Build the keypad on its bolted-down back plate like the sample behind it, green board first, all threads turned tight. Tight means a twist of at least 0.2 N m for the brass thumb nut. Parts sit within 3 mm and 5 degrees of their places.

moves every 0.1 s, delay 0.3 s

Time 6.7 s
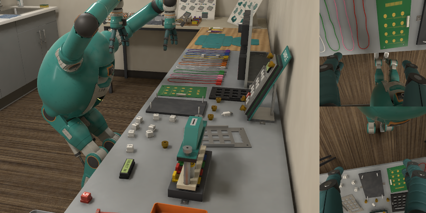C524 R447599660500600501537499593126t500425646i512574647m488574647e425561591 L510611716500600499463499407126t500575645i512426647m488426647e495569788

hold
B505499499
B516496496
B531491493
B544488490
B552486488
B553485487
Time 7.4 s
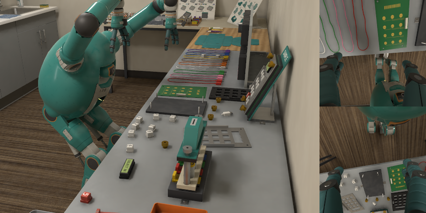C524 R450598658501600500537499593126t500425646i512574647m488574647e427561590 L513610713500600499463499407126t500575645i512426647m488426647e498569786

B547487489
B537490491
B524493494
hold
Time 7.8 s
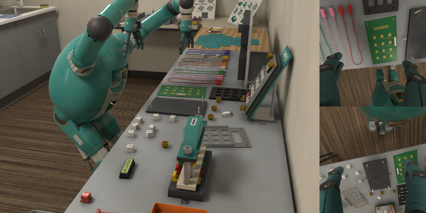C524 R468599641500600501541499591126t500425646i512574647m488574647e440561575 L533611694500600499459499409126t500575645i512426647m488426647e518569769

hold
hold
hold
hold
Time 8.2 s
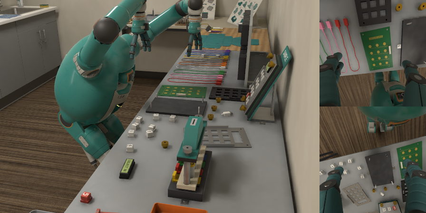C524 R474599634500600501542499591126t500425646i512574647m488574647e448561567 L540611686499600500458500409126t500575645i512426647m488426647e528569759

hold
hold
hold
hold
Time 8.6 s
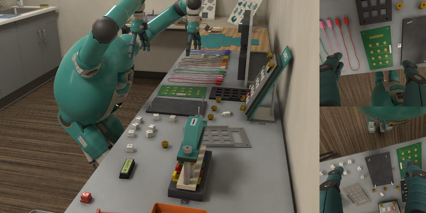C524 R473599635500600501542499591126t500425646i512574647m488574647e447561567 L539611687500600499458499409126t500575645i512426647m488426647e528569759

hold
hold
hold
hold
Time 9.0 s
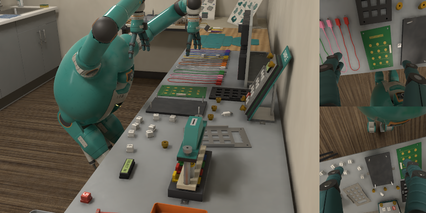C524 R473599635500600501542499591126t500425646i512574647m488574647e447561567 L539611687500600499458499409126t500575645i512426647m488426647e528569759

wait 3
R501502501t500501500i500499500m500499500 L501500501500498500500
R509509506500499500500t500509500i500491500m500491500 L509498506500490500500
R519519512500497500500t500512500i500488500m500488500 L519496513500481500500
R529529518500496500500t500511500i500489500m500489500 L529495520500470500500
R535535522500495500500t500508499i500490499m500490499 L535493524500462500500
R538539525500494500500t500507500i500489500m500489500e536514521 L536493525501461500500e496500507
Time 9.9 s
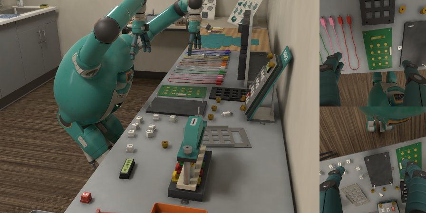C524 R476601637500600501541499591121t500430646i512568647m488568647e449562568 L541610689500600499468499405126t500575645i512426647m488426647e528570760

R540540526500494499500t500506500i500489500m500489500e536515523 L533493523501464499500e496498504
R540540525500494499500t500506500i500488500m500488500e535519524 L525494517500473499500
R540540525500494499500t500507500i500489496m500489496e533521526 L517496512500482499500
R540541526500494499500t500508500i500489492m500489492e531522528 L509499507501490500500
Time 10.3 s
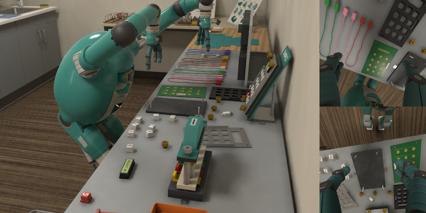C524 R491617647499600500533500594096t500442646i512554647m488554647e464567575 L556607699499600500522500402126t500575645i512426647m488426647e526571764

R540540525500494499500t500508500i500487485m500487485
R538538524500494499500t500509496i500488487m500488487
R535535522500495499500t500509493i500489492m500489492
R527527517500497499500t500509490i500490497m500490497
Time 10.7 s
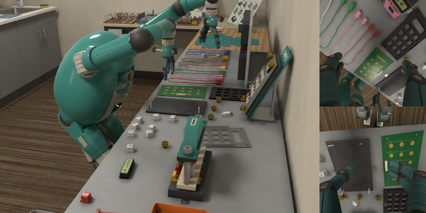C524 R509635658499600500525500597072t500450646i512539641m488539641e478576587 L563606703500600500545500411126t500575645i512426647m488426647e526571764

R518518511501498499500t500512487i500494499m500494499
R509508505t500511490i500495500m500495500
R503502502t500508494i500497500m500497500
Rt500506498
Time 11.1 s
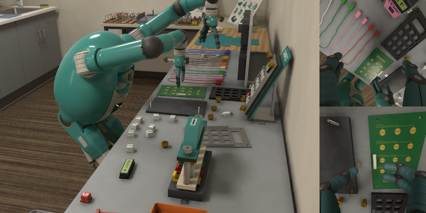C524 R522649666500600499519501598047t500462638i512525631m488525631e488586599 L563606703500600500544500410126t500575645i512426647m488426647e526570764

Rt500505500
Rt500505500
R500502499
R500513498e501503500
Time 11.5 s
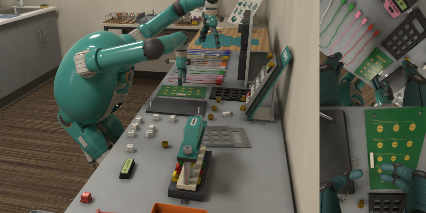C524 R524650667500600500518500598032t500473629i512522631m488522631e489588600 L562606703500600500544500410126t500575645i512426647m488426647e526570764

R500525497t500501500
R499529498
R499528499500500501500
R499523499
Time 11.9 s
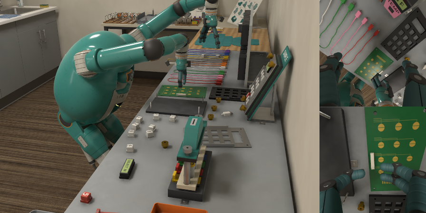C524 R524654667500600500518500598028t500477629i512522631m488522631e489589600 L562606703500600500544500410126t500575645i512426647m488426647e526570764

R500517499
R500510500
hold
hold
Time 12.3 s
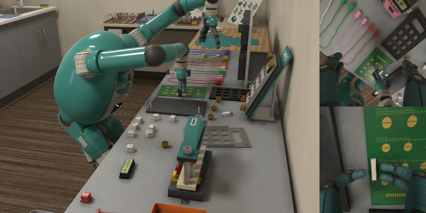C524 R523665666499600500518500598028t500477629i512522631m488522631e491595600 L562606703500600500544500410126t500575645i512426647m488426647e526570764

Rt500504500i500496500m500496500
Rt500505500
Ri500496500m500496500
Rt500503500i500496501m500496501
Rt500503500i500496501m500496501
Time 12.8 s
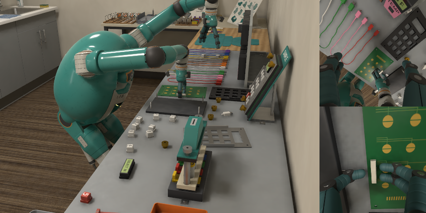C524 R524667666500600500518500598026t500478629i512521630m488521630e491597599 L562606703500600500544500410126t500575645i512426647m488426647e526570764

Rt500503500i500496501m500496501
Rt500504500i500495500m500495500
Rt500499500i500495500m500495500
Rt500502498i500498499m500498499
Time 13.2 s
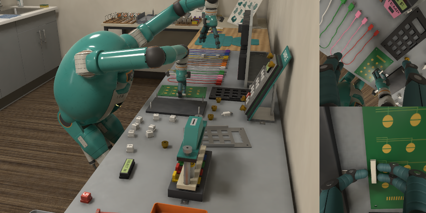C524 R524667666500600500518500598016t500482630i512516630m488516630e491597599 L562606703500600500544500410126t500575645i512426647m488426647e526570764

Rt500510493i500493496m500493496
Rt500518488i500489493m500489493
Rt500520487i500487492m500487492
Rt500520487i500486492m500486492
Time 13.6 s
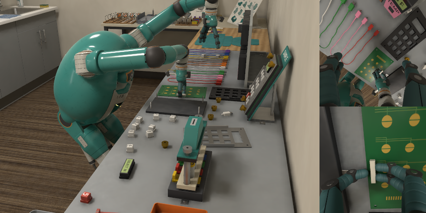C524 R524666666500600500518500598013t500482630i512512631m488512631e491597599 L562606703500600500544500410126t500575645i512426647m488426647e526570764

Ri500485492m500485492
hold
Rt500520486
hold
R500499500
R500492500
R500482500
R498470497e495481497
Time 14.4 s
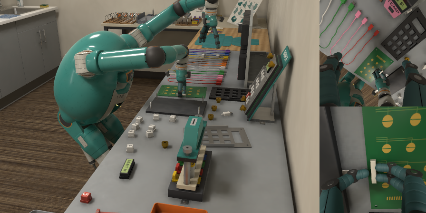C524 R524667666500600499518501598012t500484630i512512630m488512630e491596600 L562606703500600500544500410126t500575645i512426647m488426647e526570764

R495464491
R488468480500501500500
R481478469
R476487458501502500500
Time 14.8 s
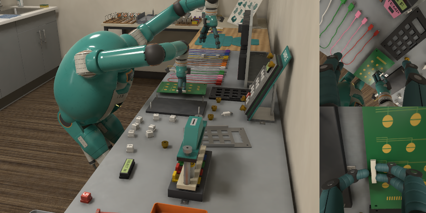C524 R523659665499600499518501598011t500484630i512512631m488512630e490592599 L562606703500600500544500410126t500575645i512426647m488426647e526571764

R473492453e470494452
R472496451e466493455
R472497453500501501500
R475497458500502501500
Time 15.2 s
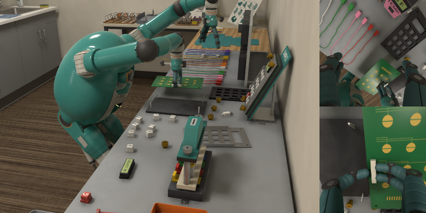C524 R516649653500600500520500598011t500484630i512512631m488512630e482586586 L562606703500600500544500410126t500575645i512426647m488426647e526571764

R480498465
R487505477500501500500
R493510487
R497508495
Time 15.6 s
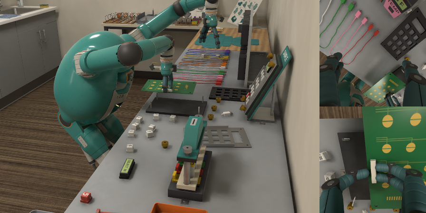C524 R504648632500600500522500598011t500484630i512512631m488512630e467585567 L562606703500600500544500410126t500575645i512426647m488426647e526570764

hold
R500500500
hold
R502500499
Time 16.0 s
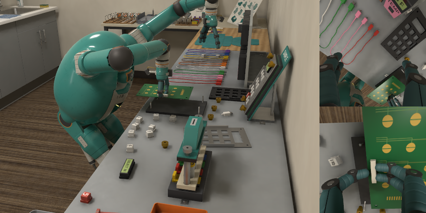C524 R500651625500600500523500597011t500484630i512512631m488512630e461587561 L562606703500600500544500410126t500575645i512426647m488426647e526570764

R508501492
R516502485
R522503479500501500500
R524504476500502500500e497503497
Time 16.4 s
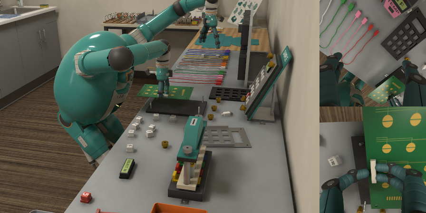C524 R500651625500600499523501597011t500484630i512512631m488512630e461587561 L562606703500600500544500410126t500575645i512426647m488426647e526570764

R521503478
R517502484
R510505491
R504508496
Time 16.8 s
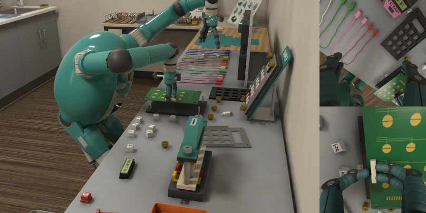C524 R510653615500600499525501597011t500484630i512512631m488512631e460589560 L562606703500600500544500410126t500575645i512426647m488426647e526570764

R500509499
R500508501
R500505501
hold
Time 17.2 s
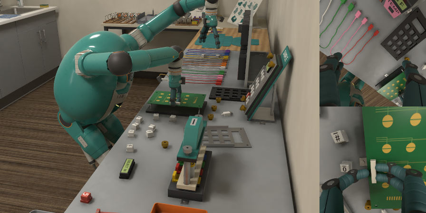C524 R513655611500600499525501597011t500484630i512512631m488512630e460591560 L562606703500600500544500410126t500575645i512426647m488426647e526570764

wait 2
R500500500
R500503500
R500509500
R500513500
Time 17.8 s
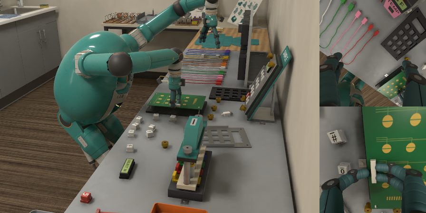C524 R513657612500600499525501597011t500484630i512512631m488512631e460592559 L562606703500600500544500410126t500575645i512426647m488426647e526570764

R500514500
R500511500t500511493i500492496m500492496
R500506500t500501500i500499500m500499500
Rt500498500i500501500m500501500
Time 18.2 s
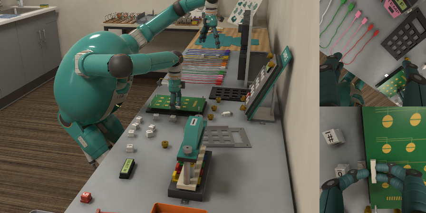C524 R513661611500600499525501597011t500484630i512512631m488512631e461594559 L562606703500600500544500410126t500575645i512426647m488426647e526570764

Rt500497500i500503500m500503500
Rt500496500i500504500m500504500
Rt500493499i500509500m500509500
Ri500511500m500511500
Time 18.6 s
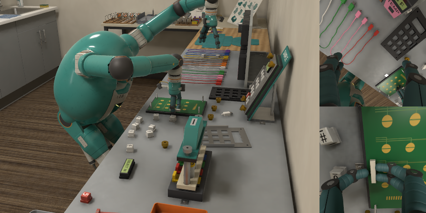C524 R513663612500600499525501597013t500483631i512513630m488513631e461595559 L562606703500600500544500410126t500575645i512426647m488426647e526570764

Rt500497499i500510501m500510501
Ri500508501m500508501
hold
Rt500501500 Lt500505498i500495498m500495498
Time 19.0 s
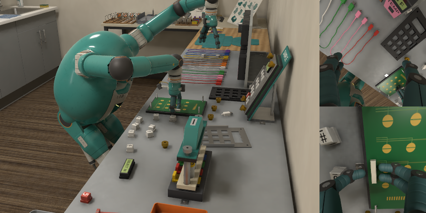C524 R513664612500600500525500597028t500476630i512521630m488521630e461596559 L562606703500600500544500410126t500575645i512426647m488426647e526570764

Ri500502501m500502501 Lt500514492i500486493m500486493
Lt500522484i500477486m500477486
Ri500500502m500500502 Lt500522482i500477484m500477484
Li500484488m500484488
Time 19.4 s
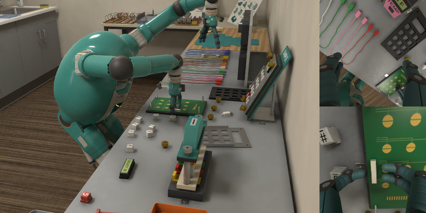C524 R513664611500600500525500597032t500477629i512525630m488525630e461596559 L562606703500600500544500410126t500578644i512424646m488424646e526570764

Ri500499502m500499502
hold
Ri500499501m500499501
R500501499i500499501m500499501 L501502498500501500500t500496504i500504503m500504503
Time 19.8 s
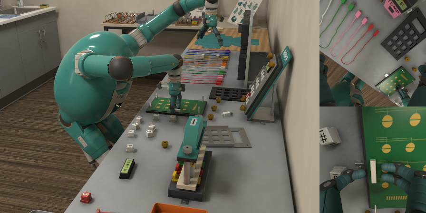C524 R513663612500600500525500597031t500477629i512524631m488524631e461596559 L562606703500600500544500410126t500601627i512400630m488400630e526570764

R500494499i500499501m500499501 L507510492500504500500t500495504i500505503m500505503
R500484499i500499501e498490501 L515519484500509500500t500495504i500505503m500505503
R500473499500501500500i500499499m500499499e496482502 L522530477500514500500t500498502i500502501m500502501
R500467496500503500500e494482501 L528537472500517500500t500494504i500504503m500504503
R498468487500507500500 L530541469500519500500t500498502i500502501m500502501
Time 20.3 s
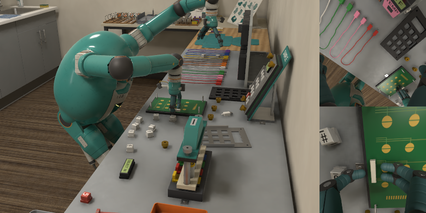C524 R513662612500600500525500597029t500477630i512523632m488523632e461595559 L564608702500600500542500409126t500599628i512401631m488401631e527571763

R496473477500512500500 L531543467500520499500t500494504i500506504m500506504
R494483467500518500500 L531543466499520499500t500485508i500513507m500513507
R493492460500522500500 L531542466499520499500t500497502i500502501m500502501
R491497453500526500500 L530540468500518500500t500506497i500496497m500496497
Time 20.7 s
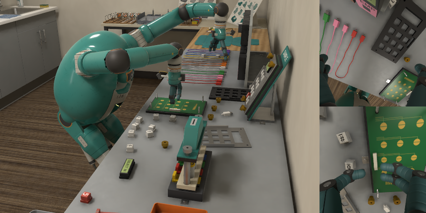C524 R513649609500600500530500596028t500477629i512522631m488522631e457588559 L575623690499600500518500402126t500594632i512405634m488405634e534575751

R490497447500529500500 L527536471500517499500
R489497444500531500500e468498489 L521528478500513499500
R489497444499531500500 L514518485500509499500
R490496444499531500500 L507509493
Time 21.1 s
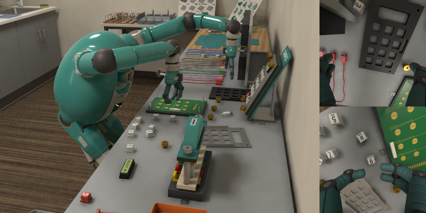C524 R510644592500600500559500581028t500477629i512522631m488522631e446587553 L588641675499600500489500401126t500589635i512410636m488410636e541585733

R490497446500530500500
R491497449500528500500 L501500500
R492497454499525500500
R494498465499519500500
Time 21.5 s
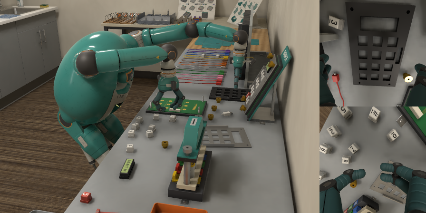C524 R505643567500600500589500545028t500477629i512522631m488522631e432587548 L595650668500600500475500403126t500595632i512406634m488406634e542592721

R496499477500512500500
R497499488500506500500
R499500496499502500500e499496501
R500500500
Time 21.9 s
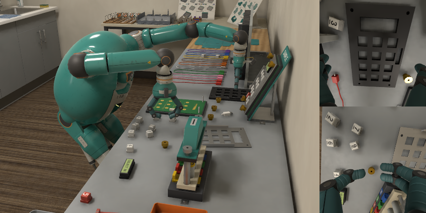C524 R501642548500600500600500510028t500477629i512522631m488522631e426589547 L595650668500600500475500403126t500595632i512406634m488406634e542592721

hold
L500502500
L497512497
L495522495499501501500
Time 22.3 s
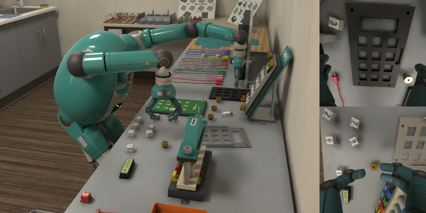C524 R500641544500600500600500504028t500477629i512522631m488522631e426588547 L595650668500600500475500403126t500595632i512406634m488406634e542592721

L495525495
L495524496t500494504i500505503m500505503
L497521497t500486510i500512509m500512509e501505499
L499517499i500512509m500512509
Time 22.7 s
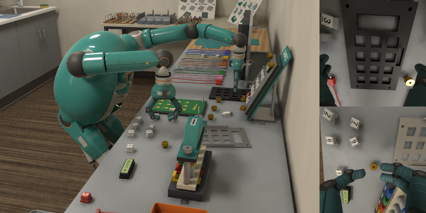C524 R500641544500600499600500504028t500477629i512522631m488522631e425588547 L594655667500600500474500403126t500595632i512406634m488406634e543595722

L500508499t500489507i500512508m500512508
L500504500t500497501i500503501m500503501
Lt500495502i500505501m500504501
Lt500494502
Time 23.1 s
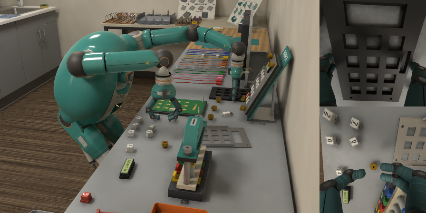C524 R500641544500600499600500504028t500477629i512522631m488522631e426588547 L593664666500600499474499403126t500587639i512413639m488413639e543598721

L499501500t500489506i500510505m500510505
L500494500t500488506i500511506
L499484500t500487507i500512506m500511506
L496472498
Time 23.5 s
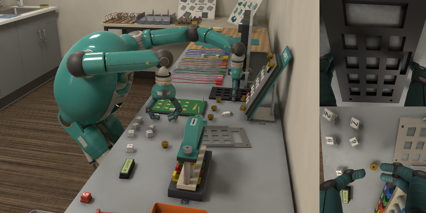C524 R500642544500600499600500504028t500477629i512522631m488522631e426588547 L593664666500600499474499403126t500587638i512413638m488413639e543598721

L489465496t500486507m500511505
L477472491t500485507i500512506
L466484487t500484507i500513506m500512505
L456492484t500483507
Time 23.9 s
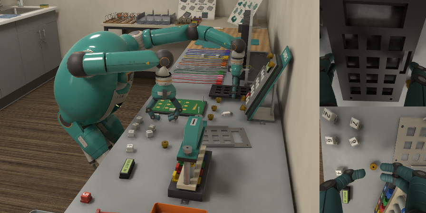C524 R501642544500600499600500504028t500477629i512522631m488522631e426588547 L592658666499600499474499403126t500586639i512414639m488414640e543595722

L451495481t500482508i500514506m500513506
L449497479
L449497478t500480509i500516507m500515507
L450496477e495487489
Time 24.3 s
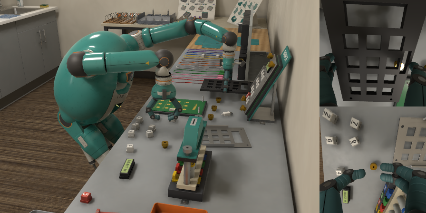C524 R501642544500600500600500504028t500477629i512522631m488522631e426588547 L578650661500600500474499403126t500586639i512414640m488414640e541588726

L450496475t500478509i500517508m500516507
L451496474
L452496474
L453496473
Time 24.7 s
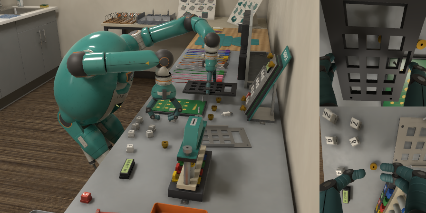C524 R501642544500600499600500504028t500477629i512522631m488522631e426588547 L556649651500600500474500403126t500586639i512414640m488414640e540583724

L453497472
L457496474e489492472
L463497478e489492476
L475500486
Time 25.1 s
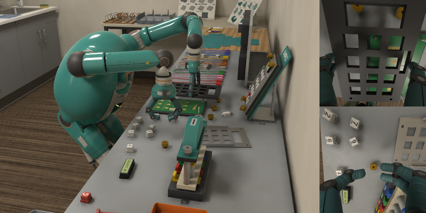C524 R500642544500600499600500504028t500477629i512522631m488522631e426588547 L534647640500600500474500403126t500586639i512414640m488414640e537580714

L485503492
L494503496
hold
hold
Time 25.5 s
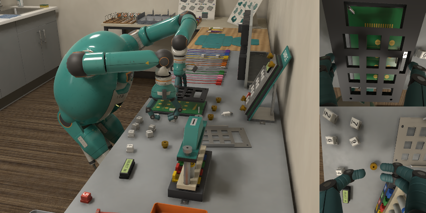C524 R500641544500600499600500504028t500477629i512522631m488522631e426588547 L518647630500600500474500403126t500586639i512414640m488414640e533577703

hold
L498504498499500499500
L497509496
L498510497499500499500
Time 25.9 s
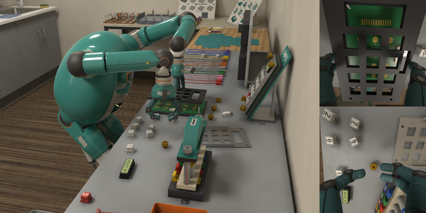C524 R500642544500600499600500504028t500477629i512522631m488522631e426588547 L517648629500600500474500403126t500586639i512414640m488414640e532578702

L500508499
L500507500
L500507500
hold
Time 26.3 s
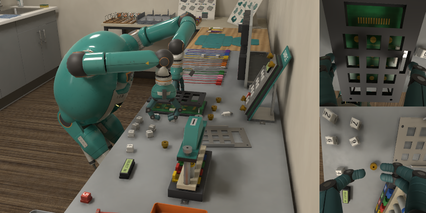C524 R500642544500600499600500504028t500477629i512522631m488522631e426588547 L516651628501600498474499403126t500586639i512414640m488414640e532579700

hold
L500499500
hold
L500500500
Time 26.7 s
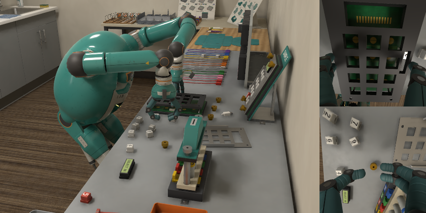C524 R500642544500600499600500504028t500477629i512522631m488522631e426588547 L516654628501600498474499403126t500586639i512414640m488414640e533580700

L500505500
L500511500
L500513500
L500512500t500484507i500513505m500512505
L499507500t500495503i500504502m500504502
L499503500t500501499i500499499m500499499
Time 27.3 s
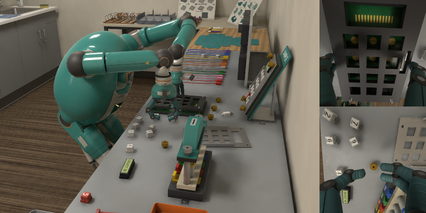C524 R500642544500600499600500504028t500477629i512522631m488522631e426588547 L516657628501600498474499403126t500586639i512414640m488414640e533582700

Lt500502499i500498499m500498499
Lt500503498i500497498m500497498
Lt500504497i500496497m500496497
Lt500509492i500491493m500491493
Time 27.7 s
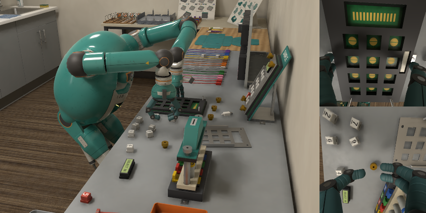C524 R500642544500600499600500504028t500477629i512522631m488522631e426588547 L516660628501600498474499403126t500587638i512413639m488413639e534583699

Lt500507494i500493495m500493495
hold
Li500499499m500499499
Rt500497503i500502503m500502503
Rt500487511i500514511m500514511
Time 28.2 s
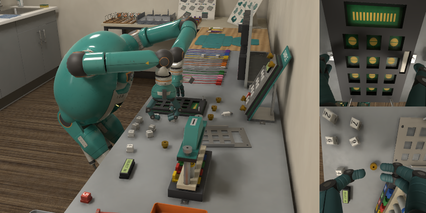C524 R500642544500600499600500504028t500477629i512522631m488522631e426588547 L516660628501600498474499403126t500595632i512406634m488406634e534583699

Rt500467517i500533517m500533517
Rt500460514i500543513m500543513
Rt500461505i500537505m500537505
Rt500477499
Ri500508498m500508498
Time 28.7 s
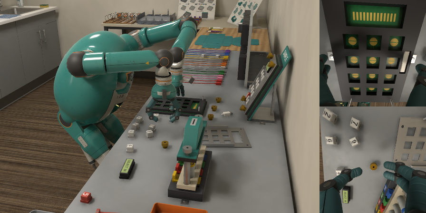C524 R500642544500600499600500504056t500464641i512536642m488536642e426588547 L516660628501600498474499403126t500596631i512405633m488405633e534583699

hold
Rt500500499
R496501493500501500500t500509500i500492500m500492500 L500495500
R489503483500502500500t500512500i500488500m500488500 L500486500
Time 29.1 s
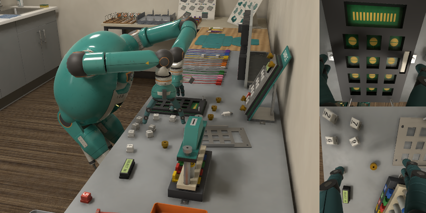C524 R500642544500600499600500504126t500426646i512573647m488573647e426588547 L516660628501600498474499403126t500596631i512405633m488405633e534583699

R481505472500504500500t500511500i500489500m500489500 L501476502500498500500
R475506462500505500500t500508499i500489499m500490499 L501469505500495500500e496482508
R472507456500506500500t500506500i500489500m500489500 L502471514500489500500e497479516
R469508453500506500500t500505500i500489500m500489500 L503478525501481501500
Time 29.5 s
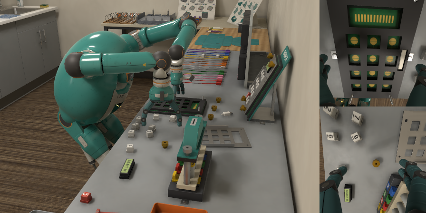C524 R497642539500600500600500502111t500435646i512564647m488564647e424588547 L516656628501600498475499403126t500596631i512405633m488405633e533582700

R469508453500506500500t500506500i500488500m500488500 L504486536501473501500
R469507453500507500500t500507500i500488500m500488500 L505492543500467501500
R470507455500507500500t500508500i500488500m500488500 L505496549500461501500
R473507458499506500500t500508500i500488500m500488500 L506497555501457501500e498487552
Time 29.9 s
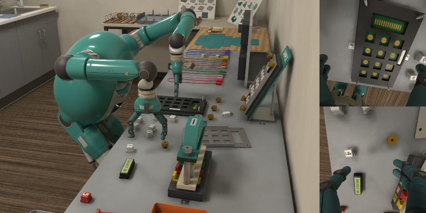C524 R484646520500600500600500493091t500443646i512551647m488551647e415590546 L517645636501600499497499400126t500596631i512405633m488405633e533574707

R478505466499504501500t500509500i500488500m500488500 L506496557501456501500e494488556
R484503476499503501500t500509500i500495500m500495500 L506496558501455501500e491492558
R491502487t500509500i500495500m500495500 L506497555501457501500e491501556
R497501495t500511500i500497500m500496500 L505497551501460500500e492510553
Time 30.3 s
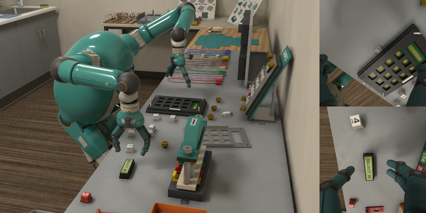C524 R472649501500600500599500483068t500452646i512537647m488537647e411592545 L520643659500600499554499416126t500596631i512405633m488405633e534569728

Rt500504500i500499500m500499500 L504497541502468500500
R501500500500500500500t500509498i500491498m500491498 L503498530501476501500
Rt500504500i500498500m500499500 L502499517501486501500
Rt500511498i500493499m500493499 L501500506501495500500
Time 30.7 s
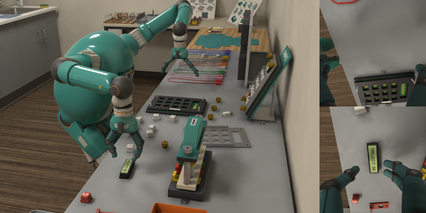C524 R468650496500600500598500481050t500464646i512531647m488531647e412592545 L522641682500600499593500463126t500596631i512405633m488405633e530569753

Rt500520495i500487497m500487497
Rt500500501i500503500m500502500 L500500500
Rt500494502m500506501
Ri500509502 L500500500500500500500
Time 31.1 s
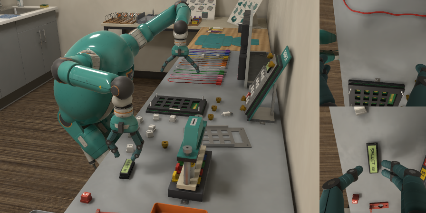C524 R468650496500600500598500481036t500472645i512525646m488526646e412592545 L523641688499600500598500480126t500596631i512405633m488405633e527571762

hold
R500503500t500498500
R500511502
R501517503500499500500
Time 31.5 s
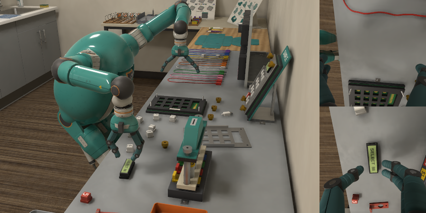C524 R468650496500600500598500481040t500471646i512528646m488528646e412592545 L523641688500600500598500480126t500596631i512405633m488405633e527571762

R501518503
R501516502500499499500t500506500i500494500m500494500
R500515501t500512500i500488500m500488500
R499512500t500512500i500488500m500488500
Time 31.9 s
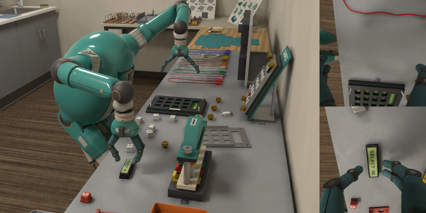C524 R469655497500600500598500482042t500470646i512529647m488529646e411593545 L523641688500600500598500480126t500596631i512405633m488405633e527571762

Rt500504499i500497499m500498499
R500501500t500506497i500496498m500496498
R500501500t500510496i500493497m500493497
Ri500492498m500492498
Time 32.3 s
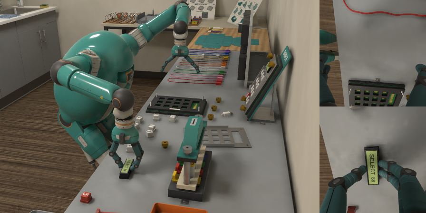C524 R469660497500600500599500483025t500478646i512520647m488520647e411595545 L523641688500600500598500480126t500596631i512405633m488405633e527571762

R500497500t500510497
R500489500
R501480501
R504473506
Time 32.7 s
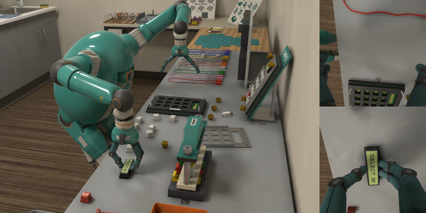C524 R469660497500600500599500483024t500479645i512520646m488520646e411595545 L523641688500600500598500480126t500596631i512405633m488405633e527571762

R507472513
R513481523
R519492533500501501500
R524498544e501494502
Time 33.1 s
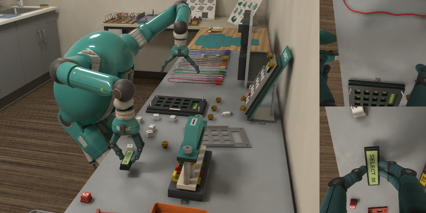C524 R470651499501600500599499483024t500480645i512520646m488520646e410593545 L523641688500600500598500480126t500596631i512405633m488405633e527571762

R528499551500501500500
R529498555
R529499555501501500500
R529499554
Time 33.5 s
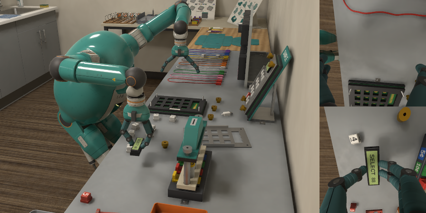C524 R479647515500600499598500482024t500480645i512520646m488520646e410591546 L523641688500600500598501480126t500596631i512405633m488405633e527571762

R529500554501501499500e523495502
R529499554
R530498555500501500500
R530499555500502500500
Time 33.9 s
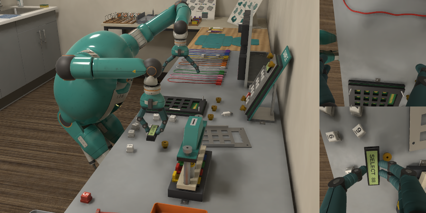C524 R492647539500600499598500481024t500480645i512520646m488520646e416590546 L523641688500600500598500480126t500596631i512405633m488405633e527571762

R530499554
R529499553501501500500e538496511
R529499554e541495515
R530499554500501500500e541495518
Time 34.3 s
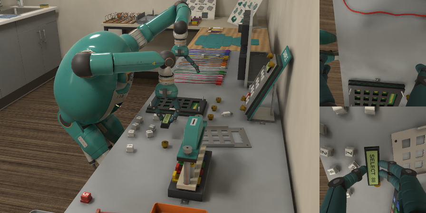C524 R505647563500600499598500478024t500480645i512520646m488520646e429588548 L523641688500600500598500480126t500596631i512405633m488405633e527571762

R530499554
R529499554500501499500
R529500553501501499500
R529499552501501500500e540497533
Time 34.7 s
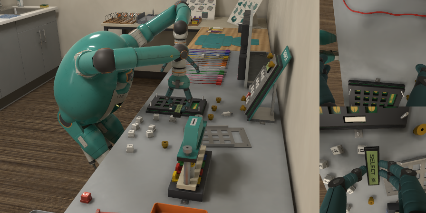C524 R518646587500600499597500477024t500480645i512520646m488520646e448587554 L523641688500600500598500480126t500596631i512405633m488405633e527571762

R527499551500501500500
R523499543
R518501532500501499500
R511506519
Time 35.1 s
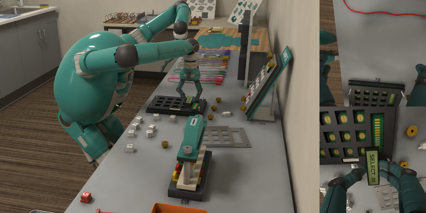C524 R531646610499600500597501476024t500480645i512520646m488520646e467586567 L523641688500600500598500480126t500596631i512405633m488405633e527571762

R506510510
R502507504
R501502501
R500500500
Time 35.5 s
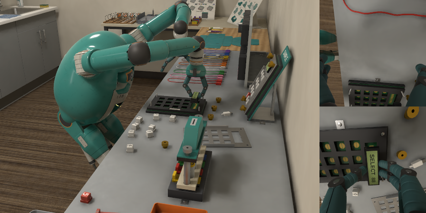C524 R537647622500600499597500475024t500480645i512520646m488520646e477587578 L523641688500600500598500480126t500596631i512405633m488405633e527571762

hold
R499502500
R497510501
R496517501
R498518500e501505499
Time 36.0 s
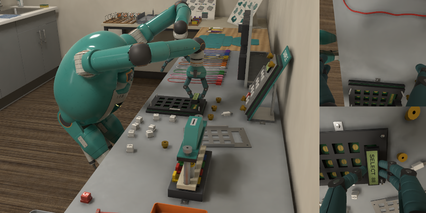C524 R538649623500600500597500475024t500480645i512520646m488520646e478588578 L523641688500600500598500480126t500596631i512405633m488405633e527571762

R500514500501500500500t500506498i500494498m500495498
R500508500t500501500i500499500m500499500
Rt500499500i500501500m500501500
Rt500498500i500503500m500503500
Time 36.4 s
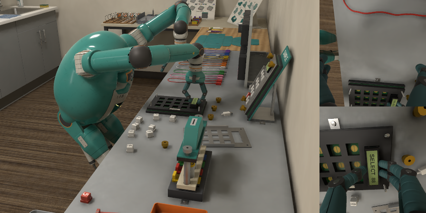C524 R537656623500600500597500475024t500480645i512520646m488520646e478590578 L523641688500600500598500480126t500596631i512405633m488405633e527571762

Rt500497500i500504500m500503500
Ri500503500m500503500
Ri500503500
R500499500t500498500
R500491500t500498500m500502500
R499482499t500497500i500502500m500502500
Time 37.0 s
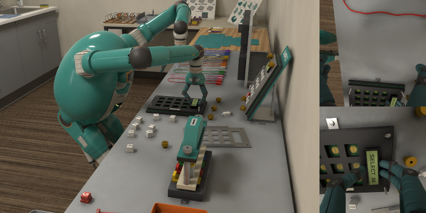C524 R537657624500600501597500475030t500477645i512523646m488523646e478591577 L523641688500600500598500480126t500596631i512405633m488405633e527571762

R495476494
R490478488t500498500
R483487481
R476498473500501501500e476495476
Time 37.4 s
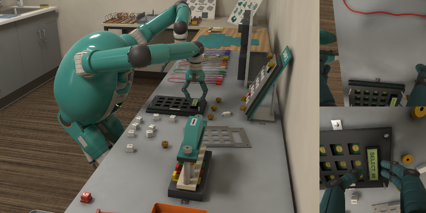C524 R537652623500600500597500475034t500474645i512525646m488525646e478589577 L523641688500600500598500480126t500596631i512405633m488405633e527571762

R469503464e467497469
R464504458499501501500e460499466
R463505458e459501469
R467505464e461502474 L500500500
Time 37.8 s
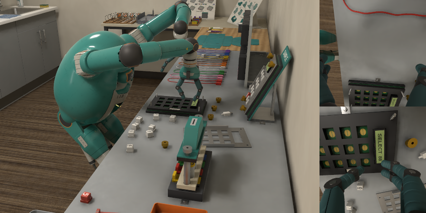C524 R528647613500600500597500474036t500473645i512526646m488526646e470586570 L523641688499600500598501480126t500596631i512405633m488405633e527571762

R476503473
R484502482500501501500
R493501492
R499500498500500500500
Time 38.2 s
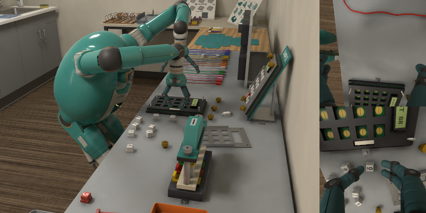C524 R513649596500600500596500473036t500473645i512526646m488526646e452586556 L523641688500600500598500480126t500596631i512405633m488405633e527571762

hold
R500500500
R500503500500501500500
R501510500500504500500
R501517500500507500500
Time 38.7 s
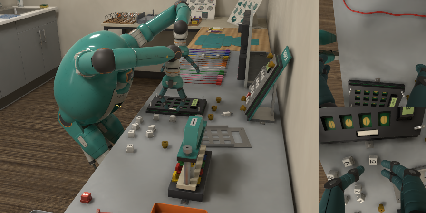C524 R510649593500600500596500473036t500473645i512526646m488526646e447587554 L523641688500600500598500480126t500596631i512405633m488405633e527571762

R501518500500506500500
R500516500500503500500t500505500i500495500m500495500
R500514500t500511500i500489500m500489500
R500511500500501500500i500489500
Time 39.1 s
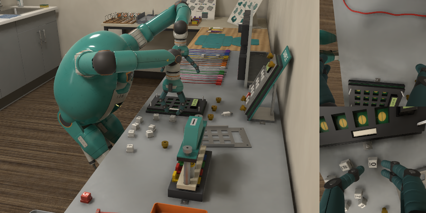C524 R511655593499600500594500466036t500473645i512526646m488526646e447588553 L523641688500600500598500480126t500596631i512405633m488405633e527571762

R500506500t500502500i500498500m500498500
R500502500t500505498i500496499m500496499
Rt500509497i500494498m500494498
hold
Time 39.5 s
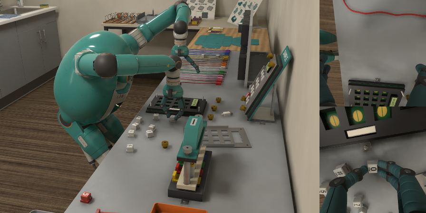C524 R511660593499600500593501464020t500481645i512518647m488518646e448591553 L523641688500600500598500480126t500596631i512405633m488405633e527571762

R500498500i500493498m500493498
R500490500t500508497
R500481501
R499473505m500493498e498487503
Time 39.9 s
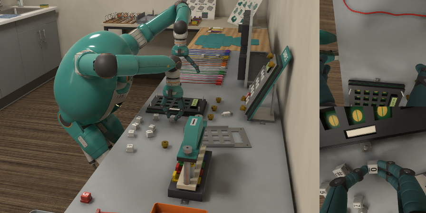C524 R511660593499600500593500464018t500483645i512518646m488518646e448591553 L523641688500600500598500480126t500596631i512405633m488405633e527571762

R496473512500499500500e500485505
R492482523500498500500e503489505
R489490533500497500500e510492508
R486495543500497500500e514492510
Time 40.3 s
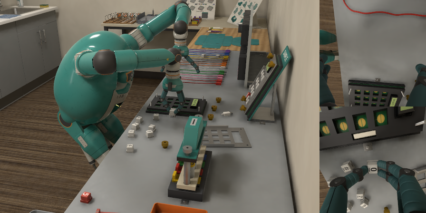C524 R510651595500600500593500464018t500483645i512517646m488517646e448588554 L523641688500600500598501480126t500596631i512405633m488405633e527571762

R483497551500496500500e519491514
R482498553500496501500
R483498550500496501500
R486498542501497500500
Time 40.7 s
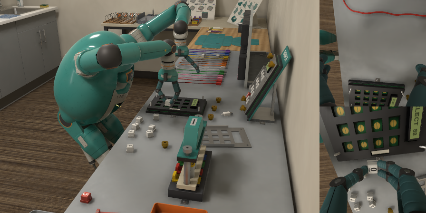C524 R505647610500600500595500468018t500483645i512517646m488517646e451583557 L523641688500600500598500480126t500596631i512405633m488405633e527571762

R489500531501498500500
R493505520
R496508511501499500500
R499506504
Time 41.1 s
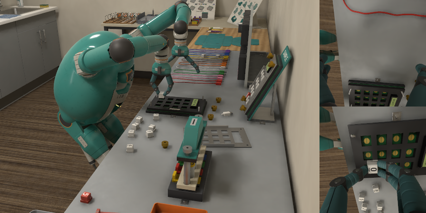C524 R498646631500600499596500474018t500483645i512517646m488517646e461580565 L523641688500600500598500480126t500596631i512405633m488405633e527571762

hold
hold
R500507498500501500500
R500515496
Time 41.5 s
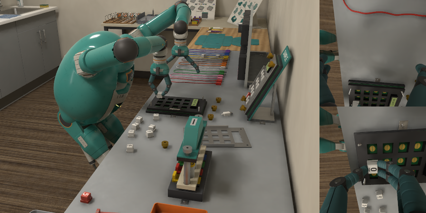C524 R497649635500600500597500475018t500483645i512517646m488517646e465581568 L523641688500600500598500480126t500596631i512405633m488405633e527571762

R499516495500501500500
R498512496
R499509498e500501500
R500507500t500506498i500495498m500494498
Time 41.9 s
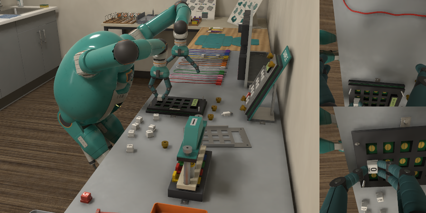C524 R497653634500600500596500474018t500483645i512517646m488517646e465582567 L523641688500600500598500480126t500596631i512405633m488405633e527571762

Rt500502499i500498499m500498499
R500502500t500499500i500501500m500501500
Rt500498500i500502500m500502500
Rt500497500i500503500m500503500
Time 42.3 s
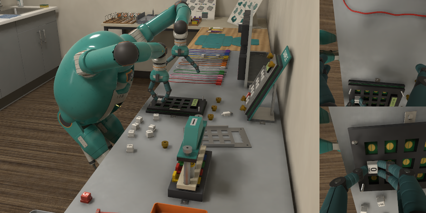C524 R496656633500600500596500473018t500482645i512517646m488517646e465584566 L523641688500600500598500480126t500596631i512405633m488405633e527571762

hold
Rm500502500
R500499500
R500492500
R500483500t500496500i500505500m500505500
R500477497499495500500t500494500i500506500m500505500
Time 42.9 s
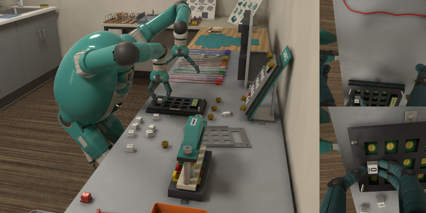C524 R496657633500600500596500473025t500479645i512520646m488520646e465584566 L523641688500600500598500480126t500596631i512405633m488405633e527571762

R499476493499489500500
R499485488500482500500
R498495482500474501500m500501500
R497501476500465501500
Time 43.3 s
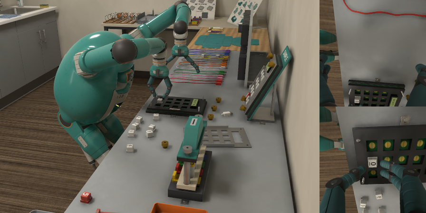C524 R496649632500600499598500478033t500475645i512525646m488525646e464581566 L523641688500600500598500480126t500596631i512405633m488405633e527571762

R497503471500458500500e478508482
R497503468500454500500
R496503468500452501500
R496504468500451501500
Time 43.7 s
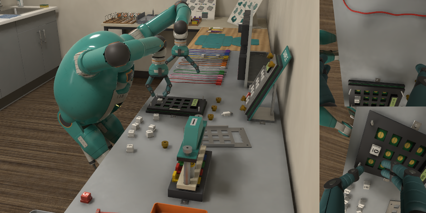C524 R495647624500600500597500522037t500473645i512526646m488526646e458583561 L523641688500600500598500480126t500596631i512405633m488405633e527571762

R497503468500451500500
R497503471500455500500e476504489
R497503474500460500500
R498502480500468500500
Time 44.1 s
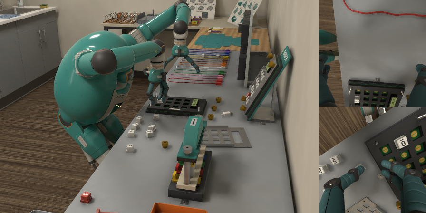C524 R494648609500600500558500581037t500473645i512526646m488526646e447588553 L523641688500600500598500480126t500596631i512405633m488405633e527571762

R499501486499478500500
R499501493499489500500
R500500498
R500500500500499500500
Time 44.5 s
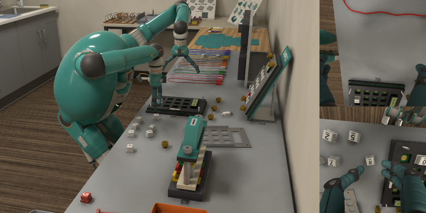C524 R492649599500600500508500600037t500473645i512526646m488526646e437590549 L523641688500600500598500480126t500596631i512405633m488405633e527571762

hold
hold
R500508500
R500517501
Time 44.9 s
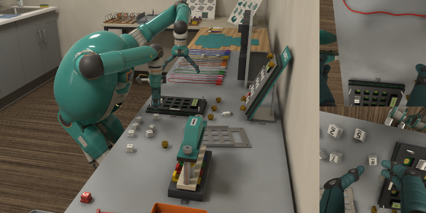C524 R492649598500600500502500600037t500473645i512526646m488526646e436590549 L523641688500600500598500480126t500596631i512405633m488405633e527571762

R500519501
R500516500t500503500i500497500m500497500
R500515500t500511500i500489500m500489500
R500513500501500500500
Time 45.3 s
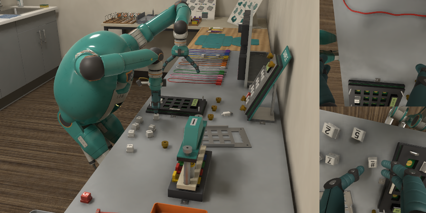C524 R492654598500600499502501600037t500473645i512526646m488526646e436592548 L523641688500600500598500480126t500596631i512405633m488405633e527571762

R500507501t500501500i500499500m500499500
R500502500t500504499i500497499m500497499
Rt500507497i500495498m500495498
Rt500510497i500492498m500492498
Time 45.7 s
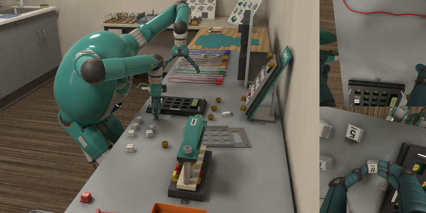C524 R492660598500600500502500600020t500481645i512518646m488518647e437594548 L523641688500600500598500480126t500596631i512405633m488405633e527571762

hold
hold
hold
hold
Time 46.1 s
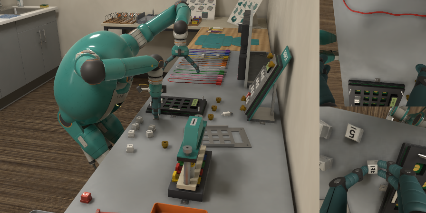C524 R492660598500600500502500600018t500482644i512518646m488517646e437595548 L523641688500600500598500480126t500596631i512405633m488405633e527571762

R500491500
R500482501
R500476503499501500500
R500474508500503501500e505487505
R501479518500505501500e512487507
R501487527500507500500
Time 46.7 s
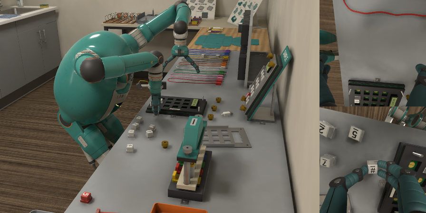C524 R492655598500600500502500600018t500482645i512518646m488517646e437593548 L523641688500600500598500480126t500596631i512405633m488405633e527571762

R500493535500509500500
R501496539500511500500
R501497536500510500500
R500499529500508500500
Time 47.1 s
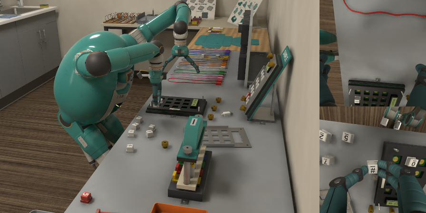C524 R493647606500600500509500600018t500482645i512518646m488517646e441589551 L523641688500600500598500480126t500596631i512405633m488405633e527571762

R499504519500505500500
R500508511
R500506505501501500500
hold
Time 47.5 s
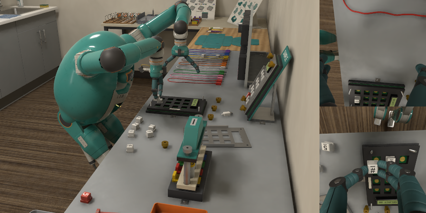C524 R493646622500600499524501597018t500482645i512518646m488517646e454587557 L523641688500600500598500480126t500596631i512405633m488405633e527571762

hold
R501508499e501501501
R502516499500499499500
R503516499
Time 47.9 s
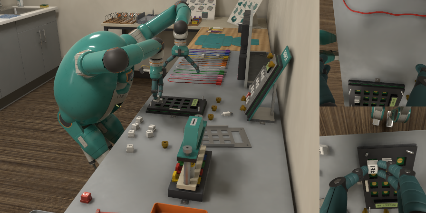C524 R493648624499600500526500597018t500482645i512518646m488517646e456588558 L523641688500600500598500480126t500596631i512405633m488405633e527571762

R504512499
R502509499
R500506500t500505499i500495499m500495499
R499504500t500502500i500498500m500498500
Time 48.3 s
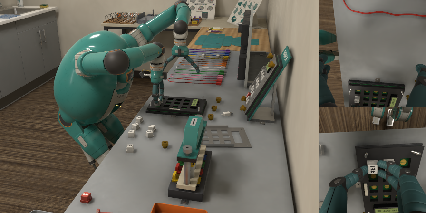C524 R494654623500600500525500597018t500482645i512518646m488517646e457589558 L523641688500600500598500480126t500596631i512405633m488405633e527571762

R500502500t500499500i500501500m500501500
R500501500t500499500i500502500m500502500
hold
hold
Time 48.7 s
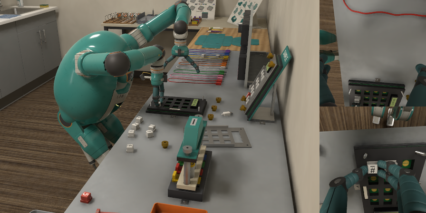C524 R494656623500600500525500597019t500482645i512518646m488517646e458591558 L523641688500600500598500480126t500596631i512405633m488405633e527571762

Rt500500499
hold
R500499500
R500492500i500502500
R500483499t500496500i500505500m500505500
R500478495500496500500t500493501i500506500m500507500
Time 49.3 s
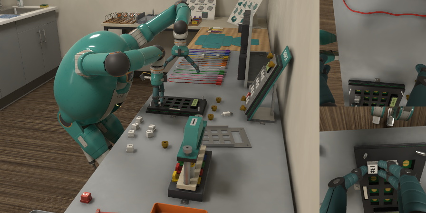C524 R494656623500600500525500597022t500480645i512519646m488518646e457591558 L523641688500600500598500480126t500596631i512405633m488405633e527571762

R500477489500491500500i500506500
R498486479500484501500t500496501m500504500
R497495469500477501500
R495501456500468500500t500499500e463505482
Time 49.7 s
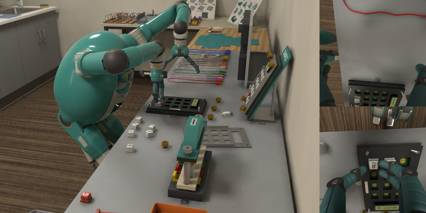C524 R494650622501600500522500597028t500477645i512523646m488522646e456589558 L523641688500600500598500480126t500596631i512405633m488405633e527571762

R494503447500460500500t500499500e455505481
R493504444499457500500e455506484
R494504445499457500500e459506488
R495504446500458500500e463504492
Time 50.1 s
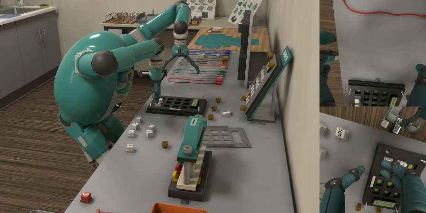C524 R493647609500600500488500599036t500473645i512526646m488526646e444589552 L523641688499600500598501480126t500596631i512405633m488405633e527571762

R495504447500459501500
R495503457499466500500
R496502470499476500500
R498500484500487500500
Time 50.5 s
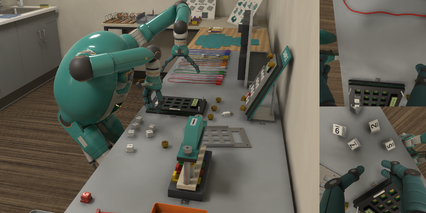C524 R490648585500600500432500573037t500473645i512526646m488526646e425591546 L523641688500600500598500480126t500596631i512405633m488405633e527571762

R500500495500495500500
hold
hold
hold
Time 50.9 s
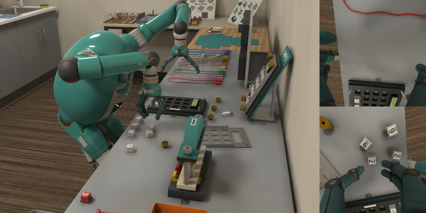C524 R488649570500600500410499543037t500473645i512526646m488526646e417592545 L523641688500600500598500480126t500596631i512405633m488405633e527571762

hold
R500508500500499500500
R500517499
R500519499500499500500
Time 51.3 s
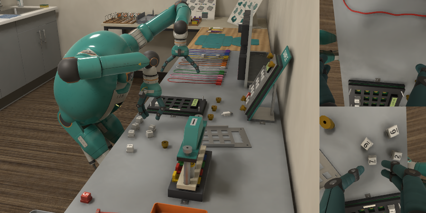C524 R488649570500600500409500542037t500473645i512526646m488526646e417592545 L523641688500600500598500480126t500596631i512405633m488405633e527571762

R500517500t500504500i500497500m500496500
R500515500500499500500t500512500i500489500m500488500
R500512500t500511500m500489500
R500507500t500502500i500499500m500499500
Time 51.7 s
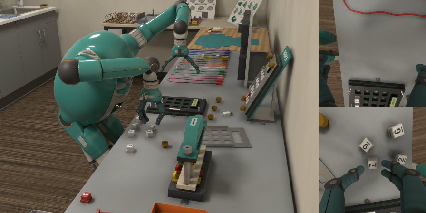C524 R488656570500600500409500541037t500473645i512526646m488526646e418594545 L523641688500600500598500480126t500596631i512405633m488405633e527571762

Rt500505498i500497499m500496499
Rt500508497i500494498m500494498
Rt500510497i500492498m500492498
R500498500
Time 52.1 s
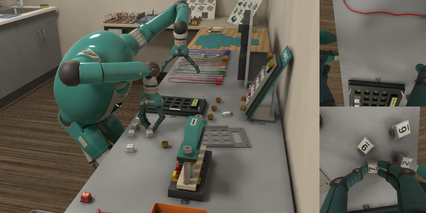C524 R488660570500600500408500540022t500481646i512520646m488519647e418595545 L523641688500600500598500480126t500596631i512405633m488405633e527571762

R500491500m500492498
R500482501
R502475505
R504473511
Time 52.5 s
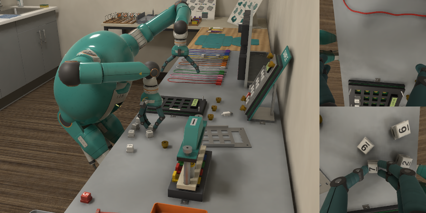C524 R488659570500600500408500540018t500483645i512518646m488517647e418595545 L523641688500600500598500480126t500596631i512405633m488405633e527571762

R507480522500499500500e515492503
R510489533500497500500
R513495544500497500500
R516498552500497500500
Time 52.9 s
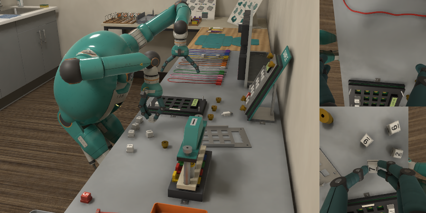C524 R489649574500600500408500540018t500483645i512518646m488517647e419593545 L523641688500600500598500480126t500596631i512405633m488405633e527571762

R517499556500496500500
R517499557500496500500e551498518
R517499557500496500500e551496523
R517499557500497500500e550497527
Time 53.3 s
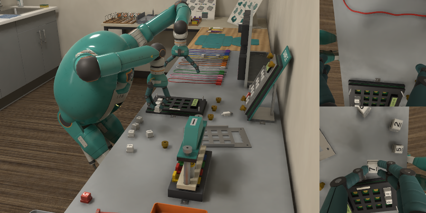C524 R495647594500600500406500535018t500483645i512518646m488517647e433592547 L523641688500600500598500480126t500596631i512405633m488405633e527571762

R517499556501497500500e548499531
R517498554501496500500e544498534
R514499546e536498532
R511500536500498499500
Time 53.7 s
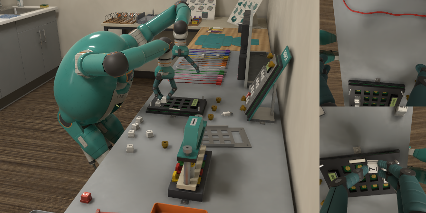C524 R503646619500600499405500530018t500483645i512518646m488517647e456591557 L523641688500600500598500480126t500596631i512405633m488405633e527571762

R507505523
R504509513501499500500
R502507506
hold
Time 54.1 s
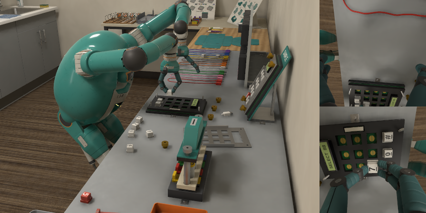C524 R509646638500600499404500526018t500483645i512518646m488517647e473590571 L523641688500600500598500480126t500596631i512405633m488405633e527571762

hold
hold
R499507501500497499500
R498514503500496499500
R498515505500497500500
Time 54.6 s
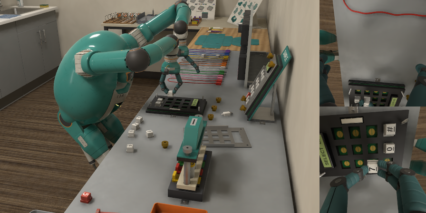C524 R510649640500600500403500526018t500483645i512518646m488517647e475592573 L523641688500600500598500480126t500596631i512405633m488405633e527571762

R500512505
R501509502
R500507500t500506498i500495499m500495498
R500505500t500502499i500498499m500498499
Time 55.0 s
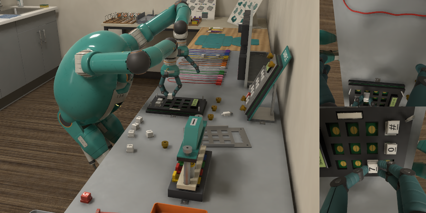C524 R509653641500600500402500522018t500483645i512518646m488517647e476595574 L523641688500600500598500480126t500596631i512405633m488405633e527571762

R500503500t500499500i500501500m500501500
Rt500498500i500502500m500502500
Rt500497500i500504500m500504500
Rt500497500
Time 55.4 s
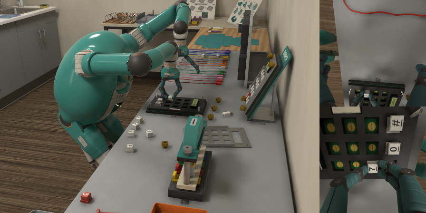C524 R509656642500600500402500522018t500482645i512518646m488517647e477596574 L523641688500600500598500480126t500596631i512405633m488405633e527571762

Ri500502500
R500498500i500499500m500502500
R500491500i500499500
R500483499t500496500i500503500m500505500
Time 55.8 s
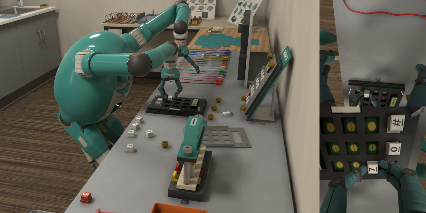C524 R509657642500600500402500522025t500479645i512521646m488520646e477597574 L523641688500600500598500480126t500596631i512405633m488405633e527571762

R498478496500504500500t500495500i500505500m500505500e494484498
R495477491500508500500t500495500
R490485482500515500500
R485494474500522500500
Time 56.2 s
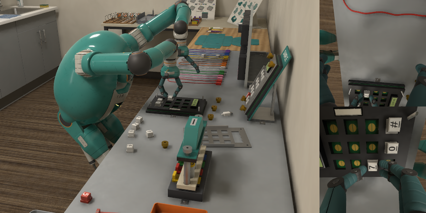C524 R509653642500600500402500522028t500477645i512521646m488522646e477595574 L523641688500600500598500480126t500596631i512405633m488405633e527571762

R479500464500530500500
R475502456500537500500e457495466
R472503451500542501500e449494466
R470503449500544501500
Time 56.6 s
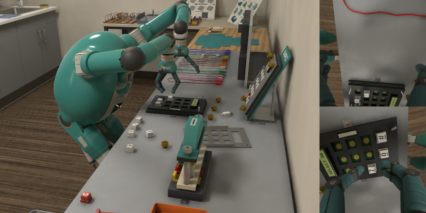C524 R505646634500600500410500543037t500473645i512526646m488526647e470590568 L523641688500600500598500480126t500596631i512405633m488405633e527571762

R470503449500544501500
R470502449500544500500
R470503449499545500500
R471503449499544501500
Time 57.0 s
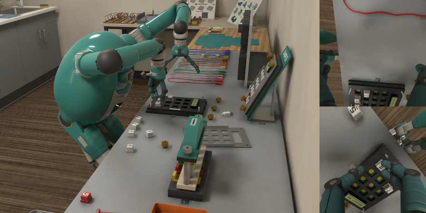C524 R493647613500600500451500587037t500473645i512526646m488526647e448588553 L523641688500600500598500480126t500596631i512405633m488405633e527571762

R473502452500541501500
R475502457500537500500
R481502467499529500500
R487501478499520501500
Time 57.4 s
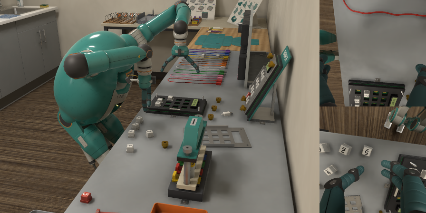C524 R480649591500600500516500599037t500473645i512526646m488526647e419589546 L523641688500600500598500480126t500596631i512405633m488405633e527571762

R494500489500509500500
R499500496500502500500
hold
hold
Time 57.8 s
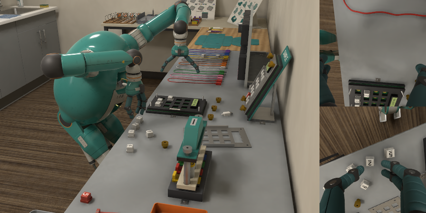C524 R471649576500600500557500582037t500472645i512526646m488526647e402589547 L523641688500600500598500480126t500596631i512405633m488405633e527571762

R501509500
R501517500
R501519500500501500500
R501517499t500504500i500497500m500496500
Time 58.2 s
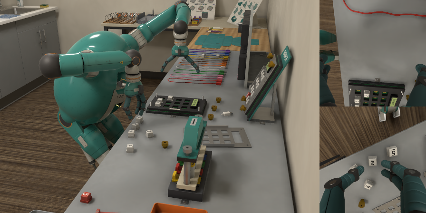C524 R471649575500600500559500581037t500472645i512526646m488526647e401589547 L523641688500600500598500480126t500596631i512405633m488405633e527571762

R500515500t500512500i500489500m500488500
R499512500
R500507500t500503499i500498500m500497499
Rt500501500i500500501m500499500
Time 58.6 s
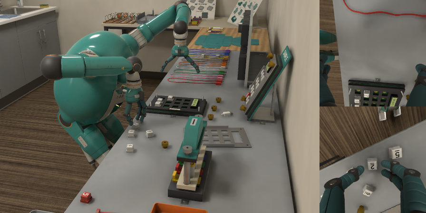C524 R471657575500600500560500580036t500473645i512526646m488526647e402590547 L523641688500600500598500480126t500596631i512405633m488405633e527571762

Rt500504498i500498499m500497499
Rt500509498i500494499m500494499
R500499500t500511496i500492497m500492497
R500491500
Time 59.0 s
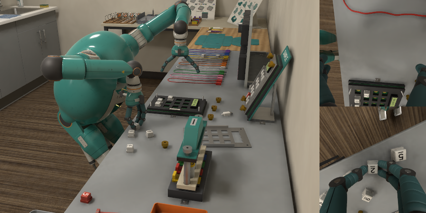C524 R471660575500600500559500580021t500481645i512519647m488518646e402591547 L523641688500600500598500480126t500596631i512405633m488405633e527571762

R501482501t500509497m500492497
R504475504499499500500
R509473508499498500500
R517480516500496500500e525495499
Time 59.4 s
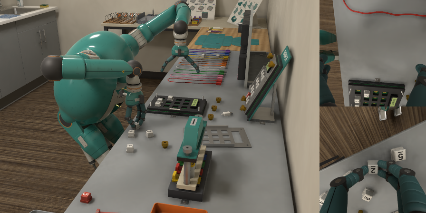C524 R471659575500600500559500580018t500483645i512518646m488517646e402590547 L523641688500600500598500480126t500596631i512405633m488405633e527571762

R526490524500495500500
R535496532500493500500
R541499538500492500500
R544499542500491500500e566499511
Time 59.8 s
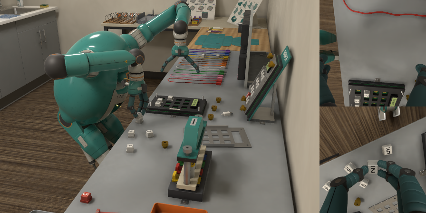C524 R475648579500600499557500582018t500483645i512518646m488517646e407589546 L523641688500600500598500480126t500596631i512405633m488405633e527571762

R544499542500491500500e564499517
R544498542500491500500e560499522
R544499542501491500500e557501527
R544499542501491499500e553501531
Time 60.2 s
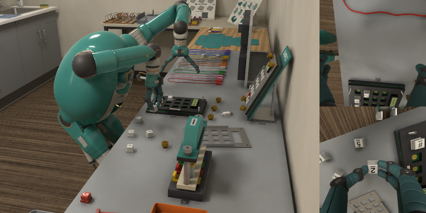C524 R492647595500600499547501588018t500483645i512518646m488517646e434589548 L523641688500600500598500480126t500596631i512405633m488405633e527571762

R543499540500492499500e547500533
R537499535500493499500
R528500527500494499500
R518504517500496499500
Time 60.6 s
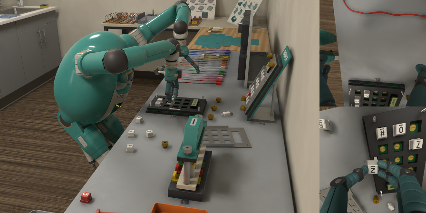C524 R512647613499600500534501594018t500483645i512518646m488517646e459589560 L523641688500600500598500480126t500596631i512405633m488405633e527571762

R510508510
R505507504500499500500
hold
hold
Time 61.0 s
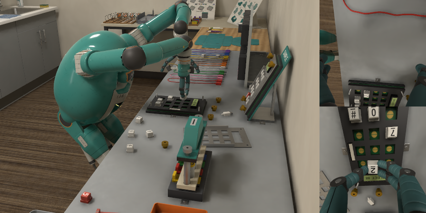C524 R525647625499600499526501597018t500483645i512518646m488517646e473590571 L523641688500600500598500480126t500596631i512405633m488405633e527571762

hold
R500507499501498499500
R501513499501496499500
R503514499
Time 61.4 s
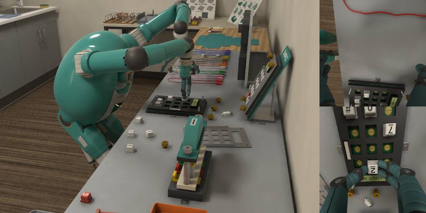C524 R526649626499600499525501597018t500483645i512518646m488517646e474591573 L523641688500600500598500480126t500596631i512405633m488405633e527571762

R504512499500498500500
R502509499
R500507500t500507498i500495499m500494499
Rt500502499i500498499m500498499
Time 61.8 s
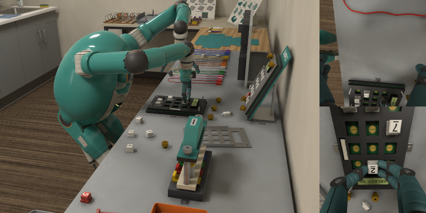C524 R527654626500600500521500598018t500483645i512518646m488517646e474593572 L523641688500600500598500480126t500596631i512405633m488405633e527571762

R500503500t500499500i500501500m500501500
R500501500t500498500i500502500m500502500
Rt500497500i500503500m500503500
Ri500503500m500503500
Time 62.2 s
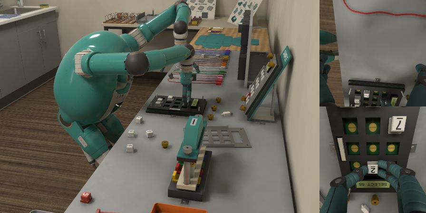C524 R527656626500600500521500598019t500482645i512518646m488517646e475595572 L523641688500600500598500480126t500596631i512405633m488405633e527571762

Rm500502500
R500499500
R500491500
R500483499t500495500i500503500m500504500
R497477495500499500500t500494500i500504500m500505500e495486499
R493477490500498500500e489485493
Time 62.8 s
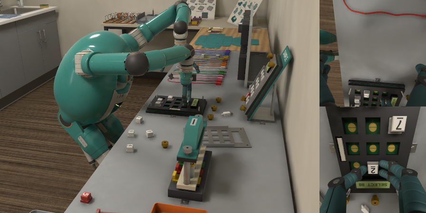C524 R527656626500600500521500598026t500479645i512522646m488521646e475595572 L523641688500600500598500480126t500596631i512405633m488405633e527571762

R488485481500495500500t500497500m500503500
R483494471500493500500
R476502461500491501500i500501500
R472502454500489500500
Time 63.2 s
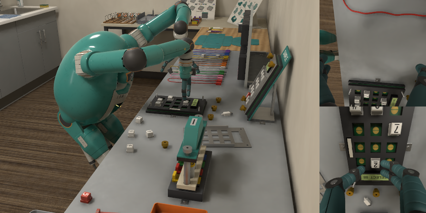C524 R525648624500600500519500598034t500474645i512525646m488525646e472590570 L523641688499600500598501480126t500596631i512405633m488405633e527571762

R470503451500487500500e455502470
R469503450500487501500e451500473
R469503449500487501500e450501477
R469503449500487501500e450503481
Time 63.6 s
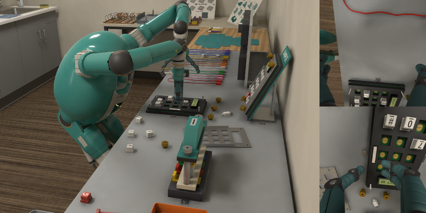C524 R516647608501600500506500600037t500473645i512526647m488526647e458591558 L523641688499600500598501480126t500596631i512405633m488405633e527571762

R469503449500487501500e450500486
R470503451500487500500
R472502453500488500500
R475502457499489501500
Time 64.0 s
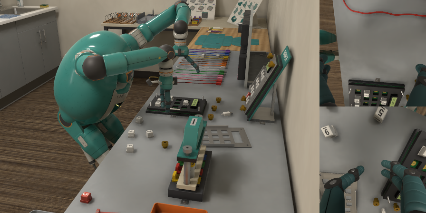C524 R502648585501600501486500599037t500473645i512526647m488526647e436592548 L523641688500600500598500480126t500596631i512405633m488405633e527571762

R481502467499492501500
R487502478500494500500
R493501489
hold
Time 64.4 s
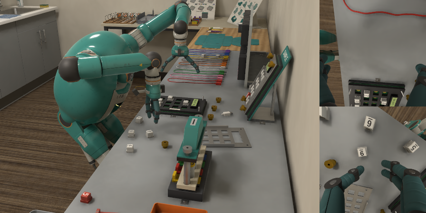C524 R489649564500600501468500595037t500473645i512526647m488526647e417592545 L523641688500600500598500480126t500596631i512405633m488405633e527571762

hold
hold
hold
R501508499
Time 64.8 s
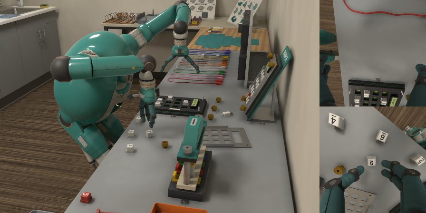C524 R485650558500600501463499593037t500473645i512526647m488526647e411591546 L523641688500600500598500480126t500596631i512405633m488405633e527571762

R502516499499500500500
R501518499
R501516499t500504500i500496500m500496500
R500514500t500512500i500488500m500488500
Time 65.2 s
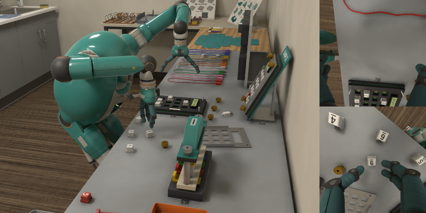C524 R486651558500600501463500593037t500473645i512526647m488526647e412592545 L523641688500600500598500480126t500596631i512405633m488405633e527571762

R500512500t500503500i500498500m500498500
R500508500t500502500i500498500m500498500
Rt500502500i500498500m500498500
Rt500506499i500495499m500495499
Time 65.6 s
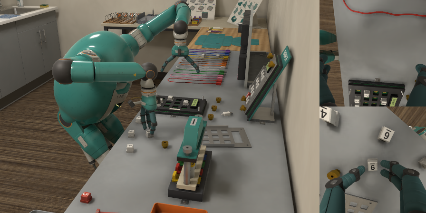C524 R486658558500600500463500593029t500477645i512523647m488523647e412593545 L523641688500600500598500480126t500596631i512405633m488405633e527571762

Rt500503500i500497500m500497500
hold
R500498500t500504498i500497499m500497499
R500491500t500508497i500494498m500494498
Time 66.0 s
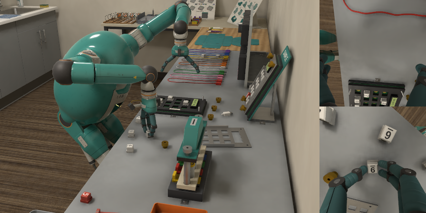C524 R486660558500600500463500593021t500481645i512519647m488519647e413594545 L523641688500600500598500480126t500596631i512405633m488405633e527571762

R500483500t500509496i500493497m500493497
R501476504500501501500t500509497i500493498m500493498
R503473510500502501500
R505480519500505500500
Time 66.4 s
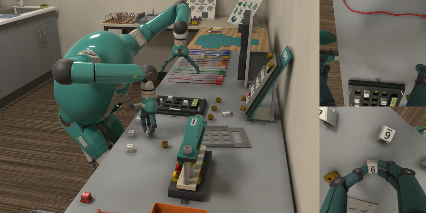C524 R486659558500600500463500593019t500482645i512518646m488518646e412594545 L523641688500600500598500480126t500596631i512405633m488405633e527571762

R508489529500509500500m500493498e514495501
R510495540500511500500e523496502
R512498547500513500500e529497503
R513499551500515500500
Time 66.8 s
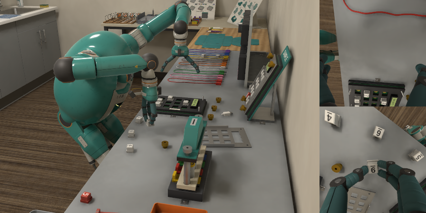C524 R487649562500600500467500594018t500483645i512518646m488518646e414592545 L523641688500600500598500480126t500596631i512405633m488405633e527571762

R515498553500516500500
R514498553500516500500
R514499554500516500500
R514499553501515499500e543494518
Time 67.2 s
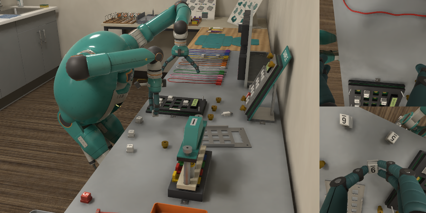C524 R493647582500600499486501599018t500483645i512518646m488518646e427590547 L523641688500600500598500480126t500596631i512405633m488405633e527571762

R513499550501515499500e540491521
R510499542500513500500e535495520
R508500532500510500500e527497517
R506504520501506500500e516500510
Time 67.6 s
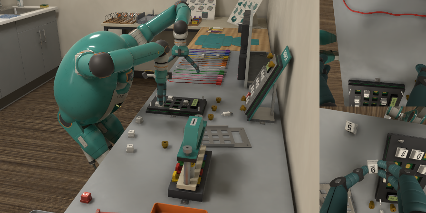C524 R499646606500600499509501600018t500483645i512518646m488518646e447589553 L523641688500600500598500480126t500596631i512405633m488405633e527571762

R503508511501503500500
R501507504
R500503501
R500500500500500499500
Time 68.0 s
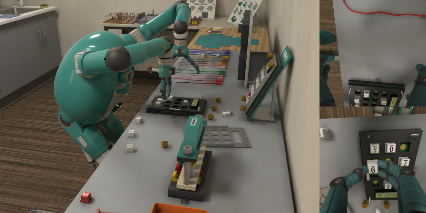C524 R503647620499600499524501597018t500483645i512518646m488518646e459587560 L523641688500600500598500480126t500596631i512405633m488405633e527571762

hold
R500501500
R501507499500501500500
R503513498501503500500
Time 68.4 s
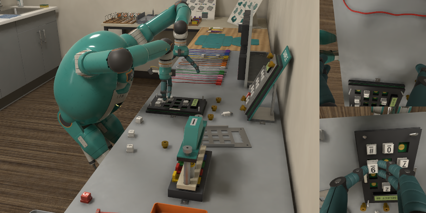C524 R503649622500600500525501597018t500483645i512518646m488518646e460588560 L523641688500600500598500480126t500596631i512405633m488405633e527571762

R504514498
R504513498
R502510499
R500507500t500506498i500495498m500494498
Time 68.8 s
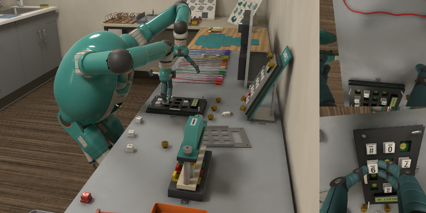C524 R504652621500600500527500596018t500483645i512518646m488518646e460590560 L523641688500600500598500480126t500596631i512405633m488405633e527571762

R500504500t500502499i500498499m500498499
R500502500t500499500i500501500m500501500
Rt500498500i500502500m500502500
Rt500497500i500503500m500503500
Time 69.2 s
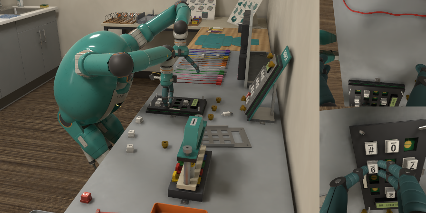C524 R505656621500600500528500596018t500483645i512518646m488518646e461593560 L523641688500600500598500480126t500596631i512405633m488405633e527571762

Ri500503500
Ri500502500
R500499500t500498500m500501500
R500491500m500501500
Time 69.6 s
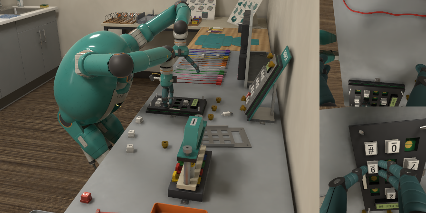C524 R505657621500600500528500596023t500480645i512520646m488520646e461593560 L523641688500600500598500480126t500596631i512405633m488405633e527571762

R500483499t500495500i500504500m500505500
R497477495t500494500i500505500m500505500
R493476488499499500500
R487485478499497500500
R480496468500496500500e464496481
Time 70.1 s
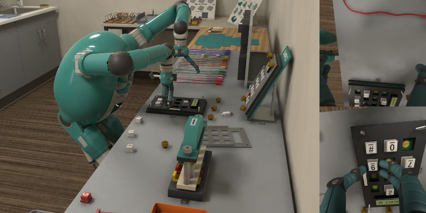C524 R505653621500600500528499596028t500477645i512522646m488522646e460591560 L523641688500600500598500480126t500596631i512405633m488405633e527571762

R474501457500496500500
R470502450500495500500
R468503446500494501500
R468503446500494501500
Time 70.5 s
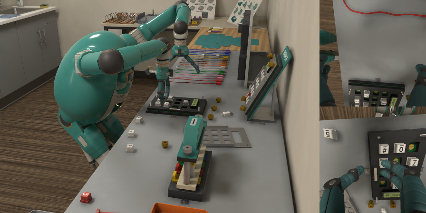C524 R499646611500600500524500597037t500472645i512526646m488526646e450588554 L523641688499600500598501480126t500596631i512405633m488405633e527571762

R468504446500494501500
R468503446499494500500
R469502449499494500500
R472502454500495501500
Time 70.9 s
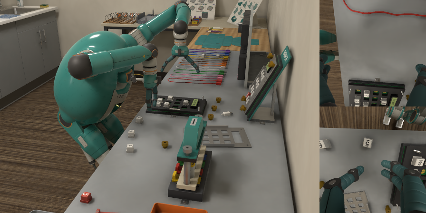C524 R485647588500600500516500599037t500472645i512526646m488526646e423590546 L523641688500600500598500480126t500596631i512405633m488405633e527571762

R479503464500496501500
R486502475499497500500
R493500487
R498500496
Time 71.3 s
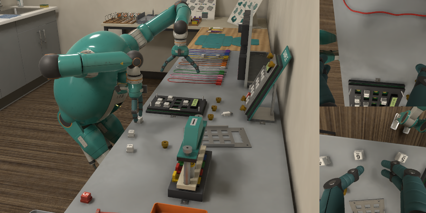C524 R471649566500600500508500600037t500472645i512526646m488526646e399589548 L523641688500600500598500480126t500596631i512405633m488405633e527571762

hold
hold
hold
R500509500
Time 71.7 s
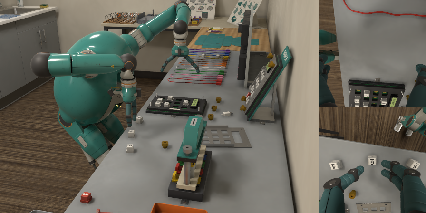C524 R467649559500600500505500600037t500472645i512526646m488526646e393588549 L523641688500600500598500480126t500596631i512405633m488405633e527571762

R500517499
R500519499501500501500
R500517499t500503500i500496500m500496500
R500514499t500511500i500489500m500488500
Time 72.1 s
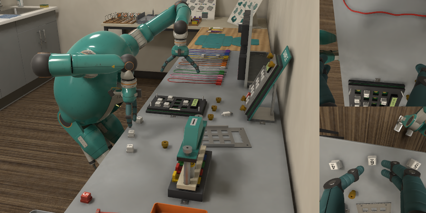C524 R468650559500600499505501600037t500472645i512526646m488526646e393589549 L523641688500600500598500480126t500596631i512405633m488405633e527571762

R500512500i500489500m500489500
R500507501t500501500i500499500m500499500
Rt500504499i500496499m500497499
R500501500t500508497i500495498m500495498
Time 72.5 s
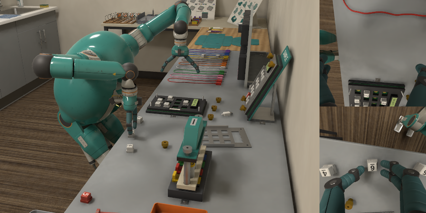C524 R468658559499600500505500600030t500476645i512523646m488522647e394589549 L523641688500600500598500480126t500596631i512405633m488405633e527571762

Rt500510497i500492498m500492498
R500498500
R500491500
R501483500i500493498m500493498
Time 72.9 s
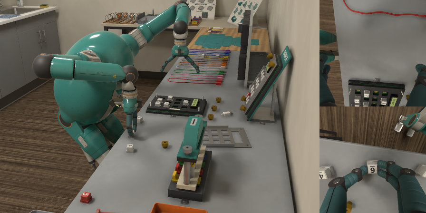C524 R468660559499600500505500600019t500481645i512517646m488517646e394590549 L523641688500600500598500480126t500596631i512405633m488405633e527571762

R504475504500501500500
R508472509
R514480519500502500500
R521490529500503500500
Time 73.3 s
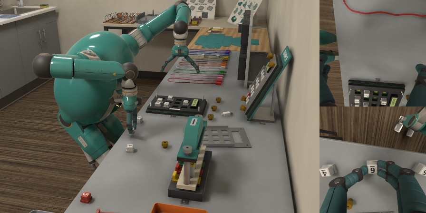C524 R468656559499600500505500600018t500482645i512517646m488516646e394589549 L523641688500600500598500480126t500596631i512405633m488405633e527571762

R529496538500504500500e542500494
R534498544500504500500
R536498547500504500500
R537499548500505500500
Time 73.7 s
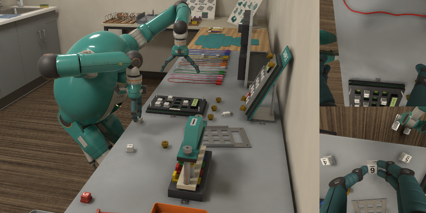C524 R474647567500600500508500600018t500482645i512517646m488516646e402590547 L523641688500600500598500480126t500596631i512405633m488405633e527571762

R537499549500505500500
R537499549500504500500e561499516
R537498549500504499500e559498522
R535498547500505499500e553498525
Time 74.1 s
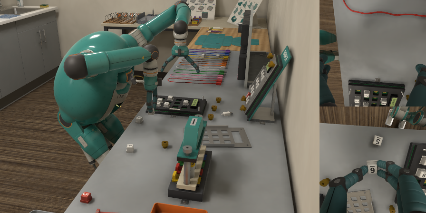C524 R489647587499600500515500599018t500482645i512517646m488516646e427590547 L523641688500600500598500480126t500596631i512405633m488405633e527571762

R530499540501504499500e543497525
R524500531501503499500
R515505520
R508509511500501500500
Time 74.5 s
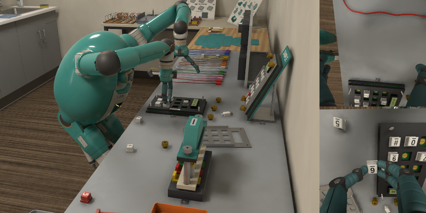C524 R506646608499600499522501598018t500482645i512517646m488516646e453589556 L523641688500600500598500480126t500596631i512405633m488405633e527571762

R504507505
hold
hold
hold
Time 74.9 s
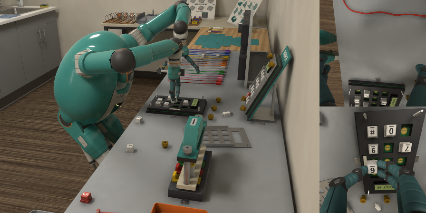C524 R513647618500600500525500597018t500482645i512517646m488516646e463590562 L523641688500600500598500480126t500596631i512405633m488405633e527571762

R500507500
R500514500500501499500
R502515499
R503511499
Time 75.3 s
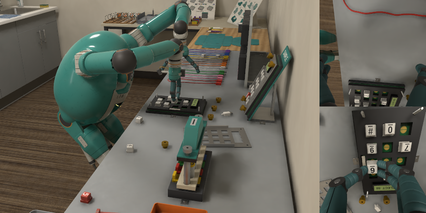C524 R514649619500600500525500597018t500482645i512517646m488516646e464590563 L523641688500600500598500480126t500596631i512405633m488405633e527571762

R502509500
R500507500t500506498i500495498m500495498
R499505500t500502500i500498500m500498500
Rt500499500i500501500m500501500
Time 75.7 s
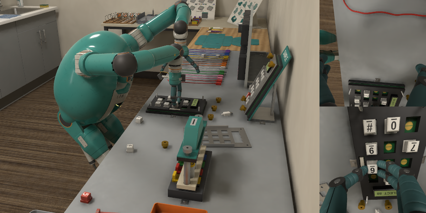C524 R514655619500600500526500597018t500482645i512517646m488516646e464593562 L523641688500600500598500480126t500596631i512405633m488405633e527571762

R500501500t500498500i500502500m500502500
Rt500497500i500503500m500503500
hold
Rt500499500i500503500m500503500
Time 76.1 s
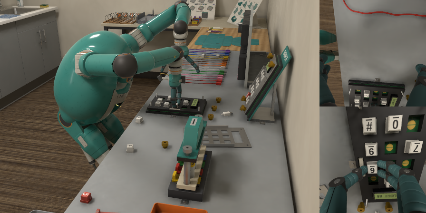C524 R514656619500600500526500597020t500480645i512517646m488517647e464594562 L523641688500600500598500480126t500596631i512405633m488405633e527571762

R500498500
R500491500t500499500m500502500
R500483499t500496500i500505500m500505500
R498477494t500495500i500505500m500505500
R494476487500499500500
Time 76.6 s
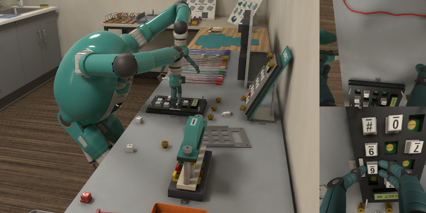C524 R514656619500600500526500597026t500478645i512521646m488521646e465594562 L523641688500600500598500480126t500596631i512405633m488405633e527571762

R488485477500498500500t500497500e478491487
R483495466500497501500m500501500e469495481
R477500455500497501500
R473502448500496500500
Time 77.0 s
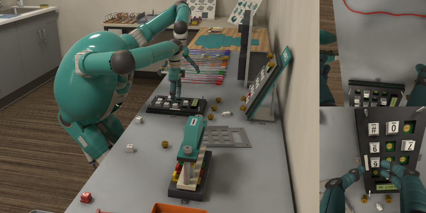C524 R513647616501600500525500597035t500474645i512525646m488525647e461590561 L523641688500600500598500480126t500596631i512405633m488405633e527571762

R472503444500496500500
R472503444500496501500
R472502444500496501500
R471502444500496500500
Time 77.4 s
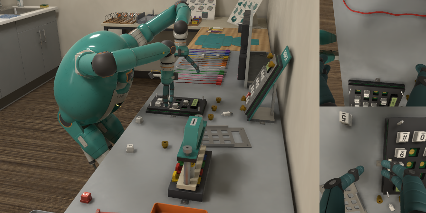C524 R503646597500600500520500598037t500472645i512526646m488526647e444590551 L523641688499600500598500480126t500596631i512405633m488405633e527571762

R471502444499496500500
R472502444499496500500
R472502443500496501500
R472503444500496501500
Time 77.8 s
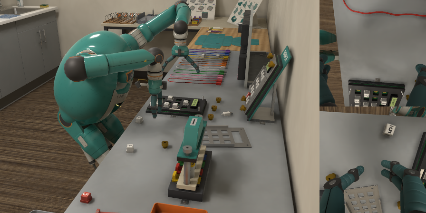C524 R492647575500600501515499599037t500472645i512526646m488526647e420591546 L523641688499600500598500480126t500596631i512405633m488405633e527571762

R473503446499496500500
R475502451499496500500
R481501462499497500500
R488501474500498500500
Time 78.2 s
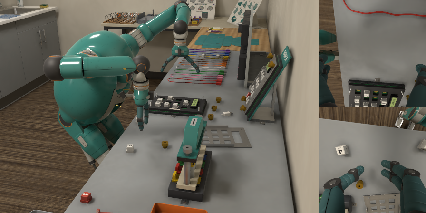C524 R478648547500600501509499600037t500472645i512526646m488526647e403591547 L523641688500600500598500480126t500596631i512405633m488405633e527571762

R494501487
hold
hold
hold
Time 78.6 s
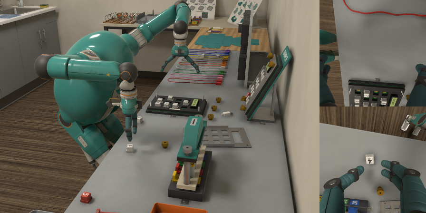C524 R469649530500600501504499600037t500472645i512526646m488526647e396590548 L523641688500600500598500480126t500596631i512405633m488405633e527571762

hold
R500508501
R500517501499499500500
R500519500
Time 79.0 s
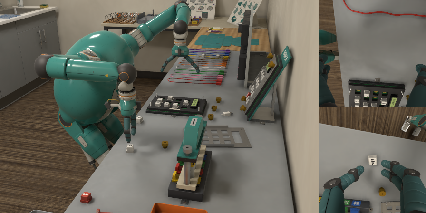C524 R469649529500600501504499600037t500472645i512526646m488526647e396590548 L523641688500600500598500480126t500596631i512405633m488405633e527571762

R500517500t500503500i500496500m500496500
R500515501t500511500i500488500m500488500
R500512501t500511500i500489500m500489500
R500507500t500502500i500499500m500498500
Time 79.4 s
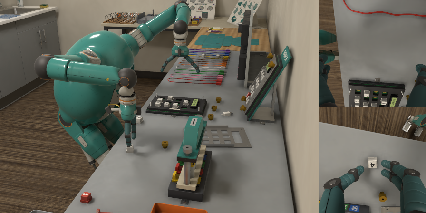C524 R469655529500600500503500600037t500472645i512526646m488526647e396590548 L523641688500600500598500480126t500596631i512405633m488405633e527571762

Rt500505499i500496499m500496499
Rt500508497i500494498m500494498
Rt500510497i500492498m500492498
R500499500m500492498
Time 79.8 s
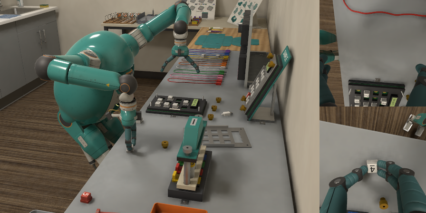C524 R469660530500600500503500600020t500480645i512518647m488517647e396591548 L523641688500600500598500480126t500596631i512405633m488405633e527571762

R500491500t500509497i500493498
R500482501
R503475505500501500500
R506472512
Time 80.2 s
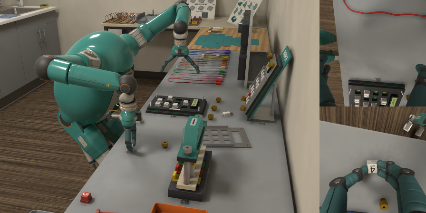C524 R469660530500600500503500600018t500482645i512517646m488517647e397591548 L523641688500600500598500480126t500596631i512405633m488405633e527571762

R511479524500501500500
R515490535500502500500
R520497545500503501500
R524499552500503500500
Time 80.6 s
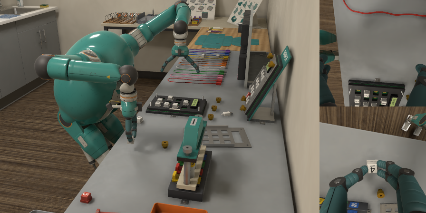C524 R469652531500600500504500600018t500482645i512517646m488516647e396590548 L523641688500600500598500480126t500596631i512405633m488405633e527571762

R526500557500503500500
R525500557500503500500e536504496
R526500558501503500500e543501499
R526499557501504500500
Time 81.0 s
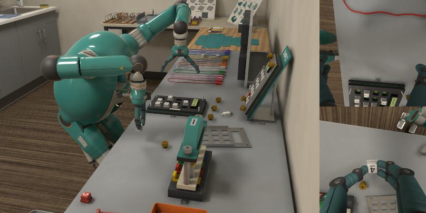C524 R478647551500600499508501600018t500482645i512517646m488516647e404591546 L523641688500600500598500480126t500596631i512405633m488405633e527571762

R525499558501504500500
R525500557500503500500
R526499557500503499500
R526499557501504499500e554499520
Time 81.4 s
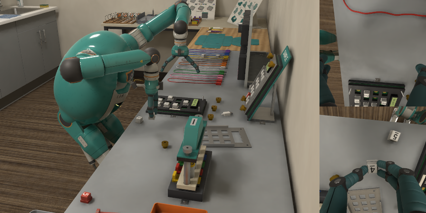C524 R490647576499600499513501599018t500482645i512517646m488516647e422592545 L523641688500600500598500480126t500596631i512405633m488405633e527571762

R526499557501504500500e555498526
R526499557500503500500e554498531
R526499557500503499500e550500534
R525500555500503499500e546499538
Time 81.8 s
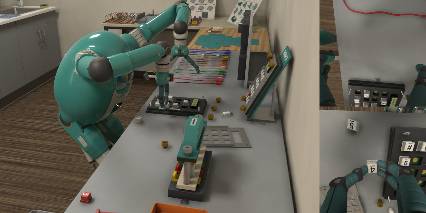C524 R501647602500600499518501598018t500482645i512517646m488516647e447594551 L523641688500600500598500480126t500596631i512405633m488405633e527571762

R521500547501503500500e536498535
R517501538501502500500
R511505525
R506508514500501499500
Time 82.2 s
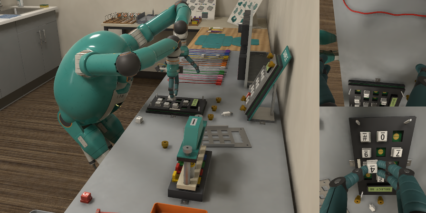C524 R513647627499600499522501597018t500482645i512517646m488516647e469593567 L523641688500600500598500480126t500596631i512405633m488405633e527571762

R502507506
R501502501
hold
hold
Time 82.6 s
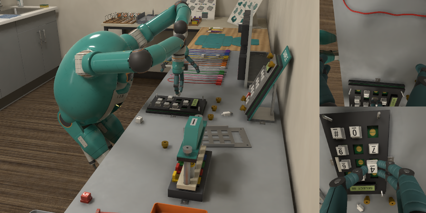C524 R518648639499600499525501597018t500482645i512517646m488516647e478594576 L523641688500600500598500480126t500596631i512405633m488405633e527571762

R501507499501500499500
R503513499
R504514499
R504512499
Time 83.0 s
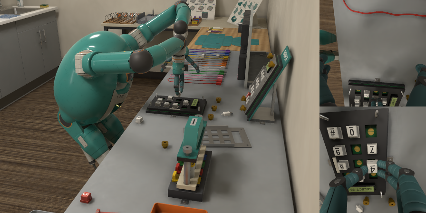C524 R518649639499600499525501597018t500482645i512517646m488516647e478594576 L523641688500600500598500480126t500596631i512405633m488405633e527571762

R502509500
R500507500t500506498i500495499m500494498
R500505500t500502499i500498499m500498499
Rt500499500i500501500m500501500
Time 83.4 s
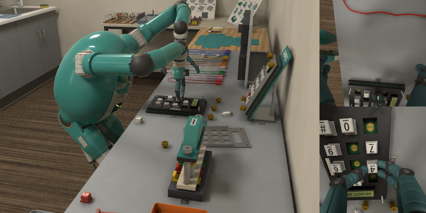C524 R520655639500600500525500597018t500482645i512517646m488516647e479598576 L523641688500600500598500480126t500596631i512405633m488405633e527571762

R500502500t500498500i500502500m500503500
Rt500497500i500504500m500504500
hold
Rt500498500i500503500
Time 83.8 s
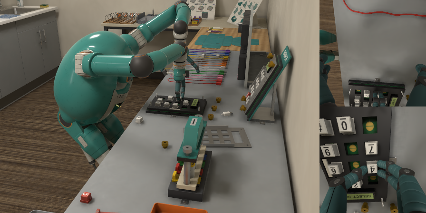C524 R520656639500600500525500597020t500480645i512517646m488517647e479599576 L523641688500600500598500480126t500596631i512405633m488405633e527571762

Ri500503500m500503501
Lt500497502i500503502m500503502
Rm500503501 Lt500490507i500510507m500509507
Rt500501500i500500501 Lt500483512i500517511m500516511
Ri500499500m500504501 Lt500482512i500518511m500518511
Li500513508
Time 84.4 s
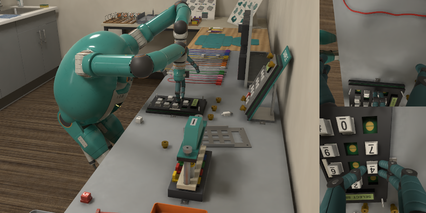C524 R520657639500600500525500597026t500477645i512521646m488519646e479599576 L523641688500600500598500480126t500596631i512405633m488405633e527571762

Lm500508504
hold
hold
R500492500
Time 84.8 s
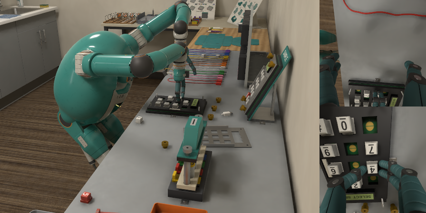C524 R520657639500600500525500597026t500478645i512521646m488521647e479599576 L523641688500600500598500480126t500578644i512423645m488423645e527571762

R500483499m500503501
R500476496500503500500t500499500i500501500m500501500
R498475491500508500500m500499499e492483495 L499500498t500496500i500505500m500505500
R496482482500516500500 L495501489t500488500i500512500m500513500
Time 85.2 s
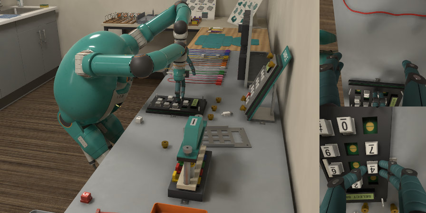C524 R520655639500600500525500597026t500478645i512521646m488522647e479598576 L523641688500600500598500480126t500575645i512425646m488426646e527571762

R495491473500523500500 L489502477500501500500i500512500m500512500
R493496462500532500500 L483503464500502500500t500490500i500511500m500511500
R491497454500540500500 L479503454500503500500t500493500i500511500m500511500e508487446
R490498449500545500500 L476504450500504500500t500494500i500511500m500512500e505488440
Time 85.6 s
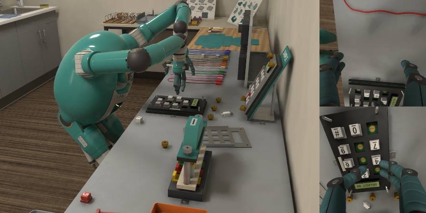C524 R519646635500600500537500593028t500478645i512522646m488522647e475592573 L522641687500600500598500480121t500570646i512431647m488432647e528570760

R489498446500548500500 L475504449500503500500t500494500i500511500m500511500e501491439
R489498445500548500500 L475504448499503500500t500493500i500511500m500512500e497495440
R489498445500548500500t500499500 L475504448499503500500t500493500i500511500m500512500e494499441
R490498445500549500500 L475504448499503500500t500492500i500511500m500512500e490501442
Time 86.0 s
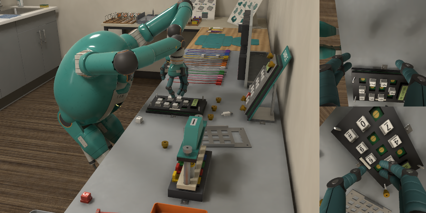C524 R515644615500600500582500558028t500478645i512522646m488522646e463591562 L513642668500600501597500476095t500559646i512446647m488447647e531565738

R490498445500549500500 L475504448500504500500t500491500i500512500m500512500e486503444
R489498445500548501500 L475504448500504500500t500491500i500512500m500512500e483506447
R489498445499548501500 L475504448499503500500t500491500i500512500m500505500e480509449
R490498446499548500500 L476504448499503500500t500491500i500506500m500505500e477510452
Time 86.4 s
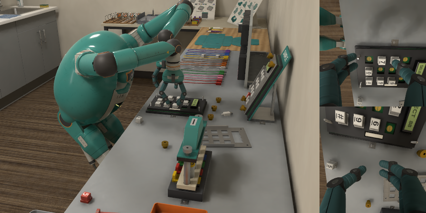C524 R510643591500600500599500488028t500477645i512522646m488522646e446590552 L502644645500600501596500471074t500551646i512459647m488461647e528564711

R490498445499548500500 L476504447499504500500t500489500i500505500m500504500
R491498449499545500500 L476504448499504500500t500488500
R491498454499540500500 L475504448499503500500t500497499i500504499m500504499
R493498465499531500500 L477504451499503500500t500492498i500508498m500508498
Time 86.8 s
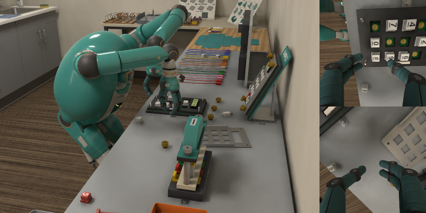C524 R506643567500600500565501424028t500477645i512522646m488522646e433589548 L490646622499600501594501466052t500540646i512471647m488470647e519568688

R495499476499521500500 L480504456t500497500i500499500m500500499
R498500489500510500500e498498500 L485502467499502499500t500497500i500498500m500498500
R500500497e499496501 L489501478i500496501m500496501
L495500489
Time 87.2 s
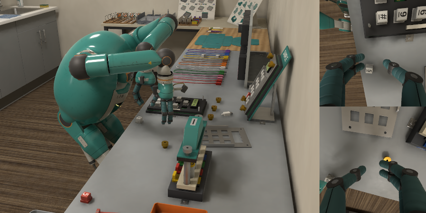C524 R501642547499600500511500401028t500477645i512522646m488522646e427590547 L479648600499600501592501461038t500531645i512476646m488476646e505576669

R500500501499500500500
hold
hold
L498509500500501500500
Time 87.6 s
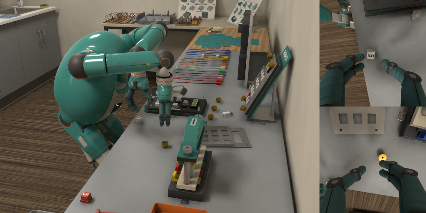C524 R501642544500600501502501400028t500477645i512522646m488522646e426589547 L474649590500600501591501460037t500528645i512474647m488474646e495582661

L496517501500503500500
L496520502
L498517502499501500500t500496500i500505500m500504500
L499515501t500488500i500512500m500512500
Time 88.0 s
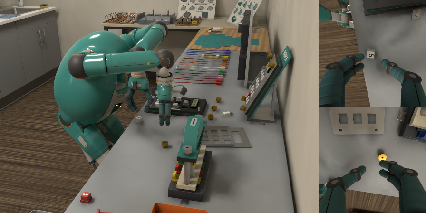C524 R501642544500600500502500400028t500477645i512522646m488522646e426589547 L474650590500600500591500459037t500528645i512474647m488474646e495582661

L500513500t500491500i500508500m500508500
L500508500t500496499i500503499m500503499
Lt500500501i500503500m500503500
Lt500497499i500503499m500503499
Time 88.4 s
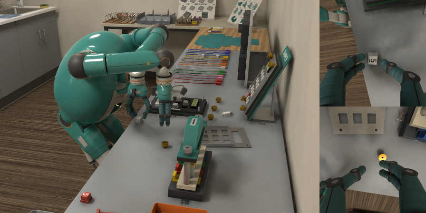C524 R501642544500600500502500400028t500477645i512522646m488522646e426589547 L473658590500600500590500457029t500524645i512478647m488477647e496585660

Lt500493498i500506499m500506499
L500498500t500489496i500507498m500507498
L500491500
L501482500i500507498
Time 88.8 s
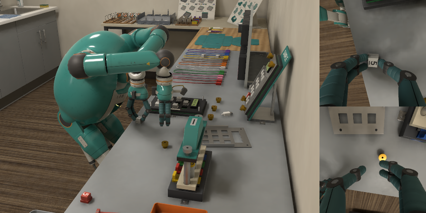C524 R501642544499600500502500400028t500477645i512522646m488522646e426589547 L473660590500600500590500457020t500520646i512483647m488482646e497586660

L504475503m500507498
L509473508
L517480516500498500500
L525489523500496500500
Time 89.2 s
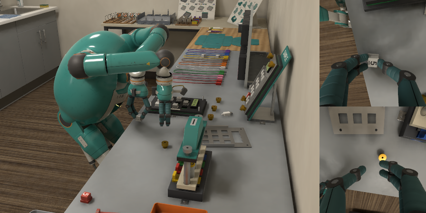C524 R501642544499600500502500400028t500477645i512522646m488522646e426589547 L473657590500600499590500457017t500518645i512483647m488483646e497584660

R501500500 L534496530501495501500
L540498535501495501500
L543498538500495500500e533486538
L543498540500495500500
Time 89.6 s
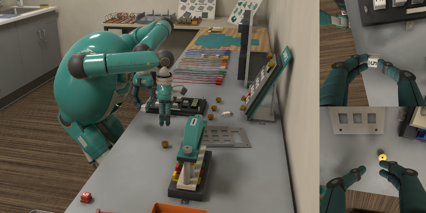C524 R501642544500600500502500400028t500477645i512522646m488522646e426589547 L478647595500600499591500459017t500518645i512483647m488483646e504577667

L543498539501494500500
L542499537501494500500
L536499532501496500500
L527500525501497500500
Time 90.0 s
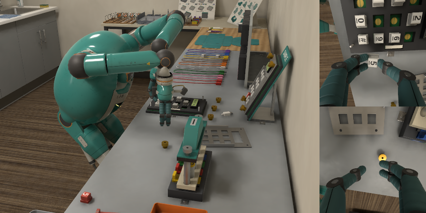C524 R501642544500600500502500400028t500477645i512522646m488522646e427589547 L499646613500600499594500467017t500518645i512483647m488483646e519572684

L517505516501498500500
L510509509
L505507504500499500500
hold
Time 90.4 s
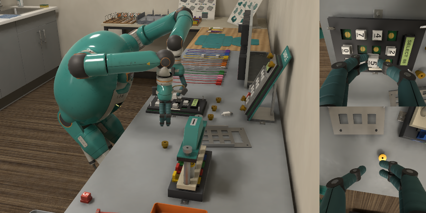C524 R501642544500600500502500400028t500477645i512522646m488522646e427589547 L514646627499600499596500474017t500518645i512483647m488483646e528571699

hold
hold
hold
L498506499
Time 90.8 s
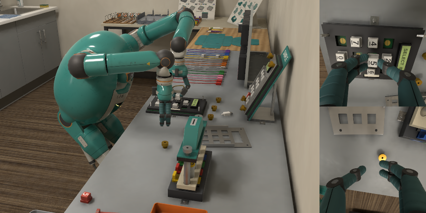C524 R501642544499600500502500400028t500477645i512522646m488522646e427589547 L517648629499600500597501475017t500518645i512483647m488483646e530573701

L496512498500499499500
L497514496
L498512496
L499509498
L500506500t500493498i500506498m500505498
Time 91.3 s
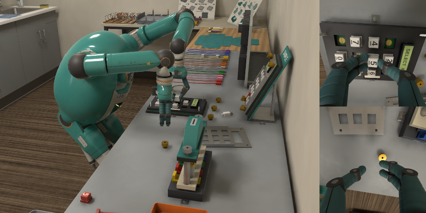C524 R501642544499600500502500400028t500477645i512522646m488522646e427589547 L516651629500600500597500476017t500518645i512483647m488483646e530573700

Lt500498499i500502499m500502499
L500502500t500501500i500499500m500499500
Lt500502500i500498500m500498500
Lt500502500i500497500m500497500
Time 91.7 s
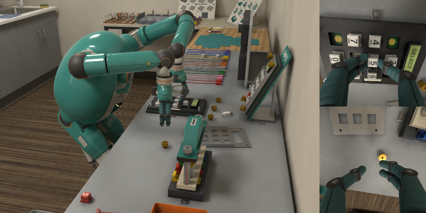C524 R501642544499600500502500400028t500477645i512522646m488522646e427589547 L516655627500600500597500476017t500518645i512483647m488483646e530575698

hold
Lm500499500
R498499500 L500498500i500499500
R488498500 L500491500t500501500i500499500
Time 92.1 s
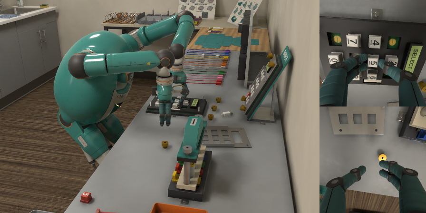C524 R501642544499600500502500400028t500477645i512522646m488522646e427589547 L516656627500600500597500476022t500520645i512481647m488481646e530576698

R476496499 L500483500
R463494498 L500479500
R454493498 L500478500
R448493498 L500481500
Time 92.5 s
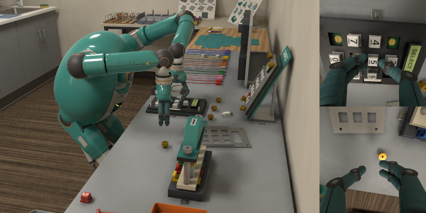C524 R499641544499600500502500400028t500477645i512522646m488522646e424589547 L516654628500600500597500476024t500521645i512480647m488480646e530575698

R446492498 L500487500501500501500m500499500
R445492498501500500500 L500494500
R446492498 L500498500
R447492498
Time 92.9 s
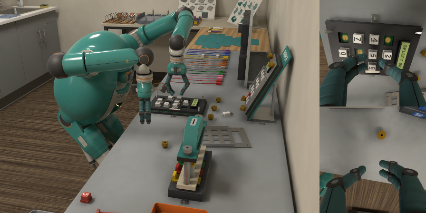C524 R480639543500600499502499400028t500477645i512522646m488522646e406588547 L516645628500600500597500476025t500522645i512479647m488480646e528571700

R447492498e454506519
R451492498e460509519
R456493498
R467495498
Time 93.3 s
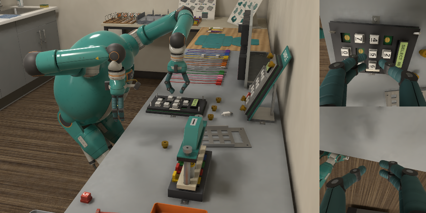C524 R456635543501600500502500400028t500477645i512522646m488522646e382588553 L516643628499600500597501476025t500522645i512479647m488479646e528571700

R478497499
R489499500
hold
hold
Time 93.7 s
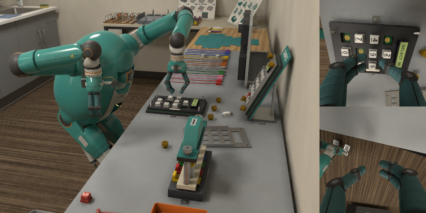C524 R437632542500600500502500400028t500477645i512522646m488522646e367592562 L516643628499600500597501476025t500522645i512479647m488479646e528571700

hold
B502502502
B508508507
R501499500 B516516515
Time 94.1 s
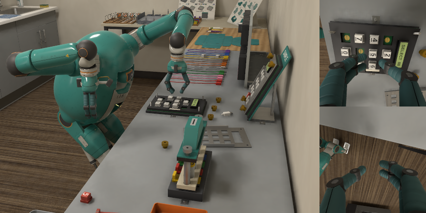C524 R434632542500600500502500400028t500477645i512522646m488522646e365592564 L516643628499600500597501476025t500522645i512479647m488479646e528571700

B523523522
B528528527
B531531530
B531531530
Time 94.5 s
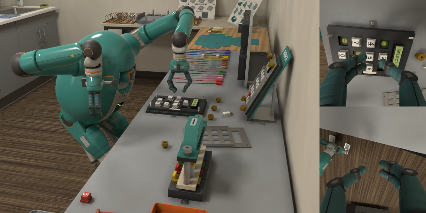C524 R441632544500600500504500400028t500477645i512522646m488522646e372592564 L521643631500600500598500478025t500522645i512479647m488479646e532571704

B529529527
B524524523
B517516516
B508508509
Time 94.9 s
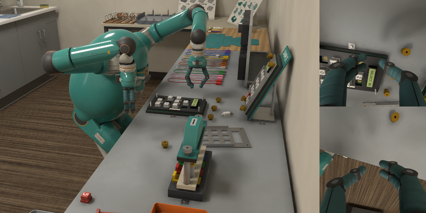C524 R471631553500600500513500401028t500477645i512522646m488522646e400592567 L543643647499600500599501487025t500522645i512479647m488479646e547571721

hold
hold
hold
hold
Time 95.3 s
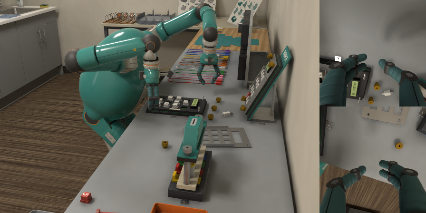C524 R489631560499600500518500402028t500477645i512522646m488522646e417592570 L556644658499600500600501492025t500522645i512479647m488479646e556571731

hold
hold
hold
L501500514t500505500i500495500m500495500
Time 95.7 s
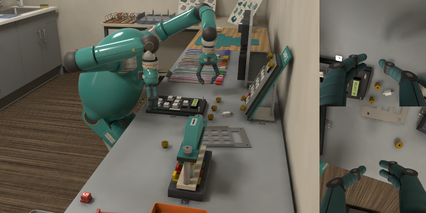C524 R488631560500600500518500402028t500477645i512522646m488522646e416592570 L555643658499600500600501492025t500522645i512479647m488479646e556571731

L503501530t500506500i500494500
L505501546
L505502556500499500500
L505502561m500499500
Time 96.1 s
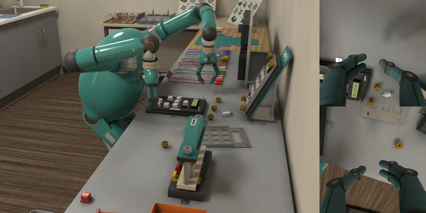C524 R488632560500600500518500402028t500477645i512522646m488522646e416592570 L556643662499600500600501492030t500524645i512477647m488477646e556570733

L505502562e494500560
L506501562e489502560
L506501562501499501500e485505560
L506502562e481509559
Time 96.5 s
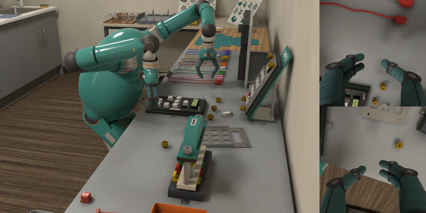C524 R488631560500600500518500402028t500477645i512522646m488522646e416592570 L558644687500600500600500493037t500528645i512473647m488474646e558570756

L506502562e476512559
L506502563500499500500e471517557
L506501562e467519553
L506502562501499500500e463519549
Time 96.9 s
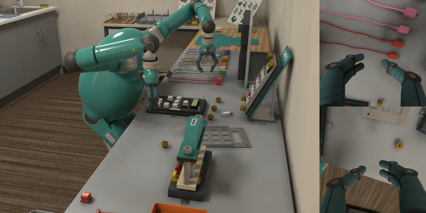C524 R488631560500600500518500402028t500477645i512522646m488522646e416592570 L561645710499600500600501494037t500528645i512473647m488474646e551572783

L506502562
L506502562
L507501562
L507501562501499499500
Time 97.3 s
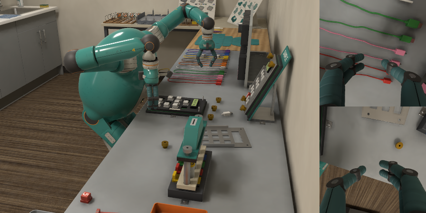C524 R488631560500600500518500402028t500477645i512522646m488522646e416592570 L564646742499600499600501495037t500528645i512473647m488474646e537580808

L506502562
L506502561501499500500e465519517
L507501562e469517513
L507501563e474514509
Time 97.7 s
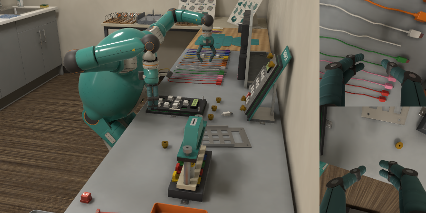C524 R488631560500600500518500402028t500477645i512522646m488522646e416592570 L567647769500600500600500496037t500528645i512473647m488474646e518590823

L507502563e479510506
L506502563501499500500e483507504
L506502562e487505503
L507502563e494501501
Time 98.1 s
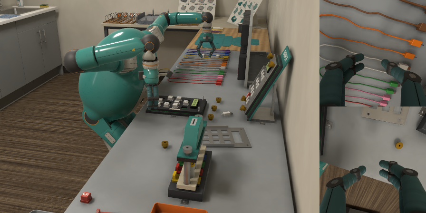C524 R488631560500600500518500402028t500477645i512522646m488522646e416592570 L570647797500600499600500497037t500528645i512473647m488474646e504597829

L507502561e500499500
L507501559501499500500e505499499
L507500554
L505501542
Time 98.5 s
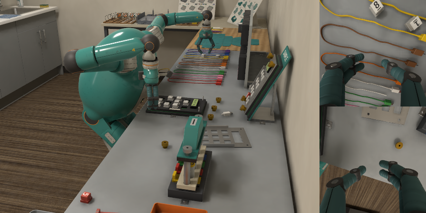C524 R488631560500600500518500402028t500477645i512522646m488522646e416592570 L572648821499600499600501498037t500528645i512473647m488474646e499599830

L504500527
L503500513
L502500504
hold
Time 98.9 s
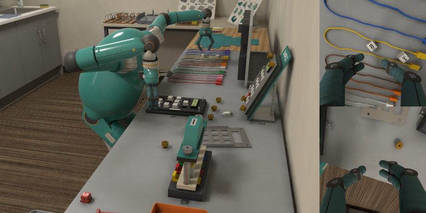C524 R488631560500600500518500402028t500477645i512522646m488522646e416592570 L575649845499600499600501499037t500528645i512473647m488474646e502598829

hold
L500500499
hold
L499502501500493500500
L499505502500482499500
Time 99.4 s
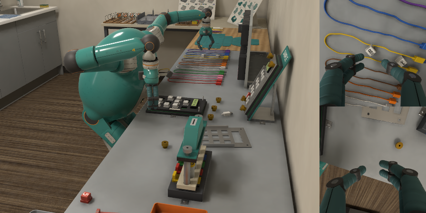C524 R488631560500600500518500402028t500477645i512522646m488522646e416592570 L575649847500600500600500498037t500528645i512473647m488474646e503597829

L498508504501472499500e497503501
L497510505500464500500e499505501
L498511505500463500500
L498511504500468499500
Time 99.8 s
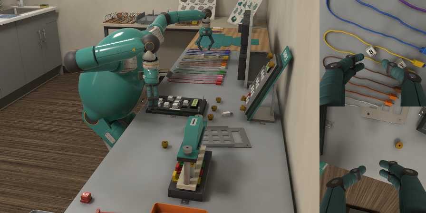C524 R488631560500600500518500402028t500477645i512522646m488522646e416592570 L575649848500600500600500506037t500528645i512473647m488474646e503597829

L498513502500479499500t500492500i500509500m500508500
L499516501500490500500t500498500i500501500m500501500
L500514500500496500500t500495499i500504499m500504499
Lt500495500i500506500m500505500
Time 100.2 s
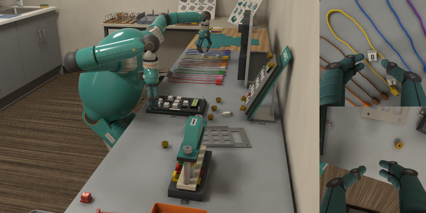C524 R488631560500600500518500402028t500477645i512522646m488522646e416592570 L574654850500600500581500558037t500528645i512473647m488474646e502598829

L499501500t500495500i500505500m500504500
Li500505500m500504500
Lt500496500i500505500m500504500
L500495500t500500501i500504500m500504500
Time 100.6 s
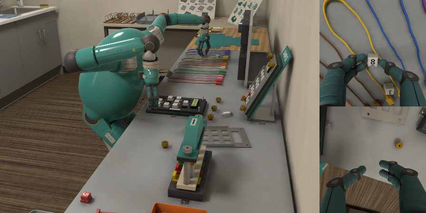C524 R488631560500600500518500402028t500477645i512522646m488522646e416592570 L574660850500600500575500566026t500522645i512479646m488479646e502598829

L500487500t500497499i500502499m500501500
L500478498500501500500t500493497i500504498m500503499
L499472492500503500500t500489495i500506497m500505497e499501501
L496475481500506500500t500491496e495504502
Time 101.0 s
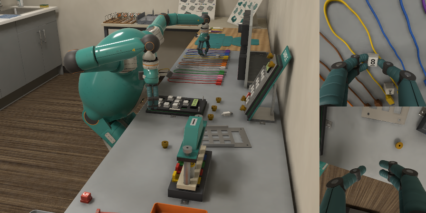C524 R488631560500600500518500402028t500477645i512522646m488522646e416592570 L574659850501600500575500566019t500519646i512483647m488482647e501598829

L494484469500510500500t500491497i500508498m500507498e490504502
L491493458500513501500e487505502
L489496447500517501500e487505502
L488497441500519500500i500508497e489506502
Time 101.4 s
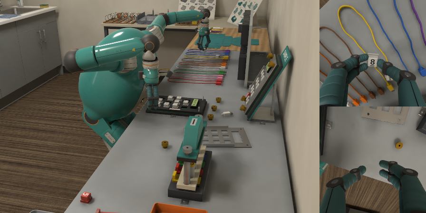C524 R488631560500600500518500402028t500477645i512522646m488522646e416592570 L573648846501600500578499562017t500517645i512483646m488482646e500598830

L487497438499520500500e493501501
L487497438499520501500e500492499
L487498437499520501500e504493499
L487497436499521501500e511497499
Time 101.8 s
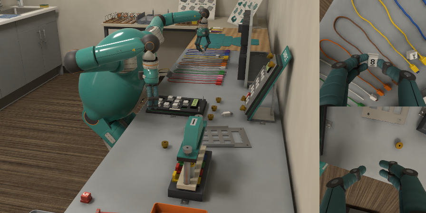C524 R488631560500600500518500402028t500477645i512522646m488522646e416592570 L568646824501600501591499542017t500517645i512483647m488483646e494601831

L487497437499520501500
L487497437499520501500
L487497438498520501500
L487497437498520501500
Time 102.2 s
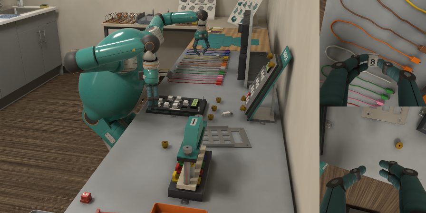C524 R488631560500600500518500402028t500477645i512522646m488522646e416592570 L562644797501600501599499513017t500518645i512484646m488483646e496598830

L487497437499520500500
L487497437499521500500
L487497438499521501500
L487498438499520501500e549475465
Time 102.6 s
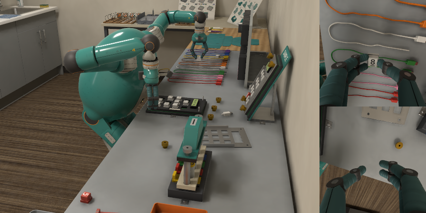C524 R488631560500600500518500402028t500477645i512522646m488522646e416592570 L556643770500600501598500482017t500518645i512484646m488483646e509593827

L486498438499520501500e548472456
L484498438499520500500e545473449
L483499439499520500500e541477444
L481500440499520501500e536480439
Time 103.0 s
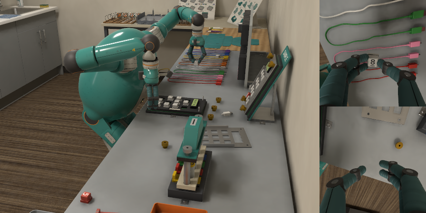C524 R488631560500600500518500402028t500477645i512522646m488522646e416592570 L550642743500600501588500453017t500518645i512484646m488483646e530583814

L479502440499520501500e531483435
L478503440499520500500e525487432
L477503440499520500500e519491431
L477503441499520500500e512494431
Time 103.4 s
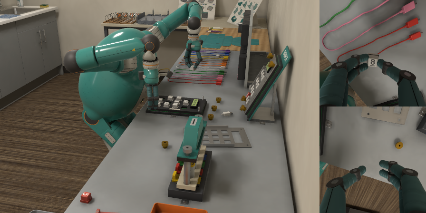C524 R488631560500600500518500402028t500477645i512522646m488522646e416592570 L542641716500600501570501428017t500518645i512484646m488483646e548572789

L477503442499520500500e506498432
L477503441499520501500e501502433
L477503441499520501500e495504435
L477503441499520500500
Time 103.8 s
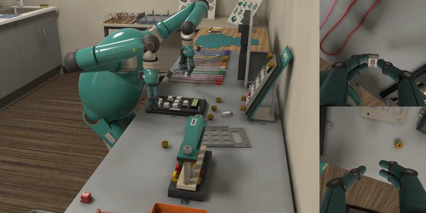C524 R488631560500600500518500402028t500477645i512522646m488522646e416592570 L532643690501600501545501411017t500518645i512484646m488483646e556568758

L477503442499520500500
L477503442499520500500
L478503442499520500500
L480503447499518500500
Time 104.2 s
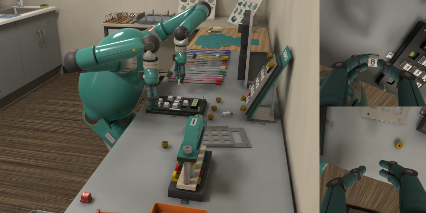C524 R488631560500600500518500402028t500477645i512522646m488522646e416592570 L521644664500600501516501401017t500518645i512484646m488483646e554569729

L483503456499515499500
L487504468499511499500
L492508481499506500500
L497509491499503500500
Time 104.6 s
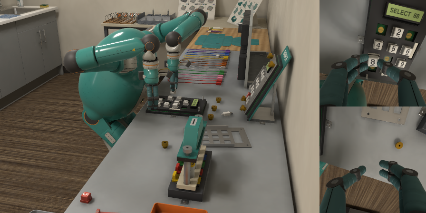C524 R488631560500600500518500402028t500477645i512522646m488522646e416592570 L511645639500600501486501401017t500518645i512484646m488483646e545576705

L500505497
Le499498500
hold
hold
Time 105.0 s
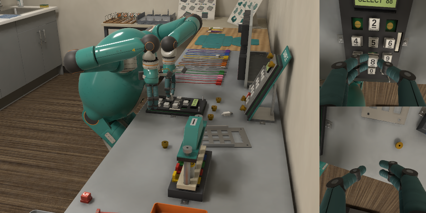C524 R488631560500600500518500402028t500477645i512522646m488522646e416592570 L507648630500600500475501403017t500518645i512484646m488483646e539580696

L499506502500497501500
L498512503500495501500
L496513503
L495511502500499500500i500507498m500508497
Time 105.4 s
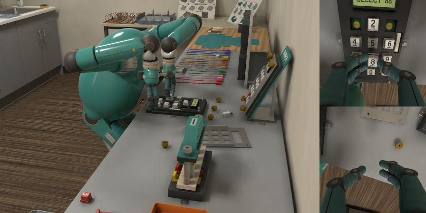C524 R488631560500600500518500402028t500477645i512522646m488522646e416592570 L507649630501600500475500403017t500518645i512484646m488483646e539579696

L497509501
L500506500t500493498i500505498m500506498
L500503500t500498499i500502499m500502499
L500502500t500501500i500499500m500499500
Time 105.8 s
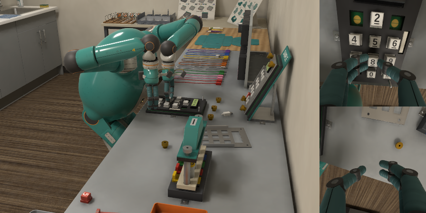C524 R488631560500600500518500402028t500477645i512522646m488522646e416592570 L506654631500600500479500402017t500518645i512484646m488483646e540581696

Lt500502500i500498500m500498500
Lt500502500i500498500m500497500
Li500498500m500498500
Lm500499500
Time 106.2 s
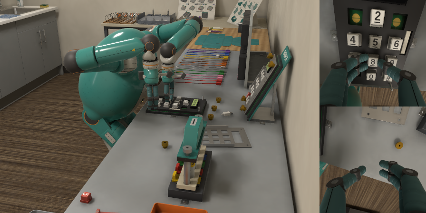C524 R488631560500600500518500402028t500477645i512522646m488522646e416592570 L506656631500600500479500402019t500519645i512483647m488482646e540582696

L500498500i500498500
L500491500
L501483501t500504500i500494500m500496500
L503478505t500506500i500493500m500494500
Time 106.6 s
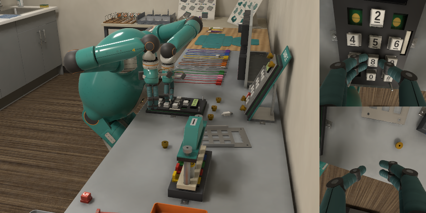C524 R488631560500600500518500402028t500477645i512522646m488522646e416592570 L506656631500600500479500402023t500521645i512482646m488480646e540582696

L506478512500501500500t500506500
L509485523500502500500
L514494533500502500500
L519500544501503500500e524492539
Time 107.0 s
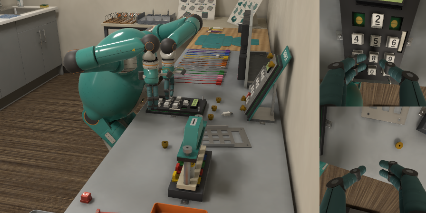C524 R488631560500600500518500402028t500477645i512522646m488522646e416592570 L506649632500600500479500402030t500524645i512477646m488477646e540579697

L522501552501504501500e526493547
L523501555500505501500
L524501557500505500500
L524501557501504500500
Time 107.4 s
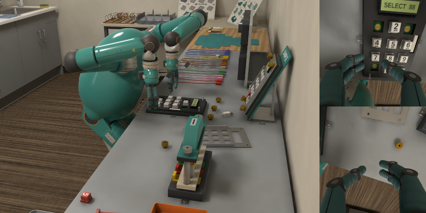C524 R488631560500600500518500402028t500477645i512522646m488522646e416592570 L512645645500600500476500403036t500527645i512474646m488474646e548575710

L524500556501504500500
L524501556501504500500e507503563
L524501557501504500500e501504566
L524500556501505500500e496507567
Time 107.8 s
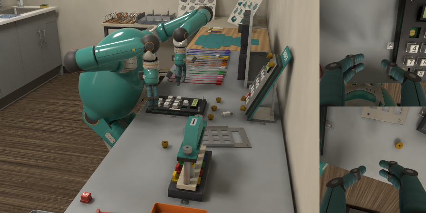C524 R488631560500600500518500402028t500477645i512522646m488522646e416592570 L523646670499600499469499405036t500527645i512474646m488474646e559575735

L524500556501505500500e490509568
L524501556501504500500e483511566
L525501556501504500500e476512566
L525501556501504500500e468509563
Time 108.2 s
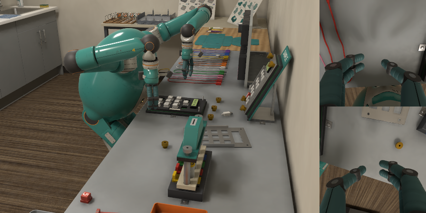C524 R488631560500600500518500402028t500477645i512522646m488522646e416592570 L534646695499600499463499407036t500527645i512473646m488474646e560577765

L524501556500504500500
L524500556500504499500
L524501556501505499500
L525501556501505500500
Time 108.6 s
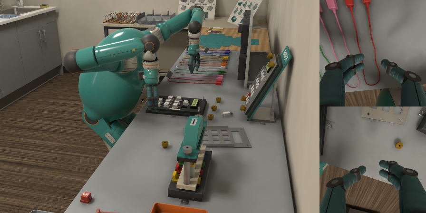C524 R488631560500600500518500402028t500477645i512522646m488522646e416592570 L545647720499600500457500410036t500527645i512473646m488474646e550582794

L525501556501504500500
L524500556501504500500
L524500557501505500500
L524501557500505499500
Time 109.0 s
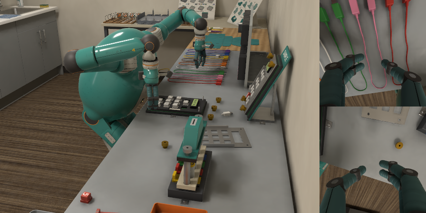C524 R488631560500600500518500402028t500477645i512522646m488522646e416592570 L556647744499600499451499413036t500527645i512473646m488474646e531587815

L525502557500505499500
L524501556501505500500e484504507
L524501555501505500500
L525501556501505499500
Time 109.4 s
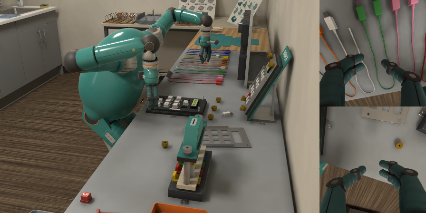C524 R488631560500600500518500402028t500477645i512522646m488522646e416592570 L566647769499600499446499416036t500527645i512473646m488474646e515589824

L524502557501504500500
L524501557501504500500
L524501556501505500500
L524501556501505499500
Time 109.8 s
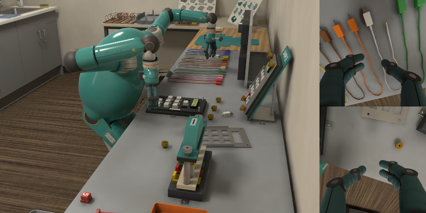C524 R488631560500600500518500402028t500477645i512522646m488522646e416592570 L577648794499600500440499420036t500527645i512473646m488474646e510590826

L524501555501505499500
L524501552501504500500
L522501547501504500500
L517501536
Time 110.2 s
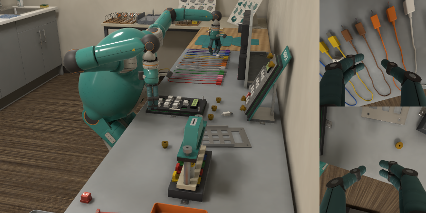C524 R488631560500600500518500402028t500477645i512522646m488522646e416592570 L588648819499600500435499424036t500527645i512473646m488474646e513589825

L512500525501502499500
L506500512
L502500503500501500500
hold
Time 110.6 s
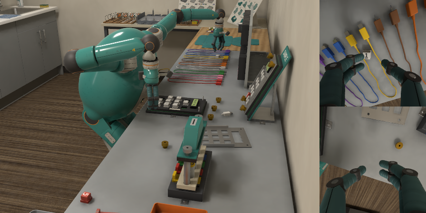C524 R488631560500600500518500402028t500477645i512522646m488522646e416592570 L596649840499600500431499427037t500527645i512473646m488474646e525591820

hold
L501509499
L502518498501501500500
L501520497
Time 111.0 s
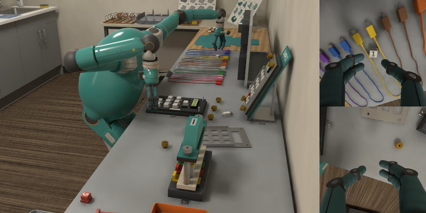C524 R488631560500600500518500402028t500477645i512522646m488522646e416592570 L598649843500600500430499428037t500527645i512473646m488474646e527592819

L501517498t500496500i500504500m500504500
L500514500t500488500i500512500m500512500
L500513500t500491500i500508500m500508500
L500508500t500496499i500503499m500503499
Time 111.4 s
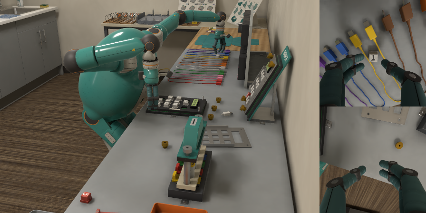C524 R488631560500600500518500402028t500477645i512522646m488522646e416592570 L598655842499600501429500429037t500527645i512473646m488474646e528593819

Lt500499500i500503500m500501500
Lt500497499i500503499m500503499
Lt500493498i500506499m500506499
L500498500t500490497i500507498m500507498
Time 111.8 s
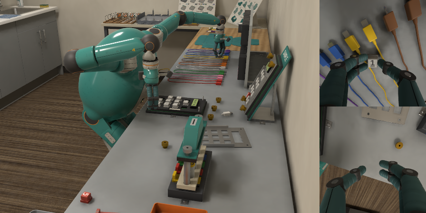C524 R488631560500600500518500402028t500477645i512522646m488522646e416592570 L599660842499600501430500429020t500519645i512481646m488482646e528594819

L500491499
L500482498i500507498
L498475494m500507498
L496472488500499500500
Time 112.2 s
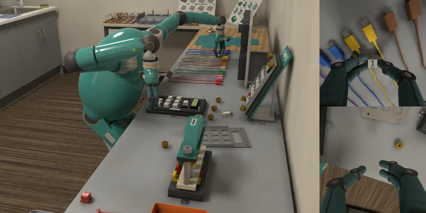C524 R488631560500600500518500402028t500477645i512522646m488522646e416592570 L598660842499600501430500429018t500518645i512483646m488483646e528594819

L493480476500498500500
L489491464500497500500
L485497452500497500500
L482499444499496499500
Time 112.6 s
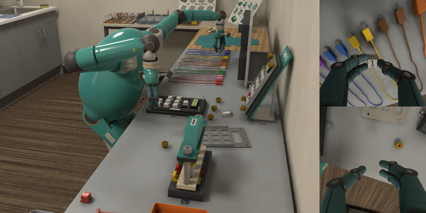C524 R488631560500600500518500402028t500477645i512522646m488522646e416592570 L598650839500600501430500429017t500517645i512483646m488483646e525592820

L481500440499496500500
L480500439499496500500
L481500439499495500500
L481500440499495501500
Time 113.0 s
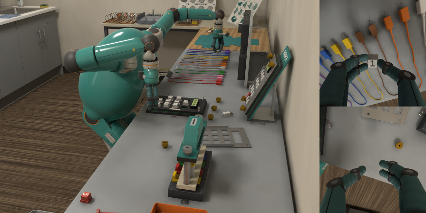C524 R488631560500600500518500402028t500477645i512522646m488522646e416592570 L591647820500600501433501425017t500517645i512483646m488483646e516589823

L480501439499496501500
L480501439499496500500
L481500440499495500500
L481500440499495501500
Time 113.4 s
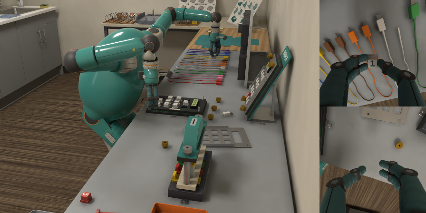C524 R488631560500600500518500402028t500477645i512522646m488522646e416592570 L583647793500600501439501421017t500517645i512483646m488483646e515588824

L481500440499495501500
L481500440499495500500e532498481
L481499440499495500500
L481498440499496500500
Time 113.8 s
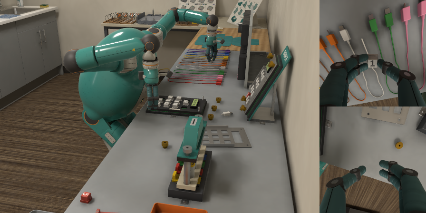C524 R488631560500600500518500402028t500477645i512522646m488522646e416592570 L574647767500600501444501417017t500517645i512483646m488483646e522589820

L480501440500495501500
L480500440500495500500e540495457
L481500440499495500500
L481499440499495500500
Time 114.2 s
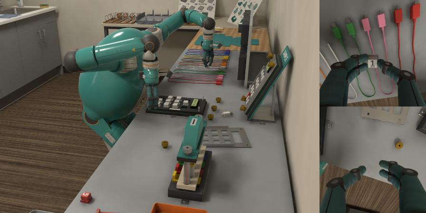C524 R488631560500600500518500402028t500477645i512522646m488522646e416591570 L565647740500600501449501414017t500517645i512483646m488483646e538588810

L481500440499495500500
L481500440499496500500e524494439
L481500440499496500500
L480499440500495500500
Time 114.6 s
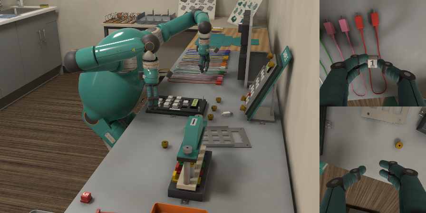C524 R488631560500600500518500402028t500477645i512522646m488522646e416592570 L556647714500600501456501410017t500517645i512483646m488483646e555586788

L481500439499495500500
L481500439499496500500e500496435
L481500440499496500500e494496436
L481499441499496500500e489497439
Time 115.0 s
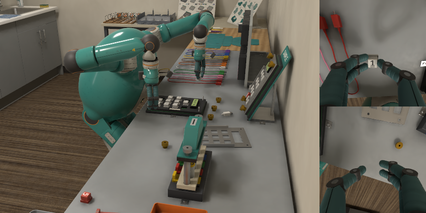C524 R488631560500600500518500402028t500477645i512522646m488522646e416592570 L548647688500600501462501407017t500517645i512483646m488483646e564585760

L481500441499496500500
L482500443499496500500
L484500450500496500500
L487500460500497499500
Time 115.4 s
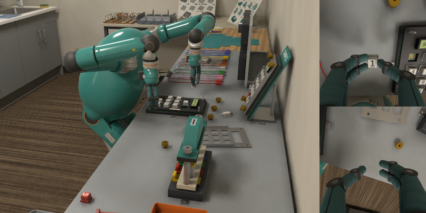C524 R488631560500600500518500402028t500477645i512522646m488522646e416591570 L539647661500600501468501405017t500517645i512483646m488483646e561583732

L491505474499498499500
L496509486
L499507494
L500502498
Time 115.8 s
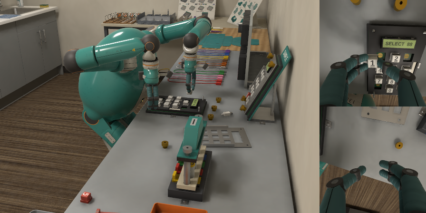C524 R488631560500600500518500402028t500477645i512522646m488522646e416591570 L531647639500600502474502404017t500517645i512483646m488483646e553585710

hold
Li500508497
L500501500
L500505501499502501500
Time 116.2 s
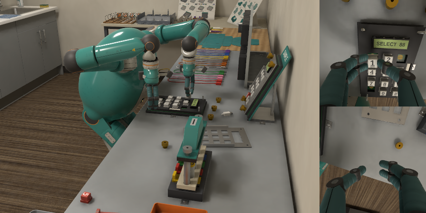C524 R488631560500600500518500402028t500477645i512522646m488522646e416591570 L530649635500600501475501403017t500517645i512483646m488483646e551586706

L499510501499504501500
L497512501
L495511501
L497508501
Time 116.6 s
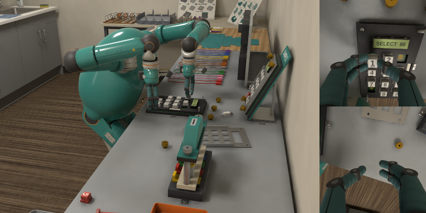C524 R488631560500600500518500402028t500477645i512522646m488522646e416591570 L530651635500600500473500404017t500517645i512483646m488483646e551587707

L500505500t500494498i500506498m500505499
L501503500t500498499i500502499m500502499
L500502500t500501500i500499500m500499500
Lt500502500i500498500m500498500
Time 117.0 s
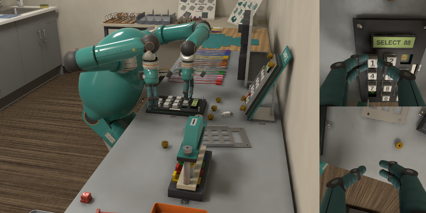C524 R488631560500600500518500402028t500477645i512522646m488522646e416591570 L529655635500600500471500404017t500517645i512483646m488483646e552589707

Lt500502500i500498500m500497500
Lm500498500
Lt500501500m500499500
L500499500t500501500
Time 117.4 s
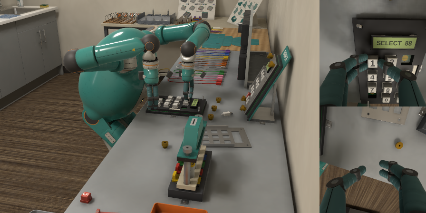C524 R488631560500600500518500402028t500477645i512522646m488522646e416591570 L529656635499600500471500404021t500520645i512481646m488482646e552590707

L500492500i500499500m500499500
L501483501t500501500
L503476506
L504474513
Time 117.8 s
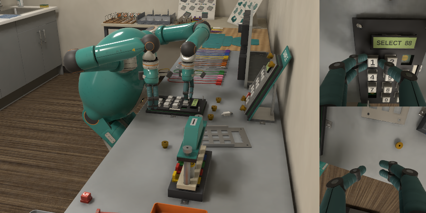C524 R488631560500600500518500402028t500477645i512522646m488522646e416591570 L529655635499600500471500404023t500521645i512480646m488480646e552590707

L507482524
L510491535
L514495547e517492544
L516496555e516491553
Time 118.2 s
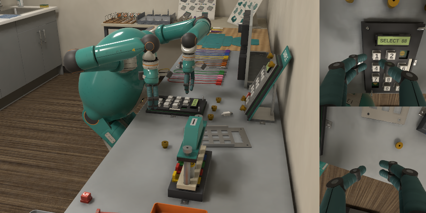C524 R488631560500600500518500402028t500477645i512522646m488522646e416591570 L530645640500600499471499404025t500522645i512480646m488479646e553585710

L516496559
L516496559
L516496556
L515497551
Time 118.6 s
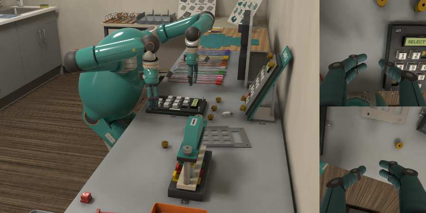C524 R488631560500600500518500402028t500477645i512522646m488522646e416592570 L537643661500600499471499404025t500522645i512480646m488479646e560581729

L511498539
L508498526501500500500
L504499513
hold
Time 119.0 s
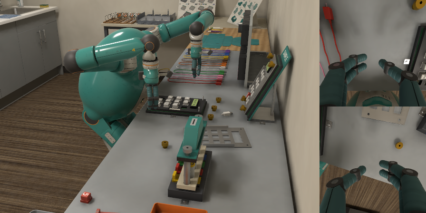C524 R488631560500600500518500402028t500477645i512522646m488522646e416592570 L544641684500600499471499404025t500522645i512480646m488479646e563582755

L500500500
hold
B500500501
B500501508
B500503520
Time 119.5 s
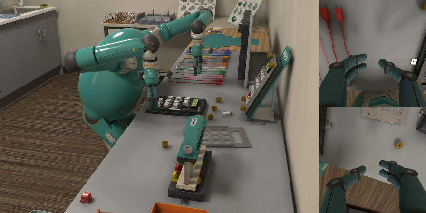C524 R488631560500600500518500402028t500477645i512522646m488522646e416592570 L545641689500600500471500404025t500522645i512480646m488479646e562582762

B501506535
B502509549
B502510559
B501511566
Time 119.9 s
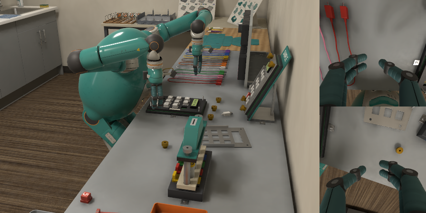C524 R494632562500600500522500402028t500477645i512522646m488522646e420592570 L546641694500600500475500403025t500522645i512480646m488479646e561582766

B501512570
B502512573
B502512570
B502511564
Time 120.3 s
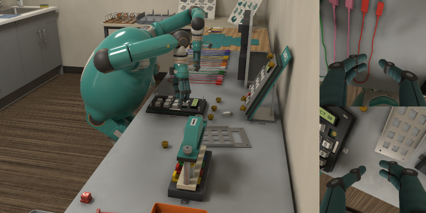C524 R521632578500600500539500408028t500477645i512522646m488522646e445592571 L547641716500600500494500400025t500522645i512480646m488479646e550582788

B501509555
B501507544
B501505531
B500503516
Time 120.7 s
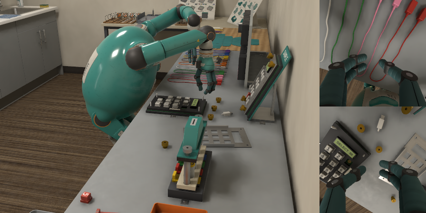C524 R547631600500600500558500418028t500477645i512522646m488522646e474592578 L544641741500600500514500401025t500522645i512480646m488479646e531582813

hold
hold
hold
hold
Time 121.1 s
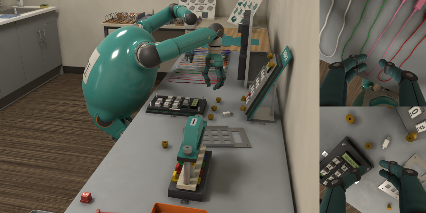C524 R555631610500600500564500423028t500477645i512522646m488522646e487592583 L541641751500600500522500402025t500522645i512480646m488479646e520582822

hold
hold
hold
R510503509501506501500t500498500i500502500m500502500
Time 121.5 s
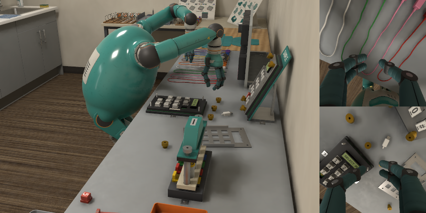C524 R555631610500600500564500423028t500477645i512522646m488522646e487592583 L541641750500600500522500402025t500522645i512480646m488479646e520582822

R522506519501513502500
R534508529501519504500
R541510535501523504500
R544511539501526504500
R545512540501527505500
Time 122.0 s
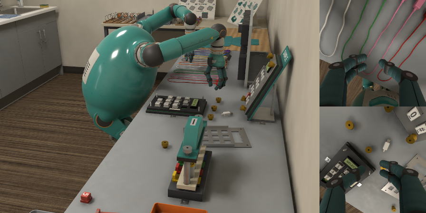C524 R559633614498600501556502417031t500475645i512523646m488523646e493590584 L541641750500600500522500402025t500522645i512480646m488479646e520582822

R546512540501526505500
R546511540500526505500
R546511540499527505500e552503534
R546511540499526505500e549503539
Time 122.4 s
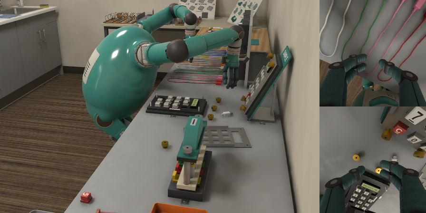C524 R578637630492600505522506403032t500475645i512524646m488524646e518588590 L541641750500600500522500402025t500522645i512480646m488479646e520582822

R544510541499524505500e545506542
R539511541499522505500e541508544
R531509538499517504500e531506540
R523507534499512502500
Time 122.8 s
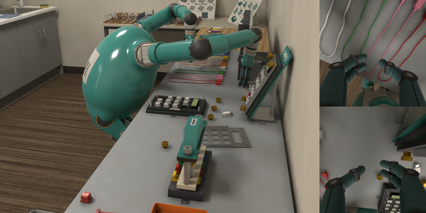C524 R598642648485598509482506402032t500475645i512524646m488524646e542590605 L541641750500600500522500402025t500522645i512480646m488479646e520582822

R519505533499509501500
R516505533499507501500
R514506534499505501500
R513505534500504501500
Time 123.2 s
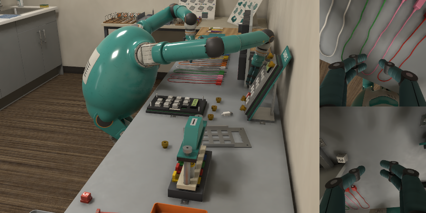C524 R612646665481597512456502410032t500475645i512524646m488524646e557593623 L541641750500600500522500402025t500522645i512480646m488479646e520582822

R511504529500504500500
R508503523500503500500
R504502513
hold
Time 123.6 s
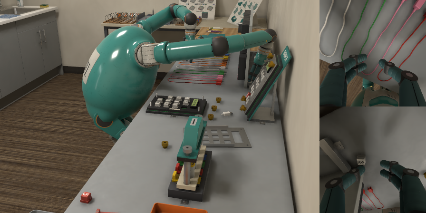C524 R619649680479597513448500414032t500475645i512524646m488524646e564596638 L541641750500600500522500402025t500522645i512480646m488479646e520582822

hold
R500500499
hold
hold
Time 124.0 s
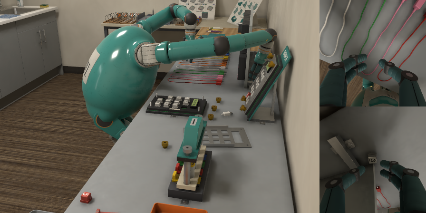C524 R621650686479597513446500416032t500475645i512524646m488524646e566597644 L541641750500600500522500402025t500522645i512480646m488479646e520582822

R499508501499499500500
R498516502499498500500
R498519502
R499516502500499500500t500503500i500496500m500496500
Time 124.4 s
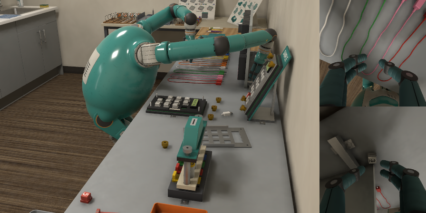C524 R621650686480597513446500416032t500475645i512524646m488524646e566597644 L541641750500600500522500402025t500522645i512480646m488479646e520582822

R499514501500499500500t500510500i500491500e500502500
R499512500i500496500m500496500
R500507500t500504500i500495500m500496500
Rt500499500i500500501m500496500
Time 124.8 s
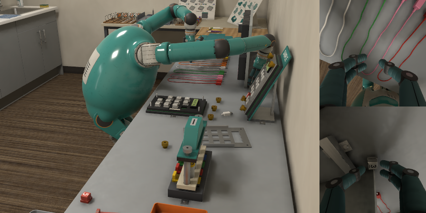C524 R620658687479597512448499414029t500476645i512522646m488522646e567600644 L541641750500600500522500402025t500522645i512480646m488479646e520582822

Rt500502500i500498500m500499500
Rt500507498i500496499m500498499
R500499500t500511496i500493497m500495498
R501490498t500510496m500494498
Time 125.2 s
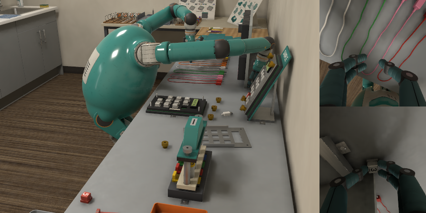C524 R620660687479597512449499414021t500481646i512518647m488519647e567600644 L541641750500600500522500402025t500522645i512480646m488479646e520582822

R501480494t500510497i500492497m500493498
R497479484t500509497
R491484473
R486484463m500492498
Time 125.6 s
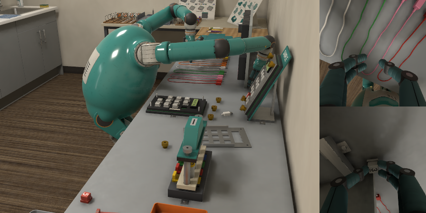C524 R620659687479597512449499414018t500484645i512518647m488519646e567600644 L541641750500600500522500402025t500522645i512480646m488479646e520582822

R480482458500498501500
R469483462500494501500
R459485472500490500500
R450488487500486500500e473488463
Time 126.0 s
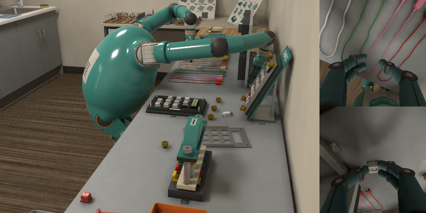C524 R616649673479597512449500414018t500484645i512518647m488519646e563596633 L541641750500600500522500402025t500522645i512480646m488479646e520582822

R444492500500483501500e475489471
R443494507500482501500
R446494508500482501500
R457496507500486502500
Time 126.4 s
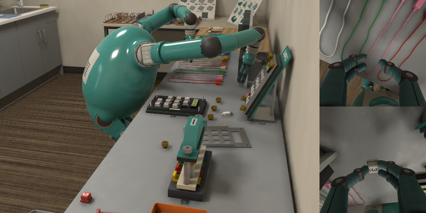C524 R597643664478597508464500407018t500484645i512518647m488519647e552591615 L541641750500600500522500402025t500522645i512480646m488479646e520582822

R471497506501490502500
R486499504
R496499502
hold
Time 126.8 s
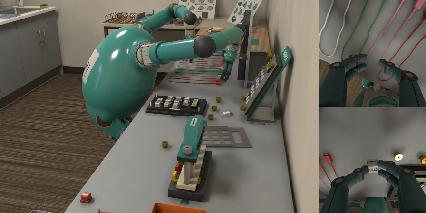C524 R576641666476597502487499401018t500484645i512518647m488519647e543588607 L541641750500600500522500402025t500522645i512480646m488479646e520582822

R500500500
hold
B498497496
B494493490
B490487482
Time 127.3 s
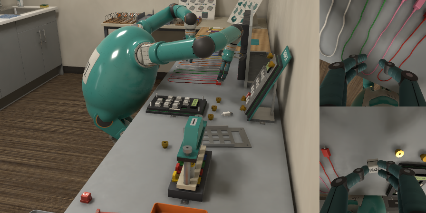C524 R574641667476597502489500401018t500484645i512518647m488519647e543588606 L541641750500600500522500402025t500522645i512480646m488479646e520582822

B486482475
B483478469
B480475463
B477471458
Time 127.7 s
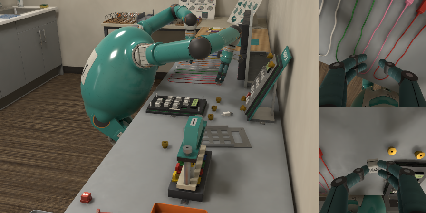C524 R570641658476597503485500401018t500484645i512518647m488519647e538588600 L540641742500600500518500402025t500522645i512480646m488479646e522582817

B474469455
B472467452
B471466450
B471465449
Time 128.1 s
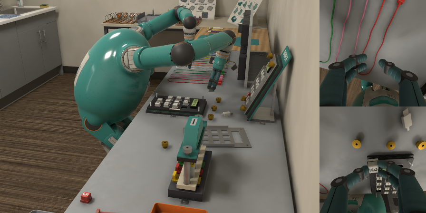C524 R556641631476597506474500403018t500484645i512518647m488519647e519588578 L537641718500600500506500400025t500522645i512480646m488479646e527582796

B472465449
B472466451
B474468454
B476471457
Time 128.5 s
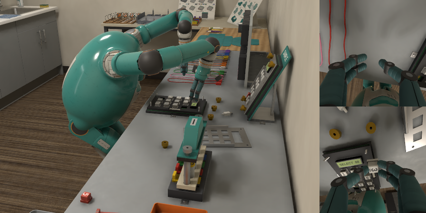C524 R533641598478597510459500409018t500484645i512518647m488519647e489588553 L527641687500600500491500400025t500522645i512480646m488479646e529582766

B479474461
B482477467
B485481473
B488486479
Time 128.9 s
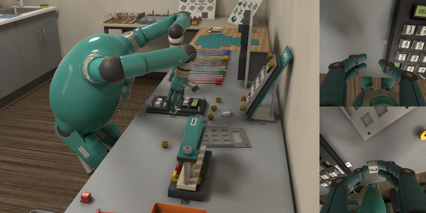C524 R508641572479597513447500415018t500484645i512518647m488519647e457588532 L515641661500600500477500403025t500522645i512480646m488479646e528582738

B493491487
B497496494
hold
hold
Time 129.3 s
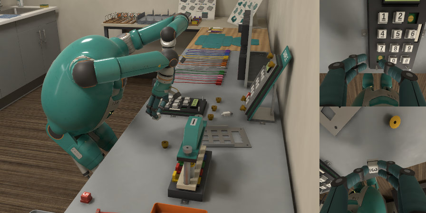C524 R493641559480597515441500420018t500484645i512518647m488519647e437588523 L506641648500600500470500405025t500522645i512480646m488479646e525582721

hold
Ri500493498m500492497
hold
hold
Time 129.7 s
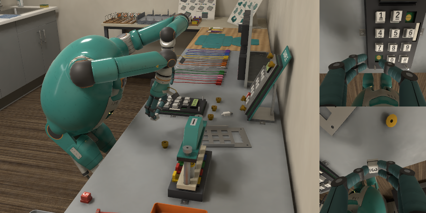C524 R492641559480597515440500420018t500484645i512518647m488519647e434588522 L506641647500600500469500405025t500522645i512480646m488479646e525582720

R505501510500491498500 L505493510500496500500
R511501521500481496500 L511484521500491500500
R517502532499472496500 L516476531500487500500
R521503539499466495500 L519471538500484500500
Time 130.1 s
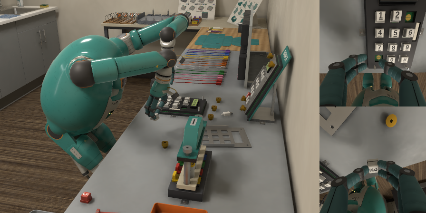C524 R492641559480597514441500419018t500484645i512518647m488519646e434588522 L506641647500600500470500405025t500522645i512480646m488479646e525582720

R523503543499462495500 L522468542500482500500
R524503544499460496500e545499525 L523466543501482500500e479491539
R525503545499459497500e546499530 L523466544501482500500e478493536
R524503545498459499500e545501534 L522467543501482500500e479495531
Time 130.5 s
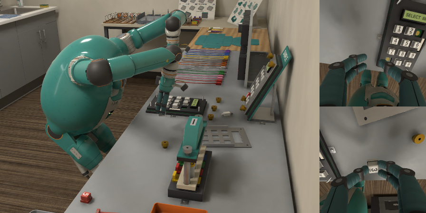C524 R500642573483598505483502401018t500484645i512518647m488519646e447589526 L514630662500600499491499400025t500522645i512480646m488479646e520579734

R524503545498459500500e544502539 L521469540501483500500
R524503545497459501500e540501542 L519471536501485499500
R524504544497460502500 L514478528501488499500
R523504542497462503500 L510485519500491500500
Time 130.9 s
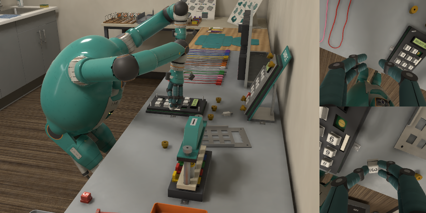C524 R511644593486599492544499410018t500484645i512518647m488519646e467589539 L523615681500600499518500402025t500522645i512480646m488479646e511577750

R519502535497469503500e523499540 L505492509
R514502526497476503500e514491533 L502498503
R509506517498484502500e508492523 L500500500
R505509510499491501500e504499511
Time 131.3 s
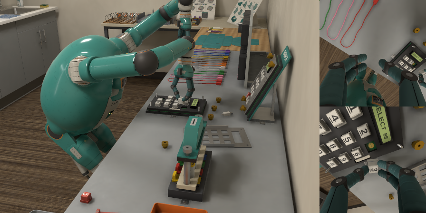C524 R520645610490598482583498444018t500484645i512518647m488519646e484590558 L529607691500600499533499406025t500522645i512480646m488479646e506576757

R503506504500496500500e502502504
Re500502499 L500500499
hold
hold
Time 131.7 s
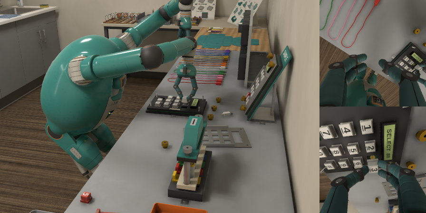C524 R525648618492597476595500469018t500484645i512518647m488519646e489588569 L529606692500600500534500406025t500522645i512480646m488479646e505576757

hold
hold
R498508498501501500500
R496516496501502500500
R497517495
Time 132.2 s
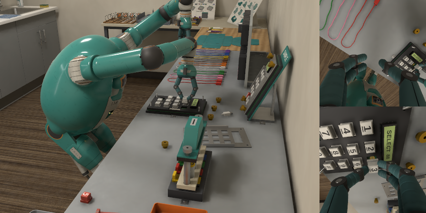C524 R525648618492597477595500469018t500484645i512518647m488519646e489589569 L529606692500600500534500406025t500522645i512480646m488479646e505576757

R498513496
R499508498
R500505500t500507498i500495499m500494498
Rt500502499i500498499m500498499
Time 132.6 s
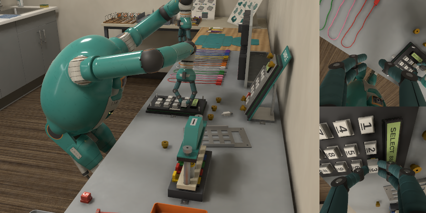C524 R524653617492597478595500467018t500484645i512518647m488519646e489591567 L529606692500600500534500406025t500522645i512480646m488479646e505576757

R500502500t500499500i500501500m500501500
R500501500t500498500i500502500m500502500
Rt500498500i500503500m500503500
Rm500502500
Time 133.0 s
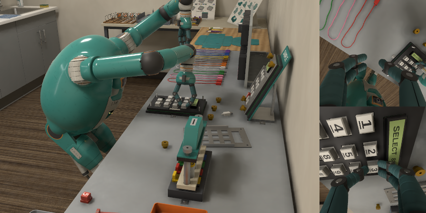C524 R524656616492597478595500467018t500484645i512518647m488519646e489593566 L529606692500600500534500406025t500522645i512480646m488479646e505576757

Ri500503500m500501500
Rm500498500
R501499500i500504501m500498500
R501491500
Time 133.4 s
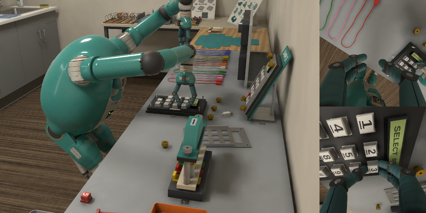C524 R524656617492597478595500467023t500481646i512519646m488522646e489593566 L529606692500600500534500406025t500522645i512480646m488479646e505576757

R500483499t500496500i500507501m500503500
R497478494t500492500i500506500m500506500
R493478488i500504500
R488486479501500500500
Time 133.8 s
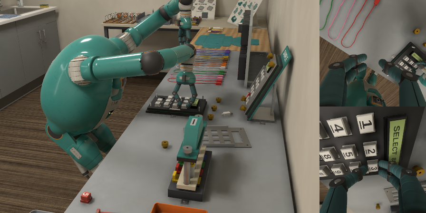C524 R524654617492597478595500467023t500481645i512522647m488520646e489592566 L529606692500600500534500406025t500522645i512480646m488479646e505576757

R483495469t500498500e481494469
R477500458502500500500e472496458
R473501450502500500500
R471501447502499500500
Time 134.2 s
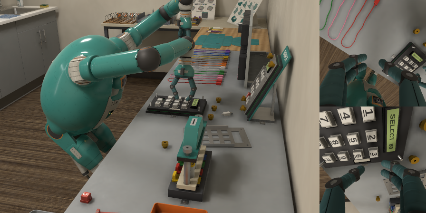C524 R521646611493597478595500467036t500473646i512527647m488526646e485588561 L529606692500600500534500406025t500522645i512480646m488479646e505576757

R471502446502499500500
R471501446502500500500
R471501446502500500500
R470501446502499500500e440500469
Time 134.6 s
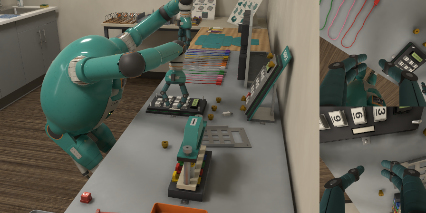C524 R510646591494598481595500468037t500473646i512527647m488526646e470588541 L529606692500600499534500406025t500522645i512480646m488479646e506576757

R471501446502499500500e438497476
R471501446502500500500
R471501447502500500500
R471501446502500500500
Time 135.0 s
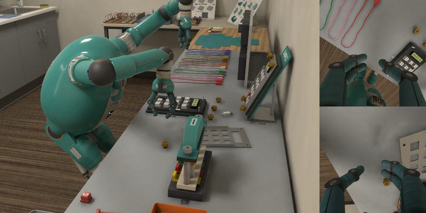C524 R497647567495599484595500469037t500473646i512527647m488526646e445589525 L529606692500600499534500406025t500522645i512480646m488479646e505576757

R471500446502500499500
R472500446502499499500
R472501446502499500500
R472501446502499500500
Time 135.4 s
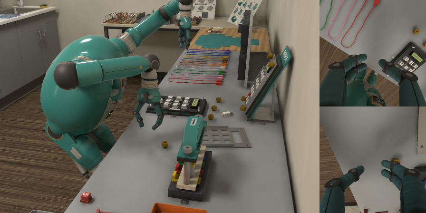C524 R484647543495599488595501469037t500473646i512527647m488526646e418589519 L529606692500600499534500406025t500522645i512480646m488479646e506576757

R471501446502499499500
R471501446502499499500e473502507
R471501446502500500500
R472501446502500500500
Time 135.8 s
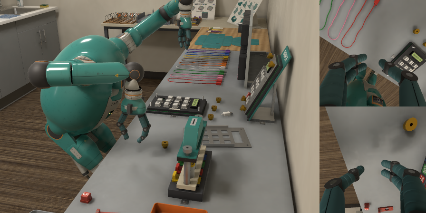C524 R471647519497600492596501470037t500473646i512527647m488526646e398588522 L529606692500600499534500406025t500522645i512480646m488479646e506576757

R471502446501499499500
R471501446501499499500
R471501446502499500500
R474501449502499500500
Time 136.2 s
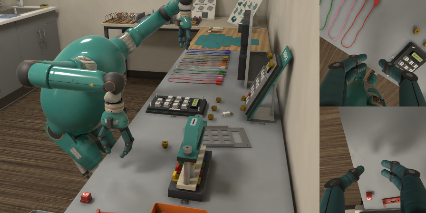C524 R458648496498600496596501471037t500473646i512527647m488526646e389588524 L529606692500600500534500406025t500522645i512480646m488479646e506576757

R476501454
R481501464500500500500
R487500475
R494500487500500500500
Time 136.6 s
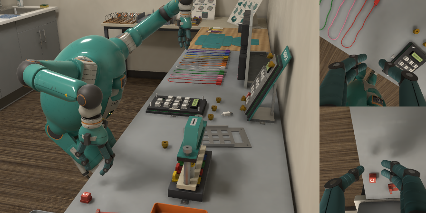C524 R446648473499600499596501472037t500473646i512527647m488526646e391588524 L529606692500600500534500406025t500522645i512480646m488479646e506576757

R498500496
hold
hold
R501502500500511500500
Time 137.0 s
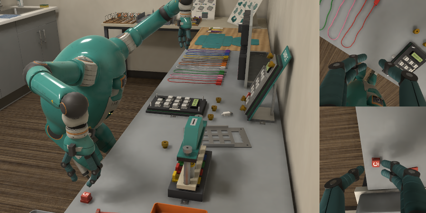C524 R440649461500600500596500472037t500473646i512527647m488526646e396589522 L529606692500600500534500406025t500522645i512480646m488479646e506576757

R501504499500523500500
R502505498499532500500
R502505498499537499500
R502505499500540499500
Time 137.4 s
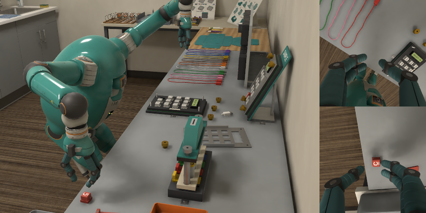C524 R439649461499600500594501466037t500473646i512527647m488526646e396589522 L529606692500600500534500406025t500522645i512480646m488479646e506576757

R502505498500540500500e503504498
R502506498499540500500
R502506498499540500500
R500506498500540500500
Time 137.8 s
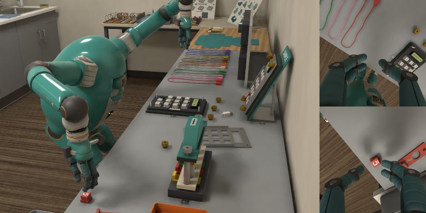C524 R440651460500600500563500423037t500473646i512527647m488526646e397589522 L529606692500600500534500406025t500522645i512480646m488479646e506576757

R501505498500539499500
R501506498500533500500
R501508499500525500500t500504500i500495500m500496500
R501512500500515500500t500512500i500488500m500488500
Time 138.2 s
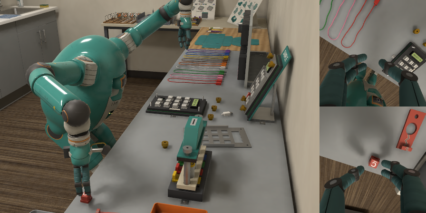C524 R441654459500600500508500400037t500473646i512527647m488526646e398590521 L529606692500600500534500406025t500522645i512480646m488479646e506576757

R500514500500506500500t500504499i500497499m500498500
R500510500t500502500i500497500m500498500
Rt500502500i500498500m500498500
Rt500505499i500495499m500495499
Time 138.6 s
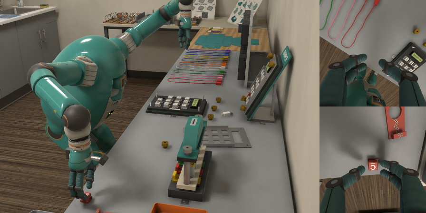C524 R441658459500600500470500405029t500477646i512523647m488522647e400590521 L529606692500600500534500406025t500522645i512480646m488479646e506576757

Rt500503500i500497500m500497500
R500498500m500499500
R500491500t500505499i500496499m500497499
R500483500t500509497i500493498m500494498
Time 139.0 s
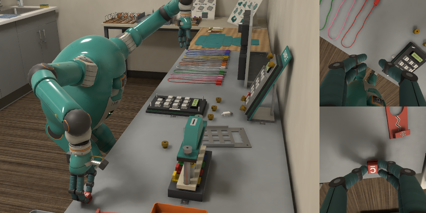C524 R441660459500600500469500405021t500481645i512519647m488519647e400591521 L529606692500600500534500406025t500522645i512480646m488479646e506576757

R502475504499498500500t500509496i500492497m500493497
R504473511499495500500t500509496i500491497m500492497
R507481522500489500500t500509497m500492498
R510490532501484500500e480499506
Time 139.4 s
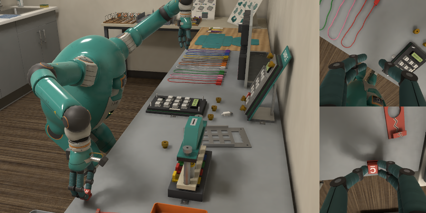C524 R441656459500600500469500405019t500482645i512518647m488518646e399590521 L529606692500600500534500406025t500522645i512480646m488479646e506576757

R513496544501479500500
R516499552500474500500
R516500557500472500500
R517500559501471500500
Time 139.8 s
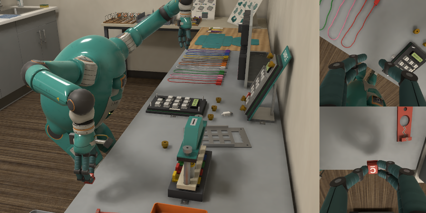C524 R444648468500600499484499401018t500483645i512517647m488517646e393589523 L529606692500600500534500406025t500522645i512480646m488479646e506576757

R518500559501471500500e492502503
R518500558501471500500e498505500
R517500559501471501500
R517500559502471501500
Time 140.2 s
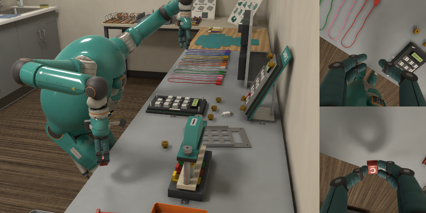C524 R451647492500600498525498403018t500483645i512517647m488517646e384587527 L529606692500600500534500406025t500522645i512480646m488479646e506576757

R518500559502471500500
R518500559501471500500
R518499559501471500500
R518499558501471500500
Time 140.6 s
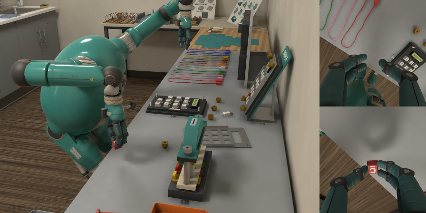C524 R458647514500600498559499420018t500483645i512517647m488517646e385588526 L529606692500600500534500406025t500522645i512480646m488479646e506576757

R517500557501471500500
R517500558501471500500
R517500557501472500500
R518499558501471501500e561497498
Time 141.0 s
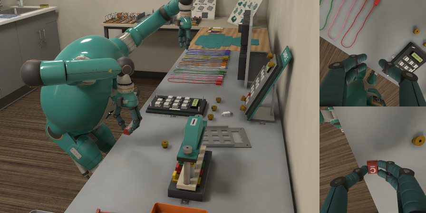C524 R467647543500600499591499458018t500483645i512517647m488517646e395588522 L529606692500600500534500406025t500522645i512480646m488479646e506576757

R518499558501471501500
R517499558500471500500
R517500558500471500500
R517500558501471500500e568497527
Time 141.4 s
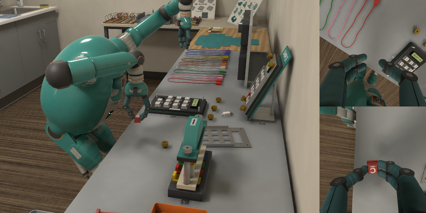C524 R475647569500600499600500501018t500483645i512517647m488517646e419588520 L529606692500600500534500406025t500522645i512480646m488479646e506576757

R517500558501471500500e564496534
R517500557501472500500e559497540
R517500559501471500500e555499544
R517500558501471500500
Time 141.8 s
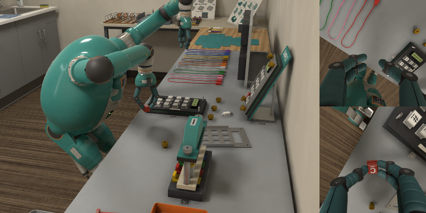C524 R483647595500600499590501544018t500483645i512517647m488517646e450586528 L529606692500600500534500406025t500522645i512480646m488479646e506576757

R517500557500472500500
R516500556500473499500
R514500547501477499500
R511500537501481500500e517501534
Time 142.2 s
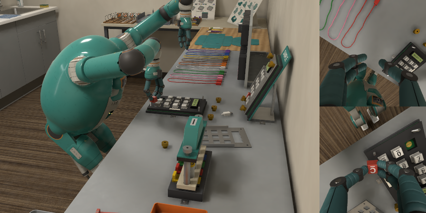C524 R490647620499600499562501578018t500483645i512517647m488517646e475586547 L529606692500600500534500406025t500522645i512480646m488479646e506576757

R507505524501488500500
R503509513501494500500
R501507505500497500500
R501502501500499499500
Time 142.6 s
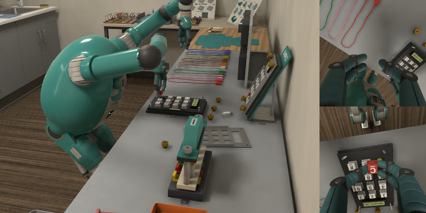C524 R497647641500600499531501595018t500483645i512517647m488517646e488587567 L529606692500600500534500406025t500522645i512480646m488479646e506576757

hold
hold
R501507499501502500500
R502513498501503501500
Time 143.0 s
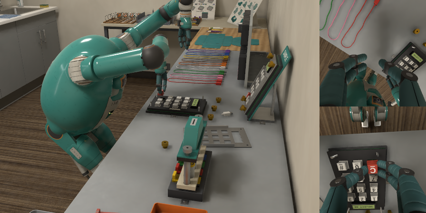C524 R498649645500600499525501597018t500483645i512517647m488517646e489588571 L529606692500600500534500406025t500522645i512480646m488479646e506576757

R504513498
R504511498
R502508499
R500505500t500507497i500495498m500495498
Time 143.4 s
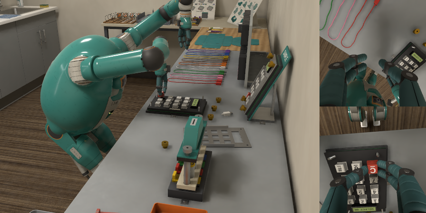C524 R498652644500600500527500596018t500483645i512517647m488517646e490590570 L529606692500600500534500406025t500522645i512480646m488479646e506576757

R500503501t500502499i500498499m500498499
R500502500t500499500i500501500m500501500
R500501500t500498500i500502500m500502500
Rt500498500i500503500m500503500
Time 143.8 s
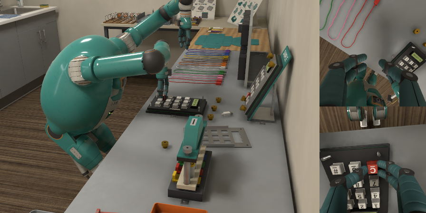C524 R499656644500600500528500596018t500482645i512517647m488517646e490593569 L529606692500600500534500406025t500522645i512480646m488479646e506576757

Ri500502500
Rt500499500m500501500
R500498500t500499500
R500491500t500499500
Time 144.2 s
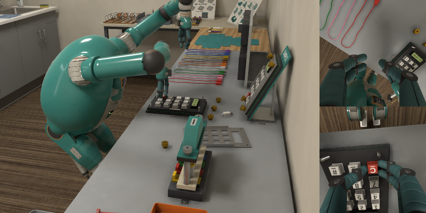C524 R499656644500600500528500596022t500480645i512519647m488519646e490593569 L529606692500600500534500406025t500522645i512480646m488479646e506576757

R500483500
R501477499
R502475499
R502479499499500500500
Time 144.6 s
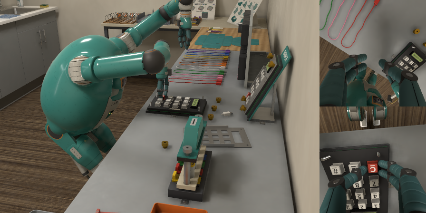C524 R499654644499600500528500596025t500479645i512520647m488520646e490592569 L529606692500600500534500406025t500522645i512480646m488479646e506576757

R502484499
R501491499
Re498494500
hold
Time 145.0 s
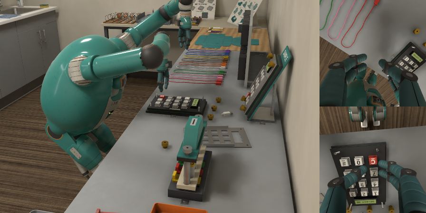C524 R500645644500600500527500596025t500479645i512520647m488520646e489587569 L529606692500600500534500406025t500522645i512480646m488479646e505576757

hold
Rt500499500i500501500m500501500
Rt500487503i500513503m500513503
Rt500459502i500540502m500540502
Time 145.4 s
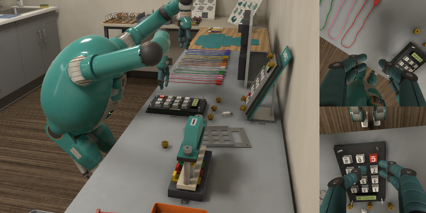C524 R500642643500600500527500596025t500479645i512520647m488520646e488585570 L529606692500600500534500406025t500522645i512480646m488479646e506576757

Rt500436491i500558495m500558495
Rt500437480i500560485m500559485
Rt500457479i500547480m500547480
Rt500478485i500528483m500528483
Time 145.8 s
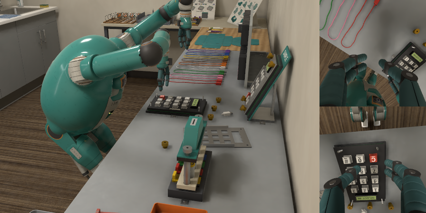C524 R500642643499600500527500596073t500454649i512544651m488544650e488585570 L529606692500600500534500406025t500522645i512480646m488479646e506576757

Rm500514490
hold
Rt500496495
hold
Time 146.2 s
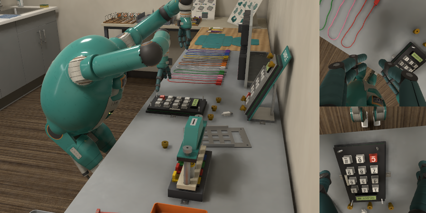C524 R500642643499600500527501596126t500403631i512599631m488599631e488585570 L529606692500600500534500406025t500522645i512480646m488479646e506576757

R503500496t500505504i500494504m500494504
R509501485500499499500
R516503471500498499500m500494503
R523504458500497500500t500501501i500499501m500499501
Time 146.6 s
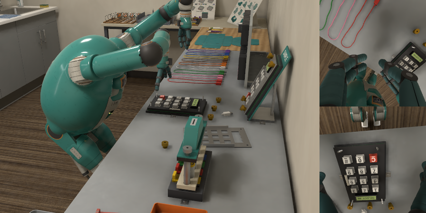C524 R500642643499600500527501596126t500398626i512600630m488601629e488585570 L529606692500600500534500406025t500522645i512480646m488479646e506576757

R527504451500496500500t500504503i500497502m500497502
R529504448500496500500t500501501i500501500m500499501
R530504447500496500500t500503502i500498501m500496502
R530504446500496500500t500506504i500496502m500495503e483507475
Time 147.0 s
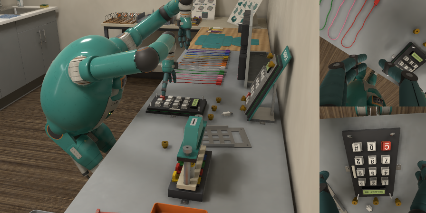C524 R508644629500600500524500597126t500403630i512595633m488596633e485588560 L529606692500600500534500406025t500522645i512480646m488479646e506576757

R530504446499496500500t500507504i500494503m500494503e484505479
R530505446499496500500t500498499i500501498m500502498e486504483
R530505447500496500500i500503498
R530503447500496499500
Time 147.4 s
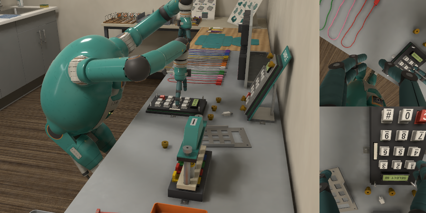C524 R521645605500600500518500598126t500408634i512592635m488591636e477592547 L529606692500600500534500406025t500522645i512480646m488479646e505576757

R530505446499496499500m500502499
R531504447499496499500
R530504448499496499500
R528504451499496500500
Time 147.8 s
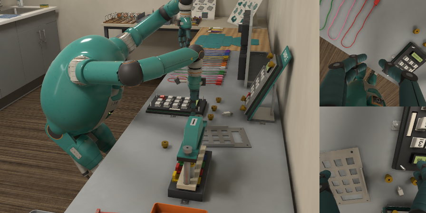C524 R534647581500600501512499599126t500405632i512594634m488592634e472595541 L529606692500600500534500406025t500522645i512480646m488479646e505576757

R524504457499497500500
R518502469500498499500
R512501481500498499500
R506500491
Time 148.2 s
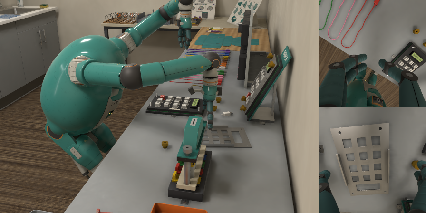C524 R546649559499600500507500600126t500405632i512594634m488594634e473598541 L529606692500600500534500406025t500522645i512480646m488479646e506576757

hold
hold
hold
hold
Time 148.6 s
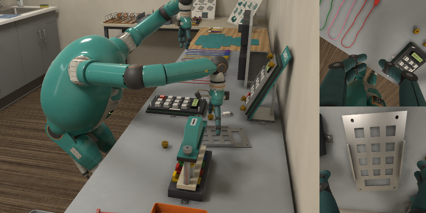C524 R550650551500600501505499600126t500405632i512594634m488594634e476599544 L529606692500600500534500406025t500522645i512480646m488479646e505576757

hold
R501500501
hold
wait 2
R501512504e500502500
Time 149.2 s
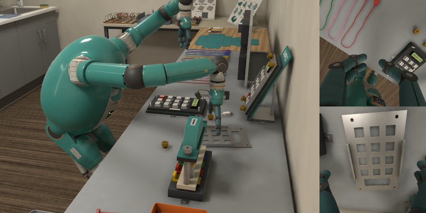C524 R550650552500600500505500600126t500405632i512594634m488594634e476599544 L529606692500600500534500406025t500522645i512480646m488479646e506576757

R501524507499499500500e502507500
R501527506e503512500
R501524504t500505504i500496502m500495503e500511499
R500521502t500513509i500488508m500488509e501510499
R500517501t500513509i500488508m500488508e502507500
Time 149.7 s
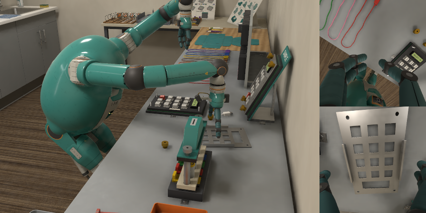C524 R551655553500600500504500600126t500405632i512594634m488594634e476601544 L529606692500600500534500406025t500522645i512480646m488479646e506576757

R500510500t500512508i500488508m500488508
Rt500502501i500499500m500498501
R500503500t500510505i500495502m500493503
Rt500518507i500489504m500487505
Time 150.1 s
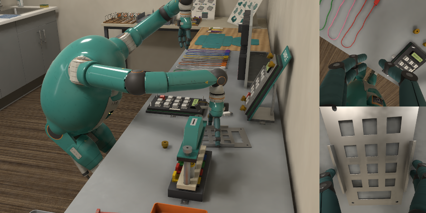C524 R551663554500600499504501600126t500412637i512588638m488587639e477605544 L529606692500600500534500406025t500522645i512480646m488479646e506576757

R500501500t500520508i500488505m500485506
R500494500t500520509i500486506m500484507
R500484501t500520509i500487506
R498471505
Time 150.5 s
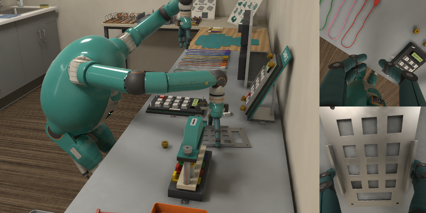C524 R551664554500600499504501600126t500413638i512585639m488585639e477605544 L529606692500600500534500406025t500522645i512480646m488479646e506576757

R494464511500501500500
R489472522500502500500
R484485532500503500500
R479493542500503500500e494492495
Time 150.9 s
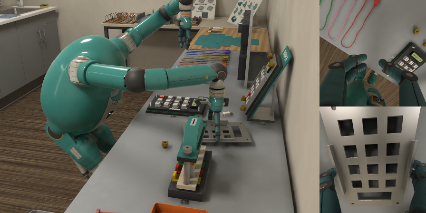C524 R550657556500600499504501600126t500414639i512585639m488586639e476602544 L529606692500600500534500406025t500522645i512480646m488479646e506576757

R477495547501504500500e497492498
R475496550501504501500e500495501
R475496550501504501500e503497505
R475497549500504500500e506495508
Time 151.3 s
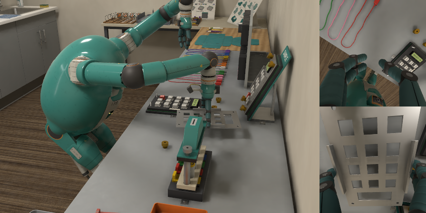C524 R543650571501600499508501600126t500414639i512585639m488586639e474598542 L529606692500600500534500406025t500522645i512480646m488479646e506576757

R475497550500504500500e508496510
R475497549501504500500e510496513
R476496549501504500500e513494518
R476497549500505501500e513494519
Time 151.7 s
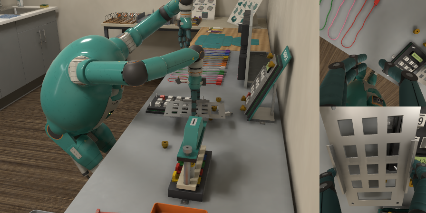C524 R532649593500600499515501599126t500414639i512585639m488586639e475596544 L529606692500600500534500406025t500522645i512480646m488479646e506576757

R476497549501504501500e515493524
R479497543501503500500
R483497535500503500500t500519508m500483507
R488503523
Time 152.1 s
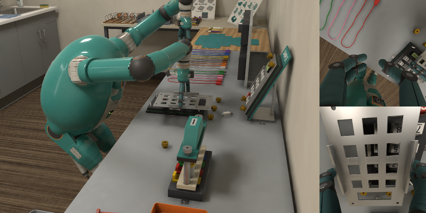C524 R523648612500600499521501598126t500414639i512585639m488586639e480593551 L529606692500600500534500406025t500522645i512480646m488479646e505576757

R493507514501501500500
R497505506501501500500
hold
hold
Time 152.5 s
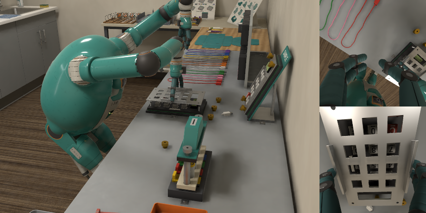C524 R515649629500600499525501597126t500414639i512585639m488585639e485592560 L529606692500600500534500406025t500522645i512480646m488479646e506576757

R504501498499500501500
R507502497498500501500
R505504498
R501506499
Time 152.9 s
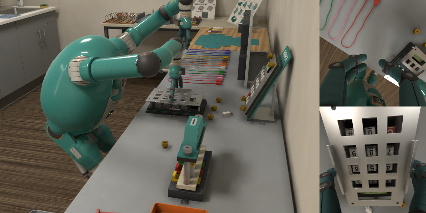C524 R515650630500600500525500597126t500414639i512585639m488585639e486593560 L529606692500600500534500406025t500522645i512480646m488479646e506576757

R500507500
R500506500
R500503500
hold
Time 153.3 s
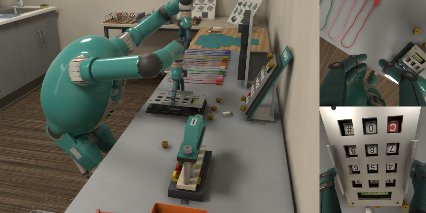C524 R516653629499600498525502597126t500414639i512585639m488585639e487594561 L529606692500600500534500406025t500522645i512480646m488479646e506576757

hold
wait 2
R500505500
R500511500t500514506i500490505m500487506
R499510500t500504502i500497501m500496502
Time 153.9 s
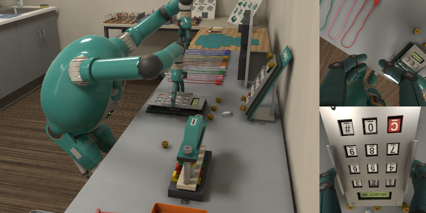C524 R516654629499600498525502597126t500414639i512585639m488585639e487595561 L529606692500600500534500406025t500522645i512480646m488479646e506576757

Rt500499499i500501499m500501499
R500500500t500498498i500502498m500502498
Rt500497498i500503498m500503498
Rt500496497i500505497m500504497
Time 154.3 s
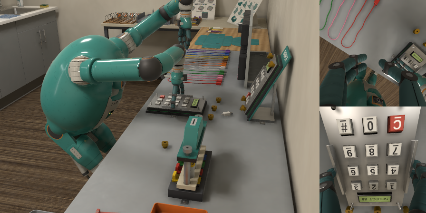C524 R516658629499600498525502597126t500414638i512586639m488586639e487597561 L529606692500600500534500406025t500522645i512480646m488479646e506576757

Rt500492494i500508495m500507495
Rt500494495i500506497
Ri500504498
hold
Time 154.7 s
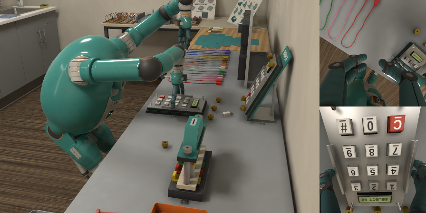C524 R516658629499600498525502597126t500410636i512589637m488589637e487597561 L529606692500600500534500406025t500522645i512480646m488479646e505576757

R500496501
R500488501m500502499
R500478500
R500470499m500502499
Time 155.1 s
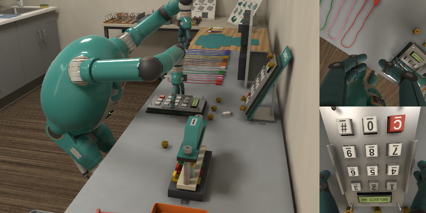C524 R516658629499600498525502597126t500404631i512595633m488593634e487597561 L529606692500600500534500406025t500522645i512480646m488479646e506576757

R500470500e496483500
R500478500501500499500e496485500
R500487500502500499500
hold
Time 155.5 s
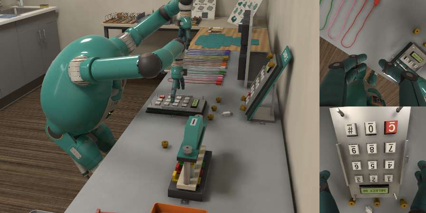C524 R516649629499600498525502597126t500404631i512595633m488595633e487593561 L529606692500600500534500406025t500522645i512480646m488479646e506576757

hold
hold
hold
hold
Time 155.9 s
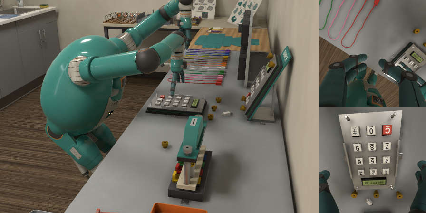C524 R516642629500600500525500597126t500404631i512595633m488595633e485589561 L529606692500600500534500406025t500522645i512480646m488479646e506576757

hold
R500501500
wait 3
Rt500500501i500499501m500499501
Rt500505504i500495504m500495504
Rt500512510i500487509m500487509
Rt500518512i500482511m500482511
Rt500516510i500483510m500484510
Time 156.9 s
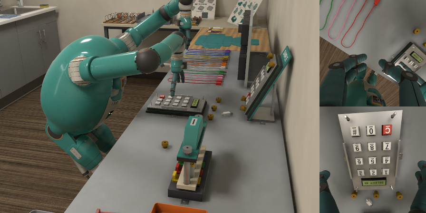C524 R516643629500600500525500597126t500404631i512595633m488595633e485589561 L529606692500600500534500406025t500522645i512480646m488479646e506576757

Rm500489506
hold
Rt500502501
hold
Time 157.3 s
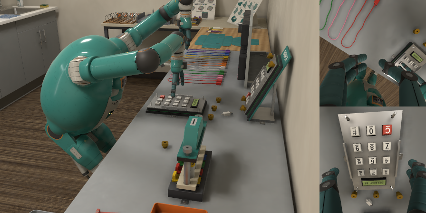C524 R516643629500600500525500597126t500420643i512579644m488579644e485589561 L529606692500600500534500406025t500522645i512480646m488479646e506576757

R505501498t500508500i500492500m500492500
R516502495500501500500t500512500i500488500m500487500
R529504492t500512500i500489500m500488500
R541507488t500509500i500490500m500489500
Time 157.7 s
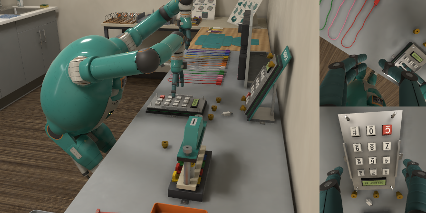C524 R516643629500600500525500597126t500425645i512574647m488574646e485589561 L529606692500600500534500406025t500522645i512480646m488479646e506576757

R549508486t500507500i500489500m500488500
R553508485500501500500t500506500i500490500m500488500e511507520
R552508485t500506500i500490500m500488500e511504523
R548507486t500506500i500489500m500488500
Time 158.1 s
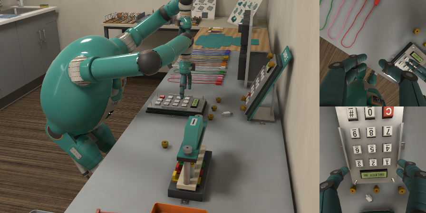C524 R528644625500600500526500597105t500438646i512561647m488560647e487592563 L529606692500600500534500406025t500522645i512480646m488479646e506576757

R541506488t500507500i500489500m500488500
R530504492499501499500t500508500i500489500m500488500
R518502495t500509500i500489500m500488500
R508500498t500509500i500488500m500489500
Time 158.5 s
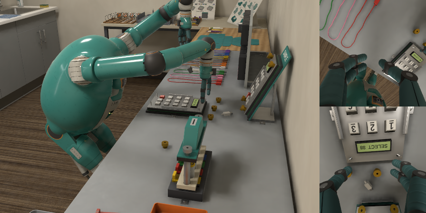C524 R550648619499600500527500596084t500446646i512548647m488545647e492595572 L529606692500600500534500406025t500522645i512480646m488479646e506576757

Rt500509500i500489500m500495500
R500500500t500509500i500494500m500495500
Rt500512500i500496500
Rt500501500m500498500
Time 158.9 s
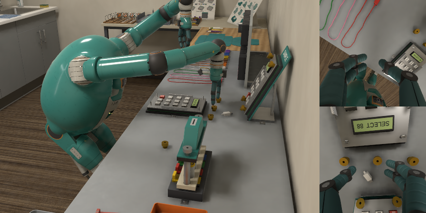C524 R559649616499600500528500596061t500456646i512535647m488532647e494597580 L529606692500600500534500406025t500522645i512480646m488479646e506576757

Rt500505499i500494499m500495499
Rt500504500i500499500m500499500
R501507503m500501500
R501515507501499500500t500502500i500500499m500501500
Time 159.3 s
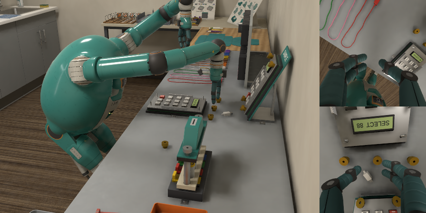C524 R559649616499600500528501596045t500466646i512528647m488527647e494597579 L529606692500600500534500406025t500522645i512480646m488479646e506576757

R501519508t500503500i500501500m500501500
R501519506500499499500
R500516503t500502500i500501500
R499514501
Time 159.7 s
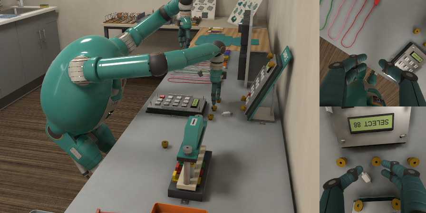C524 R559653617500600500527500596040t500470646i512526647m488526646e494599580 L529606692500600500534500406025t500522645i512480646m488479646e506576757

R500509500
hold
hold
Rt500503500i500498500m500498500
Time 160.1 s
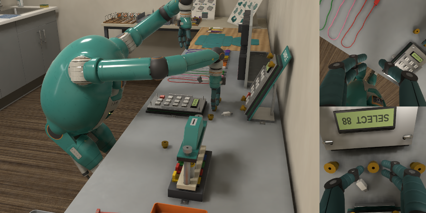C524 R559660619500600500527500596038t500472646i512527647m488526646e495603580 L529606692500600500534500406025t500522645i512480646m488479646e506576757

R500500500t500511500i500489500m500489500
Rt500512500i500488500m500488500
Rt500503499i500498500m500498500
Rt500506498i500496499m500496499
Rt500509497i500494498m500494498
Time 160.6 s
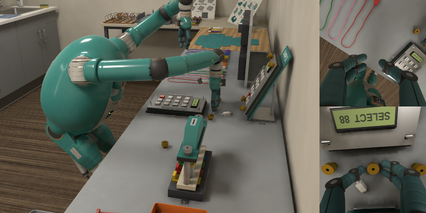C524 R559661619500600500527500596032t500475646i512524647m488524647e495603580 L529606692500600500534500406025t500522645i512480646m488479646e506576757

Rt500511496i500491497m500491497
hold
Rt500509497
Ri500492498
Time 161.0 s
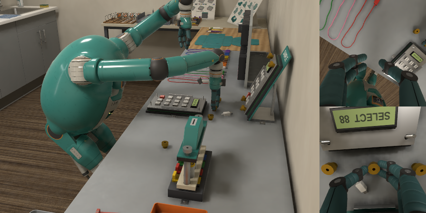C524 R559661619500600500527500596018t500483645i512518646m488518646e495603580 L529606692500600500534500406025t500522645i512480646m488479646e506576757

hold
hold
R500493500
R500484500
R499475502
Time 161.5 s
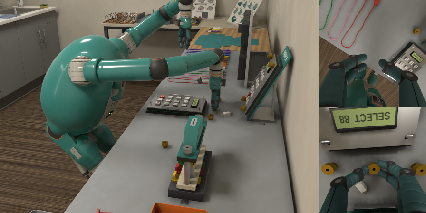C524 R559661619500600500527500596017t500484645i512518646m488517646e495603580 L529606692500600500534500406025t500522645i512480646m488479646e506576757

R496471506e499483504
R491475514e499482505
R486483522
R483490528
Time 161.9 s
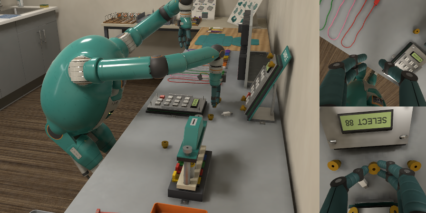C524 R559656619500600500527500596017t500483645i512518646m488517646e495600581 L529606692500600500534500406025t500522645i512480646m488479646e506576757

R482495531
R484496527
R488497520
R493498511
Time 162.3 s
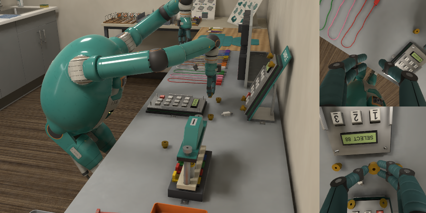C524 R554646628501600500527500596017t500483645i512518646m488517646e494595583 L529606692500600500534500406025t500522645i512480646m488479646e505576757

hold
hold
hold
hold
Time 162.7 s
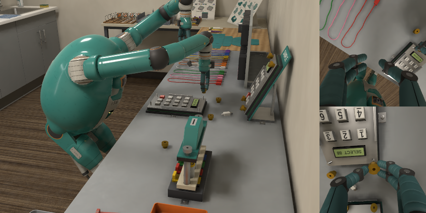C524 R548645637501600500527500596017t500483645i512518646m488517646e495594585 L529606692500600500534500406025t500522645i512480646m488479646e505576757

R500507499500500501500
R500514499
R500515500
R499511500
R499506500
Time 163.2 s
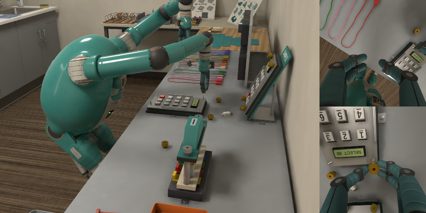C524 R548646637500600500527500596017t500483645i512518646m488517646e495595585 L529606692500600500534500406025t500522645i512480646m488479646e505576757

hold
hold
R500502500
R500505500t500507498i500494498m500495499
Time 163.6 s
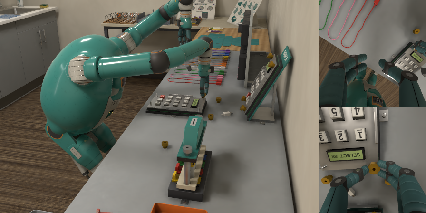C524 R548651637500600500527500596017t500484645i512518646m488517646e495597584 L529606692500600500534500406025t500522645i512480646m488479646e505576757

R500505500t500502499i500498499m500498499
Rt500499500i500501500m500501500
Rt500498500i500502500m500502500
Rt500497500i500503500m500504500
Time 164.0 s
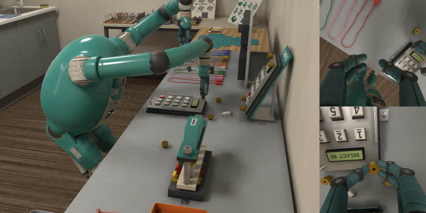C524 R548652637500600500527500596017t500483645i512518646m488517646e495598584 L529606692500600500534500406025t500522645i512480646m488479646e505576757

Rt500496500i500504500m500505500
Rt500493500i500507500m500507500
Ri500505500m500505500
hold
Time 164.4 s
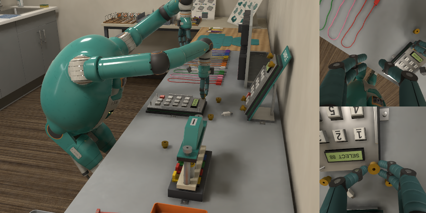C524 R548653637500600500527500596023t500480645i512520647m488520646e495598584 L529606692500600500534500406025t500522645i512480646m488479646e505576757

R500499500t500498500
R500492500
R500484499t500498500i500501500m500502500e498488500
R501483494
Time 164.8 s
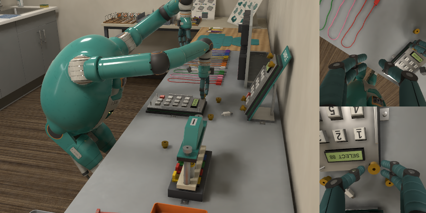C524 R548653637500600500527500596034t500474645i512526647m488525646e495598584 L529606692500600500534500406025t500522645i512480646m488479646e505576757

R501488486i500501500
R502495474
R503502462
R504504450
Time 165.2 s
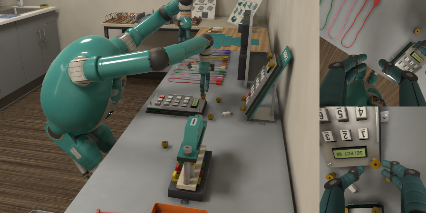C524 R548647635500600500527500596037t500472645i512526647m488527646e495595584 L529606692500600500534500406025t500522645i512480646m488479646e506576757

R504505442e488502462
R504505441e486502464
R504505446e488503471
R503505458e491504479
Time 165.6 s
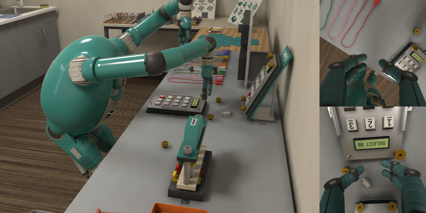C524 R550647617500600500527500596038t500472645i512527647m488527646e492595573 L529606692500600500534500406025t500522645i512480646m488479646e506576757

R502504472e494503487
R501502486e497501494
hold
hold
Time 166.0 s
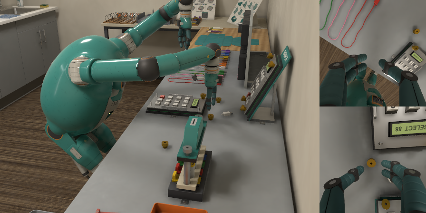C524 R551650596500600500527500596038t500472645i512527647m488527646e486597559 L529606692500600500534500406025t500522645i512480646m488479646e506576757

hold
R501509503
R502517505500501500500
R502520504
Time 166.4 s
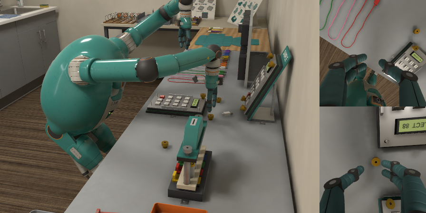C524 R551650593500600500527500596038t500472645i512527647m488527646e485597558 L529606692500600500534500406025t500522645i512480646m488479646e506576757

R502517503t500504500i500496500m500497500
R501515502t500512500i500488500m500489500
R500513500
R500508500t500501500i500499500m500499500
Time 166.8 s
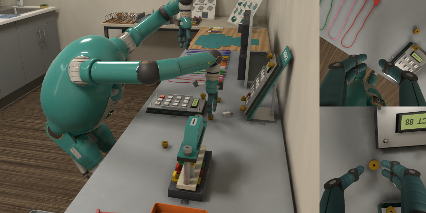C524 R552656595500600500527500596038t500472645i512527647m488527646e486600559 L529606692500600500534500406025t500522645i512480646m488479646e506576757

Rt500504499i500497499m500497500
Rt500508497i500495498m500495498
Rt500512496i500491497m500491497
R500498500
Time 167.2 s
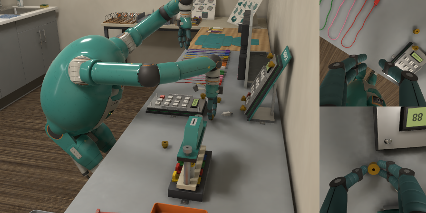C524 R552661595500600500528500596022t500480646i512519647m488520646e487603559 L529606692500600500534500406025t500522645i512480646m488479646e506576757

R500491500i500492498m500492498
R500482500
R498475502
R494471505e497482500
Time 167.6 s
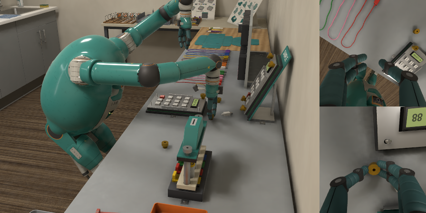C524 R552660595500600500527500596017t500483645i512517646m488518646e487603559 L529606692500600500534500406025t500522645i512480646m488479646e506576757

R487474510
R480480516
R478487518
R480492516
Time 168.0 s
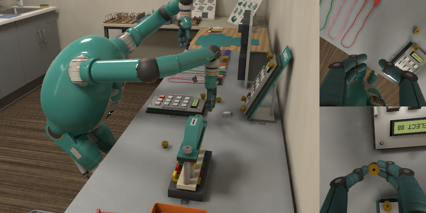C524 R550649597500600500527500596017t500483645i512517646m488518646e486598559 L529606692500600500534500406025t500522645i512480646m488479646e506576757

R486498512
R491503507
R496504503
hold
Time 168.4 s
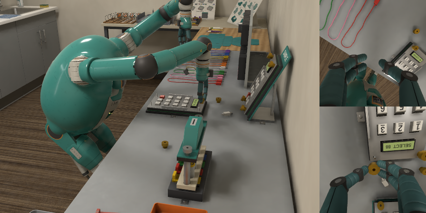C524 R541644604500600500527500596017t500483645i512517646m488518646e484594557 L529606692500600500534500406025t500522645i512480646m488479646e506576757

hold
hold
R499506500
R499511500
R500512499
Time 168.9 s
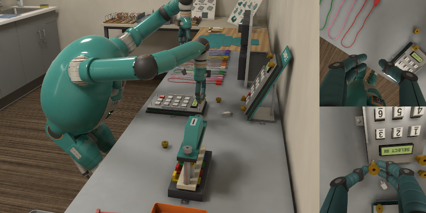C524 R540645605500600500527500596017t500483645i512517646m488518646e484594556 L529606692500600500534500406025t500522645i512480646m488479646e506576757

R500510499
R500506500
hold
hold
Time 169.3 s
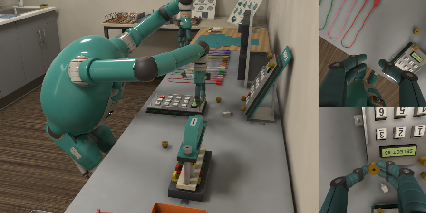C524 R540649605500600500527500596017t500483645i512517646m488518646e484596556 L529606692500600500534500406025t500522645i512480646m488479646e506576757

hold
R500502500
R500505500t500506498i500494498m500495499
Rt500502499i500498499m500498499
R500502500t500499500i500501500m500501500
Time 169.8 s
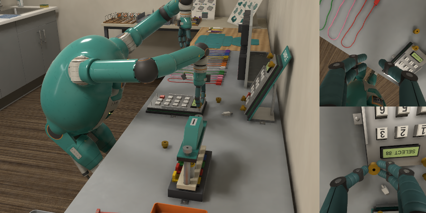C524 R540651605500600500527500596017t500483645i512517646m488518646e484597555 L529606692500600500534500406025t500522645i512480646m488479646e506576757

Rt500498500i500502500m500502500
Rt500497500i500503500m500503500
Rt500496500i500504500m500504500
Rt500494500i500507500m500507500
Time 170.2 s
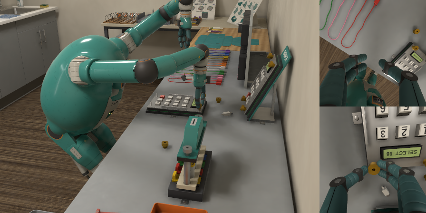C524 R540652605500600500527500596019t500482645i512517647m488519646e484598555 L529606692500600500534500406025t500522645i512480646m488479646e506576757

R500500500t500494500m500504500
hold
hold
R500495500e499492500
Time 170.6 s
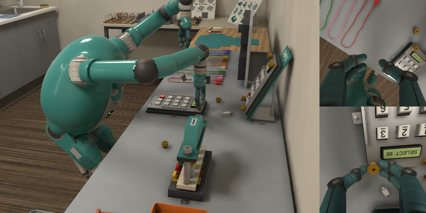C524 R540652605500600500527500596028t500478645i512522647m488523646e484598555 L529606692500600500534500406025t500522645i512480646m488479646e506576757

R500486500t500499500i500501500m500501500e499488502
R498482497t500498500i500502500m500502500e498492499
R496485492e495495494
R490493483i500501500e490496486
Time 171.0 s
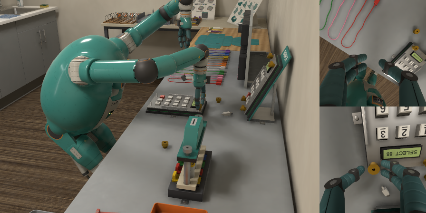C524 R540651605500600500527500596035t500474645i512525647m488525646e484596555 L529606692500600500534500406025t500522645i512480646m488479646e506576757

R485498474
R479501464
R475502455
R472503449
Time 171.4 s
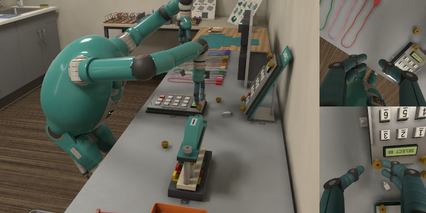C524 R538645601500600500527500596038t500472645i512527647m488527647e481593552 L529606692500600500534500406025t500522645i512480646m488479646e506576757

R471503448e458498465
R470503448e455497468
R470503449e456499473
R470503448e455498477
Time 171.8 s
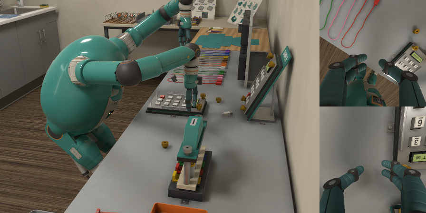C524 R527646583500600500527500596039t500472645i512527647m488527647e468594537 L529606692500600499534500406025t500522645i512480646m488479646e506576757

R471503448
R473502451
R475502455
R479502462
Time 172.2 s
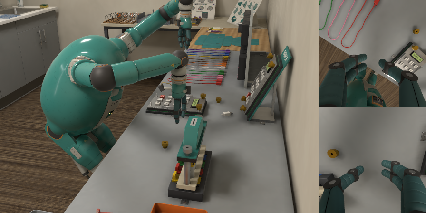C524 R514647560500600500527500596039t500472645i512527647m488527647e447593525 L529606692500600500534500406025t500522645i512480646m488479646e506576757

R484502472
R491501484
hold
R500500499
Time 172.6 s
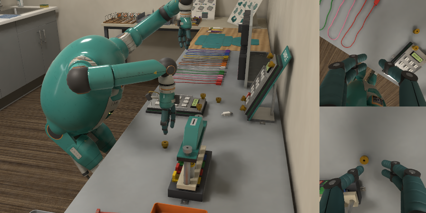C524 R503648540500600500527500596039t500472645i512527647m488527647e430593520 L529606692500600500534500406025t500522645i512480646m488479646e506576757

hold
hold
R501506500500499500500
R502515500
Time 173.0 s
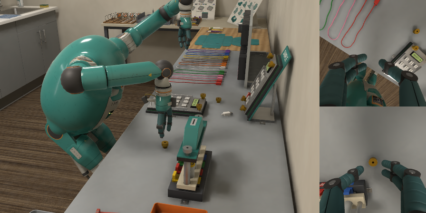C524 R500649536500600500527500596039t500472645i512527647m488527647e427593519 L529606692500600500534500406025t500522645i512480646m488479646e506576757

R502520499
R502520499500500501500i500499500m500499500
R501517499t500508500i500491500m500491500
R500515500t500511500i500488500m500488500
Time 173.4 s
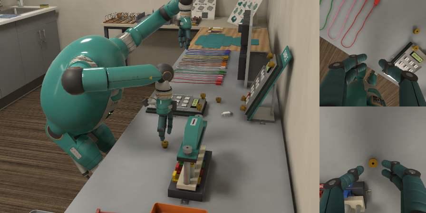C524 R501653536500600500526500596039t500472645i512527647m488527647e427593519 L529606692500600500534500406025t500522645i512480646m488479646e506576757

R500510500t500511500i500489500m500489500
R500505500t500502499i500497499m500498499
R500501500t500505498i500496498m500496498
Rt500509496i500493497m500493497
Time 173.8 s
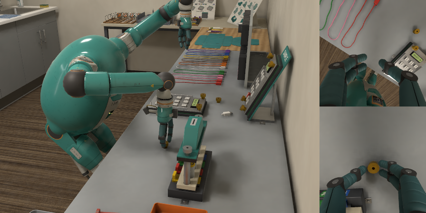C524 R501660535499600500526500596023t500479645i512519647m488519647e429595519 L529606692500600500534500406025t500522645i512480646m488479646e506576757

Rt500510497
R500494500i500493498
R500486500
R500477503
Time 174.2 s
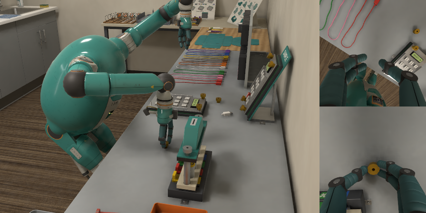C524 R501661535499600500526500596019t500481644i512517646m488517646e429596519 L529606692500600500534500406025t500522645i512480646m488479646e506576757

R499470508e499490502
R497472518
R494482530
R492491541
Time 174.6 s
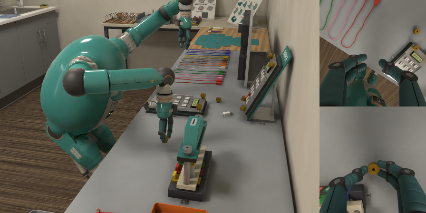C524 R501653536499600500526500596019t500482645i512517646m488517646e428595519 L529606692500600500534500406025t500522645i512480646m488479646e506576757

R490495550
R489497556
R489497558e523495507
R489497559
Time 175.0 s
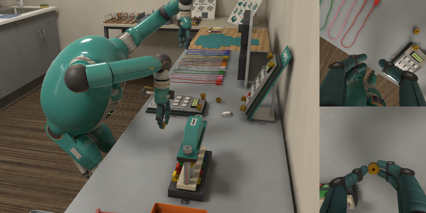C524 R498646551500600499526501596019t500482645i512517646m488517646e430592520 L529606692500600500534500406025t500522645i512480646m488479646e506576757

R489497559
R489497559
R489497559
R488497559e543491527
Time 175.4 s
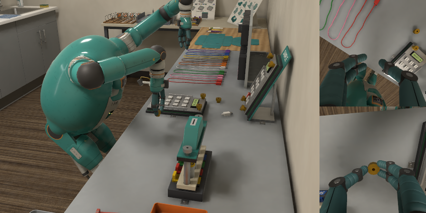C524 R494645573500600499526501596019t500482645i512517646m488517646e440590523 L529606692500600500534500406025t500522645i512480646m488479646e506576757

R489497557
R490498551
R492499543
R494500532
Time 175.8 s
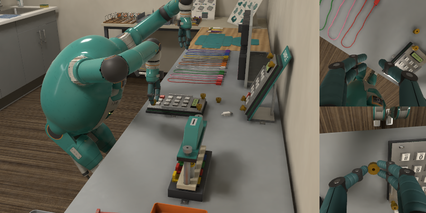C524 R489644600499600499526501597019t500482645i512517646m488517646e458588532 L529606692500600500534500406025t500522645i512480646m488479646e506576757

R496504520
R498505509
hold
R500501500
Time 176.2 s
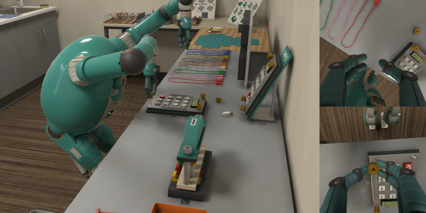C524 R485643620499600499526501596019t500482645i512517646m488517646e473585546 L529606692500600500534500406025t500522645i512480646m488479646e506576757

hold
hold
R500503500500500499500
R500508501
R500511501
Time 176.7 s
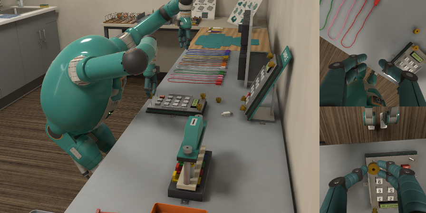C524 R485645622499600500526500596019t500482645i512517646m488517646e475586547 L529606692500600500534500406025t500522645i512480646m488479646e506576757

R500511501
R500508500
hold
hold
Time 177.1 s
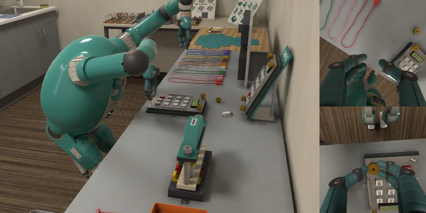C524 R485648622500600500526500596019t500482645i512517646m488517646e476587548 L529606692500600500534500406025t500522645i512480646m488479646e506576757

R500500500
R500503500
R500505500t500507498i500494498m500495499
R500504500t500502499i500498499m500498499e500499501
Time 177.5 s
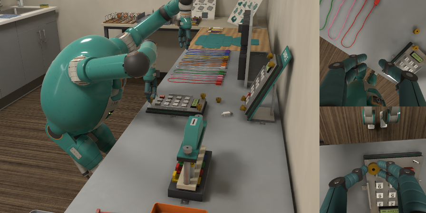C524 R485650622500600500526500596019t500482645i512517646m488517646e476589548 L529606692500600500534500406025t500522645i512480646m488479646e506576757

R500503500t500499500i500501500m500501500
Rt500498500i500502500m500502500
Rt500497500i500503500m500503500
Rt500496500i500504500m500504500
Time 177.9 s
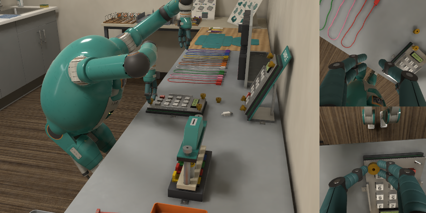C524 R485651622500600500526500596020t500481645i512518646m488518646e476589548 L529606692500600500534500406025t500522645i512480646m488479646e506576757

Rt500495500i500506500m500505500
Rm500505500
R500498500 L501501499t500504500i500495500m500496500
R500491500 L507508491t500506500i500493500m500494500
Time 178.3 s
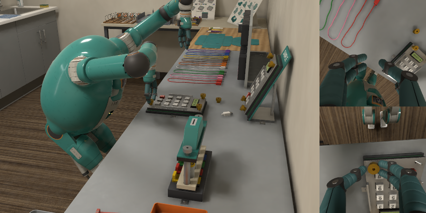C524 R485652622500600500526500596027t500477645i512521646m488521646e476589548 L529606692500600500534500406025t500522645i512480646m488479646e506576757

R500484499t500499500 L514516482500501500500
R500484495500497500500 L521524472
R500488489500493500500 L527530465500502500500
R499493479500487500500 L530534462t500501500m500499500
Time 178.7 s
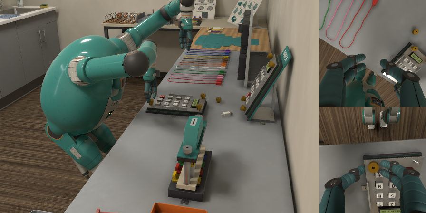C524 R485649622500600500526500596034t500474645i512525646m488525646e476588548 L531608689500600499533500406033t500526646i512475646m488475646e507576756

R498496467500480500500 L530534461500502499500e522509465
R498497455500473500500 L530534460500503499500e520508462
R497497447500467500500 L530534459
R497496443500464501500 L531535460499502499500
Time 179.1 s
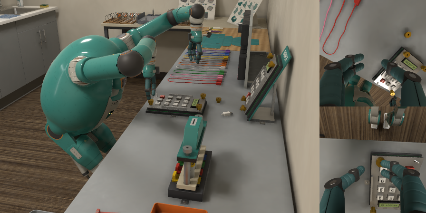C524 R485644615500600500512500599035t500474645i512525646m488525646e471587543 L543622674499600500531500405038t500528646i512473646m488473646e516580744

R498496442499464501500 L531534461499502499500
R498496445499466500500e445501478 L529532463500502499500
R497497451500468500500e450496486 L526529466500502499500
R498497463500475500500e464498492 L520522474
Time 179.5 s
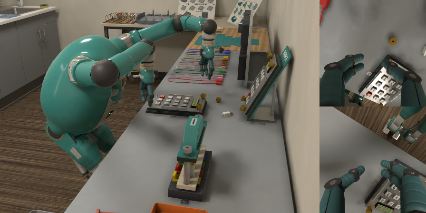C524 R484643591500600501463499593035t500474645i512525646m488525646e451590527 L556637656499600500528500404038t500528646i512473646m488473646e524585726

R499498474499483500500 L514515483
R499499487499491500500 L508507492
hold
L500500500500501500500
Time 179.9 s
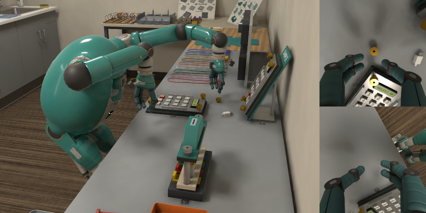C524 R483641572500600501429500570035t500474645i512525646m488525646e430590520 L566648643500600500526500403038t500528646i512473646m488473646e528593708

hold
hold
L501508502
L502516504
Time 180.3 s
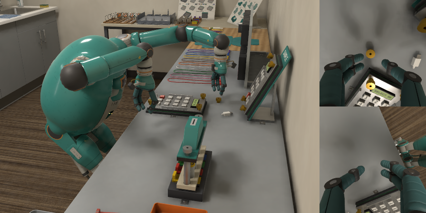C524 R482641570500600500426500567035t500474645i512525646m488525646e427590520 L567649642500600500525500403038t500528646i512473646m488473646e528594705

L502519504
L501517502t500496500i500504500m500504500
L500515501t500488500i500511500m500512500
L500512500t500488500i500511500
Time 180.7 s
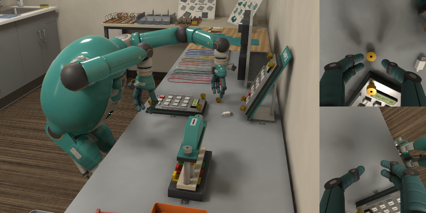C524 R482641570500600500426500567035t500474645i512525646m488525646e427590520 L568654643500600500525500403038t500528646i512473646m488473646e529596706

L500508500t500498500i500501500m500501500
Lt500495498i500504499m500503499
Lt500492497i500506498m500506498
Lt500489496i500509497m500509497
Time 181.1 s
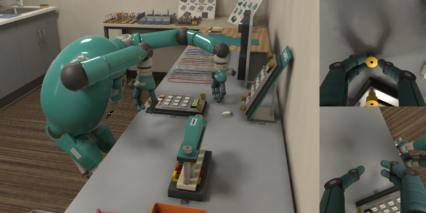C524 R482641570500600500426500567035t500474645i512525646m488525646e427590520 L568660643500600500525500403019t500518646i512481647m488482647e529599707

L500498500i500508498
L500491500m500508498
L499482500
L495473500
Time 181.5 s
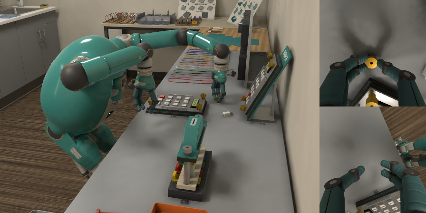C524 R482641570500600500426500567035t500474645i512525646m488525646e427590520 L568660643500600500525500403017t500517645i512482646m488483646e529599707

L488469500t500491497
L476475501
L464485502e496485519
L452491503
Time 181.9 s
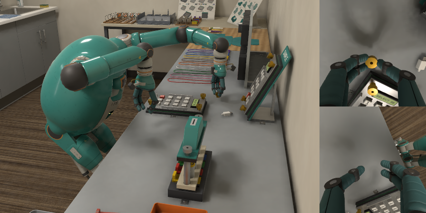C524 R483641570500600500426500567035t500474645i512525646m488525646e427590520 L567651643500600500525500403017t500517645i512483646m488483646e529596707

L444493503
L440496503
L439497504499500501500
L439498504e495488510
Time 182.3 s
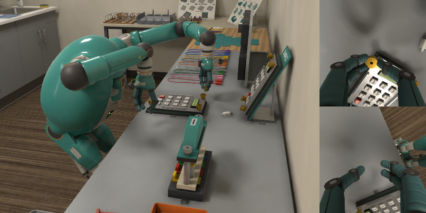C524 R483641570500600500426500567035t500474645i512525646m488525646e427590520 L549645644501600500525500403017t500517645i512483646m488483646e527589714

L438498504e496489505
L438498504e497490498
L441499504e497489494
L449499504
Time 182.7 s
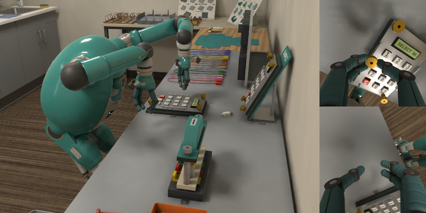C524 R483641570500600500426500567035t500474645i512525646m488525646e427590520 L526644646501600499525499403017t500517645i512483646m488483646e525585721

L458499503
L471502501
L484506500
L493505500
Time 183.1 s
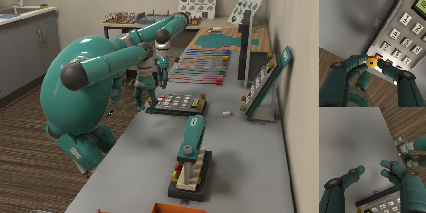C524 R482641570500600500426500567035t500474645i512525646m488525646e427590520 L499643648501600500525499403017t500517645i512483646m488483646e524581719

hold
hold
hold
L501507499
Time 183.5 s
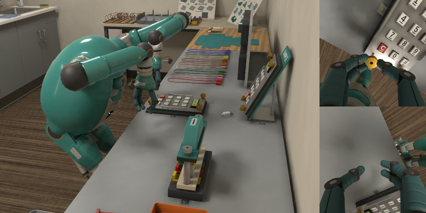C524 R483641570500600500426500567035t500474645i512525646m488525646e427590520 L492645648500600500525500403017t500517645i512483646m488483646e524580716

L501513499500500501500
L500514499
L500511499
L500506500
L500502500
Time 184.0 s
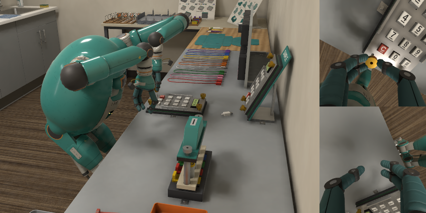C524 R482641570500600500426500567035t500474645i512525646m488525646e427590520 L492648648500600500525500403017t500517645i512483646m488483646e525582715

hold
hold
L500502500
L500505500t500494498i500505498m500506498
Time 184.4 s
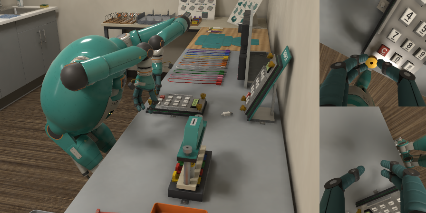C524 R482641570500600500426500567035t500474645i512525646m488525646e427590520 L492651648499600500525500403016t500517645i512483646m488483646e526584715

Lt500498499i500502499m500502499
L500502500t500501500i500499500m500499500
Lt500502500i500498500m500497500
Lt500503500i500496500m500496500
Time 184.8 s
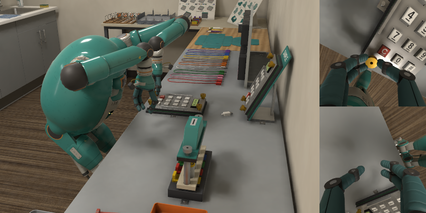C524 R482641570500600500426500567035t500474645i512525646m488525646e427590520 L493652648500600500525500403017t500517645i512483646m488483646e526584715

Lt500504500i500495500m500495500
Lt500507500i500492500m500494500
Li500496500
R501500500
R508500504500495500500 L500494500
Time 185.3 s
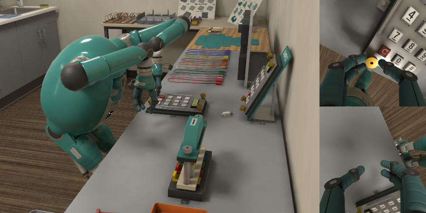C524 R482641570500600500426500567035t500474645i512525646m488525646e427590520 L492652648499600500525500403026t500521645i512478646m488479646e526584715

R517501511500489500500 L500486500
R529502518500482500500 L501483500501495500500
R538502524500476500500 L501485500501490500500e495487500
R543503527500472500500 L500491500500480500500e495488501
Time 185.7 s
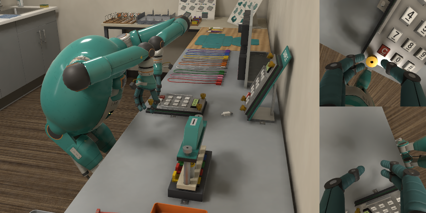C524 R485641571500600500422500563035t500474645i512525646m488525646e429590520 L492651648499600500525500403034t500526645i512475646m488475646e526584715

R546503529500471499500 L500496500500470500500e496490502
R547502530500470499500 L500499500500460500500e496490501
R547502529500470499500 L501499501500452499500
R547503529500470499500 L500499501500448499500
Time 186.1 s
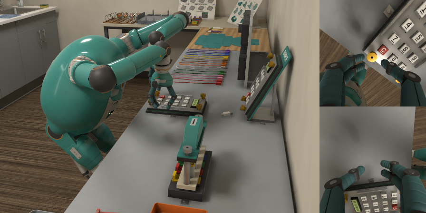C524 R499642580500600500407499536035t500474645i512525646m488525646e449594525 L492645648499600500541500409034t500526645i512475646m488475646e524579715

R547503530500470499500 L500500501500447500500
R545502528500472499500e534502537 L500499500500447500500e493487500
R540502525499474499500e528500535 L500499500501447500500
R532501519500479499500e521500529 L500499500500449500500
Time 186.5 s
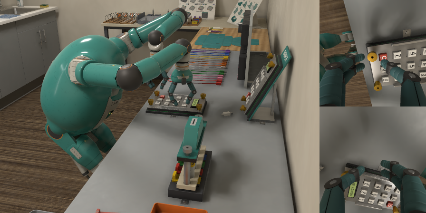C524 R522643595500600501401500485035t500474645i512525646m488525646e470598538 L492645648500600500593500464034t500526645i512475646m488475646e522575716

R523501514500485499500 L500499500500452500500
R513501507500492499500 L500500500500461500500
R505500502 L500499500500472500500
L500499500500484500500
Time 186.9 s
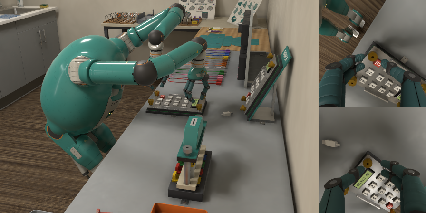C524 R538644605499600500412500452035t500474645i512525646m488525646e483599554 L493645648500600500592500540034t500526645i512475646m488475646e519569716

L500500500
hold
hold
R499509500500495500500 L499508501500492500500
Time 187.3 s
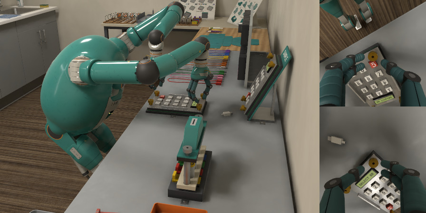C524 R540644606500600500415500448035t500474645i512525646m488525646e485599557 L493644648500600500571500570034t500526645i512475646m488475646e518567716

R498518500500490500500t500503500i500496500m500497500 L499515501500484500500t500496500i500503500m500504500e500499495
R498520500500492500500t500511500i500489500m500489500 L500518500500487500500t500489500i500511500m500511500
R499516500t500503500i500498500m500498500 L500516500500494500500t500497500i500502500m500503500
R500509500500499500500t500501500i500498500m500499500 L499510501t500499500i500501500m500502500
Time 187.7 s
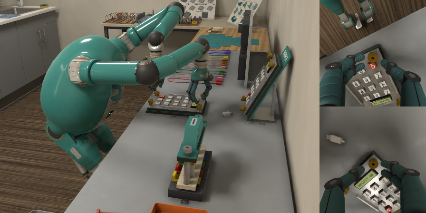C524 R540647606500600500417500444035t500474645i512525646m488525646e485600556 L492647649500600500565500576034t500526645i512475646m488475646e518567715

Rt500499500i500496500m500496500 Lt500501500i500504500m500504500
Rt500499500i500495500m500496500 Li500504500
Ri500495500m500496500 Li500504500
R500500500500504500500t500502500i500499500m500499500 L501500500500504500500t500498499i500501500m500502499
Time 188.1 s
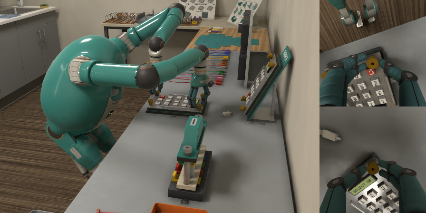C524 R540653606500600500421500439025t500478645i512520646m488521646e485603555 L492652649500600500558500581024t500521645i512479646m488480647e519568713

R500500500500524500500t500507498i500496498m500497499 L501500500500523500500t500494498i500502499m500504498
R500500500500545500500i500496498 L500500500500545500500t500493498i500503499m500505498
R500501500500554500500t500506498i500495498m500496499e500497500 L500500500500555500500m500505498e506511502
R500500500500556500500 L500500500499557500500t500493498i500503499m500506498
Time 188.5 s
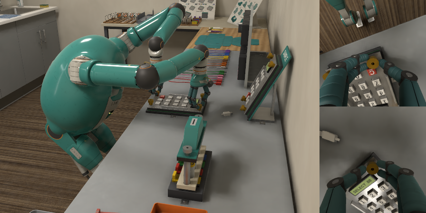C524 R540653606500600500416500445021t500478645i512516647m488517646e485603555 L492652648500600500564500577021t500521645i512483646m488483647e519568713

R499500500500557500500t500507498i500495498m500497499 L499500500500557500500t500492498i500504499m500507498
R500500500500557500500t500508497i500494498m500496498e500498500 L499500500500557500500t500491497i500505498m500508497e505511500
R499500500500557499500 L499500499500557501500t500490496i500505498m500509497
R499500500500557499500 L499500500500558500500t500488496i500506498m500510497e504509501
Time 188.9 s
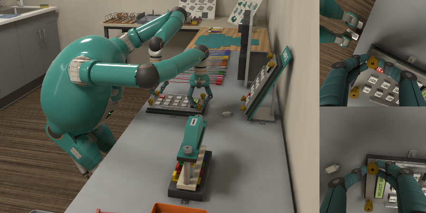C524 R540653606500600500402500522018t500480645i512515646m488515646e485603555 L492652649500600500600500507018t500520645i512485646m488484646e521573714

R499500500500556500500t500509497i500494498m500496499 L499500500500557500500t500487495i500507497m500511496
R499499500500557500500t500510496i500493497m500495498e500495501 L499500500500557500500t500486495
R499499501500557500500t500512496i500492497m500493498 L499500500500557501500
R499500501501556499500i500491497 L499499500500557500500e503509499
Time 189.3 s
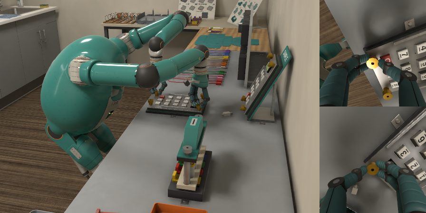C524 R540653606500600500453500588017t500481644i512515646m488515645e485602555 L493652648500600500570500429017t500519645i512485645m488484646e524578714

R499500501501556499500t500513496i500490497m500492497 L499499500500557500500t500488495i500506498m500510496
R499499501500556500500m500492497e500496500 L499500500500557500500t500490497i500505499m500509497e503507500
R499499501500556500500 L499500500500557500500t500491497
R499500501500557500500 L499499500500557500500t500492497m500508497
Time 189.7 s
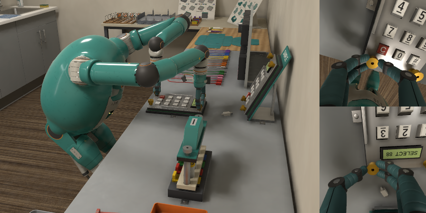C524 R540653606500600500535500594016t500481644i512515646m488514645e485601555 L493652648500600500492500400017t500519645i512485645m488484646e525583714

R499500501500556500500e499495500 L500499500500557501500i500505498
R500500501500556499500 L500500501500557501500t500490496i500506497m500510496
R500500501500557499500 L500500501499557500500t500491497i500505498m500509497e501506501
R500500501500557500500t500510496i500491497m500492497 L500499500499557500500m500508497
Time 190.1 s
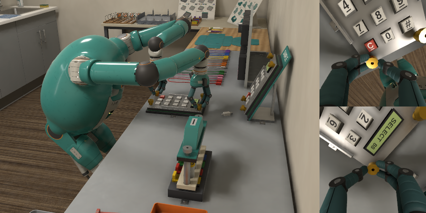C524 R540653606500600500594500535016t500482645i512515646m488515645e485600555 L492652648500600501419501441017t500519645i512485646m488484647e527587714

R500500500500557500500t500512495i500489496m500491497 L500499500500558500500
R500500500500557499500t500507497i500493497m500494498e499494500 L500500500500557500500
R499500500500557499500 L500499500500557500500
R500500500500557499500 L500499500500557500500
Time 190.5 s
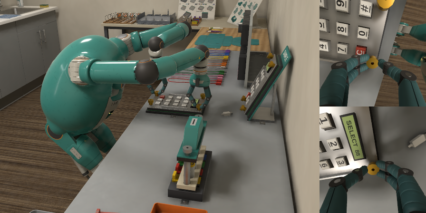C524 R540653606499600500588500453016t500482645i512515646m488515646e484599556 L492652648500600500403500523017t500519645i512485645m488484646e528591714

R500500500500557500500 L500500500500557500500e502508499
R499499500500557500500t500506498i500494498m500495498e500494501 L500499499500558500500t500493498i500503499m500506498
R499499500500557500500t500502499i500498499m500498499 L500499499500557500500t500498499i500501499m500502499
R500500500500553500500t500499500i500501500m500501500 L500500499500553500500t500501500i500499500m500499500
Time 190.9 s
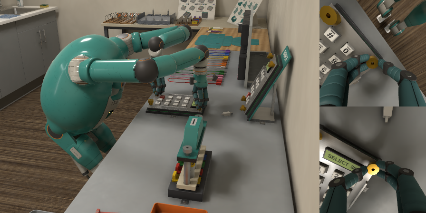C524 R540653606500600500523500403017t500481644i512515646m488515646e484597556 L492652649500600500453500588017t500519645i512485645m488484646e529596714

R499500500500533500500t500498500i500502500m500503500 L500500500500533500500t500502500i500497500m500497500
Rt500497500i500504500m500504500 L500500500500512500500t500503500i500496500m500496500
R500500500t500496500i500504500m500505500 L500500500t500503499i500495500m500495500
Rt500495500i500507500m500507501 Lt500505500i500494501m500494500
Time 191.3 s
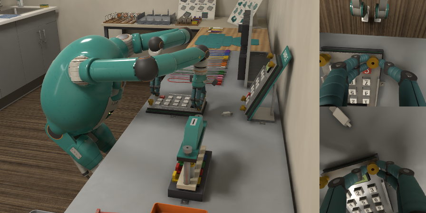C524 R540653606499600500447500415019t500480645i512516646m488516646e484595556 L492652649500600500530500595020t500521645i512484645m488483646e529599713

Rt500497501m500506501 Lt500503500i500494501m500495500
R500500500500496499500 L500500500500496500500
R500500500500476499500 L500500500500477500500e499493501
R501500500500455500500 L500500500500456501500
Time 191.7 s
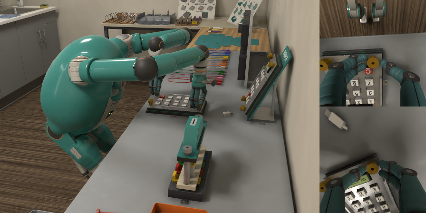C524 R540653606499600500443500418030t500475645i512522646m488522646e484595556 L492652648500600500534500594030t500525645i512479646m488477646e529600713

R501500500500445500500m500501500e500503499 L500500500499446500500
R500500500500443500500 L500500500500444500500
R500499500500443500500 L500500500500444500500e498490501
R500500500500443501500 L500500500500444500500
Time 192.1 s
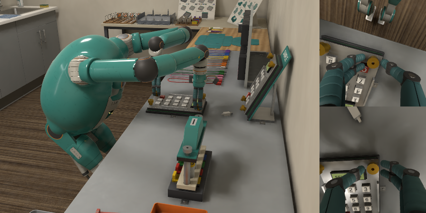C524 R540653606500600500475500403033t500474646i512525646m488524646e484596556 L492652648500600500501500600033t500526645i512476646m488475646e529598714

R500501500499443501500e501502500 L500500500500445500500e498489500
R500500500499443500500 L500500500500445501500
R500499500500443500500 L500500500500444501500
R500501500500444500500e500503499 L500500500500444500500e498490502
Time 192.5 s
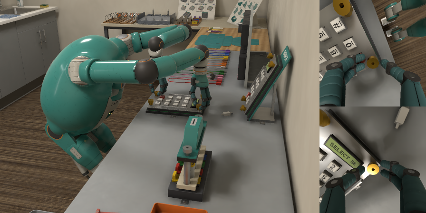C524 R540653606500600500565500424034t500474646i512525646m488525647e484598555 L492652648500600500420500559033t500526645i512476646m488475646e528594714

R500501500500443500500 L500500500501444500500
R500500500500443500500 L500500500501444500500
R500500500499443501500e501502501 L500500500500444500500e497489501
R500500500499443500500 L500500500500444500500
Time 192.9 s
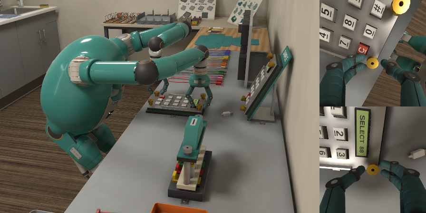C524 R540653606501600500600499500034t500474646i512525646m488525647e484599555 L492652648500600500402500480033t500526645i512476646m488475646e528590715

R500500501500443500500 L500500501500445500500
R500500500500443501500e500502500 L500501500500444500500e497490501
R500500500499443501500 L500500500501444500500
R500500500499443500500 L500500500501444500500
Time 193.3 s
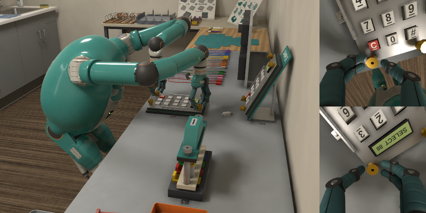C524 R540653606501600500565499576034t500474646i512525646m488525647e484600555 L492652648500600500450500413033t500526645i512476646m488475646e526586715

R500501500500443500500e500501499 L500500500500445500500e496489500
R500500500500444500500 L500500500500445500500
R500499500500444500500 L500500500500444500500
R500501500499443501500 L500500500500444500500e496490500
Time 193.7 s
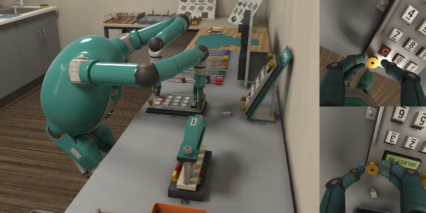C524 R540653606500600500485500599034t500474646i512525646m488525647e485602555 L492653648500600500532500405033t500526645i512476646m488475646e525582715

R500501500499442500500 L500500500501444500500
R500500500500442500500e500500500 L500500500500444500500e495488499
R500499500500443500500 L500500500500444500500
R500499500500444500500t500505500i500496500m500496500 L500500500500444500500t500496500i500503500m500504500e494488499
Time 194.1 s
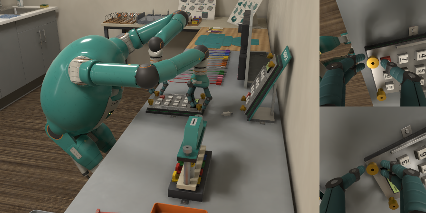C524 R540653606500600500416500554034t500474646i512525646m488525647e485603555 L492653648500600500592500460033t500526645i512476646m488475646e523578715

R500501500499443500500i500490500m500490500 L500500500500444501500t500492500i500507500m500507500
R500500500499447500500t500506500m500490500e500501500 L500500500500448501500t500496499i500503499m500503499
R500500501500467500500t500506500i500495500m500495500 L500500500500468500500t500498500i500502500m500502500
R500500500500488501500t500502500i500501500m500500499 L500500500501489500500t500501500i500504500m500504500
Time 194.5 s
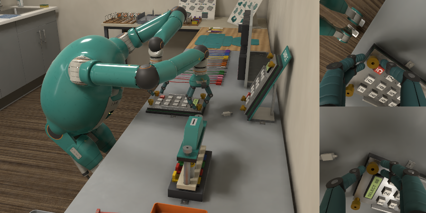C524 R540653606500600500404501471030t500477646i512523646m488523647e485603555 L492653648500600500591500542030t500524645i512477646m488477646e521573714

Rt500506497i500496498m500497498 Li500503501
Rt500511495i500491497m500492497 L500500500i500504500m500504500
Rt500510496m500493498 Lt500498500i500501500m500501500
Rm500493498 Lt500492497i500505498m500504498
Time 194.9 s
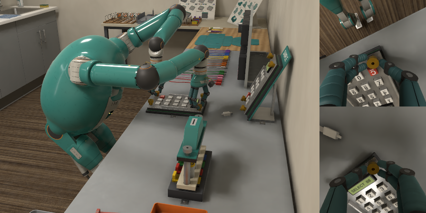C524 R540653606500600500424500435021t500480646i512518647m488517646e485604555 L492653648500600500567500574023t500522645i512481646m488481646e520570714

R500500500500513499500t500510497 L500500500500513500500t500491497i500505498m500505498
R500500500500536499500e499497499 L500500500499535500500e503506502
R500500499500552500500 L500500500499550500500t500492498i500505499m500505499
R500500500501556500500 L499500500499555500500t500491497i500505498
R499500500501557500500e499498499 L499499499500556500500i500505498m500506498e505510500
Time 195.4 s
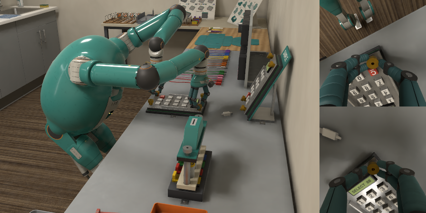C524 R540653606500600500419500441018t500481645i512517646m488516646e485604555 L492653648500600500573500568018t500519645i512484646m488484646e520571714

R499500500500557500500 L499499499500556500500t500490497i500506498m500507498
R499500500500557500500 L499500499500556500500t500488496i500507498m500508497
R499500500500557500500t500513495i500492497m500493498e499497500 L499500500499556500500t500487495i500508497m500509497e504510502
R499500500500557500500t500514494i500490496m500492497 L499499500499556500500t500486495i500509497
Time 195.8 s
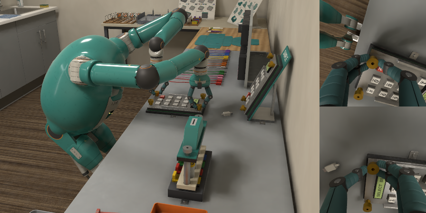C524 R540653606500600500402500519018t500481645i512516646m488515646e485603555 L493653648499600500600501496017t500519645i512485646m488485646e522575714

R499500501500557499500t500515494 L499499500500556500500m500510497
R499500501500557499500m500491497e499497499 L499500499500556500500e504508500
R499500501501557500500 L499500500499556500500
R499500501501557500500 L499499500499556500500
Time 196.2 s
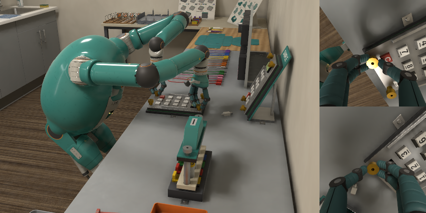C524 R540653606500600500450500587018t500481645i512516646m488515646e485602555 L493653648499600500563500422016t500519645i512485646m488485646e524580715

R499500501501557500500e499497500 L499500500500556500500e503509499
R499499501500557500500 L499500500500556499500
R499499502500557500500 L499499500499556500500
R499500502500557499500e500497500 L500499500499556500500e502507501
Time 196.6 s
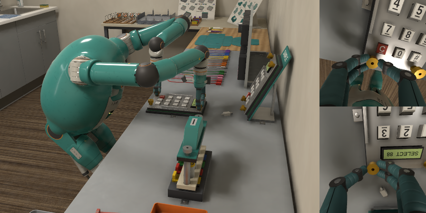C524 R540653605500600500533500594018t500481645i512516646m488515646e485601555 L492653648499600500484500401016t500518645i512485646m488485646e526584715

R499500502501557499500 L500499500499556500500
R500499502501557499500 L500500500500556500500
R500499502501557500500e500495501 L500500500500556500500
R500499501500557500500 L500499500499556500500e501506500
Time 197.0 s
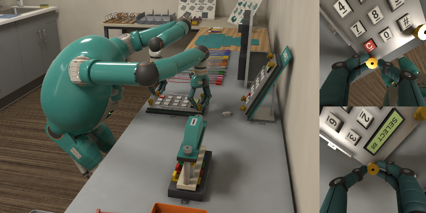C524 R540653605500600500593500536018t500481645i512516646m488515646e484600555 L492653648500600500416500446016t500518645i512485646m488485646e527588715

R500499501500557499500 L500499500499556500500
R501499501500557499500t500512495i500491497m500493497 L500500499500556500500
R501500501501557499500t500510496i500492498m500494498 L500499499500556500500
R501499501501557499500t500512495i500491497m500493497e499495500 L500499499499556500500e501507498
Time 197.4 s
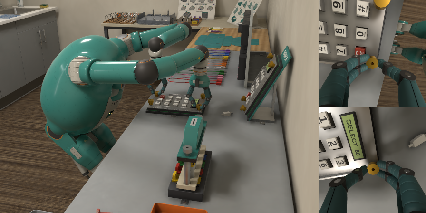C524 R540653605500600500588500453018t500481645i512516646m488515646e484598555 L492653648500600500404500527016t500518645i512485646m488485646e528592714

R501499500501557500500t500513495i500489496m500491497 L500500499499556500500
R501500500500557500500t500507497i500494498m500495498 L500499499500555500500t500493498i500504499m500505498
R500500500500557500500t500499500i500499500m500500501e499494501 L500499499500556500500t500499500i500499500m500499500e501506498
R500499499500544499500t500498500i500502500m500502500 L500499499500544500500t500501500i500498500m500498500
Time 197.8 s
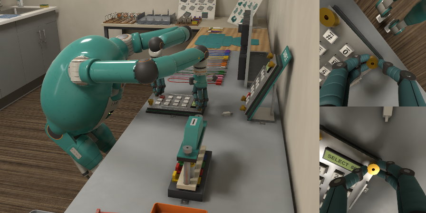C524 R540653606500600500522500402018t500482645i512517646m488516646e484597555 L492653649500600500457500590016t500518645i512486646m488485646e529596714

R500499499500522500500t500497500i500503500m500503500 L500500499500521500500t500502499i500497500m500497500
R500500500500506500500t500497500i500504500m500504500 Lt500503499i500496500m500496500
R500501500t500495500i500506500m500506500 Lt500506499i500493500m500492500
Rt500496500m500506500 L500500500500500500500t500506500i500493500
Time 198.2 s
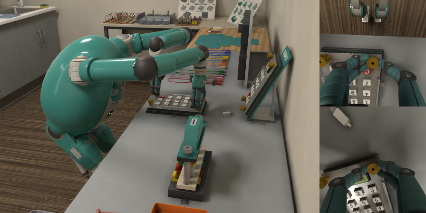C524 R540653606501600500447500415021t500479645i512517646m488517647e484595556 L492653649500600500531500595019t500520646i512484646m488484646e529599714

Ri500504500 Lt500503500
hold
R500500500500487500500 L499500500500487500500
R500500500500464501500 L499500501500465500500
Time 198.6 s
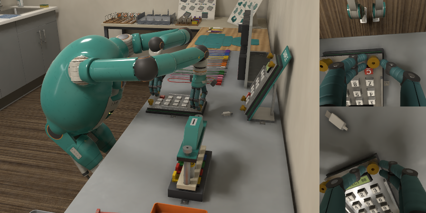C524 R540653606501600500442500418031t500475645i512523646m488522646e484595556 L492653648500600500536500593031t500526645i512478646m488477646e529600713

R500500500500449501500 L500500501500450500500e498489502
R500500500500444501500 L500500500500445500500
R500500500500442500500e500500500 L500499500500443500500
R500500500500443500500 L500499500500444500500
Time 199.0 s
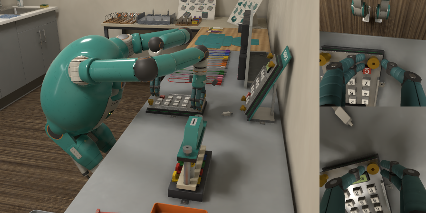C524 R540653606500600500464500407034t500474645i512525646m488525646e484596556 L492653648500600500512500599034t500527645i512476646m488475646e529599713

R500500500500443500500 L500500500500444500500
R500501500500443501500 L500501500500444500500e499494501
R500500500500443500500 L500500500500444500500
R500500500500443500500e500501499 L500500500500444501500e497488501
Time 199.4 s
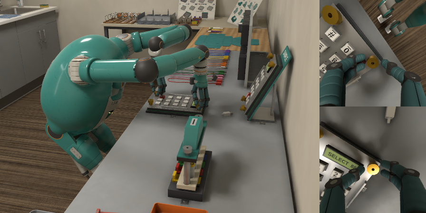C524 R540653606500600500547500412034t500474645i512525646m488525646e484597556 L492652648500600500434500575034t500527645i512476646m488475646e528594714

R500499500500443500500 L500499500500444500500
R500500500500443501500 L500500500500444500500
R500501500500443501500 L500500501500444500500
R500500500500443500500e500501500 L500500500500444500500e497490500
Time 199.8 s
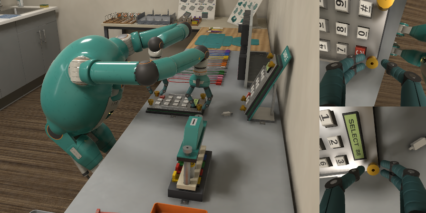C524 R540653606500600500598500478034t500474645i512525646m488525646e484599555 L492653648500600500400500501034t500527645i512476646m488475646e528591714

R500500500500442500500 L500500500500444500500
R500500500500442500500 L500500500500444500500e497489501
R500500500500443500500 L500500500500444501500
R500500500500443501500 L500500500500444500500
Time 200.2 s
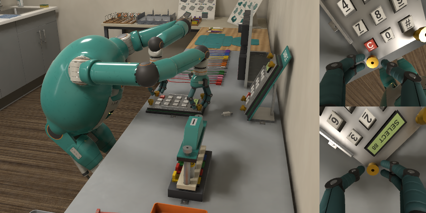C524 R540653606500600500580500559034t500474645i512525646m488525646e485601555 L492653648500600500433500426034t500527645i512476646m488475646e527587715

R500501500500443501500e501501501 L500500500500444500500e496489500
R500500500500443500500 L500500500500444500500
R500499500500443500500 L500500500500444500500
R500500500500443500500e500501500 L500500500501444500500e496489498
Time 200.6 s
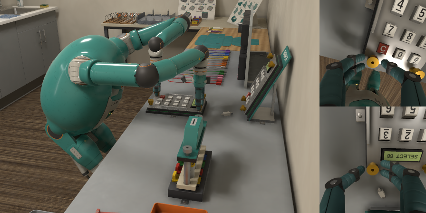C524 R540653606500600500507500600034t500474645i512525646m488525646e485602555 L492653648500600500511500401034t500527645i512476646m488475646e525583715

R500500500500443500500 L500500500500444500500
R500500500500443500500 L500500500500445500500e495488500
R500501501500443501500 L500500500500444500500
R500500500500443500500e500499500 L500499500500444500500
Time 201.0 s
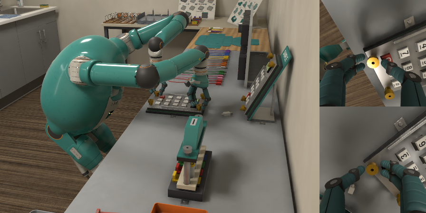C524 R540653606500600500429500570034t500474645i512525646m488525646e485603555 L492653648500600500582500442034t500527645i512476646m488475646e524578714

R500500500500443500500t500508500i500492500m500492500 L500500500500444501500t500493500i500507500m500508500
R500500500500443500500t500502500i500499500m500499500 L500500501500444500500t500499500i500500501m500501500e494488499
R500501500500456500500t500507498i500495499m500495499 L500500501500457500500t500495499i500504499m500505499
R500500499500478500500t500505500i500495500m500496500 L500500500500479500500t500496500i500504500m500505500
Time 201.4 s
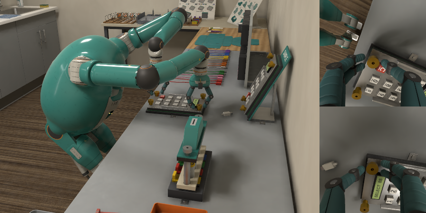C524 R540654606500600500400500492034t500474645i512525646m488525646e485603555 L492653648500600500598500522034t500527645i512476646m488475646e521573714

Rt500504500i500496500 L500500500500494500500t500496500m500504500
R500500500t500498501i500496501m500497501 Lt500502501m500504501
Rt500501500i500499500m500501500 Li500504500m500503500
R499500500500513500500t500506498i500496499m500497499 L500500499500513500500t500495499i500503499m500503499
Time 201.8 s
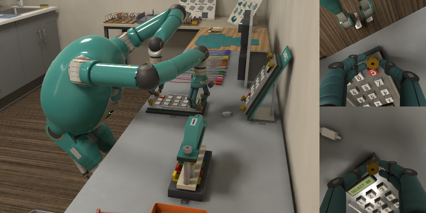C524 R540653606500600500423500436023t500480645i512520646m488520646e485604555 L492653649500600500568500574024t500522645i512480646m488481646e520570714

R500500500500536500500t500510497i500495498m500495498 L500500500500535500500t500489497i500505498m500506497
R500500500500551500500t500507498i500496499m500496499e500497500 L500500500500551500500t500492498i500502499m500503498e505510501
R500500500500556500500t500508497i500495498m500497499 L500500500500556500500i500503499m500504499
R499500500500557500500t500509497i500493498m500496499 L499500500500556500500t500493498i500504499m500505499
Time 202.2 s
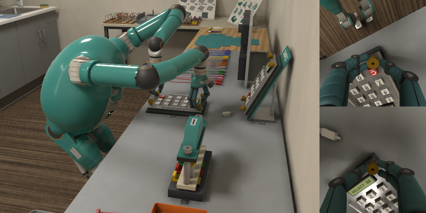C524 R540653606500600500419500442020t500480646i512517647m488517646e485604555 L492653648500600500573500569021t500522645i512484646m488484647e520570714

R499500500500558500500t500511496i500492497m500495498e500498500 L499500500500556500500t500492497i500505498m500506498e504509501
R499500500500558500500t500512496i500492497m500494498 L499500500500557500500t500490496i500506498m500507497
R499499500500557500500t500514495i500491497m500493498 L499500500500557500500t500488496i500507498m500508497
R499499500500557500500t500515494i500490496e499496500 L499500500500556500500t500487495m500509497e504510500
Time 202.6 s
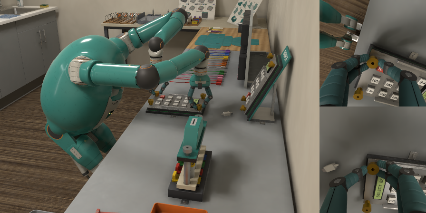C524 R540654606500600500402500518018t500481645i512516646m488515646e485604556 L492653649500600500600500497018t500520645i512485646m488485646e522575714

R498500500500557499500m500493497 L499499500500556500500i500507497
R498500501500557499500 L499499500500556500500t500486495i500509497m500510497
R499499501500557500500m500492497 L499500500500556500500e503508500
R499499501500557500500 L499500500499556500500
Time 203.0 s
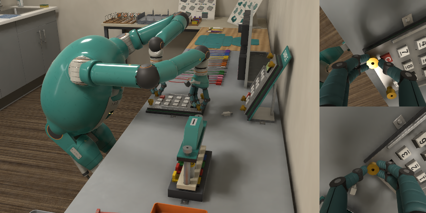C524 R540654606499600500450499586016t500482645i512516646m488514646e485602556 L493653649500600500564500423016t500519645i512486645m488486646e524580715

R499499501500557500500e500495501 L499499500500556500500
R499499501500557500500 L499499500500557500500
R499499502500557500500 L499500500500557500500
R499499502500558499500t500510496i500494498m500496498e499496500 L499500500500556500500e502508499
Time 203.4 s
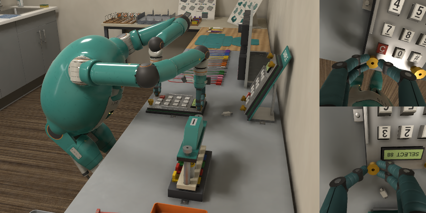C524 R540654605500600500533500594016t500482645i512516646m488514645e485602555 L493653648500600500485500401016t500519645i512486646m488485646e526584715

R499499501500557499500t500511496i500492498m500494498 L499499500500556500500
R500499501500557499500t500513495i500491497m500493497 L499499501499556500500
R500499501500557500500t500514494i500489496m500491497e500496501 L500500501499556500500m500512496e501508500
R500499501500558500500t500509497i500493498m500495499 L500500500500557500500
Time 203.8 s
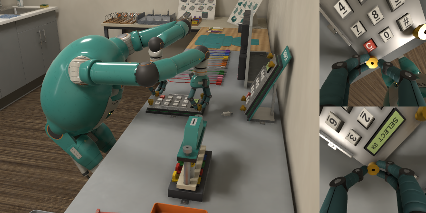C524 R540654605499600500593501537016t500482645i512516646m488515645e485600555 L492653648500600500416500446016t500518645i512485646m488485646e527588714

R500499501500557499500t500511496i500492497m500494498 L500499500500556500500
R500500501500557499500t500509497i500493498m500495498e499495500 L500499500500556500500e501508499
R500499500500558499500m500494498 L500500500500557500500
R501499500500557500500 L500500500500556500500
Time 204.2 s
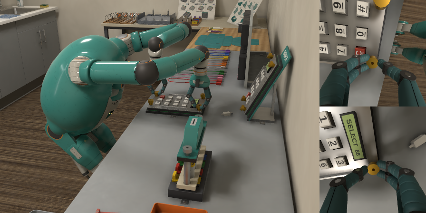C524 R540654606499600500588501453017t500482645i512516646m488515646e485599556 L492653648500600500404500528016t500518645i512485646m488485646e528592714

R500500500500557500500 L500499500500556500500e501506499
R500500499500557500500t500505498i500496499m500497499 L500499499500556500500t500493498i500505499m500506498
R500499499500558500500t500501500i500500501m500501500e499493500 L500499499500556500500t500499500i500500501m500500501
R500500499500545500500t500499500i500502500m500502500 L500500499500544500500t500501500i500498500m500498500
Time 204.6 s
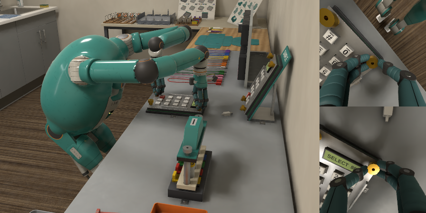C524 R540654606500600500522500403017t500482645i512517646m488515646e484598556 L492653649500600500457500590016t500518645i512486646m488485647e529597714

R500500499500521500500t500498500i500503500m500503500 L499500500500521500500t500502500i500497500m500497500
Rt500497499i500504499m500504500 Lt500503499i500496499m500496499
Rt500494499i500506499m500507500 L500500500t500506500i500493500m500491500
R499500500499500500500t500494500i500505500m500506501 L500500500500500500500t500506499i500493500
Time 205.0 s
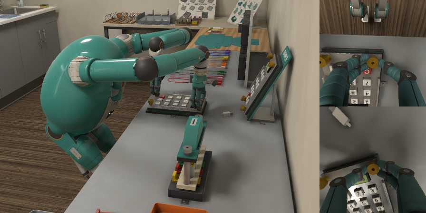C524 R540653606500600500447500415019t500481646i512518647m488516646e484596556 L492653649500600500532500595019t500520646i512484647m488484647e529600713

Rt500496500 Lt500503500
R500500501m500503501 Li500497500m500498500
R501500501500487500500i500501500 L500500500500487500500
R501500501501464500500 L501500499500465500500e499492501
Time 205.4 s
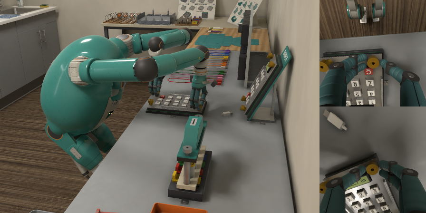C524 R540653606499600500443500418031t500475645i512523646m488522646e484596556 L492653648500600500537500593031t500526645i512478646m488477647e529600713

R500500501501449500500 L501500499500450500500
R500500500500444500500e500501500 L500500500500445500500
R500499500500443500500 L500500501500443500500
R500500500500443500500 L500500501500444500500
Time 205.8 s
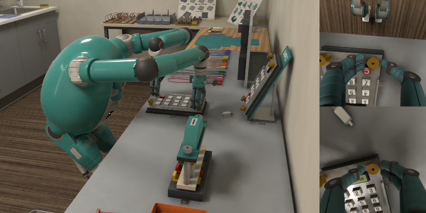C524 R540653606500600500465500406034t500474645i512524646m488525647e484597556 L492653648500600500513500599034t500526645i512476646m488475647e529599713

R500502500500442500500 L500501500500444500500e498491500
R500500500500443500500 L500500499500444500500
R500499500500443500500e500500500 L500500500500443500500
R500499500500443500500 L500499500500444501500
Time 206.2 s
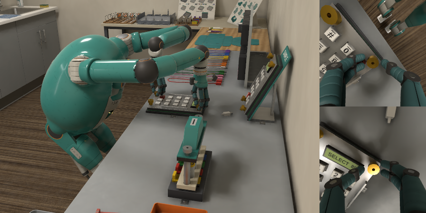C524 R540654606500600500547500412034t500474645i512525646m488525647e484598556 L492653649500600500435500576034t500526645i512476646m488475647e529595714

R500500500500443500500 L500500501500445500500e497490500
R500502500500443501500 L500500500500444500500
R500500500499443500500e501501501 L500499500500444500500
R500499500499443500500 L500500500500444500500e497490500
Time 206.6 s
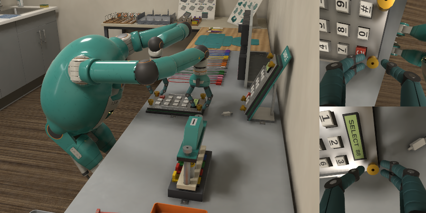C524 R540653606500600500598500478034t500474645i512525646m488525647e484599555 L492653648500600500400500502034t500526645i512476646m488475647e528591714

R500499500500443500500 L500500500500444500500
R500500500500443501500 L500500500500444500500e497489501
R500500500500442500500 L500500500500443500500
R500500501500443500500 L500500500500444500500
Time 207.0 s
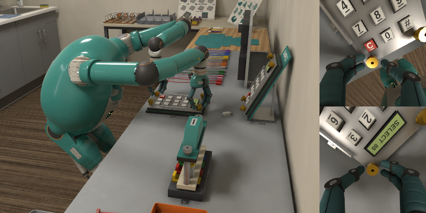C524 R540653606500600500580500560034t500474645i512525646m488525647e485600555 L492653648500600500432500427034t500526645i512476646m488475647e527587714

R500501500500443500500e500502500 L500500500500444500500e496490500
R500500500500443500500 L500500500500444500500
R500499500499443500500 L500500500500445500500
R500500500499443500500e501501501 L500500501500444500500e495488499
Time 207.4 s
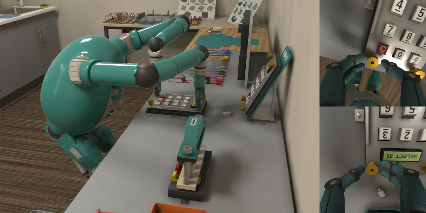C524 R540653606500600500507500600034t500474645i512525646m488525647e485602555 L492653648500600500510500400034t500526645i512476646m488475647e526583715

R500500500500443501500 L500500500500443500500
R500500500500443501500 L500500500500444500500
R500501500500443500500e500501500 L500500500500445500500e495489499
R500500500500443500500 L500500500500444500500
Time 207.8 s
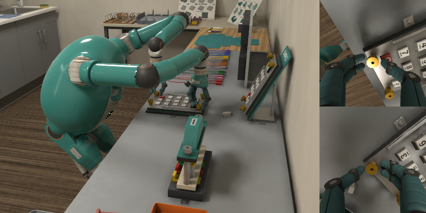C524 R540653606500600500429500570034t500474645i512525646m488525647e485603555 L492653648500600500581500441034t500526645i512476646m488475647e524578714

R500499500500443500500t500507500i500492500m500494499 L500500500500444500500t500492500i500508500m500505500
R500500500500443500500t500511500i500490500e500501500 L500500500500444501500t500489500i500510500e494489498
R500500500500456500500i500495500m500495500 L500500500500457501500t500495500i500504500m500506500
R500500500500479500500t500501500i500495500m500496500 L500499500500479500500t500501500i500504500m500506500
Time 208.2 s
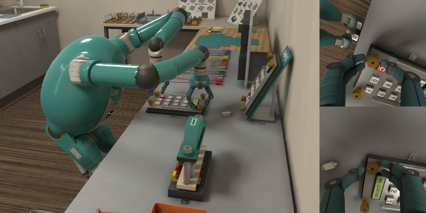C524 R540653606500600500400500492034t500474645i512525646m488525647e485604555 L492653648501600500598500521034t500526645i512476646m488475647e522574714

Rt500498500i500499500m500496501 Li500499500m500506499
Ri500499500m500495500 L499500500t500494498i500502499m500502499
R500500500500500500500t500508498i500496499m500497499 Lt500488496i500506498m500504498
Rt500514496i500491497m500494497 Lt500484495i500509497m500507497
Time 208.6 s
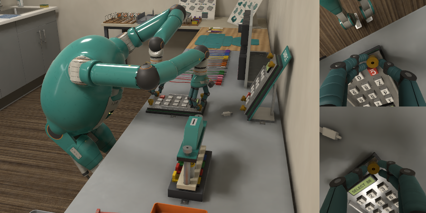C524 R540653606500600500423500436021t500481646i512519647m488519646e485604556 L493653648500600500568500573022t500521646i512482646m488481647e520570714

R500500500t500515495i500489496m500493496 Lt500484494i500510497m500508497
R500500499500513500500t500510496i500491496m500494497 L499500499500513500500m500509496
R500500499500536500500 L499500499500535500500m500509497
R500500499500552500500i500491497e499497500 L499499499500551500500m500508497e505510501
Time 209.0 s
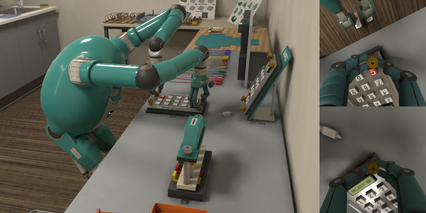C524 R540653606500600500423500436019t500481645i512518647m488516647e485604556 L492653648500600500568500574019t500520645i512484646m488484646e520570714

R499500499500556499500 L499499499500556500500t500485494
R499499500500557499500 L499500499500557500500e505510501
R499499500500557500500t500512495 L499499500500557500500
R499499500500557500500t500514495i500490497m500493498e501497502 L499499500500557500500
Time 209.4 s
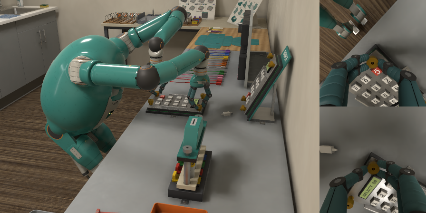C524 R540654606500600500403500476018t500482645i512517646m488516645e485604556 L493653648500600500593500538017t500519645i512484646m488485645e521573714

R498499500501557500500t500516494i500489496m500492498 L499499500500557500500
R498499501501557500500e499496499 L499499500500557500500
R498500501500557500500 L499499500500557500500e503509501
R498499501500557500500 L499499500500556500500
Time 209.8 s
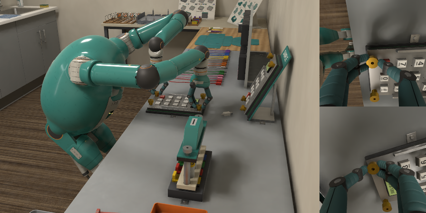C524 R541654606500600500419500558018t500481645i512517646m488515645e485603556 L493653648500600500590500456017t500519645i512484646m488485645e523577714

R498499502501557500500 L499499500500556500500i500510496
R498500502501556500500 L499499500500556501500e503509500
R498499502500557500500 L499499500500556500500t500488496i500509497m500506498
R498499503500557500500e500496501 L499499500499556500500t500490497i500507498m500504499
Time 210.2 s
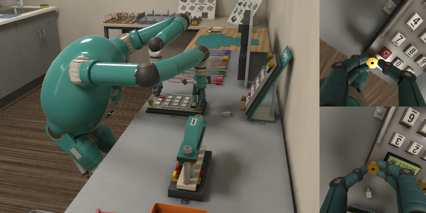C524 R541654605500600500491500600017t500482645i512517646m488515646e485602555 L493653648500600500526500403017t500518645i512484646m488485645e525582714

R499500503501557500500 L500499501500556500500i500508497
R499499503501556499500 L500499501500556500500m500505498e502508500
R499499503501556499500e500494501 L500500500500556500500
R500499503500557500500 L500500500500556500500
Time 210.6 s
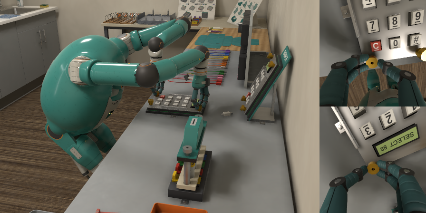C524 R540654605500600499570500572017t500482645i512517646m488515646e485601555 L492653648500600500445500417017t500518645i512483646m488484646e527586714

R500499503500557500500 L501499500500556500500
R501499503501557499500 L501499500500556500500
R501499503501557499500e500495500 L501499500500556500500e502508499
R501499502500557499500 L501500500500556500500t500488496m500506498
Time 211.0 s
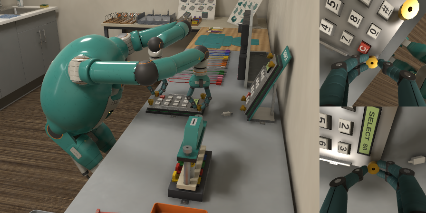C524 R540654605500600500600500494017t500482645i512517646m488515646e484599555 L492653648500600500401500486017t500518645i512484646m488484646e528590714

R501499502500557499500 L501499500500556500500t500487494i500508497m500508497e502508500
R502499501500557499500 L501499499500556500500t500485494i500509497
R502499501501557499500 L501499499500556500500e501507498
R502499500500557499500t500508497i500494498m500496498e500496501 L501499499500556500500t500493498i500505499m500504499
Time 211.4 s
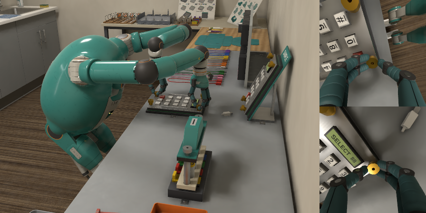C524 R540654606500600500561500421017t500482645i512517646m488515646e484598555 L492653649500600500423500564017t500518646i512485646m488484646e529595714

R501499500500557499500t500499500i500499500m500499500 L500499498500556500500t500501500i500499500m500500501
R501499500500544500500t500499500i500502500m500502500e499493500 L500499498500544500500t500502500i500498500m500498500
R501499499500522500500t500498500i500503500m500503500 L500500499500521500500t500502500i500497500m500497500
Rt500497500i500504500m500504500 L500500500t500503500i500496500m500495500
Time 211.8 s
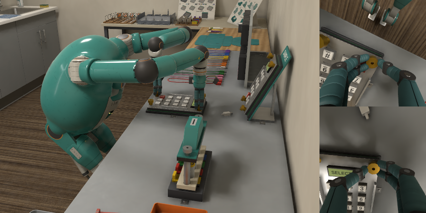C524 R540654606500600500480500402018t500482645i512517646m488516646e484597556 L492653649500600500497500600017t500518646i512485646m488484646e529598713

Rt500494500i500506500m500507500 Lt500505499i500494500m500494500
Rt500494500 L500500500500500500500i500494500m500494500
Rt500497500 Li500495501
R499501501501493500500 L500500500500493500500t500501500
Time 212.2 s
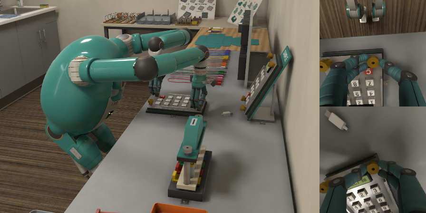C524 R540653606500600500443500418024t500479646i512520647m488519646e484595556 L492653648500600500536500593023t500522646i512482646m488481646e530600713

R499501501501471500500 L500500500500472501500e499494502
R499500500500452500500 L500500500500452501500i500499500
R500499500500444500500 L500500500500444500500e499490503
R500500500500444500500 L500500500500444500500m500499501
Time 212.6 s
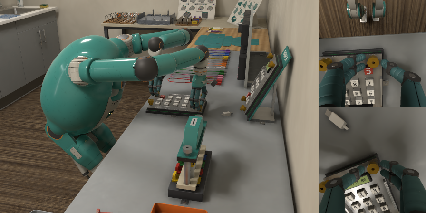C524 R540653606500600500446500416034t500474646i512525647m488524646e484596556 L492653648500600500532500595033t500526645i512476647m488476646e529600713

R500500500500443500500 L500500500500443500500
R500500500500443500500e500502500 L500500500500443500500e498490503
R500500500500443500500 L500500500500443500500
R500500500500443500500 L500500500500443500500
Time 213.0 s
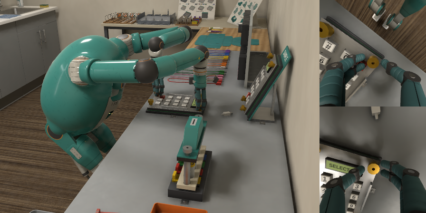C524 R540653606500600501521501402034t500474646i512525647m488525646e484598555 L492653648500600500457500590034t500526645i512475647m488475646e529596714

R500501500500443500500e501501501 L500500500500443501500e497490501
R500500500500443500500 L500500500500443501500
R500500500500443500500 L500500500500443500500
R500501500500443500500 L500500500501443500500e498491500
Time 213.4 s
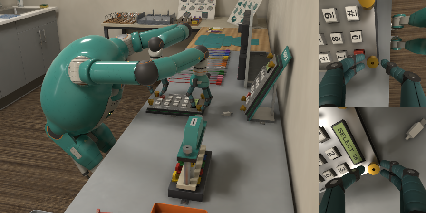C524 R540653606500600501582500442034t500474646i512525647m488525646e484600555 L492653648500600500407500537034t500526645i512475647m488475647e528593714

R500500500500443500500 L500500500501444500500
R500500500499443500500 L500500500500443500500e496488500
R500500500499444500500e501501501 L500500501500443500500
R500500501500443500500 L500499501500443500500
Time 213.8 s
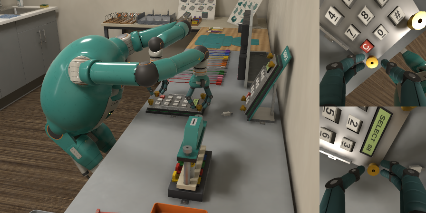C524 R540654606500600501594500534034t500474646i512525647m488525646e484601555 L492653648499600500417500445034t500526645i512475647m488475647e527589715

R500500500500443500500 L500500500501444500500e498491500
R500500500500443500500 L500500499501443500500
R500500500500443500500 L500500499500443500500e496488499
R500501500500443500500 L500501500500443500500
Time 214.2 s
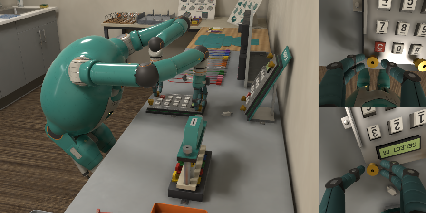C524 R540654606500600500536500593034t500474646i512525647m488525646e485602555 L492653648500600500487499401034t500526645i512475647m488475647e526584715

R500500500499443500500e501500501 L500500501500443500500
R500500500499443500500 L500500500500443501500e495489500
R500499500500444500500 L500499500501444501500
R500500500500444500500t500506500i500494500m500496501 L500500500501444500500t500495500i500506500m500507500
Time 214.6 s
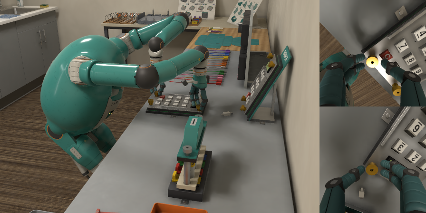C524 R540654606500600501453499588034t500474646i512525647m488525646e485603555 L492653648500600500566500425034t500526645i512475647m488475647e524580715

R500502500500443500500t500503500i500499500m500500501 L500501500501444500500t500494500i500504500m500505500e495488499
R500500500500450500500t500506498i500496499m500496499 L500500500500450500500t500495499i500504499m500505499
R500500500500472500500t500505500i500495500m500495500 L500499500500471500500t500497500i500504500m500505499
R500500500500491500500t500501500 Lt500501500i500505500m500506500
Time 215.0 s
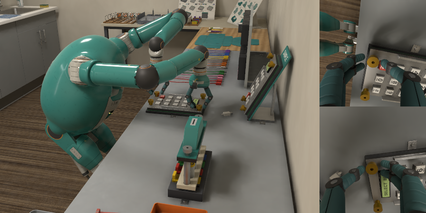C524 R540654606500600500403500523032t500475646i512524647m488524646e485604555 L492653648499600500600501501032t500525645i512476647m488476647e522575714

Rt500499500m500496500 L500500500500499500500
Rt500502500i500499500m500499500 Lt500499500i500501500m500499500
Rt500508498i500497499m500496499 Lt500492498i500504498m500504498
R500500500499507500500t500512497i500494498m500494498 L500500500500507500500t500488497i500506498m500506497
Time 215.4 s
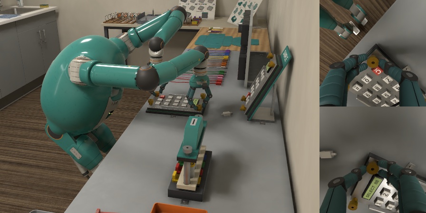C524 R540654606500600501403500476023t500479646i512519647m488519647e485605555 L492653648499600500589501546022t500522645i512482646m488482646e521572714

R500500500500526500500t500514495i500492497m500492497e500497500 L500500500500528500500t500490497m500506498
R499500500500544500500t500514495i500491497m500492497 L499500500500546500500t500491497m500506498
R499500499500551500500t500514494i500490496 L499499500499553500500t500491497i500506498m500507498e504509501
R499499500500552500500 L499499500499554500500t500489496i500506498
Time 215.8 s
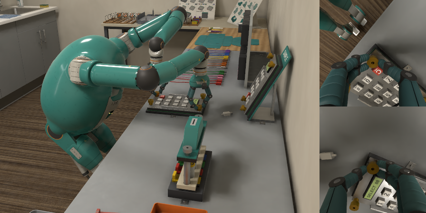C524 R540654606500600500401500485019t500481646i512517646m488515646e485605555 L492653648499600500593501537017t500519645i512485646m488485646e521572714

R498500500500553500500 L499500500499555500500t500488495i500507497m500508497
R498500500501553500500e499497499 L499500500500555500500i500508497m500509497e504510500
R498499500501552500500 L499499500500554499500t500487495i500508497
R497499500500553501500 L499499500499555499500
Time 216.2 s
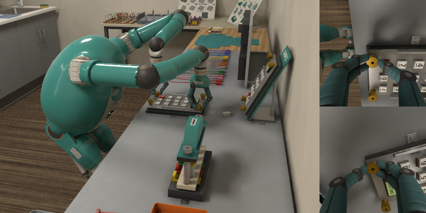C524 R540654606501600500412500547018t500481645i512516646m488514645e485603555 L493653648499600500595501470017t500519645i512485646m488485646e523577715

R497499501500553501500 L499499500499555500500e503509501
R497499501500552500500 L499499500500555500500m500509496
R497499502501552500500e499496499 L499499500500555500500
R499499502501553500500 L499499500499555500500
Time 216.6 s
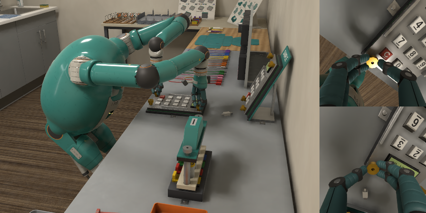C524 R540654606500600500481500598017t500481645i512516646m488514645e485603555 L493653648500600500533500406016t500519645i512485645m488485646e525582715

R499499502500552500500i500493498m500492497 L499499500499555500500e502507500
R499499502500552500500 L499499500499555500500
R499499502500552500500e500496501 L499499500500555500500
R499499502501553500500 L500499500500555500500
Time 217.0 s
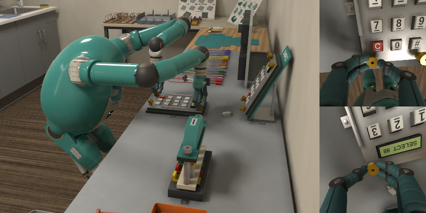C524 R540654605500600500555500583017t500482645i512515645m488515646e485602555 L492653648499600500453499412016t500518645i512485645m488485646e526586715

R499499502501553499500 L500499500499555500500e502508501
R500499501500553499500 L500499500499555500500
R500499501500552500500i500492497m500490496e500495501 L500499500499555500500
R500499501500552500500t500509497i500494498m500492497 L500499499500555500500
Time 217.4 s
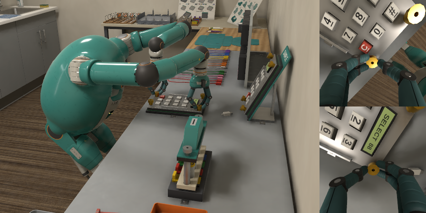C524 R540654606500600500598500521016t500482645i512515646m488516646e485601555 L492653648499600500403499475016t500518645i512485645m488485646e527590714

R500499501500552500500i500495498 L500499499500555499500e502507498
R500499500500552500500t500506498i500497499m500494498 L500499499499555500500t500492497i500506498m500506498
R500499499500552500500t500501500i500499500m500498500e498496499 L500499499499555500500t500498500i500501500m500501500e502506500
R499500499500546500500t500499500i500501500m500499500 L500499499500548500500t500501500i500499500m500499500
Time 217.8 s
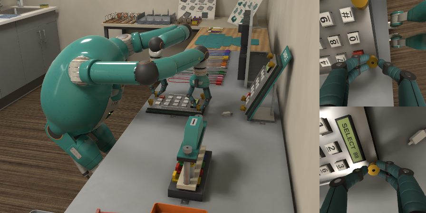C524 R540654606500600500584500446017t500483644i512515646m488517646e484599555 L492653649499600500416499554016t500518645i512485645m488485646e528594714

R497500498500527500500t500497500i500503500m500500499 L499499499500528500500t500501500i500498500m500497500
Rt500497500i500504500m500501499 Lt500502499i500497500m500496500
Rt500495500i500506500m500505500 Lt500503499i500494500m500493500
R500500500500500500500t500495500i500507500 L500500500500500500500t500504499i500493500
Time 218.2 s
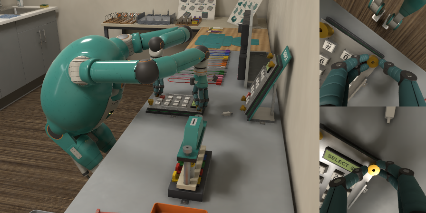C524 R540654606500600500535500406019t500482645i512516646m488519647e485598556 L493653649499600500468500595020t500521646i512484646m488484646e529597714

Ri500506500m500504500 Lt500504500m500495501
R500497500i500503500m500503500 L500498500t500502501i500496501m500497501
R501490500t500499500 L500490500
R500482500500498500500t500499500 L501483501500498500500m500498500
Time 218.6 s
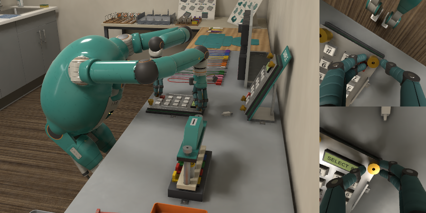C524 R540654606500600500528500404030t500476645i512523646m488523646e484598555 L492653648499600500476500597030t500525645i512478646m488478646e529597714

R497479499500493500500 L503482501500493500500i500499500
R495481498500487500500 L505485502500486500500
R492489498500478500500e495493495 L509492503501476500500
R488497497500469500500e494498491 L513498504501466500500e497490512
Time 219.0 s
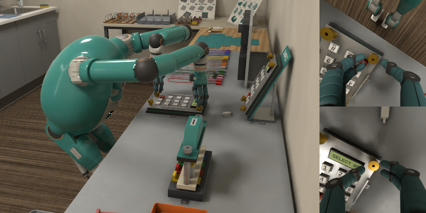C524 R540648606500600500530500405034t500474645i512525646m488525646e484597556 L493647648499600499474500596034t500527646i512475647m488475647e529595714

R484500496500460500500e492500488 L516500505500457500500
R482501495500454501500 L518500506500451500500
R481500494500451501500 L520500507501449500500
R481500495500450500500 L520500507501449500500
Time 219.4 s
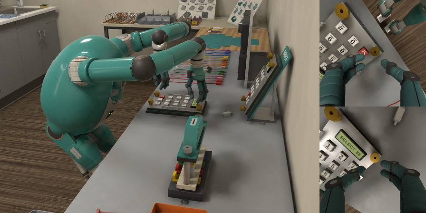C524 R535644605500600501564500423034t500474645i512525646m488525646e482594553 L497645650499600500437500578035t500527646i512475647m488475647e527591718

R481500495500450500500 L520500506500447499500e495492513
R481500495500450501500 L519500506500447499500e495492512
R480500494500449501500 L519500507500448500500e495494510
R481500494500450500500 L519500507500449500500e496496511
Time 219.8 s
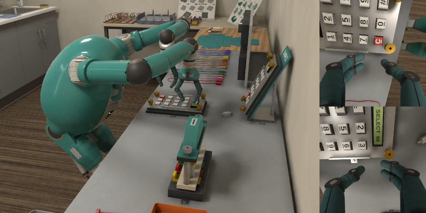C524 R527644603501600501599500486034t500474645i512525646m488525646e478596547 L506645653499600500401499511035t500527646i512475647m488475647e526589724

R481501495500450500500 L519500506501448500500e497497509
R482500496500450501500 L519500505501448500500e497496507
R482500498499450501500 L519501504500448499500e497496505
R482500500500450500500 L518500502500448499500e497494503
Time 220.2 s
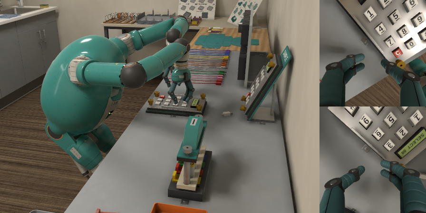C524 R519644600501600501581499558034t500474645i512525646m488525646e473597542 L514644656500600500422499437035t500527646i512475647m488475647e524586730

R483500502500451500500 L517500500500448500500e498494499
R484500504500450500500 L517500497501448500500
R484500506500449501500e499501499 L517500495501447499500
R485500508500450501500 L516500493500447499500
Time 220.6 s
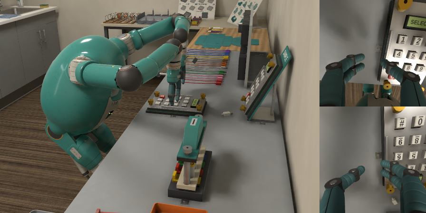C524 R511645599500600501519499598034t500474645i512525646m488525646e470599538 L522645657500600500490500401035t500527646i512475647m488475647e523584732

R486500511500451500500 L514500490500448499500
R486500513500450500500 L514500488500448500500e501493486
R486500514500450500500 L514500487500448500500e501493485
R486500514500450500500 L514500487500448499500e501494485
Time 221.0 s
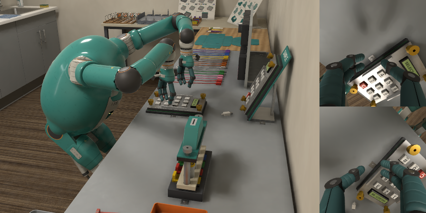C524 R504644603500600500446500584034t500474645i512525646m488525646e469600537 L530644654500600500564500423035t500527646i512475647m488475647e523583729

R487500515499450501500 L514501487500448499500e501495485
R487500515499450501500e507493508 L514500487500448499500e500493483
R487500515500451500500e505491506 L514500487500449499500
R486500514501450500500e507501508 L514500486500448499500
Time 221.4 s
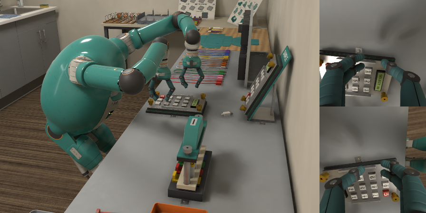C524 R498644609500600500403500524034t500474645i512525646m488525646e472602539 L536645648500600500600500491035t500527646i512475647m488475647e523580723

R486500515500450501500e510506509 L514500486500448500500
R487500514500452501500 L514500487500449500500
R488500514500454500500 L513501488500451499500
R489500512500459500500 L511500489500457499500
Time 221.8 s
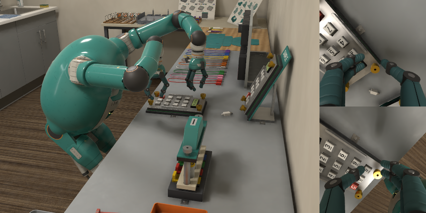C524 R492644615500600500413500451034t500474645i512525646m488525646e475601543 L542644642500600500577500564035t500527646i512475647m488475647e523578715

R492500509500469500500 L509499491500467499500
R495500506500480500500 L506500494500478499500
R498500503500491500500 L502501498500489500500
L500500500
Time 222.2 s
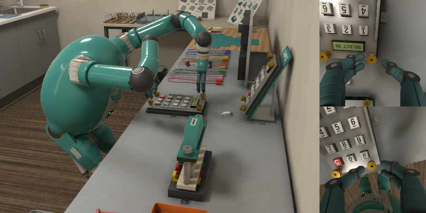C524 R487644621500600500460500408034t500474645i512525646m488525646e480604548 L547644637500600501519499598035t500527646i512475647m488475647e523576708

hold
hold
R499509499500492501500 L500508501499494500500
R499518499500486501500t500503500i500496500m500497500 L500515501499489499500t500495500i500504500m500504500
R499520500501489500500t500510500i500490500m500490500 L500517501499491500500t500494500i500511500m500511500
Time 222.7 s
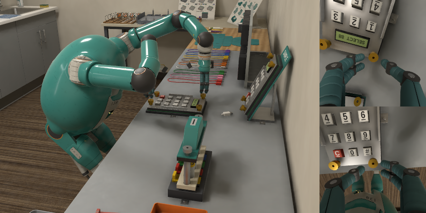C524 R486644622500600500472500404034t500474645i512525646m488525646e481605550 L548645636500600501504499600035t500527646i512475647m488475647e523576705

R499516500501495500500t500503500i500498500m500498500 L500515501t500494500
R500509500t500501500i500498500m500499500 L500509501500499500500t500494500i500505500m500505500
Rt500499500i500495500m500496500 Lt500497499
Ri500496500m500496500 Lt500493497i500504498m500503498
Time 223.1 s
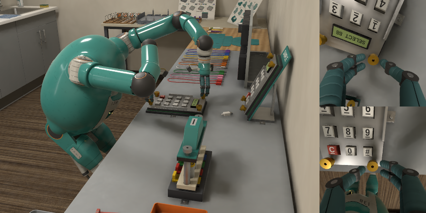C524 R485650622499600500486500401028t500477645i512522646m488522646e481610549 L548650637500600500493500600028t500523646i512478647m488478647e524578706

Rt500499500i500495500m500496500 Lt500488495i500509497m500508497
R500500500500504500500t500502500i500498500m500499500e500495500 L500500499500504500500t500485494i500511496m500510496
R500500500500524500500t500506498i500496498m500497499 L500500499500524500500
R500500500500545500500t500507498i500495498 L500500499500545500500t500485494i500511496m500509497
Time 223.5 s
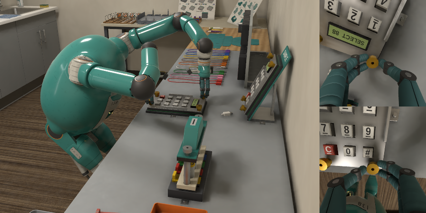C524 R485653622499600501487501401022t500478645i512517647m488518646e481611549 L548652637500600500492500600020t500520646i512483647m488483646e524579706

R500500500500555500500t500507498i500495498m500496499 L500499499500555500500e502505502
R499500500499556500500t500508498i500495498m500495498 L499499499500556500500t500486495i500510497m500507498
R499500500499556500500t500508498i500494499m500494498 L499500499500557500500t500488496i500509497m500506498
R499500500500556500500t500510497i500493498m500493498 L499499499500557500500i500508497m500505498
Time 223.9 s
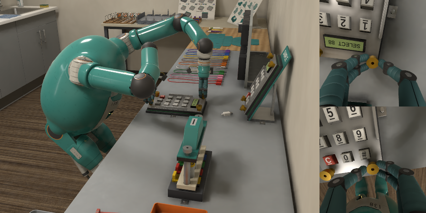C524 R486653622499600501453500412019t500480645i512516646m488516646e481609548 L548652637500600500527500596017t500519645i512484646m488485646e525581707

R499500499500557500500t500511496i500492498m500492498e497490496 L500499499500557500500t500487496i500509497m500506498
R499500499500558500500t500513495i500491497m500492497 L500499500500557500500t500485494i500510496m500508497
R499500500500556500500t500514495m500492497 L499499500500556500500i500511496
R499500500500557500500t500515494i500490496m500491496 L499500500500557500500t500488495i500510496m500507497e501504502
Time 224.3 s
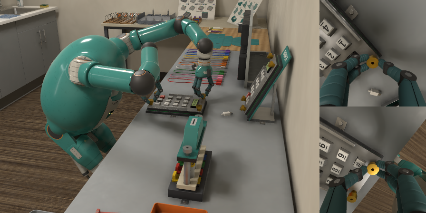C524 R486653622500600500403500476017t500481645i512515646m488515646e480606548 L548652637500600500590500544018t500519645i512484646m488485646e526584708

R499500500500557500500 L500499500500557500500t500490496i500508497m500505498
R499500500500557500500e498490499 L500499500500557499500
R499500500500556500500 L500499500500557499500
R499500500500556500500 L500499500500557500500t500490497i500509497
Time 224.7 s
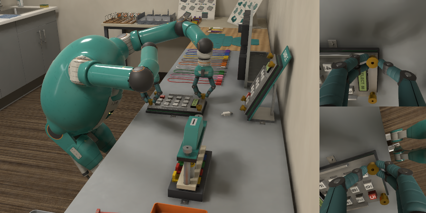C524 R486653622500600500419500558016t500481645i512514646m488514646e480603548 L548652637500600499592500460017t500519645i512484646m488485646e527587709

R499500500500557501500 L500499500500556500500
R499500500500557501500e498488499 L500499500500557500500
R499500500500557500500 L500499500500557500500t500490496i500510496m500507498
R499500500500557500500 L500499499500557499500
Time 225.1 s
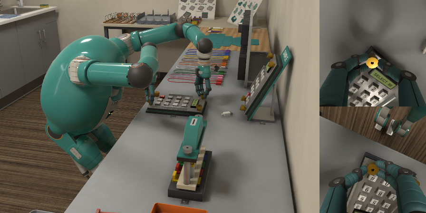C524 R486653622500600500490500599016t500481645i512514646m488514646e479599547 L548652637500600499530499405018t500519645i512483646m488485646e528590709

R499499500500557500500 L500499499500557499500t500488495i500511496m500508497e500501501
R499499500499557500500 L501499499500557500500t500487495i500512496m500509497
R499500500500557500500 L501499499500557500500t500486494
R499500500500556500500 L501499499500557500500
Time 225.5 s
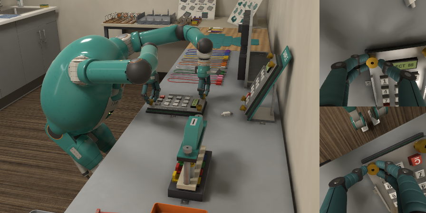C524 R486653622500600501569500572016t500482645i512514646m488515646e478595547 L548652637500600500448500415017t500519645i512483646m488485646e528593709

R499499500500557500500e497489501 L500499499500557500500
R500499500500557500500 L500499499500557500500e501502500
R500499500500557500500 L500499499500557499500
R500500499500557500500t500510496i500492497m500492497 L500499498500557499500t500489496i500509497m500506498
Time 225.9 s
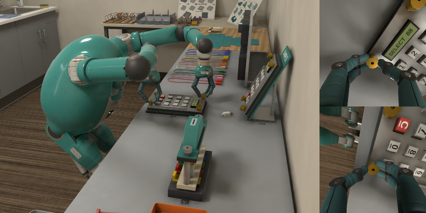C524 R486653622500600500600500496016t500482645i512515646m488515646e477592547 L548652637500600500401500483017t500519645i512484646m488485646e529595709

R499500499499557500500t500503499i500497499m500497499 L500499498500557500500t500496499i500503499m500502499
R499499499499553501500t500499500i500501500m500501500e497488501 L500499498500553500500t500501500i500499500m500499500
R499499499500533501500t500498500i500502500m500503500 L500499498500533500500t500502500i500498500m500497500
R499500500500512500500t500498500i500503500m500504500 L499499499500513500500t500502499i500496500m500496500
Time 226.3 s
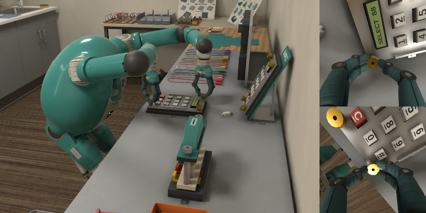C524 R486653622500600501563501422016t500482645i512515646m488515646e476588548 L548652637501600500423501563017t500519645i512484646m488486646e529597710

Rt500497500i500504500m500505500 Lt500503499i500495500m500495500
R500500500500500500500t500494500i500508500m500507501 Lt500505499i500493500m500493500
Rt500496500i500508500 Lm500493500
Ri500505500 Lt500502500
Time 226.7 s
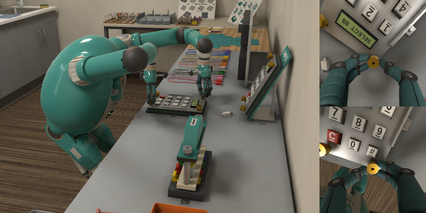C524 R485653622499600500516500401022t500479645i512518646m488517646e475584548 L548652637500600499464501593022t500523646i512483646m488483646e529598710

R500500500500487500500m500502500 L500500500501487500500m500497501
R501500500500465499500 L500500500501464500500
R501500500500449499500i500499500m500501500 L500500500501449500500i500499500e499493498
R501500500500444500500 L500501501500445500500
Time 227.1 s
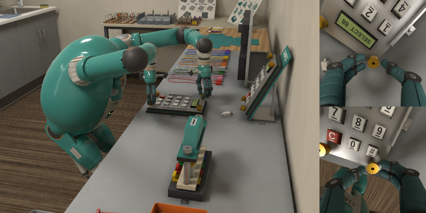C524 R485653622499600500516500401033t500474645i512525647m488523646e475584548 L548652637500600499464501593034t500527645i512476646m488476646e529598710

R500500500500444500500 L500501500500444500500
R500500501500444500500 L500500500500443500500
R500500500500443500500e502507501 L500500500500443500500
R500500500500443500500 L500500500500444499500e498492501
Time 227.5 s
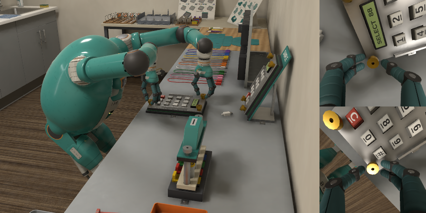C524 R486653622500600500573500432034t500474645i512525647m488524646e476588548 L548652637500600501414500552035t500527645i512475646m488475647e529596709

R500500500500444500500 L500500500500444499500
R500500500500444500500 L500499500500443499500
R500500500500443500500 L500501501500443500500
R500500500500443500500e502508502 L500500500500444500500
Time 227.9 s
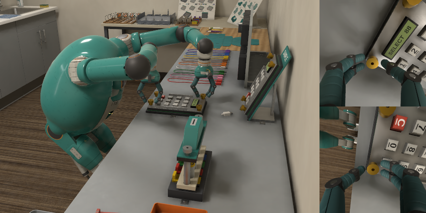C524 R486653622500600500599500510033t500474645i512525646m488525646e477592547 L548652637500600501405500470035t500527645i512475646m488475647e529594709

R500500500499443500500 L500500500500444499500
R500500500499444500500 L500500500500443499500
R500500500500444501500e502507500 L500500500500443499500e498492501
R500500500500444501500 L500500500500444500500
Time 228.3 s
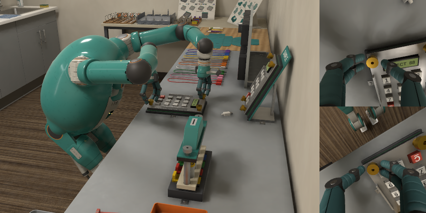C524 R486653622500600500558499582033t500474645i512525646m488525646e478596547 L548652637499600501460500408035t500527645i512475646m488475647e528592709

R500500500500443500500 L500500500500444500500
R500501500500443500500 L500501500500443499500
R500500500500444500500e501506501 L500500500500444499500e497491500
R500500500500444500500 L500500500500444500500
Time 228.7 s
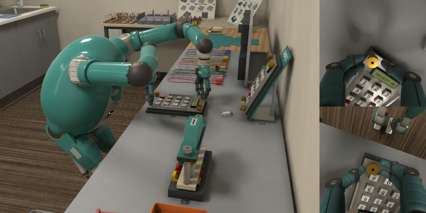C524 R486653622500600500477500597033t500474645i512525646m488525646e479599547 L548652637500600500542501409035t500527645i512475646m488475647e528589708

R500499500500443500500 L500500500500443500500
R500500500500444500500 L500501500500444500500
R500501501500443500500e502506503 L500500500500443499500
R500500500500444500500 L500500500500444499500e497490497
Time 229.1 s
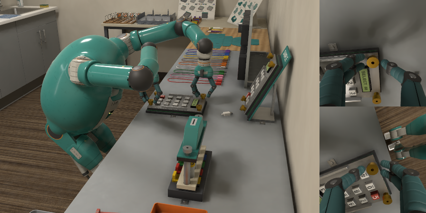C524 R486653622500600500412500547033t500474645i512525646m488525646e480603548 L548652637500600500596500472035t500527645i512475646m488475647e527587708

R500500500500444500500 L500500500500444500500
R500500500500444500500 L500500500500444500500
R500500500499443500500t500507500i500492500m500492500 L500500501500443500500t500493501i500508501m500509500
R500500500500444500500t500501500i500499500m500499500 L500500500500444500500t500499500i500501500m500502499e496490497
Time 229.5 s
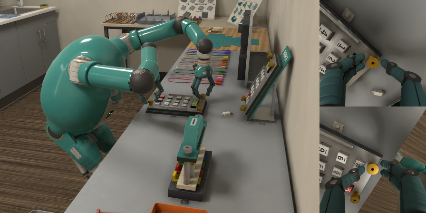C524 R486653622500600500407500464033t500474645i512525646m488525646e480606548 L548652637500600500584500554035t500527645i512475646m488475647e526583707

R500500500500456500500t500506499i500495499m500495499 L500500500500456500500t500494499i500505499m500506499
R500500500500478500500t500504500i500495500m500495500 L500500500500479500500t500495500i500506500m500506500
Ri500496500m500496500 L500500500500495500500t500496500i500505500m500504500
Rt500498501i500496501m500496501 L500500500t500502500i500504500m500504500
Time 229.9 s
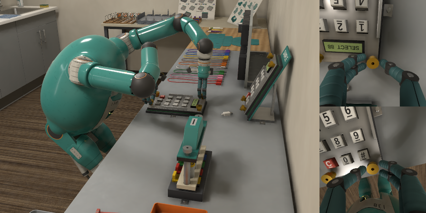C524 R486653622500600500465500406026t500478645i512521647m488521647e481610549 L548652637499600500516500599027t500523646i512479647m488479647e524580706

Rt500502499i500499499m500499499 Lt500497499m500502499
Rt500508497i500494498m500495498 Lt500491497i500505498m500506498
R500500500500504500500t500515494i500491496m500491496 L500500500500504500500t500485495i500509496m500510496
R500500500500524500500t500515495i500490497m500491497 L500500500500523500500t500485494i500509496m500511496
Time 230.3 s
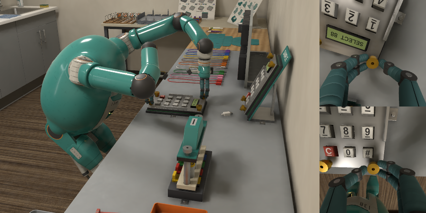C524 R486653622500600500483500401021t500480646i512518647m488517647e481611549 L548652637500600500497500600021t500521645i512483647m488483647e524579706

R500500499500545500500t500514495m500490497e498491498 L500500500500544500500t500488496i500507498m500510497
R500500499500554500500i500490497m500491497 L500499499500554500500t500491497i500505499m500508498
R500500499500556499500 L500499499500556500500
R500500499500557500500 L500500499500557501500t500490497
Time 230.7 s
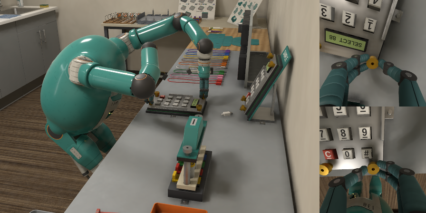C524 R486653622500600500468500405018t500481645i512517646m488516646e481610549 L548652637500600500512500599018t500519645i512485645m488484646e524580706

R500500499500556500500 L500500499500557501500i500506498
R499500499500556500500e498489499 L500500499500556500500t500488496i500507497m500509497
R499500499500557500500 L499500499500556500500
R499500499500557500500 L499499499500557500500t500486495i500509497m500511496e501503500
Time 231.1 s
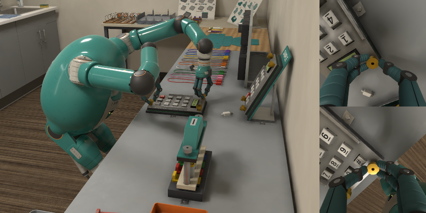C524 R486653622500600500409500459018t500481645i512516646m488515646e480607548 L548652637500600500581500559018t500520645i512485646m488484646e526584707

R499500500500556500500 L499499499500556501500
R499500500500556500500 L499499499500556501500
R499500500500556500500e498491498 L499500499500556501500
R498500500500557500500 L499499499500557500500
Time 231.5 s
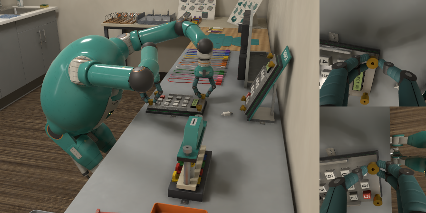C524 R486653622500600500409500542018t500481645i512516646m488515646e480603548 L548652637500600500597500478018t500519645i512485646m488484646e527587708

R498500500500556500500 L499499499500556500500
R499499500500557500500 L499499500500557501500
R499499500500557500500e498489499 L499499500500557501500
R499500501500556499500 L499499500500557500500
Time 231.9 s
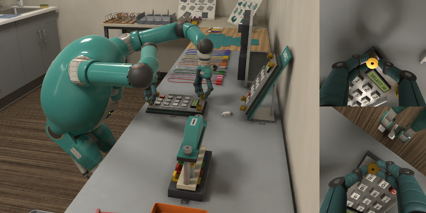C524 R486653622500600500471500596018t500481645i512516646m488515646e479599548 L548652637500600501548501412017t500519645i512485646m488484646e528590708

R499500501500556499500 L499499500499556500500e501503501
R499499501501556500500 L499499500500556501500
R499499501501557500500 L500499500500556501500
R499500501500556500500 L500499500500556500500
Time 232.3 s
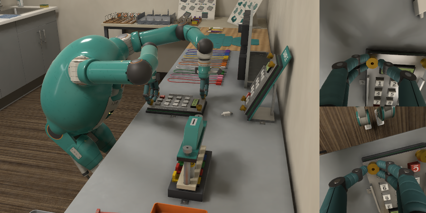C524 R486653622500600499553500585018t500481645i512516646m488515646e478596548 L548652637500600501465501406017t500519645i512485646m488484647e528593709

R500500501500557500500e498489502 L500499500500557500500t500489496i500508497m500510496
R500499501500557500500 L500499500500557501500t500491497i500506498m500509497
R500499500500556499500 L500499500500556501500e501500500
R500500500500556500500 L500499500500556500500
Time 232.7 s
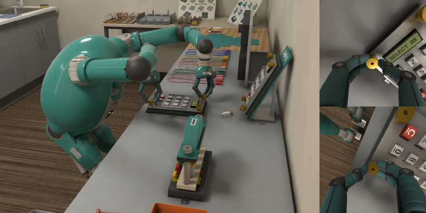C524 R486653622500600500599500516018t500481645i512516646m488516646e477593547 L548652637500600501407500463017t500519645i512485646m488484647e529595709

R500499500500557500500t500511496i500493497m500494498e497490500 L500499500500556500500t500493497i500504498m500506497
R500499500500557500500t500504499i500497499m500498499 L500499499500557501500t500497499i500501499m500502499
R500500500500552500500t500499500i500501500m500501500 L500499499500552501500t500501500i500499500m500499500
R500500499500533500500t500498500i500502500m500502500 L500499500500533500500t500501500i500498500m500497500
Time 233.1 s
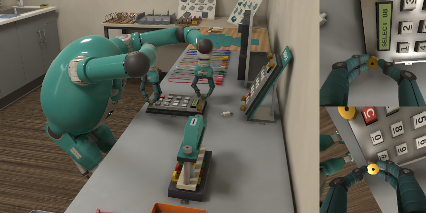C524 R485653622500600500578500437018t500481645i512516646m488516646e476589548 L548652637500600501411500545018t500519645i512485646m488484647e529596709

R500500499500512500500t500497500i500503500m500503500 L501500500500512500500t500502499i500496500m500496500
Rt500496500i500504500m500504500 Lt500503499i500495500m500495500
R501500500t500495500i500506500m500506500 Lt500506499i500493500m500493500
Ri500505500m500506500 Lt500505500i500494500
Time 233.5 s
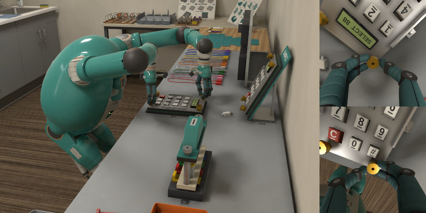C524 R485653622500600500518500402022t500479645i512518646m488517646e475585548 L548652637500600500461500592021t500522646i512484646m488483646e529598709

Rt500498500 Lt500501500
R500500501500487500500i500502500 L499500500500487500500
R500500501500465500500e502503502 L499500501500465499500
R499500500499449500500 L499500501500449499500
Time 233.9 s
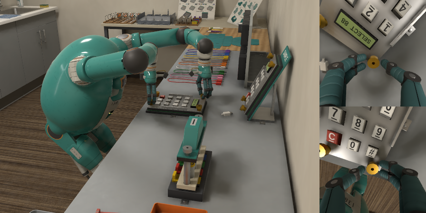C524 R486653622500600500516500401032t500474645i512523646m488523646e475585548 L548652637500600500463500593033t500527645i512477646m488476646e529598709

R499500500500444500500 L500500500499444500500
R500500500500443500500 L500500500499443500500e500493500
R500500500500444500500 L500500500500444500500
R500500500500444500500e502508500 L500500500500444500500
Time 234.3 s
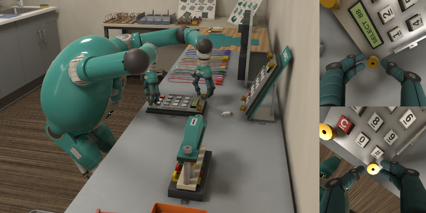C524 R486653622500600500557500418035t500474645i512525646m488525646e476587548 L548652637500600500426500568034t500526645i512476646m488475646e529597709

R500500500500444501500 L500500500500444500500
R500500500500443501500 L500500500500444500500
R500500500500444500500e502508501 L500501500500444500500
R500500500500444500500 L500500500500443499500e499494499
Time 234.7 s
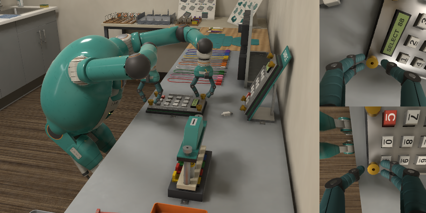C524 R485653622500600500599500489035t500474645i512525646m488525646e477591548 L548652637500600500401500489034t500526645i512476646m488475646e529595709

R500500500500443500500 L500499500500443499500
R500500500500444500500 L500499500500444500500
R500501500499443500500 L500502500500444500500e498493500
R501500501500444500500 L500500500500444499500
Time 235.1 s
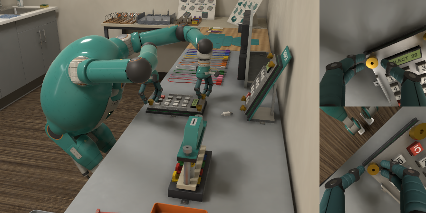C524 R485653622500600500573500568035t500474645i512525646m488525646e478595548 L548653637500600500443500418034t500526645i512476646m488475646e528593709

R500500500500444501500e501506499 L500499501500444499500
R500500500500443501500 L500499500499444500500
R500500500500444500500 L500500500500444500500
R500500500500444500500 L500500500500443500500
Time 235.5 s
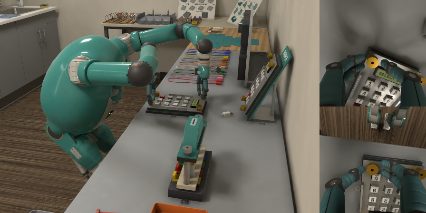C524 R486653622500600500498500600035t500474645i512525646m488525646e479599548 L548652637500600500523500403034t500526645i512476646m488475646e528590709

R500500500500443500500 L500500500500443500500e498492497
R500500500500443500500 L500500500500444500500
R500500500499443500500e502505502 L500500500500444499500
R500500500499444500500 L500500500500444500500
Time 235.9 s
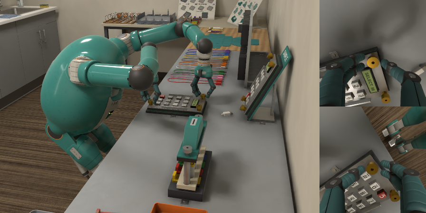C524 R485653622500600500424500564035t500474645i512525646m488525646e480602548 L548652637500600500588500453034t500526645i512476646m488475646e527588708

R500500500500444500500 L500500500500443500500
R500500500500444501500 L500501500500443500500
R500500500500443500500 L499500500500444500500e496489498
R500500501500443500500t500508500i500492500m500493500 L500499500500444499500t500493500i500507500m500508500
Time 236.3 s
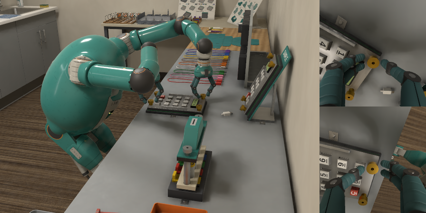C524 R486653622500600499401500485035t500474645i512525646m488525646e480605549 L548652637500600500594500535034t500526645i512476646m488475646e526585708

R500500500500443500500t500502500i500499500m500500501e501506502 L500500500500443499500t500499500i500500501m500501500
R500500500500456500500t500507498i500495499m500496499 L500501500500456500500t500494499i500504499m500505499
R500500500500479500500t500505500i500495500m500496500 L500500500500479500500t500496500i500504500m500505500
Rt500504500i500496500 Lm500504500
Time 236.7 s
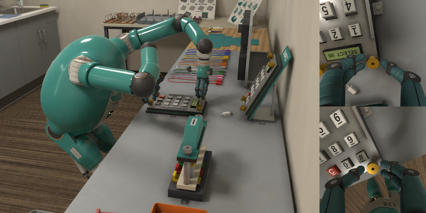C524 R486653622500600500438500422034t500474645i512525646m488525646e481609549 L548652637500600500545500589034t500526645i512476646m488475646e525581707

Rt500500501i500496501 Lt500502501m500504501
Rt500498500i500501500m500496500 Li500504500m500504500
R500500500500513500500t500502499i500498499m500499500 L500500500500513500500t500496499i500502499m500502499
R500500500500535500500t500507498i500495498m500497499 L500500500500535501500t500491497i500504498m500505497
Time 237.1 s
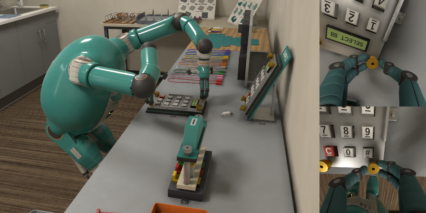C524 R485653622500600500484500401022t500481645i512519646m488520646e481610549 L548652637500600500496500600022t500520645i512480646m488481646e524579706

R500500500500551500500t500508498m500497499e499492499 L500500500500551501500t500490497i500504499m500505498
R500500500500556500500 L500500500500556500500t500494498i500502499
R500500499500556500500t500508498i500493498m500496499 L500500499500556500500t500493498i500503500
R499500499500556500500t500509497i500492498 L500500499500556500500t500492497i500504499m500507498
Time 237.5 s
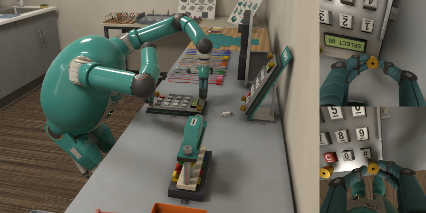C524 R485653622500600500460500408020t500481645i512518646m488517646e481610549 L548652637500600500521500598019t500520645i512484645m488483646e525581706

R499500499500556500500t500511496i500491497m500495498e498490498 L499500499500556500500t500490496i500505498m500508497e502505502
R499500499500556500500t500513495i500491497m500494498 L499499499500556501500t500488496i500506498m500509497
R499500499500556500500t500514494i500490496m500493497 L499499499500557501500t500487495i500506497m500510496
R498500499500556500500t500515494i500489496 L499499499500557500500t500486495i500507498
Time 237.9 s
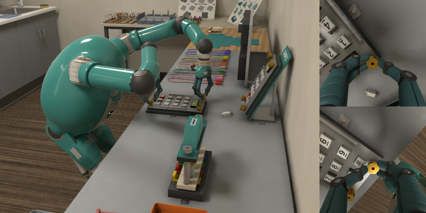C524 R486653623500600500405500469018t500481645i512517646m488515646e481606549 L548652637500600500587500550018t500519645i512485646m488483646e526585708

R498500500500556500500e498489499 L498499499500556500500
R498500500500557500500 L498499499500557500500
R497500500500557500500m500494498 L498499499500557501500e501504500
R497500500500556500500 L498499499500557501500
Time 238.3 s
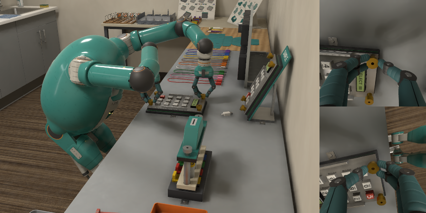C524 R486653622500600500414500550017t500482645i512517646m488515645e480603548 L548652637500600500595500468017t500519645i512486645m488484646e527588709

R497500501500556500500 L498499499500557500500
R497500501500557500500 L498499499500557500500
R498500501501556499500 L498499500500557500500
R498500501501556499500e498489500 L498499500500557500500e500503501
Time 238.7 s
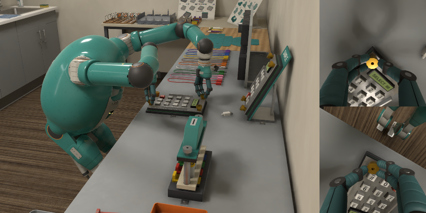C524 R486653622500600500481500598017t500482645i512517646m488515645e479599548 L548652637500600500538500408017t500518645i512486646m488483646e528590709

R498500502500556500500 L498499500500556501500
R498499502500556500500 L498499500500556501500
R499499502501557500500 L499499501500557500500t500488495i500508496m500511496
R499500502501557499500e498491502 L499499501500557500500
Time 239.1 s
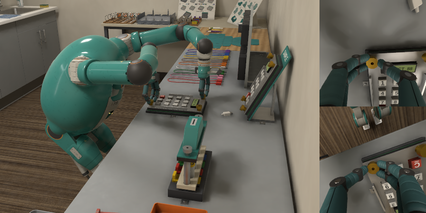C524 R486653622501600500561500579017t500482645i512517646m488515645e478595547 L548653637501600500455500411017t500518645i512485646m488483646e528593709

R499500502500556499500 L499499501501557500500t500492497i500505498m500508498
R500499502500556500500 L499499500501557500500e500501499
R500499502501556500500 L500499500500556500500
R500500501501556499500 L500499500500556501500
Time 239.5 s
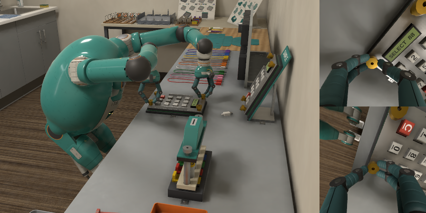C524 R486653622500600500600500506017t500482645i512517646m488515646e477592548 L548653637500600500403500475017t500518645i512485645m488483646e529595709

R501500501500557499500t500507497i500494498m500496498e497488501 L500499500500557501500t500496499i500503499m500504499
R501499501500556500500t500499500i500499500m500499500 L500499500500556500500t500499500i500499500m500499500
R501499500500544500500t500498500i500501500m500502500 L500499500500544500500t500501500i500498500m500498500
R501500500500522500500t500497500i500503500m500503500 L500499500500522500500t500502499i500497500m500497500
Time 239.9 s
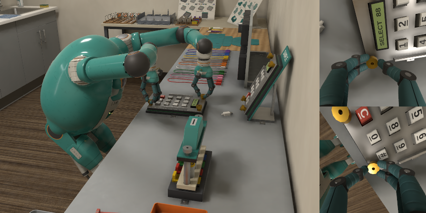C524 R485653622500600500571500429017t500483645i512517646m488515646e476588548 L548652637500600500417500556017t500518645i512485645m488483646e529597709

Rt500497500i500504500m500504500 L501500500t500503499i500496500m500496500
R500500500t500495500i500506500m500506500 Lt500505499i500494500m500494500
Rm500506501 Lt500505500i500494501
Lt500503501i500495501
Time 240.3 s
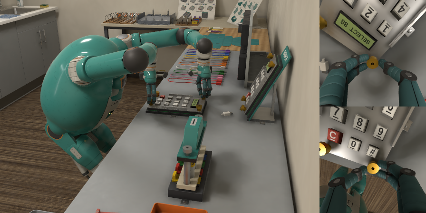C524 R485653622500600500517500401022t500479645i512519646m488517646e476585549 L548652637500600500464500593022t500521646i512483646m488481647e529598709

R500500500500496500500m500503501 L500500500500496500500
R500500500500476500500i500501500m500502500 L500500500500476500500e499494500
R500500500500455500500 L500500499501455500500i500499500
R499500500500446500500 L500500499500446500500
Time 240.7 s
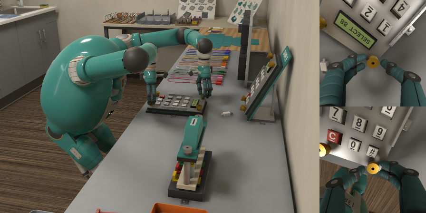C524 R485653622500600500517500401032t500475645i512524646m488523646e476585549 L548652637500600500465500594033t500526645i512477646m488476647e529598709

R499501499500444500500 L500501500500444500500i500499500
R500500500500444500500 L500500501500444500500
R500500500500443500500 L500500500500444499500
R500500500500443501500e502508501 L500500500500443499500e500494500
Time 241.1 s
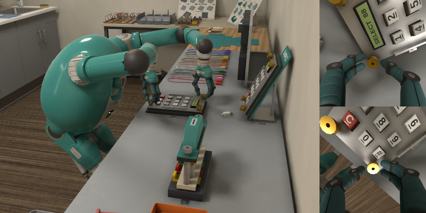C524 R485653622500600500567500425034t500474645i512525647m488525646e476587548 L548652637500600500420500560034t500526646i512476647m488475647e529597709

R500500500500443501500 L500500500500443500500
R500500501500444500500 L500500500500444500500
R501500500500444500500e502506500 L500500500500444499500e498493500
R501501500500444500500 L500500500500444499500
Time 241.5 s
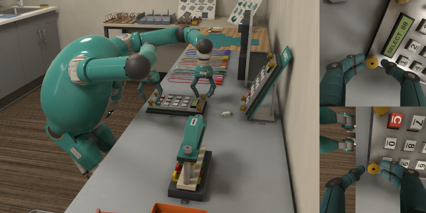C524 R485653622500600500600500501034t500474645i512525647m488525646e477592548 L548652637500600500402500480034t500526646i512475647m488475647e529595709

R500500500500443500500 L500499500500443499500
R499500500500444500500 L500500500500444500500
R500500500500443500500e502506500 L500500500500443500500e498492501
R500501500499443500500 L500500500500443499500
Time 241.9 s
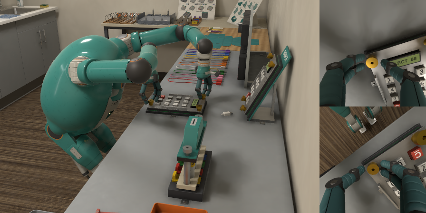C524 R486653622500600500565500576034t500474645i512525647m488525646e478595547 L548652637500600501450501413034t500526646i512475647m488475647e528593709

R500500500499444500500 L500500500500444499500
R500500500500443501500 L500501500500444500500
R501500500500443500500 L500500500500443500500
R500500500500444500500e501506501 L500500500500443499500e497490499
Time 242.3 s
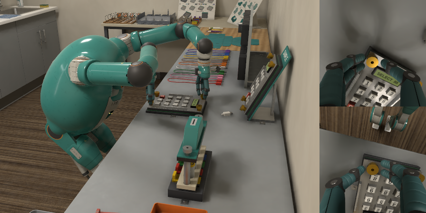C524 R485653622500600500486500599034t500474645i512525647m488525646e479599548 L548652637500600501532501405034t500526646i512475647m488475647e528590708

R500500500500444500500 L500500500500444499500
R500500500500444500500 L500500500500444500500
R500501500500443500500 L500501500500443500500
R500500500499443500500e502505502 L500500500500444499500
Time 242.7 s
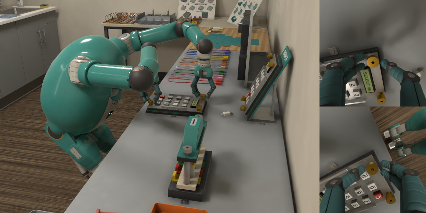C524 R485653622500600500416500555034t500474645i512525647m488525646e480603548 L548653637500600501593500462034t500526646i512475647m488475647e527587708

R500500500499443500500 L500500500500444499500
R500500500500444500500 L500500501500443500500
R500500500500444500500t500504500i500496500m500496500 L500500500500443500500t500495500i500504500m500504500e496490498
R500500500500443500500t500508500i500493500m500493500 L500500500500444499500t500492500i500507500m500507500
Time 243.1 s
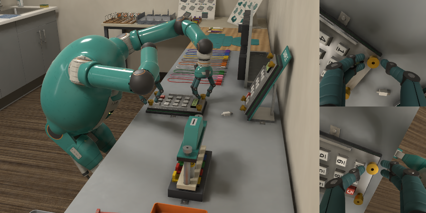C524 R485653622500600500404500474034t500474645i512525647m488525646e480606548 L548653637500600501590500544034t500526646i512475647m488475647e526585707

R500500500500447500500t500504499i500497499m500497499 L499500500500447499500t500495498i500503499m500504499
R500500500500467500500t500502500i500498500m500498500e500501501 L500500500500467500500t500497500i500502500m500503500
Ri500496500m500496500 L500500500500489500500t500500499i500505500m500505500
R500500500500498500500t500499501 L500500500t500501500i500504500m500504500
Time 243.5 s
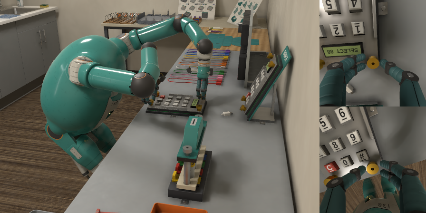C524 R485653622500600500456500410028t500478645i512522647m488522647e481610549 L548653637500600501527499596027t500522646i512478647m488478647e525581706

Rt500499500i500496500m500496500 Lt500501500i500504500m500504500
Rt500503499i500499500m500499500 Lt500496499i500501499m500502499
R500500500500504500500t500510497i500495498m500495498 L500500500500504500500t500492498i500503499m500504498
R500500500500524500500t500515495i500491497m500491497 L500500500500523501500
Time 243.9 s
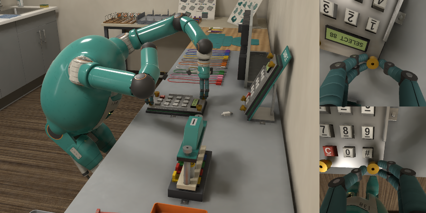C524 R485653622500600500484500401022t500479646i512518646m488518646e481610549 L548653637500600501497499600021t500521645i512482646m488483647e524580706

R500500500500545500500t500515494i500489496m500490496 L500500500500545501500m500505498
R500500499500554500500i500488496m500491497 L500499499499554501500t500494498i500503499
R499500499500556500500t500514495 L500499499500556500500t500492497i500504498m500507498
R499500499500557500500i500489496e498490498 L499500499500557500500t500490497i500505498m500508498
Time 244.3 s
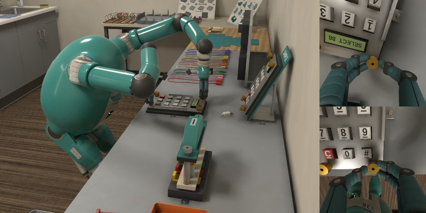C524 R486653622500600500470500405017t500482645i512516646m488515646e481610549 L548653637500600501512499599018t500519645i512485646m488484646e525581706

R499500499500557500500 L499500499500557500500t500489496i500506498m500508497
R499500500500556500500 L499499499500556501500t500487495i500506498m500509497e501504502
R499500500500556500500 L499499499500556501500t500486495i500507498m500510497
R498500499500556500500 L499499499500556501500
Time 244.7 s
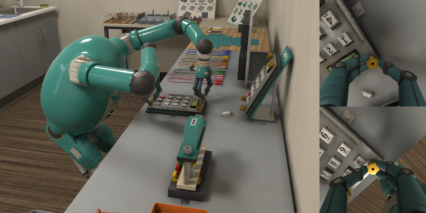C524 R486653622500600500409500459016t500482645i512515646m488514645e480607548 L548653637500600501582500558017t500519645i512486645m488484646e526585707

R498500500500557500500e498491497 L499499499500556501500
R498500500500557500500 L498499499500557500500m500510496
R498499500501556500500 L498499499500557500500
R498500500501556500500 L498499499500556501500
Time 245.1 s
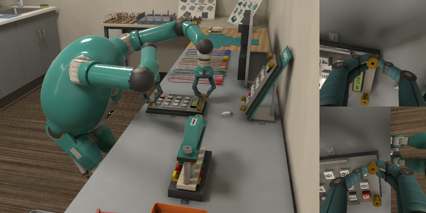C524 R486653622500600500409500541016t500482645i512515646m488514645e480603548 L548653637500600501597500477016t500519645i512486645m488485646e527587708

R498500500500556500500e498490499 L498499499500556501500e501504500
R498499500500557500500 L498499499500557501500
R498500501500557500500 L498499500500557500500
R498500501501556500500 L498499500500556500500
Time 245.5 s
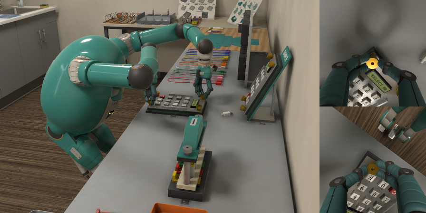C524 R486653622500600500471500596016t500482645i512515646m488514645e479600548 L548653637500600501548501412016t500518645i512486646m488485646e528591708

R498499501501556500500e497490500 L498499500500557501500
R498499501500556500500 L498499500500557501500e500501500
R498500501500556500500 L499499500500556501500i500509497
R499500501501557500500 L499499500500556500500
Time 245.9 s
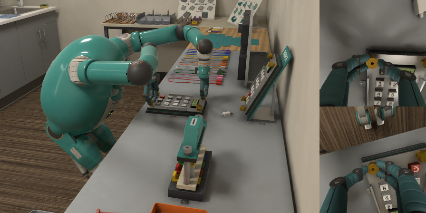C524 R486653622500600500553500585016t500482645i512515646m488514646e478597547 L548653637500600500465501406016t500518645i512485646m488484646e528593709

R499499501500556500500 L499499500500556500500t500490496i500507497m500509496
R499499501500557500500e498489502 L500499500500557501500t500492497i500505498m500508497
R500500501500557499500 L500499500500557501500
R500499501500556499500 L500499500500556500500
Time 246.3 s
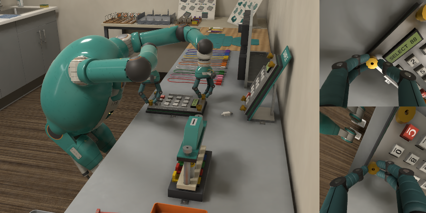C524 R486653622500600500599500516016t500482645i512516646m488515646e477593547 L548653637500600500407500464016t500518645i512485646m488484646e529595709

R500499500500556500500t500511496i500492497m500493498 L500499500500556500500t500494498i500504499m500506498
R500500500500556500500t500504499i500497499m500498499e497489500 L500499499500556500500t500498499i500501499m500502499
R500500500500553500500t500499500i500501500m500501500 L500499499500553500500t500501500i500499500m500499500
R500499499500533500500t500498500i500502500m500502500 L500499499500533500500t500501500i500498500m500497500
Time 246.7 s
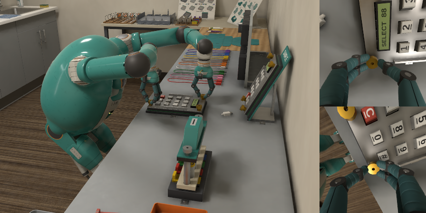C524 R485653622500600500583500445016t500483645i512516646m488515646e477589548 L548653637500600500407500538016t500518645i512485646m488484646e529597709

R500500499500512500500t500497500i500503500m500503500 Lt500502500i500496500m500496500
Rt500496500i500504500m500504500 L500500500t500503499i500495500m500495500
Rt500494499i500507500m500507500 L500500501500500501500t500505499i500493500m500494500
Rt500495500i500505500m500506500 Lt500505500i500494501
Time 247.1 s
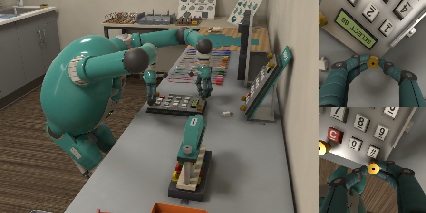C524 R485653622500600500518500402020t500480646i512518646m488516646e476585548 L548653637500600500463500593020t500521646i512485645m488483646e529599709

Rt500497500m500505500 Lt500502500i500495501m500497500
hold
hold
R500499500500477500500 L500500500500477499500e500495498
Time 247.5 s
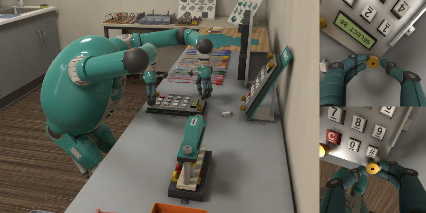C524 R485653622500600500516500401031t500475645i512524646m488522646e476585548 L548652637499600500465500594031t500526645i512478646m488477646e529599709

R500499500500453500500 L501500500500453499500
R500499500500445500500e502507499 L501500500500445499500
R500500501500444500500 L500500500500445500500
R500501500500444500500 L499500499500444500500
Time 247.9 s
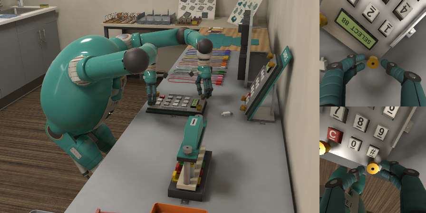C524 R486653622500600500529500404034t500474645i512524646m488525646e476586548 L548653637500600500452500588033t500526645i512476646m488476646e529598709

R500501500500444501500 L500501500500444500500
R500499500500445500500e501506498 L500500500500445499500
R500499500500444500500 L500500500500444499500
R500500500500444500500 L500499500499444499500e498493501
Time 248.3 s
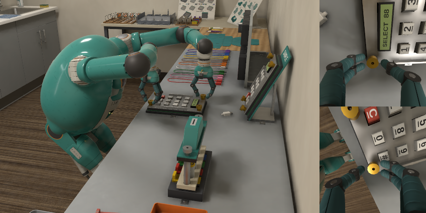C524 R485653622500600500591500458034t500474645i512525646m488525646e477590548 L548653637500600501403500523033t500526645i512476646m488476646e529596709

R500501500500445500500 L500500500499445499500
R500500500500445500500 L500500500500445500500
R500500500500444500500e502506500 L500500500500444500500
R500500500500444500500 L500500500500444499500
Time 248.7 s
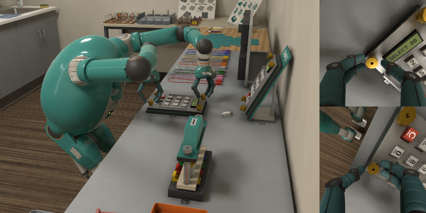C524 R485653622500600500592500540034t500474645i512525646m488525646e478594548 L548653637500600500418501443033t500526645i512476646m488476646e529594709

R500500500500444500500 L500500500500444499500e498493501
R500500500499444500500 L500500500499444500500
R500500500499444500500 L500500500499444500500
R500500501500445500500 L500501501500445500500
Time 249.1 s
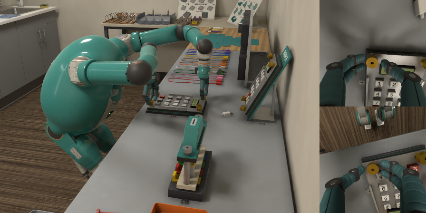C524 R485653622500600501532499595034t500474645i512525646m488525646e478597547 L548653637501600501487501401033t500526645i512476646m488476646e528593709

R500500500500445500500e501505500 L500500500500445500500e498491498
R500500500500444500500 L500500500500444499500
R500500500500444500500 L500500500500444499500
R500500500499444500500 L500501500500444500500
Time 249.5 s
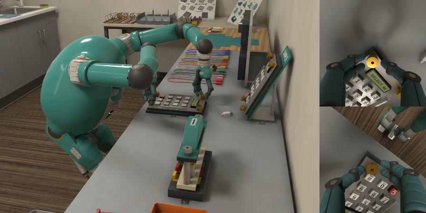C524 R485653622500600500451500587034t500474645i512525646m488525646e479601548 L548653637500600500565500424033t500526645i512476646m488476646e528590709

R500500500499444500500 L500500500500444500500
R500500500500444500500 L500500500500444499500e497491499
R500500500500444500500t500504500i500496500m500497500 L500500500500444499500t500497500i500504500m500504500
R500500500500444500500t500511500i500490500m500490500e501504502 L500500500499445500500t500489500i500510500m500510500
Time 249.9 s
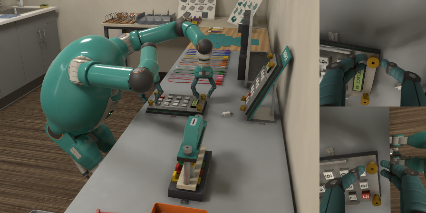C524 R485653622500600500402500521034t500474645i512525646m488525646e480604548 L548653637500600500600500498033t500526645i512476646m488476646e527587708

R500500500500449500500t500504499i500497499m500498500 L500500500499449500500t500497500i500503500m500502500
R500500500500468500500t500501500i500498500m500499500 L500500500500467500500t500501500i500502500m500502500
R500500500500488500500t500498500i500496500m500496500 L499500500500488500500t500498500i500501500m500501500
R500500500i500496500m500496500 L500500500t500492498i500506499m500506499
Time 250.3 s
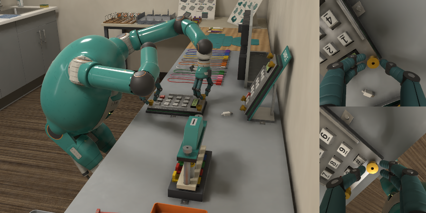C524 R485653622500600500419500441027t500478646i512521647m488522646e481608548 L548653637500600500568499573027t500523645i512479647m488479646e526584707

Ri500496500m500496500 Lt500486496i500510497m500510497
Rt500503499i500498499m500499499 Lt500485494i500511496m500511496
Rt500509497i500494498m500496498
R500500500500511500500t500514495i500490496m500492497 L500499499500511500500t500486495m500510497
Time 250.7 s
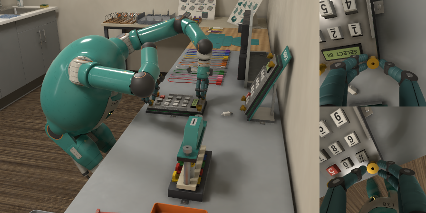C524 R485653622500600500439500421022t500478646i512517647m488518646e481608549 L548653637500600500544500590021t500521645i512483646m488482646e526583707

R500500500500534500500t500510496i500492497m500495498 L499499499500534500500
R500500500500552500500t500509497i500491497m500496499 L499499499500552500500
R499500500500557500500 L499499499500558500500e502505500
R499500499500559500500 L499499499500560501500
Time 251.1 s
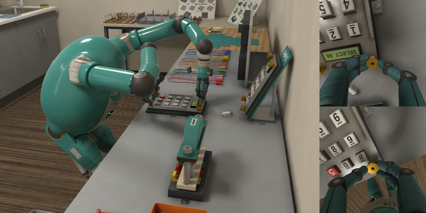C524 R486653622500600500434500425018t500481645i512517646m488515645e481608549 L548653637500600500550500587017t500518645i512485645m488484646e526583707

R499500499500559500500e498490499 L499499499501560501500
R499500500500559500500t500511496i500491497m500495498 L499499499501560500500
R499500500500559500500t500512496i500490497m500494498 L499499499500560500500
R499500500500559500500t500514495i500489496m500493498e498490499 L499499499500560501500e501504500
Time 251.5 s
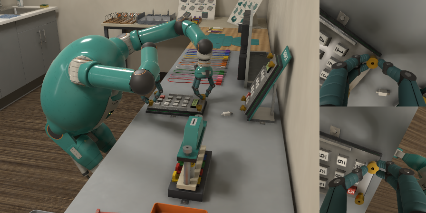C524 R486653622500600500400500497017t500481645i512516646m488514645e480606548 L548653637500600500597500524016t500519645i512485645m488485646e527586708

R498500500500558500500 L499499500500559501500
R498500500500558500500 L499499500500559500500
R498500500501559500500 L499499500500559500500
R498500500501559500500e497490500 L499499500500558500500
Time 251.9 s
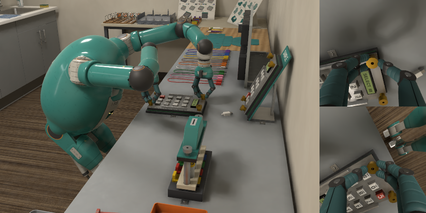C524 R486653622500600500435500576017t500481645i512516646m488513645e480601548 L548653637500600501579500439016t500518645i512485646m488484646e527589708

R498500500500558500500 L499499500500558500500
R498500501500558500500 L499499500501559500500
R498500501500558500500 L500499500501559500500
R498500501501559500500e497490500 L500499500500559501500e501502500
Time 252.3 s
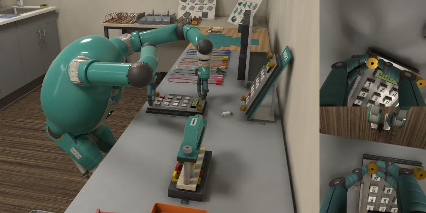C524 R486653622500600500517500599016t500481645i512515646m488514645e479598547 L548653637500600500504500400016t500518645i512485646m488484646e528592709

R499500501501559500500 L500499500500558501500
R499500501501558500500 L500499500500558500500
R499500501500559500500 L500499500500559500500
R499500501500559500500t500507497i500494498m500495498e498489501 L501499499500559500500t500493497i500505498m500506498
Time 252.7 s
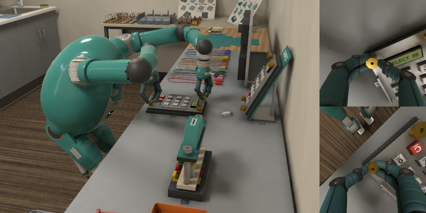C524 R486653622500600500581500559016t500482645i512515646m488514645e478594548 L548653637500600501432501426016t500518645i512485646m488484646e529594709

R499500501500559500500t500501500i500499500m500499500 L500499499500559500500t500499500i500501500m500501500
R500500500500548500500t500498500i500501500m500501500 L500499500501548500500t500501500i500498500m500499500
R500500500501525500500t500498500i500502500m500501500 L501500501501525500500t500501500i500496501m500498500
Rt500497499i500503499m500502499 Lt500502499i500495500m500496499
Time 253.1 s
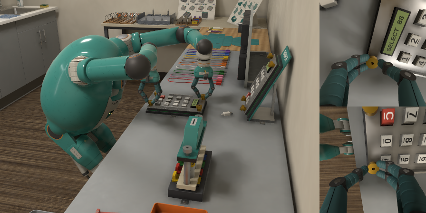C524 R486653622500600500594500465017t500482645i512516646m488515646e477590548 L548653637500600500401500515017t500519645i512485646m488484646e529597709

R500500500500501500500t500494500i500507500m500506500 Lt500505499i500493500m500493500
Rt500495500m500508500 Lt500506499i500494500
Rt500497501m500506501 Lt500504500i500495500
R500500500500489500500 L500500501500489501500i500497501
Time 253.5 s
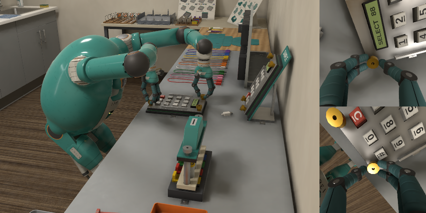C524 R485653622500600500570500429022t500479645i512519646m488518646e476588548 L548653637501600500417500556022t500521645i512482646m488482646e529598709

R500500500500467501500 L500499501499467501500t500500501e500495500
R500500500500450501500e502506500 L500499501499450500500m500499500
R500500500500444500500 L500499500500444500500
R500500500500444500500 L500500500500454500500
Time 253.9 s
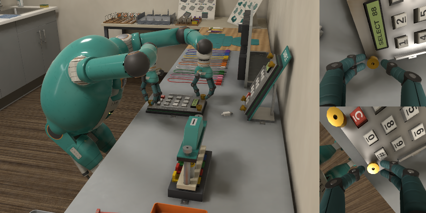C524 R485653622500600500571500430033t500474645i512524646m488524646e476589548 L548653637500600501416500554033t500526645i512476646m488476646e529598709

R500500500500444500500 L500502500500476500500
R501500500500443500500 L500500500
R500500500500443500500e501506499
R500500500500444500500
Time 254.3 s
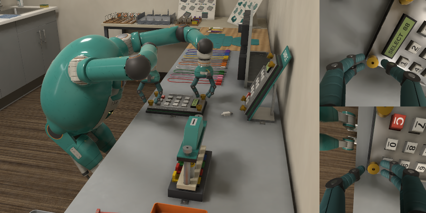C524 R485653622500600500600500505034t500474646i512524646m488525647e477592548 L548653637500600500402500480034t500526646i512475647m488475646e529595709

R500499500500444500500
R500500500500444501500
R500501500500444501500
R500500500500444500500e502507502 L500501500
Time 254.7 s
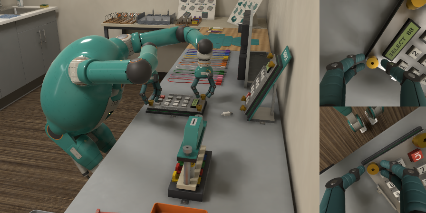C524 R485653622500600500562500578034t500474646i512524646m488525647e478596548 L548653637500600500403500474034t500526646i512475647m488475646e529596709

R500500500500444500500
R500500500500443500500
R500500500500443500500e501505500
R500501500500454500500t500505500i500496500m500495500 Lt500495500i500505500m500505500
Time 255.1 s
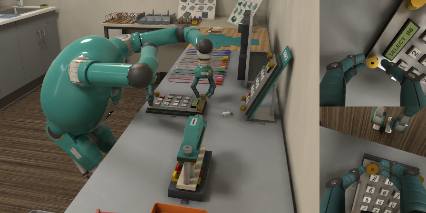C524 R485653622500600500482500598034t500474646i512524646m488525647e479600548 L548653637500600500403500475034t500526646i512475647m488475646e529595709

R500501500500476500500
R500502500t500505500i500495500m500495500 Lt500495500i500506500
Rt500501500i500495500m500495500 Lt500495500i500506500m500505500
Ri500496500m500495500 Lt500495500i500506500m500505500
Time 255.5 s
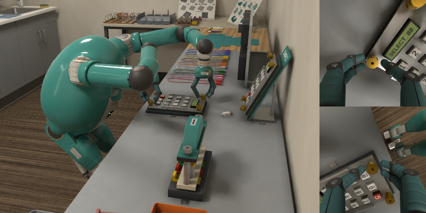C524 R485653622500600500417500556032t500475646i512524646m488524647e480602548 L548653637500600500403500475032t500525646i512476647m488476646e529595709

Rt500499500i500495500m500495500 Lt500499500i500506500m500505500
Ri500495500m500495500 Li500501500m500505500
Ri500495500m500495500 Lt500494498i500505498m500503499
Rt500502500i500499500m500499500 Lt500480492i500513494m500512495
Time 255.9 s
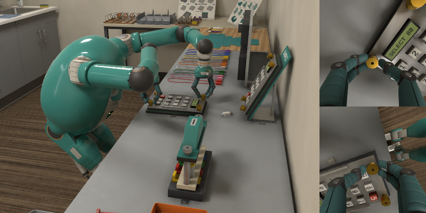C524 R486653622500600500414500552023t500478646i512518646m488518647e480603548 L548653637500600500403500475020t500520646i512483647m488482647e529595709

Rt500513496i500493497m500492497 Lt500470485i500522490m500520491
Rt500525489i500484493m500483492 Lt500468482i500525488m500523489
Rt500533482i500476488m500476487 Lm500523489
R500499500500506500500m500476488 L501499500500506500500
R500499500500519500500t500531484m500476488 L501499500500519500500m500523489
R500499501500529500500m500475488 L501499500500528500500
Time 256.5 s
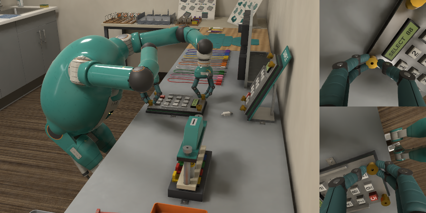C524 R485654622500600500414500552019t500479646i512514646m488514647e480603548 L548653637500600500403500475015t500517645i512485646m488485646e529595709

R500499501500532499500 L501499500500532500500
R501499501500533499500i500481490m500473487 L501499500499533500500
R502499501500533500500 L501499499499534500500
R501499501500533500500 L501499499500534500500
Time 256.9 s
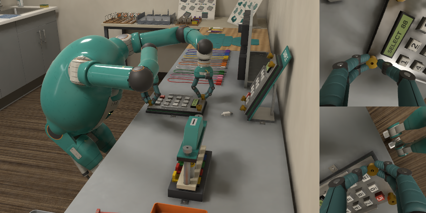C524 R485654622499600500430500571015t500481645i512511645m488515646e480603548 L548653637500600500400500498014t500517645i512486646m488485646e529596709

R501499501500533499500 L501499499500534500500e500499498
R501499501500533499500i500483491 L500499498500534500500
R502499500500534500500 L500499498499534500500
R502499500500534500500e499493500 L500499498499535500500
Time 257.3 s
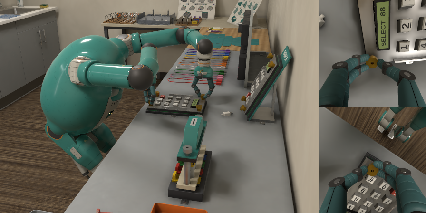C524 R485654622499600500470500596014t500481645i512509645m488515647e479601548 L548653637500600500411500545014t500517645i512485646m488486646e529598710

R503499500500534499500i500486493m500471485 L500499497500535500500
R504498500500527499500 L499499496500529501500i500528487m500520490
R504498499500515499500t500528485i500491496m500469484 L497499496500516501500t500471484i500529486m500516492
Li500530486m500513493
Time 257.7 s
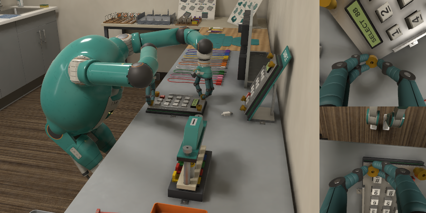C524 R484654622499600500519501598012t500483644i512506643m488516647e479599548 L548653638500600500441500581014t500517645i512483647m488487645e529598710

Ri500494497m500467483
hold
Rt500516493i500497498m500481492 Lt500483493i500518494m500507497
Rt500502500i500499500m500498500 Lt500498500i500502500m500501500
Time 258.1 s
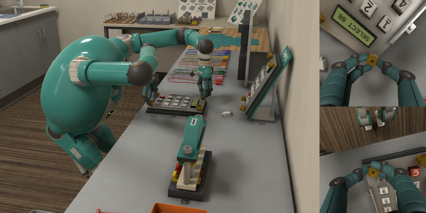C524 R484654623499600500542500591010t500483644i512503643m488517647e479598548 L549653638500600500463500593012t500516644i512482647m488492644e529599710

Rt500499500i500501500m500501500 Lt500501500i500499500m500499500
Rt500497500i500502500m500502500 Lt500502500i500498500m500498500
Rt500497499i500504499m500503499 Lt500503499i500497499m500497499
Rt500495500i500511501m500505500 Lt500505499i500496499m500490500
Rt500495500i500518502m500504499 Lt500506500m500487501
Rt500498501i500521503m500502500 Lt500503501i500498500m500486502
Ri500520503 Lm500492501
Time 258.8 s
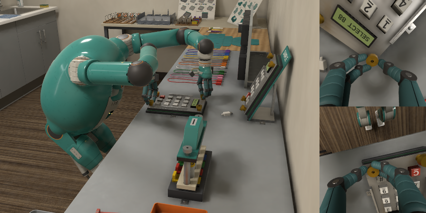C524 R484654623499600500542501591017t500479644i512505643m488521647e479598548 L549653638500600500463500593018t500520645i512479647m488490644e529599710

Ri500507502 Lm500498501
R500496500i500499501 L500496500
R500488500i500495500 L500488500
R502482498t500497501i500499500m500502500 L499481501500498500500t500503500i500498500m500499500
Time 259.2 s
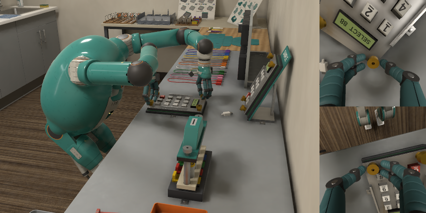C524 R486653622500600500543500590032t500476645i512527646m488524647e479598548 L548653637499600500464500593031t500524645i512477647m488476646e529599709

R505481495 L496480503500493500500m500498500
R511484491t500497500i500501500 L492485506500486500500
R519492485 L487492509500477500500e498491511
R527498478 L482498513500467500500e497490518
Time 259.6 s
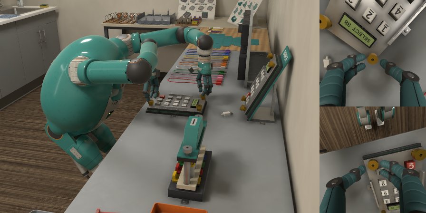C524 R486648622500600500543500591032t500475646i512525647m488524647e478595548 L548647637499600500462500592032t500525645i512476647m488476647e529597709

R535500472 L477500517500458500500
R542500471e492504491 L474500519500452500500
R548501475e499504498 L472500518500450501500
R552501483e508504507 L471500516500449501500
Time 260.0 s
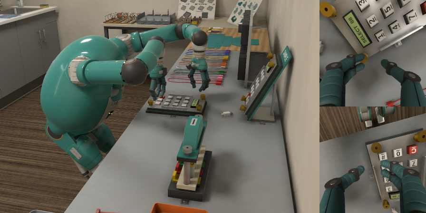C524 R496644614500600500543500590036t500473645i512525647m488525647e474594543 L541644642500600500428500570035t500527645i512475647m488475647e528593714

R555502492e516504516 L471500514500449500500
R554502499e521502524 L470500511500449500500
R550501504 L469500507500449501500
R542501506 L468500503500449501500
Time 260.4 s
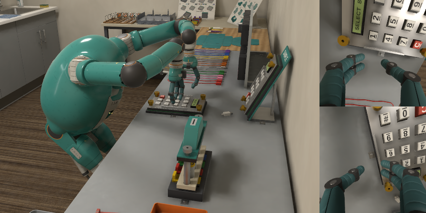C524 R517645604499600500543500590036t500473645i512525647m488525647e474596542 L529644650500600500400500502035t500527645i512475647m488475647e526589724

R530502506 L467501500501449501500e496486495
R519500504 L466500497501449501500
R508500502 L465500495500448500500
R502499501 L466501494500450500500
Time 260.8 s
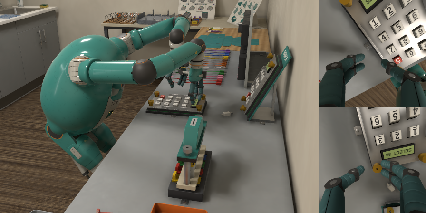C524 R537646605499600500543500590036t500473645i512525647m488525647e482598553 L515644652500600500426500432035t500527645i512475647m488475647e524585727

L468501494500453501500e496484484
L473500494500460501500
L480500496500470500500
L488501497500481500500
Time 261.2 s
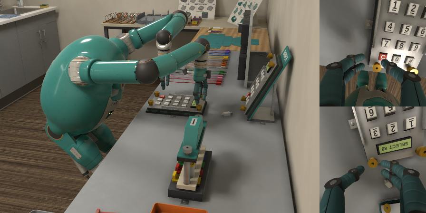C524 R540646606500600500543500590036t500473645i512525647m488525647e485598556 L500645650500600500493500400035t500527645i512475647m488475647e523579722

hold
L499500500
R500500500
hold
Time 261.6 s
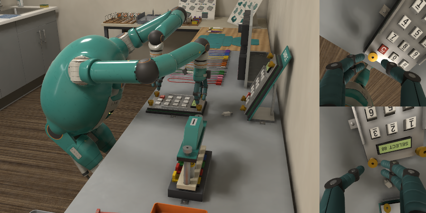C524 R540646606500600500543500590036t500473645i512525647m488525647e485598556 L492645648500600500531500405035t500527645i512475647m488475647e521573717

R500504500 L500504500
R500512500 L501512500
R500518500t500505500i500495500m500494500 L500518500t500495500i500505500m500505500
R500518500 L500518500
R499513500t500505500i500495500m500494500 L500513500t500495500i500505500m500505500
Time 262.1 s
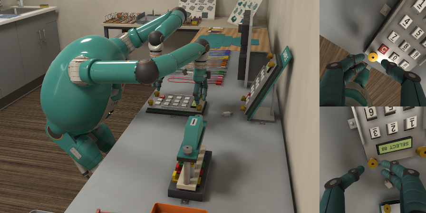C524 R540647606500600500543500590036t500473645i512525647m488525647e485599556 L492646649500600500531500405035t500527645i512475647m488475647e522574716

Rt500505500i500495500m500494500 Lt500495500i500505500m500505500
R500501500t500505500i500495500m500494500 Lt500498500i500505500m500505500
Rt500505500i500495500m500494500 Lt500501500i500505500m500505500
Rt500499500i500494500m500499499 Lt500501500i500505500m500505500
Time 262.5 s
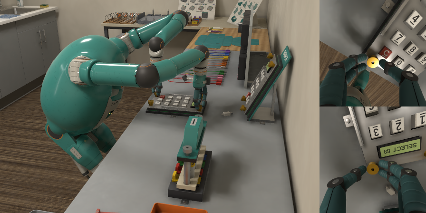C524 R540654606500600500543500590025t500478645i512520647m488520647e485602555 L492653649500600500531500405025t500522645i512480647m488479647e523577715

Rt500499500i500494500 Li500505500m500505500
Rt500506498i500497499m500494498 Li500500499m500505500
Rt500520492i500489495m500485495 Lt500489496i500508497m500507497
Rt500527488i500484492m500480492 Lt500476490i500517493m500515493
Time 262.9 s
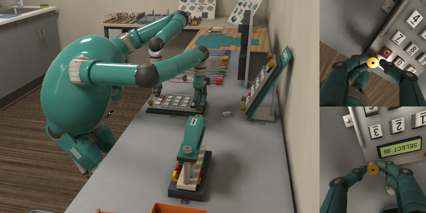C524 R540654606500600500543500590020t500479646i512515647m488517647e485602555 L492653649500600500531500405021t500523646i512484647m488485647e523578715

Lt500473487i500520491m500519490
R500500500500506500500t500525488i500483492m500480492 L500500500500506500500t500478490i500517493m500517492
R500500500500519500500t500528486i500480491m500477490 L500500500500518500500t500476489i500519492m500518492e500500500
R501500500500528500500t500529484i500479489m500476489e500495501 L500500500500528500500t500475489i500520492m500519492
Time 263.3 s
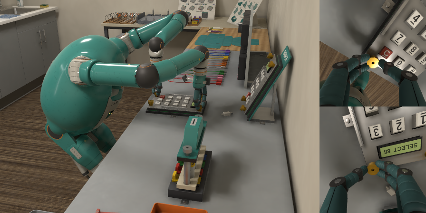C524 R540654606500600500543500590016t500482645i512514646m488515647e485602555 L492653649500600500531500405017t500520645i512486646m488486646e523578715

R501499500500532500500 L500500500500532500500i500520491m500518492
R500499501500533500500t500531483i500477489m500475489 L501500500500532500500
R500499501500532500500 L501499500500532500500t500474488i500522490m500520491
R501499500500532500500m500475488 L501499500500533500500t500472485i500524488m500522489
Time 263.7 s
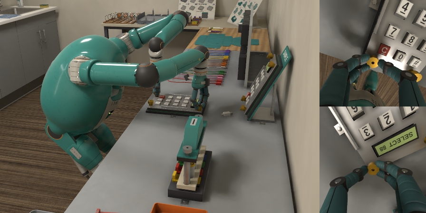C524 R540654605500600500568500573015t500482645i512513646m488514646e485602555 L492653648500600500501500400015t500519645i512486646m488488646e524578714

R501500500500533500500i500478489 L501500500499533500500t500471485i500525488m500522489
R501500500500533499500 L501500500499532500500e501504502
R501499499500533499500e500496500 L501499500500532500500
R501499499500533500500 L501499499500533500500
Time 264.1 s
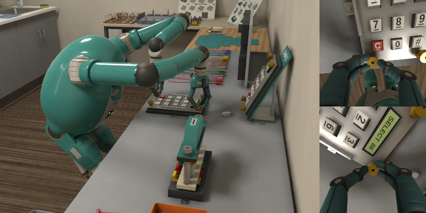C524 R540654606499600500594501533014t500483645i512512646m488515647e485601556 L492653649500600501454500411014t500518644i512486646m488489646e525581714

R501499499500534500500 L501499499499534500500
R501499498500528500500 L501499499499527500500
R501500496499515500500i500484492m500471486 L502499499500514500500i500527487m500519491
L502499497500505500500i500528486m500515492
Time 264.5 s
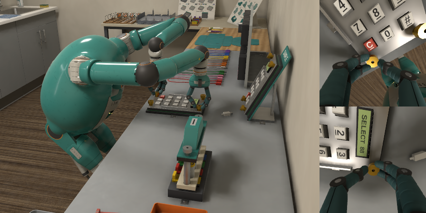C524 R540654606500600500599500486014t500483645i512511645m488516647e485601556 L492653649500600500419500442014t500518645i512485646m488490645e526583715

Ri500488493m500469485
hold
Rt500517492i500493497m500482493 Lt500483493i500517494m500507497
Rt500502500i500499500m500498500 Lt500498500i500502500m500501500
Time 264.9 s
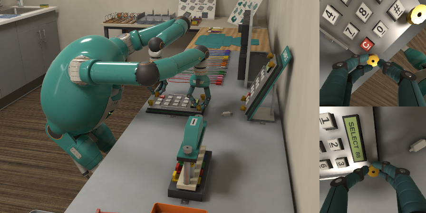C524 R540654607500600500594500467011t500484645i512507644m488517647e485601556 L492653650499600501409500459012t500518644i512484647m488493644e526585715

Rt500499500i500501500m500501500 Lt500501500i500499500m500499500
R500500495t500498500i500502500m500502500 Lt500502500i500498500m500498500
Rt500497499i500503499m500503499 Lt500503499i500497499m500497499
Rt500494499i500511500m500505499 Lt500505500i500494500m500491500
Rt500493500i500514501 Lt500506500i500495500m500486501
Rt500496501i500516502m500502500 Lt500504501m500485501
Rt500500501i500509502 Lt500500501m500489501
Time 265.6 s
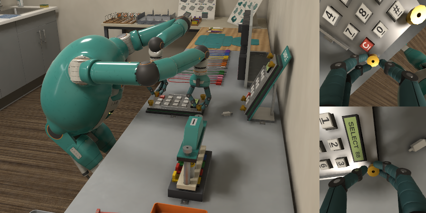C524 R540654607500600500594500467018t500480645i512510644m488521647e485601556 L492653649499600501409500459019t500522645i512481647m488490645e526585715

Ri500502501 Lm500497501
R499496501t500501500 L500496501t500498500m500501501
R500488500 L500488500m500503500
R499481498t500492500i500507500m500508500 L502481501t500508500i500492500m500494500
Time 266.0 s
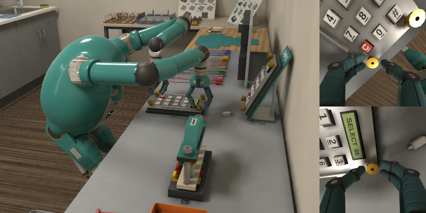C524 R540654605500600500594500467032t500475645i512525646m488524647e485601556 L493653648500600500409500459033t500526646i512477647m488475646e526585715

R497478495t500483500i500516500m500516500e496486497 L504479505500502500500t500516500i500483500m500484500e495488511
R495481489t500481500i500518500m500518500 L508482511500506500500t500518500i500482500m500482500e495492518
R492488481 L514489518500511500500e495498526
R487494473 L520495525500515500500
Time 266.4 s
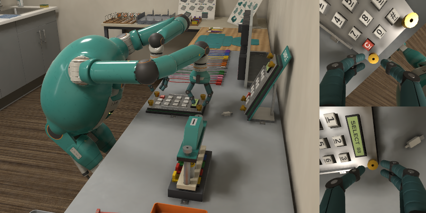C524 R540648605500600500594500467038t500472646i512527647m488527647e485599556 L493647649500600500409500459038t500528646i512473647m488473647e525583716

R483496465 L526497533500519500500
R481497461 L529497537500521500500
R482497462 L530497537501521500500m500499500
R485497468 L525497531501519500500
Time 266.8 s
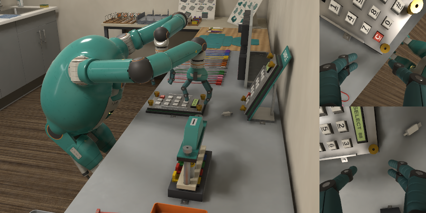C524 R535643596500600500594500467069t500456645i512542647m488542647e480595550 L500643658500600500403500477068t500543646i512458647m488458647e523582727

R489498476 L519498524500514500500
R493498485 L511499514500509500500
L505500506
hold
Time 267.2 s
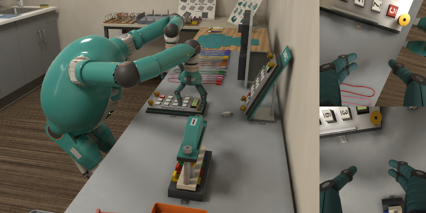C524 R528642580500600500594500467070t500456645i512542647m488542647e469595538 L512641673499600500400499506069t500544646i512458647m488457647e517586746

R500501500 L500500500
hold
hold
hold
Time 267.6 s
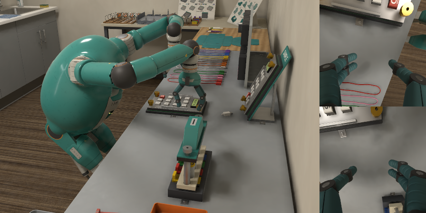C524 R527641578500600500594500467070t500456645i512542647m488542647e466595536 L514641675499600500401499511069t500544646i512458647m488457647e515587750

hold
hold
hold
hold
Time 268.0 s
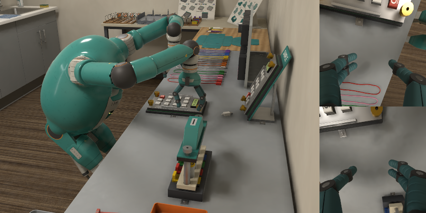C524 R527641578500600499594500467070t500456645i512542647m488542647e466595535 L514641675499600500401499511069t500544646i512458647m488457647e515587750

hold
hold
hold
hold
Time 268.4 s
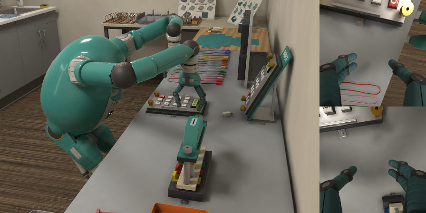C524 R527641578500600499594500467070t500456645i512542647m488542647e466595535 L514641675499600500401499511069t500544646i512458647m488457647e515587750

done
